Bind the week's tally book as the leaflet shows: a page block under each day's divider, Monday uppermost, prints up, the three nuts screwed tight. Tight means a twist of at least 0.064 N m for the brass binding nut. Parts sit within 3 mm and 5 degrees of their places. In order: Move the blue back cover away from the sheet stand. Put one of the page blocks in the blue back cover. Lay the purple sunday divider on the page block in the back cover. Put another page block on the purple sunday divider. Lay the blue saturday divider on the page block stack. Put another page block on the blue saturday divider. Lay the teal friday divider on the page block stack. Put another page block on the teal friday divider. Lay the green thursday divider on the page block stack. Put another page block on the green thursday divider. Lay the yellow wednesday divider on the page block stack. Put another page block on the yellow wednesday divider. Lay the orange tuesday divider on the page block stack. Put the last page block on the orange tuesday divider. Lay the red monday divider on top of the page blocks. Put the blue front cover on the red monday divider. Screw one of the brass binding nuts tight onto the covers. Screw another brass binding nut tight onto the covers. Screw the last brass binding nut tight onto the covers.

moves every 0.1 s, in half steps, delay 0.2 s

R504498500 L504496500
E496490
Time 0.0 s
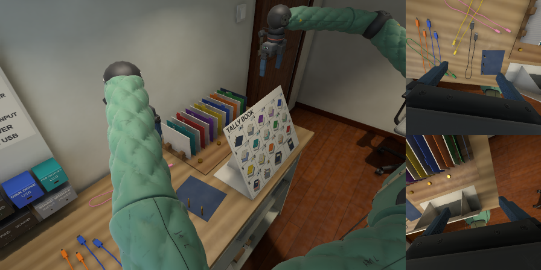C539 R572606491500600500573500568110e694567522 L452612371500600500573500568110e502576256

E486465
L502496499 E473432
E462406
E458396
E462408
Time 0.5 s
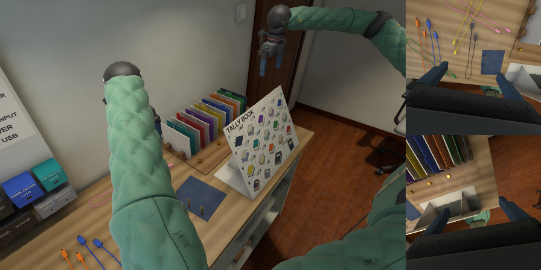C539 R572606491500600500573500568110e694567522 L452612371500600500573500568110e502576256

E474438
hold
hold
hold
hold
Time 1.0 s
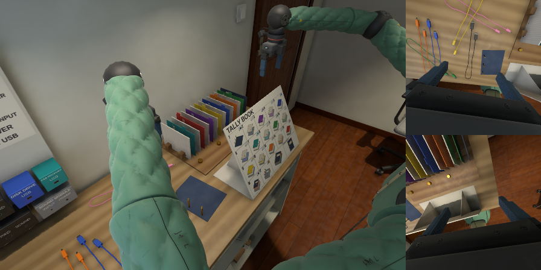C539 R572606491500600500573500568110e694567522 L452612371500600500573500568110e502576256

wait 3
E503512
E507539
E512573
E517604
E520626
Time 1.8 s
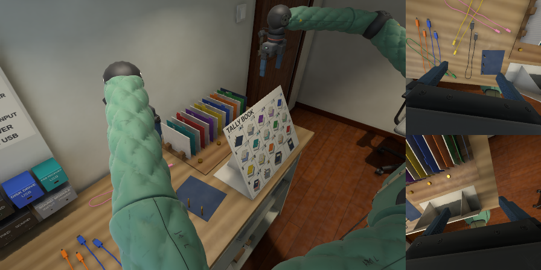C539 R572606491500600500573500568110e694567522 L452612371500600500573500568110e502576256

E521634
E520626
E517603
E511569
hold
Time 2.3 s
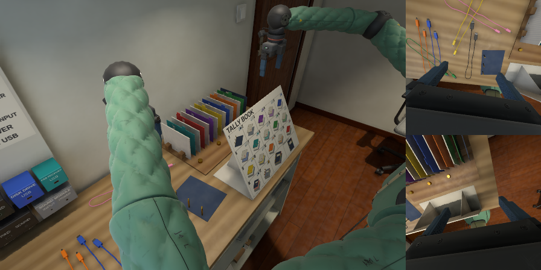C539 R572606491500600500573500568110e694567522 L452612371500600500573500568110e502576256

hold
hold
hold
hold
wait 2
R502494499 L504494500
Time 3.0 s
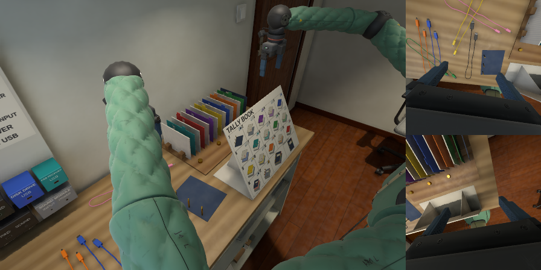C539 R572606491500600500573500568110e694567522 L452612371500600500573500568110e502576256

R502488499e487496501 L504486500e495488512
R504478500e488486500 L504476500e495476512
R504468500e488476500 L504468500e494466515
R504462500e487470501 L504462500e494462515
R502454499e487464501 L502452499e494454515
R502448499e486460499 L502446499e494450515
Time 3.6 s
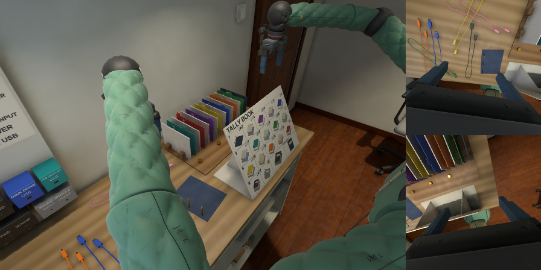C539 R572602491500600500573500568110e694563522 L452608371500600500573500568110e502572256

R504448500e487460498 L503444501e494452515
R504452500e488462500 L504450500e494454515
R503454501e487464501 L504452500e494454515
R503454501e486462499 L503454501e494454515
R502456499e487464501 L503456501e494454515
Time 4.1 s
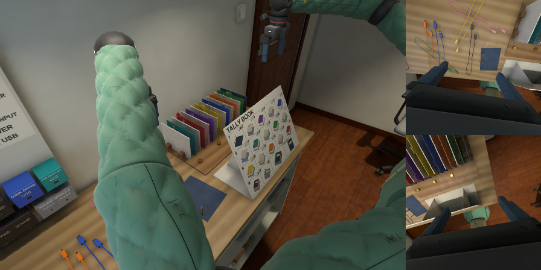C539 R572589491500600500573500568110e694551521 L452595371500600500573500568110e502560256

R503456498e487464501 L504456500e494454515
R504456500e488464500 L504454500e494454515
R504456500e488464500 L504454500e494454515
R504456500e487464501 L504454500e494454515
R504454500e486462499 L503454498e494454515
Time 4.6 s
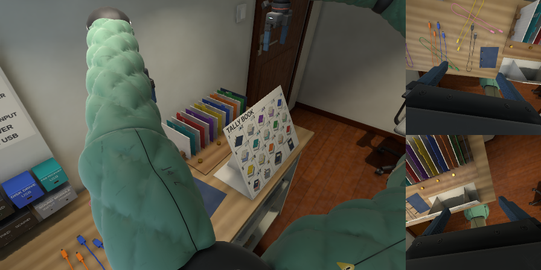C539 R571577491500600500573500568110e694539521 L452583371500600500573500568110e502549256

R503456501e486464499 L502454499e494454515
R502460499e486466499 L503458501e494456515
R503462498e487470501 L504462500e493460516
R504458500e487468501 L504458500e494458515
R504456500e487466501 L504454500e494456515
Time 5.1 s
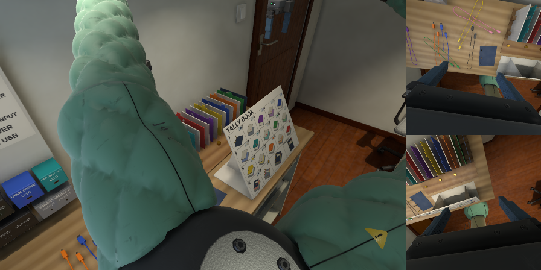C539 R571566491500600500573500568110e694528521 L451572371500600500573500568110e502537256

R504456500e486464499 L504454500e494454515
R504460500e486466499 L504458500e494456515
R503458501e486466499 L504456500e494456517
R503460501e484468500 L503460501e493458516
R504458500e484466500 L503458501e493456516
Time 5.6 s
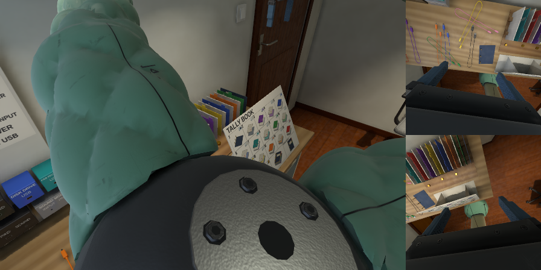C539 R572555491500600500573500568110e694517521 L452561371500600500573500568110e502527256

R503456498e486464499 L503454498e494454515
R503458498e486464499 L503454498e494454515
R504468500e487470501 L504464500e494458515
R504476500e487478501 L504476500e493464516
R504484500e485490502 L504484500e493478516
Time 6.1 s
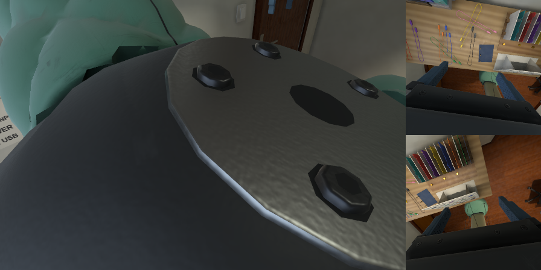C539 R571544491500600500573500568110e694506521 L451550371500600500573500568110e502516256

Re484500500
R503496501
hold
hold
hold
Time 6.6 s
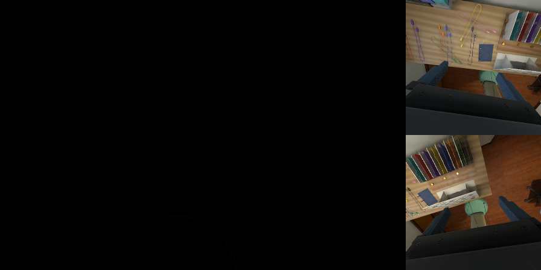C539 R571541491500600500573500568110e694503522 L451548371500600500573500568110e502512256

B500501499
B498506497
B495514494
B492522490
B489529486
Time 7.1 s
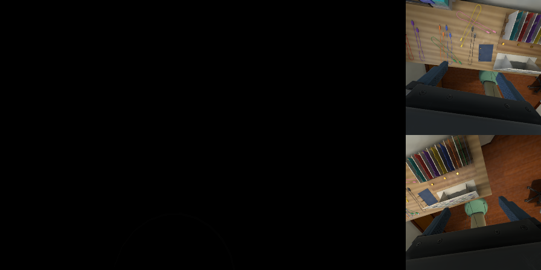C539 R572541491500600500574500568110e694502521 L451547372500600500573500568110e501512255

B486536483
B484541480
B484545478
B483547478
B482549477
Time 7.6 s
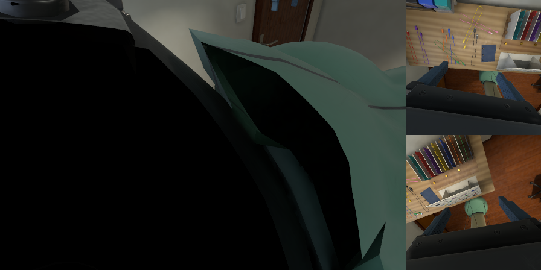C539 R572541480500600500577500564110e696502503 L445547367500600500577500564110e488512249

B483549477
B483547478
B483545479
B486539481
B488533484
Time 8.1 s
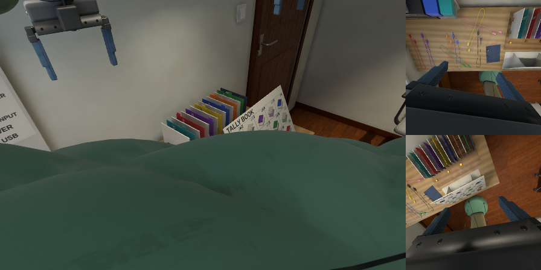C539 R571541464500600500582500557110e697502477 L435547363500600500582500557110e467512242

B490527487
B493520491
B495511495
hold
hold
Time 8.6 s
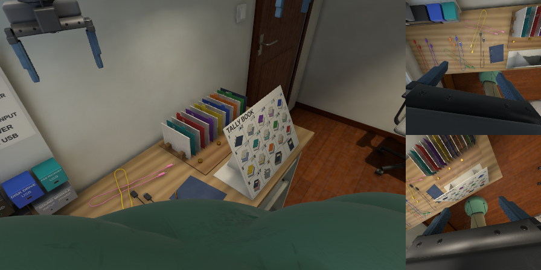C539 R570541454500600500585500552110e697503460 L428547361500600500585500552110e454511238

hold
hold
hold
L507514496500492500478
R503498497 L517530501500484500500
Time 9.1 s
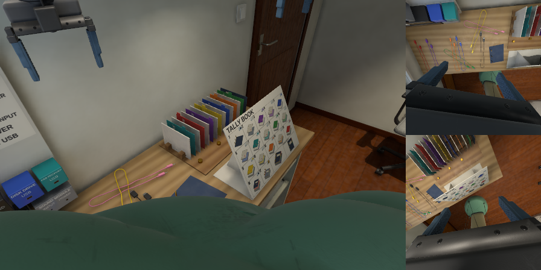C539 R571541454500600500586500552110e696502458 L429547361500600500586500552110e454511237

L527550506500474500500
R507498502 L535564509500466500500
L536570511500462500500e495508515
L535570509500462500500e495506518
L534570508500464500500e493510519
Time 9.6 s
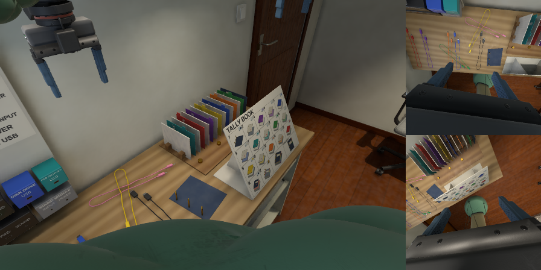C539 R570541453500600500586500552110e696503459 L433558362500600500574500567088e453515237

L534574505500464500500e492518521
L535572506501462502500e490528522
L534572508501462502500
L535572509502464499500
L535570509502464499500
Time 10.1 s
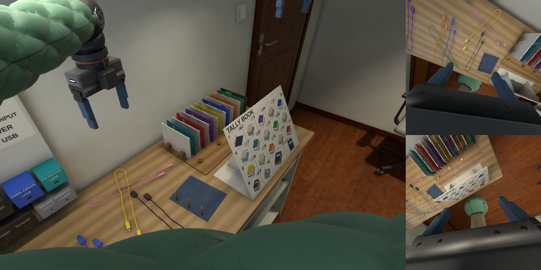C539 R570541453500600500586500552110e696502459 L441579364500600500546501589088e452520238

L535570507500462500500e492506531
L534570508500462500500
L535572509500464500500e489524533
L534572508500464500500e489532533
L532572506500462500500e491524535
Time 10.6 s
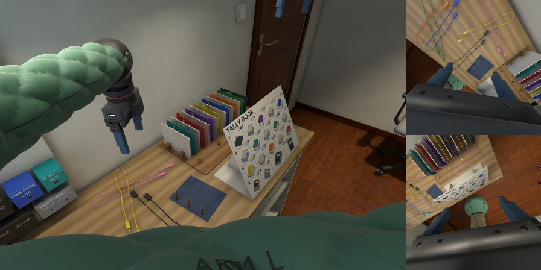C539 R570541454500600500586500552110e696502459 L450600367500600500511500599088e450524242

L535572507501462502500e492516539
L535570507501464502500e493510543
L534572508500464500500e493512549
L535570509502462499500e493516549
L534572508501462502500e493518549
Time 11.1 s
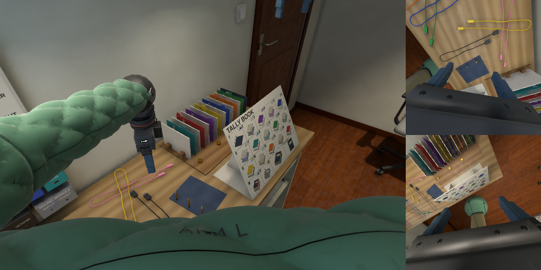C539 R570541453500600500586500552110e696502459 L458621369500600500476500597088e448530248

L534572508501462502500e493526546
L534572508500462500500e494544548
L534570508500464500500
L534572508500462500500
L532568509503464500500
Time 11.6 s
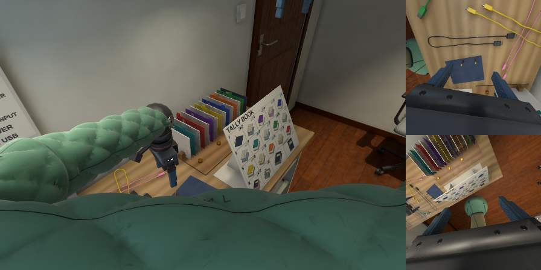C539 R570541454500600500586500552110e696503459 L467642372500600500443500582088e447537257

L532568506501466502500
L525552504500472500500
L520534504500482500500
L511514501502492499500e500506524
hold
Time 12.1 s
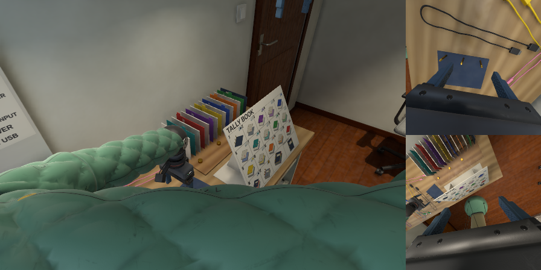C539 R570541454500600500586500552110e696503458 L475661374500600500420500560088e446545266

L502496499501500502500
hold
L503496500
hold
hold
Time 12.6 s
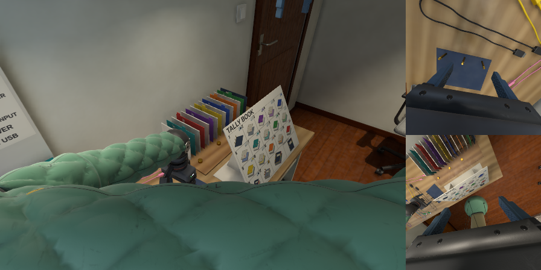C539 R570541453500600500586500552110e696503458 L476663374500600500418500557088e447545268

L503494497
hold
L504494499
hold
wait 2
L503510500
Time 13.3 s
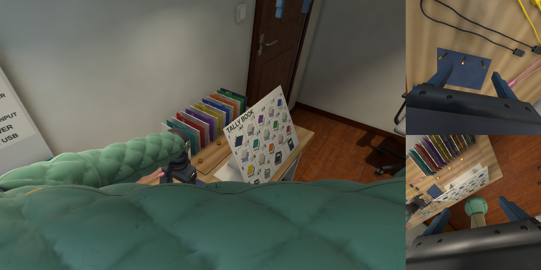C539 R570541453500600500586500552110e696502458 L476663374500600500418500557088e446545267

L503526500
L503536500500498500500e501532523
L503540500e503544521
L503542500e503540521
L503538500
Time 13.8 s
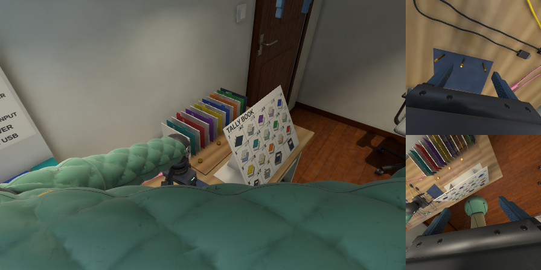C539 R570541454500600500586500552110e696503458 L476669375500600500417500556088e447548269

L503532500
L504524499
L503512497
hold
hold
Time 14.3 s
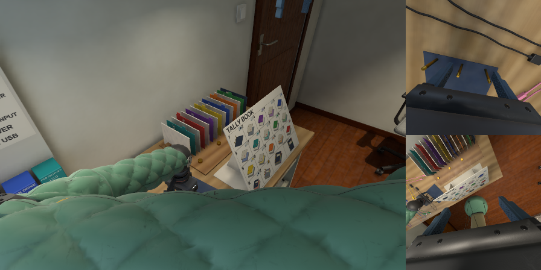C539 R570541454500600500586500552110e696502459 L476679375500600500417500556088e447555271

L502496499500500500468
hold
hold
L503496500
hold
hold
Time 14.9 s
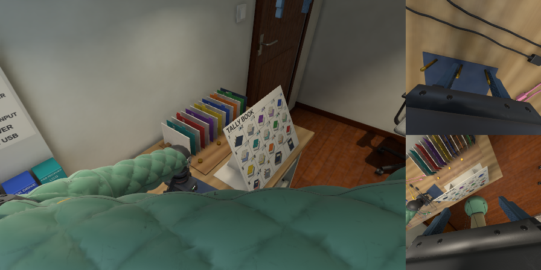C539 R570541453500600500586500552110e696502458 L476679375500600500417500556064e447555271

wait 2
L504480499500502500490
L504468499500506500500
L509474498500516500500
L514488498500524500500e500496518
L516494500500528500500e501500526
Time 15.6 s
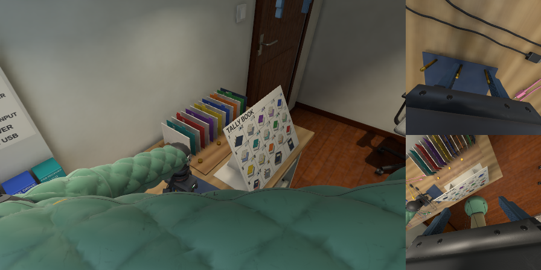C539 R570541454500600500586500552110e696502458 L476676375500600500418500558063e447554270

L514496501500530500500e501500526
L516496500500530500500
L516494500500530500500
L517496498500530500500
L516496500502530499500
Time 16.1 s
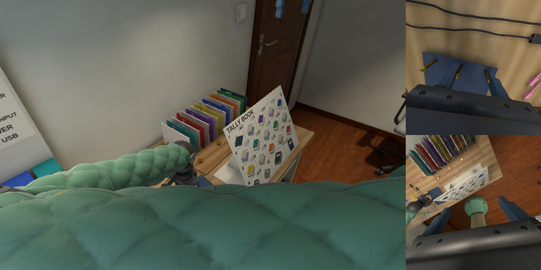C539 R570541454500600500586500552110e696502458 L480675375500600500436500577063e447553272

L516496500502528499500
L516496500500528500500e501498526
L516496500500530500500
L516496500500530500500
L516496497500528500500
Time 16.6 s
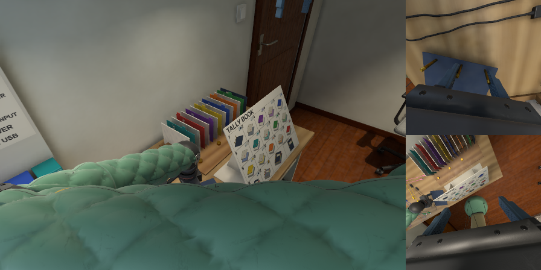C539 R570541453500600500586500552110e696502458 L483675375500600501460500592063e447552273

L514498498500524500500
L510508499500516500500
L507516499500510500500
L504516499
L502508499
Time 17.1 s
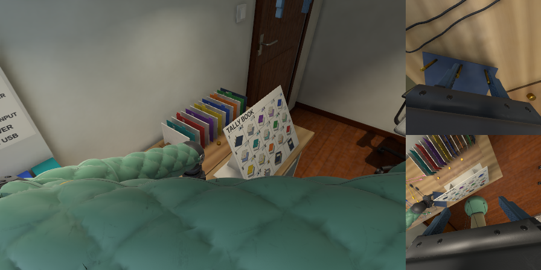C539 R570541453500600500586500552110e696502458 L486676375500600501483499599063e447552275

L502502499
hold
hold
hold
L503496500500500500519
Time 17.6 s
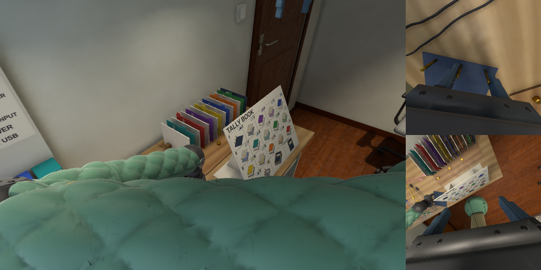C539 R570541453500600500586500552110e696502458 L486679375500600500485500599063e447554276

hold
hold
hold
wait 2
L499488498e501496513
L492474497e500486506
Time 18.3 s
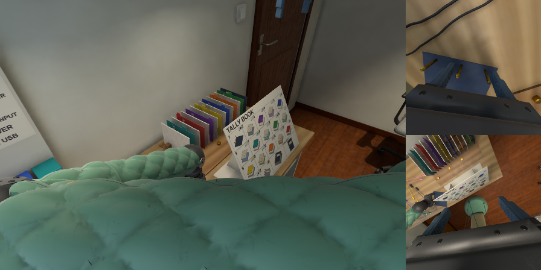C539 R570541454500600500586500552110e696502458 L486679375500600500485500599082e447554276

L483458493
L477448486500500497500
L476450476502500490500
L482466465501500483500
L487478458503500479500
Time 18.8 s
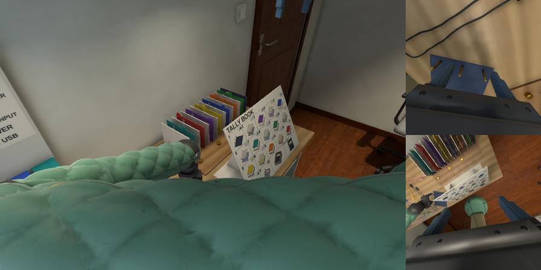C539 R570541454500600500586500552110e696502459 L483671373501600501485500599082e447550271

L489482457504500478500
L490484461503500479460
L493486471502500485460
L498490480502500490460
L502494490502500496460
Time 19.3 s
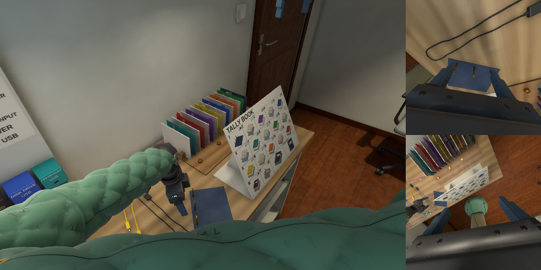C539 R570541453500600500586500552110e696502459 L478665363520598503485500599082e447549253

L503496497499500498460
L503496500498500501460
L503496500500500500477
hold
hold
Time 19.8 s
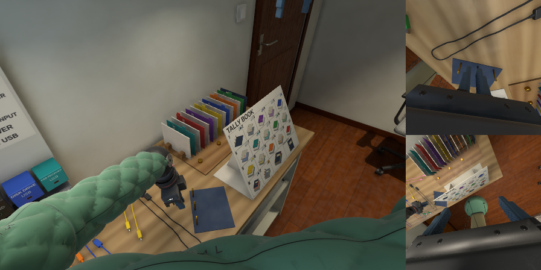C539 R570541454500600500586500552110e696502459 L477664361524597504485500599002e448549249

hold
hold
hold
R503498497
R498500494497502503500
R491502487494506505500
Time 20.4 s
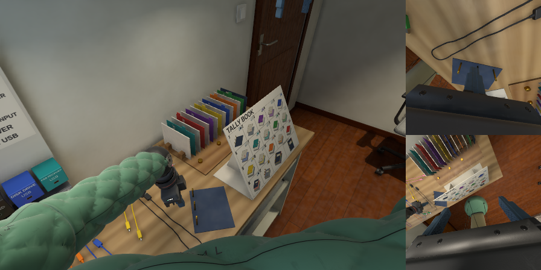C539 R570541453500600500586500552110e696502459 L477664361524597504485500599000e448549248

R483506480491508508500e481508503
R478508474487510509500e479506503 Le496498520
R472508468484514509500e477510504
R467510462481518512500e476514506
R460510455477520513500e473514505
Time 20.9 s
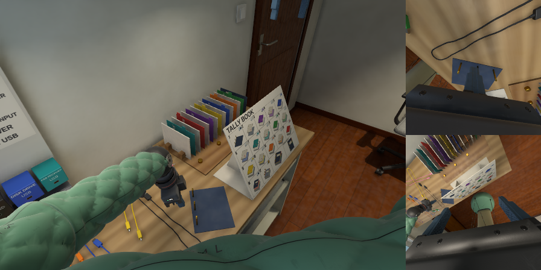C539 R565543449494599492589509545110e695503459 L477664361524597504485500599000e448549249

R455508449472522514500e471518507
R450506446469526514500e471520507
R446504444464532513500e468522506
R442500440460534512500e467526508
R437494438454538511500e466522506
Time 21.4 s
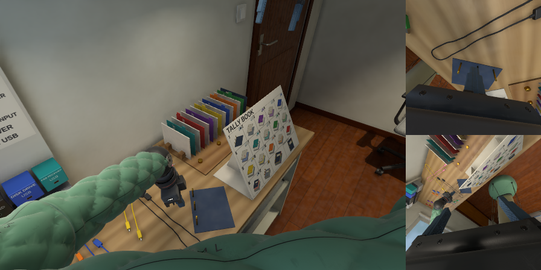C539 R552546436479593471594527520110e691505460 L477664361524597504485500599000e448548249

R433488439448542508500e466524506
R431482443446544505500e464530508
R428478446440546502500e461532507
R425474451435550499500e460532506
R423472461432552496500e460534506
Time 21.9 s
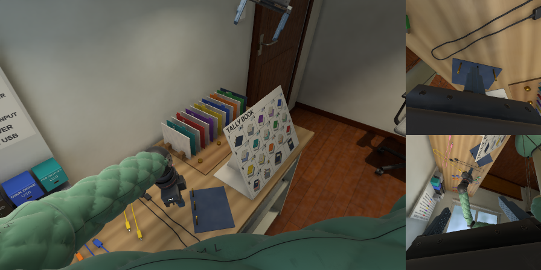C539 R533544420457571445590531469110e684509461 L477664361524597504485500599000e448548249

R422470472428552491500e460536506
R422468486423554488500e460540506
R425474499420554485500e459540504
R424480511418556482500
R426490525415556479500
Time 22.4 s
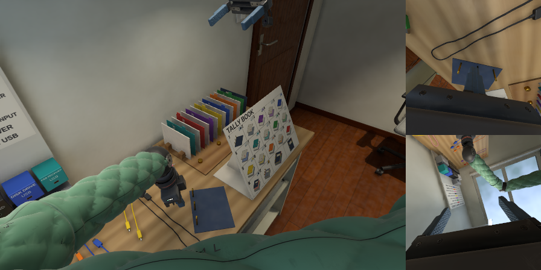C539 R511537413431535437562485423110e676515462 L477664361524597504485500599000e448548249

R430502535411556477500
R436512543411556477500
R443514547412554476500
R455514542415552476500
R465520542415554476500
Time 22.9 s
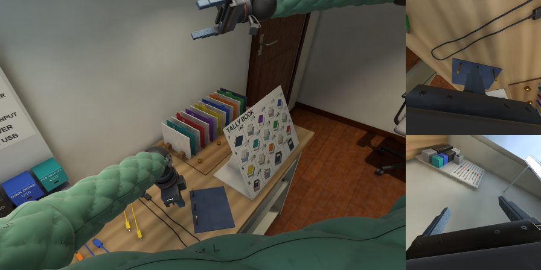C539 R491538422408510463513418445110e668523462 L477664361524597504485500599000e448548249

R475532541419552475500
R483546539422552475500
R492558536422554475500
R502568530427554474500e462512493
R514574522432554474500e460500490
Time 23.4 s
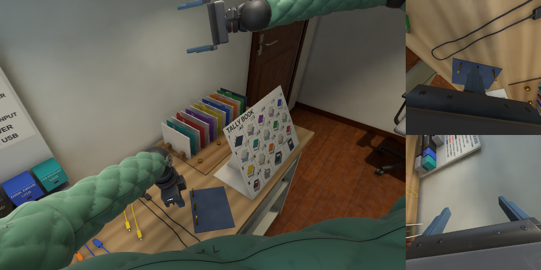C539 R482547433402518501482404521110e660524461 L477664361524597504485500599000e448548249

R523576514437554473500e460500490
R529580509441554472500e460504490
R528584507441556472500e453510488
R521588506442556476500e447526488
R515584502446556478500e443532486
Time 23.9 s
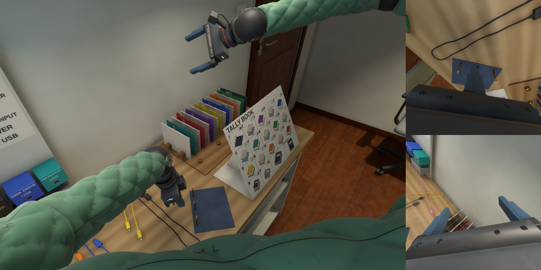C539 R486569438418550527490441580110e653526460 L477664361524597504485500599000e448548249

R516582497449554478500e441536485
R520574490455550479500e447536485
R525566483460548479500e453534486
R524558479466544479500e451536484
R523546477471538483500e454532484
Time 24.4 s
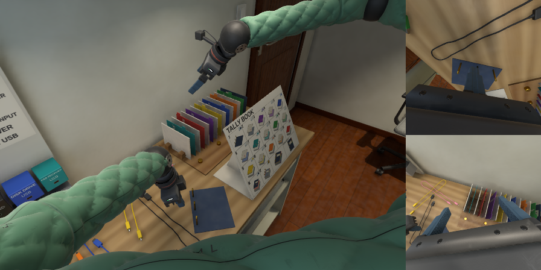C539 R491592438446579530529483594110e642532458 L477664361524597504485500599000e448548249

R523540477474534483500
R521534479480530483500
R518526481484524485500
R515520481487520488500
R515516484489516491500
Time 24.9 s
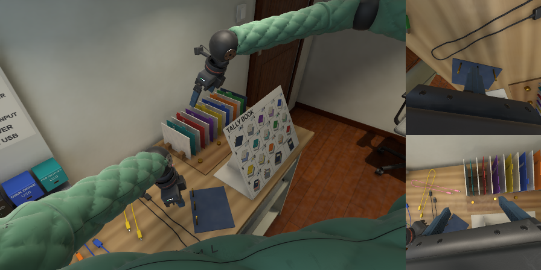C539 R496605432470592523557498582110e634539455 L477664361524597504485500599000e448548249

R512508489493510495500
R508502493497506497500
R506498498499502498500
hold
hold
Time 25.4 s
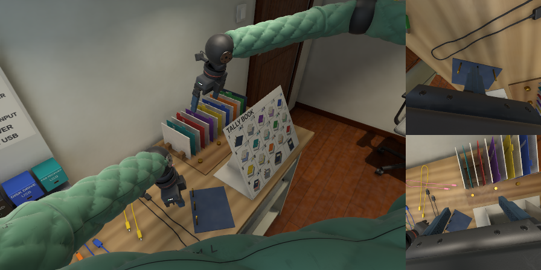C539 R498608429478596520566500575110e632542454 L477664361524597504485500599000e448548249

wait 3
R504494499
R506494498
hold
hold
R490514501500500500460
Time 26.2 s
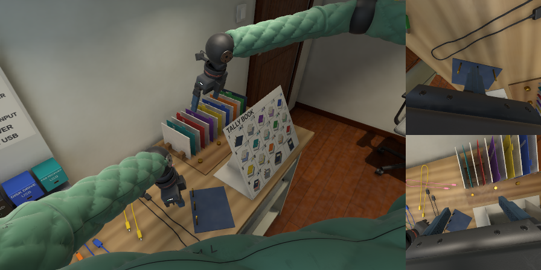C539 R498608429478596519566500575110e632541454 L477664361524597504485500599000e448548249

R476534503500500500460e460522482
R460556503500500500460 L502498499
R446572505500500500460
R443582508500500500460
R445584511501500502461e437562459
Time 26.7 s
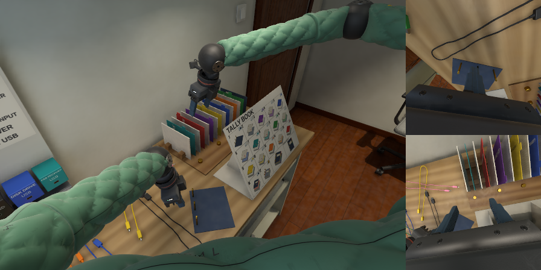C539 R491617430478596519566500575068e627545452 L477664361524597504485500599000e448549249

R455584516e443558459
R461582516e445560458
R474564515e458554465
R485538513e472538474
R495516507e479520482
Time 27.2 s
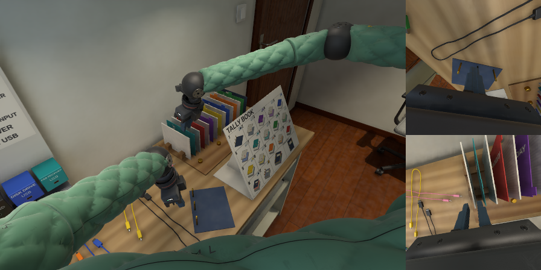C539 R477641434479596519566500575018e613559443 L477664361524597504485500599000e448548249

R500504500e484518485
Re485512486
hold
R503498500
R500512503
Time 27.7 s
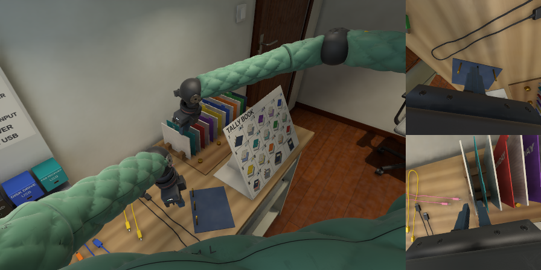C539 R476645435478596519566500575018e611563441 L477664361524597504485500599000e448548249

R495528507
R492542509
R492550509
R494544508
R495530507
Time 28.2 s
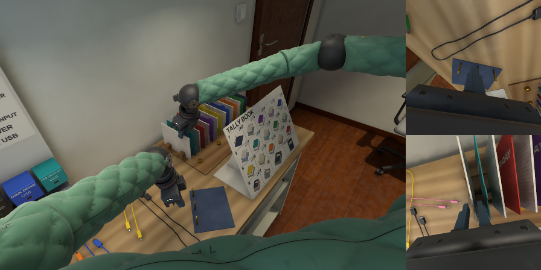C539 R474653437478596519566500575018e609567439 L477664361524597504485500599000e448548249

R500514503e473516478
R503502500
hold
R504496499500500500481
hold
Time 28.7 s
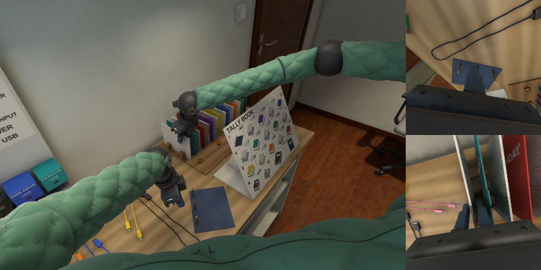C539 R473659438478596519566500575018e607571437 L477664361524597504485500599000e448548249

R502496499
hold
hold
hold
R503474500
R504448499
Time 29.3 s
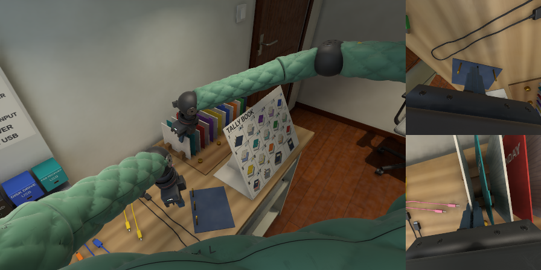C539 R472659438478596520566500575003e607571437 L477664361524597504485500599000e448548249

R505418496498500501500
R509402486497502505500e502460511
R518402466494506511500
R528412446489508518500
R533418434486510523500
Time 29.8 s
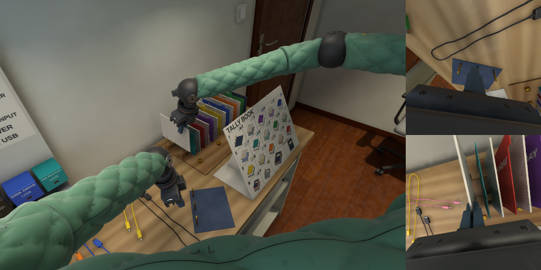C539 R473644437477595519566502575003e610563441 L477664361524597504485500599000e448548249

R536424429486512526500e545496527
R542434423486512526500e549502526
R549444417484512527500e550518523
R554462413483512529500e553534520
R558476412484512530500
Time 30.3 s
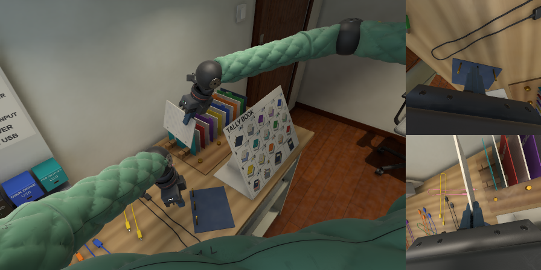C539 R482622419458590511571524566003e626557450 L477664361524597504485500599000e448548249

R562490413484512530500
R564502412481514530500e551580503
R556514419483514529500
R549524425484512530500
R538536434484512530500
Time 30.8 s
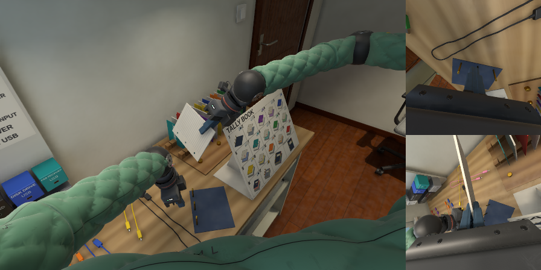C539 R497617396436577505567553551003e642571455 L477664361524597504485500599000e448548249

R532544440482514531500e546634462
R522548449484514533500e544636450
R516556457484514533500e547640438
R511566461482514531500e552644423
R509566465484514530500e554640413
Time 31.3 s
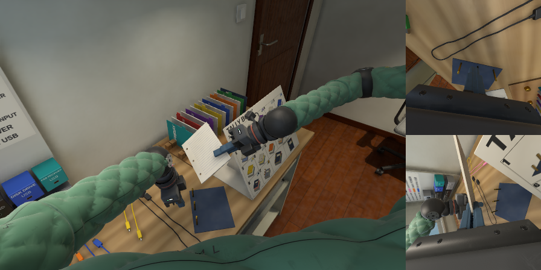C539 R506627379417556504554577533003e655604447 L477664361524597504485500599000e448548249

R512566468484514530500e552620414
R515562471485512529500e554610410
R525558470487512527500e565610398
R536556468488512526500e572606388
R537556470487512525500e568588395
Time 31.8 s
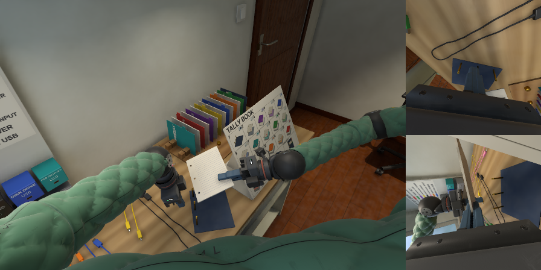C539 R509644369406532508533593515003e671638425 L477664361524597504485500599000e448548249

R529554475489510521500e551566407
R517554480492506515500e539558408
R499542487e518548418
R489530494500502503500e501536435
Re495516467
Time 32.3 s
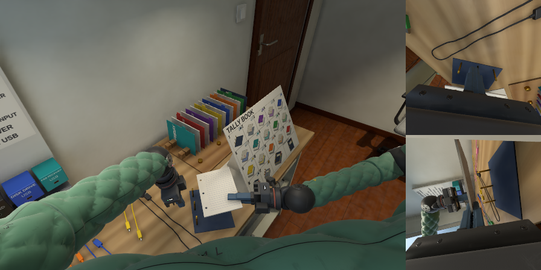C539 R516660362402515514515599502003e688660398 L477664361524597504485499599000e448548249

R500502500
hold
hold
R489498496
R476502494
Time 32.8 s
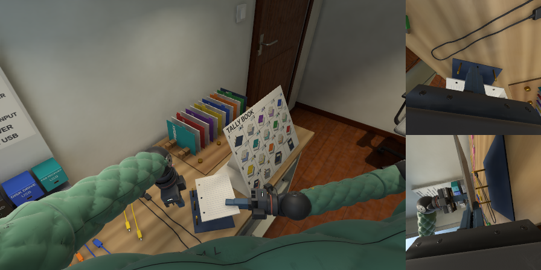C539 R514664362402514515514599502003e689665389 L477664361524597504485500599000e448548250

R472504493
R476504494e467500499
hold
R499496498
hold
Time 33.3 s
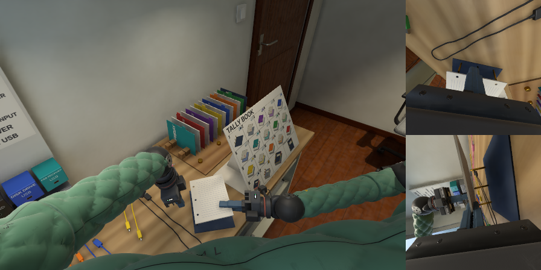C539 R508665360402514515514599502003e683666387 L477664361524597504485500599000e448548250

hold
R503498500
hold
R503500500
R503504500
R503508500e497506487
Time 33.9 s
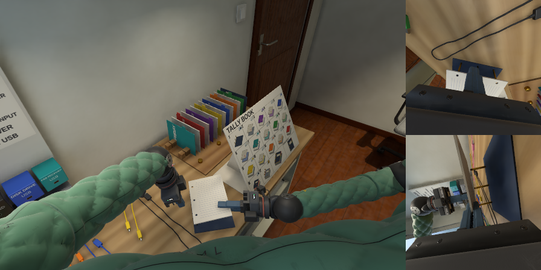C539 R508665360402514515514599502003e682666387 L477664361524597504485500599000e448548250

R502508499e497510481
R503508497e497508484
R502508499502500499500e493502495
R502508499502500496500e489498502
R502508499502500493500e488496508
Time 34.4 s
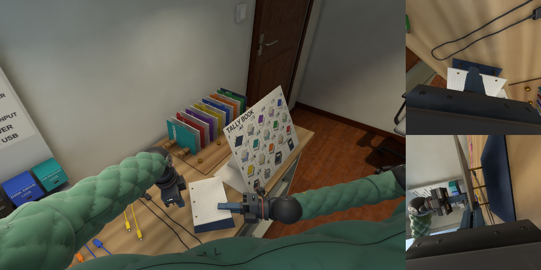C539 R508668360402514515514599502003e683668384 L477664361524597504485500599000e448548250

R503510500501500492500e487494509
R500510500499500493500e485494513
R502510499500500494500e483492517
R502510499502500493500e483492517
R502506499503500495500e485492516
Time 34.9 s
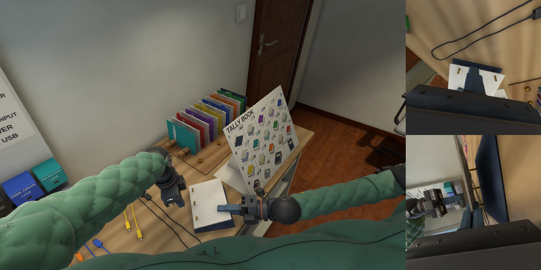C539 R507672360403520515520598503003e682667385 L477664361524597504485500599000e448548250

R502502499e488494511
Re491498505
hold
hold
R503496500500500500540
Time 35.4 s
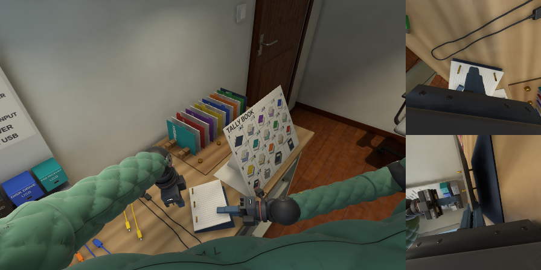C539 R507674360404523516524597504003e681666388 L477664361524597504485500599000e448548250

R503498500500500500540
R503498500500500500540
R503496500500500500529
hold
hold
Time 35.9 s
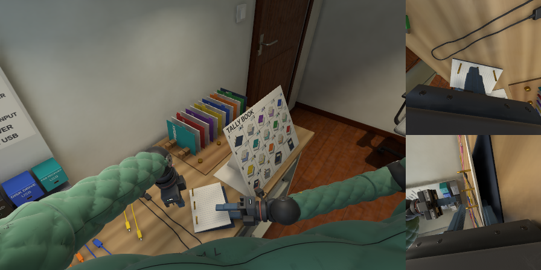C539 R507674360404523515524597504044e681666388 L477664361524597504485500599000e448548250

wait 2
R524498494
R549496492500500500473
R573494489
R577484494502498499500e558490518
R550458509505494490500e517460573
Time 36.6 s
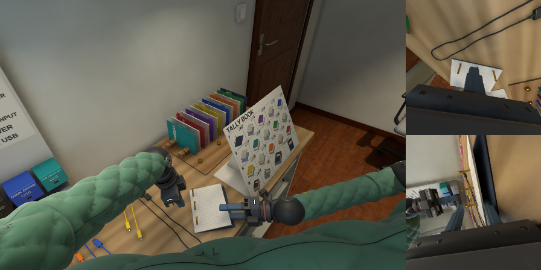C539 R512674360404524516524597504044e686666387 L477664361524597504485500599000e448548250

R512430529510492484500e464436617
R480418538511490479500e435440602
R463410540513488475500e425450579
R459410536513488475500e414438581
R459406538514488477500e406412602
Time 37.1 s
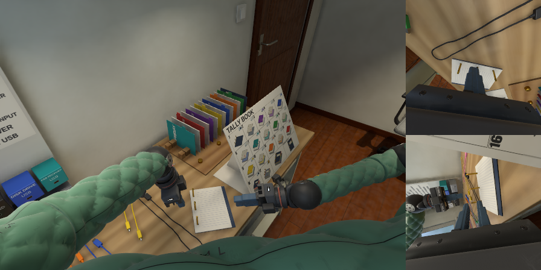C539 R521661364406533512534593511017e688656405 L477664361524597504485500599000e448549250

R461410540513488478500e406396602
R460410543511488477500e407388595
R462414544511488477500e412386585
R460414548513486475500e414380575
R461416553514486474500e421374567
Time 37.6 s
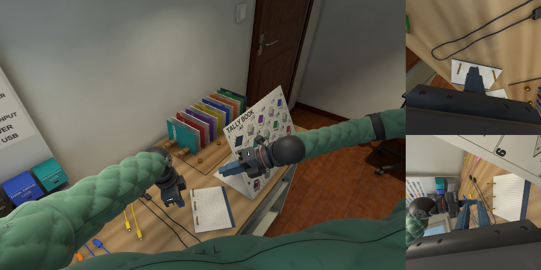C539 R509638375415552507552582526017e666634428 L477664361524597504485500599000e448548249

R464420559514488474500e430374556
R464430569514488474500e437380547
R468440579516486473500e448386538
R477464592515486471500e464404529
R485486598514486474500e476424521
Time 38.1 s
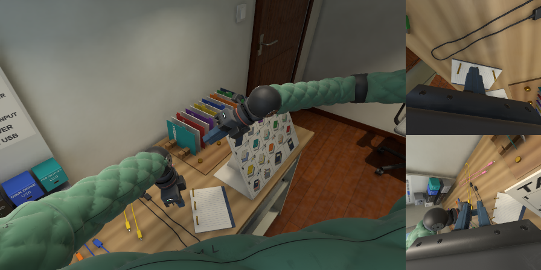C539 R498617391429570506565563543017e647601446 L477664361524597504485500599000e448548249

R496512605513488475500e488444516
R505530602513488475500
R510540603514488477500
R514546597513490478500
R515550596513490478500
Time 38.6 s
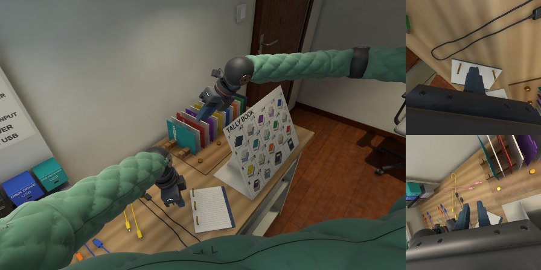C539 R494616418447585508571539559017e643581453 L477664361524597504485500599000e448548249

R517552595513490478500e486486499
R517554592511490479500e480490496
R518552590511490479500e481496493
R520556589513490481500e476500491
R520552583511492482500e472502490
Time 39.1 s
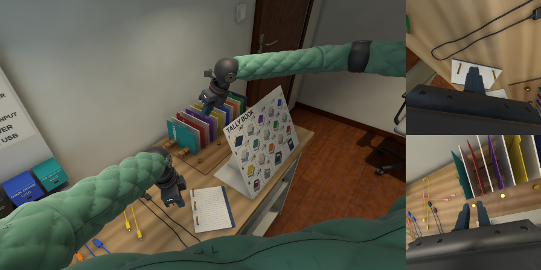C539 R498631445465593513570517569017e643576454 L477664361524597504485500599000e448548249

R517542565508494485500
R511526543506496492500
R507512520505498496500
hold
hold
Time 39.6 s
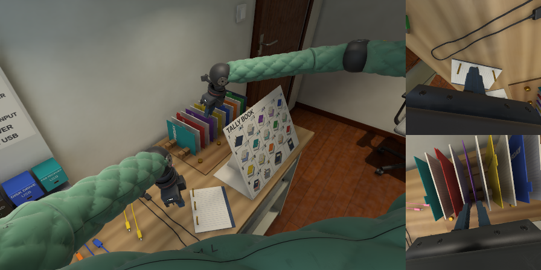C539 R501644464477596519566501575017e641576453 L477664361524597504485500599000e448548249

hold
R498512501
R494530505
R491546508
R491550511
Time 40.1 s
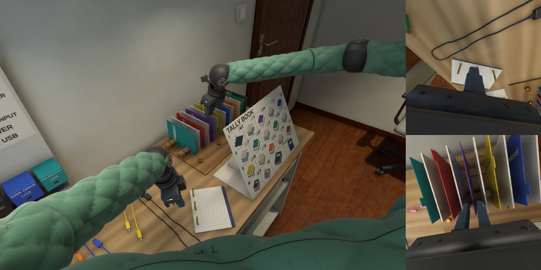C539 R501646465478596520566500575017e640576453 L477664361524597504485500599000e448548249

R492544509e467526478
R495528504e471516483
R498510501
R503500500
hold
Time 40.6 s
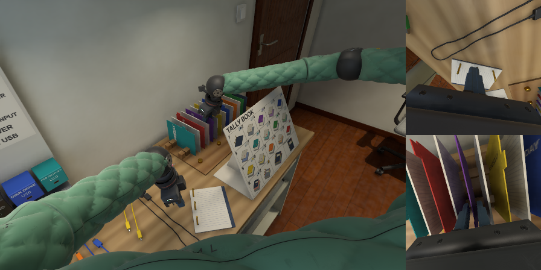C539 R498658468478596519566500575017e636582450 L477664361524597504485500599000e448548249

R503498500500500500482
R503498500
hold
hold
hold
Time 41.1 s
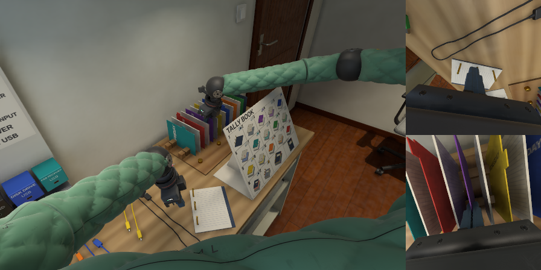C539 R498659468478596519566500575001e636582449 L477664361524597504485500599000e448548249

hold
R503474497
R503446497
R503416500e488466505
R503398497e488456508
R502386499e488450508
R502392493e488454505
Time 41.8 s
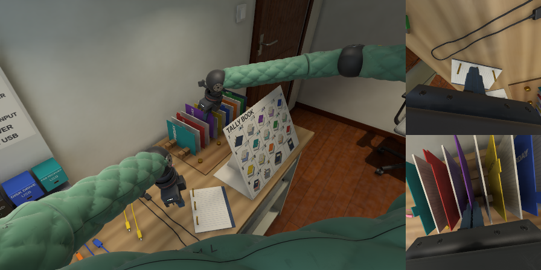C539 R499649468478596519566500575001e637578451 L477664361524597504485500599000e448548249

R501392480498500501500e486462502
R498398462497502505500e489464502
R495408440495504507500
R494422423494504508500
R492436406492504512500
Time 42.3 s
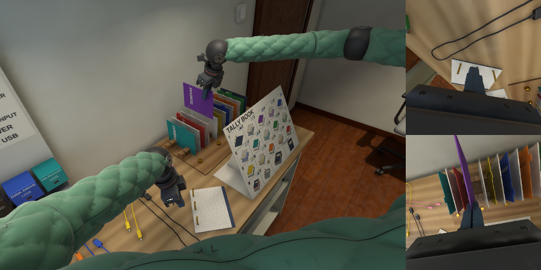C539 R498620463476595519567502575001e639563455 L477664361524597504485500599000e448548249

R495452398492506515500
R497466394490508519500e492520494
R500478391489510521500e498526494
R504490393487510522500e499538493
R506502388486510523500e499552490
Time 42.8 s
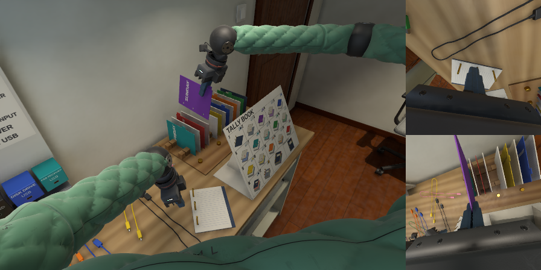C539 R495605438465593514570515570001e639562455 L477664361524597504485500599000e448548249

R508516391486510526500e505566488
R512528396484512527500e511580485
R518538399482512531500e517594480
R520546408482512531500e524602476
R523552414482512531500e528610468
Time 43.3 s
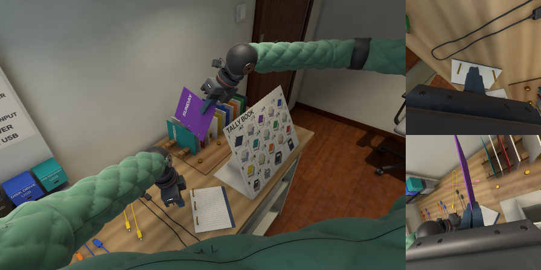C539 R497607409446584507570540559001e642576454 L477664361524597504485500599000e448548249

R523558414482514531500e530622458
R524560418482514531500e537628449
R523562424484514530500e541630437
R524564428485514532500e547632427
R526564429485514532500e554634416
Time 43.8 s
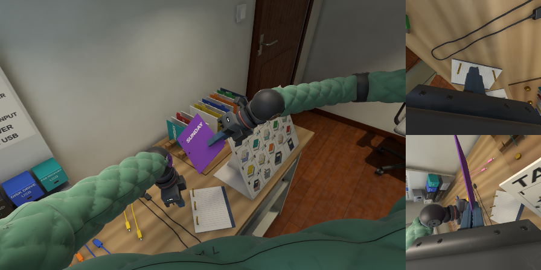C539 R502622385425566503561568541001e651607444 L477664361524597504485500599000e448548249

R525562438484512530500e558628406
R523562445484512530500e562622395
R521562455484514530500e562608395
R518560463484514530500e559590400
R516558476484514530500e561584391
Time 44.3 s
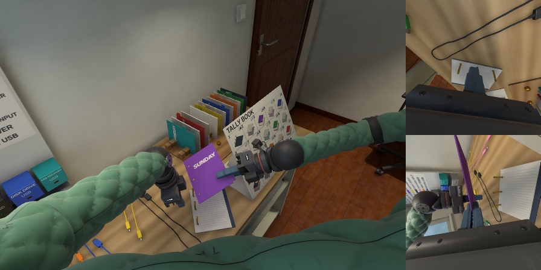C539 R507640367410543505543587523001e667642420 L477664361524597504485500599000e448548249

R515558487484514530500e561580382
R510558494488512526500e552572377
R500556497492510521500
R490546498493506514500
R486538496
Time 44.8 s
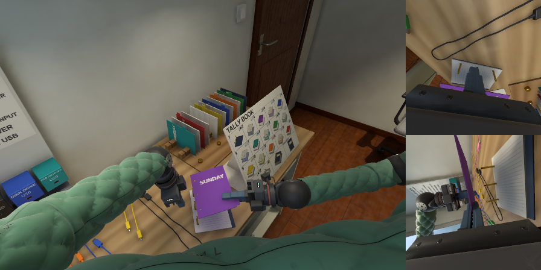C539 R511656361403519512520598506001e684665390 L477664361524597504485500599000e448548249

R489524499
R494508500
hold
hold
hold
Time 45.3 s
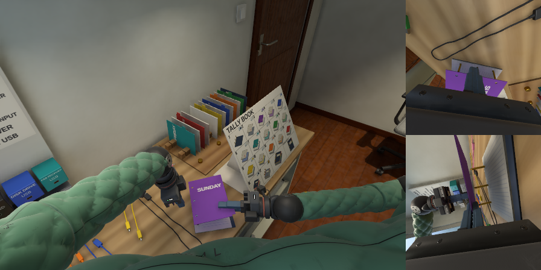C539 R508665360402513514514599502001e685671375 L477664361524597504485500599000e448548250

R504498499
R504498502
R504502502
R503506500
R503508500
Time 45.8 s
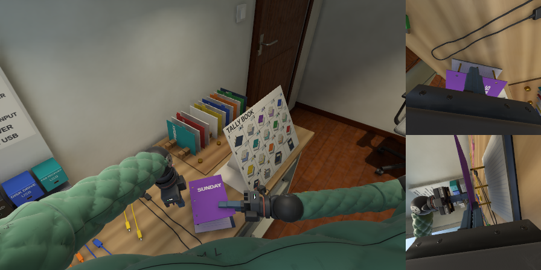C539 R508666360402514514514599502001e686671375 L477664361524597504485500599000e448548250

R503508500
R503508500499502498500e491498505
R502508499500502494500e488494516
R502510499502500493500e484492522
R502510499502498493500e486492523
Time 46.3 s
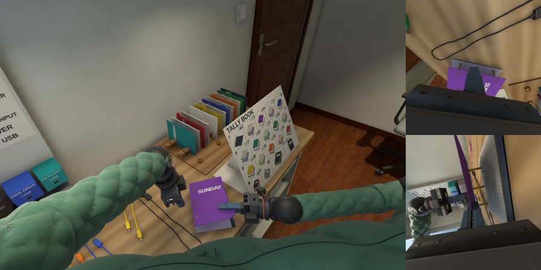C539 R508668360402514515515599502001e686671374 L477664361524597504485500599000e448548250

R502510499502500493500e484492522
R502510499500500494500
R502510499500500494500
R502508499502500493500
hold
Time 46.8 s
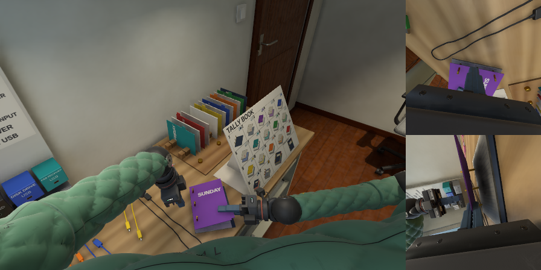C539 R508672360403521515522598503001e684669379 L477664361524597504485500599000e448548250

hold
hold
R503496500500500500538
hold
hold
hold
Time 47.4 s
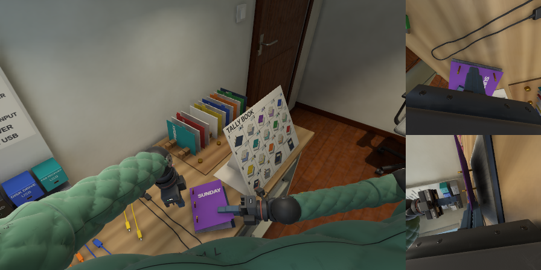C539 R508673360404524515524597504002e683669381 L477664361524597504485500599000e448548250

hold
hold
hold
hold
R523498496
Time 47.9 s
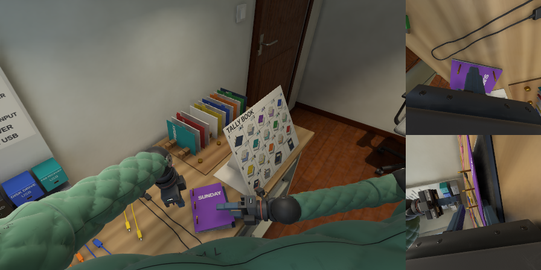C539 R508673360404523515524597504039e683669381 L477664361524597504485500599000e448548250

R547498493500500500478
R571496490e558496505
R577488494502498499500e560490514
R549462507505494490500e526480544
R513436523511490482500e474460592
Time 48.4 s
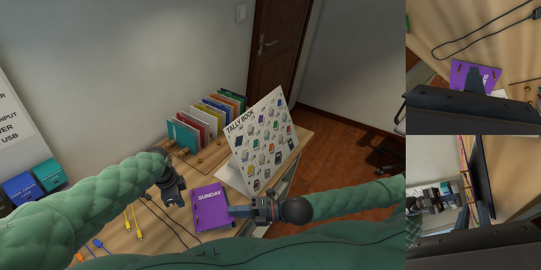C539 R519673359404524515525597504017e692669381 L477664361524597504485500599000e448548250

R484420536514488477500e437452604
R468416539514488474500e422458581
R462408539513486473500e408444589
R467410535514486474500e404424606
R468408539514486474500e399406613
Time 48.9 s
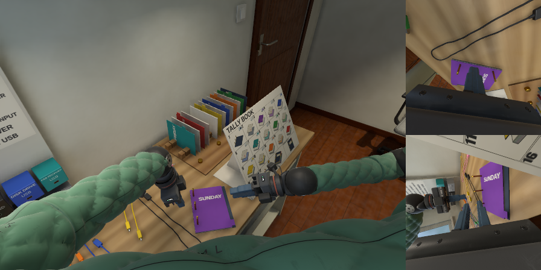C539 R518655367409540510541589517017e687660399 L477664361524597504485500599000e448549250

R466412540514486474500e400400601
R462412544514486474500e399392591
R462418544515486471500e403390580
R461420550515486471500e408386571
R458422555516486473500e412384561
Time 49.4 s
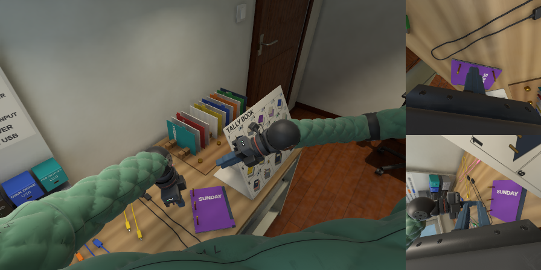C539 R508632378421561505558573535017e663636426 L477664361524597504485500599000e448548249

R458434561516486473500e422390547
R454444569516486470500e425394536
R457466581515486471500e436408524
R457486588516486473500e442420516
R467514590514488474500e453442507
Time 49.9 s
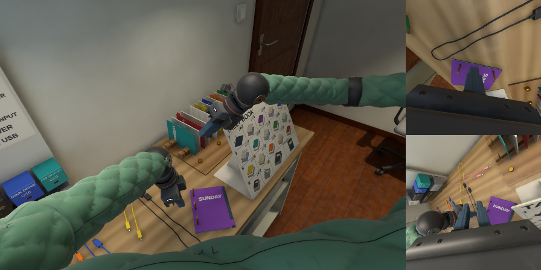C539 R495615396440579506570549553017e641606441 L477664361524597504485500599000e448548249

R474530592514488474500e462456502
R484546594514488477500e469468498
R491554590513488478500e472478495
R497560585513490478500e472486493
R499560584513490481500e469490490
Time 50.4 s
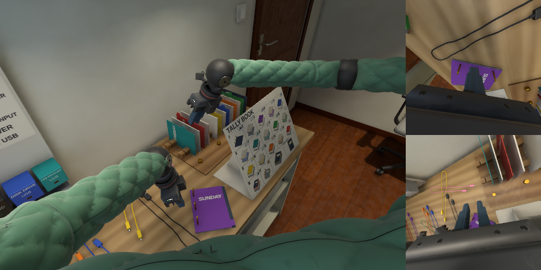C539 R487623421459591511571524566017e632590445 L477664361524597504485500599000e448548249

R500564582511490482500e470494487
R504562577511492482500
R505550560509494486500
R503530537506496492500
R505516517503498495500
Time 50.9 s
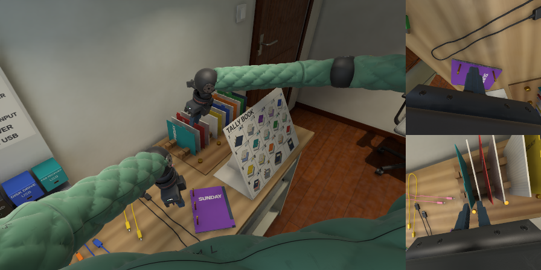C539 R486641444476595518567504574017e627586444 L477664361524597504485500599000e448548249

R504502505
hold
hold
hold
Re483478499
Re481452506
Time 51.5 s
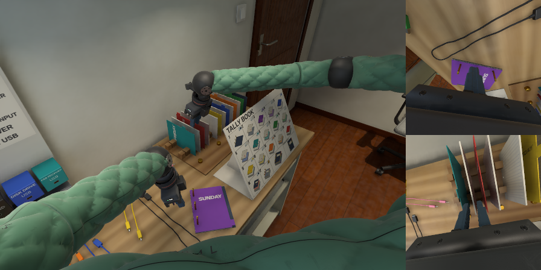C539 R486644447478596519566500575017e626587443 L477664361524597504485500599000e448548249

Re480442507
Re477442504
Re474444501
Re472444498
Re472446495
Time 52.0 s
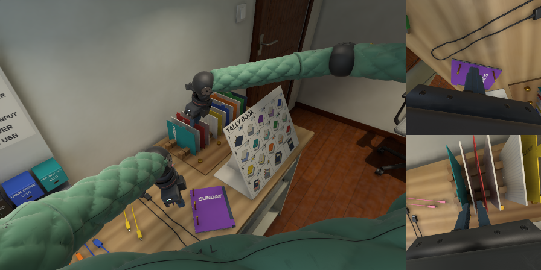C539 R486644447478596519566500575017e624574446 L477664361524597504485500599000e448548249

Re472456493
hold
hold
hold
R503498500
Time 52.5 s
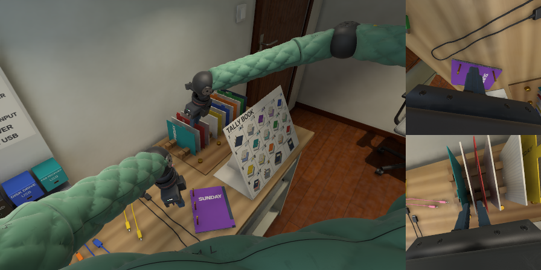C539 R486644447478596519566500575017e622560448 L477664361524597504485500599000e448548249

R500514503
R497530505
R494546508
R489552509e468542472
R491544508e469536474
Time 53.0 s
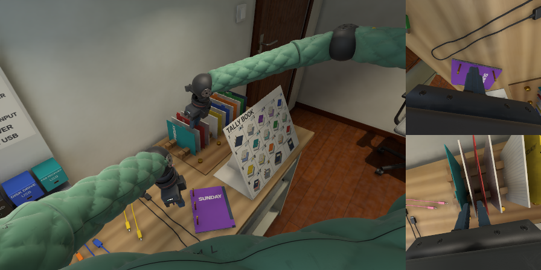C539 R486648448478596519566500575017e621562447 L477664361524597504485500599000e448548249

R495530504e475530477
R500514503
R503502500
hold
R503496500501500502482
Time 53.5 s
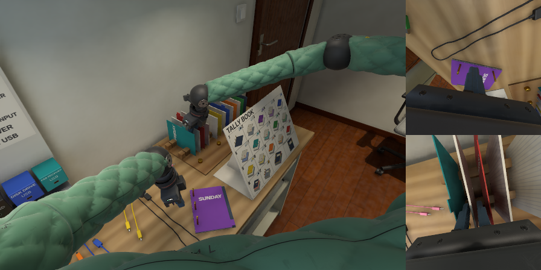C539 R483659450479596519566500575017e617568444 L477664361524597504485500599000e448548249

hold
hold
hold
R504496499
hold
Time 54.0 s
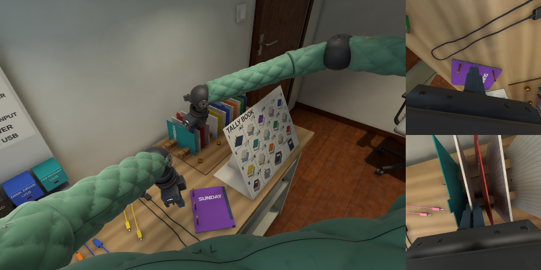C539 R483659450478596519566500575003e617568444 L477664361524597504485500599000e448548249

hold
R504474499
R504450499
R503420500e490466501
R503400500e489456502
R502390496e490456501
R503392492498500501500e497456503
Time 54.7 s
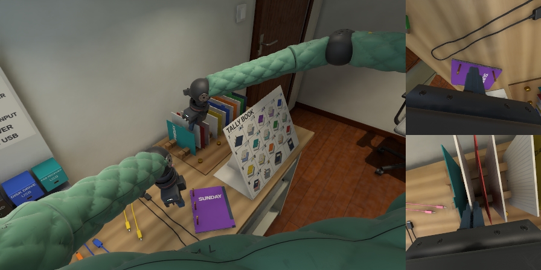C539 R483649450478596519566500575003e619563446 L477664361524597504485500599000e448548249

R507394481497502505500e505460506
R509400465494504511500e514468509
R517420440490508516500e518484511
R525442417487510519500e532502515
R530462404486510523500e532512515
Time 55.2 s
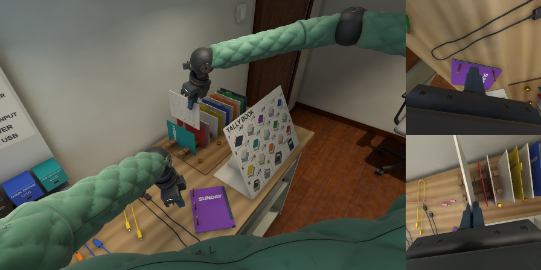C539 R484621446474595518567505574003e624548450 L477664361524597504485500599000e448548249

R532478397487510525500
R534488396487510525500
R534494396486510523500
R533500399484510524500e520546504
R535512397484512527500
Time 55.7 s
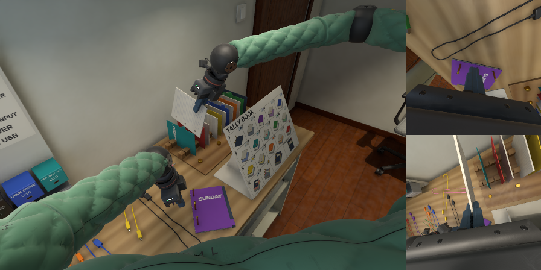C539 R491612420456589511571527565003e635550455 L477664361524597504485500599000e448548249

R532520403484512527500
R533532404483512529500
R531542411482512531500e525618483
R527548418484512533500e526624475
R525554425484514530500e528636465
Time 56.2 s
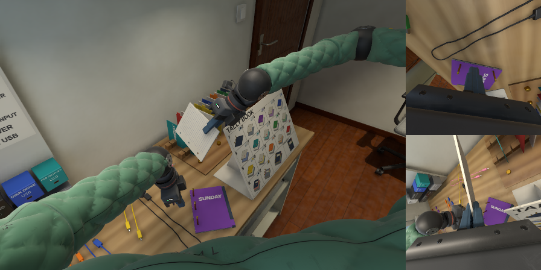C539 R499616394436577505567553551003e643569456 L477664361524597504485500599000e448548249

R527562428484514530500e536650453
R524562436484514530500e544652440
R524560442484514530500e550650430
R523562448485514532500e556646421
R519560454485512532500
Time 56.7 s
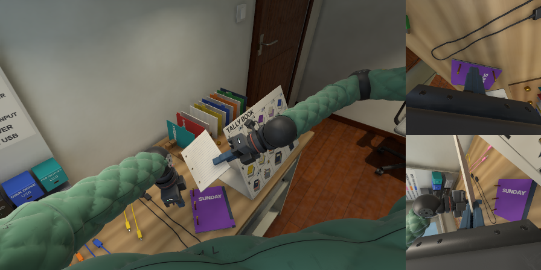C539 R505632373417556504554577533003e653606445 L477664361524597504485500599000e448548249

R515558463484512530500
R516556473485512529500e563616399
R514556482485514529500e566608394
R513554491484514530500e567602382
R506552495486512526500e553584387
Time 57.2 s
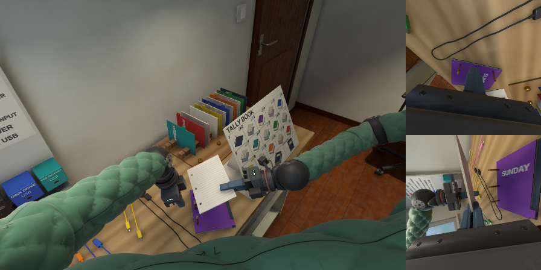C539 R510648362406532508533593515003e670642421 L477664361524597504485500599000e448548249

R497552497490508519500e537574385
R489544496495506512500e520560395
R486538496e501538425
R490522498e491516465
R497506500e489504494
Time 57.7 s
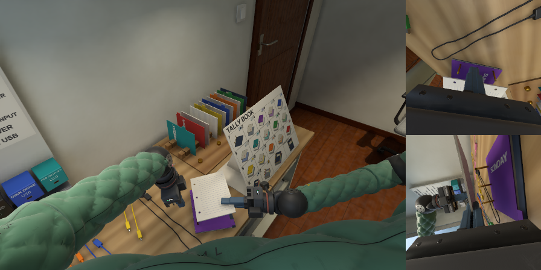C539 R510662360402514514514599502003e683664391 L477664361524597504485500599000e448548249

Re491500502
hold
hold
hold
R503498500
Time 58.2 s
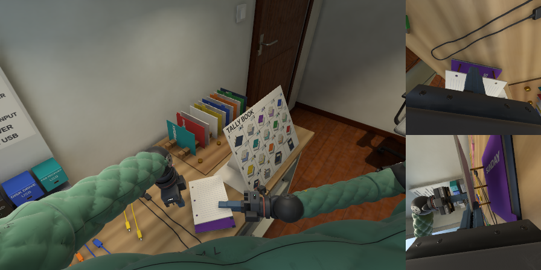C539 R508665360402513515514599502003e683666386 L477664361524597504485500599000e448548250

R503502500501500502500
R503508500
R503508500
R503508500
R502508499500500497500
R502510499500500494500
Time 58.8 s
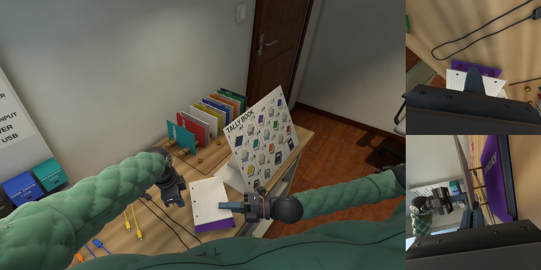C539 R508667360402513515513599503003e684667385 L477664361524597504485500599000e448548250

R502510499502500493500
R503510500502500493500
R500508500502500493500
R500508500502500493500
R502510499502500493500e481486524
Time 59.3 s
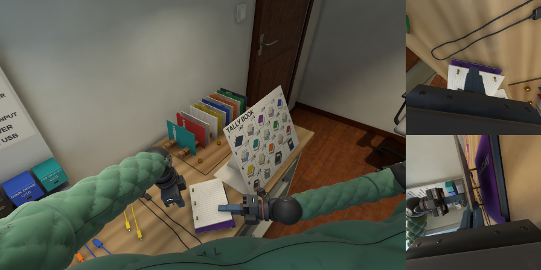C539 R508671360403518515518598503003e683666387 L477664361524597504485500599000e448548250

R503508497500498494500e483488523
R503502500e488492513
hold
hold
hold
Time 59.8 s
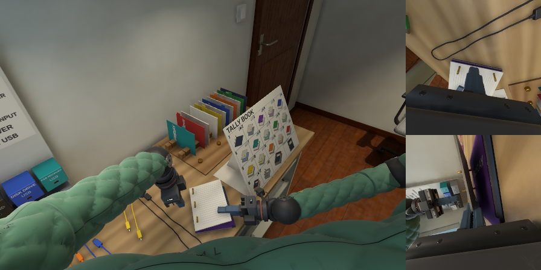C539 R508673360404523515524597504003e681664391 L477664361524597504485500599000e448548250

R502498499500500500532
hold
R503496500
hold
hold
hold
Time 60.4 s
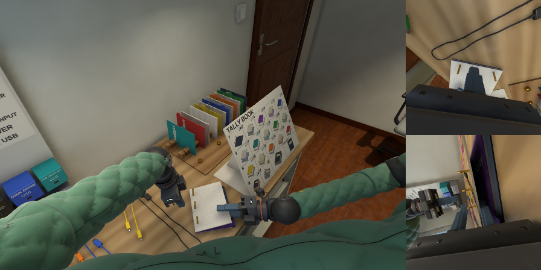C539 R508673360404523515524597504035e681664391 L477664361524597504485500599000e448548250

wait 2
R524498494
R549496492500500500483
R570494492e553498506
R580486497502500499500e560488522
R574466515503494492500e544460568
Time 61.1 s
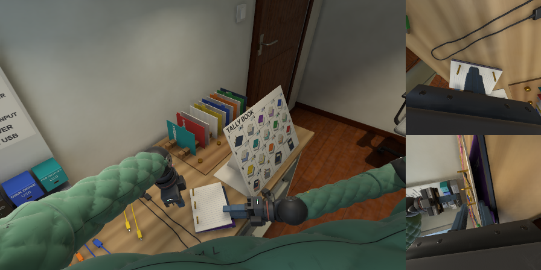C539 R514673359404523515524597504018e686664391 L477664361524597504485500599000e448548250

R557444535505490485500
R538430552508486479500e502422615
R524422561511482477500e495424603
R519416564513480475500e491428590
R517416562513482475500e488432577
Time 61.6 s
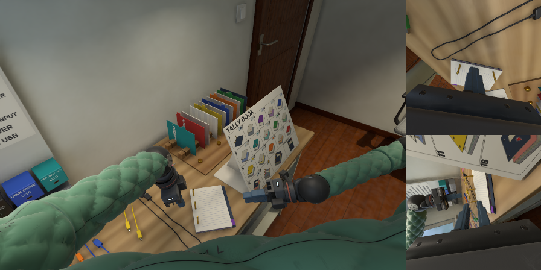C539 R530661367407535508535593511018e697652409 L477664361524597504485500599000e448548250

R516418561511482477500e486436569
R516418563511480477500e485436564
R517418565513480475500e479414579
R516418563513482475500e473388593
R514418568513482475500e473372593
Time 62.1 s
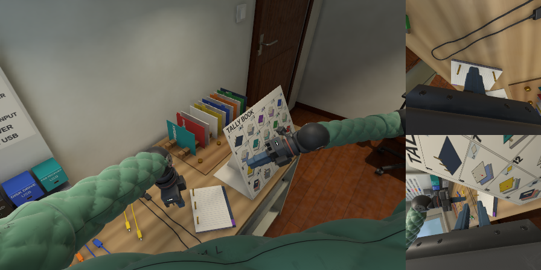C539 R535640385416555497552580529018e697635429 L477664361524597504485500599000e448548249

R514422570512482474500
R514422573512480474500
R514428573513480475500
R510430581513482475500
R507436584513482475500
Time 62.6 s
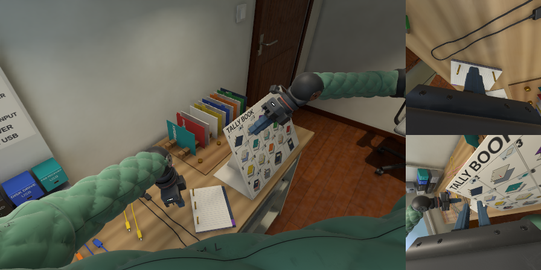C539 R538619404433573492562562548018e692603451 L477664361524597504485500599000e448548249

R503446591514484474500
R498458595516484476500e464424523
R488480598516486478500e461442516
R482500601514490480500e457462509
R479522601514494482500e457480503
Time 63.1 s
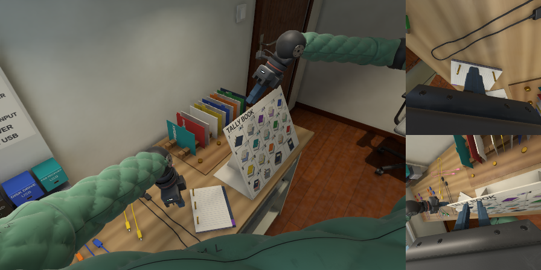C539 R538605429453588493564540565018e687578461 L477664361524597504485500599000e448548249

R478538599515496487500e457490500
R478550594515496490500
R479556588515498490500
R479562582515500490500
R478566581513500491500
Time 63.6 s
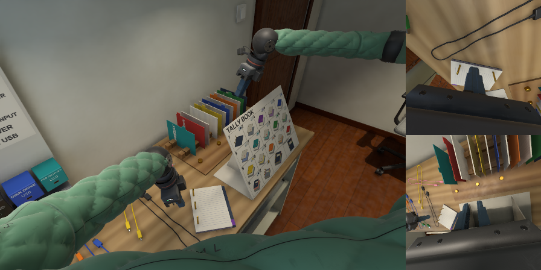C539 R532615456466594502565522573018e678571462 L477664361524597504485500599000e448548249

R479568579513500491500e448516490
R479572579515500492500e445512489
R482570574513500494500
R484568567513500494500
R490552552512502495500
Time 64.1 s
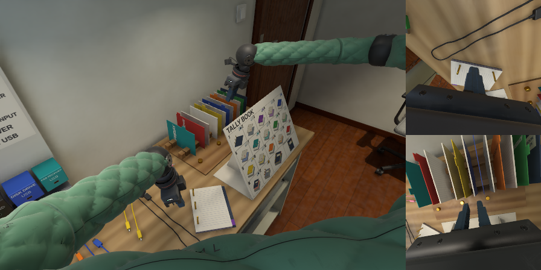C539 R525634478475596513565507575018e667573460 L477664361524597504485500599000e448548249

R493536535509502498500
R498516515
hold
hold
hold
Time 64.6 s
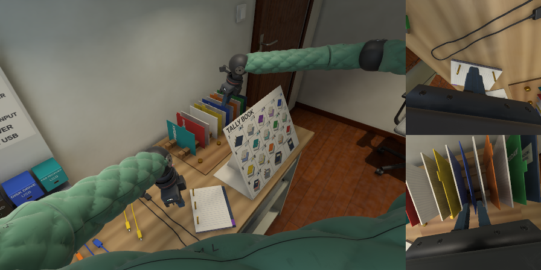C539 R523644489478596519566500575018e660577458 L477664361524597504485500599000e448548249

hold
hold
R502498499
R502498499
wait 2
Re480490499
Re479468503
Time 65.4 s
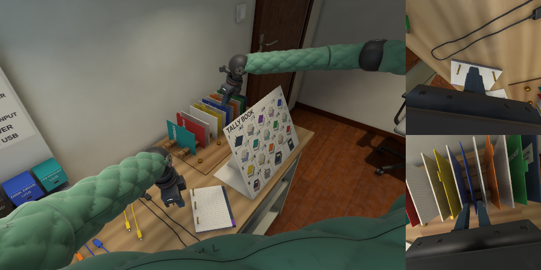C539 R523645489478596519566500575018e660577458 L477664361524597504485500599000e448548249

Re476454506
Re473448505
Re473452503
Re469450501
Re467454499
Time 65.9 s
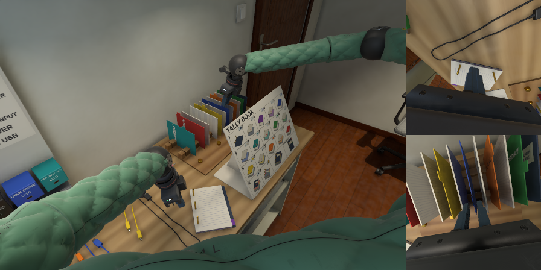C539 R522645489478596519566500575018e659567460 L477664361524597504485500599000e448548249

hold
hold
hold
R503500500
R500514503e476514491
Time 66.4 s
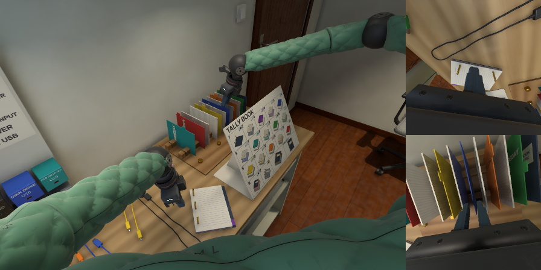C539 R522644489478596519566500575018e657557461 L477664361524597504485500599000e448548249

R497530505
R492546509
R489552509
R491542508
R497532505
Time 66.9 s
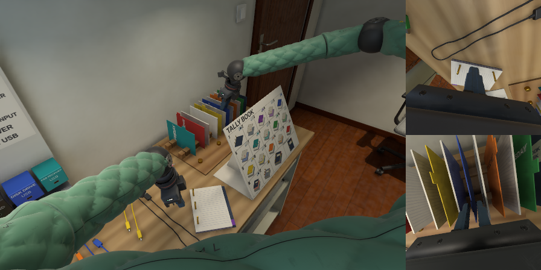C539 R521653490478596519566500575018e654560460 L477664361524597504485500599000e448548249

R500514503
hold
hold
R503496497500500500482
hold
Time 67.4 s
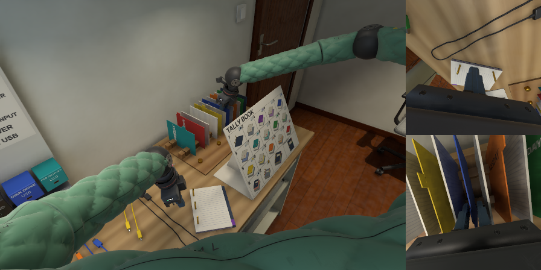C539 R519659492478596519566500575018e651565459 L477664361524597504485500599000e448548249

hold
hold
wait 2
R503476500e483492496
R503450500
R503420500
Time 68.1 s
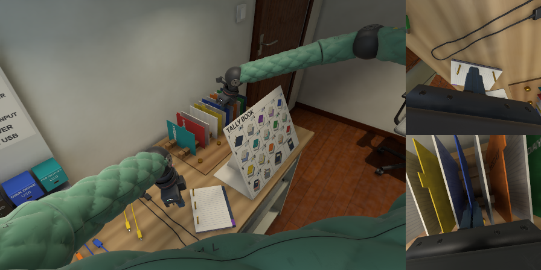C539 R519659491478596519566500575001e651565459 L477664361524597504485500599000e448548249

R503400497e493460504
R504390499e493452504
R500388497e496456501
R494396484498500501500e486462499
R484402469498502504500e486466496
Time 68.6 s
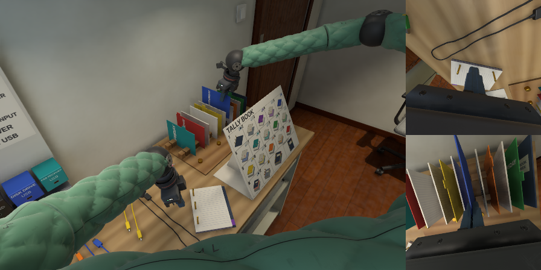C539 R519638492478596519566500575001e654553461 L477664361524597504485500599000e448548248

R471418446497504508500e479476494
R461440425494504511500e466488492
R453456413492504512500e462502490
R449456409492506512500e458504489
R452462406492506512500e457506487
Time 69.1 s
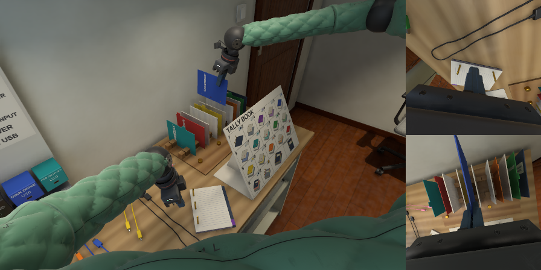C539 R513615480473595517568506573001e653542461 L477664361524597504485500599000e448548249

R454466405492506515500e457504487
R460470402492506515500
R467474401492506515500
R473484393490506516500
R481492391490506516500e474520491
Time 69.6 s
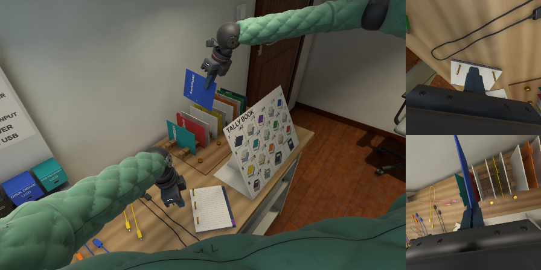C539 R499606455463592513570519569001e646540459 L477664361524597504485500599000e448548249

R491500390490506516500e479520492
R500506394490506516500
R510516396490508516500
R517522398490508516500e490546495
R521526399490506516500e493548495
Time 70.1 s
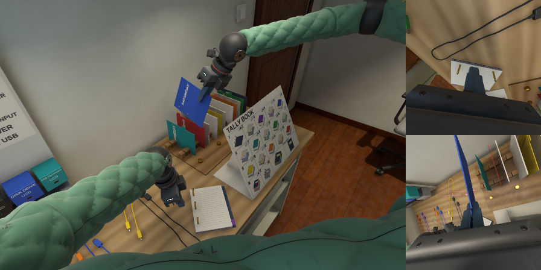C539 R494605426450586508570535562001e643544458 L477664361524597504485500599000e448548249

R523532399490506516500
R525536404490508519500
R525540404487510522500
R523544411487510525500e505608482
R524550412485512529500e513622475
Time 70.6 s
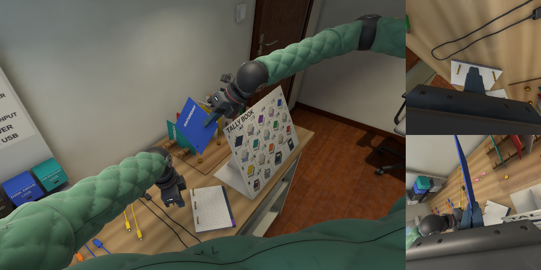C539 R499614398437578505568551553001e643559457 L477664361524597504485500599000e448548249

R523552426484512530500
R521554436484512530500
R517552450484514530500
R516552454482514531500e546646441
R517554459484514530500e553640433
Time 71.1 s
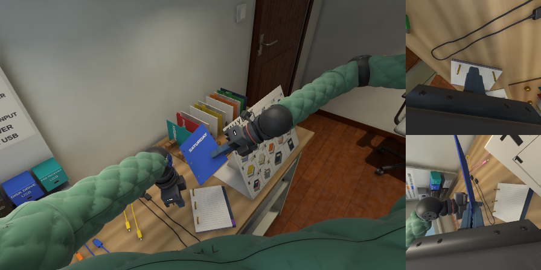C539 R504627377420560503557574537001e649593450 L477664361524597504485500599000e448548249

R516554464485514532500e555634423
R518556469485512532500e556618421
R517558471485512529500e559614413
R518556479486512526500e561610403
R520560483486512526500e564606394
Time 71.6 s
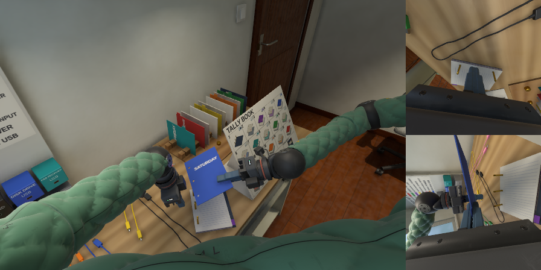C539 R508643366407536507536591518001e664630431 L477664361524597504485500599000e448548249

R515562484487510525500e558594390
R507560486490508519500e541576398
R496552490495506512500e521558412
R488542495e506546425
R487526498e497532445
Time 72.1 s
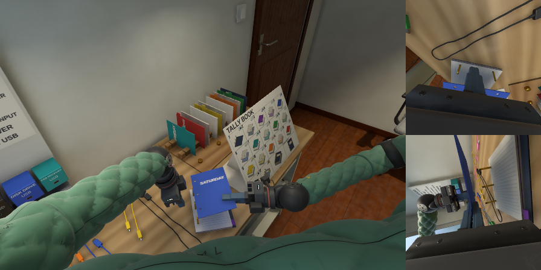C539 R511659361402516512516599503001e680656404 L477664361524597504485499599000e448548249

Re494514476
R502498499
hold
hold
hold
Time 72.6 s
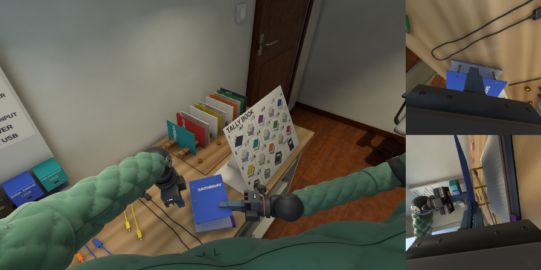C539 R508666360402514514514599502001e682664392 L477664361524597504485500599000e448548250

R502498499e495506488
R502502496e499510477
R502506496
R502508499
R503510500e500508482
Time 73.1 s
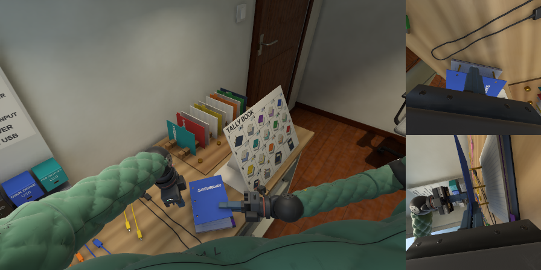C539 R508666360402514514514599502001e683665389 L477664361524597504485500599000e448548250

R503510500500500497500e496504490
R502510499500500494500e485494513
R502510499502500493500
R503510500502500493500
R503510500500500494500
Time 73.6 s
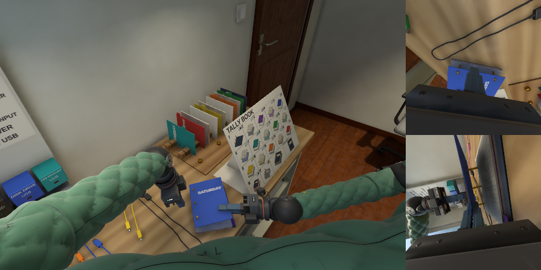C539 R508670360402516514517599503001e683666387 L477664361524597504485500599000e448548250

R502510499500500494500
R502508499502500493500
R502506499502500493500
hold
R502500499
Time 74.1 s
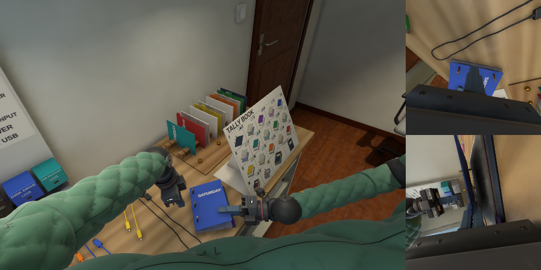C539 R508673360404522514523597504001e681664390 L477664361524597504485500599000e448548250

hold
hold
R503496500500500500525
hold
hold
hold
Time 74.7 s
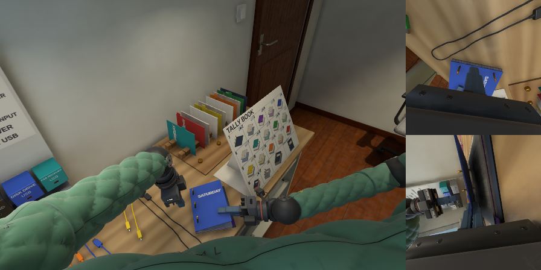C539 R508674360404523514524597504001e681664392 L477664361524597504485500599000e448548250

hold
hold
R523498496e511498506
R547496493500500500492e534498505
R570494492e555496508
R578486492502498499500
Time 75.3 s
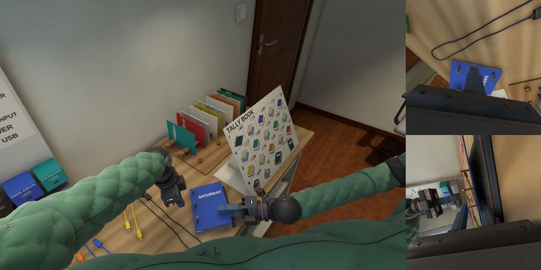C539 R509674360404523514524597504026e682663392 L477664361524597504485500599000e448548250

R556456506506490495500
R524426521511484488500
R490414530511480482500e445420623
R470410532511480479500e431426600
R463408527510480478500e427436577
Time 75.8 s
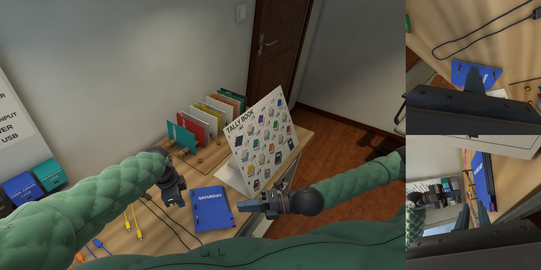C539 R524665360404527509528595510018e692656405 L477664360524597504485500599000e448548250

R463406527510478478500e426438565
R464406529511478479500e424442553
R464410532511478479500e423444546
R461414534510478478500e418422559
R461416540510480478500e414388578
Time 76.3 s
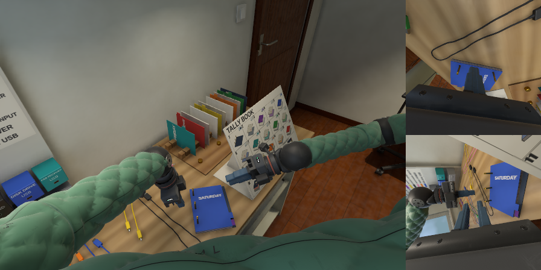C539 R514641369411546495543586526018e675639425 L477664361524597504485500599000e448548249

R462422544511480477500e420372578
R461426553513480475500e422368569
R462434560512480474500
R464446571513480473500
R468468584516484473500
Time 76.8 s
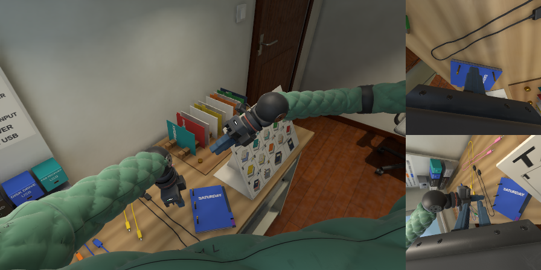C539 R503620381425565485554572544018e655611443 L477664361524597504485500599000e448548249

R470488596516486473500
R479510601517490474500e460438509
R489526603517492477500e470452505
R496536602518494479500e472464501
R501544598521496482500e475476498
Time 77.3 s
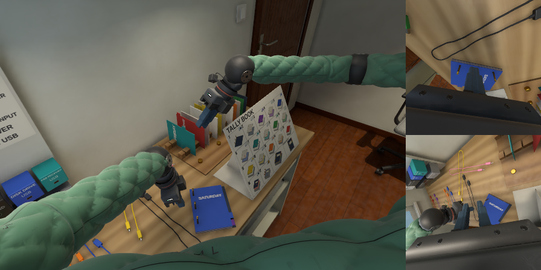C539 R494615405447583486562550561018e643586451 L477664361524597504485500599000e448548249

R504548595522496483500e475482496
R507550595522498483500e473484494
R511554594522498483500e475490493
R512554593521498484500e474496491
R514554592521498484500e472496490
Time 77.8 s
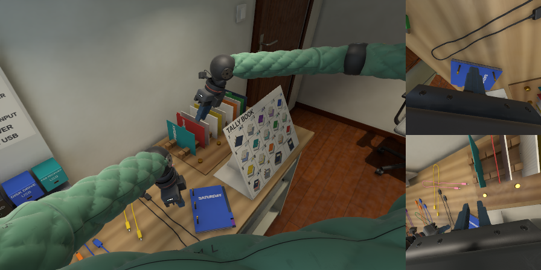C539 R493628433464593500566525571018e639577452 L477664361524597504485500599000e448548249

R514552586521498487500e471500488
R513542566518498490500
R510528545512498492500
R507512520507500496500
R504500505
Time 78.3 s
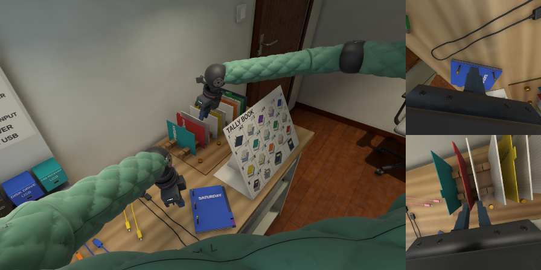C539 R496642456476596517566503575018e636576451 L477664361524597504485500599000e448548249

hold
hold
R498514501
R495532507
R491546511
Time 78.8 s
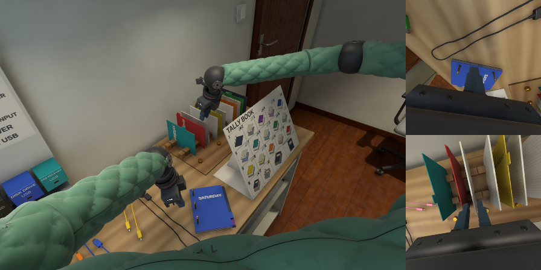C539 R497644459478596520566500575018e635576451 L477664361524597504485500599000e448548249

R488550511
R492544507e467524478
R495530504
R498512504
R503502500
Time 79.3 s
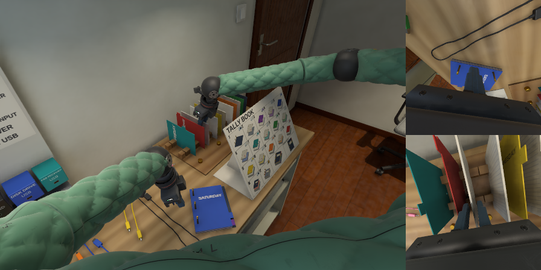C539 R494657461478596519566500575018e631582448 L477664361524597504485500599000e448548249

hold
R503496500500500500481
hold
hold
hold
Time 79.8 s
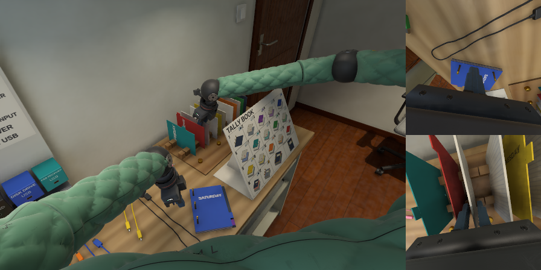C539 R493659462478596519566500575018e631582447 L477664361524597504485500599000e448548249

hold
R504496499
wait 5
R504494499
hold
hold
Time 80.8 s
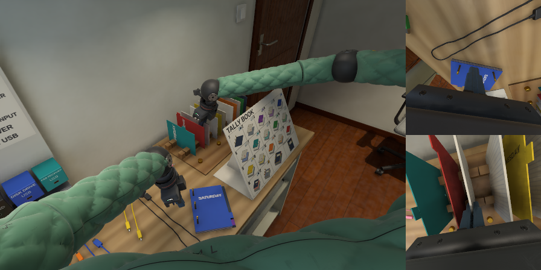C539 R493659462478596519566500575003e631582447 L477664361524597504485500599000e448548249

hold
R503474500
R503448500
R503420500
R504404499e487458506
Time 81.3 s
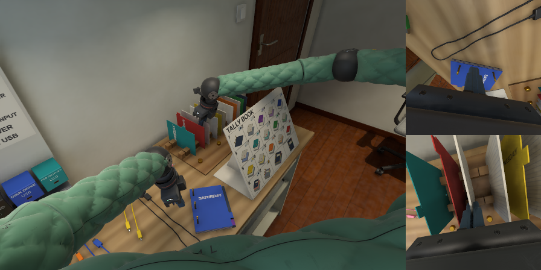C539 R493655462478596519566500575003e631582448 L477664361524597504485500599000e448548249

R502390496e484450506
R500386494498500501500e487448506
R498396480497502503500
R497398466497502505500
R494414442495504510500
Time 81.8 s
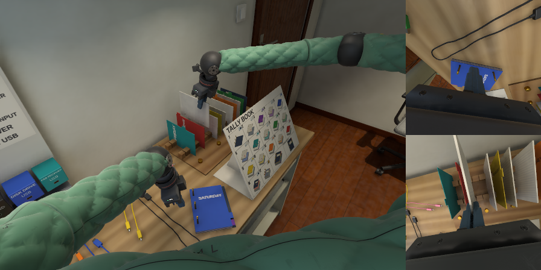C539 R493629461478596519566501575003e633569452 L477664361524597504485500599000e448548249

R491424423493506514500
R495442409490506516500e492500497
R499454399489508518500e497508497
R508472397489508521500e506526498
R514486392487508522500e510540496
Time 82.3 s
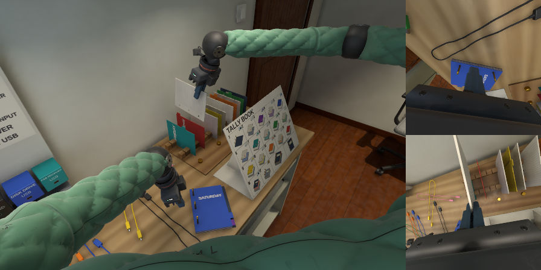C539 R491609442468593515569513571003e634563453 L477664361524597504485500599000e448548249

R522498395487510522500e516548497
R526508397486510523500e516558494
R528518398486510523500e518570490
R528526398486510526500e519578486
R526532405485512529500e523588480
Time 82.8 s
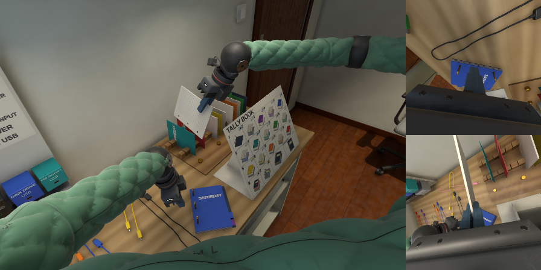C539 R495608413450586508570535562003e640572454 L477664361524597504485500599000e448548249

R526540408483512529500e526598475
R525546414483512529500e529608466
R524550421484512530500e531616457
R523556424482514531500e538624446
R523556429484514530500e541624437
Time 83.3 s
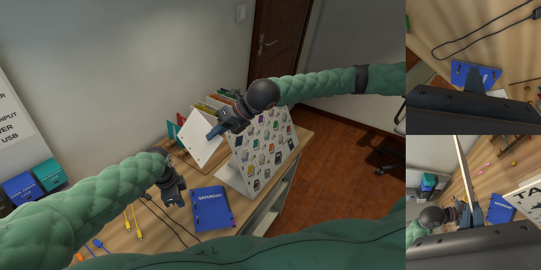C539 R501619388429571503564561546003e648596448 L477664361524597504485500599000e448548249

R521556433485512532500e546624428
R520556437485512532500e551624415
R521560442482514531500e557626404
R520560450482514531500e562618395
R521564457482514531500e567616382
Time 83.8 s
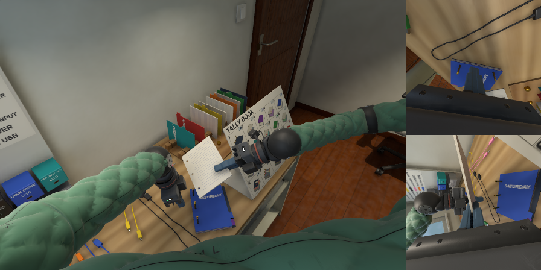C539 R506635370413548504548583528003e661631430 L477664361524597504485500599000e448548249

R519558467484514530500e564592391
R518562479484514530500e562580389
R515560492485512529500e560570389
R509562498489510523500e547566381
R499554498493508517500e526552390
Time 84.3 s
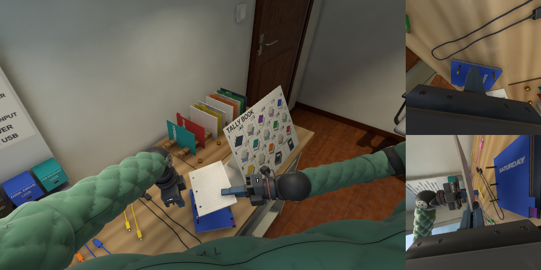C539 R511652361403523510524597508003e679658400 L477664361524597504485499599000e448548249

R489544496495506510500e502532424
R485532498
R490518498
R499504498
hold
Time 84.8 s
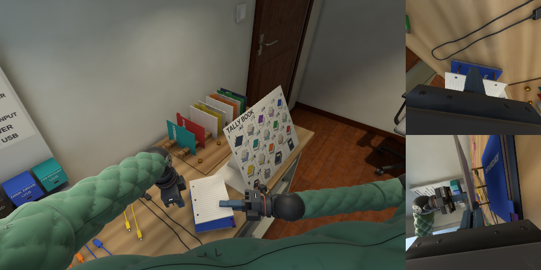C539 R508665360402513514514599502003e686670377 L477664361524597504485500599000e448548250

R503496500
hold
R503496500
R503498503
R503502503
R503506500
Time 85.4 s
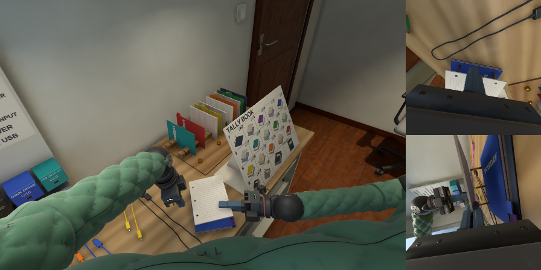C539 R508665360402514514514599502003e686671376 L477664361524597504485500599000e448548250

R503508500
R503510500
R502510499500500497500
R502508499502500493500
R502510499502500493500
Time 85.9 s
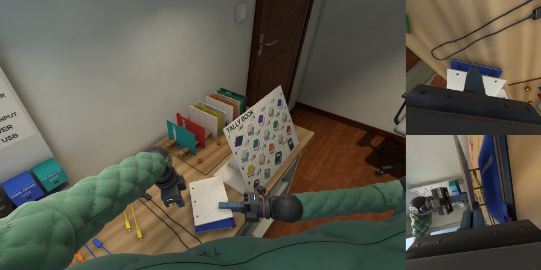C539 R508668361402514514514599502003e686671374 L477664361524597504485500599000e448548250

R502510499502500493500
R502510499502500493500
R502510499502500493500e482488531
R502510499502500493500e484488530
R503504500e486492518
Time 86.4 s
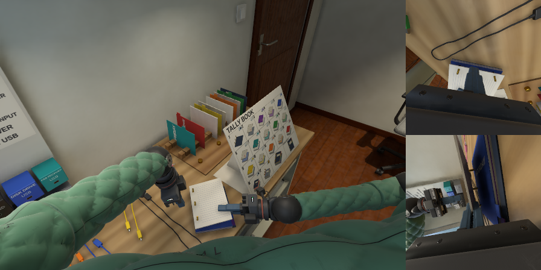C539 R508671361403520514520598504003e685670378 L477664361524597504485500599000e448548250

Re491496508
hold
hold
R502496499500500500523
hold
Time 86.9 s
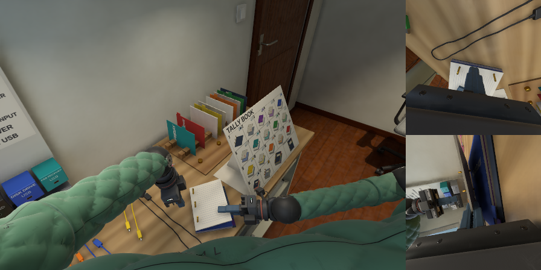C539 R508673361404523514524597504003e684668382 L477664361524597504485500599000e448548250

hold
R503498500
hold
hold
R526496496
R549496492500498500492
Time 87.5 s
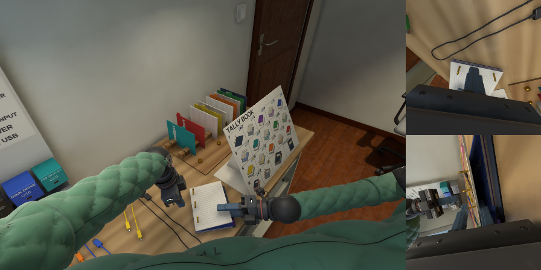C539 R508673361404523514524597504026e684668382 L477664361524597504485500599000e448548250

R570492492
R578480495502498499500
R559452507506496495500e531470563
R528422520509492492500e489450606
R494408532509492492500e454440615
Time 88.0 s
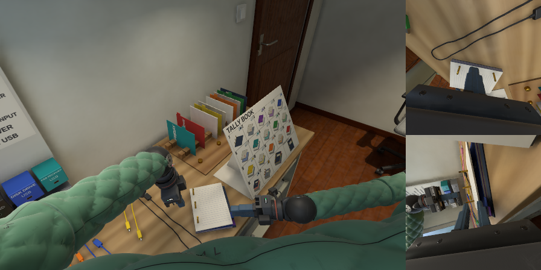C539 R521671359404524513524597505018e696667383 L477664361524597504485500599000e448548250

R472404535510490494500e433434612
R462402536512490495500e427430604
R462404533512490495500e426428597
R461402534512492495500e426422592
R459404536512492495500e426416586
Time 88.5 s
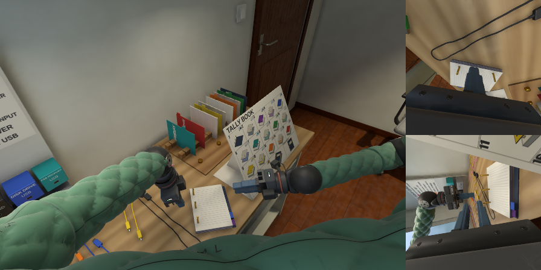C539 R519649367405529508530594516018e687652410 L477664361524597504485500599000e448548250

R458406537512490495500e428408582
R456410541512490495500e433404578
R455412545512490495500e436396575
R453418549513490494500e437388571
R451426556513490491500e442380567
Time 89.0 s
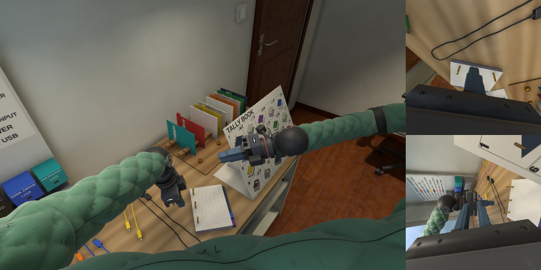C539 R509626376405532504532591528018e669630433 L477664361524597504485500599000e448548249

R448434562512490489500e447374560
R446448572514490488500e451370554
R447466576514490485500e455372545
R449486585515490481500e452368537
R453506586517490477500e450374525
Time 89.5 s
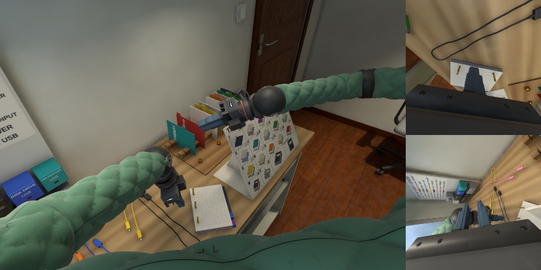C539 R493606394409541500537583543018e656598450 L477664361524597504485500599000e448548249

R465524579516490473500e449384515
R476536569516492470500e449400505
R485540561516492467500
R492546555516494464500
R498552547516494464500
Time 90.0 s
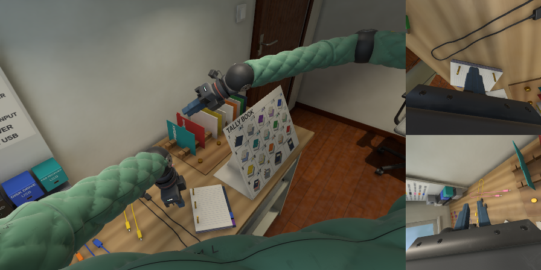C539 R480610417420560499549565558018e644566457 L477664361524597504485500599000e448548249

R502554541516494467500
R503554537516496467500e438480475
R506554537515496466500e435484472
R508554536515496466500
R509556535515496466500
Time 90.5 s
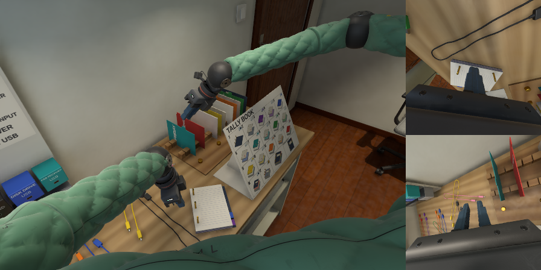C539 R479625430443582506562538569018e632552454 L477664361524597504485500599000e448548249

R509552532516496467500
R509550529515496468500
R509538522510498475500e441512464
R508524515508500485500
R507508508506500492500
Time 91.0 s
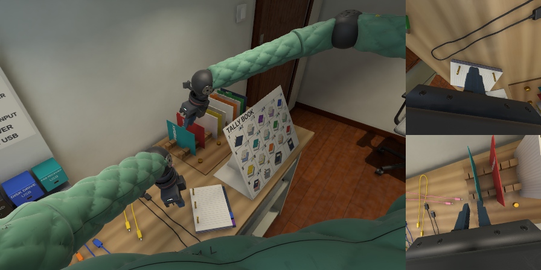C539 R480640439471594516566508575018e618551447 L477664361524597504485500599000e448548249

R506500500
hold
hold
R498514501
R495532507
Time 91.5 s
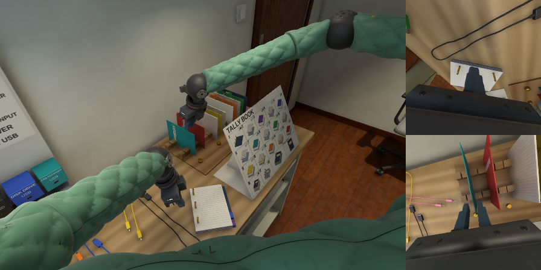C539 R481644441478596519566500575018e614551444 L477664361524597504485500599000e448548249

R492548509
R489552509
R492544507e472544474
R497532505e477532477
R500514503
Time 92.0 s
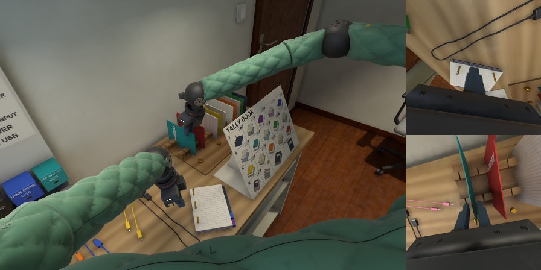C539 R479654443478596519566500575018e611558442 L477664361524597504485500599000e448548249

hold
hold
R503496500500500500482
R503496500
hold
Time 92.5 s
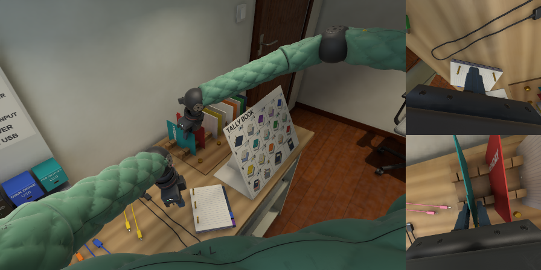C539 R478659444478596519566500575018e610561440 L477664361524597504485500599000e448548249

hold
hold
hold
R504474499
R504450499
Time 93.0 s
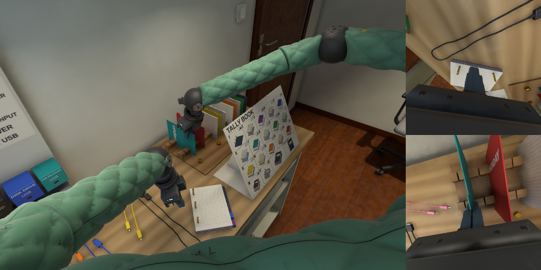C539 R478659444478596519566500575001e610561440 L477664361524597504485500599000e448548249

R503422497e493468498
R506406489498502504500e502460506
R511404467495504510500e513462512
R519414443491506514500e519472515
R521418431490508516500e529476517
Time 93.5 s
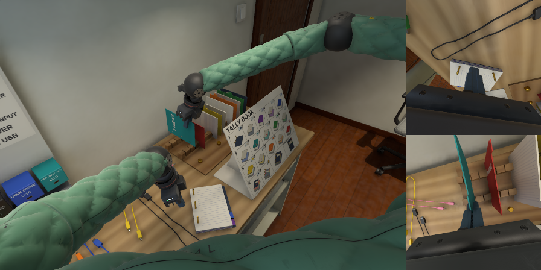C539 R478642443476595519567502574001e612552443 L477664361524597504485500599000e448548249

R523426426490508519500e529482517
R527434418487508522500e533490519
R532444416486510523500e533502519
R537458409484512524500e536514519
R543476406483512526500e536530516 Le499510514
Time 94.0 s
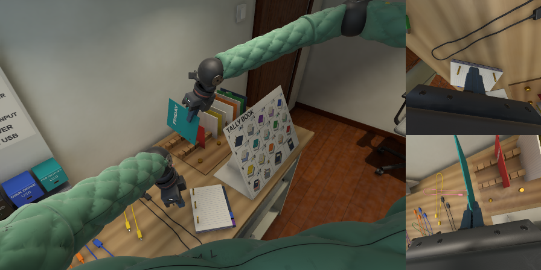C539 R483623425463592513570519569001e624542450 L477664360524597504485500599000e448549248

R547488405484512527500e534546515
R547498408484510527500e532562512 Le499500520
R550514405484512527500e531584508
R545516409484512530500e532598503
R542526415484512530500e530616495
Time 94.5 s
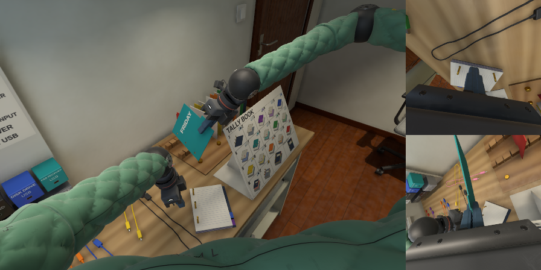C539 R495618397440580505569548555001e636549456 L477664361524597504485500599000e448549249

R536530423483512529500e529630485
R530536428483512529500e533642477
R525544435484512530500e533648465
R522548440484514530500e537652454
R520552447484514530500e542654442
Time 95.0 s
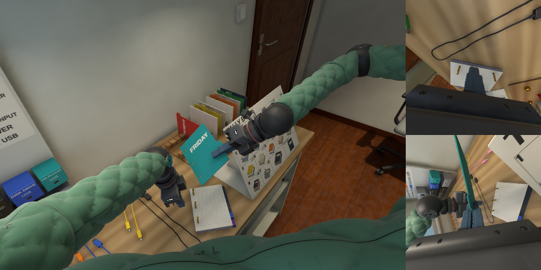C539 R505626376421561503558573538001e646580454 L477664361524597504485500599000e448548249

R517556453485514532500e550654430
R514558458485514532500e555648420
R514560464484512530500e560640410
R515562471485512529500e563632405
R517568483485514529500e572624397
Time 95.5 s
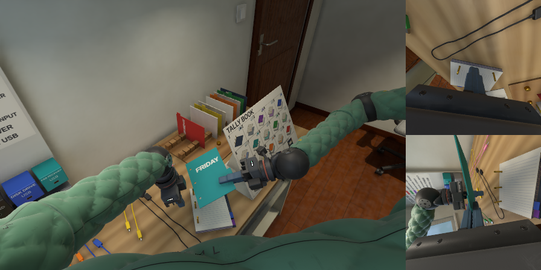C539 R509641363408538506538591519001e659621437 L477664361524597504485500599000e448548249

R514570495485514529500e575616389
R507566502489510523500e569604381
R500564503493506517500e555596372
R493548501497504508500e531572390
R487538498498502504500e510550414
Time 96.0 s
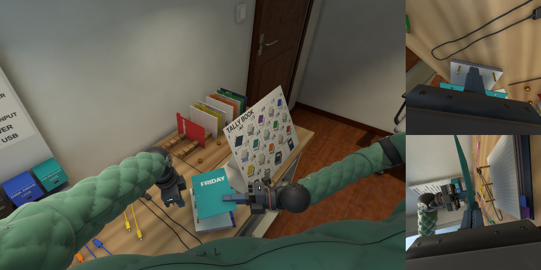C539 R511658360402516513517599504001e678653409 L477664361524597504485500599000e448549249

R489520499e497526452
R497508500
hold
hold
hold
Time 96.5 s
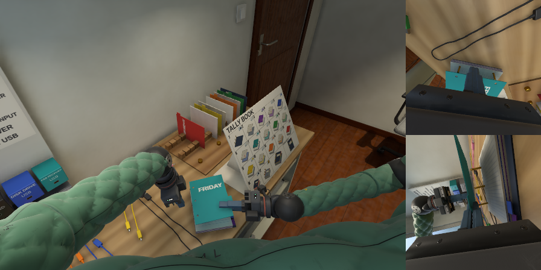C539 R509665360402513514514599502001e683664390 L477664361524597504485500599000e448549249

R502498499
Re495506486
R500502500
R502506499e498508480
R503508500e498510480
R504510499e498508486
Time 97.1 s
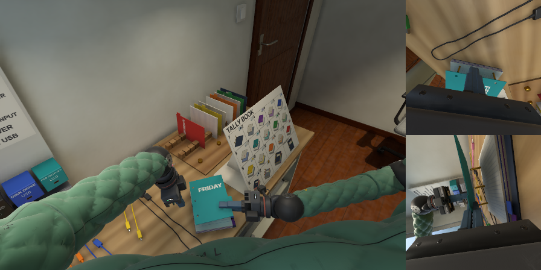C539 R508666360402513514514599502001e683666388 L477664361524597504485500599000e448549249

R503510500500500497500e491500502
R502510499502500493500
R500510500502500490500
R502510499502500490500
R503508500501500492500
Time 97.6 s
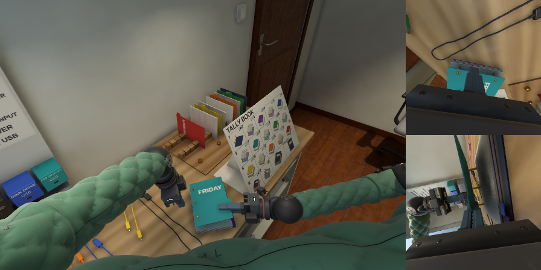C539 R508669360402516514516599503001e684667386 L477664361524597504485500599000e448549249

R502510499501500492500
R502506499
hold
hold
hold
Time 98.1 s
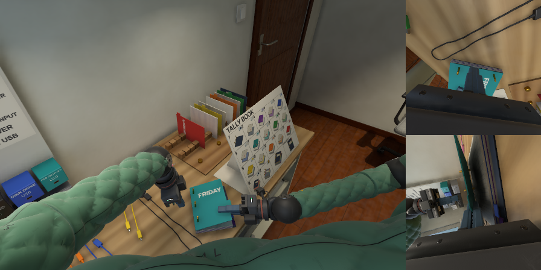C539 R508672360404523514524597504001e681664390 L477664361524597504485500599000e448549249

R503498500500500500524
hold
hold
hold
hold
hold
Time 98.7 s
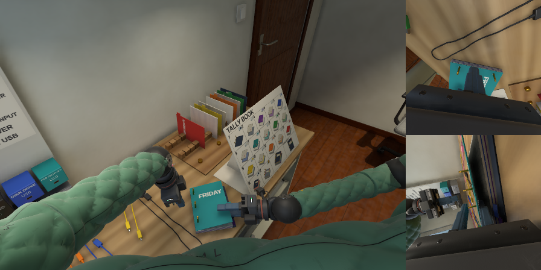C539 R508673360404523514524597504025e681664391 L477664361524597504485500599000e448549249

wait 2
R523496496e511496506
R549496492500500500493e535496507
R570492492e556496506
R578482495503498500500e560490517
R550452509507494499500e526470554
R514422525512492495500e480448592
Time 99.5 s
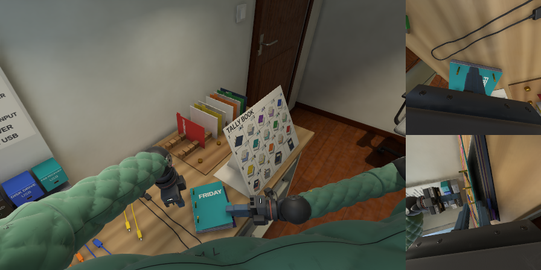C539 R517672359404523514524597504018e690664391 L477664361524597504485500599000e448548250

R481406533513490491500e440430611
R465408536513490491500e423422610
R458404537515490490500e417414605
R461408534515492490500e417410597
R461404534515492490500e418402591
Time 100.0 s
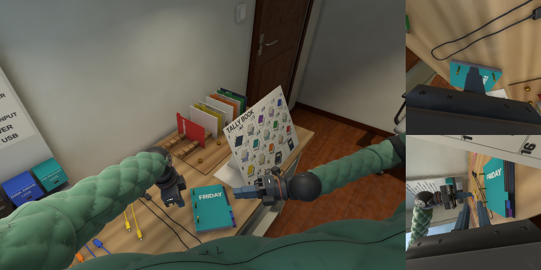C539 R519653366404527510528595515018e685650413 L477664361524597504485500599000e448549250

R459406536515490490500e421394586
R459410541514490488500e426386579
R459412547515492487500e430378575
R461418553515492487500e440370571
R462420560515490484500
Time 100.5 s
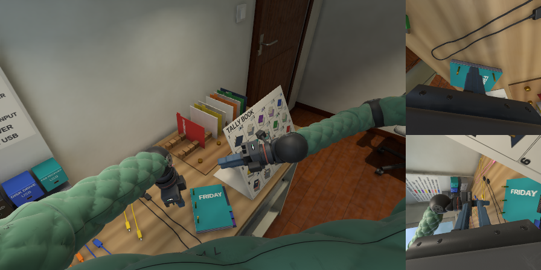C539 R508629376407536507536588530018e666623437 L477664361524597504485500599000e448549249

R464428569515490481500
R467436577515490481500e466354552
R473452588516490478500
R480466598516490476500
R488488601514490474500e486378523
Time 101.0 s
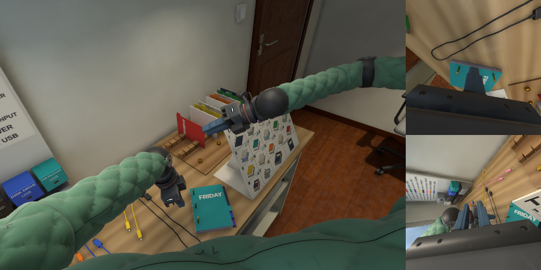C539 R497609394413549505546576546018e654587454 L477664361524597504485500599000e448548249

R496504607513490473500e488388516
R505522605513492470500e485412508
R512536604515492468500e483434502
R518546599513492467500e476450497
R522554595513492467500e473468494
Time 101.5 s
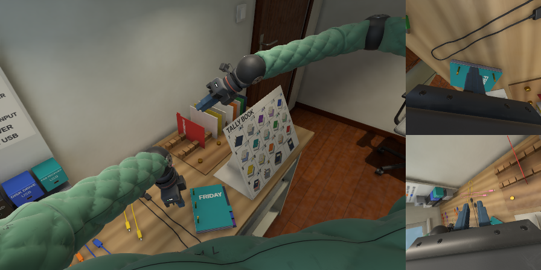C539 R493608422427568506557556560018e652556460 L477664361524597504485500599000e448548249

R527558591513492467500e472484493
R528562587513494467500e464496489
R530566586513494467500e457508487
R530564583512494468500e456512486
R533570580512496468500e457522484
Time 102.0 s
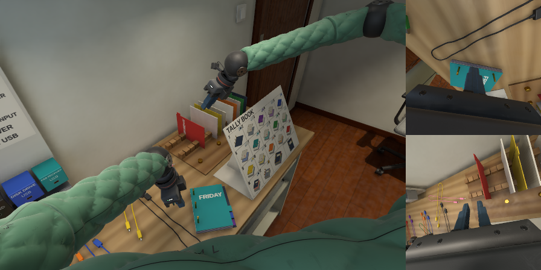C539 R499624448451586511566529570018e649546460 L477664361524597504485500599000e448548249

R532560573512496471500e453518483
R526550557510496478500
R516530536508496485500
R512516516
hold
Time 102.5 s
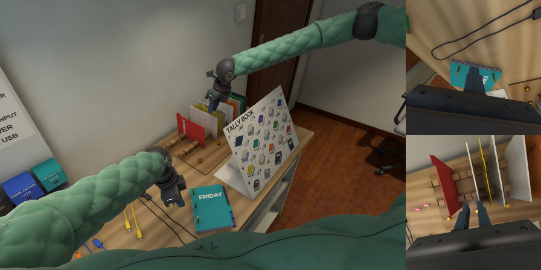C539 R506642469475595518566504575018e641548458 L477664361524597504485500599000e448548249

hold
hold
R498514501
R494532505
R491546508
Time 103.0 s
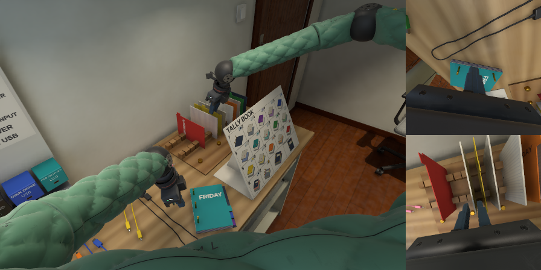C539 R507644471478596519566500575018e640549457 L477664361524597504485500599000e448548249

R489550509
R492544507e463540482
R495530507
R500512503
hold
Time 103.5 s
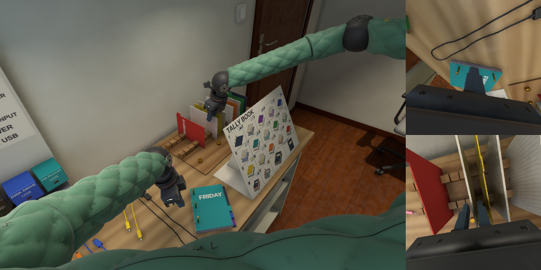C539 R504657473478596519566500575018e635557455 L477664361524597504485500599000e448548249

hold
R502498499500500500482
R502498499
hold
hold
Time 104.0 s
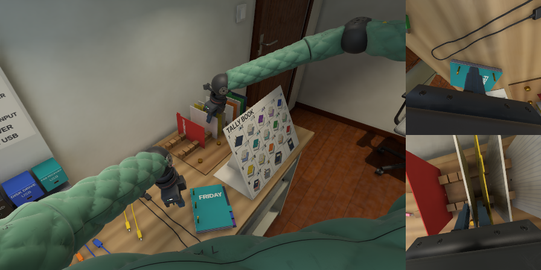C539 R504659474478596519566500575018e635558454 L477664361524597504485500599000e448548249

hold
hold
R503472500
R503446500
R503416497e493466501
R501398492e493456501
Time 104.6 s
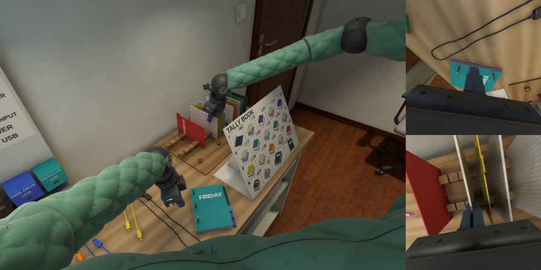C539 R504657474478596519566500575003e635557454 L477664361524597504485500599000e448548249

R494392478500502503500e494456500
R490400461497504505500e490462498
R480408441495504507500e483468493
R474418425494504508500e478476490
R473428420494504511500e476480491 Le496498520
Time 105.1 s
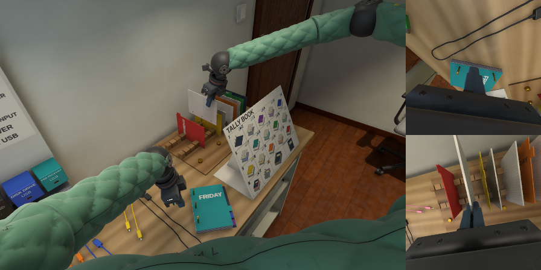C539 R502632469476595519567502574003e638543456 L477664361524597504485500599000e448549248

R474430416492504512500e479488492
R479436409492506515500e479486492
R486452403492506515500
R491458396490506516500
R501474395489508521500
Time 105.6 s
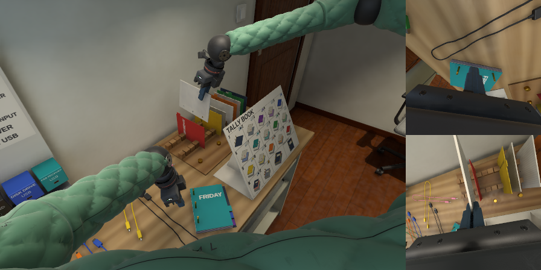C539 R494613447467593514569513571003e636534456 L477664361524597504485500599000e448548249

R511490392487510522500e498522501
R517500389487510522500e503530503
R521510394487508522500e503540503
R526522397486508523500e503558503
R528528398486510526500e508576503
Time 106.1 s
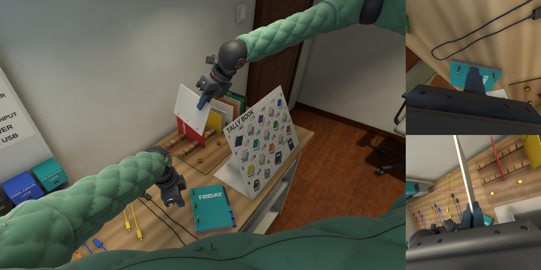C539 R494608418451587509571533563003e638535456 L477664361524597504485500599000e448548249

R528534398484512527500e508598501
R527540407484512527500e509616495
R527546410484512530500e514634488
R525554414484514533500e520654480
R523554424482514531500
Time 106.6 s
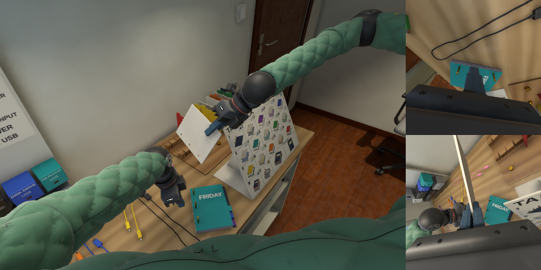C539 R500616391433574504566557549003e642556457 L477664361524597504485499599000e448548249

R521556433484512530500
R519558440484512530500e539660447
R520560447485512529500e541642443
R522562449485512529500e542634436
R518558457484514530500e550634427
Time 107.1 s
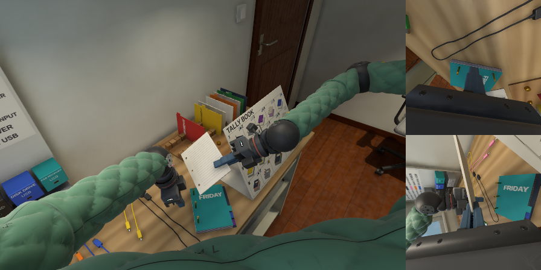C539 R506632371415553503551580531003e650599448 L477664361524597504485500599000e448548249

R517558461484514530500e558636414
R517558471487512530500e567630407
R519562486485512532500e576622399
R514560498487512527500
R504558507489510521500
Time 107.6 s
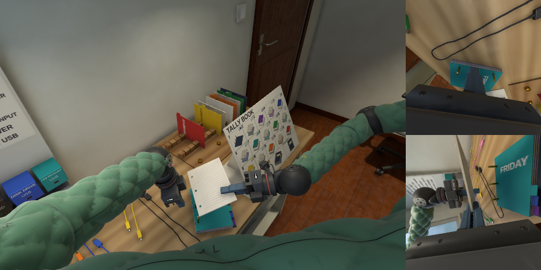C539 R510649360405529508530595513003e666635427 L477664361524597504485500599000e448548249

R494552508493506514500
R487542503498504507500e511546434
R487528501e502534448
Re496516474
R502498499
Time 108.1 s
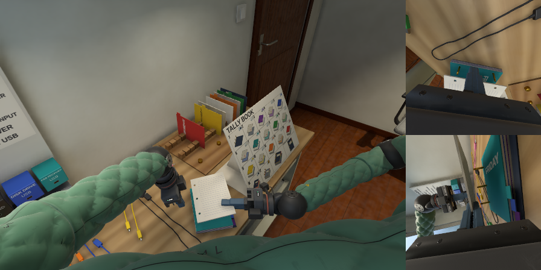C539 R510664360402513513514599503003e679656404 L477664361524597504485500599000e448548250

hold
hold
R503496500498500501500
R502498499e498506489
R502500499e501510483
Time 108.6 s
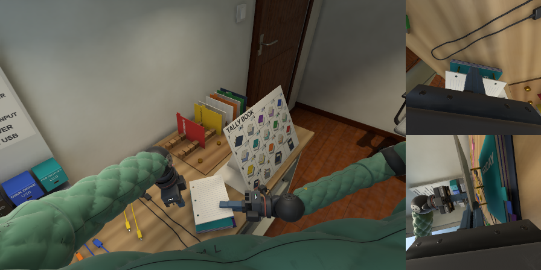C539 R509665360402513514514599503003e679658401 L477664361524597504485500599000e448548250

R503504497e501512483
R504508499e501510483
R503508500e501510483
R503508500e498506489
R502510499502500496500e495504494
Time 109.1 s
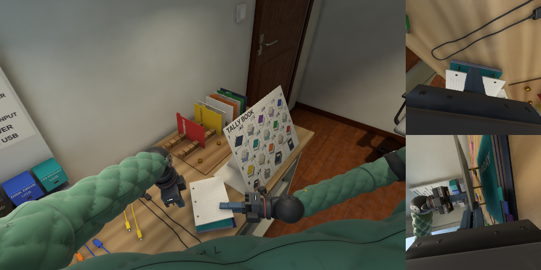C539 R509667360402513514513599502003e681661396 L477664361524597504485500599000e448548250

R502510499500500494500e493500498
R503512497500500494500e492500499
R503508500502500496500e490500501
R503508500500500494500e490500501
R502508499500500494500e490500501
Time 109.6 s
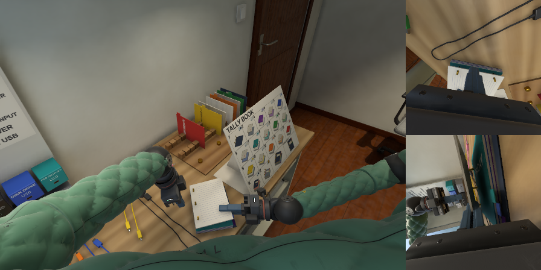C539 R509671360402517514517598503003e682662394 L477664361524597504485500599000e448548250

R503506497502500496500e492500499
hold
hold
hold
R503498500500500500516
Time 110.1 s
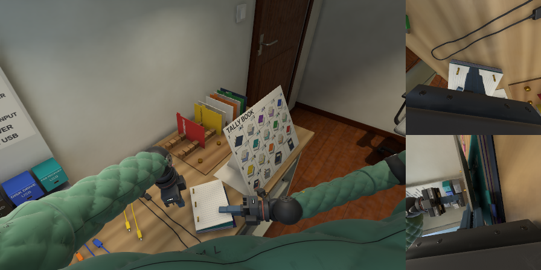C539 R509673360403520514520598504003e681663394 L477664361524597504485500599000e448548250

hold
hold
hold
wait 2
R524496494e518508487
R550494493e547514472
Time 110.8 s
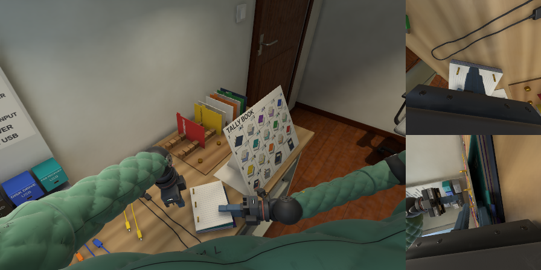C539 R509673360403520514521598504019e681663394 L477664361524597504485500599000e448548250

R573492495499498498500e566506484
R584486498e570490513
R574466520502492496500e552458569
R557442543502486493500e531428617
R537428558502482490500e515418623
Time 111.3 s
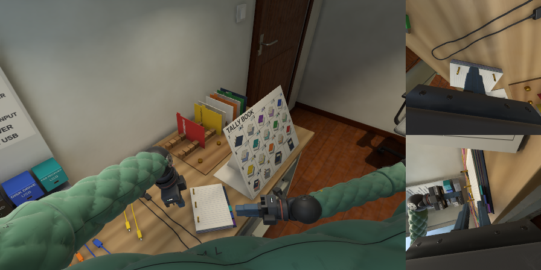C539 R525671359403521512522597504019e696663391 L477664360524597504485499599000e448548250

R526418565504478489500e510416614
R516412563505476490500e502412605
R513412563503476492500e498406600
R513412563502478490500e496396599
R513412563504478489500e494390596
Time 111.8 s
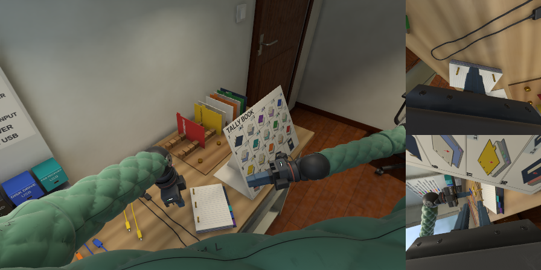C539 R533650376405530495529595512019e703643420 L477664361524597504485500599000e448548250

R510414566505476490500e494384590
R511414567505476490500e495380585
R511416570504478489500e497380575
R511416573504478489500e498390561
R511422573506478489500e499412544
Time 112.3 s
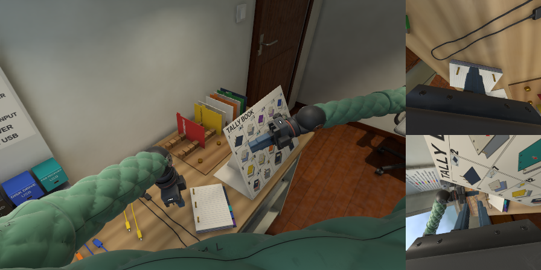C539 R536628394411540477535591522019e705615443 L477664361524597504485500599000e448548249

R512424577509478486500e493416538
R513434579510478484500e488420535
R513436587510478484500e484424530
R511448591514480482500
R511460597518482481500
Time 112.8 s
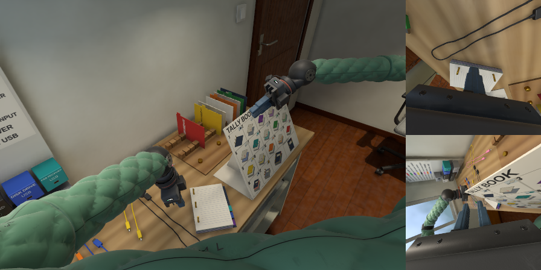C539 R539608416423553463540584536019e706589456 L477664361524597504485500599000e448548249

R510478603521484479500
R510494608523488477500
R509512610526492478500e461460513
R508528612528494478500e460464512
R507540605528496481500e460474509
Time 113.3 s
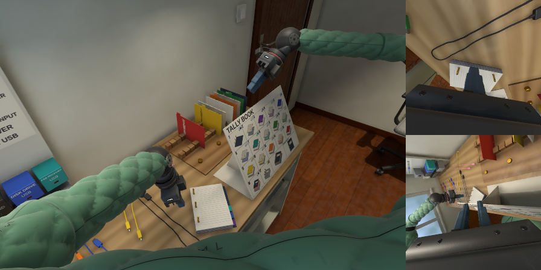C539 R541602444441572464548567556019e701574461 L477664361524597504485500599000e448548249

R506548607528500481500e460482506
R506554601527502482500e456488504
R506560598527502482500e454492503
R505564597527504482500
R505566594528504483500
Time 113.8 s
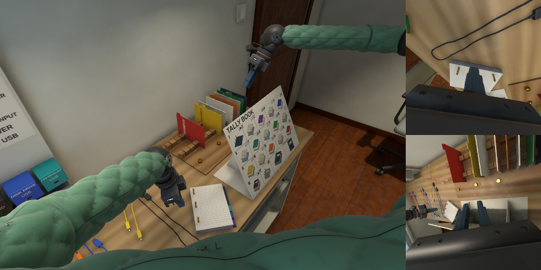C539 R542615473456588483557542571019e693566463 L477664361524597504485500599000e448548249

R505568594528504483500
R504568592526506485500e442506498
R504568590525506486500e441508496
R505564584526504488500
R504552565520504490500
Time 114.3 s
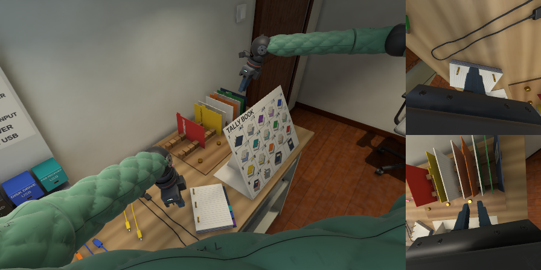C539 R543632497470595504563517576019e683565463 L477664361524597504485500599000e448548249

R503536543515504492500
R503518519
R503504503504500499500
hold
hold
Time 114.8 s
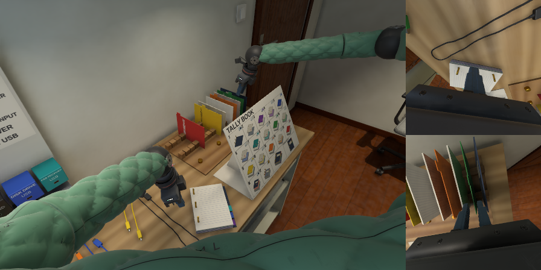C539 R543644512478596519566500575019e675567463 L477664361524597504485500599000e448548249

hold
R503498500
R503498500
R503500500
hold
hold
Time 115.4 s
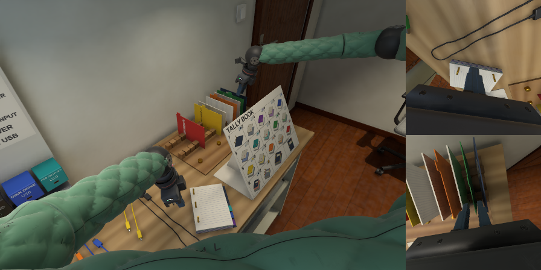C539 R543644512478596519566500575019e675567463 L477664361524597504485500599000e448548249

hold
R500512503
R495530507
R491546508
R489552509e456534486
R491548508e454528487
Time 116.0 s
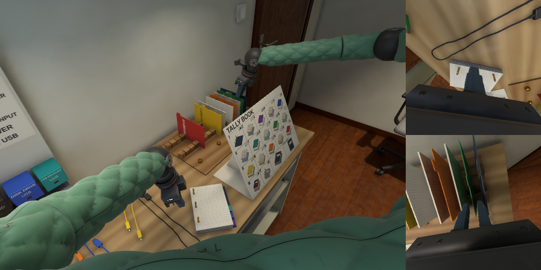C539 R543648513478596519566500575019e673569462 L477664361524597504485500599000e448548249

R495530507
R498514501
hold
hold
R504498499500500500481
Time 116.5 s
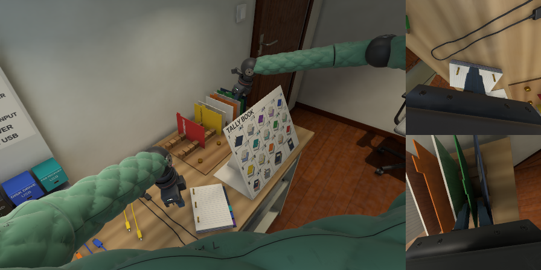C539 R540659515478596519566500575019e668574460 L477664361524597504485500599000e448548249

hold
hold
hold
hold
hold
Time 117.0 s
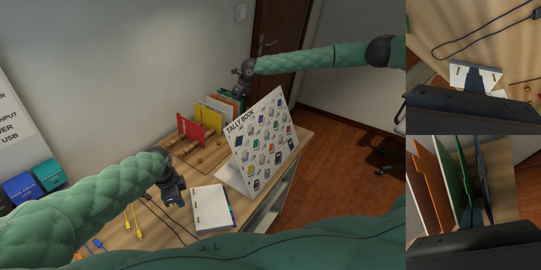C539 R540659515479596519566500575001e668574460 L477664361524597504485500599000e448548249

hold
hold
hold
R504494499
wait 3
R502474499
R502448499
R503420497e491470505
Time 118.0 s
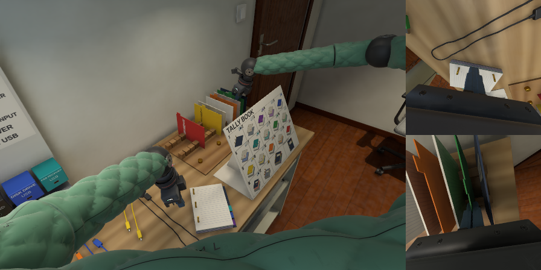C539 R540658515478596519566500575001e668574460 L477664361524597504485500599000e448548249

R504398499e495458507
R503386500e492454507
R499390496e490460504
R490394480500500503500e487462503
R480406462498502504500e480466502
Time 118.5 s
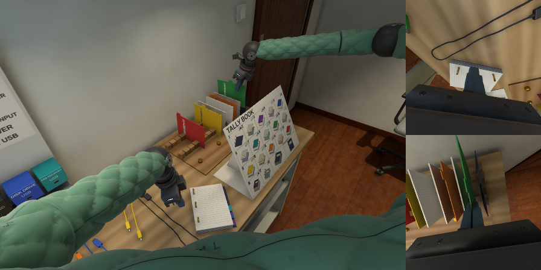C539 R540637515478596519566500575001e672564463 L477664361524597504485500599000e448548249

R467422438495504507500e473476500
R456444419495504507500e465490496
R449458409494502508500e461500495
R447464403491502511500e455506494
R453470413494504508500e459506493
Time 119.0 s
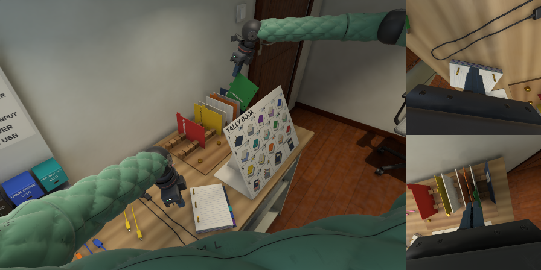C539 R533615503476595519568503573000e671554464 L477664361524597504485500599000e448548249

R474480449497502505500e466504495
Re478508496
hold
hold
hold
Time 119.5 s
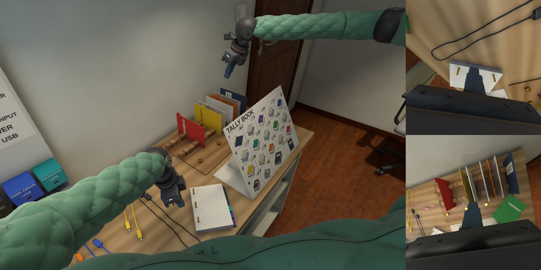C539 R523609486470594516569510572000e666553463 L477664361524597504485500599000e448548249

hold
R512510505502500499518
R527526513
R542544524500498497500
R552556532502498496500
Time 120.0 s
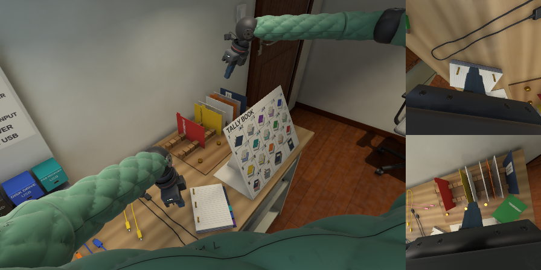C539 R523610487471594516569509572000e667554463 L477664361524597504485500599000e448548249

R559564536503498495500e523528499
R560568535503498495500e520528498
R557564535505496496500e517530498
R556564533505496496500e519532497
R557564535503498495500e517532495
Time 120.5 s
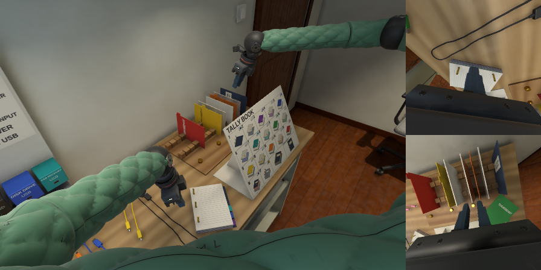C539 R537626495474595517568505573018e676560464 L477664361524597504485500599000e448548249

R553560533e510528496
R540542524502500499500e505526496
R529528515502498496500e496522495
R512510505e485512498
R506500500500500500500e483506499
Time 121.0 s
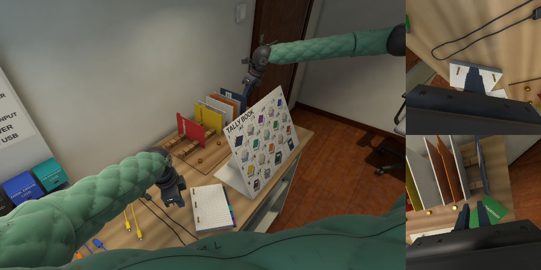C539 R550643504477596519566501575018e685566463 L477664361524597504485500599000e448548249

hold
hold
R513498518500494500522
R527500537500488497500
R546504558499482496500
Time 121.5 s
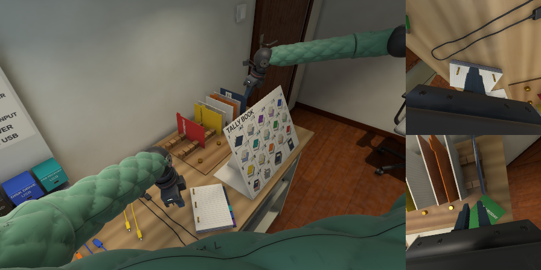C539 R552644505478596519566500575018e685566463 L477664361524597504485500599000e448548249

R561508566498474494500
R576518559498470494500e517508498
R587530541498466494500e527510497
R590540509496468493500
R589548480498470491500
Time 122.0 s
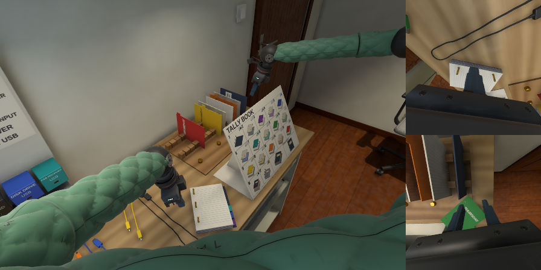C539 R565647519479597513550499587040e692567463 L477664361524597504485500599000e448548249

R582550460499472493500
R577550448498474494500
R570552441496476495500e542518490
R565552438496478495500
R551552437499482496500
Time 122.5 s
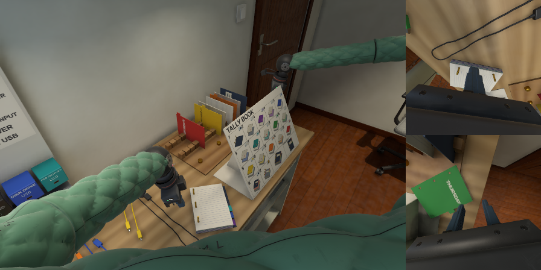C539 R587661514483598505523499597040e709571460 L477664361524597504485500599000e448548249

R532548440499486496500
R514542443497490497500
R499536448499494498500
R490528455e479516500
R488518465
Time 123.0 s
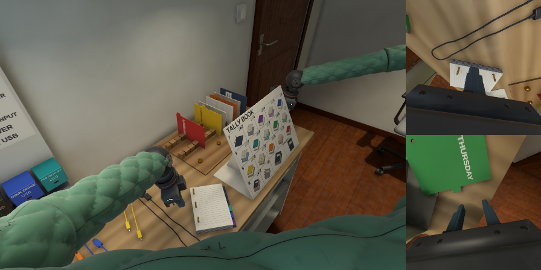C539 R598674497486599501507500600040e718575457 L477664361524597504485500599000e448548249

R493508483
hold
hold
hold
R492506499
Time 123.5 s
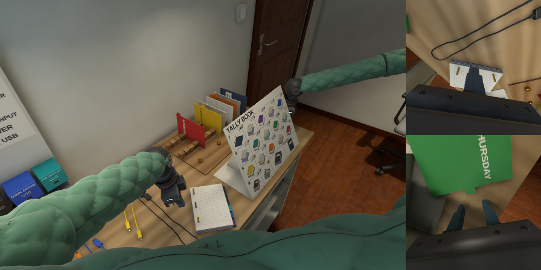C539 R596679490486599501506500600040e717577457 L477664361524597504485500599000e448548249

R480514502
R476512503
R479506503
R482502500
R486500499
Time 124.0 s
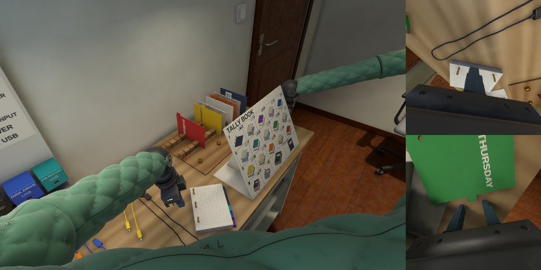C539 R591682491486599501506500600040e713579458 L477664361524597504485500599000e448548249

R494496500
R500496500
R500496500500500500472
R502498499
hold
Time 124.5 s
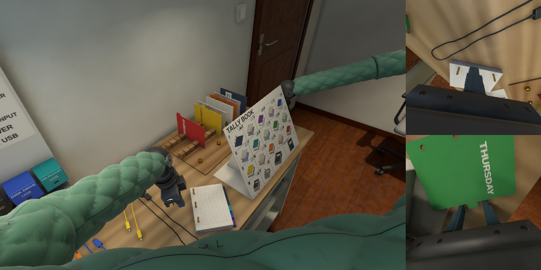C539 R588682491486599501506500600040e710580458 L477664361524597504485500599000e448548249

hold
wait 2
R504488502500500500490
R507478505
R513474512
R519476518
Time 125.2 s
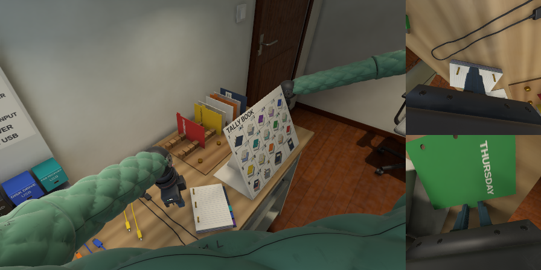C539 R588682491487599501506500600021e710579458 L477664361524597504485500599000e448548249

R519480518
R516484515e497492503
R509490508
R504494502
hold
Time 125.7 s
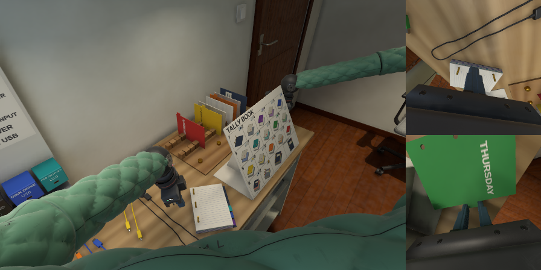C539 R592677495486599501506500600021e713576458 L477664361524597504485500599000e448548249

hold
R505478506
R509458513
R514432522
R517416528
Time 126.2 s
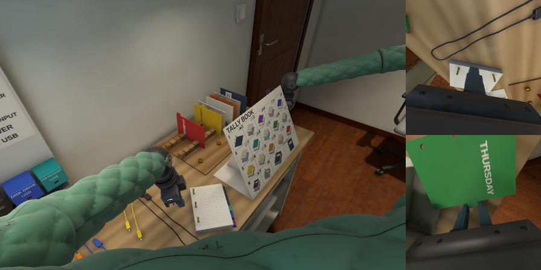C539 R593673496487599501506500600021e713575458 L477664361524597504485500599000e448548249

R518402532e508458506
R518400532e504456507
R516400531e502462506
R515398529e500464506
R517398528
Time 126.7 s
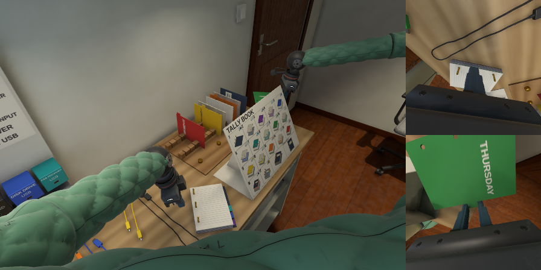C539 R597650504486599501506500600021e719565459 L477664361524597504485500599000e448548249

R517398525
R514398519
R512398511e495466504
R505398493500498500500e491464505
R495412467500496497500e488468505
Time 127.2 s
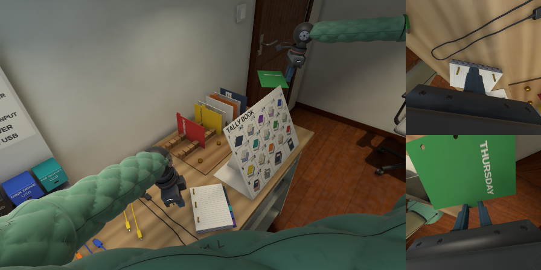C539 R600622511486599501506500600021e724554459 L477664361524597504485500599000e448548249

R484436437e484476506
R477460413500498497500
R474476401497498497500
R472482399497498497500 L503496500
R474488398499496498500
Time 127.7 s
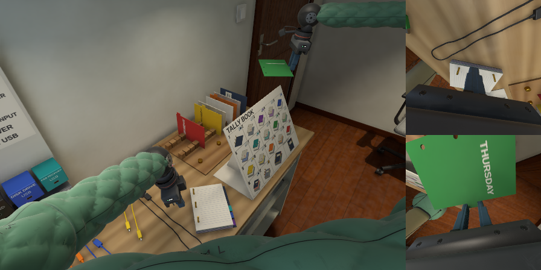C539 R596605497489599501504499600021e725546459 L477664361524597504485500599000e448549248

R475490399499496498500e470496508
R475494399499498498500e465494509
R474494401499498498500
R474496398499498498500
R475496399499498498500
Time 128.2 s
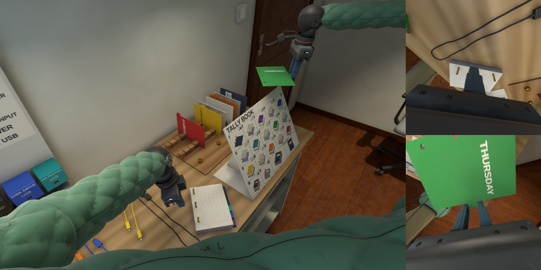C539 R588603469491600500502500600021e721544461 L477664361524597504485500599000e448548249

R474498398499498498500
R474498398499498498500e443500510
R477496401499498498500
R477496401499498498500
R474500398500496497500
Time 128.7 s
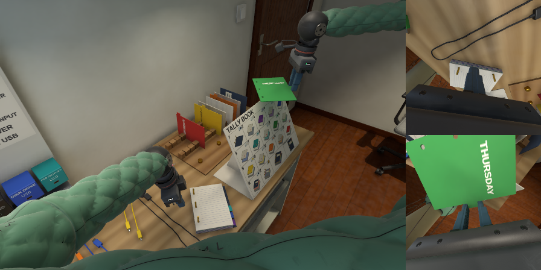C539 R580602442493600500500500600021e710544463 L477664361524597504485500599000e448548249

R472498399
R473498399499498498500e419504505
R472500402499498498500e418500503
R471504403499498498500
R468508400500496497500
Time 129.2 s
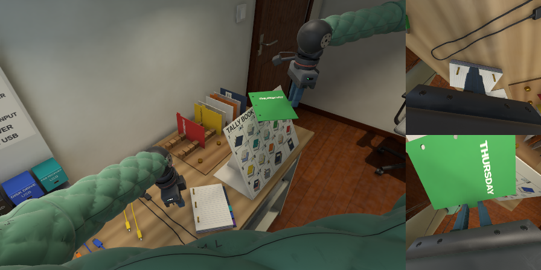C539 R572603414495600500498500600021e692544465 L477664361524597504485500599000e448548249

R467510401500496497500
R465514406497496497500
R461518407497496497500e395516483
R456522414500496497500e394514479
R451532418500496497500e389522470
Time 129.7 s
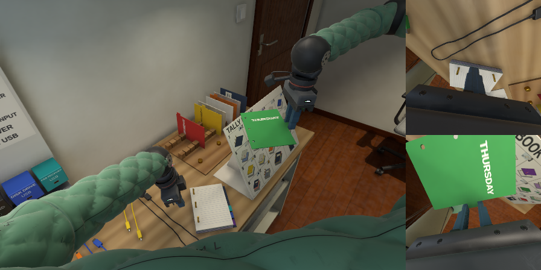C539 R562606388498600499494501600021e666546464 L477664361524597504485500599000e448548249

R448538426499496496500e397532468
R443548435499494496500
R441554445499494496500
R438562453499494496500
R437562462500494497500
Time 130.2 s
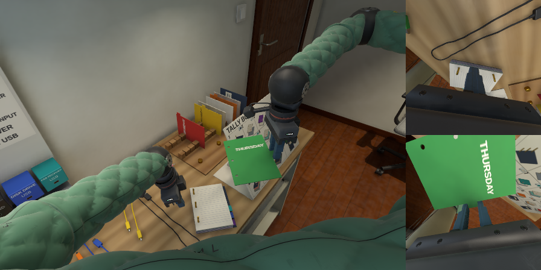C539 R546618368503600499490501599021e638551456 L477664361524597504485500599000e448548249

R437566470500496497500
R437574483500496497500e440544459
R445578504e457542466
R453578520500498500500
R468572528
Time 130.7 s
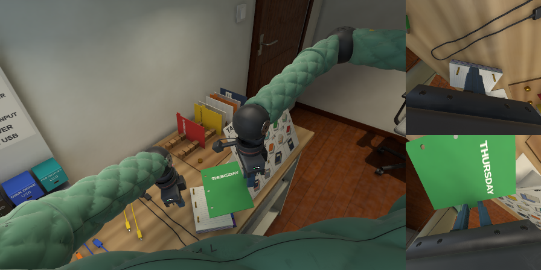C539 R528637360508600499485502599021e618563445 L477664361524597504485500599000e448548250

R485560532501498502500
R495556537
R499552535
R501542531e507520499
R503530521
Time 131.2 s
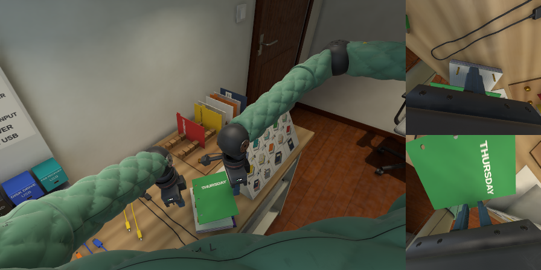C539 R522656368508600499484502599021e616573442 L477664361524597504485500599000e448548250

R502512511500500500500
hold
R503496500
hold
R502498499
R496502498
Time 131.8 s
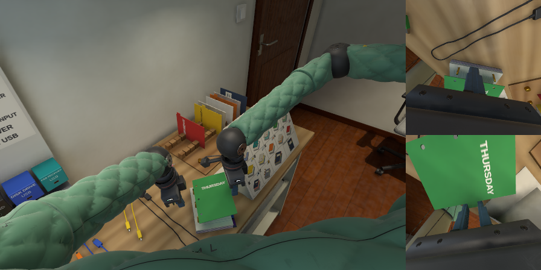C539 R521662372508600499484502599021e618575442 L477664361524597504485500599000e448548249

R490506498500500503500
R490506498
R492506499500500503500
R496502498
hold
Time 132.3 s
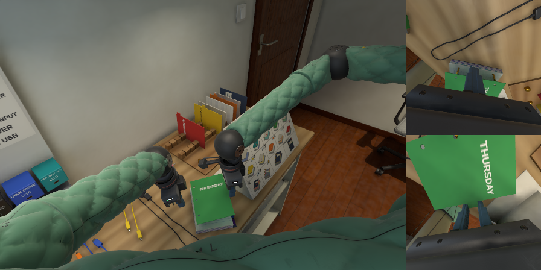C539 R519664372507600499484502599021e617576441 L477664361524597504485500599000e448548250

hold
hold
R502498499
R500500500498500501500
R502502499
R503504500
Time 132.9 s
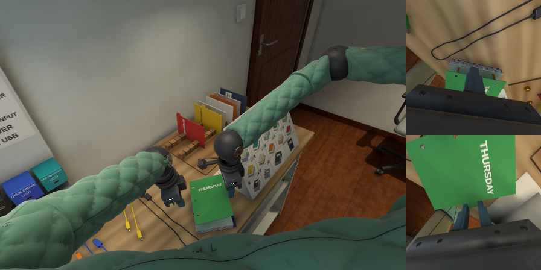C539 R518664372507600499484502599021e616577441 L477664361524597504485500599000e448548250

R503508500
R503508497
R503508497
R503508500500500503500
R503508500
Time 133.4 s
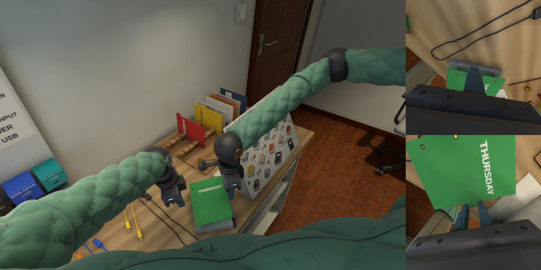C539 R518667372506600498484503599021e617579441 L477664361524597504485500599000e448548250

R503508500500500503500
R502508499498500504500
R502508499500500506500
R503508500
R504508499500500503500
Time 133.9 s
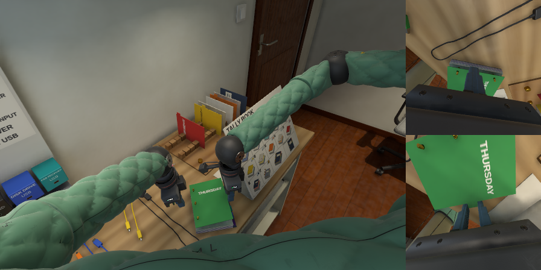C539 R518670372504600497484503599021e618581441 L477664361524597504485500599000e448548250

R503508497
R502508499500500503500
R503508500498500504500
R504508499498500504500
hold
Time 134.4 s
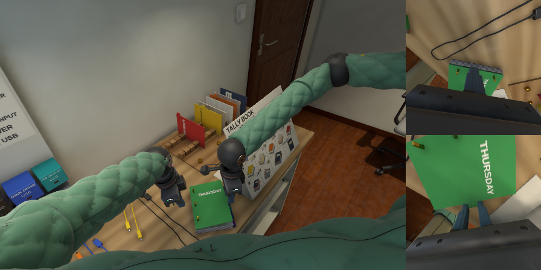C539 R518673372501600497484503599021e619583441 L477664361524597504485500599000e448548250

hold
R503496500500500500512
Re490498495
hold
hold
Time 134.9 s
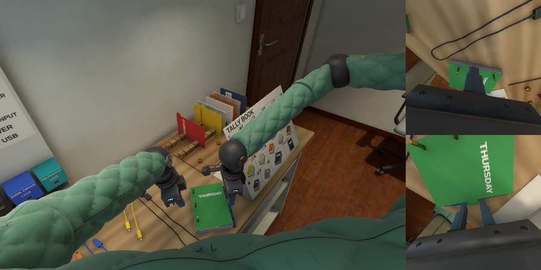C539 R519674372500600497484503599033e620584441 L477664361524597504485500599000e448548249

R503494497
R503476495
R502454493500500500485
R497428497502500499500
R491408505505500496500e479450503
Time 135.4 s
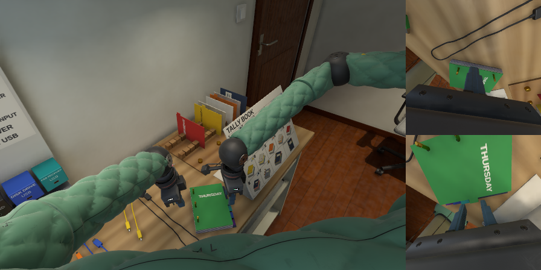C539 R519671371500600497484503599033e620582441 L477664361524597504485500599000e448548249

R488398513505498493500e476438503
R484392522505498493500e479436503
R481396527505500493500e477440499
R477398531505502490500e473442494
R469402538508504488500e463442485
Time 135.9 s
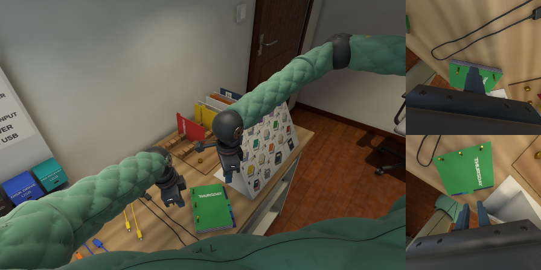C539 R515645375504600500483500599018e617568444 L477664361524597504485500599000e448548249

R460410546509506486500e456448477
R451422556510512484500e450450470
R449442566511518482500e443458462
R454460583514522485500
R467480596516524491500
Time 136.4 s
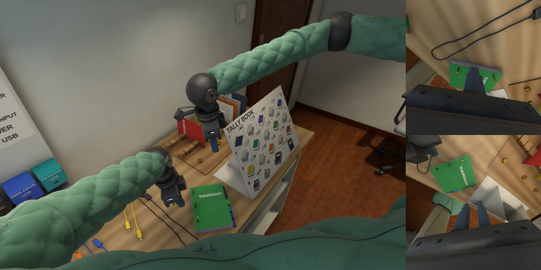C539 R504622388518598507491495599018e608551441 L477664361524597504485500599000e448548250

R483498605517524495500
R497510612518526500500e496498495
R510522608515526508500 Le498500513
R518528602512524514500e531518520
R523532599507522517500e539524527 Le499514508
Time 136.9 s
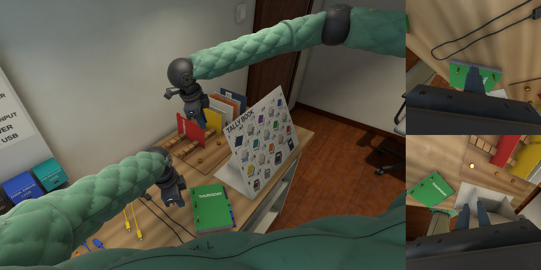C539 R497621416526595515513481597018e604545438 L477664361524597504485500599000e448547250

R525526601506522522500e545522530
R529534597504522523500e550534530
R531530596503520524500e556532531
R533532596501520526500
R535532594503520527500
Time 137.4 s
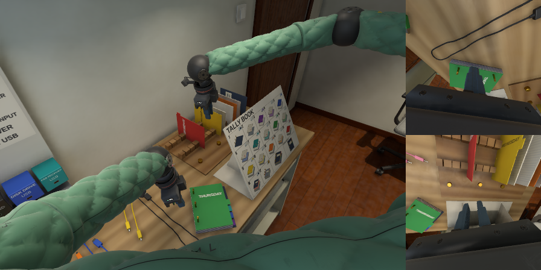C539 R503629440514598516535480591018e619549448 L477664361524597504485500599000e448548249

R533530596501520528500
R535532594501520528500e561538521
R535530592501520528500e557538516
R534530587501520528500e557540514
R527522564501514523500
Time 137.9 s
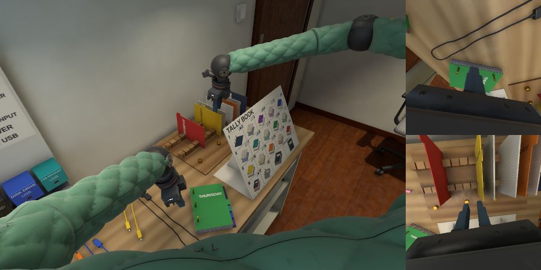C539 R512639469490598517558492581018e640557457 L477664361524597504485500599000e448548249

R520514544502510514500
R509504522501504507500
hold
hold
hold
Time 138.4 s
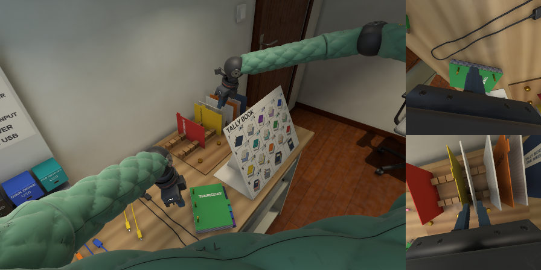C539 R517645483478596519566500575018e653563460 L477664361524597504485500599000e448548249

R500512503
R497530505
R494546508
R491552511
R490542506e463528482
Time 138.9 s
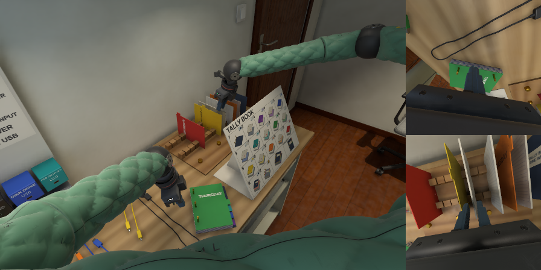C539 R516649484478596519566500575018e652565459 L477664361524597504485500599000e448548249

R494530505
R500512503
hold
hold
R503496500500500500482
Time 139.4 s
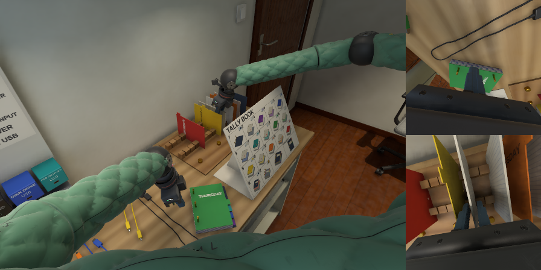C539 R514659485478596519566500575018e648570457 L477664361524597504485500599000e448548249

hold
hold
hold
hold
hold
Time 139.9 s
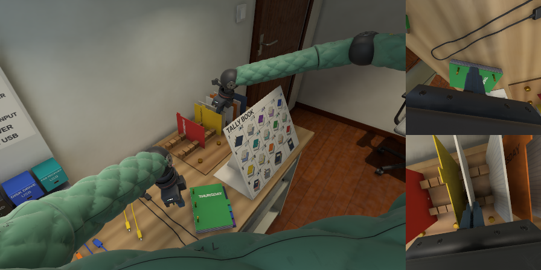C539 R514659486478596519566500575003e648570457 L477664361524597504485500599000e448548249

R502474499
R502448499
R503418500
R504402499e494458505
R504390499e494450505
R500390494e491456502
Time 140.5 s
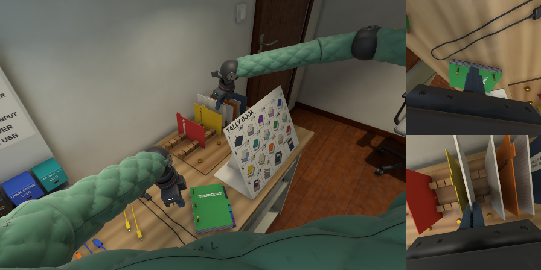C539 R514646486478596519566500575003e649566458 L477664361524597504485500599000e448548249

R494394478498502504500e493462501
R485400462497504508500e489468499
R476418439494504511500e483480496
R465432421492506512500e475492493
R463446413492506515500e469500492
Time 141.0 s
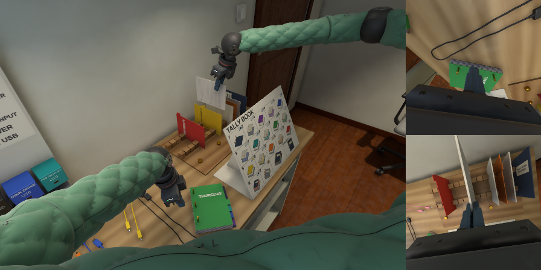C539 R511618480474595518567504574003e652552461 L477664361524597504485500599000e448547249

R461450407490506516500e471504491
R464454404490506516500e474506491
R468458403490508516500e474508491
R475470396490508516500e474516491
R480476395490506516500e476518491
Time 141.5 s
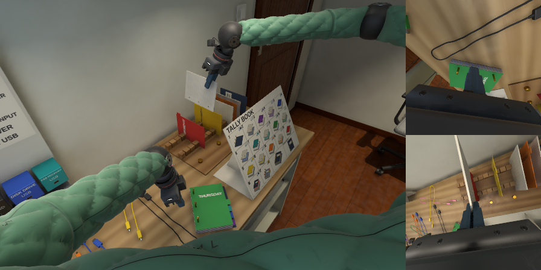C539 R500605455462592512570520569003e649548460 L477664361524597504485500599000e448547249

R486488390490506516500e479526492
R496500392490506516500e482532492
R504512393492506515500e485538492
R510520396493506514500e484544490
R514530397492506515500e489554491
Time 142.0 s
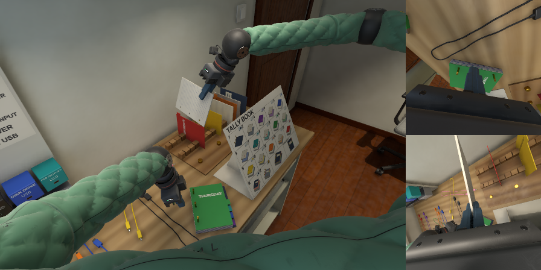C539 R496602426449586508570536561003e645552459 L477664361524597504485500599000e448548249

R516536400489506518500e492566488
R519542403487508519500e499580487
R520546408487510522500e500590482
R520550413487510525500e509606476
R521556415487510527500e516622470
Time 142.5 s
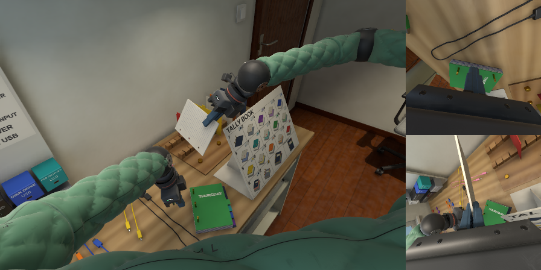C539 R499613398437577505567552552003e645567457 L477664361524597504485500599000e448548249

R524562418484512530500e525638459
R525562425482512531500e535644448
R524564431482512531500e544648438
R524566436482514531500e549652425
R522560443484514530500e552642417
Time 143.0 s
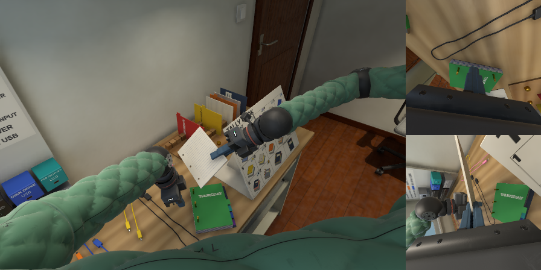C539 R504629377419559503555575536003e651600448 L477664361524597504485500599000e448548249

R522560449484514530500e554626416
R520558459485512529500e556610416
R519558467485512529500e562610403
R517552480485514529500e565606395
R516550488485514529500e567598385
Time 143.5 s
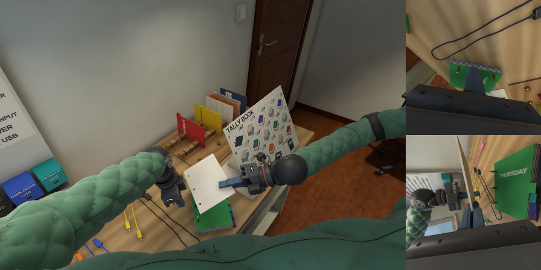C539 R509646363407535506536592518003e667636426 L477664361524597504485500599000e448548249

R512552495487512527500e558586385
R502550496490508522500e539568393
R493546495493506514500e517550413
R486538496e498532438
R487526501e493520458
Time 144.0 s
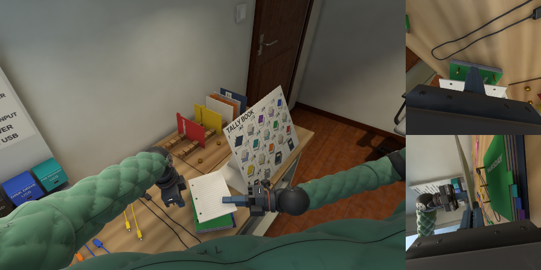C539 R511661360402515512515599504003e683661396 L477664361524597504485500599000e448548250

R494508500
hold
hold
hold
R504496502498504501500
R506496500501508502500
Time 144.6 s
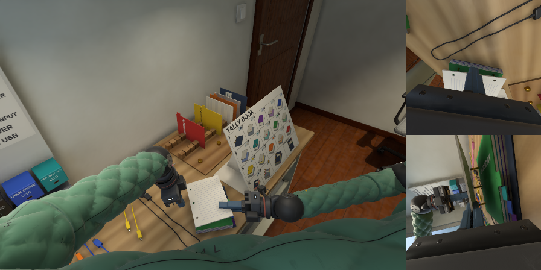C539 R508666360402514514514599503003e684666386 L477664361524597504485500599000e448548250

R506496500501508502500
R506496500501508502500
R504496502500506500500
hold
R502496499
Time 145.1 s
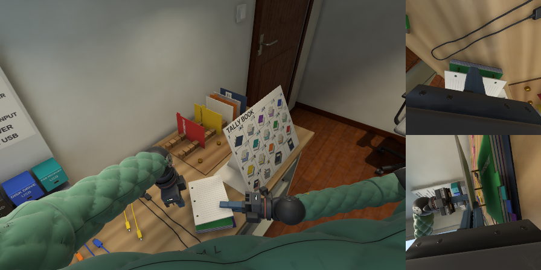C539 R509665360403513519514599502003e685668381 L477664361524597504485500599000e448548250

hold
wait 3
R502498499501500502500
R502502499
R503506500
R503508500
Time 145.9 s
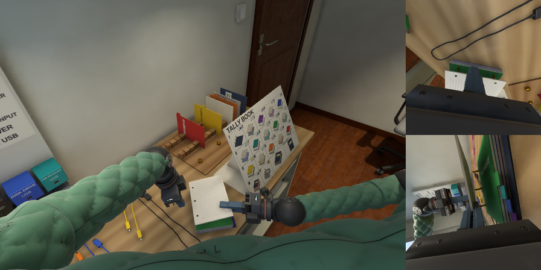C539 R509665360403513520514599502003e685669380 L477664361524597504485500599000e448548250

R503508500e494498505
R504508499502498499500e491496511
R503510500e491496511
R502510499500500497500e490498506
R502508499
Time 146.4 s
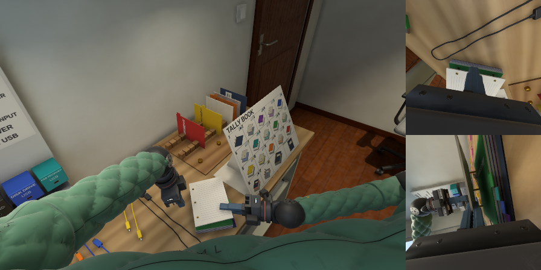C539 R509668360403513520514599503003e685669379 L477664361524597504485500599000e448548250

R502506499502500496500
R502506499
hold
R502500499
hold
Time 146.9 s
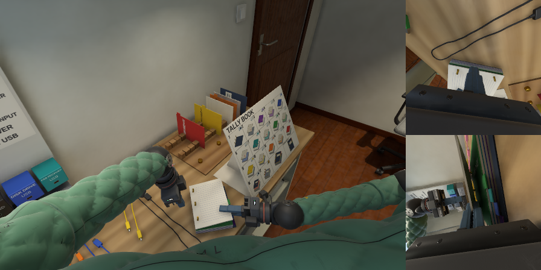C539 R509671360403516520517598504003e685669380 L477664361524597504485500599000e448548250

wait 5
R500498500500500500512
hold
hold
hold
hold
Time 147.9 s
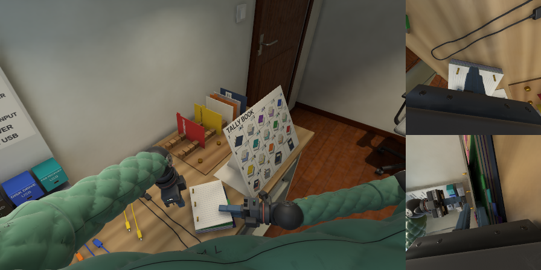C539 R509672360403516521517598503015e684669379 L477664361524597504485500599000e448548250

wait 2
R524496494
R549496489500500500503e537498505
R570492486500498500500
R576484489
R554456501507494499500e531476550
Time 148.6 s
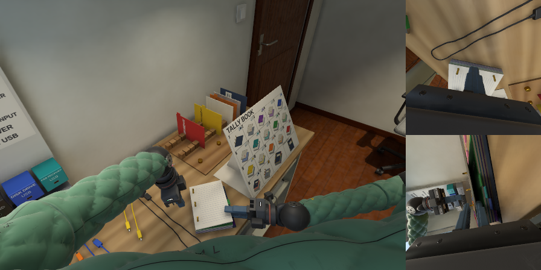C539 R515672359403516520517598503015e689669379 L477664361524597504485500599000e448548250

R522426516513490497500e491456599
R488412529513488494500e453442619
R467408535515488492500e430434623
R458406537515490492500e417424618
R458408534515490492500e418418609
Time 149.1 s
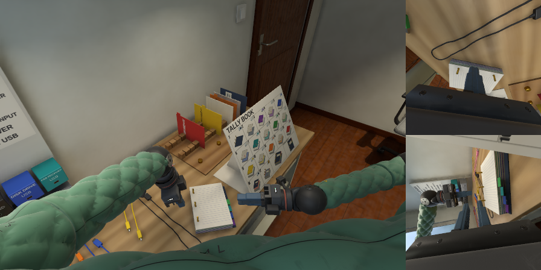C539 R522656362403518514520597513018e695661396 L477664361524597504485500599000e448548250

R457406535515490492500e417410605
R458410534513490491500e420406597
R456410538515490490500e422396593
R458414543515490490500e429386589
R457414551516490488500e433372588
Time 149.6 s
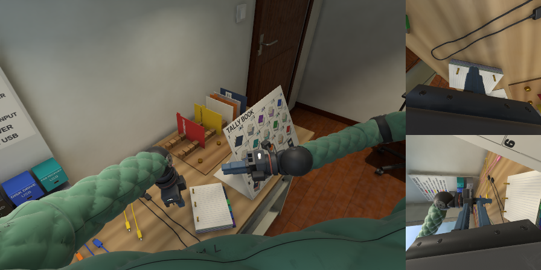C539 R510631372403524508526592528018e674639425 L477664361524597504485500599000e448548250

R461420556518490487500e442362583
R465424563518488484500e452348579
R470432572517488483500e463338573
R475442583520488480500
R480456592520488477500
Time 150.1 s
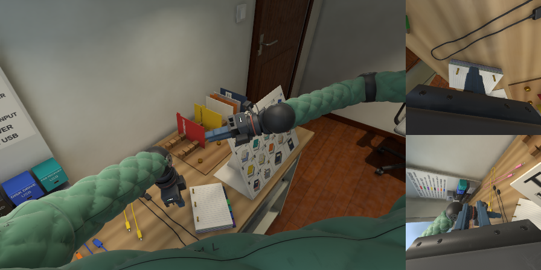C539 R498611388407535504533583545018e659605447 L477664361524597504485500599000e448548250

R489472600519488476500e489332542
R501490601517488474500e491336529
R509506604517490471500
R514518607518492469500
R518532602515494468500
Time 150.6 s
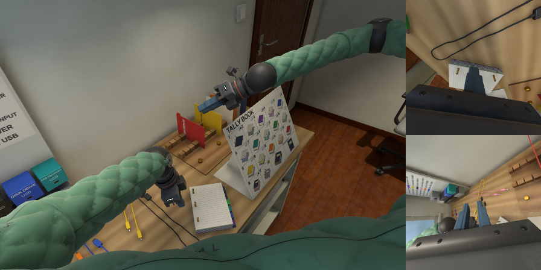C539 R495604414416554502543565563018e657561461 L477664361524597504485500599000e448548249

R521540599513496467500e468412491
R525550595512496465500e463432488
R527554594512498465500
R530562588512500465500
R530562586511500467500
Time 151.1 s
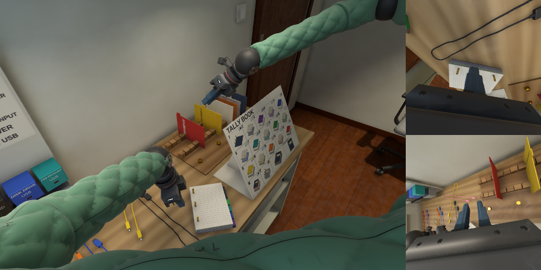C539 R499615442436577506556541572018e654533461 L477664361524597504485500599000e448548249

R532564581511500467500e454514487
R534568582511500467500e448524487
R533566577512500468500e447530485
R534568572510502469500e446536484
R526552554507502475500
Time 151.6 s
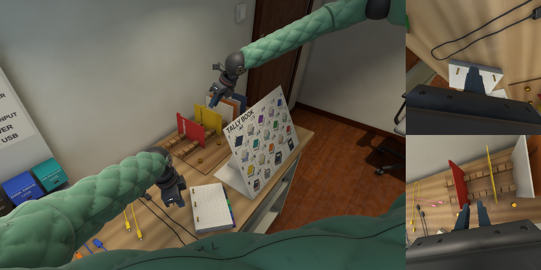C539 R507634466463592514564514575018e646532459 L477664361524597504485500599000e448548249

R518532535505502485500
R512514516503500492500
hold
hold
hold
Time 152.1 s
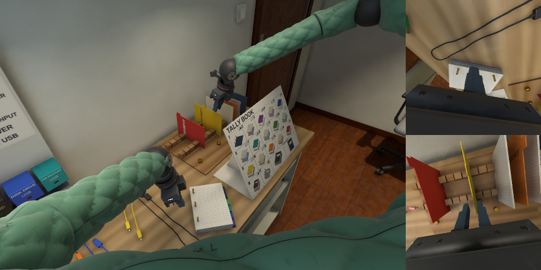C539 R512645477478596519566500575018e640536457 L477664361524597504485500599000e448548249

R498514501
R495532507
R494546508e465548488
R491552511
R491542508
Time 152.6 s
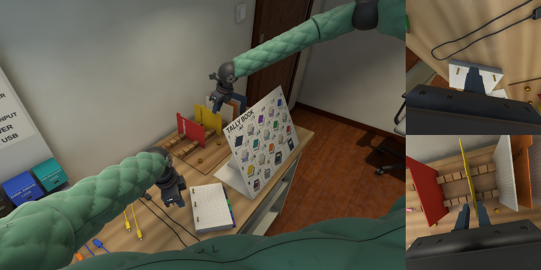C539 R511649478478596519566500575018e638539456 L477664361524597504485500599000e448548249

R495530504
R500512503
hold
hold
R503498497501502502482
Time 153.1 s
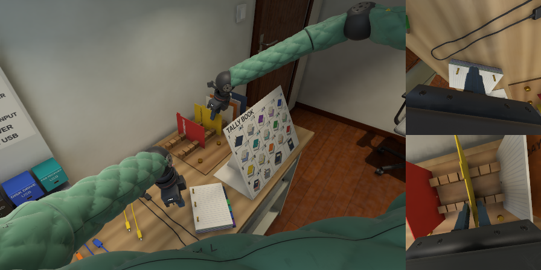C539 R509659480478596519566500575018e634547455 L477664361524597504485500599000e448548249

hold
R503496500500500500500
R503496500
hold
hold
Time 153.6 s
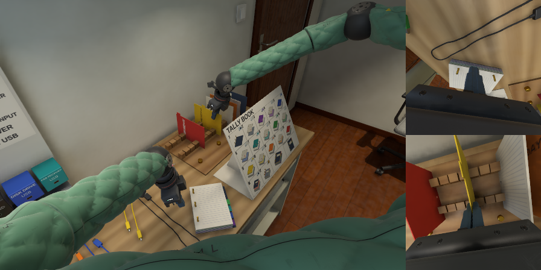C539 R509659480478596519566500575001e634547455 L477664361524597504485500599000e448548249

hold
hold
hold
R504496499
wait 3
R503472497
R503446497e493482501
R500416494e497464500 Le497502518
R497398484498500504500e500458500
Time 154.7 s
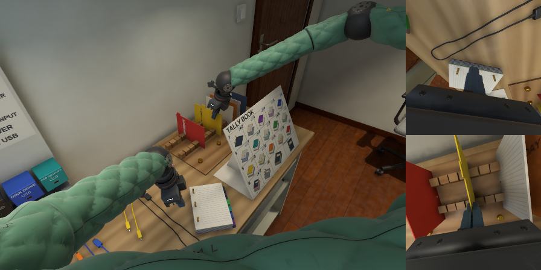C539 R509657480478596519566500575001e635546455 L477664361524597504485500599000e448548249

R490402458495502507500e502462499
R483412435494506511500e495470497
R474422419492506512500e489476494
R473428415492506512500e488478492
R473434412491506514500e485482492
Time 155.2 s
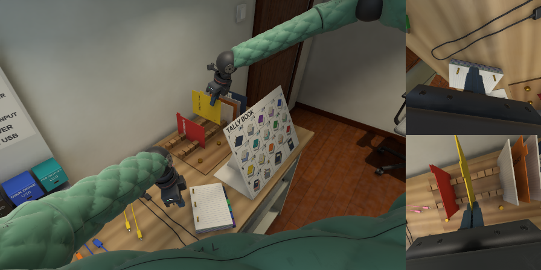C539 R506634471474595517567505574001e638531456 L477664361524597504485500599000e448548249

R475430408492506515500e485482492
R479436407492506515500e485486492
R482442404492506515500e484484490
R487452400492506515500e481488490
R491460393490506516500e482494492
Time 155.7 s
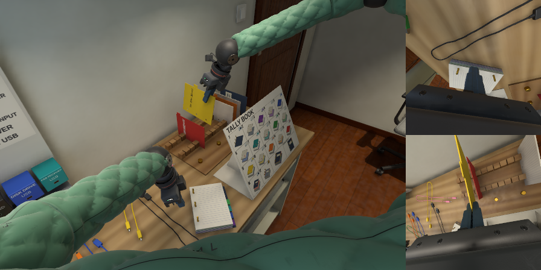C539 R498615447462592513570519569001e638521455 L477664361524597504485500599000e448548249

R497474391490506516500e479500492
R506488388492506515500e482510495
R513504387490506516500e482526497
R520518392489508518500e486540502
R522528398486510520500
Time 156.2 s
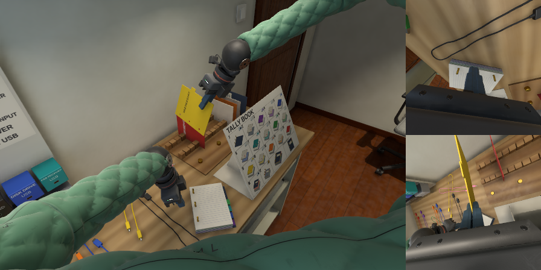C539 R496607418450586509570534562001e636516453 L477664361524597504485500599000e448548249

R524538397484510524500
R523550405485512529500
R524554412484512530500e509656508
R524556421482512531500e516664500
R523556426482514531500e518664490
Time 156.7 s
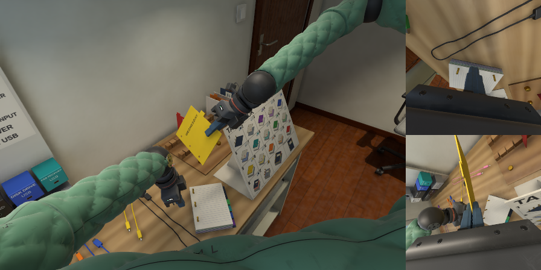C539 R500616390434575504566556550001e637537456 L477664361524597504485500599000e448548249

R521556433484514530500e521658482
R522558438484512530500e530666471
R522556446484512530500e541668462
R521556455485512529500e549666449
R520558459484512530500e555664438
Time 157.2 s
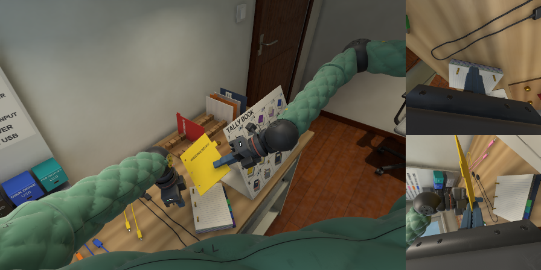C539 R506632371416554503552579532001e643580453 L477664361524597504485500599000e448548249

R518558469484514530500e561654430
R517562477485514532500e567646422
R516564488484514533500e577640411
R513562497485512529500e569618412
R504562499489510523500e551594418
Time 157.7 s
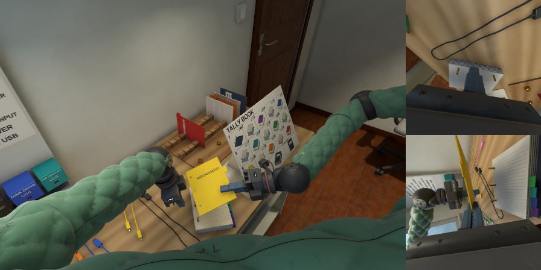C539 R510646361406533507533593515001e659623436 L477664361524597504485500599000e448548249

R493554498493506517500e529572430
R486544496e515560436
R487528498e507542451
R494510500
hold
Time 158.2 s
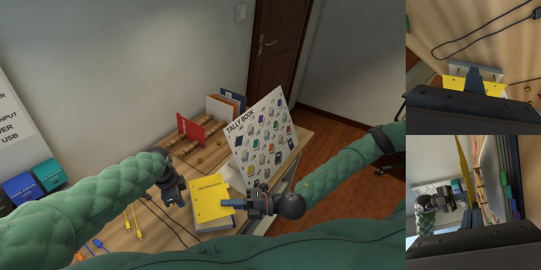C539 R509664360402513513514599502001e672647415 L477664361524597504485500599000e448548250

R504498499
hold
hold
R502496499500504500500e498510486
R504498499500506500500e503520473
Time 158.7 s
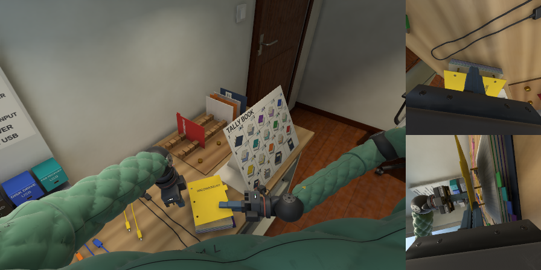C539 R508665360402513513514599503001e673650412 L477664361524597504485500599000e448548250

R506498498500506500500e506524471
R506498500e506520473
R504496502501502502500
hold
hold
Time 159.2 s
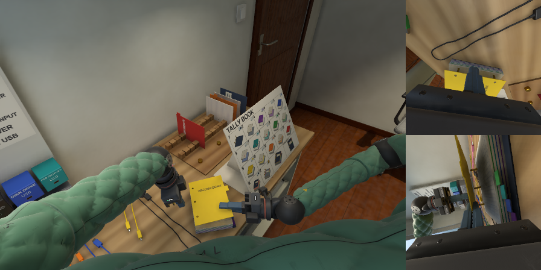C539 R509666360402514517514599502001e675654406 L477664361524597504485500599000e448548250

hold
hold
R502498499
Re498508486
R502500499e503514479
R503504500e501514480
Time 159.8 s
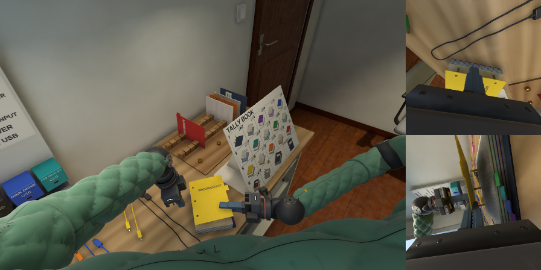C539 R509666360402513517514599502001e676655406 L477664361524597504485500599000e448548250

R503508500e501512483
R503510500e500510484
R502510499500500497500e493504492
R502510499501500492500e487498501
R502510499501500489500e484494506
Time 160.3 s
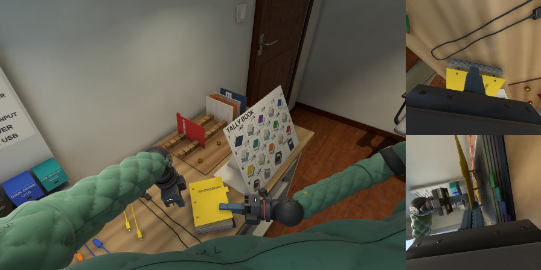C539 R509668360402513517514599502001e678658401 L477664361524597504485500599000e448548250

R502506499502500493500e487494506
Re490496504
R503498500502500499500
hold
R502496499
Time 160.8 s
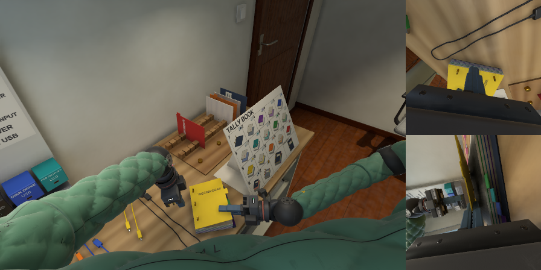C539 R508671360403519518520598503001e677658401 L477664361524597504485500599000e448548250

hold
hold
R503496500500500500516
hold
hold
hold
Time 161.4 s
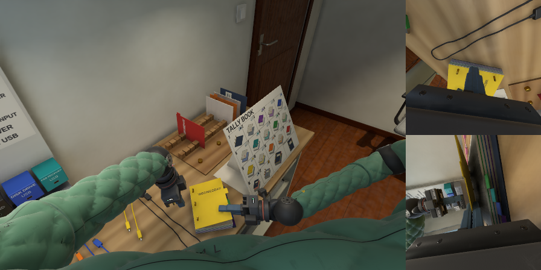C539 R508670360404520518521598503002e677657402 L477664361524597504485500599000e448548250

hold
hold
R524498494e524516479
R550498490e554528458
R573496489e581532447
R581486492500498500500e581512474
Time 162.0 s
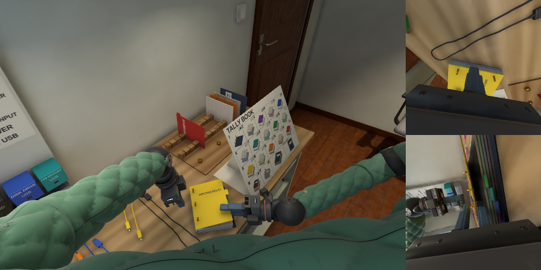C539 R512671359404520518521598503017e679658400 L477664361524597504485500599000e448548250

R567464516503492495500e551470549
R545438543505486490500
R526424560507484486500e504424614
R517418565505482485500e499430596
R513414560505482485500e499432584
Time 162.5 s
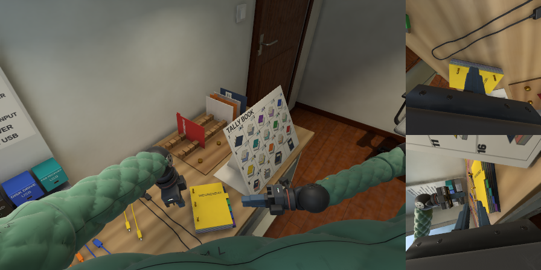C539 R528661364404525511526596507017e697655404 L477664361524597504485500599000e448548250

R514410562507482486500e499428581
R514412562507482486500e497428575
R513416563505482485500e496432568
R510416563505484485500e492430563
R510420563505484485500e490410573
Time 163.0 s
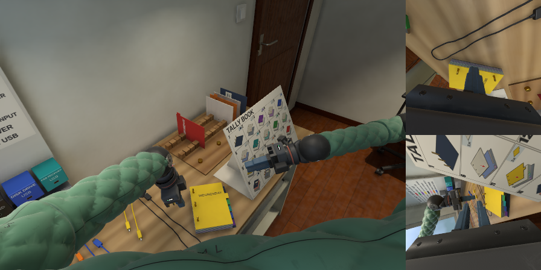C539 R532639381408538497537591518017e699637426 L477664361524597504485500599000e448548249

R510418566507482483500e490406573
R511420567507482483500e490398570
R511422573508482482500
R509426577510482481500
R509434583510482478500
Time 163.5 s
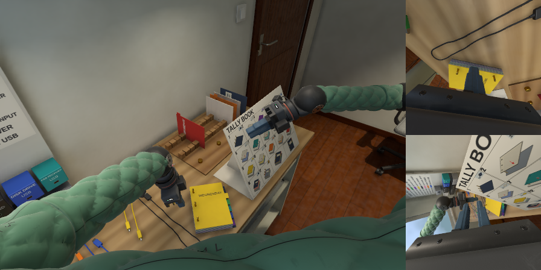C539 R534617400416552486547583530017e698614444 L477664361524597504485500599000e448548249

R507440587510482475500
R502452594512482474500
R498468600514484474500
R493494602517486471500
R490514604519488470500e447448515
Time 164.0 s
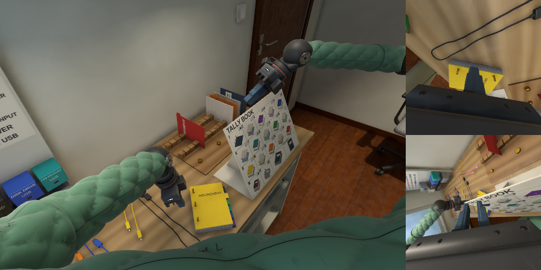C539 R535603424432571480557568547017e696583459 L477664361524597504485500599000e448548249

R490534604522492473500
R491544599523494477500
R493554594521494479500
R493560594523494480500
R494566593524496482500e445496498
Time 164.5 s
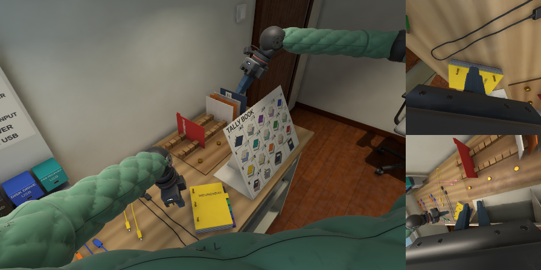C539 R532610452454588489565543562017e685571462 L477664361524597504485500599000e448548249

R493568589524496485500e444500496
R493568586524496485500e447506494
R495572585524496485500e442510492
R495570582522498486500e441510491
R495568576522498489500
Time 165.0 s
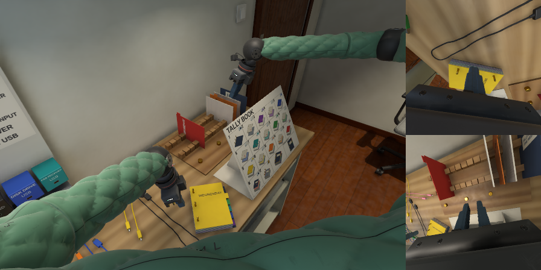C539 R529629478469595505567518572017e674569462 L477664361524597504485500599000e448548249

R498556561519498491500
R499540541513498494500
R502518520
hold
hold
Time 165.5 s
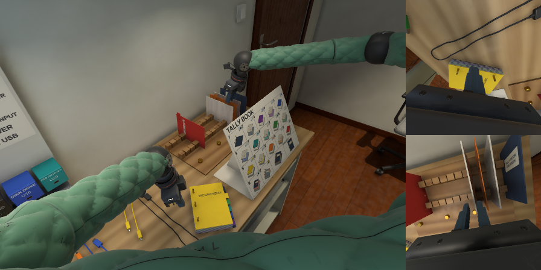C539 R528644495478596519566500575017e665571461 L477664361524597504485500599000e448548249

hold
hold
hold
R502500499
hold
R502498499
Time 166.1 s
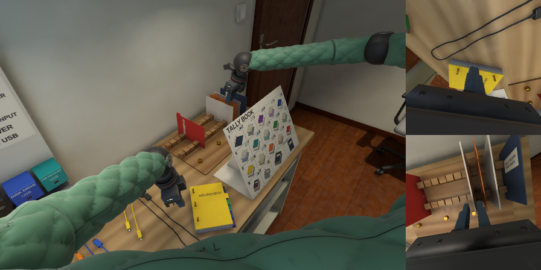C539 R528644495478596519566500575017e664572460 L477664361524597504485500599000e448548249

R502496499
hold
hold
R498512501
R495530507
R492546509
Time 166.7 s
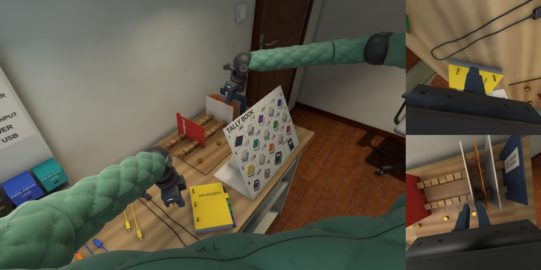C539 R527645495478596519566500575017e664572460 L477664361524597504485500599000e448548249

R491552511e457528484
R491548508
R494528505
R500514503
hold
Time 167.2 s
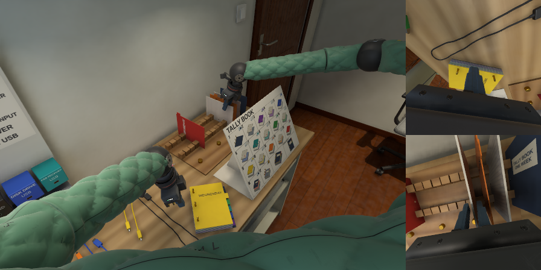C539 R524657497478596519566500575017e659577458 L477664361524597504485500599000e448548249

hold
R504498499500500500483
hold
hold
hold
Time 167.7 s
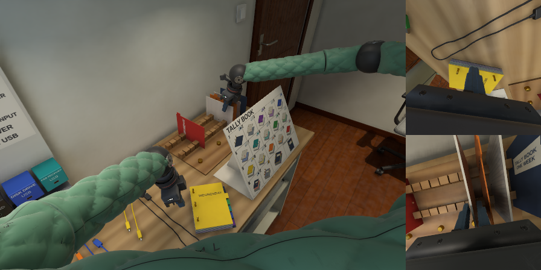C539 R524659498478596519566500575016e658578458 L477664361524597504485500599000e448548249

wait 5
R504496499
hold
hold
hold
R502474499
R502448499
R500420494
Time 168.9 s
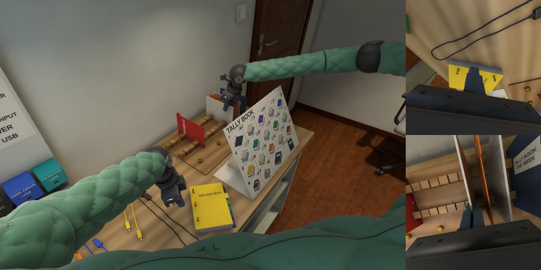C539 R525658497478596519566500575003e658578458 L477664361524597504485500599000e448548249

R498404483500500503500e491462508
R483406456497502505500e490466504
R472424429495504510500e479482500
R464440414494506511500
R463446413494506511500
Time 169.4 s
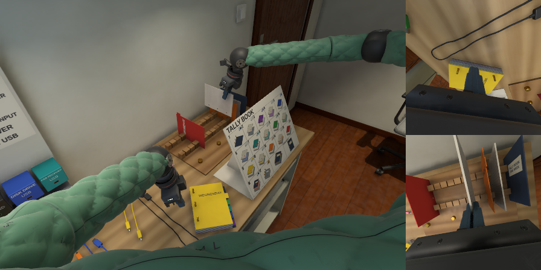C539 R521637491475595518567503574003e661569460 L477664361524597504485500599000e448548249

R462446408494506511500
R465446408493504514500e471498494
R466446410493504514500
R465444408493506514500
R465448406492506512500
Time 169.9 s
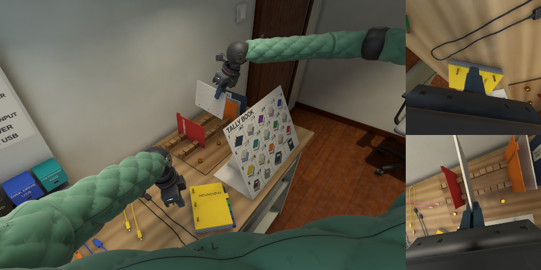C539 R511623467466593515570515570003e658567460 L477664361524597504485500599000e448548249

R466450404492506512500e458502489
R468454403493506514500e458500489
R471458400493506514500
R477466398493506514500
R483472393492506515500
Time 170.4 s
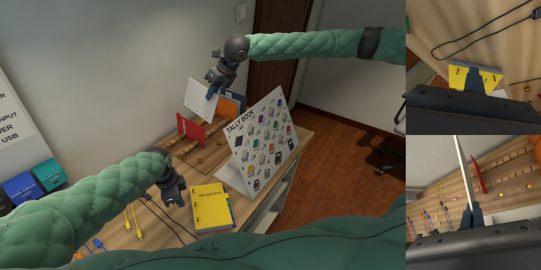C539 R501610441456589511571527565003e651566459 L477664361524597504485500599000e448548249

R490484392492506515500e467528484
R497496394493506517500e476534484
R507514396492508518500e484552482
R516530398490508519500e493566480
R520542402489508521500e501580477
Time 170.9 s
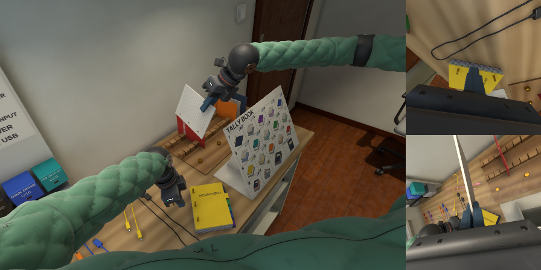C539 R497607412444583509570541558003e644571455 L477664361524597504485500599000e448548249

R522546406489510523500e509596471
R523552414487512527500e516608464
R521554421484514530500e527616458
R520556429484514530500
R521554436485514532500
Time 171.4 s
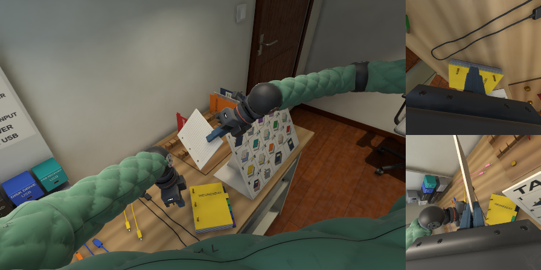C539 R501620387428569507564562545003e647594449 L477664361524597504485500599000e448548249

R519552443485514532500
R519550449485514532500e547618424
R520552453485514532500e554616416
R520556456485514532500e557618402
R518554460485514532500e559612392
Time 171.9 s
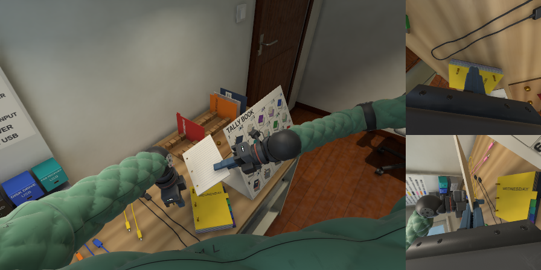C539 R506635371412547509548584526003e659628432 L477664361524597504485500599000e448548249

R519556462485514532500e563606381
R520558472485514529500e561588388
R521560482487514527500e559574392
R515562490489512523500e551562394
R505560496492508518500e533550404
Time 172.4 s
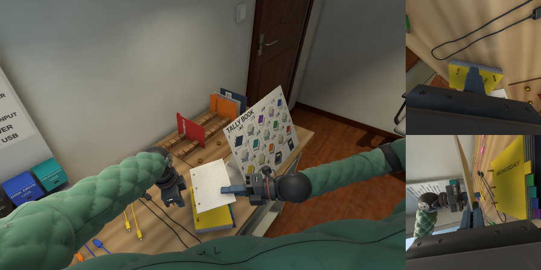C539 R510650361404523516525597509003e676657403 L477664361524597504485499599000e448548249

R494552500495506512500e513534427
R487540498e494518454
R489524499e487508479
Re489502496
hold
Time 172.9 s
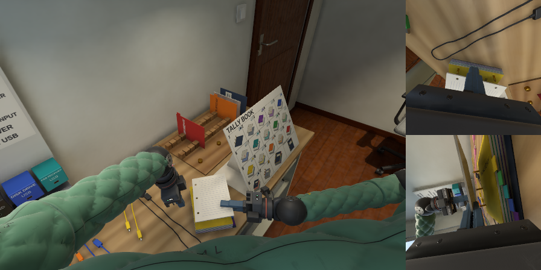C539 R509665360403513520513599502003e685668380 L477664361524597504485500599000e448548250

hold
hold
R502496499500496500500
R499498498500492500500
R499498498500490500500
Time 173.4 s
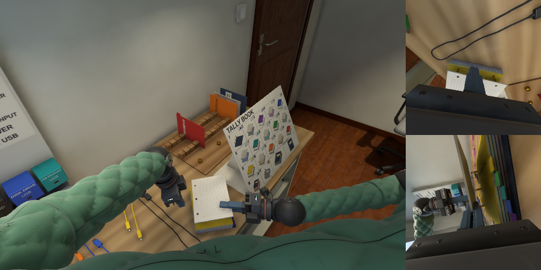C539 R509665360403513520514599502003e685669380 L477664361524597504485500599000e448548250

R500498500500490500500
hold
hold
hold
hold
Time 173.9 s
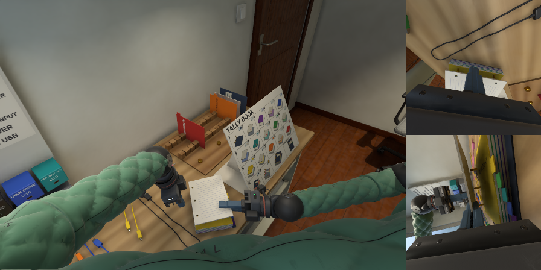C539 R508666360402513513514599503003e684666386 L477664361524597504485500599000e448548250

R502498499
R502500499
R504504499
R504506499
R502508499
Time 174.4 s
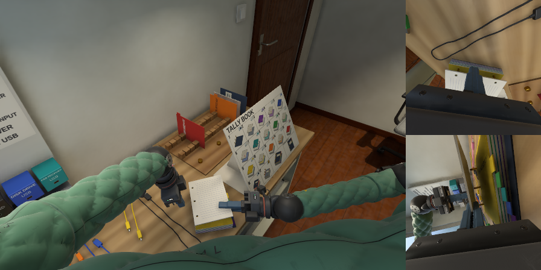C539 R508666360402513513514599503003e684666386 L477664361524597504485500599000e448548250

R502510499499500498500
R502510499499500493500
R500510500502500487500
R502506499502500490500
hold
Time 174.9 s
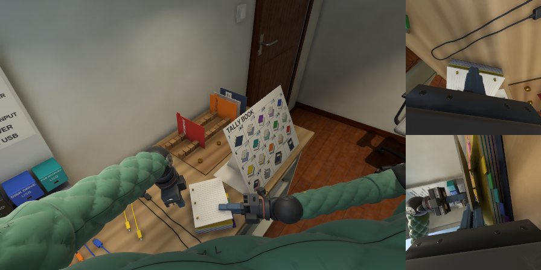C539 R508669360402517514517598503003e684667385 L477664361524597504485500599000e448548250

hold
hold
R503496500500500500513
Re489494509
hold
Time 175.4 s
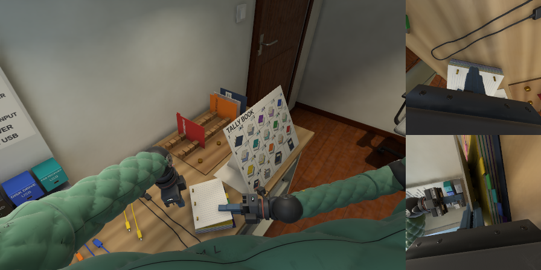C539 R508670360403520514521598503003e682665388 L477664361524597504485500599000e448548250

hold
hold
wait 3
R526496496
R550496493501500502503
R573494492e558496508
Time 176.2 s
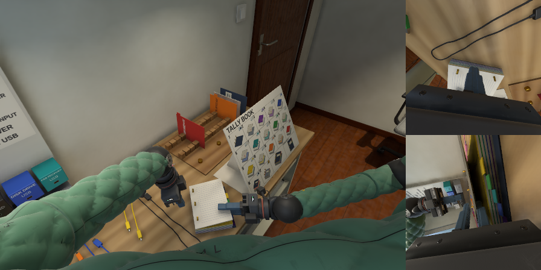C539 R508670360403520514521598503016e682664389 L477664361524597504485500599000e448548250

R582486497502498499500e563484530
R572462519500492494500e549458574
R552438544502486493503
R533422562505482490503e512420620
R520418565506482489500e505426600
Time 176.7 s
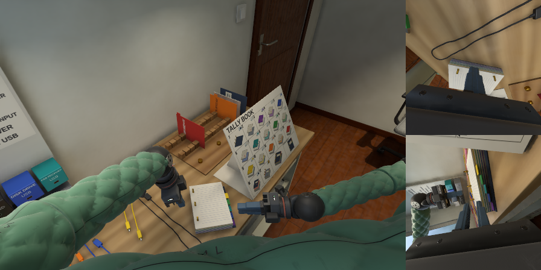C539 R526666360403521512522597504016e698661395 L478664361524597504485500599000e448548250

R514412565506482492500e503428591
R514408565508480491500e501422589
R513412563508480491500e499420584
R513412563506482492500e501416579
R513414566506482492500e501416574
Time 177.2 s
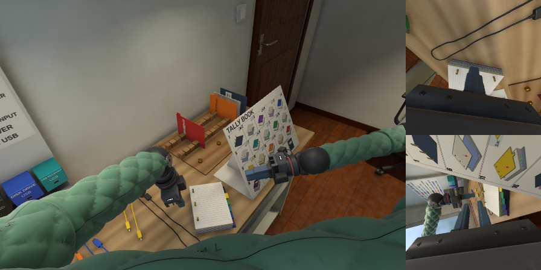C539 R532645378405530497530595514019e702641422 L477664361524597504485500599000e448548250

R511416567508482491500e498416568
R511420567508482488500e499420559
R514418573508480488500e498418555
R512422574508480488500e496400562
R512430580509480486500e494382566
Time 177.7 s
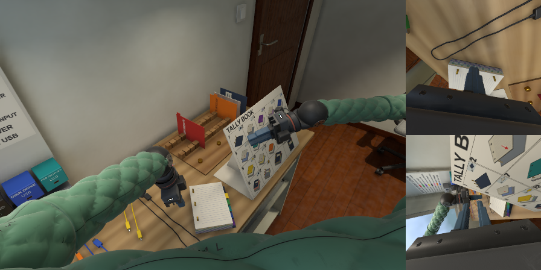C539 R535622396410540484535590526019e704619440 L477664361524597504485500599000e448548249

R510438587511480482500
R510448593513482481500
R507460595513482481500
R506474604514482477500
R505498605517486474500
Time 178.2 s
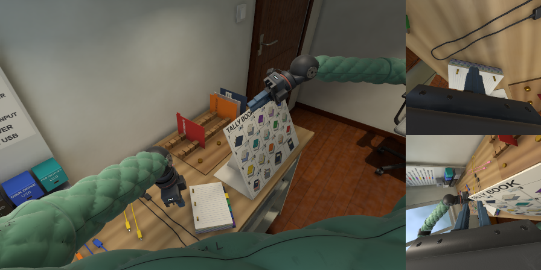C539 R537605419420554473541581541019e705591455 L477664361524597504485500599000e448548249

R502516608520488474500
R499534605522492473500e451466514
R498546600524494473500e444468512
R496554602526496475500e441476509
R495558597527500476500e442482506
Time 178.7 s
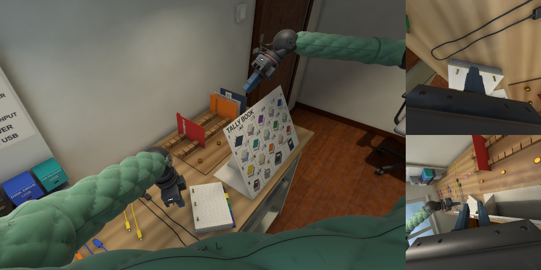C539 R537606448439575474551562559019e697577460 L477664361524597504485500599000e448548249

R495564595528502478500e439490503
R494568593528500478500e432492501
R494572590528502478500e431494500
R493572589530502479500
R492572584530502479500
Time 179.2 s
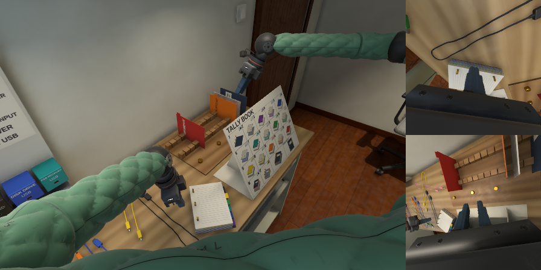C539 R535623476459591493561534572019e684571462 L477664361524597504485500599000e448548249

R493568580528504481500
R495552561522502486500
R497536540516502491500
R500518518510502496500
hold
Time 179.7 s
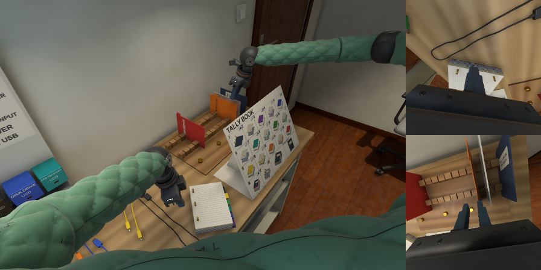C539 R533642498476596515565505576019e670571461 L477664361524597504485500599000e448548249

hold
hold
hold
hold
hold
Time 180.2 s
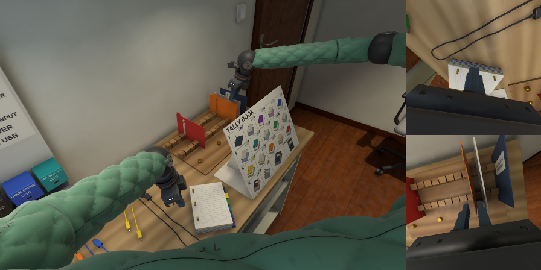C539 R533644500478596519566500575019e668572461 L477664361524597504485500599000e448548249

R503498500
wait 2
R502496499
hold
R500506500e475504496
R498522504
R494536508
R491550511500500500500
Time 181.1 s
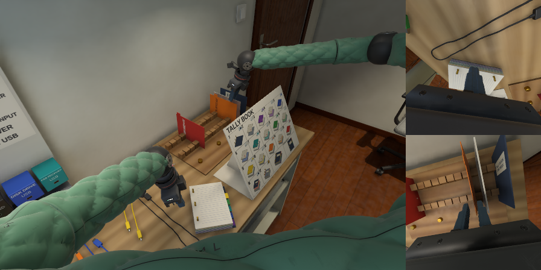C539 R532645501478596519566500575019e667572461 L477664361524597504485500599000e448548249

R492550509
R494538505
R497520503
R501508502
hold
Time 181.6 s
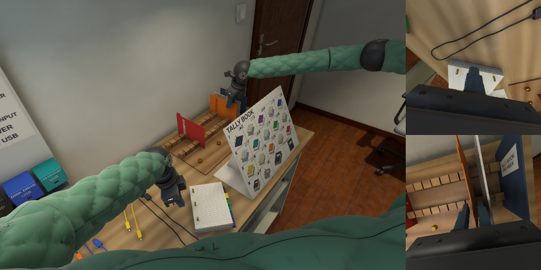C539 R530657503478596519566500575019e662578459 L477664361524597504485500599000e448548249

hold
R503496497500500500481
hold
hold
hold
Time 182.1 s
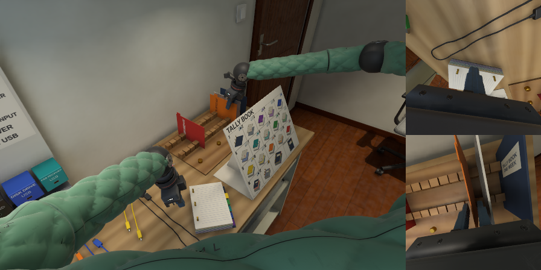C539 R530659503478596519566500575019e662579458 L477664361524597504485500599000e448548249

hold
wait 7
R504472499e483490499
R503446497e487478503
R499416493e491468505
R494406481498500501500e488466505
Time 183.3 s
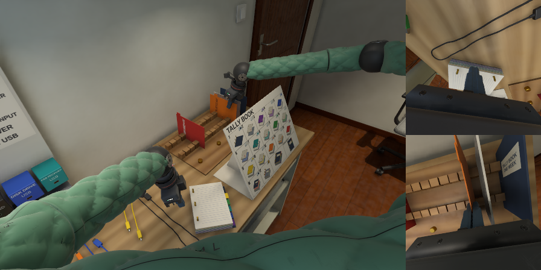C539 R530657503478596519566500575001e662577459 L477664361524597504485500599000e448548249

R478416453497502505500e480476502
R462434424495504507500e473488497
R458452409495502507500e463494495
R454452408497502508500
R456454408497504508500
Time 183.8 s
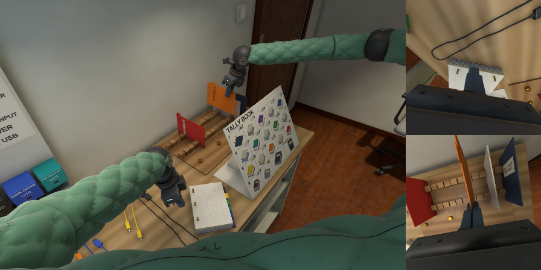C539 R525637494476595518567503574001e663568461 L477664361524597504485500599000e448548249

R458454407494504508500
R455452406494504508500e454496490
R456454408495504510500
R457454405495504510500
R461458404494502508500
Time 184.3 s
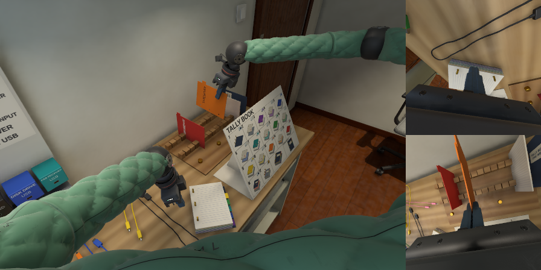C539 R511625469469594515569511571001e656566460 L477664361524597504485500599000e448548249

R462458403495504510500e453500486
R464458398494504511500e449500484
R470462399494504511500e457508484
R477466398492504512500e463514485
R484470394492506515500e468520485
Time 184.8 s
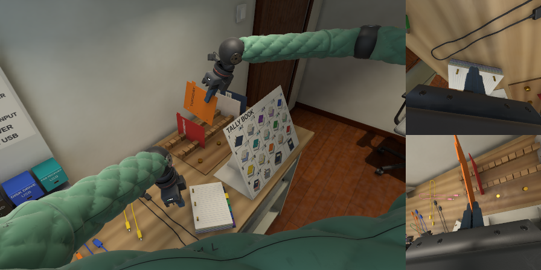C539 R499613442461591512570521568001e646565457 L477664361524597504485500599000e448548249

R494478393490508516500e473530484
R508494391490508519500e488544486
R520508392487508522500e502556487
R523524399486510526500e514576485
R526538402484512527500e518594479
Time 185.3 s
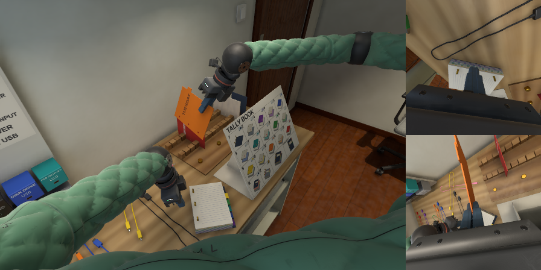C539 R496608413449586508570536561001e641570455 L477664361524597504485500599000e448548249

R524548409483512529500e523608472
R522554416482514531500e529618464
R525562419482514531500
R523562424482512531500
R523562429484514533500
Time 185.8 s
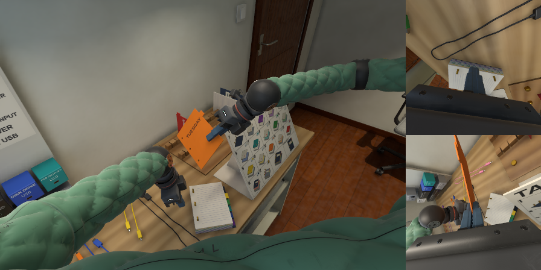C539 R501619387429571504564562546001e648596449 L477664361524597504485500599000e448548249

R523562435484514533500e552634420
R524564439482514531500e557628410
R522564446484514530500e557614410
R520560456485512529500e557600410
R518560463484512530500e563600396
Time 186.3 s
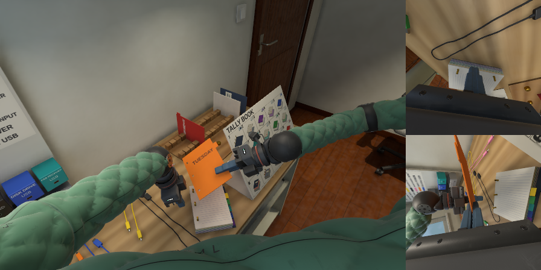C539 R507637368412548504547584526001e662633429 L477664361524597504485499599000e448548249

R516556476484514530500e565596387
R516554488484514530500
R510554496487512527500
R501552502492508521500
R493550501493506514500e513540414
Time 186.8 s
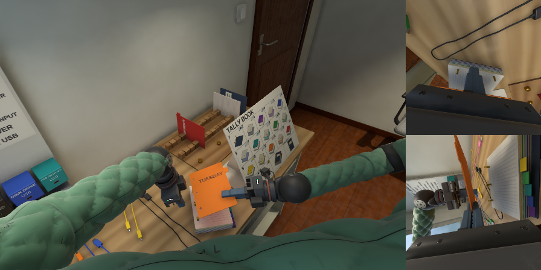C539 R511653360403523510524597508001e680659399 L477664361524597504485500599000e448548250

R486540499
R486524499
hold
hold
hold
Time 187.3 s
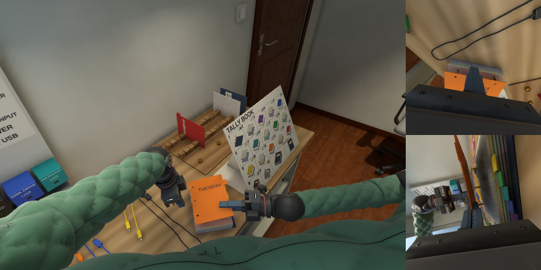C539 R508665360402514513514599502001e685669379 L477664361524597504485500599000e448548250

hold
R502498499
R503500500
R503502500
R503504500
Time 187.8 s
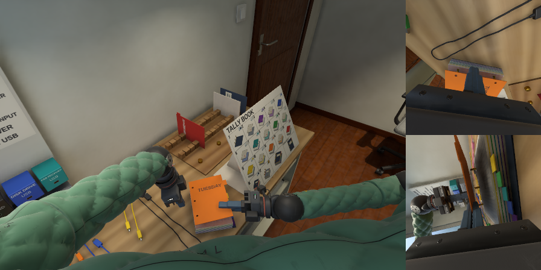C539 R508665360402514514514599502001e685669379 L477664361524597504485500599000e448548250

R503506500
R503508500
R502508499500500497500
R502506499501500489500
R502504499502500487500
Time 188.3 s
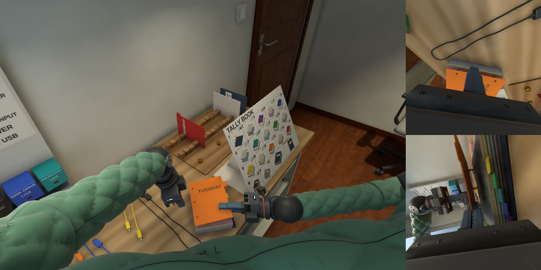C539 R508668360402514514514599502001e686670377 L477664361524597504485500599000e448548250

Re481488527
hold
hold
R503496500500500500516
hold
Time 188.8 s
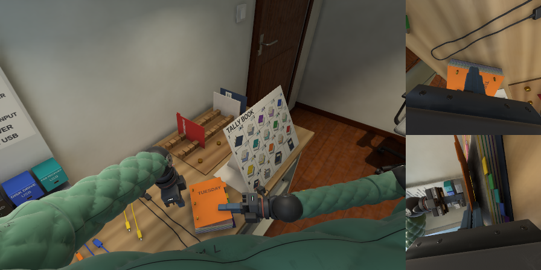C539 R508669360403520514521598503001e684667383 L477664361524597504485500599000e448548250

hold
hold
hold
R503498497
hold
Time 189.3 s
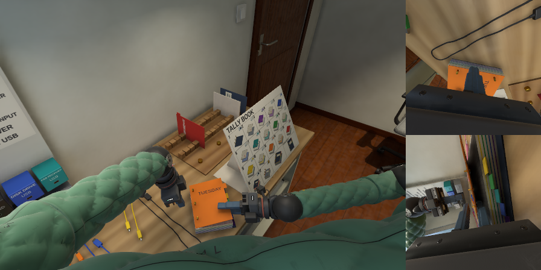C539 R508669360403520514521598503017e683667384 L477664361524597504485500599000e448548250

hold
R524496497
R549496495e537500502
R570494492e556496504
R580488494500498500500e566490514
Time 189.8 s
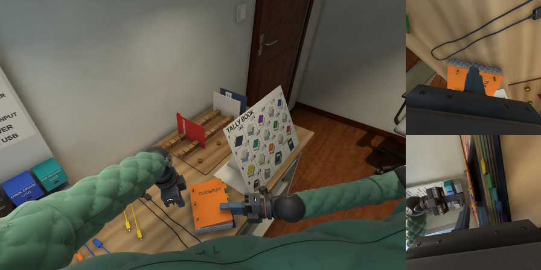C539 R510669360403520514521598503017e685667383 L477664361524597504485500599000e448548250

R570464513503492500500e551468561
R556438536504484499500e532440613
R533424553506480498500e508414642
R523418560509480498500e497398651
R519416564510478496500e499400629
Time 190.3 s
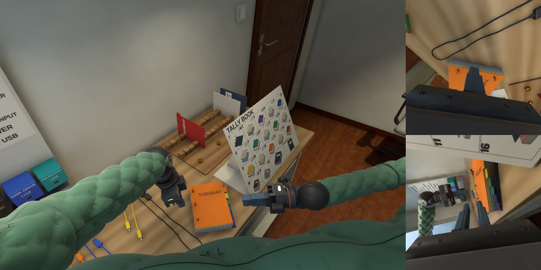C539 R529660363402521506521597507017e701661395 L477664361524597504485500599000e448548250

R519414564509478495500e506408607
R519414561507478496500e507406595
R517414562509476498500e507396595
R517414565510476496500e505384594
R517418565510478496500e503376591
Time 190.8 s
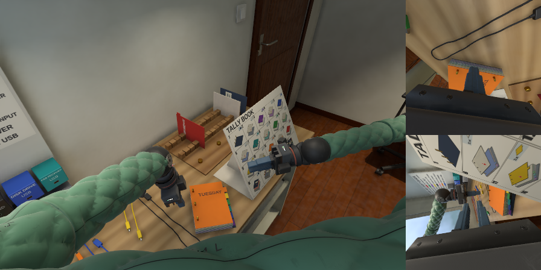C539 R534638381404525489522596519017e705636427 L477664361524597504485500599000e448548249

R514424562507480496500e502368587
R515432559507480496500e499364578
R513438558509482495500e497360569
R512446556509484492500e493360562
R511450555509486492500e490362552
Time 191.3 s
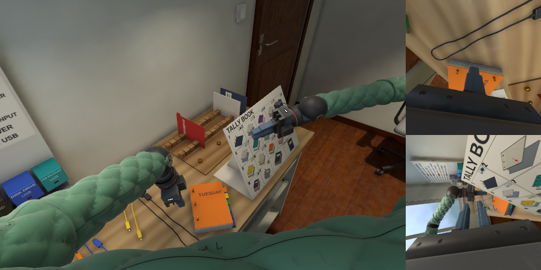C539 R537618398408530473521593531017e708604449 L477664361524597504485500599000e448548249

R510454560509486492500e493384538
R510458560509486489500e497424521
R510464560509488489500e495460510
R508462576512486487500e494470508
R508468588517484483500
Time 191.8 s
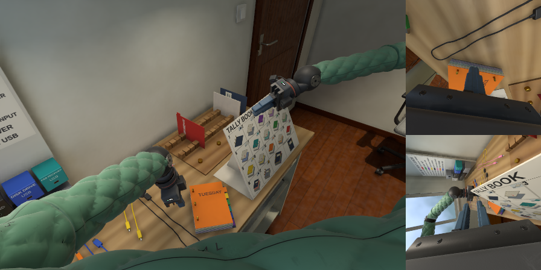C539 R540606415415540465524588542017e710574459 L477664361524597504485500599000e448548249

R505478600520486477500
R501496601520490474500
R497510606522494473500e452464513
R499524605524496473500e447462512
R497534606526498472500e443466510
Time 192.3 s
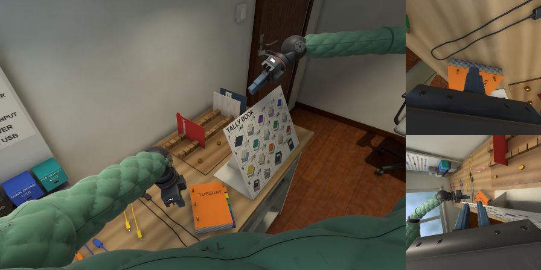C539 R540602441429561464533574559017e707565462 L477664361524597504485500599000e448548249

R498544600526502472500e438472509
R498552600527504473500e434476507
R498558598527506476500e437484504
R499562596527506476500e433488503
R500566591527508476500e429492501
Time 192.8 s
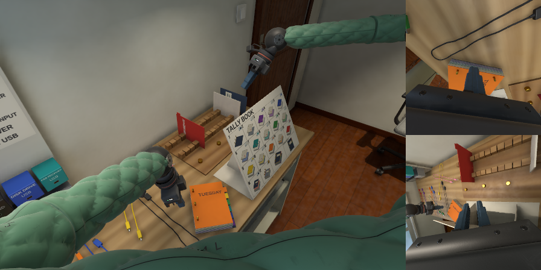C539 R539614469448583480549548573017e695555464 L477664361524597504485500599000e448548249

R499570589527508476500
R499572586528508478500
R500574582528510478500
R501570577527510479500e423514491
R500556561522508486500e431514491
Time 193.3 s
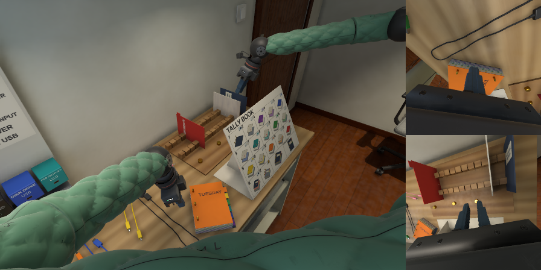C539 R538633494467594504561518577017e680552465 L477664361524597504485500599000e448548249

R502538541516506491500
R503520519509504495500
hold
hold
hold
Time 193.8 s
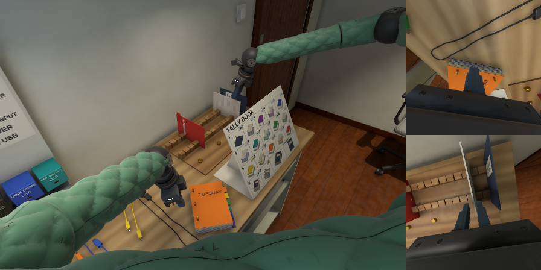C539 R538644507478596519566500575017e668553464 L477664361524597504485500599000e448548249

hold
hold
R502500499
hold
hold
hold
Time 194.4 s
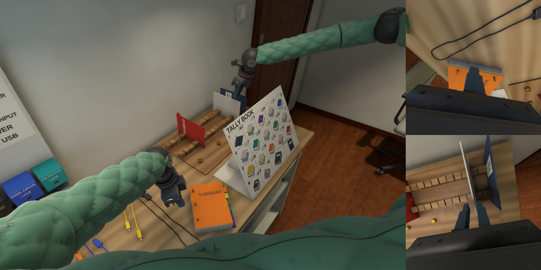C539 R538644506478596519566500575017e668553464 L477664361524597504485500599000e448548249

R500512503
R495530507
R492548509
R489552512
R492546509e454536487
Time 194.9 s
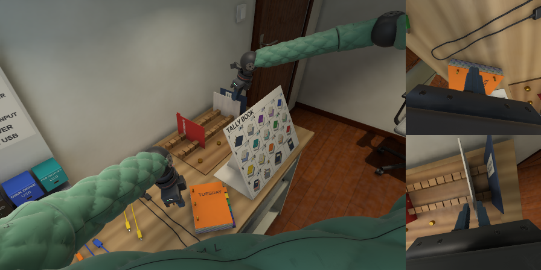C539 R537649507478596519566500575017e666556463 L477664361524597504485500599000e448548249

R495528507
R498514501
R504502499
hold
R503496500500500500483
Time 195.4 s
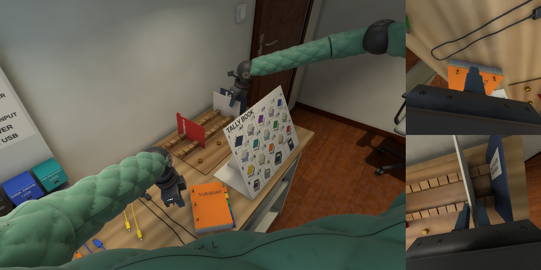C539 R535659509478596519566500575017e661562462 L477664361524597504485500599000e448548249

hold
hold
hold
hold
hold
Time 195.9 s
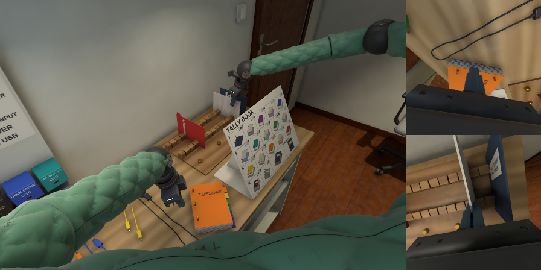C539 R535659510478596519566500575003e661562462 L477664361524597504485500599000e448548249

hold
hold
R504494499
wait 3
R504474499
R503448497
R500418494e491470502
R495404483e491460502
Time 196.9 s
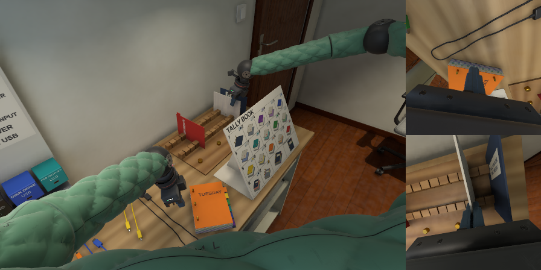C539 R535657509478596519566500575003e662561462 L477664361524597504485500599000e448548249

R479408458500500503500e484464500
R465430430498502504500e473478497
R457444415497502505500e466484495
R456448414495502507500e468486494
R457450412497502505500e459490493
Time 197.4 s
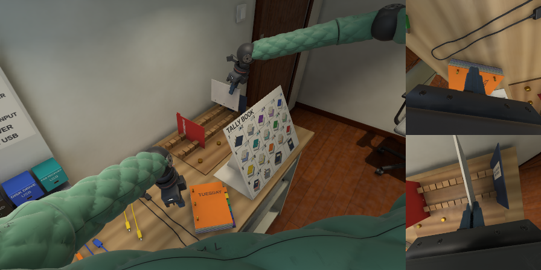C539 R530636501477595519567502574003e664550463 L477664361524597504485500599000e448548249

R457448415497502505500e458488492
R459448414497502505500e455488491
R456444411495502507500e454486490
R458450407495502507500e453490488
R460452412495502507500e453492488
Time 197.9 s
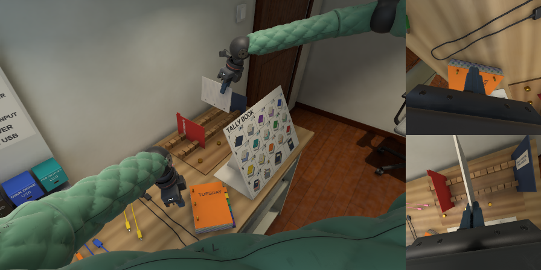C539 R517622477472595517568507573003e658543462 L477664361524597504485500599000e448548249

R462454408495504507500e451496487 Le498504515
R463454407497504508500e450494485
R465460403495502510500e453498486
R467454401494504511500e456492486
R475464399494506511500
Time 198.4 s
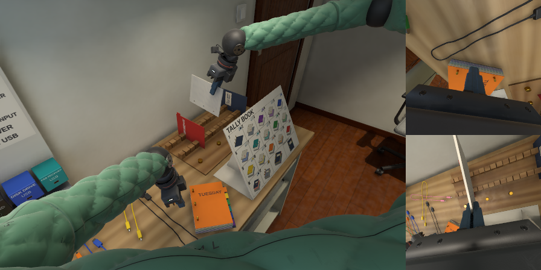C539 R505611452467593514570514570003e649538460 L477665361524597504485500599000e448548249

R480474395493506514500
R486484393490506516500
R494496393489508521500e478530493
R504514395487510525500e490546498 Le498500515
R509528399484510527500e496566498
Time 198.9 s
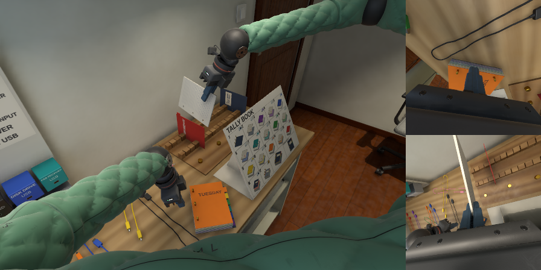C539 R498603424456589510571527565003e642537458 L477664361524597504485500599000e448548249

R513540403483512529500
R517554408483512529500
R518556415484512530500
R521562418484512530500e517638483
R525566422484514530500e524652473
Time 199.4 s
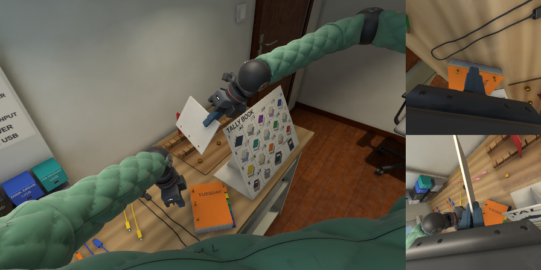C539 R499612397436577505567553552003e643555458 L477664361524597504485500599000e448548249

R526566427482514531500e532664461
R524564434484512530500e537658454
R522560440485512529500e534632451
R522562440485512529500e539636442
R520560447485512529500e549642428
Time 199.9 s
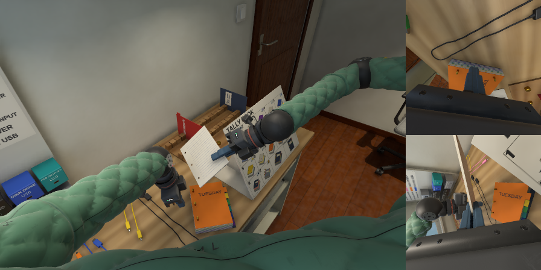C539 R504630377418557503555577534003e651595450 L477664361524597504485500599000e448548249

R520558456485512529500e555640417
R519556464485514529500e563634408
R519556473485514529500e564624401
R517554483484512530500e568616392
R512554489485512529500e565604389
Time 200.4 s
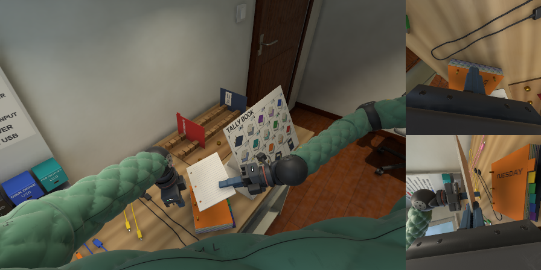C539 R509646363406535507535592517003e665632430 L477664361524597504485500599000e448548250

R503552495490510522500e545580399
R496554495493508517500
R487542498497504508500e511550424
R486528496e500536442
R493512498
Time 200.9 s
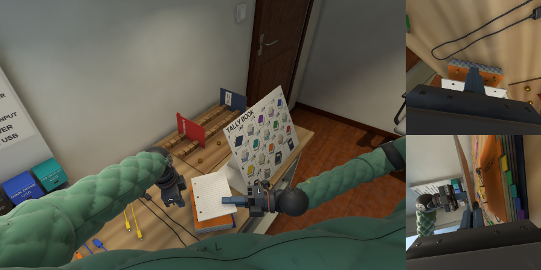C539 R510661360402514513515599503003e680657402 L477664361524597504485500599000e448548250

hold
hold
hold
hold
R500498500e495506488
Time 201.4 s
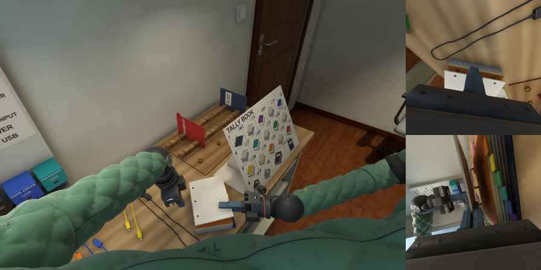C539 R508666360402514514514599502003e681662394 L477664361524597504485500599000e448548250

R498500501e497510481
R501504502e498510480
R503508500
R503508500
R502506499502500499500
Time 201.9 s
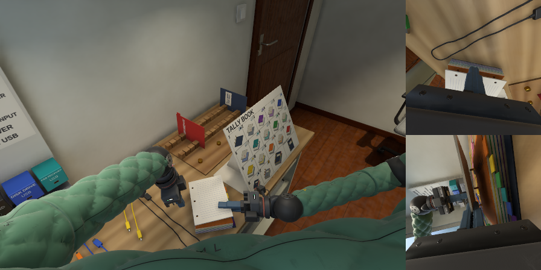C539 R508666360402514513514599502003e682664391 L477664361524597504485500599000e448548250

R502502499502500490500
R502500499502500487500
hold
hold
hold
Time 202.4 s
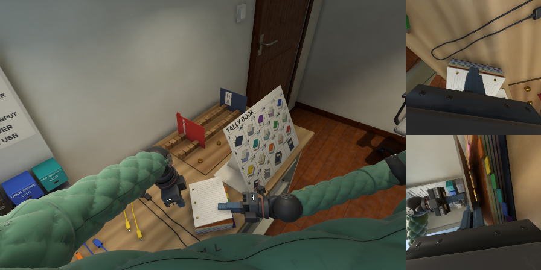C539 R508668360403519514520598503003e680662394 L477664361524597504485500599000e448548250

R502496499500500500514
hold
hold
hold
hold
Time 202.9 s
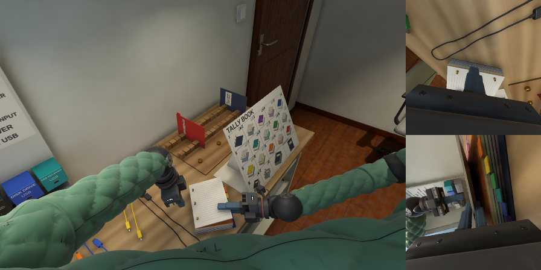C539 R508668360403520514520598503017e680662395 L477664361524597504485500599000e448548250

hold
R526496496
R550496493
R570492492502500499500
R578482495503498497500e555484526
R562456507508492493500e528454574
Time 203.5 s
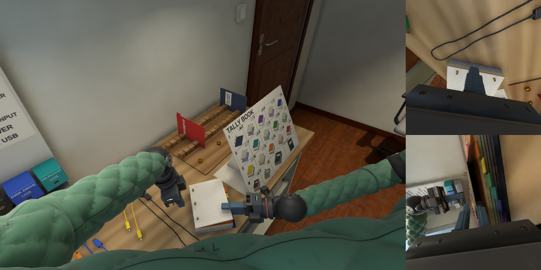C539 R513669359403520514521598503017e685662394 L477664361524597504485500599000e448548250

R533430522515488490500e487426613
R496414532518486487500e445412625
R468410536519488486500e420406618
R455410537519488488500e408398607
R452410534519488488500e410392598
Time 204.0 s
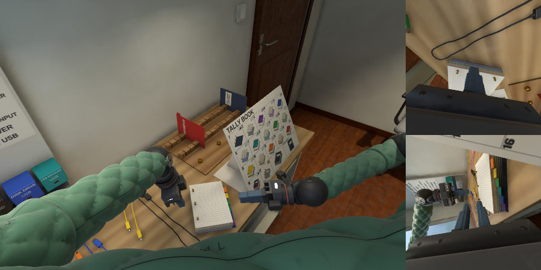C539 R524655363404526509527595514017e689649414 L477664361524597504485500599000e448548250

R451408538519488488500e409384591
R452414537516490488500e417382578
R449412542518490487500e419370574
R449418545519488486500e425364566
R450424552519488486500e432356559
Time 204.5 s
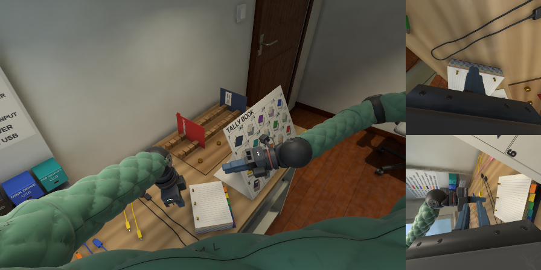C539 R511632373407536505535587534017e667620439 L477664361524597504485500599000e448548250

R451426559518488484500e440346553
R452434566518486481500e446338545
R457446572517486480500e452338534
R461460582514486477500e456336523
R464476590514486474500e460340512
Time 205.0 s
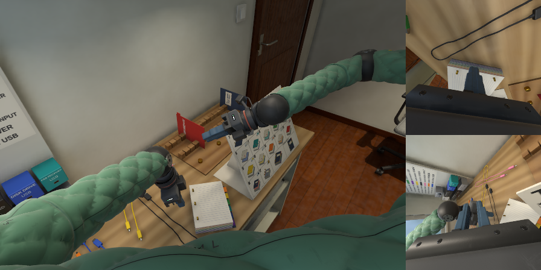C539 R496612389413548502542574553017e651581455 L477664361524597504485500599000e448547250

R474498595515488471500
R485518595513490467500
R492534594514494464500
R498546589515496466500e446446478
R505558581513498467500e449476478
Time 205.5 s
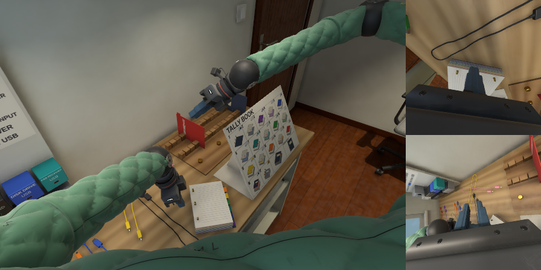C539 R487610414427569500551554567017e642542458 L477664361524597504485500599000e448548249

R511564579515498466500e445498477
R515570575515498466500e445516477
R517572573515500466500e441528475
R518576572515502466500e438534472
R517572565515502468500e433540469
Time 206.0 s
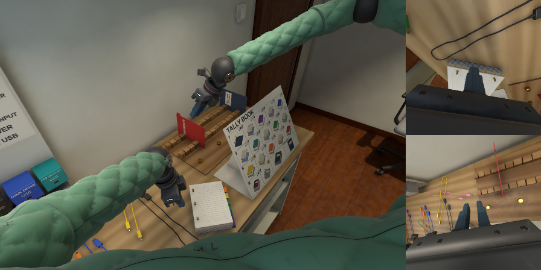C539 R488626437453588508562526574017e631533453 L477664361524597504485500599000e448548249

R515558551512500474500e447540472
R512536532510500484500e460534479
R508514515505502493500e474524486
R507502505
hold
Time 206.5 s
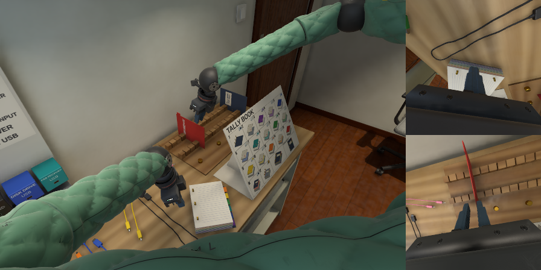C539 R491644453477595518566501576017e621538448 L477664361524597504485500599000e448548249

R503498497
hold
hold
hold
R502496499
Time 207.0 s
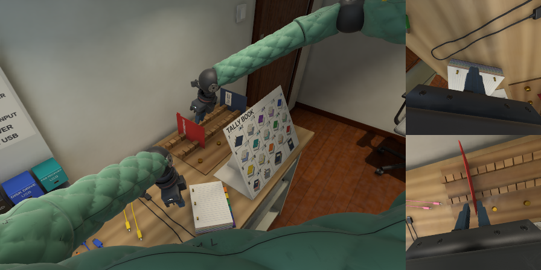C539 R491645453478596519566501575017e620539448 L477664361524597504485500599000e448547250

hold
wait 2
R500514503
R497532505
R494546508
R491552511e462556478
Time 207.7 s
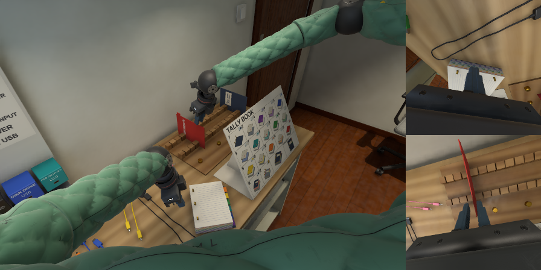C539 R491647454478596519566501575017e620540448 L477664361524597504485500599000e448547250

R492546509
R494528505
R498512501
R503500500
hold
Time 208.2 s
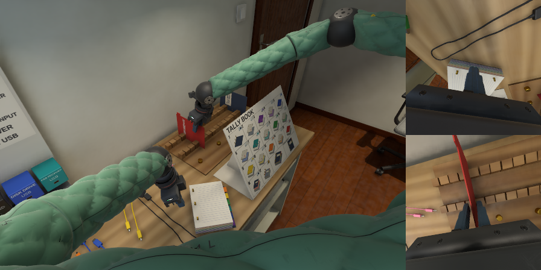C539 R488659456478596519566501575017e615549445 L477664361524597504485500599000e448547249

R504496499500500500483
hold
hold
R502496499
hold
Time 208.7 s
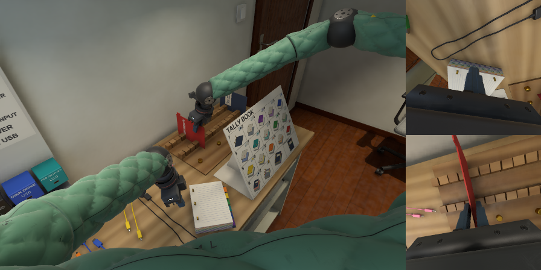C539 R488659456478596519566500575003e615550445 L477664361524597504485500599000e448547249

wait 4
R504494499
hold
hold
hold
R503474500
R503448497
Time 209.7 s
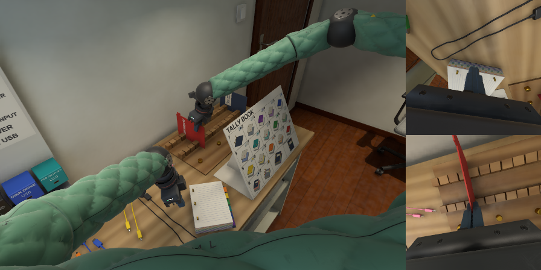C539 R488659456478596519566500575001e615549445 L477664361524597504485500599000e448547249

R502418493e496466498
R502402485500500503500e499456498
R495398461497502505500e502456499
R494414436494504511500e502466499
R492420422493506514500
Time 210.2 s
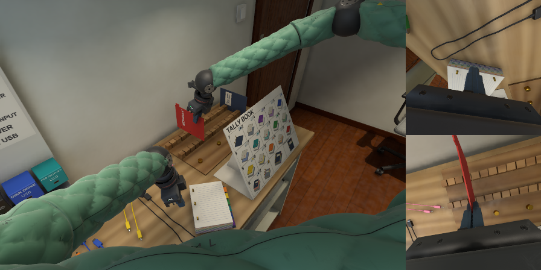C539 R488643455477595519566501575001e618539447 L477664361524597504485500599000e448547249

R495424416492508515500
R503436407489508518500e507482502
R513448403486508520500e512486505
R525458398486510523500e519496510
R532470394486510526500e526510514
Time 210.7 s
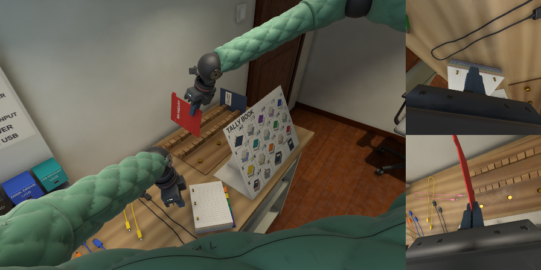C539 R486623434466593514570515570001e623527448 L477664361524597504485500599000e448547249

R538482395484512527500e523520514
R541490398483512526500e526536517
R542500399484512527500e524560519
R543512398483512529500e524590519
R540522403483512529500
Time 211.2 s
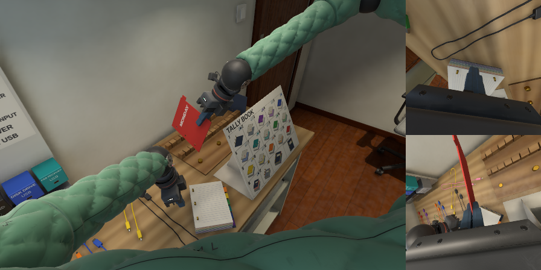C539 R494616406446584507570540559001e632526453 L477664361524597504485499599000e448547249

R536532407484512530500e519642507
R531542414482512531500e520660496
R528550422482512531500e524668485
R526560429484514530500e521660476
R522564438485514529500e526660466
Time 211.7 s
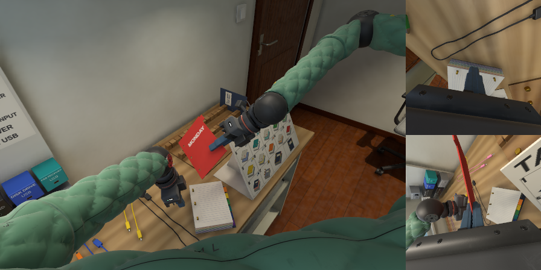C539 R503623380425567503561567543001e640558456 L477664361524597504485500599000e448548249

R519564446485512529500e538666456
R519562454485512529500e549662446
R518564463484512530500e559662434
R517560474482514531500e568652426
R517564483484514533500e576648417
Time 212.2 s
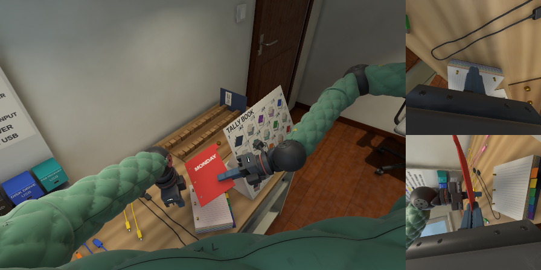C539 R508640364411545505545586524001e649602446 L477664361524597504485500599000e448548250

R514560495484514533500e577634411
R508558501485512529500e565612413
R502558499489510523500e546588419
R493550498493506514500e526568429
R485540498497502505500e514556437
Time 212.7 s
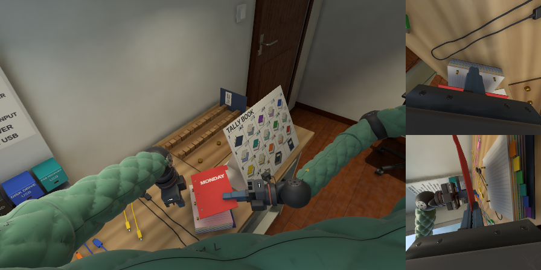C539 R511656360403519511520598506001e669638425 L477664361524597504485500599000e448548250

R487526498e504540454
R496510498e497518476
Re495502494
hold
hold
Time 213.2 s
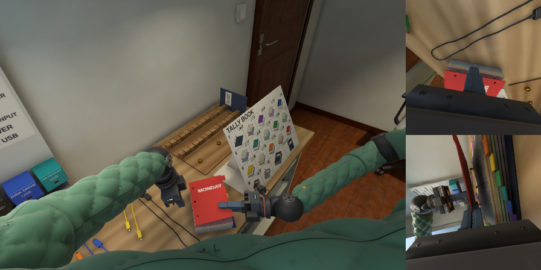C539 R508666360402514513514599502001e674651411 L477664361524597504485500599000e448548250

hold
hold
R500496500501502502500e496506490
R501498502e500514482
R503504500e503516482
R503508500e504514483
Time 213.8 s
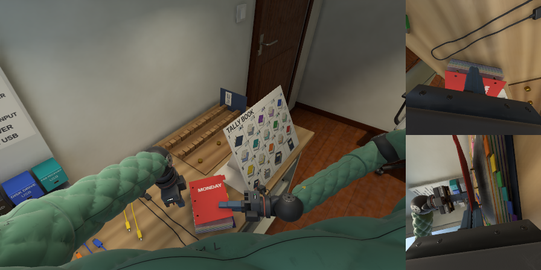C539 R508665360402513514514599502001e674651410 L477664361524597504485500599000e448548250

R503508500e501510483
R502508499500500497500e498506489
R502502499501500492500e487496503
R502494499502500487500
Re482488516
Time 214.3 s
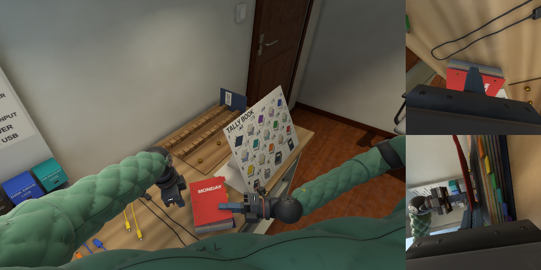C539 R508668360402514514515599503001e676655405 L477664361524597504485500599000e448548250

hold
hold
hold
R503498500500500500516
hold
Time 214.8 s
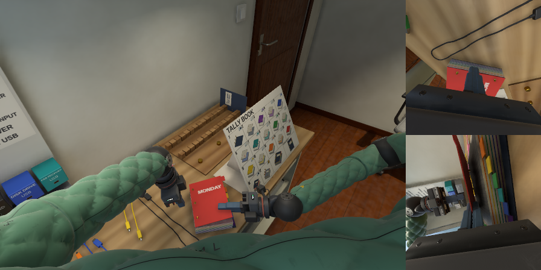C539 R508668360403520514520598503001e674653408 L477664361524597504485500599000e448548250

hold
hold
hold
hold
R523496496e521514484
R547496493e552528465
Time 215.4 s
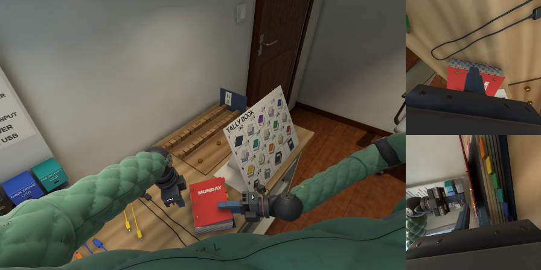C539 R508668360403520514520598503017e674653408 L477664361524597504485500599000e448548250

R571496490e581536447
R580490497500498500500e591530449
R573472516500492494500e568488517
R555448542501486489500e532438591
R534430560501482486500e511416616
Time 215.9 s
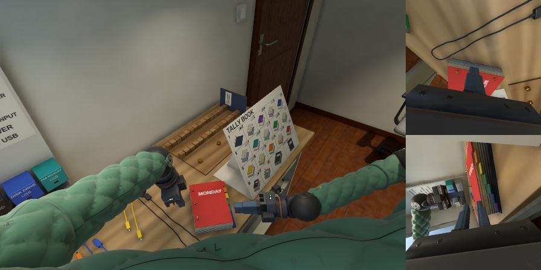C539 R521667359403520513521598503017e692659398 L477664361524597504485499599000e448548250

R520426565502480485500e503416604
R514420565502478485500e498414598
R513420560501480483500e496412589
R513418563503480482500e493408586
R514416565504480483500e496406581
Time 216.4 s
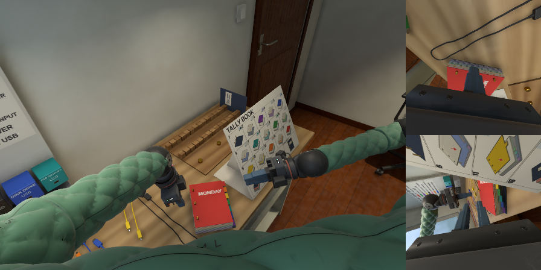C539 R531648375406534497534594510017e699640423 L477664361524597504485500599000e448548250

R513422566502480485500e497412569
R511420567502480485500e496418559
R513422566502480485500e494426551
R514424565503478482500e491410556
R515428569503478482500
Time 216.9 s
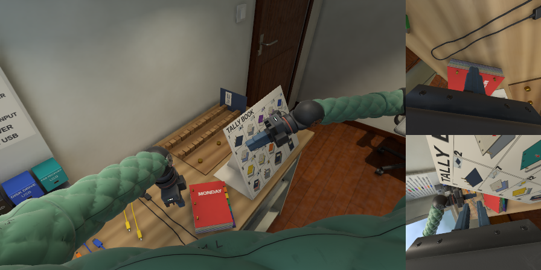C539 R534627394415549481545587520017e700618442 L477664361524597504485500599000e448548250

R515428577505480482500
R517436580508480482500
R519442582510480481500
R520448589511480479500
R521458596516480478500
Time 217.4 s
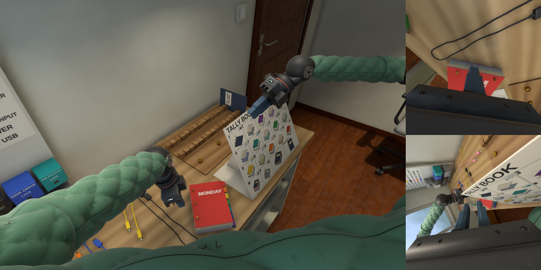C539 R538609414429563469554577534017e700591455 L477664361524597504485500599000e448548250

R522472603518482479500
R522488603523484480500
R523506605525484480500e478460511
R522520606527486482500e474464510
R520532605528490483500e474474507
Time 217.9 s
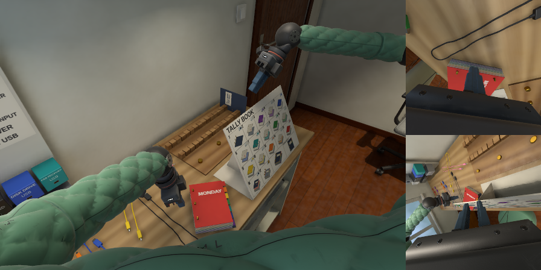C539 R543602442448580470560559555017e697575461 L477664361524597504485500599000e448548249

R517540605526492485500e473482505
R515544602525494486500
R511550600523496487500
R509552596523498487500
R508556597523500490500
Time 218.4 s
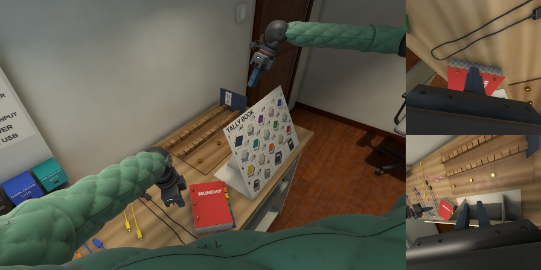C539 R547611467462591484561537570017e694567463 L477664361524597504485500599000e448548249

R507556593522502491500e465506499
R505558591520502493500e459508499
R503560591520502493500e455514497
R501564589520504493500e451520495
R502564587519504494500e449522494
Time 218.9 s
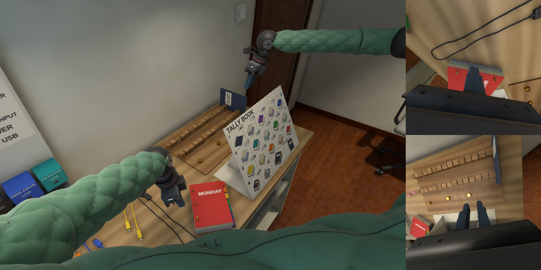C539 R548628496472596504563515576017e688567463 L477664361524597504485500599000e448547249

R499558578517504495500e448522492
R502546560513504497500
R500530540509504498500
R502514517506502500500
hold
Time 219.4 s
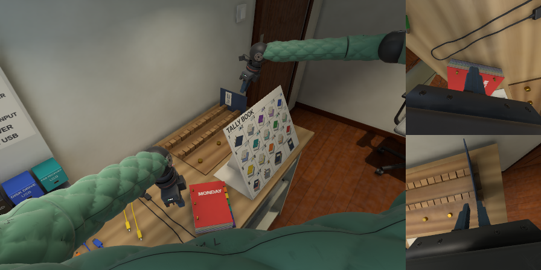C539 R548643517478596517565502576017e679571462 L477664361524597504485500599000e448547249

R504498499
hold
hold
hold
R502498499
R502500499
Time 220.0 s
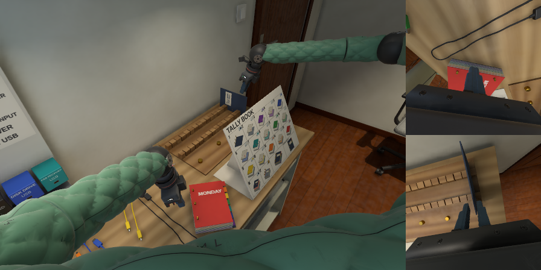C539 R548644518478596519566500575017e679572462 L477664361524597504485500599000e448547249

R502498499
hold
hold
hold
R500514503
R495530507
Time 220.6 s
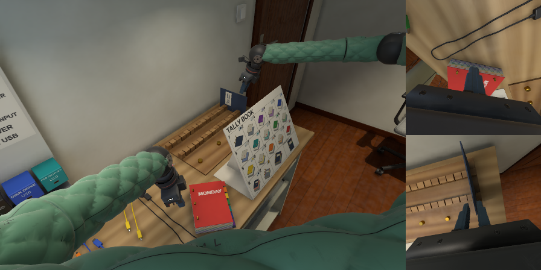C539 R548645518478596519566500575017e678572462 L477664361524597504485500599000e448547249

R492546509
R489550512
R491544508e455524489
R495530504
R500512503
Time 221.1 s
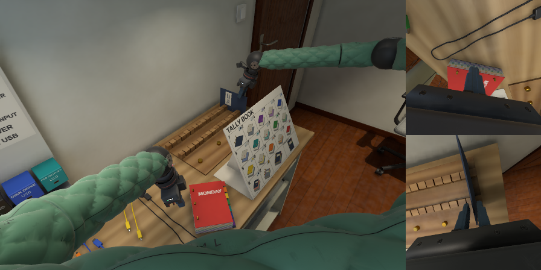C539 R546654521478596519566501575017e674577460 L477664361524597504485500599000e448547249

hold
hold
R504496499500500500483
hold
hold
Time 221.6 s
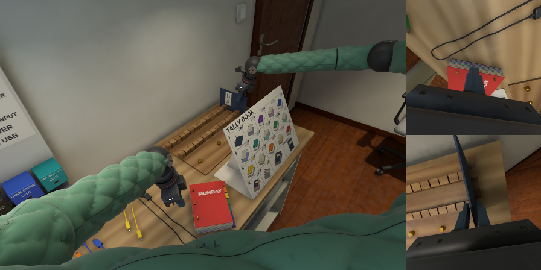C539 R545659521478596519566500575017e672579460 L477664361524597504485500599000e448548249

hold
hold
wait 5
R504472499
R503446497
R500416494
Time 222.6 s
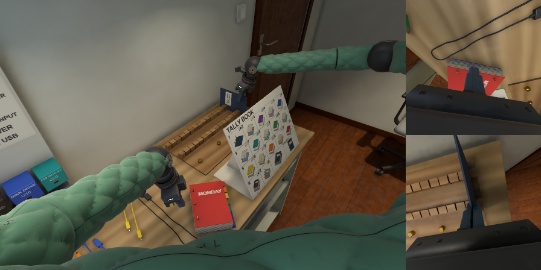C539 R545659521478596519566500575002e672579460 L477664361524597504485500599000e448548249

R495406483e488462508
R480410459498502504500e487466506
R466426431495504507500e483482502
R459446414495504507500e479498497
R454454408495504510500e469500498
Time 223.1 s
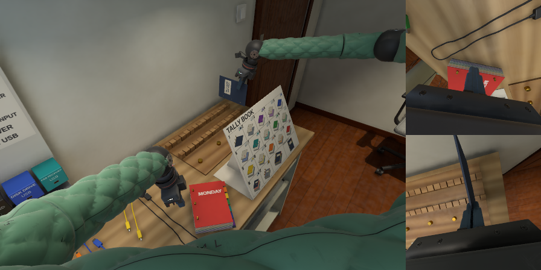C539 R542637515476595519567502575002e675570462 L477664361524597504485500599000e448548249

R454462408495504510500e468502496
R455460409494502508500e469502495
R454458405494502508500e463502495
R452456403495504510500e458502494
R454458405495504510500e457504493
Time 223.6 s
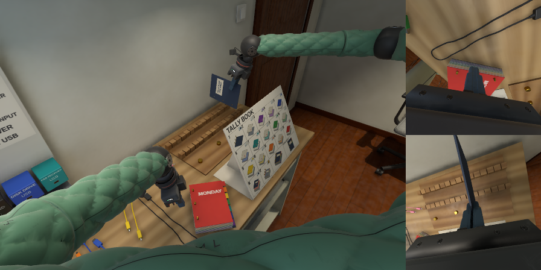C539 R529626491469594515569511572002e672568462 L477664361524597504485500599000e448548249

R456458408495504510500e457502493
R455458406495504510500
R455460406494504508500
R455462404494502508500
R458462407495502510500e450504488
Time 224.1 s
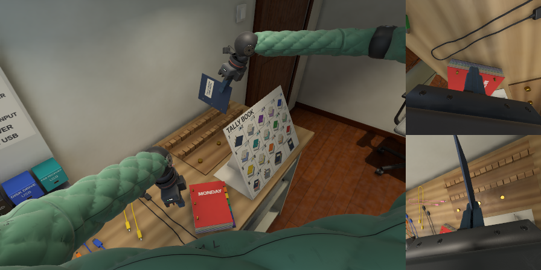C539 R515615465462592513570520568002e664567461 L477664361524597504485500599000e448548249

R461462404495504510500e450500488
R461464398494504511500e447506485
R463470397494504511500e444514482
R468476397495504510500e447514482
R474484392494504511500e452520481
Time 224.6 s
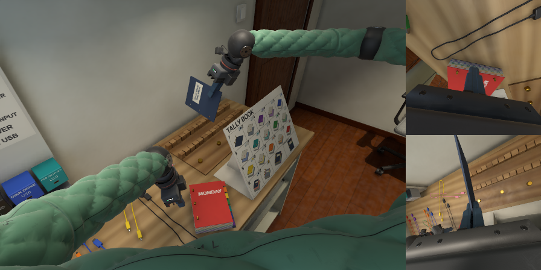C539 R504607441456589510571528565002e653566459 L477664361524597504485500599000e448547249

R484494394494504511500e459528480
R496510392492506515500e472544480
R508528397492508518500e486560481
R516542403489508521500e500578479
R519552406486510526500e512596474
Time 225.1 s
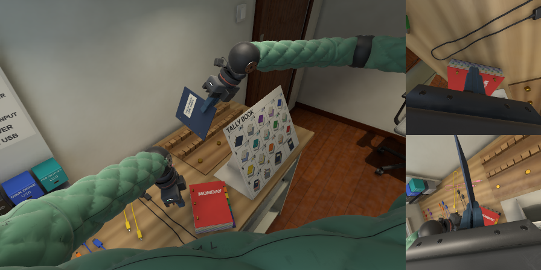C539 R497606409445583507570541559002e643572455 L477664361524597504485500599000e448547250

R520556413483512529500
R522560419484512530500
R522562425484512530500
R523564426482514531500e544632440
R523562432482514531500e548632431
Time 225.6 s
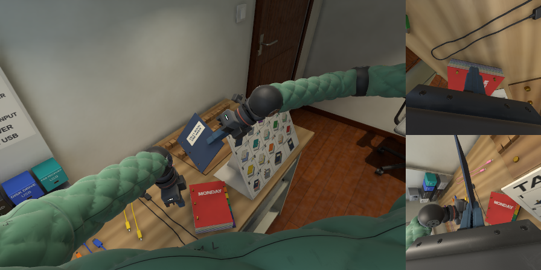C539 R502621386427568503562565544002e649598448 L477664361524597504485500599000e448548250

R522560438484514533500e555630420
R524558442484514533500
R523560445484514530500
R523560453484514530500e560606402
R521556460485512529500e557588404
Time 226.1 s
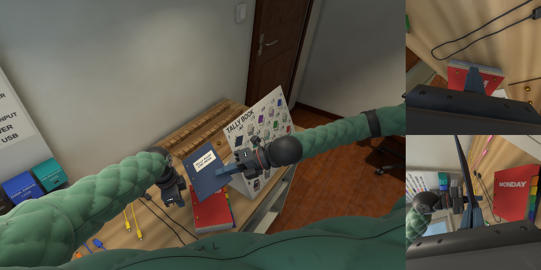C539 R507639368411545504544586525002e663634427 L477664361524597504485500599000e448547250

R517556471485512529500e561588391
R514554482484512530500e563588372
R510556494486512526500e554574373
R503554500489510521500e536556386
R493548501493506514500e513540412
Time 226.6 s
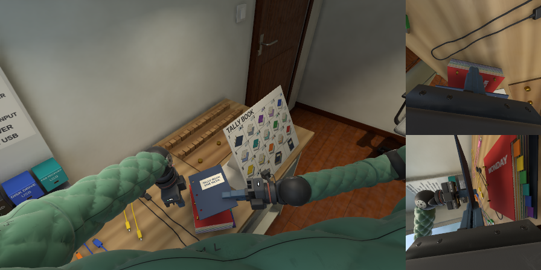C539 R511655360403521510522597507002e681660397 L477664361524597504485500599000e448548250

R486540499e494524444
R487526501e486510475
Re486502493
R502498499
hold
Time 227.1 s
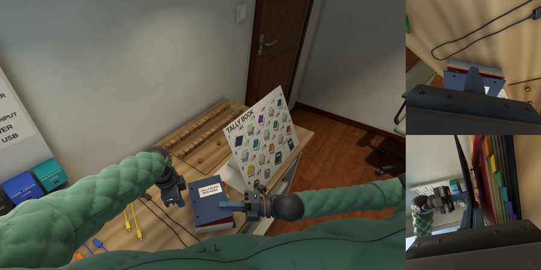C539 R508666360402514513514599502002e686670377 L477664361524597504485500599000e448548250

hold
R503496500501504502500e492502494
R501498502501506502500e491506484
R501498502500506500500
R503496500500504500500
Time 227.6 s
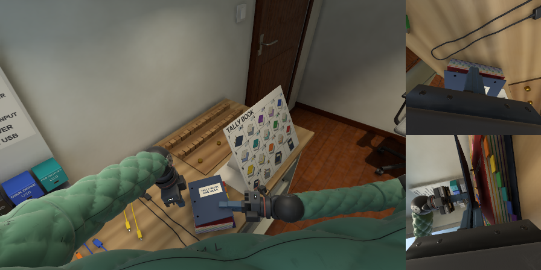C539 R508665360402513515514599502002e686670376 L477664361524597504485500599000e448548250

hold
hold
hold
R503498500
R503498500501502502500
R503502500
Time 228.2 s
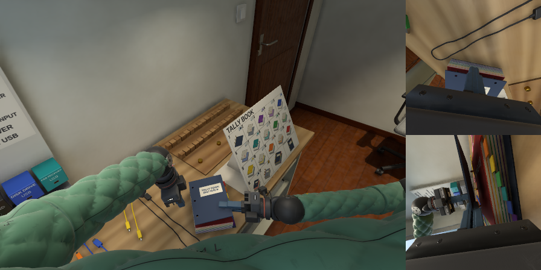C539 R508665360402513517514599502002e686671373 L477664361524597504485500599000e448548250

R502506499
R502506499
R502506499
R503502500500500497500
R503496500500500494500
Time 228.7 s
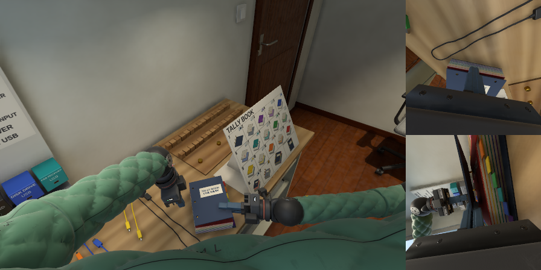C539 R508667360403513518514599502002e686672370 L477664361524597504485500599000e448548250

R502494499500500494500
hold
hold
R503498500500500500513
hold
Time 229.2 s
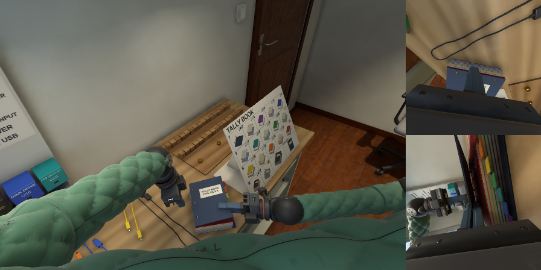C539 R508668360403516518517599502002e685671374 L477664361524597504485500599000e448548250

hold
hold
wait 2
R524496494e511498506
R547496490e535498504
R569496490e557498501
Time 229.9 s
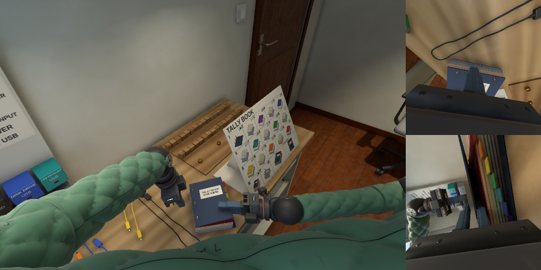C539 R508668360403516518517598502015e685671374 L477664361524597504485500599000e448548250

R580494494e568496499
R592488507501500502500e580488512
R595482520e585480524
R594480532e586472531
R587480533
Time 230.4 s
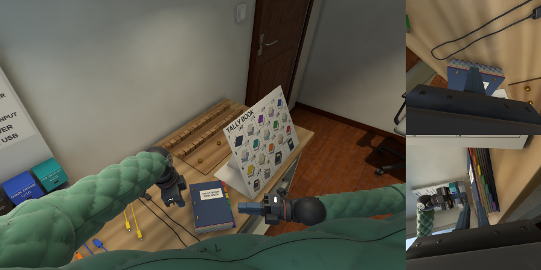C539 R527666359403516518517598503015e703670374 L477664361524597504485500599000e448548250

R566482527
R544486517
R524492509
hold
hold
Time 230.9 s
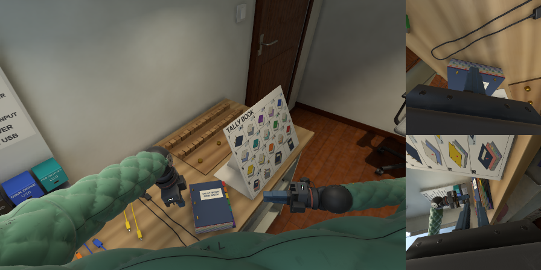C539 R547662367403516518517598503015e724663379 L477664361524597504485500599000e448548250

hold
hold
hold
L500478506500500500534
L496464520
L487474549498500504500
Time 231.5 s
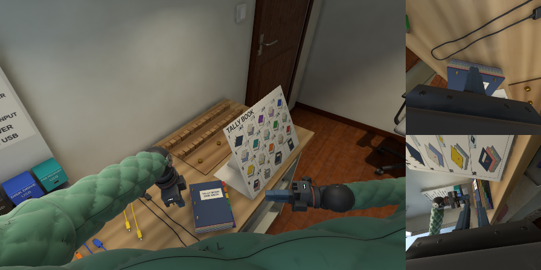C539 R548662367403516518517599503015e725663379 L477664361524597504485500599000e448548250

L478492581498500507500
L474502600498500507500e494504612
L478506602499500508500e499504610
L493506602501500510500e503506609
L511508597501500510500e508510612
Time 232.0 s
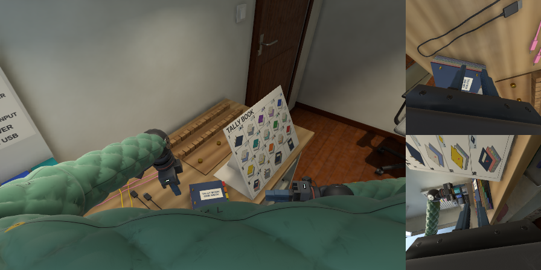C539 R548662367403516518517599503015e725663379 L472660377521598503485500599034e447547265

L526506597499500511500e514506619
L538508592498500513500e519506619
L549510590499500514500e524510615
L557510586501500513500e528512611
L559510579499500511500e533514607
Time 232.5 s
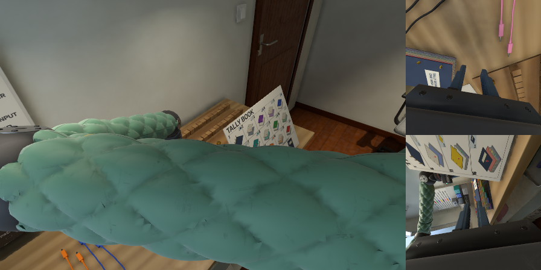C539 R548662367403516518517599503015e725663379 L476664404512599502485500599034e449547294

Re492496515 L559508573499502511500e536512602
L546504555499500508500e530510580
L532502536501500507500
L515498517501500504500
hold
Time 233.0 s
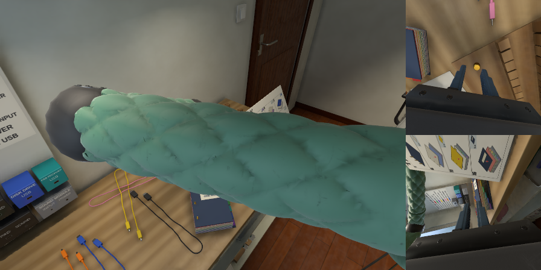C539 R548662367403516518517599503015e725663380 L490667424502600500485500599034e457549319

hold
hold
L503514500
L504530502
L506540500
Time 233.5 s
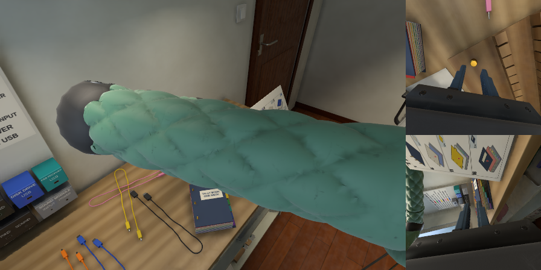C539 R548662367403516518517599503015e725663380 L492667427500600501485499599034e458549322

L504544499
L502538499e512524519
L503528497
L503512500
hold
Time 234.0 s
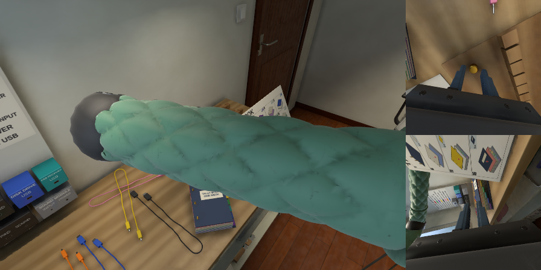C539 R548662367403516518517599503015e725663380 L492678427500600500485500599034e460555324

hold
hold
L502496499500500500466
hold
L503496500
L503496500
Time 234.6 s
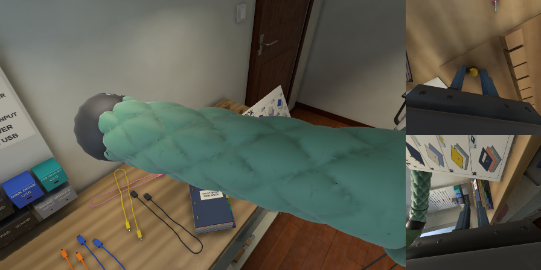C539 R548662367403516518517599503015e725663380 L492680427501600501485499599034e460556325

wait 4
L502498499
hold
hold
L502476499
L500452497
L488426484500496500500
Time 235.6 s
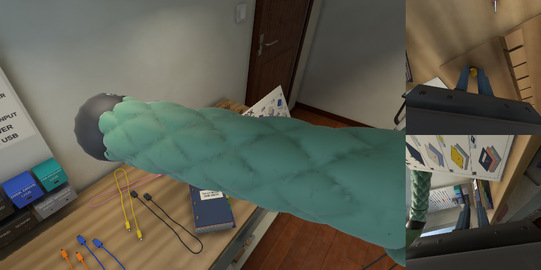C539 R548662367403516518517599503015e725663380 L492680427501600501485500599020e460556325

L473420463500490500500e480460459
L451436444500484500500e475464442
L437458428500480500500e474482427
L433476418497480500500e474492419
Re494500508 L438478414497480500500e478490418
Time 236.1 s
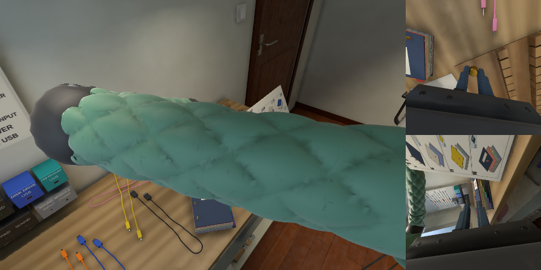C539 R548662367403516518517599503015e725662380 L484663418500600501476499597020e455546313

L458480407500480500500e480490414
L478478397500480500500e482490404
L506482391500484500500e490496410
L525484395498488501500e492496419
L540488401497490500500e496500426
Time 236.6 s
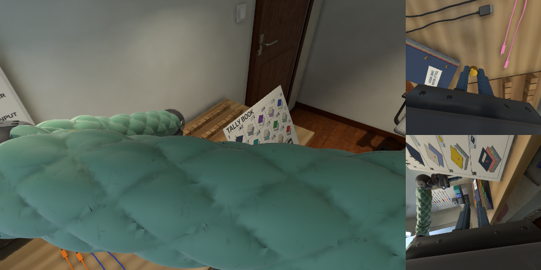C539 R548662367403516518517599503015e725662380 L471658392500600501459499591020e448542286

L550490403499490498500e499510423
Re491502508 L557492404500492500500e501528414
L555492409500494500500
L549498417499494498500
L541504432499494498500
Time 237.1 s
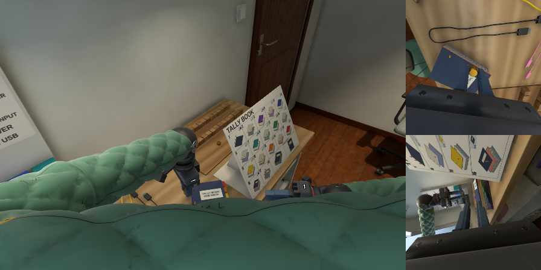C539 R548662367403516518517599503015e725663380 L483656365500600501451499587020e447544260

L527516458
L514522482
L507514496
L503504500
L502498499
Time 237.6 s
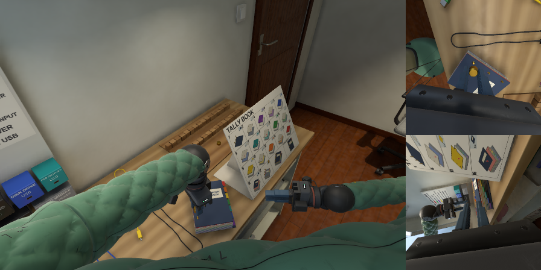C539 R548662367403516518517599503015e725662380 L490660353501600501448500585020e448547248

hold
hold
hold
hold
hold
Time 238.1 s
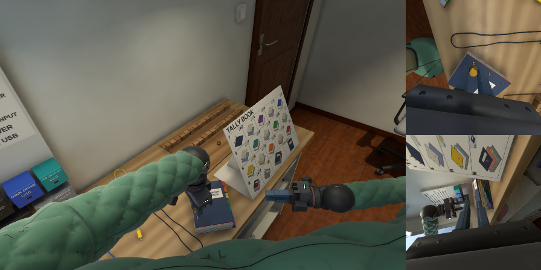C539 R548662367403516518517599503015e725662380 L490660352501600501448500585020e448548248

hold
L503514500
L504530502
L504534502
L504526502
L503514500
hold
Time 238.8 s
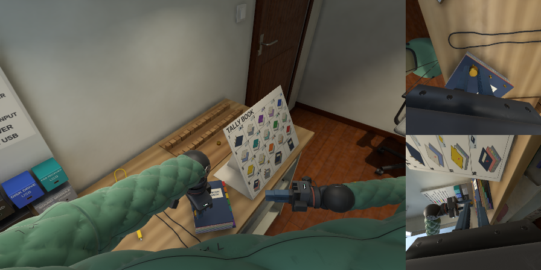C539 R548662367403516518517599503015e725662380 L490665353501600500448500585020e448550251

hold
hold
L503500500
L503504500
L502504499
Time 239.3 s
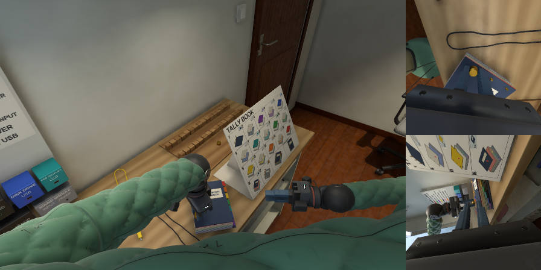C539 R548662367403516518517599503015e725662380 L490668353501600501448500585020e448551252

L502506499
L504506499
L503506500
L503496500
hold
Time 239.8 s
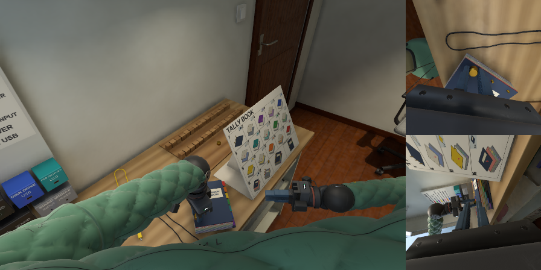C539 R548662367403516518517599503015e725662380 L490670353501600500448500585020e447551253

hold
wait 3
L503498500501546502500
L503498500501592502500e498492513
L503498500500606500500
L503498500500608500500e497488518
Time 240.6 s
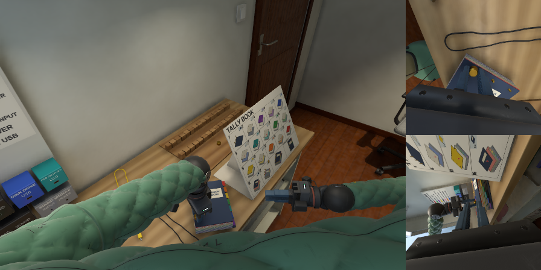C539 R548662367403516518517599503015e725662380 L490670353500600500460500592020e447551253

L503498500501610502500
L503498500501612502500e497484518
L503498500500612500500
L503498500500610500500e497482521
L503498500502610499500
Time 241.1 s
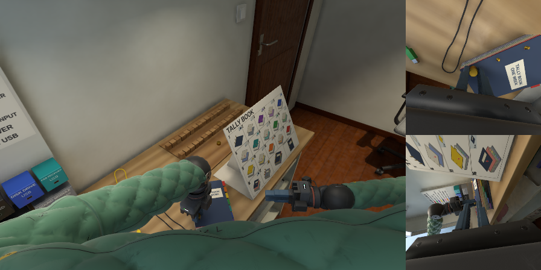C539 R548662367403516518517599503015e725663380 L490670353500600500549500587020e447548256

L503498500500610500500e497484521
L503498500501612502500
L503498500503612500500e501482523
L503498500500610500500
L503498500500610500500
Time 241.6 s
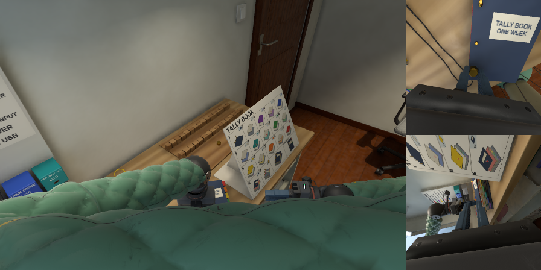C539 R548662367403516518517599503015e725663380 L490670353500600500600500492020e447543259

L503498500501610502500e500484524
L504498499501608502500
L504498499500610500500e500474530
L504498499500608500500
L503498497501612502500e502476533
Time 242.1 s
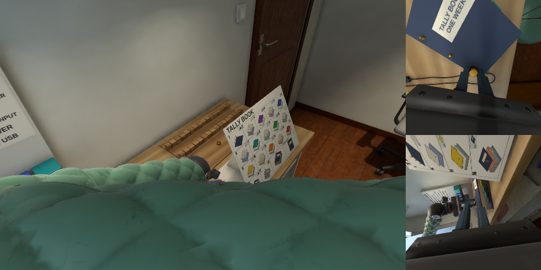C539 R548662367403516518517599503015e725662380 L490670353500600500543500410020e447538263

L503498497501612502500
L503498497500608500500
L503498497500608500500e500492516
L503498497500610500500e499500508
L503498497500606500500e500506506
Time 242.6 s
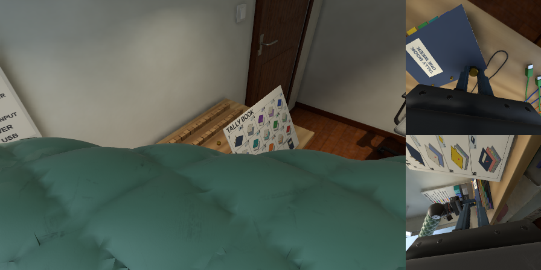C539 R548662367403516518517599503015e725662380 L490670353500600501444501417020e447531269

L503498497500584500500e498518491
L503498497500560500510e497532479
L502498496500532500500
hold
L503498500500502500500
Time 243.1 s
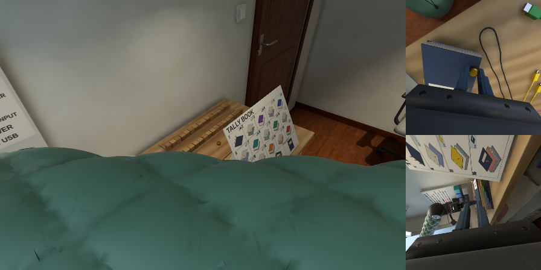C539 R548662367403516518517599503015e725663380 L490670353500600500401500487020e447534267

L504498502500494500500
L503496500500456500500
L502494499500416500500
L502494499500398500500
L503496497500396500500e499518490
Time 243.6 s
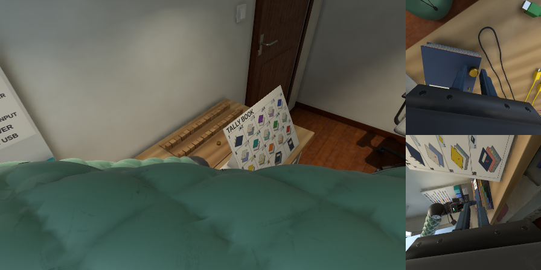C539 R548662367403516518517599503015e725663380 L490670353501600500402501478030e447536265

L503498500500392500500
L503498500500394500500
L502498499498396501500e499518496
L503496500500396500500
L503496500500396500500
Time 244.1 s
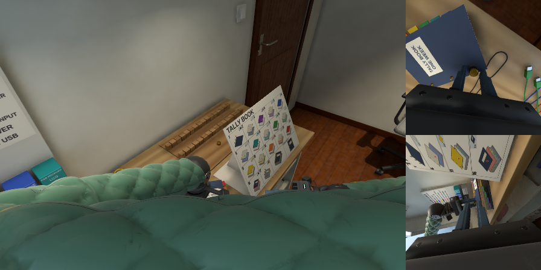C539 R548662367403516518517599503015e725662380 L490670353501600501465501406030e447542260

L503498497500394500500e500516494
L502498499500396500500
L503496500500398500500e501514502
L504496499499394498500
L503496500500394500500
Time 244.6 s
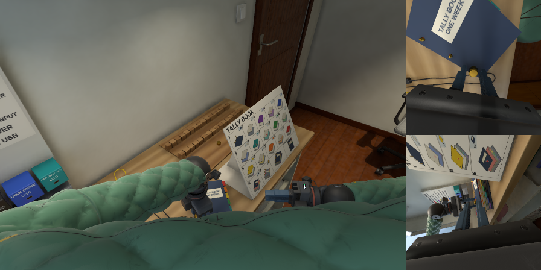C539 R548662367403516518517599503015e725662380 L490670353500600501558501419030e447546256

L502498499500396500500e502516499
L502496499500396500500
L503496500500396500500e500512497
L504498499500396500500
L503498500500396500500e500510500
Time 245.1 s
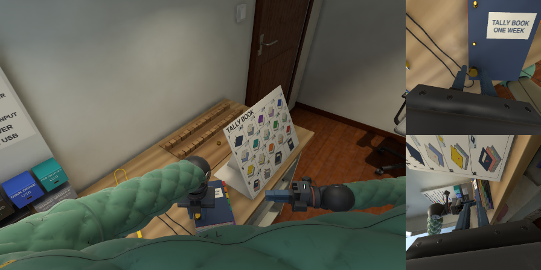C539 R548662367403516518517599503015e725663380 L490670353500600501600500495030e447550254

L502498499499396498500
L502496499500394500500
L503498497500394500500e502512499
L503496500500394500500
L503496500500396500500
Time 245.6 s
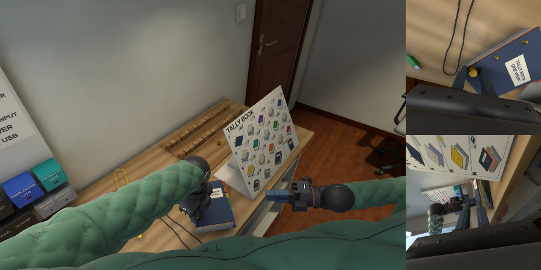C539 R548662367403516518517599503015e725662380 L490670353500600500550500587030e448554251

L503498500500396500500e502514499
L503498500500402500500
L503496500500440500500
hold
L502496499
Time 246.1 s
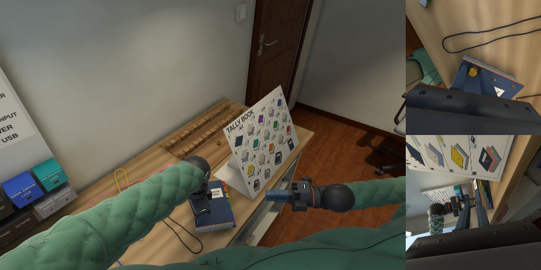C539 R548662367403516518517599503015e725662380 L490670353500600500456500590030e448557250

L502496499501500502470
hold
hold
hold
hold
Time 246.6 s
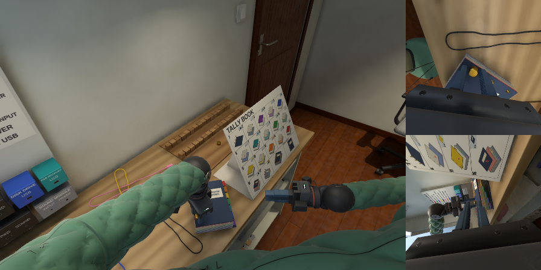C539 R548662367403516518517599503015e725662380 L490670353500600501447499585022e448557249

hold
L503498500500546500500e496490514
L503498500500592500500
L503496500500608500500
L503496500500612500500e498490515
L503498500501608502500
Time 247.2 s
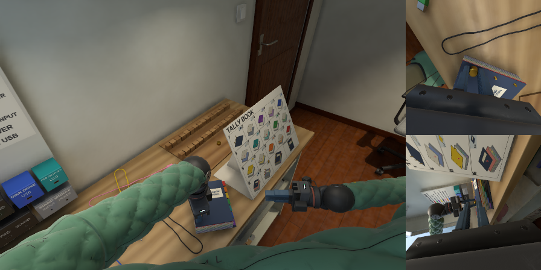C539 R548662367403516518517599503015e725663380 L490670353500600501469500595020e448555250

L503498500501606502500e497488518
L502496499500610500500
L503498500500612500500
L503498500501610502500e498490515
L503496500501608502500
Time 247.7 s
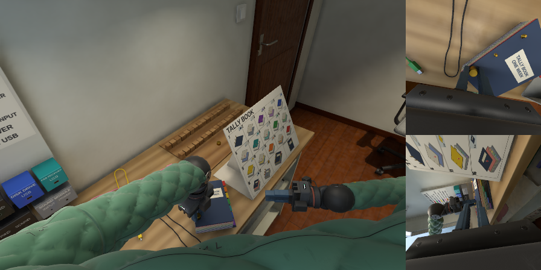C539 R548662367403516518517599503015e725662380 L490670353500600500574499568020e448552252

L503496500500608500500e497486518
L503496500500608500500
L503498500500608500500e497486518
L503496500500610500500
L503496500501610502500e497484518
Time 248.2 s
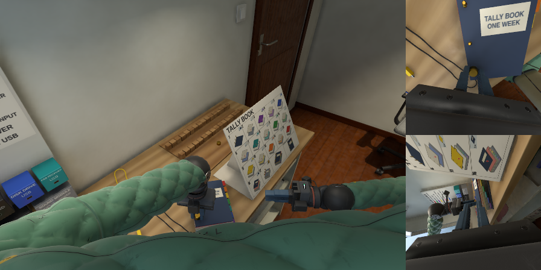C539 R548662367403516518517599503015e725662380 L490670353500600500596500471020e447549255

L504496499501610502500
L504496499500610500500e497484518
L502496499500610500500
L502496499501610502500e497484518
L502496499501610502500
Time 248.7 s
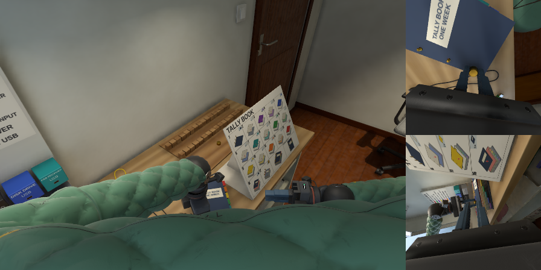C539 R548662367403516518517599503015e725663380 L490670353500600500524500403020e447545258

L502496499500610500500e500478527
L502496499500608500500
L502496499500608500500e500480524
L502496499500606500500
L503496500500586500500e498504501
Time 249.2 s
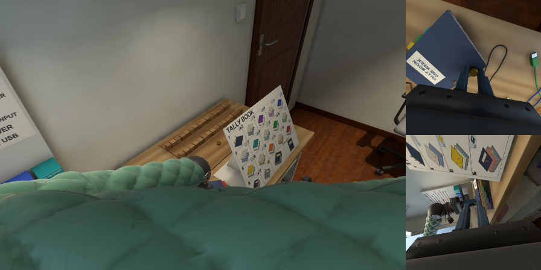C539 R548662367403516518517599503015e725662380 L490670353500600500428500430020e447540262

L503496500501560502510e499524487
L503496497502532499509
L503496497502510499500
L503498500500502500500
L503498500498492501500
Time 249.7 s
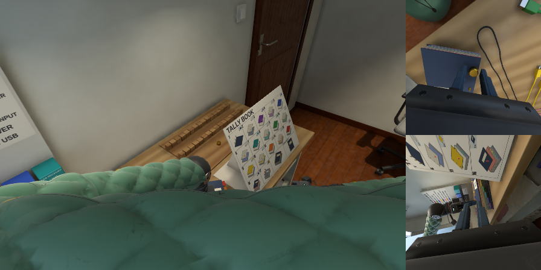C539 R548662367403516518517599503015e725663381 L490670353501600500400501491030e447540261

L503498500500456500500
L502496499500416500500
L502496499500398500500
L502496499500394500500e501518492
L503498497500394500500
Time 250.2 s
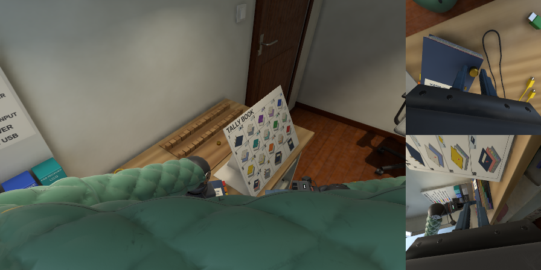C539 R548662367403516518517599503015e725663381 L490670353501600500405501470029e447542259

L503498500500394500500e502518499
L503498500500394500500
L503496500500396500500e502516499
L504496499500396500500
L504496499500394500500e500512497
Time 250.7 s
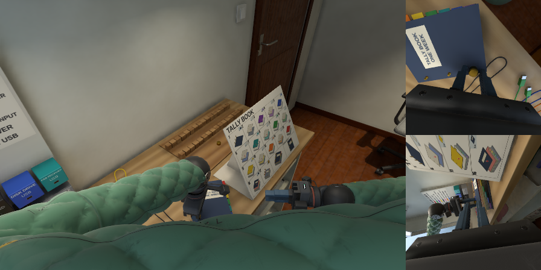C539 R548662367403516518517599503015e725662380 L490670353500600501474501403029e447547256

L502498499499396498500
L501498502499396498500
L503498497500394500500e501510502
L503496497500396500500
L503496500500396500500
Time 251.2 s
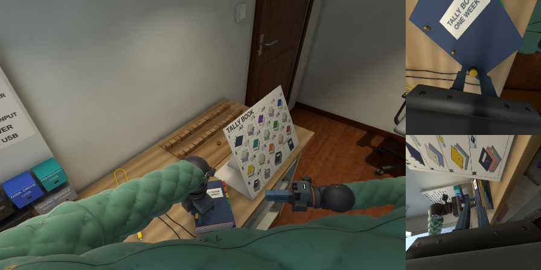C539 R548662367403516518517599503015e725663380 L490670353501600500574500433029e447551253

L503498500500396500500
L503496500500396500500e501514502
L502496499499396498500
L503496500499396498500e501512502
L503498500500394500500
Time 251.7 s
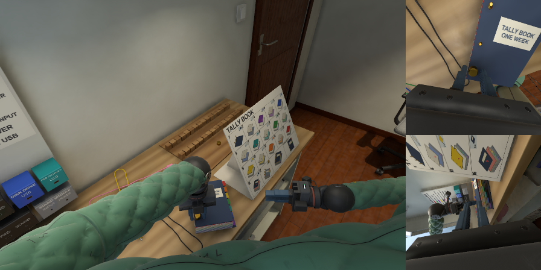C539 R548662367403516518517599503015e725663380 L490670353500600501597500526029e448554251

L503498500500394500500e501510502
L503498497500394500500
L502496499500396500500
L502498499500396500500e501512502
L502498499500394500500
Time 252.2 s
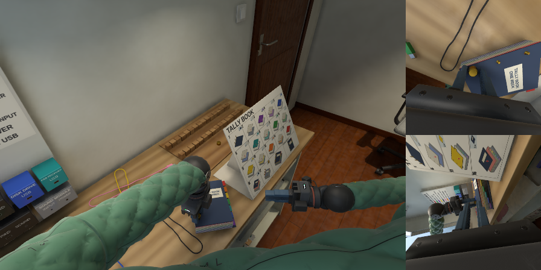C539 R548662367403516518517599503015e725662380 L490670353500600501531499595029e448557249

L503496500500402500500
L504496499500440500500e500502506
L504496499500480500500
hold
L502498499500500500471
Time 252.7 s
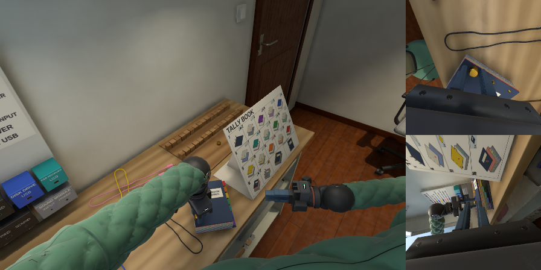C539 R548662367403516518517599503015e725663380 L490670353500600501449500586029e449559248

hold
hold
hold
hold
hold
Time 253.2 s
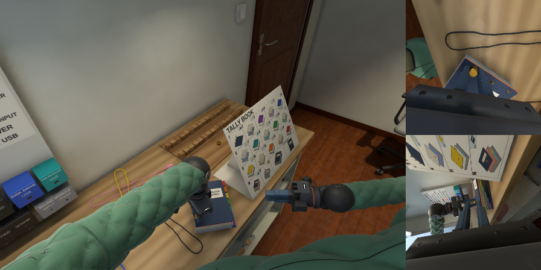C539 R548662367403516518517599503015e725663380 L490670353500600501448500585020e449559248

L503496500500546500500
L503496500500592500500
L503496500501608502500e498492513
L503496500501610502500
L503496500500608500500
L503496500500610500500e496488514
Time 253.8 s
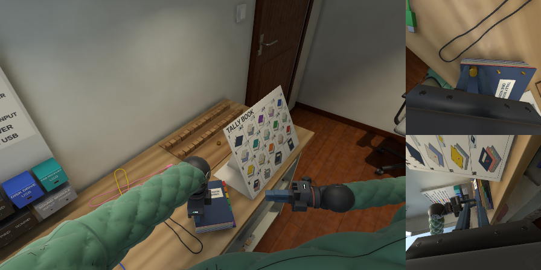C539 R548662367403516518517599503015e725662380 L490670353500600500510499599020e449558249

L503496500501610502500
L503496500501608502500
L503496500500610500500e496488514
L503496500500608500500
L503496500500610500500e498490515
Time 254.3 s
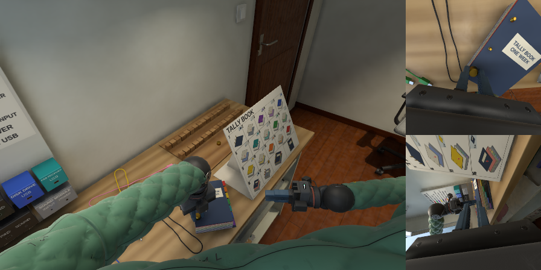C539 R548662367403516518517599503015e725662380 L490670353500600500591500542020e448555250

L503496500500610500500
L503496500501610502500e498488515
L503496500503612500500
L504496499500610500500e496484514
L503496497500608500500
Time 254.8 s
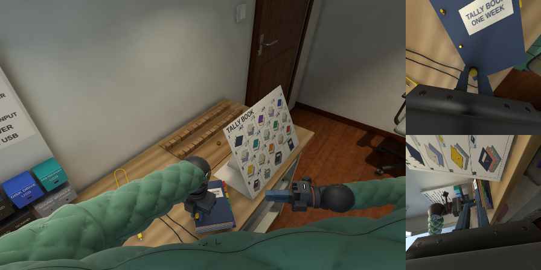C539 R548662367403516518517599503015e725662380 L490670353500600500582500443020e448552253

L503496500500610500500e497486518
L502496499501608502500
L502496499501610502500e497482518
L502496499501608502500
L503496500501608502500
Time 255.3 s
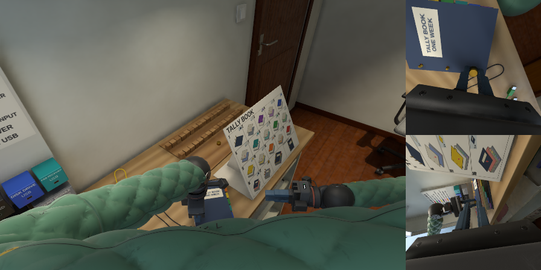C539 R548662367403516518517599503015e725663380 L490670353500600500493500400020e447548255

L502496499500610500500e497484518
L502496499500608500500
L502496499500604500500
L503496500500584500500e501506504
L503496500501562502510e501520492
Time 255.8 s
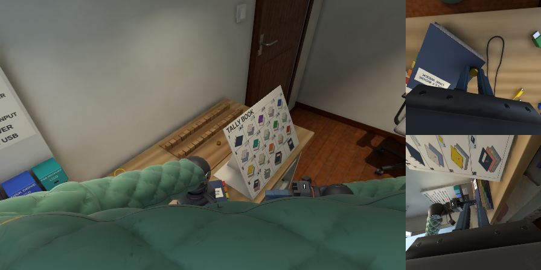C539 R548662367403516518517599503015e725663380 L490670353500600500415500447020e447544259

L503496497502532499500
L503496497502510499500
hold
L503498500500492500500
L503498500500456500500
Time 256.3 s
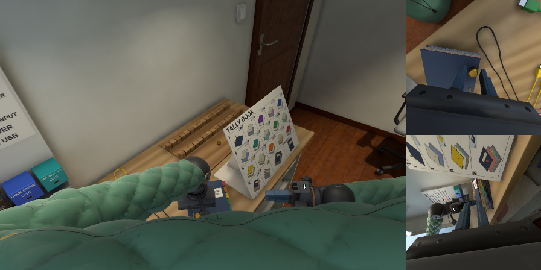C539 R548662367403516518517599503015e725663381 L490670353500600501400501492030e447545257

L503496500500416500500
L502496499500398500500
L503498497500396500500e502516499
L504498499499394498500
L503496500499394498500
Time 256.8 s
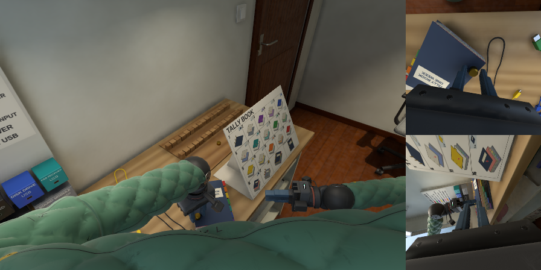C539 R548662367403516518517599503015e725663381 L490670353500600501424501436030e447549255

L502496499498394501500e500512497
L502496499498396501500
L503498500500396500500e501514502
L503498500500396500500
L503496500500394500500e500510497
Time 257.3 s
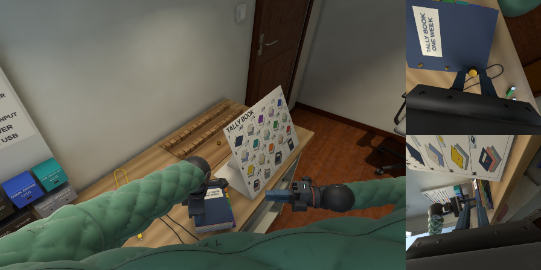C539 R548662367403516518517599503015e725662380 L490670353500600500504500400030e448552253

L503496500500396500500
L503498500500394500500
L503498497500394500500e501510502
L502496499500398500500
L503496500500394500500
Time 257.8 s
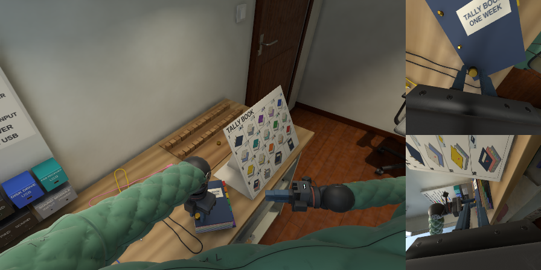C539 R548662367403516518517599503015e725662380 L490671353500600501590500457030e448556250

L504498499499396498500e501512502
L502498499499396498500
L500496500500394500500
L503498497500394500500e502512499
L504496499500396500500
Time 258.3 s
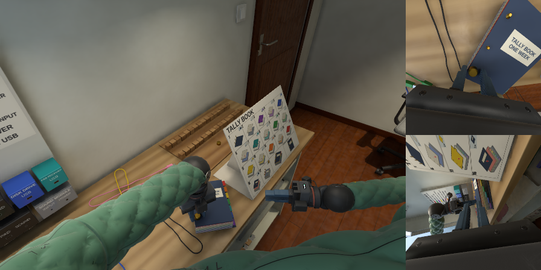C539 R548662367403516518517599503015e725662380 L490670353500600500585499553030e449558249

L503496500500396500500
L503496500500394500500e501510502
L503498500500394500500
L503496500500394500500
L502496499500402500500e501508502
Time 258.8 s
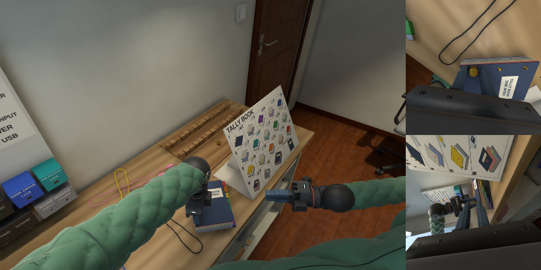C539 R548662367403516518517599503015e725663380 L490670353500600501502499600030e449561247

L502498499500440500500
L503498500
hold
L503496500500500500470
hold
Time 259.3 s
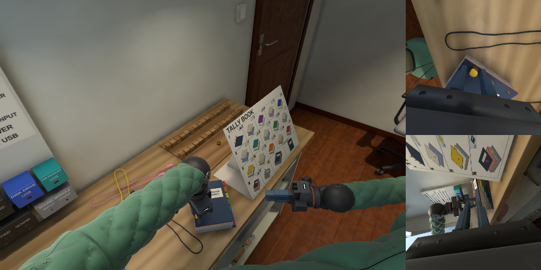C539 R548662367403516518517599503015e725663380 L490671353500600500448500585030e449562246

hold
hold
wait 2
L503496497500546500500
L503496497501592502500
L503496500501608502500e496490511
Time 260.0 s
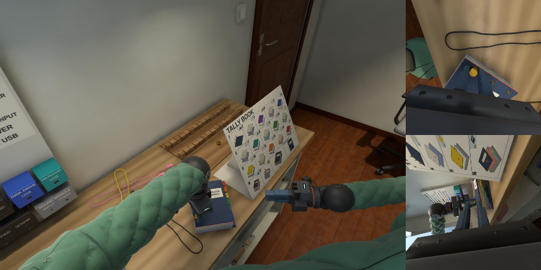C539 R548662367403516518517599503015e725663380 L490670353501600500452500588020e449562246

L503496500500610500500
L503496500500610500500
L503496500501610502500e496488514
L503496500501608502500
L503496500500608500500
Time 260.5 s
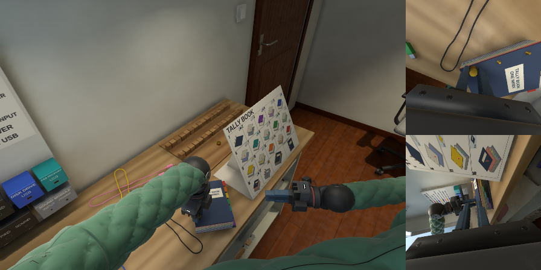C539 R548662367403516518517599503015e725662380 L490671353500600500550500587020e449560248

L503496500500608500500e496490511
L503496500500608500500
L503496500500610500500
L503496500503608500500e499490514
L503496500503608500500
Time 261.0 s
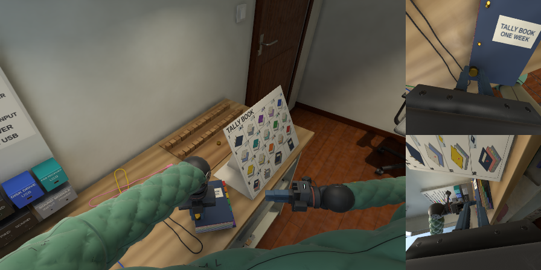C539 R548662367403516518517599503015e725663380 L490671353500600500600500501020e448557250

L503496500500610500500
L503496500500612500500e497490518
L504496499501610502500
L504496499501608502500
L503496500500610500500e496486514
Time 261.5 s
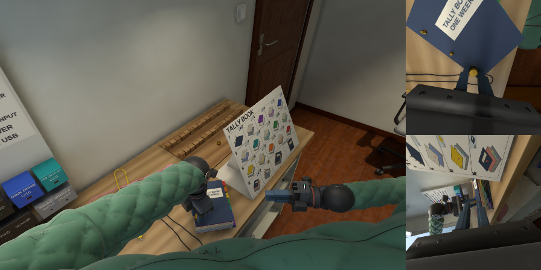C539 R548662367403516518517599503015e725662380 L490671353501600500552500415020e448554252

L503496500500608500500
L503496500501608502500e498488515
L502496499503608500500
L502496499502610499500e498486513
L502496499500608500500
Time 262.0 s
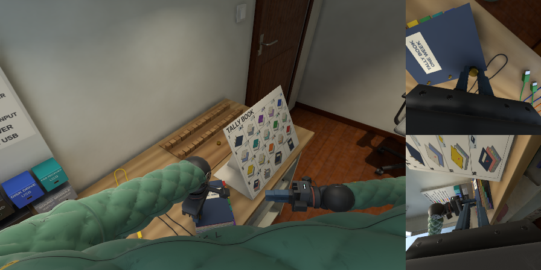C539 R548662367403516518517599503015e725662380 L490671353500600500453500412020e447551254

L502496499501604502500
L502496499501586502500e500502503
L502496499500560500510
L502496499500532500509e500506503
hold
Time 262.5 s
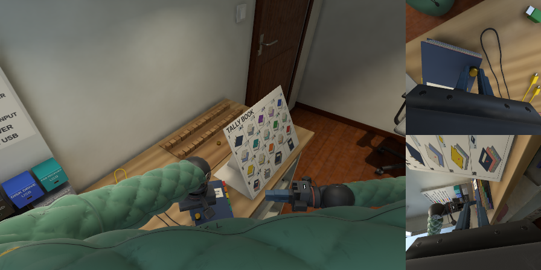C539 R548662367403516518517599503015e725662380 L490671353500600500401500483020e447548255

hold
L503496500500492500500
L503498500500454500500
L503498500500416500500
L503496497500400500500e502512499
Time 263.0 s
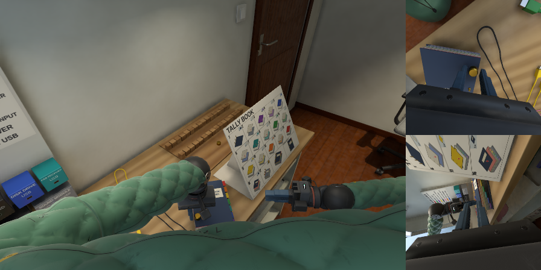C539 R548662367403516518517599503015e725662380 L490671353501600500401501485029e447549255

L503496497500394500500
L503498500500396500500
L503498500500394500500
L503496500500394500500e501512502
L502496499499394498500
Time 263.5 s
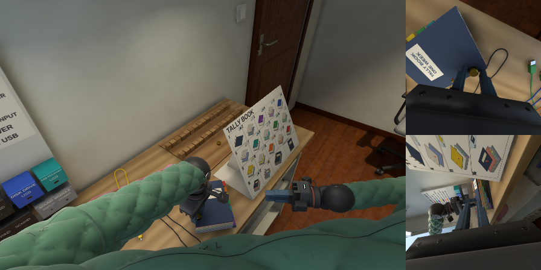C539 R548662367403516518517599503015e725662380 L490671353500600501454501411029e448553252

L503498500499396498500
L503498497498394501500e501514502
L502496499498396501500
L503496500500394500500e500508500
L503498500500396500500
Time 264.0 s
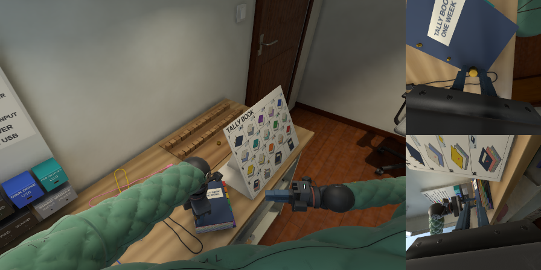C539 R548662367403516518517599503015e725662380 L490671353500600500541500409029e448556250

L503498500500394500500
L503496497500396500500e502510499
L503496497500396500500
L503496500500396500500
L503498500499396498500e501512502
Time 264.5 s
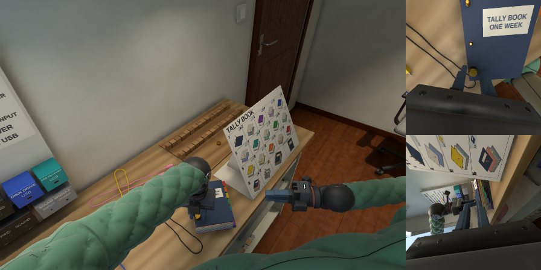C539 R548662367403516518517599503015e725663380 L490671353500600501600500496029e449559249

L502498499500396500500
L502496499500396500500e501508502
L503496500500396500500
L503496500500394500500
L504498499500396500500e501510502
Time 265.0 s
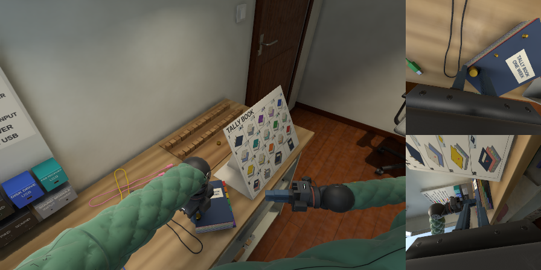C539 R548662367403516518517599503015e725662380 L490671353500600500558500581029e449561247

L503498500500394500500
L503496500500396500500
L502498499500402500500e502510499
L502496499500438500500
L503496500500478500500
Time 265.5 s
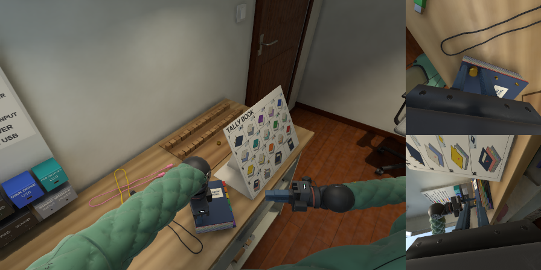C539 R548662367403516518517599503015e725662380 L490671353500600500464500593029e450564246

hold
L502498499500500500471
hold
hold
hold
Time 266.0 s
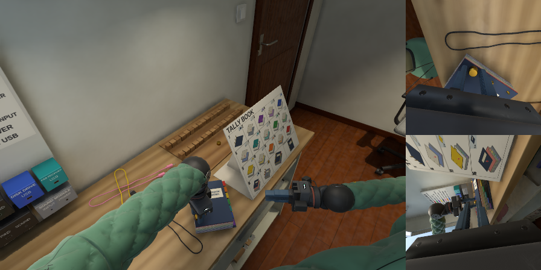C539 R548662367403516518517599503015e725662380 L490671353501600500447500585027e450564245

L504496499
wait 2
L503496500500542500500
L503496500501584502500e498494513
L503496500501598502500
L503496500500600500500
L503496500500600500500e496492511
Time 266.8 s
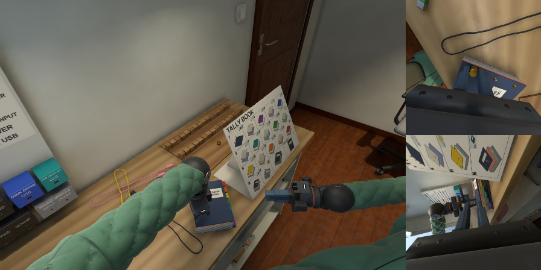C539 R548662367403516518517599503015e725662380 L490671353500600500476500597020e450564246

L503496500501602502500
L503496500500600500500
L503496500500600500500e496490511
L503496500502602499500
L503496500500598500500
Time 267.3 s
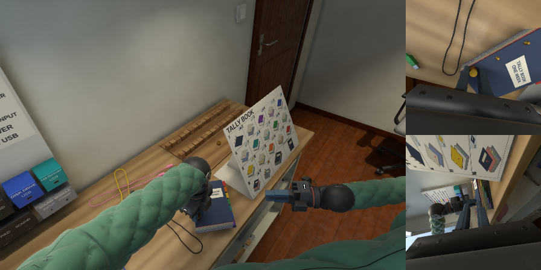C539 R548662367403516518517599503015e725663380 L490671353500600500564500576020e449562247

L503496497501598502500e498492510
L502496499503600500500
L503496500500600500500
L502496499500602500500e498492515
L503496500500600500500
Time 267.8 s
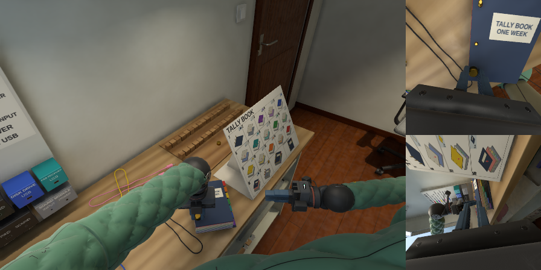C539 R548662367403516518517599503015e725662380 L490671353500600501600500502020e449559248

L502496499501598502500
L502496499501600502500e498490513
L502496499501600502500
L503496500501602502500
L503496500501598502500e498490515
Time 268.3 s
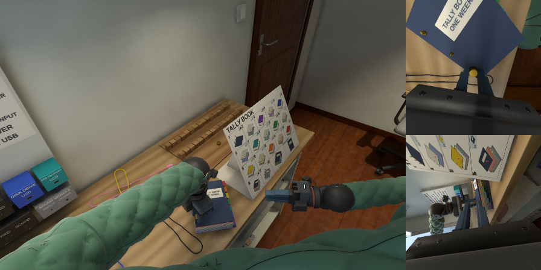C539 R548662367403516518517599503015e725662380 L490671353501600500552500415020e448556250

L502496499501600502500
L502496499501596502500
L502496499501572502500e499494514
L503496500500544500500
L503496500500532500500
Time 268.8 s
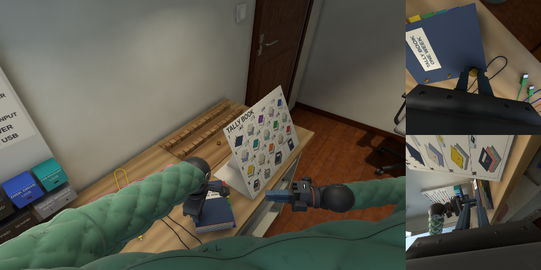C539 R548662367403516518517599503015e725662380 L490671353500600500461500408020e448554252

L503496500500528500500
L502496499500522500500
L502496499500516500500
L503496500501510502500
L503496500501510502500
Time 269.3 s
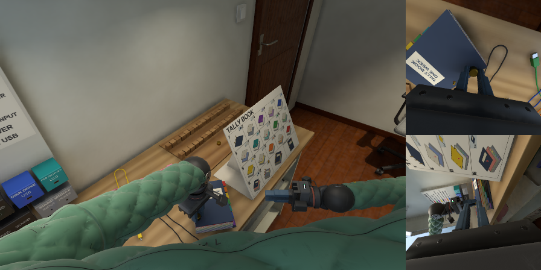C539 R548662367403516518517599503015e725662380 L490671353500600500434500424020e448552253

L503496500502510499500
L503496500500510500500
L503496500500512500500
L503496500500498500500
hold
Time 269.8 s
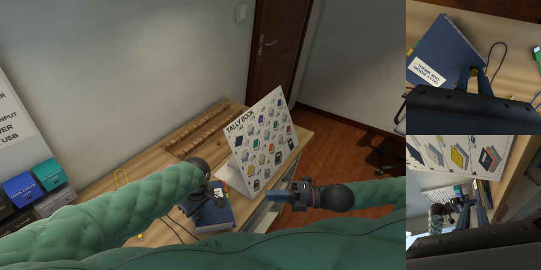C539 R548662367403516518517599503015e725662380 L490671353500600500428500431020e448552253

hold
hold
hold
L503496500500504500500
L503496500500506500500
hold
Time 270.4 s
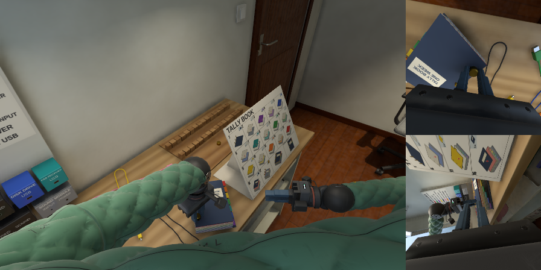C539 R548662367403516518517599503015e725662380 L490671353500600500428500431020e448552253

hold
L503496500500502500514
hold
hold
hold
hold
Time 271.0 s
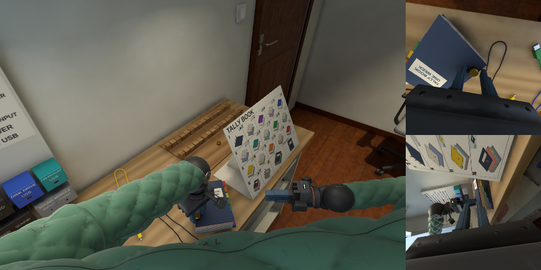C539 R548662367403516518517599503015e725662380 L490671353500600500426500433034e447552253

hold
L502476499
L500454506501496502500
L489442536501486502500
L479446569500474500500e494484551
L470452590499468498500e493482570
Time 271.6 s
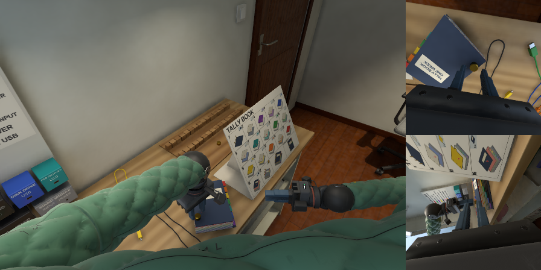C539 R548662367403516518517599503015e725662380 L490665354500600501428500431034e448551251

L468458594500466500500e495488573
L467458596500464500500e498492576
L468456594500464500500e501494579
L471458592501464502500e502490578
L474464589501464502500
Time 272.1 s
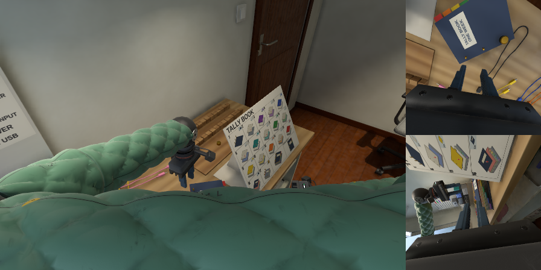C539 R548662367403516518517599503015e725663380 L481653380501600500453501412034e447547267

L482468588500464500500
L491476580500464500500
L498484574501462502500
L506494561500464503500e512504572
L516500555501464502500e514506570
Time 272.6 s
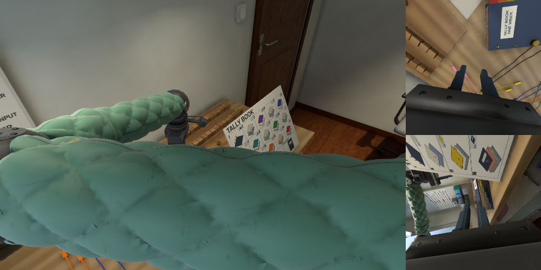C539 R548662367403516518517599503015e725663380 L475645403501600501486501401034e448545286

L524504551500462500500e514512565
L530512543500464500500e515514559
L534514539501464502500
L536516538501464502500
L537518539500462500500
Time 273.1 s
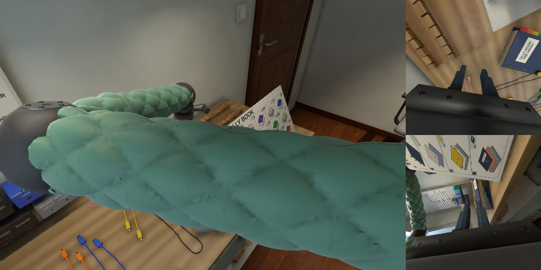C539 R548662367403516518517599503015e725663380 L481648418500600500521500402034e451546302

L537516539500462500500
L540518539500462500500
L537518539500464500500e522516555
L536516538501464502500
L536516538501464502500
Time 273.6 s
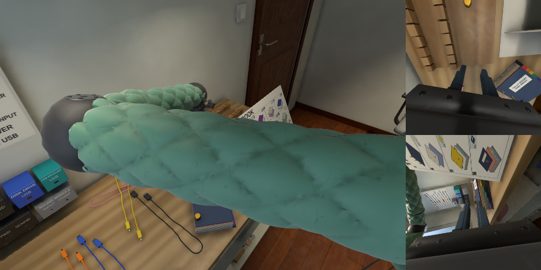C539 R548662367403516518517599503015e725663380 L490654429500600500554500416034e455551315

L537516539500462500500
L536518538500464500500
L536518538500464500500
L537516539501462502500e531520553
L536516538501464502500e531518550
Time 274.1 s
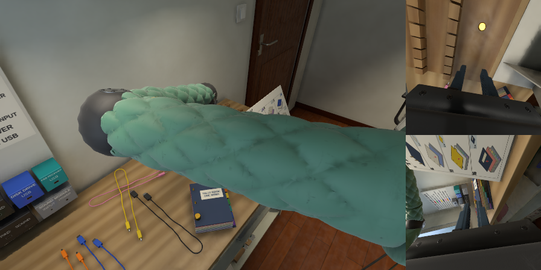C539 R548662367403516518517599503015e724663380 L500659439500600500580500440034e461555327

L537516539500464500500e534526550
L536518538500464500500e534528548
L536516538501464502500e535524549
L533516535501466502500e534524545
L527512527500474500500e530522537
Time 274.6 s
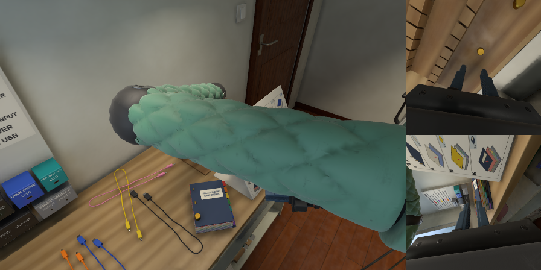C539 R548662367403516518517599503015e725663380 L509665450500600500596500471034e469560339

L519506518502482499500e524520530
L509500508502490499500
L503498500
hold
hold
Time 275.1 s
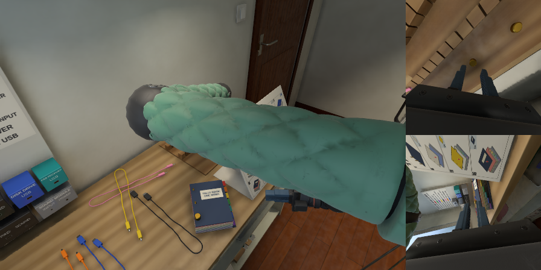C539 R548662367403516518517599503015e725663380 L514668456500600500599500490034e474563346

hold
hold
L500512497
L499528498
L500542500
L502544499
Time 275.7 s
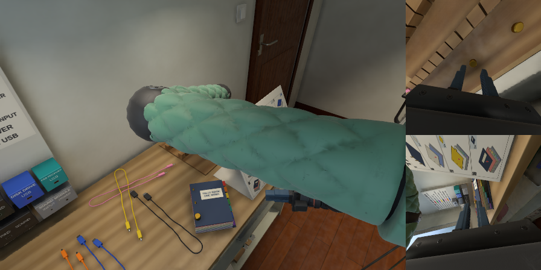C539 R548662367403516518517599503015e725663380 L514670456500600500599500489034e474564346

L502536499e517524517
L502526499e516518515
L502512499
L503502497
hold
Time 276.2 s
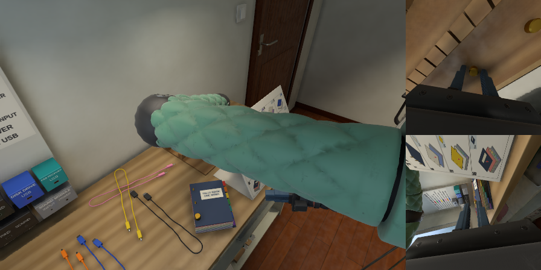C539 R548662367403516518517599503015e725663380 L514680456500600500599500489034e476569348

hold
L499496498501500502466
hold
hold
hold
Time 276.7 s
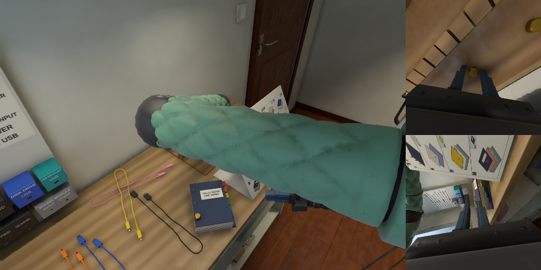C539 R548662367403516518517599503015e725663380 L514680456500600501599500489034e477570348

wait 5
L502498499
L502500499
hold
hold
L502478499
L500454497
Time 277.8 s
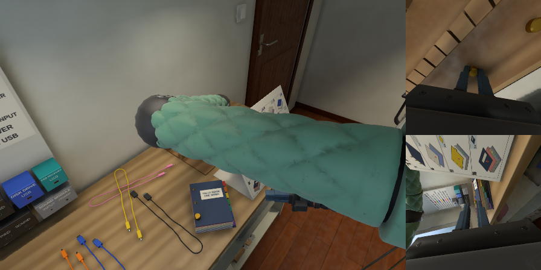C539 R548662367403516518517599503015e725663380 L514680456500600501599500489020e477570348

L491430487500492500500
L479422473499482498500e477464480
L464444462499474498500
L458472455500466500500
L451490450500464500500
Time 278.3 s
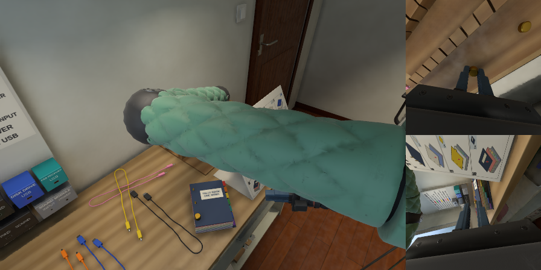C539 R548662367403516518517599503015e725663380 L511668454500600501600500496020e472563343

L449492451500464500500e476496460
L452494452499464498500
L455490452500464500500
L454490450500462500500
L455490452500464500500
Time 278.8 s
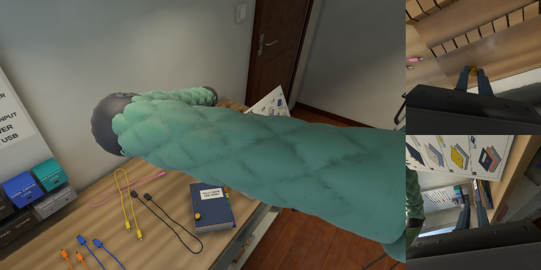C539 R548662367403516518517599503015e725663380 L498664441500600501596500528020e463559330

L454492450498464501500e483498459
L453492453498464501500e484494461
L455492455500464500500e485498462
L453492453500464500500e486500459
L452488452500464500500e486500457
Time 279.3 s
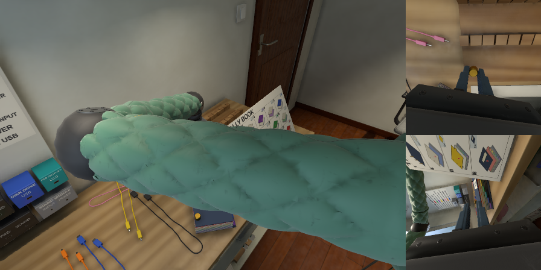C539 R548662367403516518517599503015e725662380 L484662428499600501580500560020e456557315

L455488452500464500500e487500458
L463490452500464500500e489500457
L468492451500464500500e490498458
L472492450500464500500
L481490451500464500500
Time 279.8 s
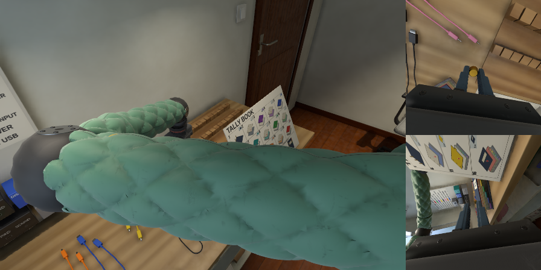C539 R548662367403516518517599503015e725663380 L472661415500600501555500584020e451556300

L490490450500464500500
L498492449499464498500
L505492448499464498500
L512490450500464500500
L519490449498464501500e497498466
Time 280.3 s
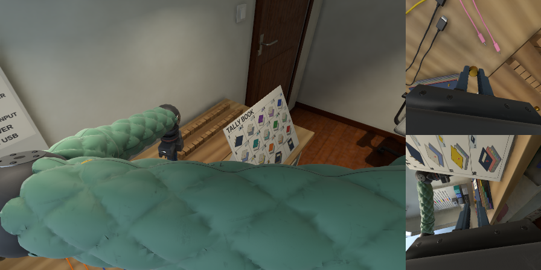C539 R548662367403516518517599503015e725662380 L466659401500600501523499597020e448555286

L528492447500464500500e497492466
L535492446500464500500
L539490447500464500500
L545492445499464498500
L543492446499464498500
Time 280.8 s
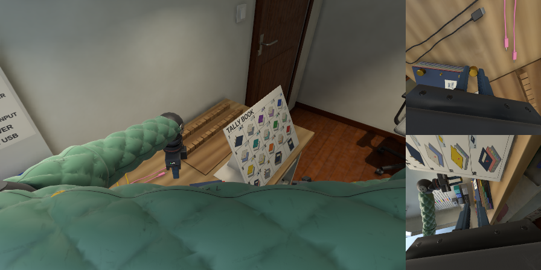C539 R548662367403516518517599503015e725663380 L472658387500600501489499599020e447553273

L544492448500464500500
L544492448500464500500e501498467
L540498452500468500500
L534504460500474500500
L521516476499484498500
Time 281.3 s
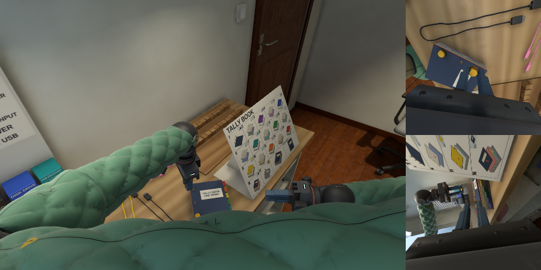C539 R548662367403516518517599503015e725663380 L483656373500600501456499590020e447553261

L509522489
L506516498500498500500
hold
hold
hold
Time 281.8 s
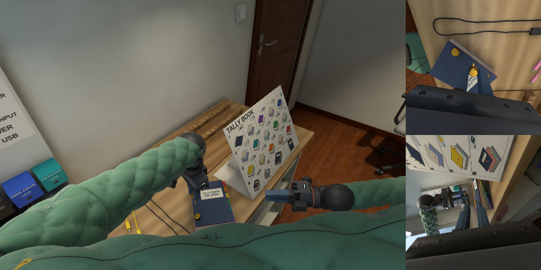C539 R548662367403516518517599503015e725662380 L488661367500600500444500583020e447555258

hold
L502496499
hold
hold
L504512502
L505528506
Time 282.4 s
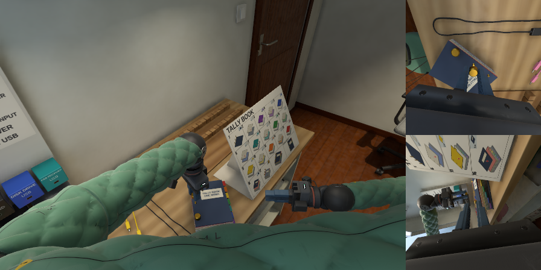C539 R548662367403516518517599503015e725662380 L488660367500600501444500583020e447555258

L504532505
L504526502
L504514499
hold
hold
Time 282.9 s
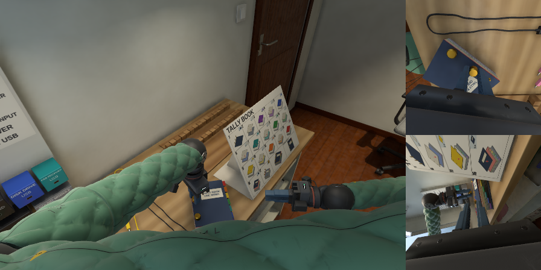C539 R548662367403516518517599503015e725662380 L488667367500600500444500583020e448558261

L503496500
hold
hold
L502500499
L502502499e499498511
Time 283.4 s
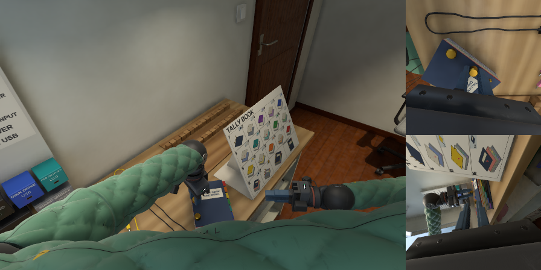C539 R548662367403516518517599503015e725662380 L488668368500600501444500583020e448559261

L503504500
L503504500
L503506497
L502506499
L502496499
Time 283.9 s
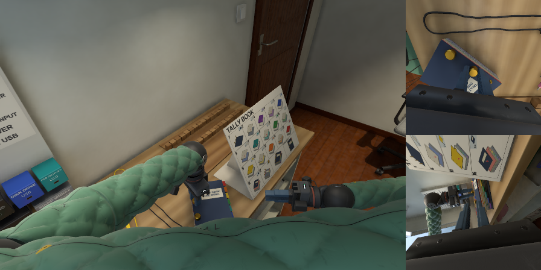C539 R548662367403516518517599503015e725662380 L488670368500600500444500583020e447559262

hold
hold
L503496500
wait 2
L503498500501546502500
L503498500501592502500e499492514
L503498500500608500500
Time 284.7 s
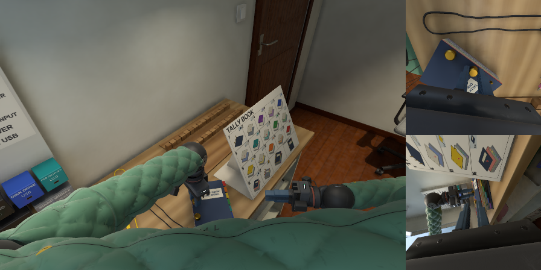C539 R548662367403516518517599503015e725662380 L488670367500600500447500585020e448559262

L503498500500610500500e499488520
L503498500501610502500
L503498500501610502500
L503498500500610500500e499490517
L503498500500610500500
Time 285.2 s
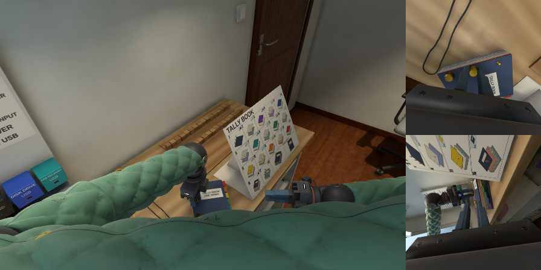C539 R548662367403516518517599503015e725662380 L488670367500600501545499589020e447556264

L503498500501610502500e499484520
L503498500501608502500
L503498500498608501500
L503498500498608501500e499488520
L503498500501608502500
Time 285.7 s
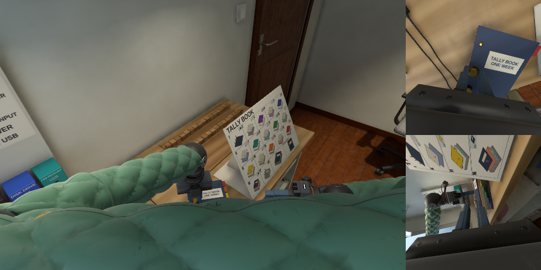C539 R548662367403516518517599503015e725663380 L488670367500600501600500506020e447552266

L503498500501610502500e500484521
L503498500500610500500
L503498500500608500500
L503498500501610502500e500486521
L503498500501610502500
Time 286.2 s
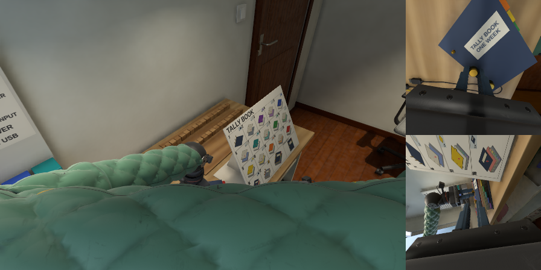C539 R548662367403516518517599503015e725662380 L488670368500600500557500418020e447547269

L503498500501612502500
L503498497501608502500e500484521
L503498497501608502500
L503498497500608500500
L503498497498608501500e501486523
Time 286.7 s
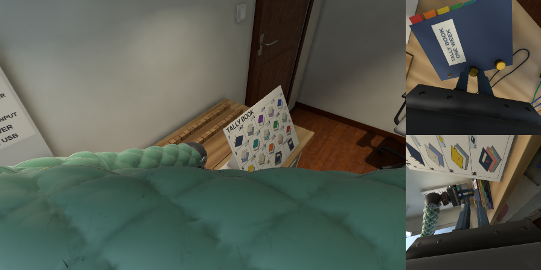C539 R548662367403516518517599503015e725662380 L488670368500600501457501410020e447543272

L503498497498606501500
L503498497500586500500e501508507
L503498497500558500510e498530489
L503498497500530500509
L503498497500510500500
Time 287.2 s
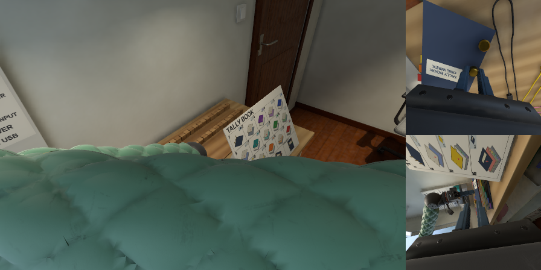C539 R548662367403516518517599503015e725662380 L488670368500600501402500479020e447540274

hold
L501496502498492501500
L501496502500454500500
L503496500500416500500
L503496497500398500500
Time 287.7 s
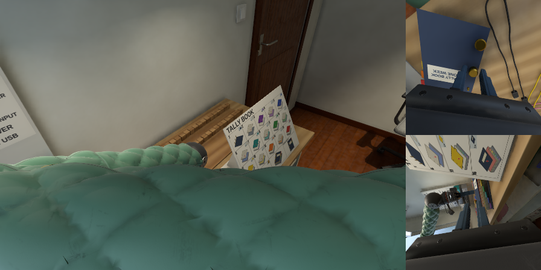C539 R548662367403516518517599503015e725663380 L488670368500600500402500481029e447543273

L503494497500394500500e500518494
L502494499500394500500
L503494500500394500500
L503498500500396500500e500516497
L502498499500396500500
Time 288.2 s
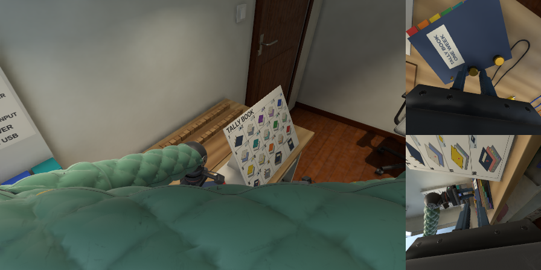C539 R548662367403516518517599503015e725663380 L488670368500600500460500408029e447547269

L502496499500396500500e500512497
L503498497500394500500
L503496500500396500500
L504498499500394500500e500514497
L503496500500396500500
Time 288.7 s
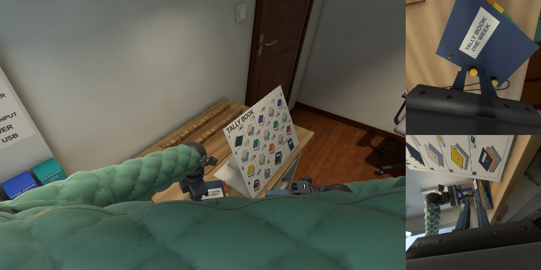C539 R548662367403516518517599503015e725663380 L488670368500600500555500417029e447551266

L503496500500396500500
L502498499500396500500e502516499
L503498500500396500500
L503498500500396500500e501514502
L502496499500396500500
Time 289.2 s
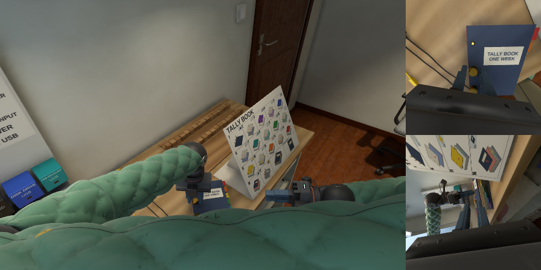C539 R548662367403516518517599503015e725662380 L488670368500600500600500501029e447555264

L503496497500396500500e502512499
L504496499500394500500
L503496500500396500500e501512502
L502498499500396500500
L502498499501394502500
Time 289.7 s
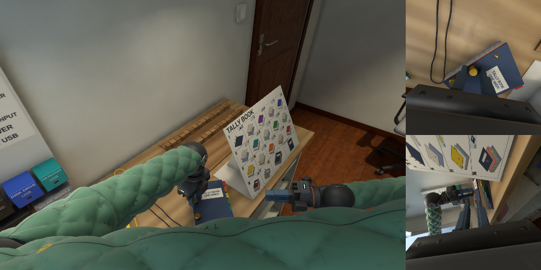C539 R548662367403516518517599503015e725662380 L488670368500600500554500584029e448559262

L502498499501394502500e502514499
L503496500500394500500
L503496500502404499500e501508502
L502498499500440500500
L503496500500478500500
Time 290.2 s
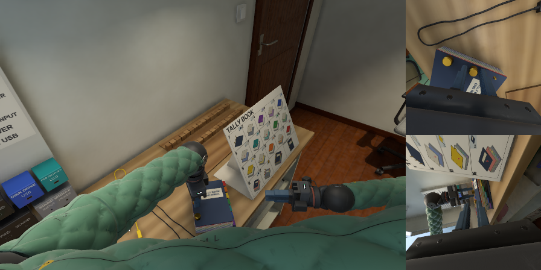C539 R548662367403516518517599503015e725663380 L488670368500600500459500591029e448562260

hold
L503496500501500502471
hold
L502496499
hold
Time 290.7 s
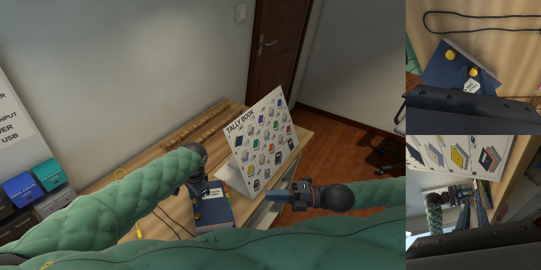C539 R548662367403516518517599503015e725662380 L488670368500600501443499582029e448562260

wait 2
L502496499500548500500
L502496499500594500500
L502496499498608501500e498490515
L502496499498608501500
L502496499500610500500e498486515
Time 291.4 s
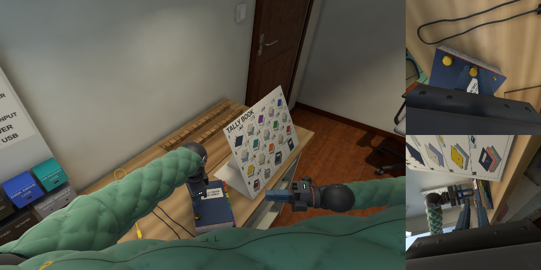C539 R548662367403516518517599503015e725662380 L488670368500600501475499597020e448562260

L502496499500610500500
L502496499500610503500
L502496499500608503500e499488520
L503496500500612500500
L503496500498612501500
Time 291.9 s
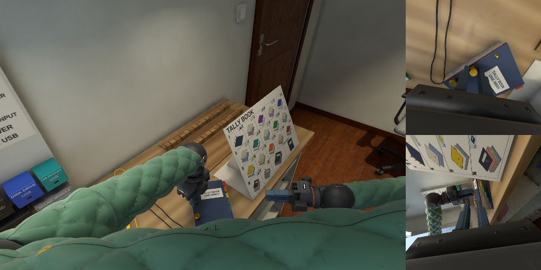C539 R548662367403516518517599503015e725662380 L488670367500600501570500572020e448559262

L503496500500608503500e499488520
L503496500500608500500
L503496500500610500500e498484515
L503496500501608502500
L503496500501610502500
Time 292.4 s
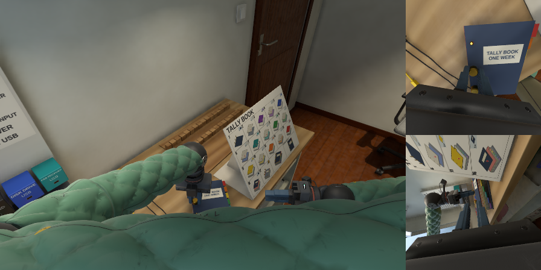C539 R548662367403516518517599503015e725662380 L488670367500600500597500475020e447555264

L503496500500608500500e499488517
L503496500501610502500
L503496500501610502500e499482520
L503496497498610501500
L503496497500608500500
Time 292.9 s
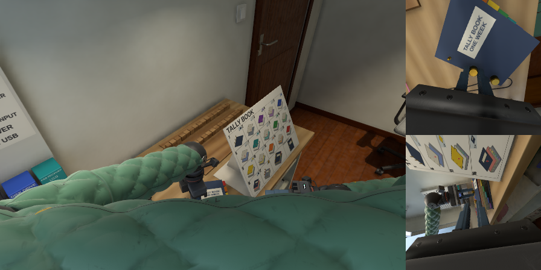C539 R548662367403516518517599503015e725662380 L488670368500600501529501404020e447551267

L503496497500608500500e499486514
L503496497500610500500
L504496499500608500500e500486521
L503496497501606502500
L502496499501586502500e501508504
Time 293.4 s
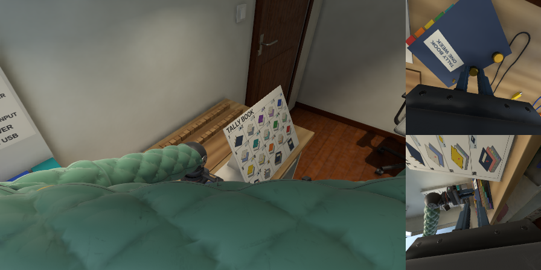C539 R548662367403516518517599503015e725662380 L488670368500600500432500427020e447547270

L502496499498558501510e500518497
L502496499500532500509
hold
hold
L503496500500492500500
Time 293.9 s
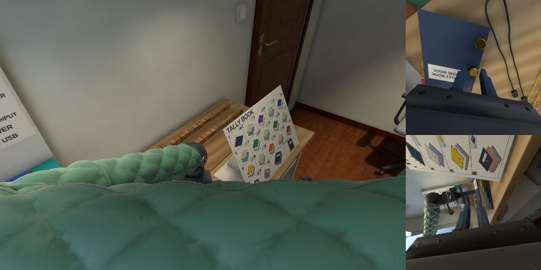C539 R548662367403516518517599503015e725662380 L488670368500600501401500487029e447547269

L503496500500456500500
L503498500500416500500
L504498499500398500500e501518502
L503496500500394500500
L502496499500396500500e501514502
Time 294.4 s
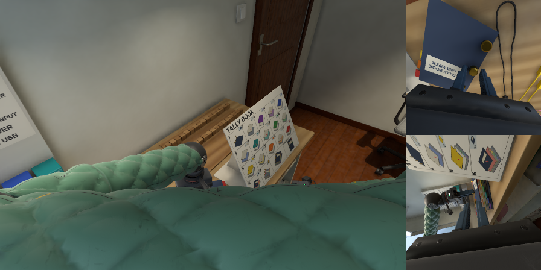C539 R548662367403516518517599503015e725662380 L488670368500600501410500456029e447549268

L503498497500394500500
L503496500500396500500
L502498499500396500500e501514502
L502496499500396500500
L503496500500396500500
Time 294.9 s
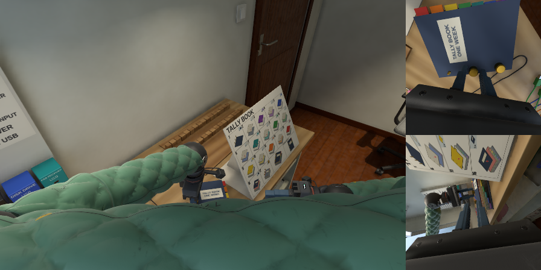C539 R548662367403516518517599503015e725662380 L488670368500600501489501401029e447553266

L504498499500394500500e501516502
L503498500500396500500
L503496500500398500500
L502496499500394500500e502512499
L503496497500394500500
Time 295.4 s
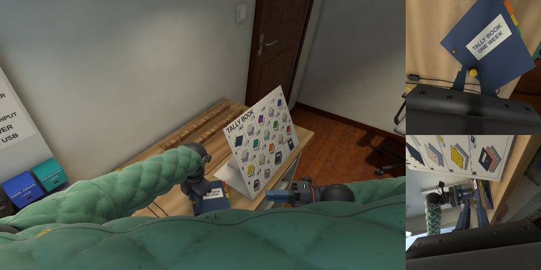C539 R548662367403516518517599503015e725663380 L488670368500600501577500436029e447556264

L503496500500394500500
L504498499500394500500e501514502
L502498499500394500500
L502498499500396500500
L502498499500394500500e502514499
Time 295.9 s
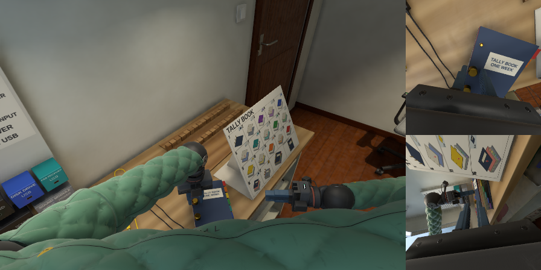C539 R548662367403516518517599503015e725662380 L488670368500600500595500530029e448559262

L503496500501394502500
L503496500501396502500e501510502
L502496499502396499500
L503496500502396499500
L504498499500394500500e503518500
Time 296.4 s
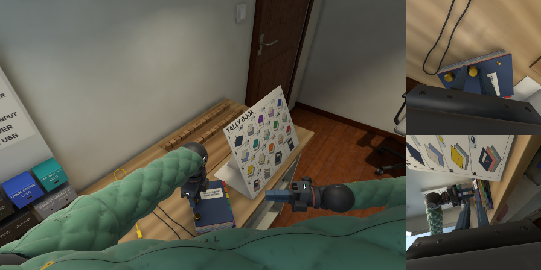C539 R548662367403516518517599503015e725662380 L488670367499600500527500596029e448563260

L503496500500400500500
L503496500500440500500
hold
hold
L502498499500500500471
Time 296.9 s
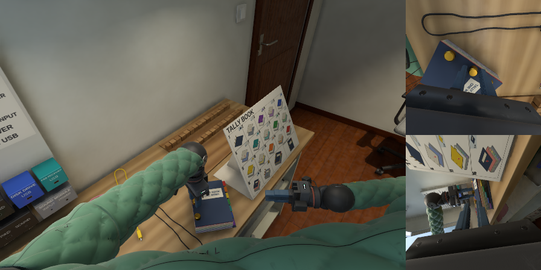C539 R548662367403516518517599503015e725662380 L488670368500600500445500583029e449566258

hold
hold
hold
hold
hold
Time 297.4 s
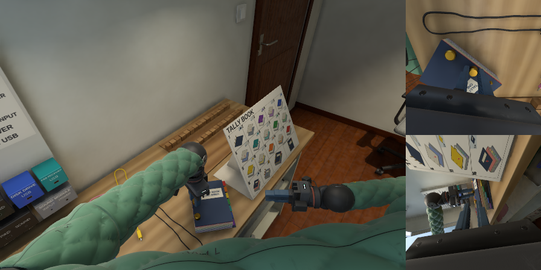C539 R548662367403516518517599503015e725662380 L488670368500600500444500583020e449566258

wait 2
L504496499500546500500e498492513
L504496499501592502500
L503496500500608500500
L503496500500610500500e498488515
L503496500501608502500
L503496500498610501500
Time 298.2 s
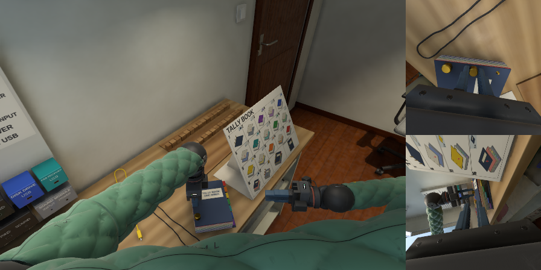C539 R548662367403516518517599503015e725662380 L488670368500600500505500600020e448564259

L503496500500610500500e498488515
L503496500500610500500
L502496499501610502500
L502496499500610500500e498488513
L502496499498610501500
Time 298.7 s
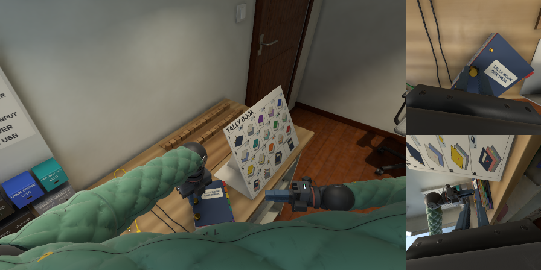C539 R548662367403516518517599503015e725662380 L488670368500600500588500547020e448560261

L503496500500608503500e498488515
L503496500501608502500
L502496499500608500500e498484515
L502496499498608501500
L502496499500608503500
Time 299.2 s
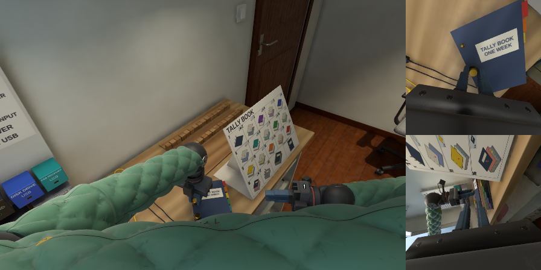C539 R548662367403516518517599503015e725662380 L488670368500600501585500447020e447557263

L503496500501608502500e498486513
L502496499500610500500
L502496499500612500500
L502496499501610502500e500488518
L502496499501610502500
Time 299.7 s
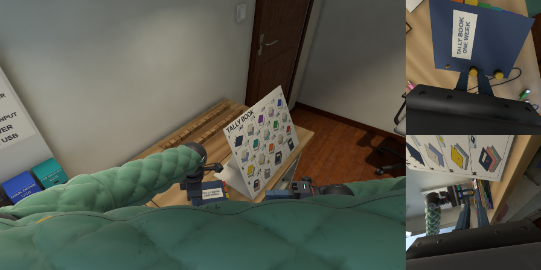C539 R548662367403516518517599503015e725662380 L488670368500600500508500400020e447553266

L502496499500608500500
L502496499498610501500e499484520
L502496499501606502500
L503496500501586502500
L502496499498560501510
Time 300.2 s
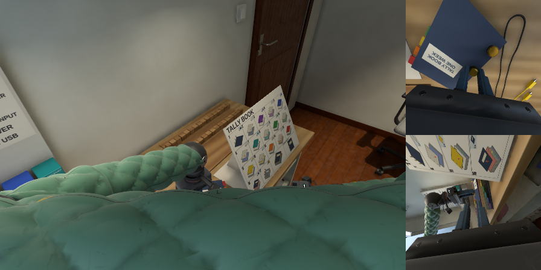C539 R548662367403516518517599503015e725662380 L488670368500600500413500451020e447549268

L502496499500532500509
L503496500500512500500
hold
L504496499500492500500
L503498497500454500500e501506507
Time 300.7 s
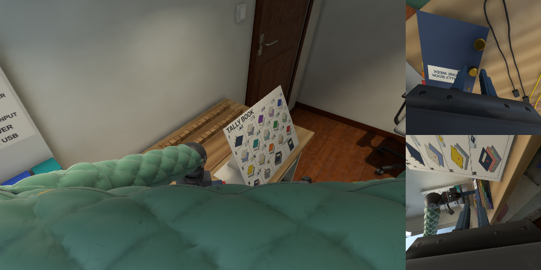C539 R548662367403516518517599503015e725662380 L488670368500600500401500488029e447548269

L502498499500416500500
L503496500500400500500
L502496499500396500500e501514502
L502498499500396500500
L503496500500396500500
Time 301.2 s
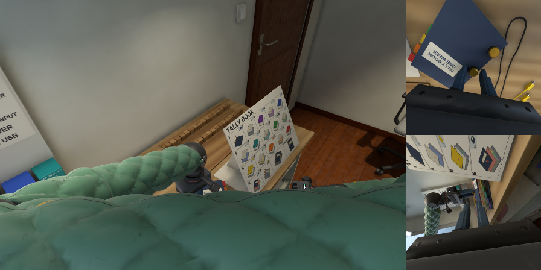C539 R548662367403516518517599503015e725662380 L488670368500600500427501431029e447550268

L504496499500396500500e501514502
L503498497500396500500
L503496500500394500500
L502496499500394500500e502516499
L502496499500394500500
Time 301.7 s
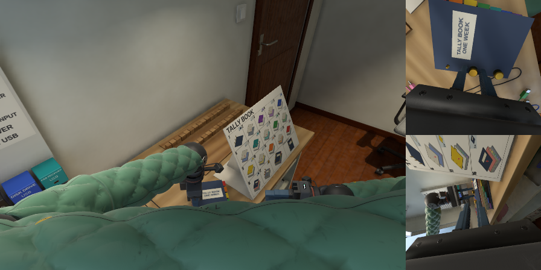C539 R548662367403516518517599503015e725663380 L488670367500600501518501402029e447553265

L503498500500394500500
L503498500500398500500e501514502
L503496500500394500500
L502496499500396500500
L502498499500396500500e501512502
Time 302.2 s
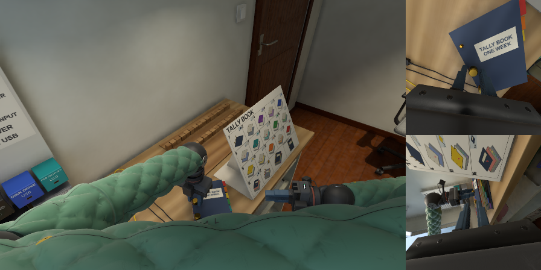C539 R548662367403516518517599503015e725663380 L488670368500600501592500462029e447557263

L503498500500394500500
L503496500500394500500
L503498497500394500500e502514499
L502496499500396500500
L503496500500396500500
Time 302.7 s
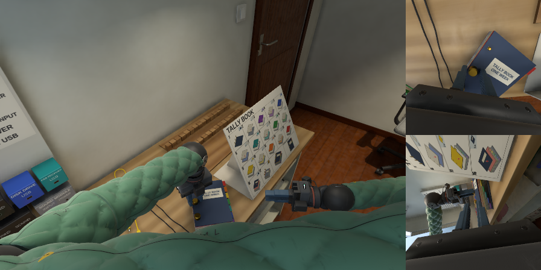C539 R548662367403516518517599503015e725662380 L488670367500600500582500557029e448561261

L503498500500396500500e502514499
L503498500500394500500
L503496500501394502500e502512499
L503498497501394502500
L503496500502404499500e502510499
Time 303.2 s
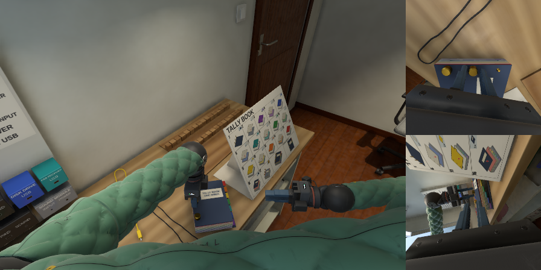C539 R548662367403516518517599503015e725662380 L488670368500600500497500600029e448564260

L504498499502440499500
L503496500500480500500
hold
L503496500500500500471
hold
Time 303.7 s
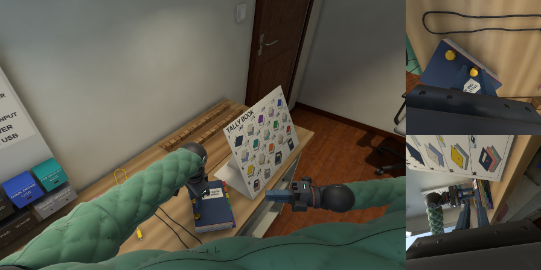C539 R548662367403516518517599503015e725663380 L488670367500600500444500583029e449566258

hold
L502496499
hold
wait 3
L502496499501546502500
L502496499500592503500e498492513
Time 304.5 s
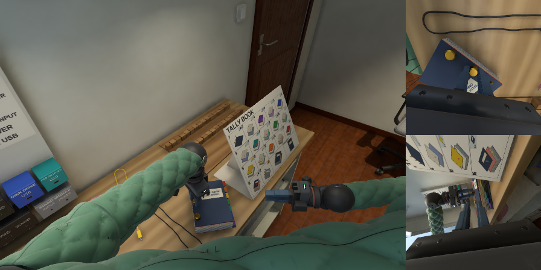C539 R548662367403516518517599503015e725663380 L488670368500600500444500583020e449566258

L502496499500608503500
L503496500500610500500e498488515
L503496500500610500500
L503496500500610500500
L502496499500608500500e498488515
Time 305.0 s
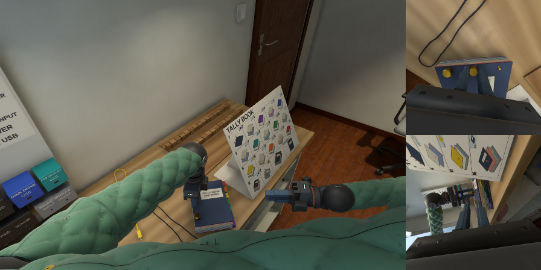C539 R548662367403516518517599503015e725662380 L488670367500600500526500597020e448563260

L503496500501610502500
L503496500501610502500
L503496500500610500500e498488515
L503496500498608501500
L503496500500608503500e499488520
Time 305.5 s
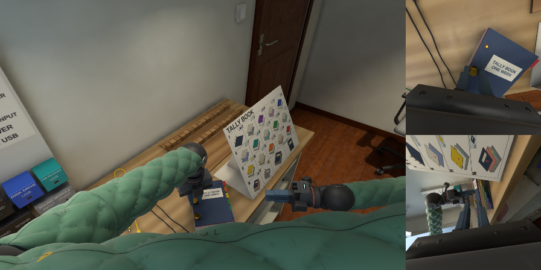C539 R548662367403516518517599503015e725663380 L488670367500600501596500526020e448560261

L503496500501608502500
L503496500500610500500
L503496497500610500500e499488517
L503496497501608502500
L503496500501608502500
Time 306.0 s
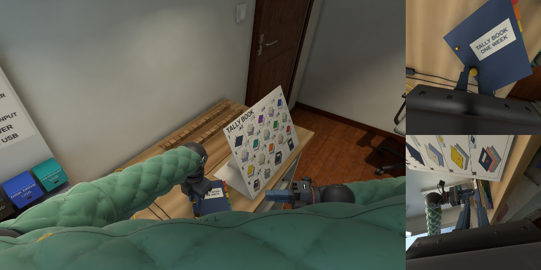C539 R548662367403516518517599503015e725662380 L488670368500600500572500430020e447557264

L503496500498610501500e499486523
L504496499500608500500
L504496499500610500500
L503496497500610500500e499484517
L502496499500610500500
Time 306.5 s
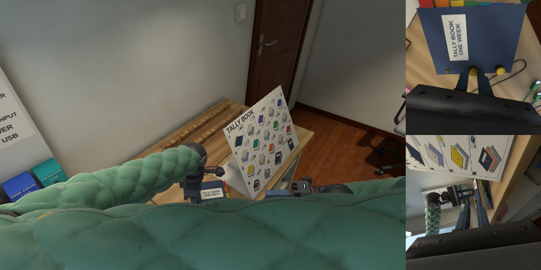C539 R548662367403516518517599503015e725662380 L488670368500600500477500403020e447552266

L502496499501610502500
L502496499501606502500e499486514
L502496499500586500500
L502496499498560501510
L502496499500532503500
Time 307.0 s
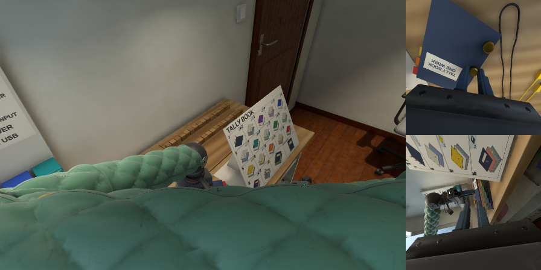C539 R548662367403516518517599503015e725662380 L488670368500600501406500467020e447548269

hold
hold
L502496499500492500500
L503496500500456500500
L504498499500416500500e500514500
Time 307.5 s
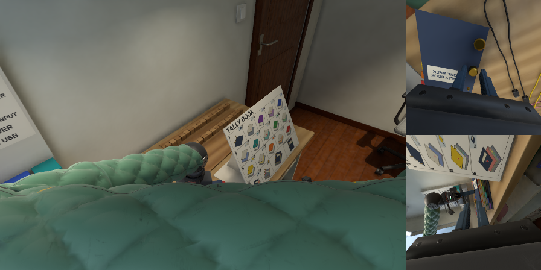C539 R548662367403516518517599503015e725662380 L488670368499600501401499487030e447547270

L503498497502400499500
L503496500502396499500e502516499
L503496500500394500500
L502498499500396500500e501514502
L502498499500394500500
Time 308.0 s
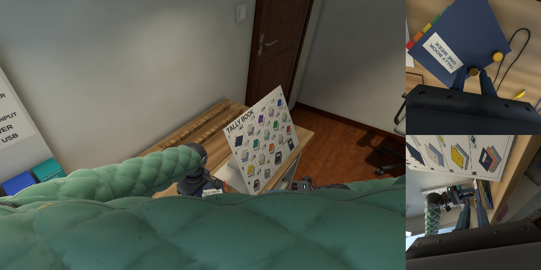C539 R548662367403516518517599503015e725663380 L488670368500600501434501425030e447550267

L503496500500396500500
L503496500500396500500e500514497
L502496499500396500500
L503496500500394500500e501514502
L503498500500396500500
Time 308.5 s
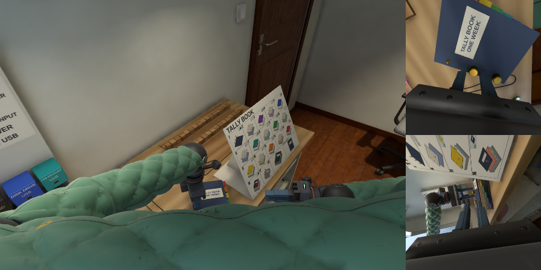C539 R548662367403516518517599503015e725662380 L488670368500600501537501407030e447554265

L503498500500396500500e501514502
L502496499500396500500
L503496497500398500500
L504498499500396500500e502516499
L504498499500396500500
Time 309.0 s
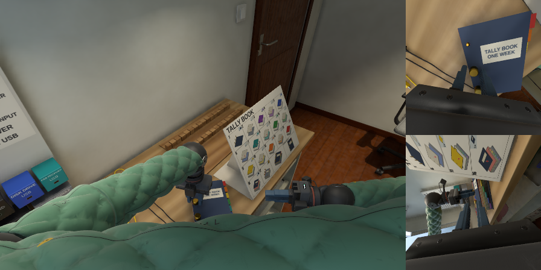C539 R548662367403516518517599503015e725662380 L488670368500600500596500472030e447558263

L501496502500394500500e501512502
L502496499500394500500
L502496499501396502500e502512499
L503498497500394500500
L503496500502396499500e503514500
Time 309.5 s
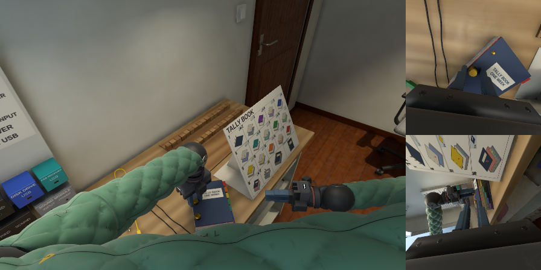C539 R548662367403516518517599503015e725662380 L488670368500600500569500572030e448561261

L503498500500394500500
L503496500500398500500e501510502
L503498497500398500500
L502496499501402502500
L503498500500440500500
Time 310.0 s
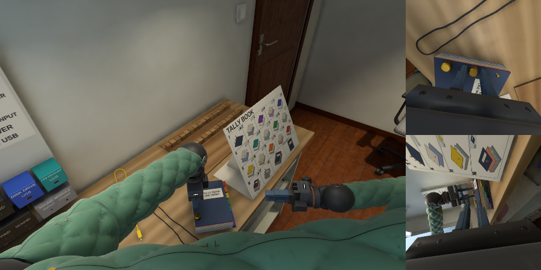C539 R548662367403516518517599503015e725662380 L488670368500600500477500597030e448564259

L503496500500478500500
hold
L504498499500502500470
L503496500
hold
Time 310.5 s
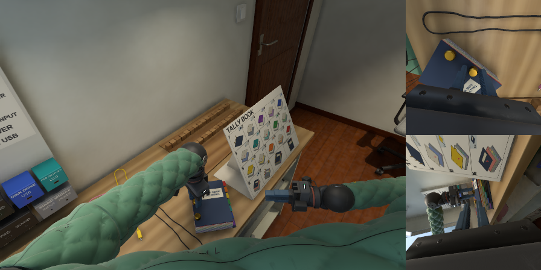C539 R548662367403516518517599503015e725662380 L488670367500600500443500582030e449566258

hold
hold
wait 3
L502498499501542502500e499496511
L502498499501584502500
L502498499500598500500e498488515
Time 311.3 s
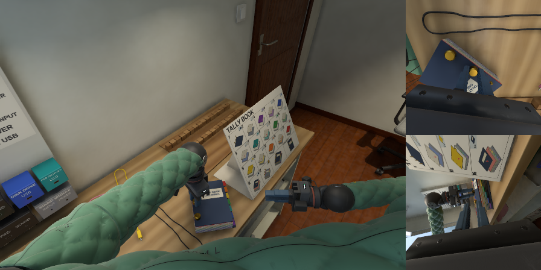C539 R548662367403516518517599503015e725662380 L488670368500600500447500585020e449566258

L502498499498600501500
L502498499500598503500
L502498499500598500500e498492513
L502498499500600500500
L502498499500598500500
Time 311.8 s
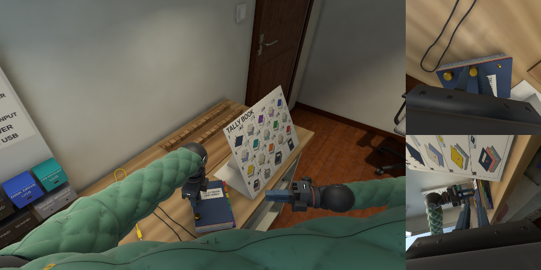C539 R548662367403516518517599503015e725662380 L488670368500600501537499593020e448563260

L502498499498598501500e498490515
L502498499500600503500
L502498499501600502500e499488517
L502498499500600500500
L502498499498602501500
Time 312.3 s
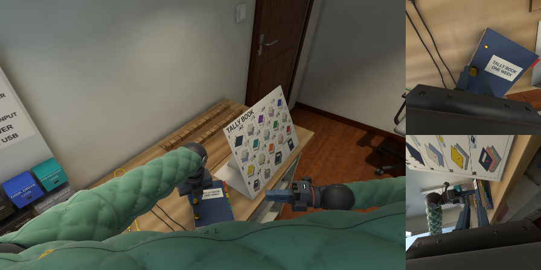C539 R548662367403516518517599503015e725663380 L488670368500600501597500525020e448560262

L502498499500598503500e499492517
L502498499500598500500
L502498499498600501500e498488515
L502498499500602503500
L502496499501600502500e499486517
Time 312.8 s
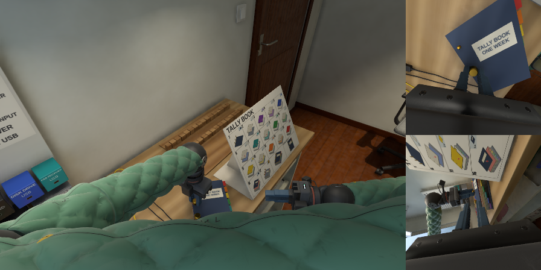C539 R548662367403516518517599503015e725663380 L488670368500600500577500436020e447557263

L502496499500598500500
L502498499500600503500
L503498500501600502500e499488517
L502498499500596500500
L502496499500568500500
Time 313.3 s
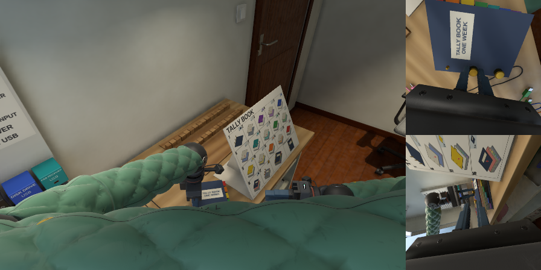C539 R548662367403516518517599503015e725663380 L488670368500600501493501400020e447553266

L502496499501544502500
L502496499501532502500
L502496499500530500500
L502496499500530500500e500494516
L502496499500530500500
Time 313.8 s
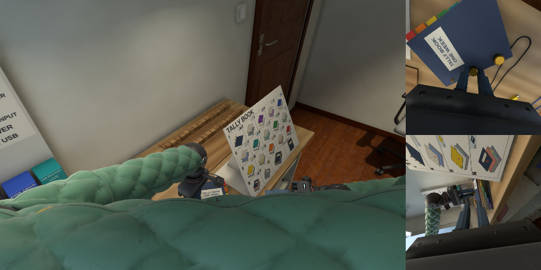C539 R548662367403516518517599503015e725662380 L488670368500600501443501418020e447551267

L503496500498522501500
L503496500500514503500
L503496500501512502500
L503496497500510500500
L503496497500510500500
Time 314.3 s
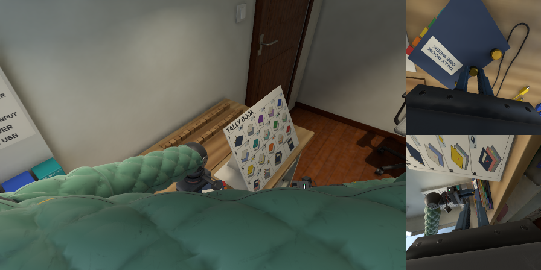C539 R548662367403516518517599503015e725662380 L488670368499600500428500430020e447550268

L503496500500498500500
hold
hold
hold
hold
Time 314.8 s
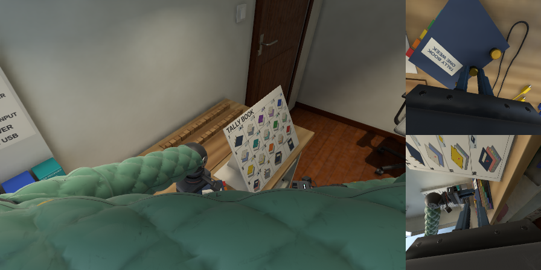C539 R548662367403516518517599503015e725662380 L488670368500600501426500433020e447550268

L503496500500502500500
L503496500500504500500
L503496500501504502500
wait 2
L503496500500510500500
L503496500500518500500
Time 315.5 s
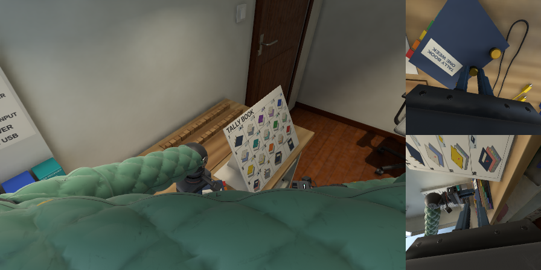C539 R548662367403516518517599503015e725662380 L488670368499600501425500434020e447550268

L503496500500514500500
hold
hold
L503496500500502500514
hold
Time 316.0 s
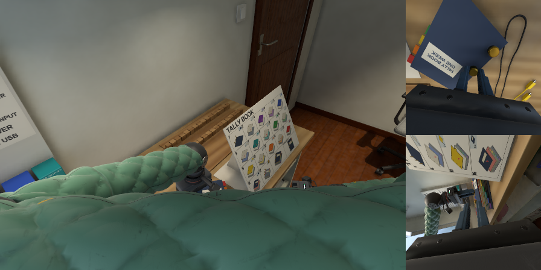C539 R548662367403516518517599503015e725662380 L488670368499600501419500441020e447550268

hold
hold
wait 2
L502474499
L501454504500496500500
L498458528500482500500
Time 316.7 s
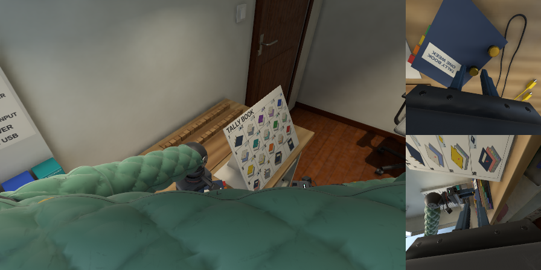C539 R548662367403516518517599503015e725662380 L488670368500600501419500442034e447550268

L496472556500470500500e500490551
L494484569500466500500
L494490575500462500500
L495494571500462500500
L496492568501462502500
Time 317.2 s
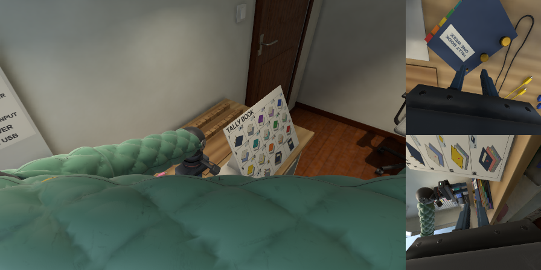C539 R548662367403516518517599503015e725662380 L487662378500600501431500428034e447547275

L496492568501462502500e511508573
L501494568500462500500e512506574
L508496567500464500500
L513498566501464502500
L517496565501462502500
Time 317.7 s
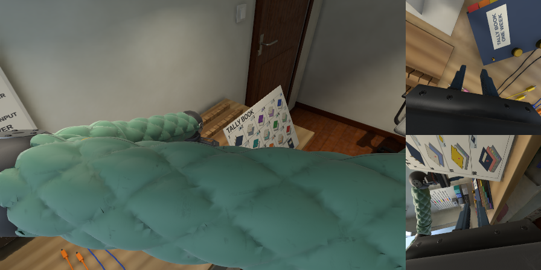C539 R548662367403516518517599503015e725662380 L485661397500600500462500408034e449548291

L522498561500462500500
L526498563500462500500e522512574
L530498561501464502500
L536498562501462502500
L537500558500462500500
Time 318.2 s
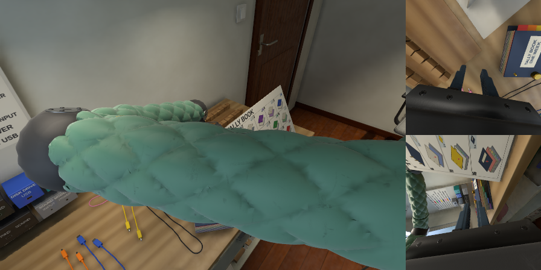C539 R548662367403516518517599503015e725662380 L490662415500600500497500400034e453551308

L542502557500464500500e528516566
L545504557501464502500e532516570
L545502557501462502500e533518564
L546502558500462500500e536522565
L546502558500462500500e539520569
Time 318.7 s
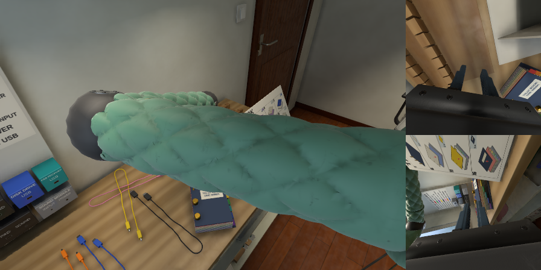C539 R548662367403516518517599503015e725662380 L500663432499600500532500405034e460554325

L545504557500462500500e541518568
L543502558501464502500
L543502558501464502500
L545502557502462499500
L545502557502462499500
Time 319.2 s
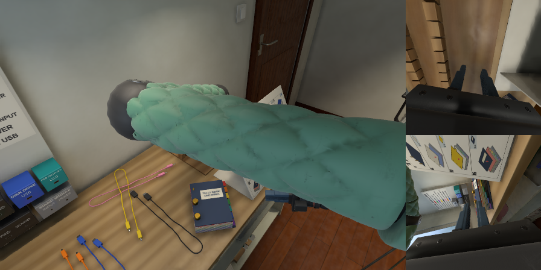C539 R548662367403516518517599503015e725663380 L512665448499600499563500423034e469557341

L543502555501464502500e551520561
L545502557501462502500e555518563
L545502557500462500500e557522559
L543504555500464500500e558526553
L545502557503464500500e560524556
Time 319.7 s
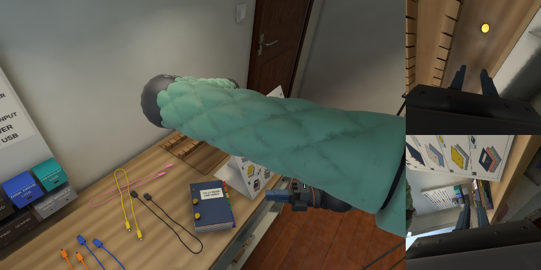C539 R548662367403516518517599503015e725663380 L524666464500600500587500451034e481561356

L541502552503466500500
L532500539500472500500
L520500525500480500500
L509498511
hold
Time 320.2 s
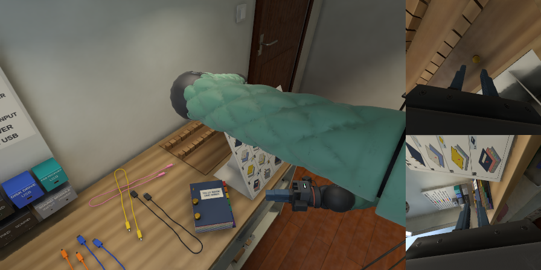C539 R548662367403516518517599503015e725663380 L535668479500600499598500481034e494566368

hold
hold
hold
hold
L497496497
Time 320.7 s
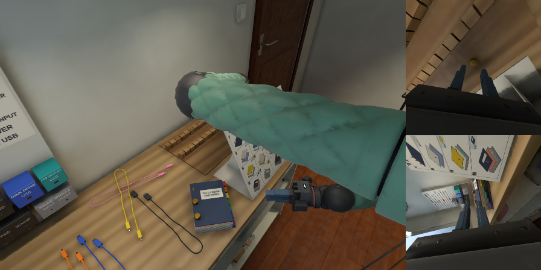C539 R548662367403516518517599503015e725663380 L536668480500600500599500484034e496566369

hold
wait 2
L500512497
L500530497
L500540497e523532511
L500540500e525530510
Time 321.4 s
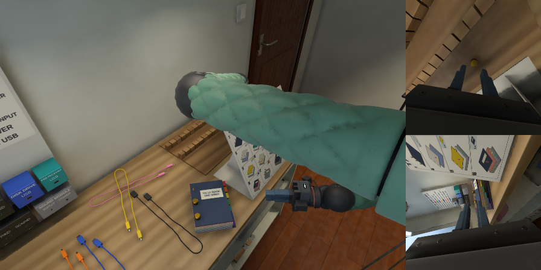C539 R548662367403516518517599503015e725662380 L535669480500600500599500484034e496567369

L500536497
L499528496
L499512498
hold
hold
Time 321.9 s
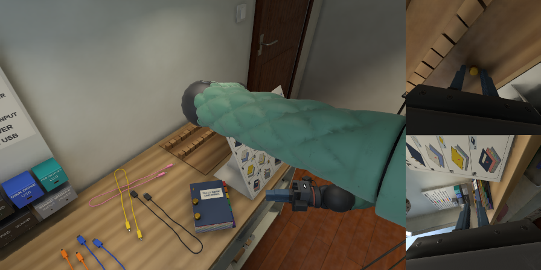C539 R548662367403516518517599503015e725663380 L535680480500600500599500484034e499573370

hold
L499496496500500500466
hold
L500498497
hold
hold
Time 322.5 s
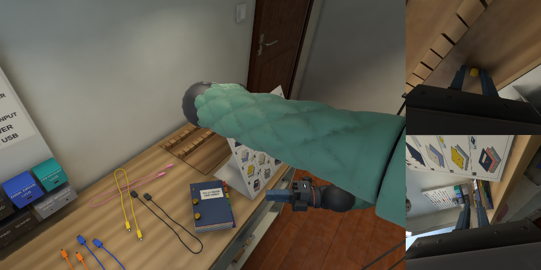C539 R548662367403516518517599503015e725663380 L535680480500600500599500484034e499573370

hold
hold
L500500497
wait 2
L500478497
L499456496500498500500
L488430486500492500500e481464493
L475422471500482500500e466458482
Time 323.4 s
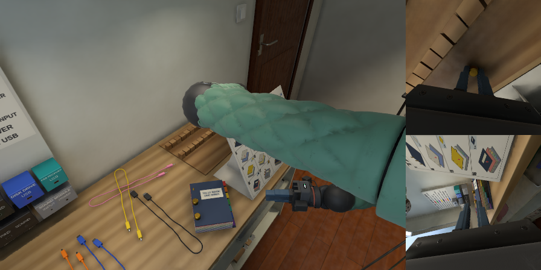C539 R548662367403516518517599503015e725663380 L536679480500600500599500484020e499573370

L462444459500472500500e459472469
L455476449500468500500e460492463
L450490446500464500500e460498461
L451494447499464498500e463500461
L451496447499464498500e464500459
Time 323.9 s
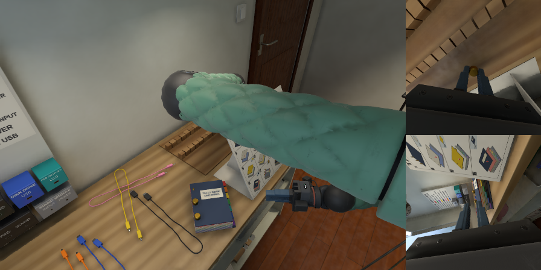C539 R548662367403516518517599503015e725662380 L528665472499600500600501504020e487563362

L452494446500464500500
L451492444500464500500
L451494444500464500500
L451496447500464500500e470500457
L451496447500464500500e471496458
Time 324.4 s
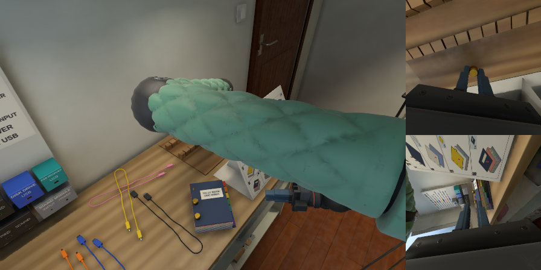C539 R548662367403516518517599503015e725663380 L515664458500600500593500537020e475560348

L452494449500464500500e473498457
L454494447500464500500e473502454
L454492447500464500500e476502457
L452494446500464500500e476502455
L452492449500464500500e479502458
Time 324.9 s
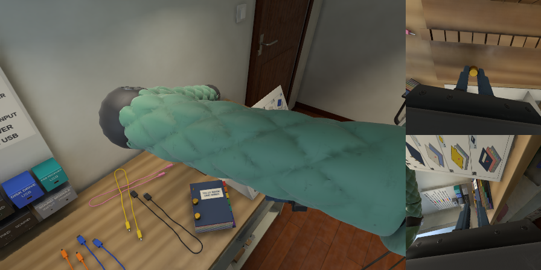C539 R548662367403516518517599503015e725662380 L501664444500600500575500566020e465558334

L452494449500464500500e479502455
L454494447500464500500e480498456
L454494447498464501500
L455494446497464500500
L462494448499464498500
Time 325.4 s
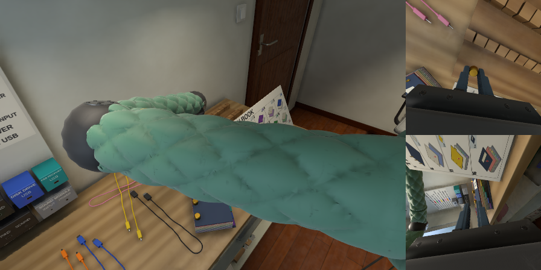C539 R548662367403516518517599503015e725663380 L487663430500600501548499588020e457556318

L465494445500462500500
L474494446500464500500
L481494445500464500500e488494460
L488494444500464500500e490496458
L496492445498464501500e491500460
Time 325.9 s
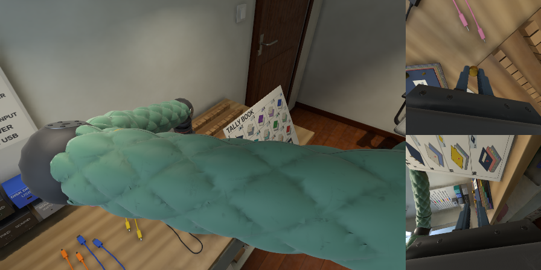C539 R548662367403516518517599503015e725663380 L476662416500600500515500599020e452555303

L504494444498464501500e493504461
L509494441500464500500e493502458
L515494441500464500500e493500456
L524494442500464500500e494502457
L531494441500464500500e496504459
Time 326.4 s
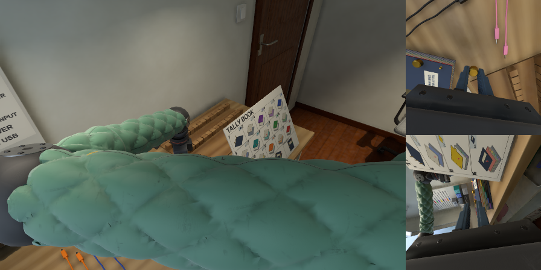C539 R548662367403516518517599503015e725662380 L475661400500600500480500598020e449554288

L536494441500464500500e497502463
L538496446500468500500
L530496458500474500500
L520496472499484498500
L511496485497492500500
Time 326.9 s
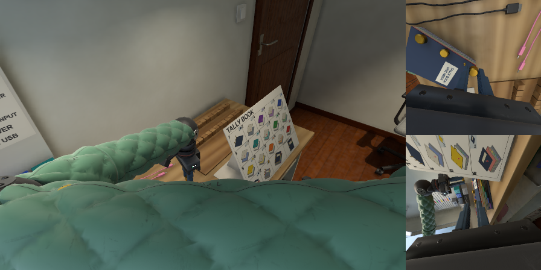C539 R548662367403516518517599503015e725663380 L483661385500600501449499586020e447553275

hold
L503496500500500500500
hold
hold
hold
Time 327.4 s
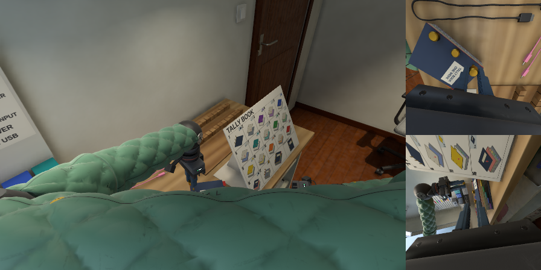C539 R548662367403516518517599503015e725662380 L485661381500600500442500582020e447554273

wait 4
L506496500
hold
hold
hold
L505514503
L508528506
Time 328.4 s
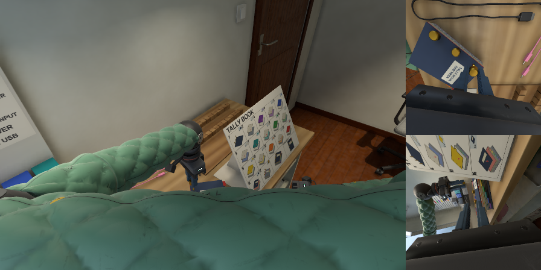C539 R548662367403516518517599503015e725662380 L485661381500600500442500582020e447554273

L508532506
L504526502e503512521
L502514499
L502502499
hold
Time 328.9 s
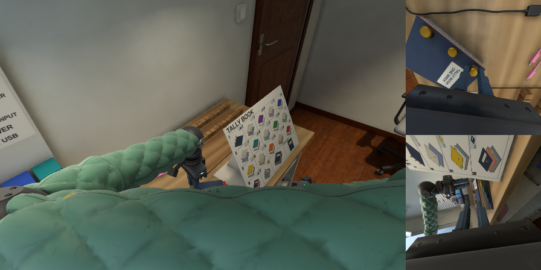C539 R548662367403516518517599503015e725662380 L486667382500600500442501582020e447557276

hold
hold
L503500500
L503504500
L503506500
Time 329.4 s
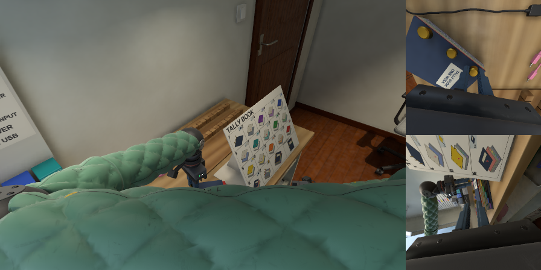C539 R548662367403516518517599503015e725662380 L486668382500600500442500582020e448557276

L504506499
L504506499
L502504499
L502496499
hold
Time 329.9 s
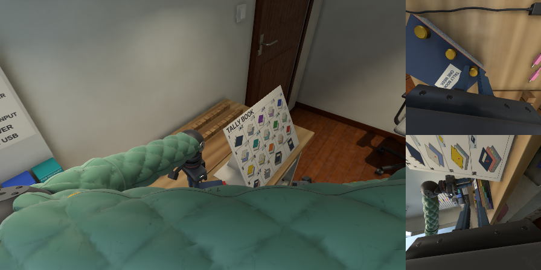C539 R548662367403516518517599503015e725662380 L486670382500600500442500582020e448558277

hold
hold
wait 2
L502498499501546502500
L502498499501592502500e500490516
L502498499500608500500
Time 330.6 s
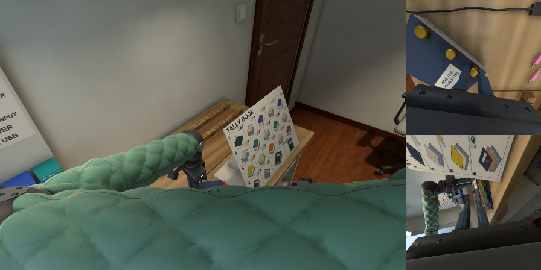C539 R548662367403516518517599503015e725662380 L486670382500600500442500582020e448558277

L503498500500608500500
L503498500500608500500e500488518
L503498500500610500500
L501498502501610502500e500486518
L503498500500608500500
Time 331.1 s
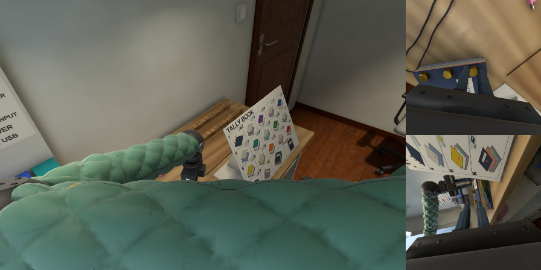C539 R548662367403516518517599503015e725662380 L486670382500600500524500597020e447555278

L503498500500610500500
L503498500500608500500e502490520
L503498500500610500500
L503498500500610500500e502488520
L503498500500610500500
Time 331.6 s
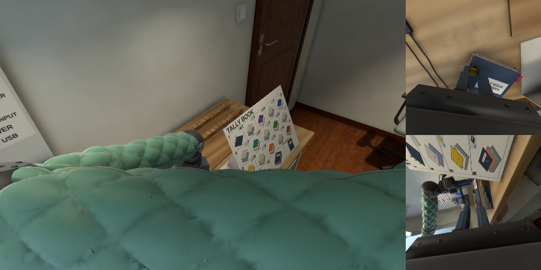C539 R548662367403516518517599503015e725662380 L486670382500600500596500529020e447551281

L503498500500610500500e502492517
L504498499500608500500e500486516
L504498499500608500500
L504498499500608500500e502490517
L504498499500612500500
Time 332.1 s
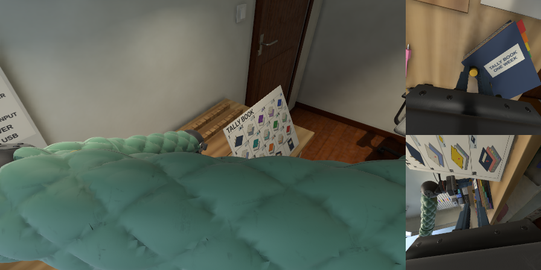C539 R548662367403516518517599503015e725663380 L486670382500600500566500425020e448547284

L506498498500610500500e503490521
L506498498500608500500
L506498498499610498500e502492520
L503498497499608498500
L503498497500612500500e503486519
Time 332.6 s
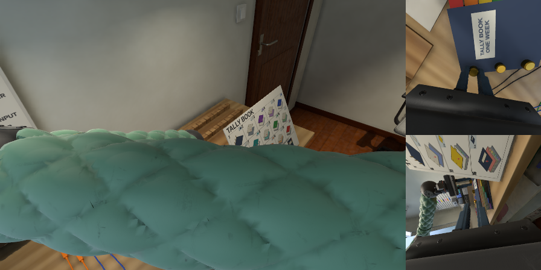C539 R548662367403516518517599503015e725663380 L486670382499600500469500405020e448543286

L503498497500604500500
L503498497500584500500e500518503
L503498497500562500510e498536486
L502498496500530500509
L503498497500510500500
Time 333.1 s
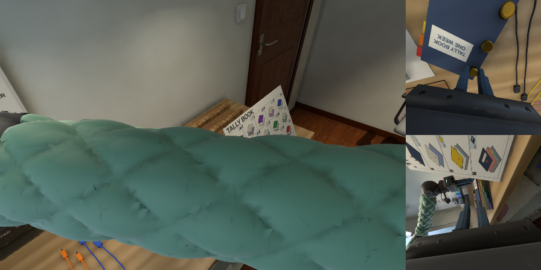C539 R548662367403516518517599503015e725662380 L486670383500600500404500472020e448541287

hold
L503496500500492500500
L502496499500454500500
L502496499500416500500
L502494499500398500500
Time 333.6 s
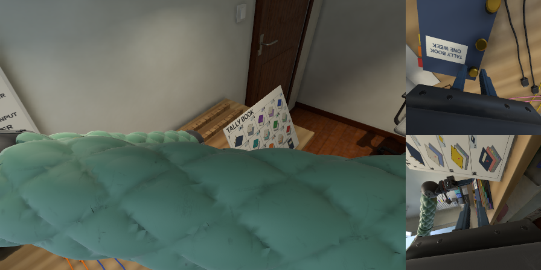C539 R548662367403516518517599503015e725663381 L486670382500600500401500483029e448544285

L503494497500394500500e501516502
L503494500498394501500
L503494500498394501500
L504496499500394500500e500516497
L503494500501396502500
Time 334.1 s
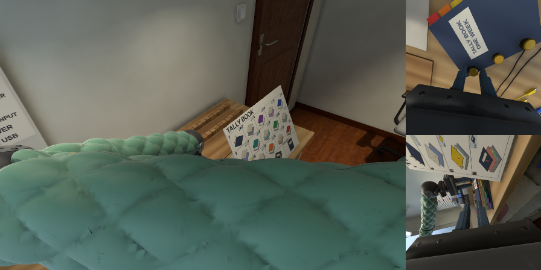C539 R548662367403516518517599503015e725663380 L486670382500600500452500412029e447548282

L503496500500396500500
L503498497500394500500e501516502
L502496499500396500500
L503496500500396500500
L502498499500396500500e501514502
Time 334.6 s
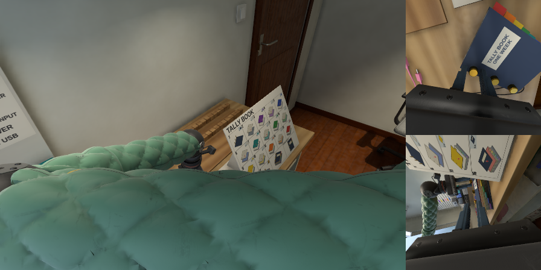C539 R548662367403516518517599503015e725662380 L486670382500600500548500412029e447552280

L502496499500392500500
L503496500500396500500
L504498499500396500500e501514502
L503496500500396500500
L503496500500396500500
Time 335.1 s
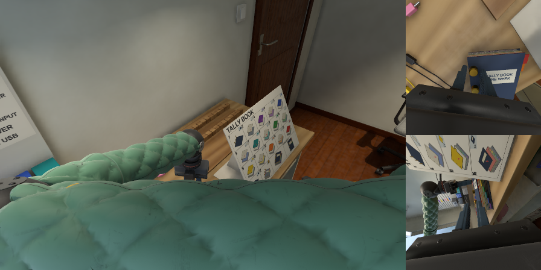C539 R548662367403516518517599503015e725662380 L486670382500600500600500493029e447556277

L503498497498396501500e501516502
L503496500500396500500
L503496500500396500500e503516503
L502498499500396500500
L502498499501394502500e503514503
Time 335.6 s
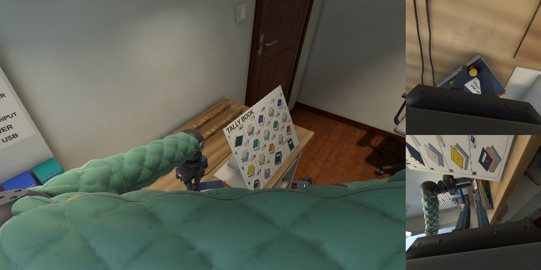C539 R548662367403516518517599503015e725663380 L486669382500600500560500580029e448559276

L503498497500396500500
L503494500500396500500
L503496500500402500500e503516503
L502498499500440500500
L502496499501478502500
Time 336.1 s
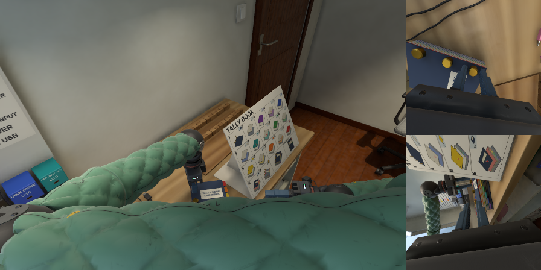C539 R548662367403516518517599503015e725662380 L486669382500600500466500594029e448563274

hold
L503496500500500500471
hold
hold
hold
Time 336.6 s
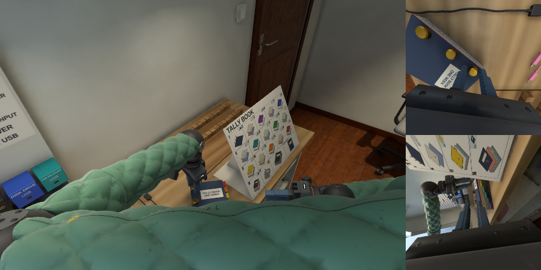C539 R548662367403516518517599503015e725662380 L486669382500600500442500581029e448563273

hold
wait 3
L503498500498548501500
L503498500500594500500e499488517
L503498500500608500500
L503498500500608500500
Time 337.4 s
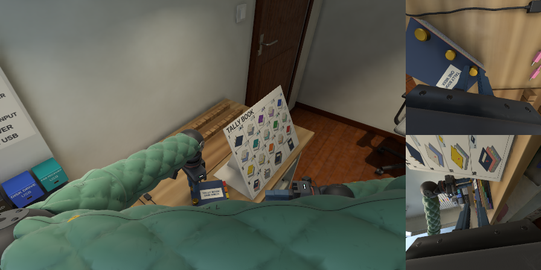C539 R548662367403516518517599503015e725662380 L486669382500600500454500589020e448563274

L503498500500608500500e499490514
L503498500500612500500
L503498500500608500500e499488514
L503498500500610500500
L503498500500612500500e500488518
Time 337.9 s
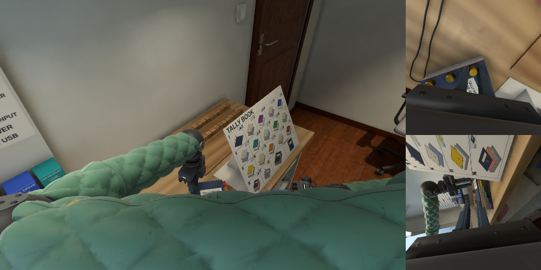C539 R548662367403516518517599503015e725663380 L486669382500600500552500585020e448559276

L503498500500608500500
L503498500500610500500e500488518
L503498500500610500500
L503498500500610500500e499490511
L503498500500610500500
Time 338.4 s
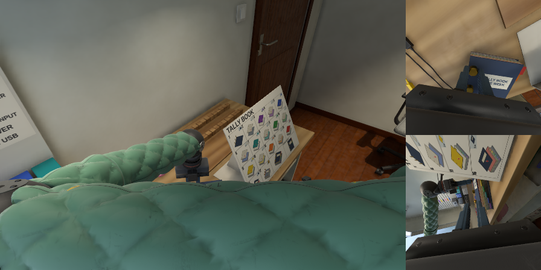C539 R548662367403516518517599503015e725662380 L486670382500600500600500498020e447555278

L503498500500608500500e500490516
L504498499500610500500
L504498499500608500500e500488516
L504498499500608500500
L504498499500608500500e500486516
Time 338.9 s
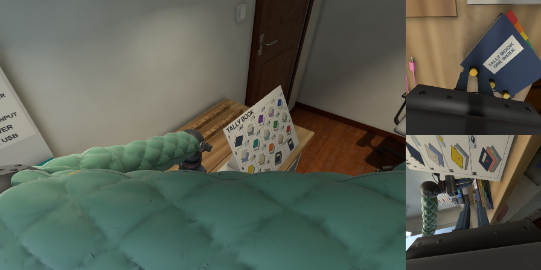C539 R548662367403516518517599503015e725662380 L486670382499600500549500413020e447552280

L504498499500608500500
L504498499500610500500e500486516
L503498497499608498500
L503498497499610498500
L503498497500604500500
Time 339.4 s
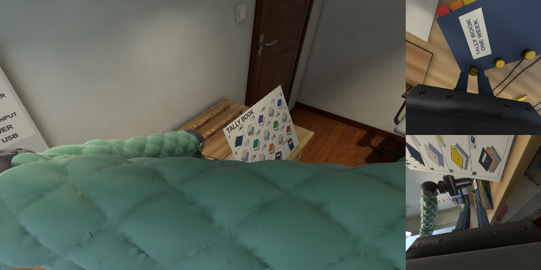C539 R548662367403516518517599503015e725663380 L486670382500600501450500413020e447548282

L503498497500586500500e501512504
L503498497500560500510
L503498497500532500509
hold
hold
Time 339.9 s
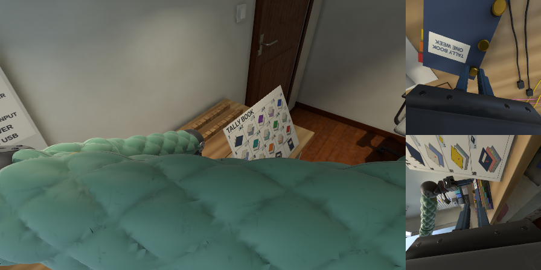C539 R548662367403516518517599503015e725663380 L486670382500600500402500481021e447548282

L501496502500492500500
L503496500500456500500
L503496500500416500500
L502496499500400500500
L502496499500394500500e501514502
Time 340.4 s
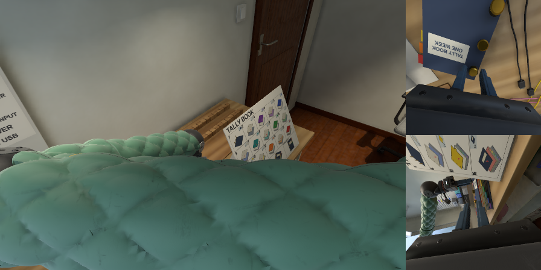C539 R548662367403516518517599503015e725663380 L486670382500600500404500471029e447548282

L503498497498394501500
L503496500500396503500
L503498500500396500500
L503496500500396500500e501516502
L502498499500396500500
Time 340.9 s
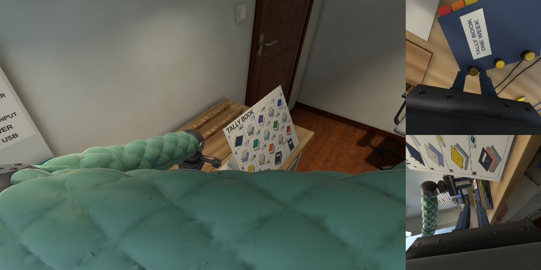C539 R548662367403516518517599503015e725662380 L486670382500600500471500404029e447553279

L503496500501394502500e501514502
L503496497500394500500
L503496500500396500500e501514502
L503498500500394500500
L503496500500394500500
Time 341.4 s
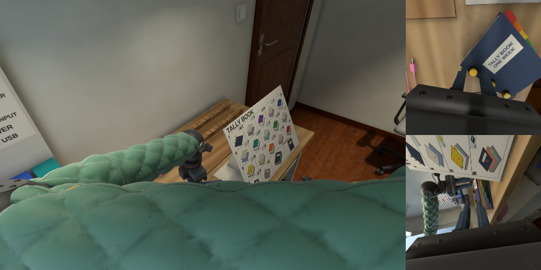C539 R548662367403516518517599503015e725663380 L486670382500600500564500423029e448556277

L502496499500396500500e502514499
L503498497500394500500
L503496500500398500500e503516503
L503498497500396500500
L503496500500394500500e503516503
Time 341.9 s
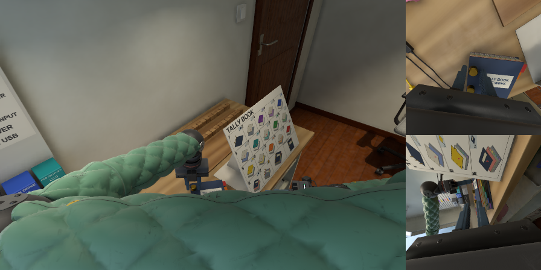C539 R548662367403516518517599503015e725662380 L486670382500600500599500513029e448560275

L503498500500396500500
L503496500500394500500e503514503
L502498499500394500500
L502496499500396500500e503514503
L503498497500394500500
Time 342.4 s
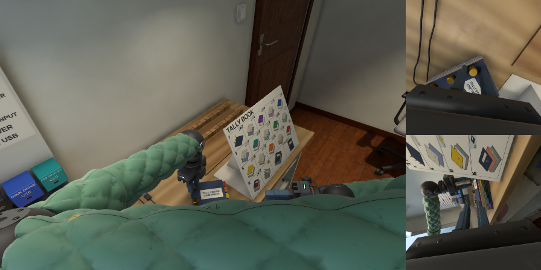C539 R548662367403516518517599503015e725662380 L486670382500600500543500590029e448564273

L503496500501394502500
L504498499500404500500e503514503
L503496500500440500500
hold
hold
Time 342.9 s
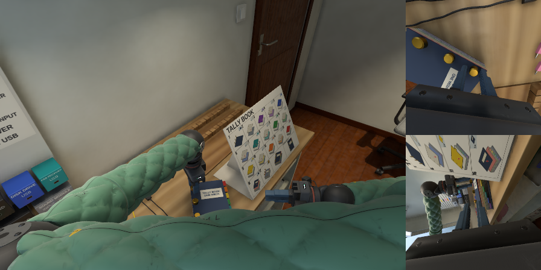C539 R548662367403516518517599503015e725663380 L486670382500600500450500587029e449567271

L502498499500500500471
hold
hold
L504496499
hold
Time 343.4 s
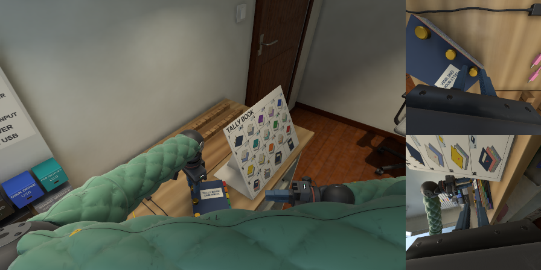C539 R548662367403516518517599503015e725663380 L486670382500600500442500581020e449567271

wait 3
L504496499500546500500
L504496499500592500500e499492514
L504496499500610500500
L503496500500612500500e499488517
L503496500500610500500
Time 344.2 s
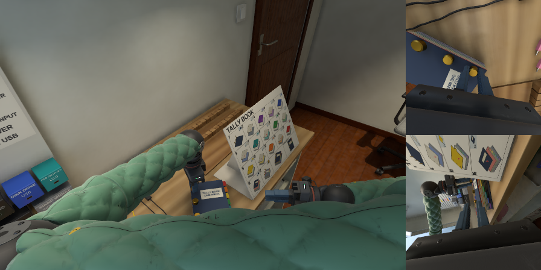C539 R548662367403516518517599503015e725663380 L486670382500600500471500596020e449566272

L503496500500608500500e499488517
L503496497500608500500
L503496497500610500500e499488514
L503496497500612500500
L502496499500608500500e499488514
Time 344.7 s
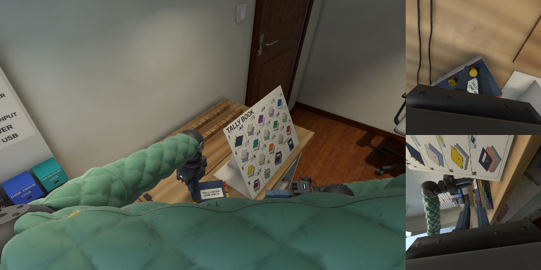C539 R548662367403516518517599503015e725662380 L486670382500600500568500573020e448562274

L502496499500610500500
L502496499500608500500e499488514
L502496499500610500500
L502496499500610500500e500488518
L502496499500610500500
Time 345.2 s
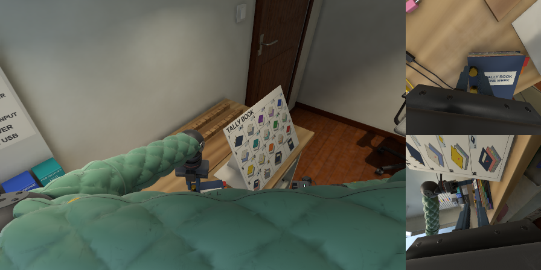C539 R548662367403516518517599503015e725662380 L486670382500600500597500478020e448559276

L502496499500610500500
L502496499500610500500e500490516
L502496499500608500500
L503496500501608502500e500486518
L502496499501608502500
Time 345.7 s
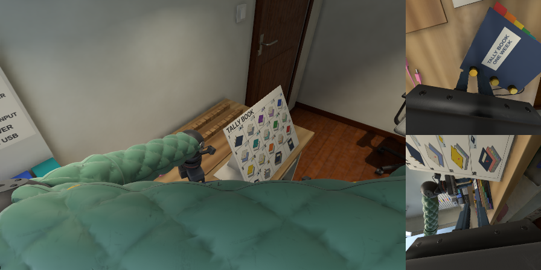C539 R548662367403516518517599503015e725662380 L486670382500600500530500404020e447555278

L502496499500610500500e500488516
L502496499500608500500
L503496500500610500500e502488520
L503496500501606502500
L503496500501586502500
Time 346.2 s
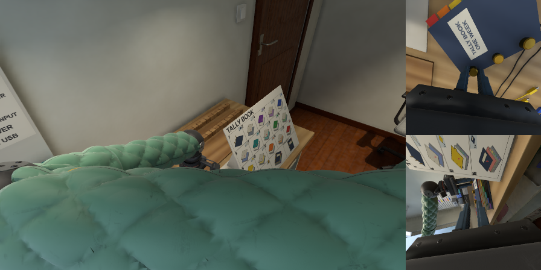C539 R548662367403516518517599503015e725662380 L486670382500600500434500425020e447551280

L502496499500560500510e501492513
L502496499500534500500
hold
hold
L503496500500492500500
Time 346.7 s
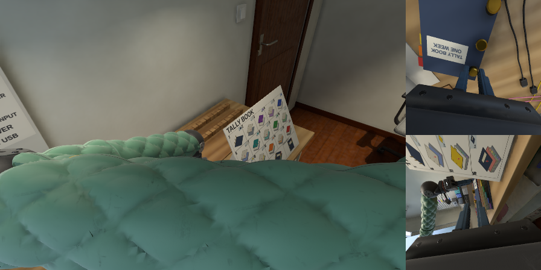C539 R548662367403516518517599503015e725662380 L486670382500600500401500485029e447548282

L503496500500456500500
L503496500500416500500
L504498499500398500500e501518502
L503498497500394500500
L502496499500396500500e501514502
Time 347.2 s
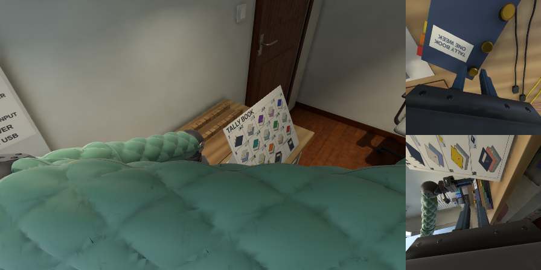C539 R548662367403516518517599503015e725662380 L486670382500600500411500455030e447550281

L502496499500396500500
L503496500498394501500
L503498500498394501500e501514504
L503498500500394500500
L503496500500398500500
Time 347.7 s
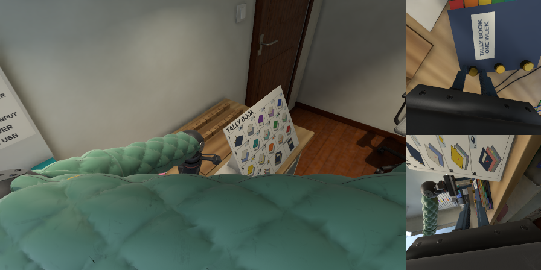C539 R548662367403516518517599503015e725662380 L486670382500600500490500401030e447554279

L503496497500394500500e502516499
L503496497501394502500
L502498499500394500500e501512502
L503498500500394500500
L503496500500394500500
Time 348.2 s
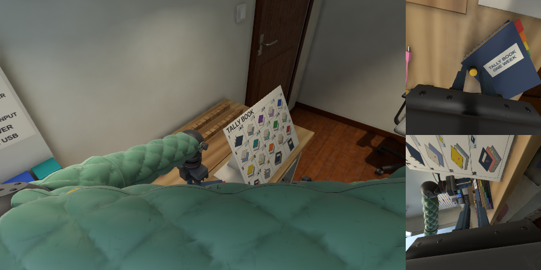C539 R548662367403516518517599503015e725662380 L486670382500600500578500437030e448557277

L504498499500396500500e502516499
L503496500500396500500
L502496499500396500500
L502496499500394500500e502514499
L502496499500392500500
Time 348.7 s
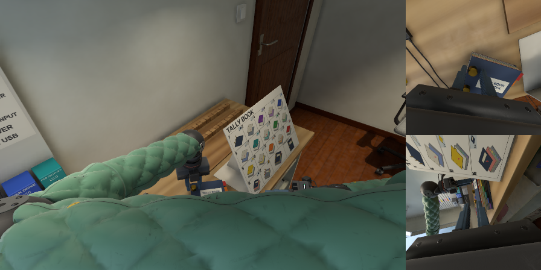C539 R548662367403516518517599503015e725662380 L486670382500600500595500532030e448561275

L503496500500394500500e503514503
L504498499500396500500
L503496500500396500500
L503498497500396500500e503514503
L503496500500396500500
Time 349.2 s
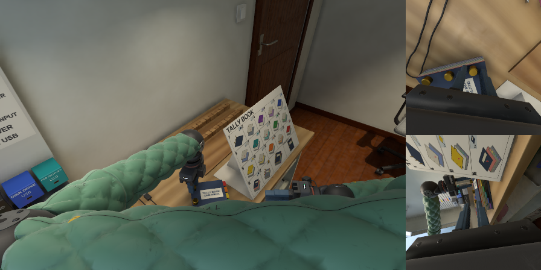C539 R548662367403516518517599503015e725662380 L486670382500600500525500597030e448564273

L503498500500404500500
L502498499498438501500
hold
L503496500501498502500
L503496500501500502470
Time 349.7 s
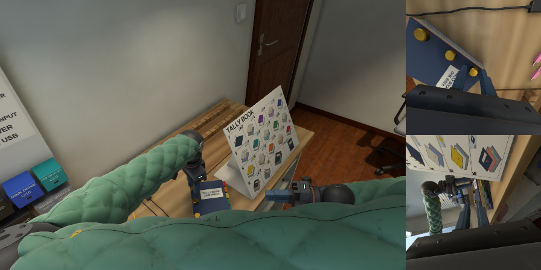C539 R548662367403516518517599503015e725662380 L486670382500600500443500582030e449568271

L503496500500500500500
hold
hold
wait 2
L503498500500546500500e498492510
L503498500500592500500
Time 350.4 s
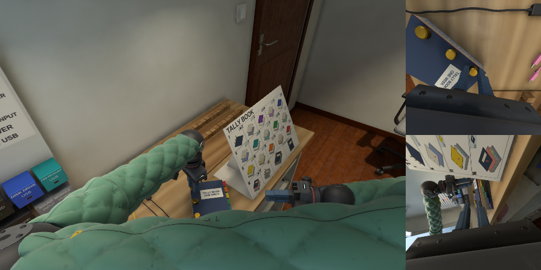C539 R548662367403516518517599503015e725662380 L486670382500600500442500581020e449568271

L503498500500608500500e498484515
L503498500500610500500
L503498500500612500500
L502498499500610500500e499490514
L502498499500608500500
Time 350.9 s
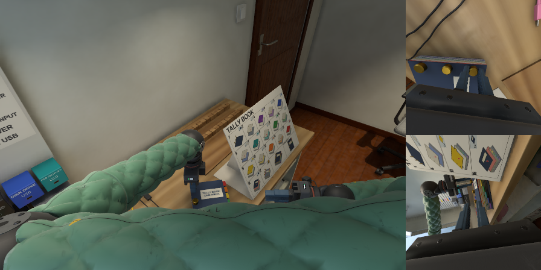C539 R548662367403516518517599503015e725662380 L486670382500600500513500599020e448564273

L502498499500610500500e499488514
L502498499500608500500
L503498500500610500500e499490514
L503498500500612500500
L503498500500608500500e500490518
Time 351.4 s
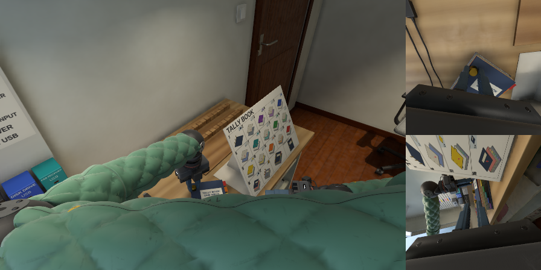C539 R548662367403516518517599503015e725662380 L486670382500600500592500539020e448561275

L502498499500610500500
L502498499500610500500e499486514
L502498499500610500500
L503496500500608500500e500488518
L503496500500608500500
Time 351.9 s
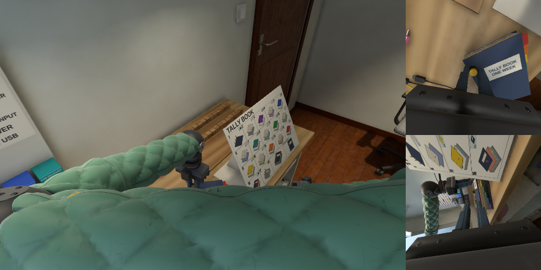C539 R548662367403516518517599503015e725662380 L486670382500600500580500440020e448557277

L503498500500608500500
L503498497500608500500e500490516
L503498497500610500500
L502498499500610500500e500484518
L502496499500610500500
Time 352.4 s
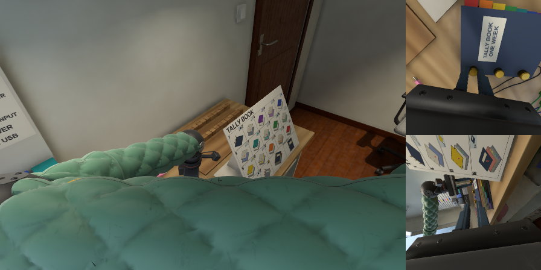C539 R548662367403516518517599503015e725662380 L486670382500600500489500401020e447554279

L502496499501610502500
L502496499501604502500e501490513
L502496499500584500500
L503496500500558500510
L503496500500532500509
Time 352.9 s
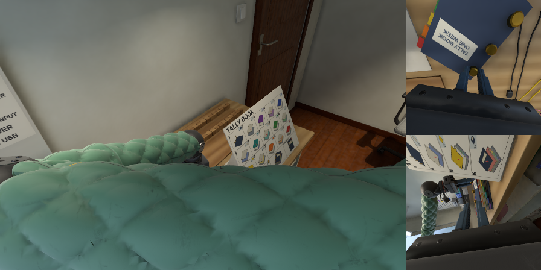C539 R548662367403516518517599503015e725663380 L486670382500600500409500458020e447550281

hold
hold
L503498497500492500500
L503498497500456500500e501504507
L503496500501418502500
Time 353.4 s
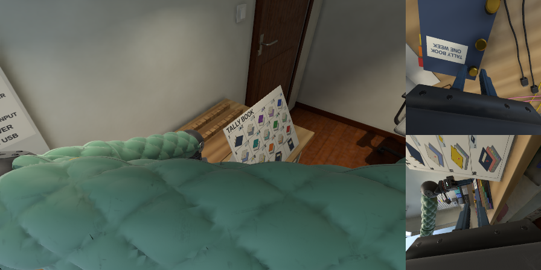C539 R548662367403516518517599503015e725662380 L486670382500600500401500485029e447549282

L503496500498398501500
L503498497500394500500e501516502
L502498499500394500500
L503494500500396500500
L504496499500394500500e501514502
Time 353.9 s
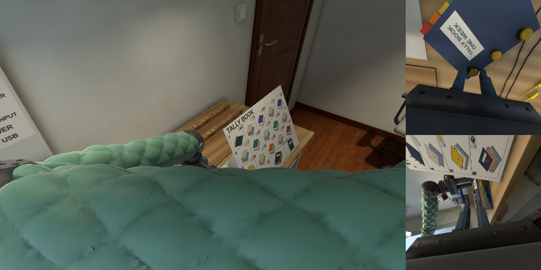C539 R548662367403516518517599503015e725663380 L486670382500600500436500423029e447551280

L502498499500396500500
L502498499498396501500
L503498497498396501500e501518502
L503496500500398500500
L503496500500396500500e501514502
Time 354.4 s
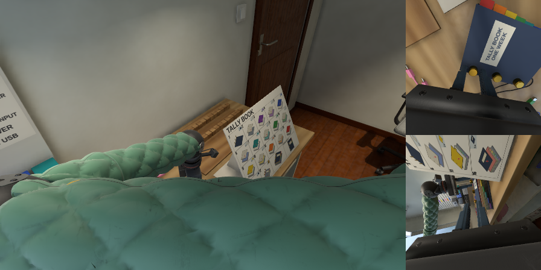C539 R548662367403516518517599503015e725662380 L486670382500600500531500405029e448555278

L503496500500396500500
L503496500501394502500
L502498499500396500500e503516503
L503498497500396500500
L503496500500396500500
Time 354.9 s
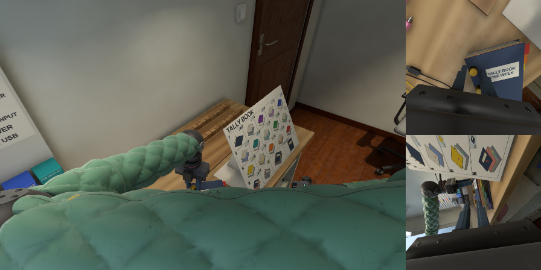C539 R548662367403516518517599503015e725663380 L486670382500600500596500474029e448559276

L504498499500394500500e503516503
L502496499500394500500
L502496499500394500500
L502498499500396500500e503514503
L503496500500394500500
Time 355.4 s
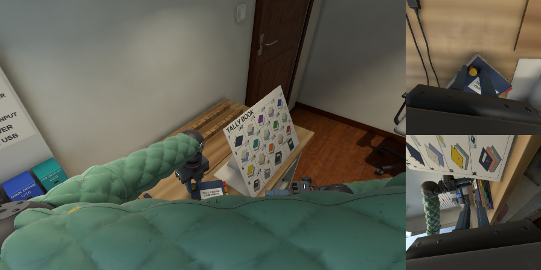C539 R548662367403516518517599503015e725662380 L486670382500600500575500567029e448562274

L503496500501394502500
L503498497498394501500e503518500
L503496500500396500500
L503496500500404500500e503514503
L503496500500440500500
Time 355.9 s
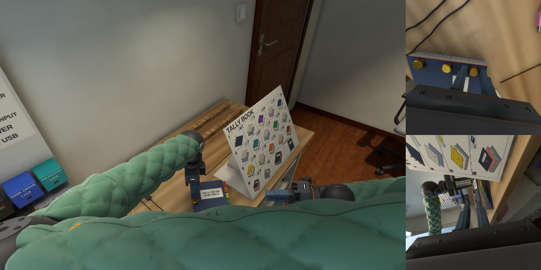C539 R548662367403516518517599503015e725662380 L486670382500600500485500599029e449566272

L503498500501478502500
hold
L503496497500500500471
hold
hold
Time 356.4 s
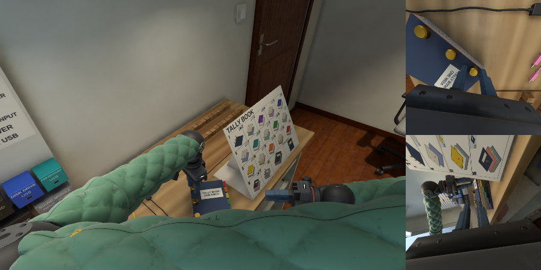C539 R548662367403516518517599503015e725662380 L486670382500600500442500581029e449568271

hold
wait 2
L503498500500542500500
L503498500500584500500e499490517
L503498500500598500500
L503498500500600500500
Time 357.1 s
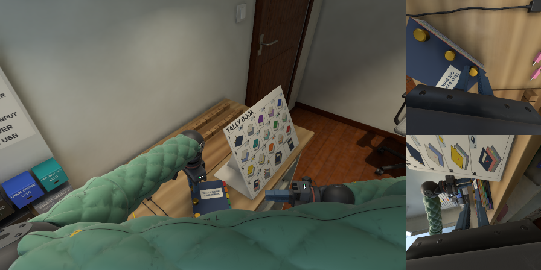C539 R548662367403516518517599503015e725662380 L486670382500600500453500588020e449567271

L503498500500598500500e499492514
L503498500500598500500
L503498500500598500500e499488517
L503498500500600500500
L503498500500600500500
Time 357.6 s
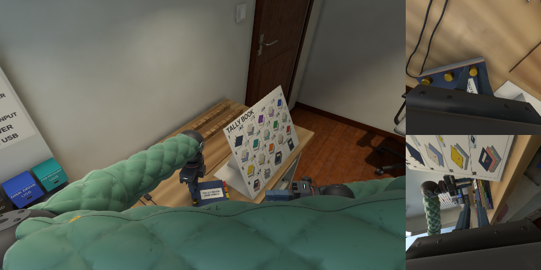C539 R548662367403516518517599503015e725662380 L486670382500600500543500590020e448564274

L503498500500598500500e499490514
L503498500500598500500
L503498500500600500500e499488514
L503498500500600500500
L503498500500600500500
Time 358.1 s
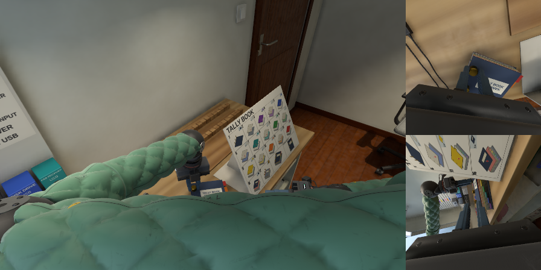C539 R548662367403516518517599503015e725662380 L486670382500600500598500518020e448560276

L503498500502600499500e499490511
L503498500500602500500
L503498500500598500500e500488518
L503498500500600500500
L503498500500600500500
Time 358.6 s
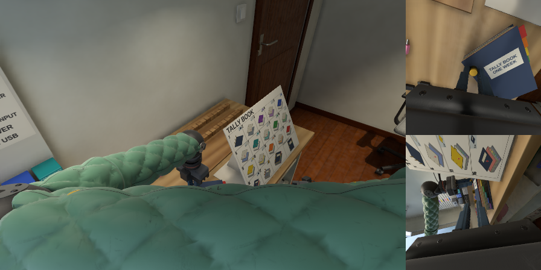C539 R548662367403516518517599503015e725662380 L486670382500600500572500430020e448557277

L503498500500598500500e500492516
L502498499500598500500
L502498499500596500500e500488516
L502498499500570500500
L503498500500542500500
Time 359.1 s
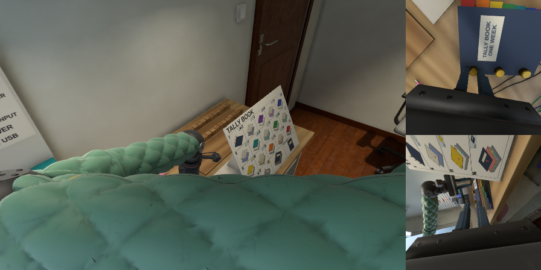C539 R548662367403516518517599503015e725663380 L486670382500600500486500401020e447553279

L502498499500532500500
L502498499500530500500
L502498499500522500500
L502496499501514502500
L502496499501512502500
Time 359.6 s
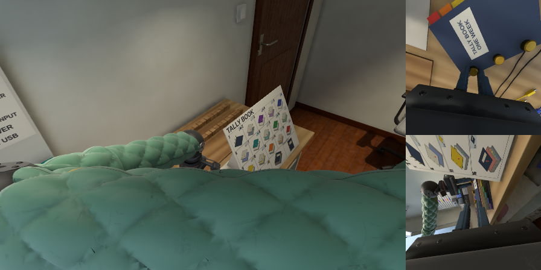C539 R548662367403516518517599503015e725662380 L486670382500600500443500418020e447552280

L502496499500512500500
L503496500500512500500
L503496500500510500500
L502496499500510500500
L502496499500510500500
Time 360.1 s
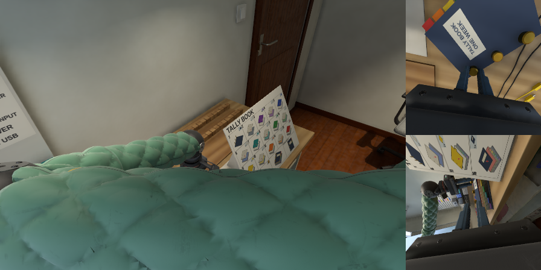C539 R548662367403516518517599503015e725662380 L486670382500600500433500425020e447552280

L502496499500510500500e501494513
L503496500500498500500e501504507
hold
hold
hold
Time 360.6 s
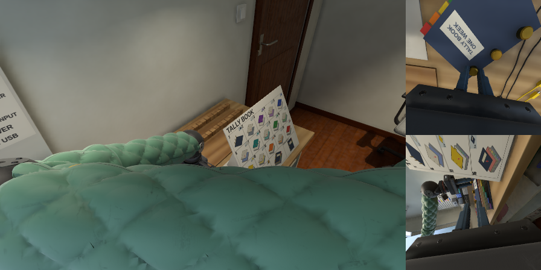C539 R548662367403516518517599503015e725662380 L486670382500600500429500429020e447551280

hold
L502496499500502500500
L502496499500506500500
hold
hold
L503496500501508502500
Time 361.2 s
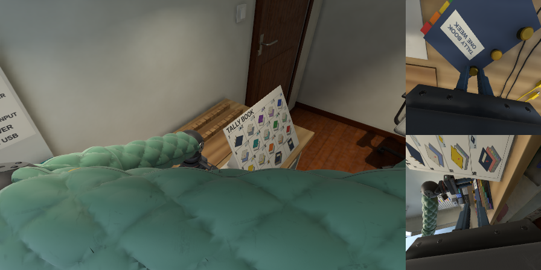C539 R548662367403516518517599503015e725662380 L486670382501600500429501430020e447552280

L503496500501512502500
L504496499500510500500
hold
hold
L503496497500500500514
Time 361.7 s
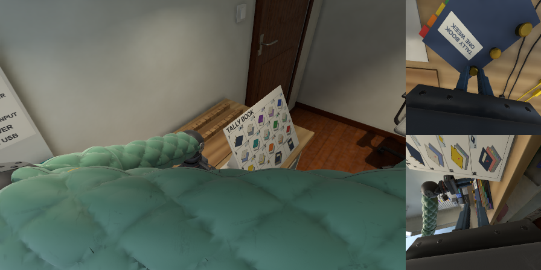C539 R548662367403516518517599503015e725662380 L486670382500600501424501434020e447552280

hold
hold
hold
hold
hold
L503474500
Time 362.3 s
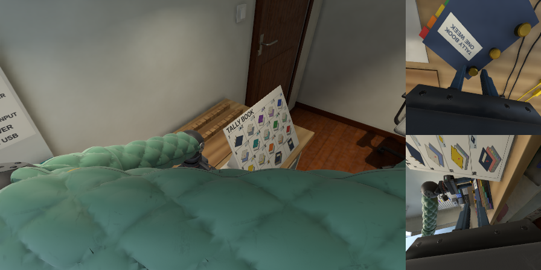C539 R548662367403516518517599503015e725662380 L486670382500600500424501435034e447551280

L500448500500500500532
L486424491e497470476
L470408481e496460456
L456410472e497466445
L447418467e500474436
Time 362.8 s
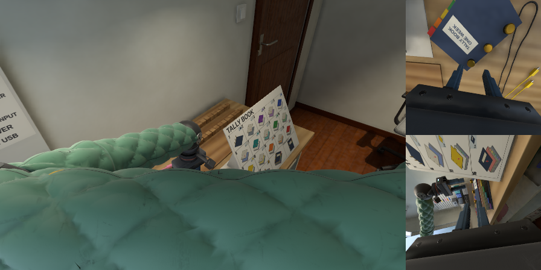C539 R548662367403516518517599503015e725662380 L484658381501600501424501435055e447547275

L456436472e501480456
L473456481e502490475
L489478494
L499492498
hold
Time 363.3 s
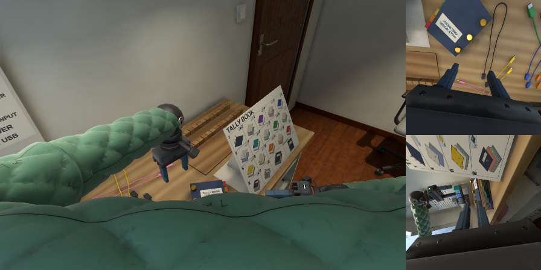C539 R548662367403516518517599503015e725662380 L473642374501600501424501435066e447540260

hold
hold
hold
hold
hold
hold
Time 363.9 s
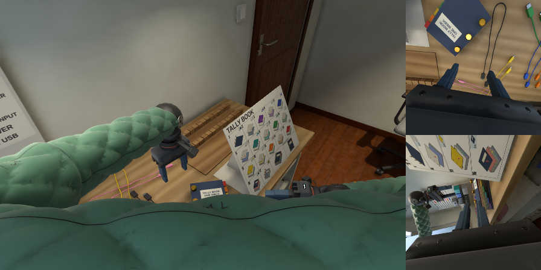C539 R548662367403516518517599503015e725663381 L473641374501600500424501435066e447540259

hold
hold
hold
hold
hold
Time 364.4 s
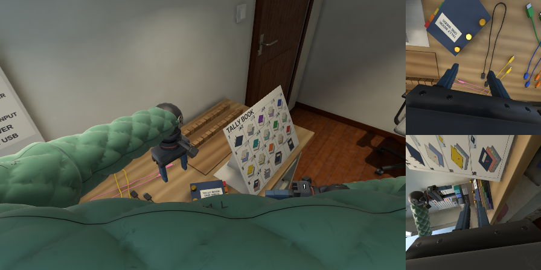C539 R548662367403516518517599503015e725663381 L473641374501600500424501435066e447540259

hold
hold
hold
hold
hold
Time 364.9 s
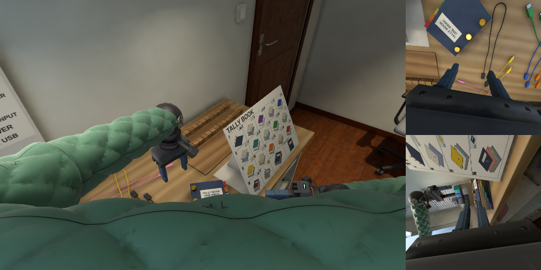C539 R548662367403516518517599503015e725663381 L473641374501600500424501435066e447540259

done
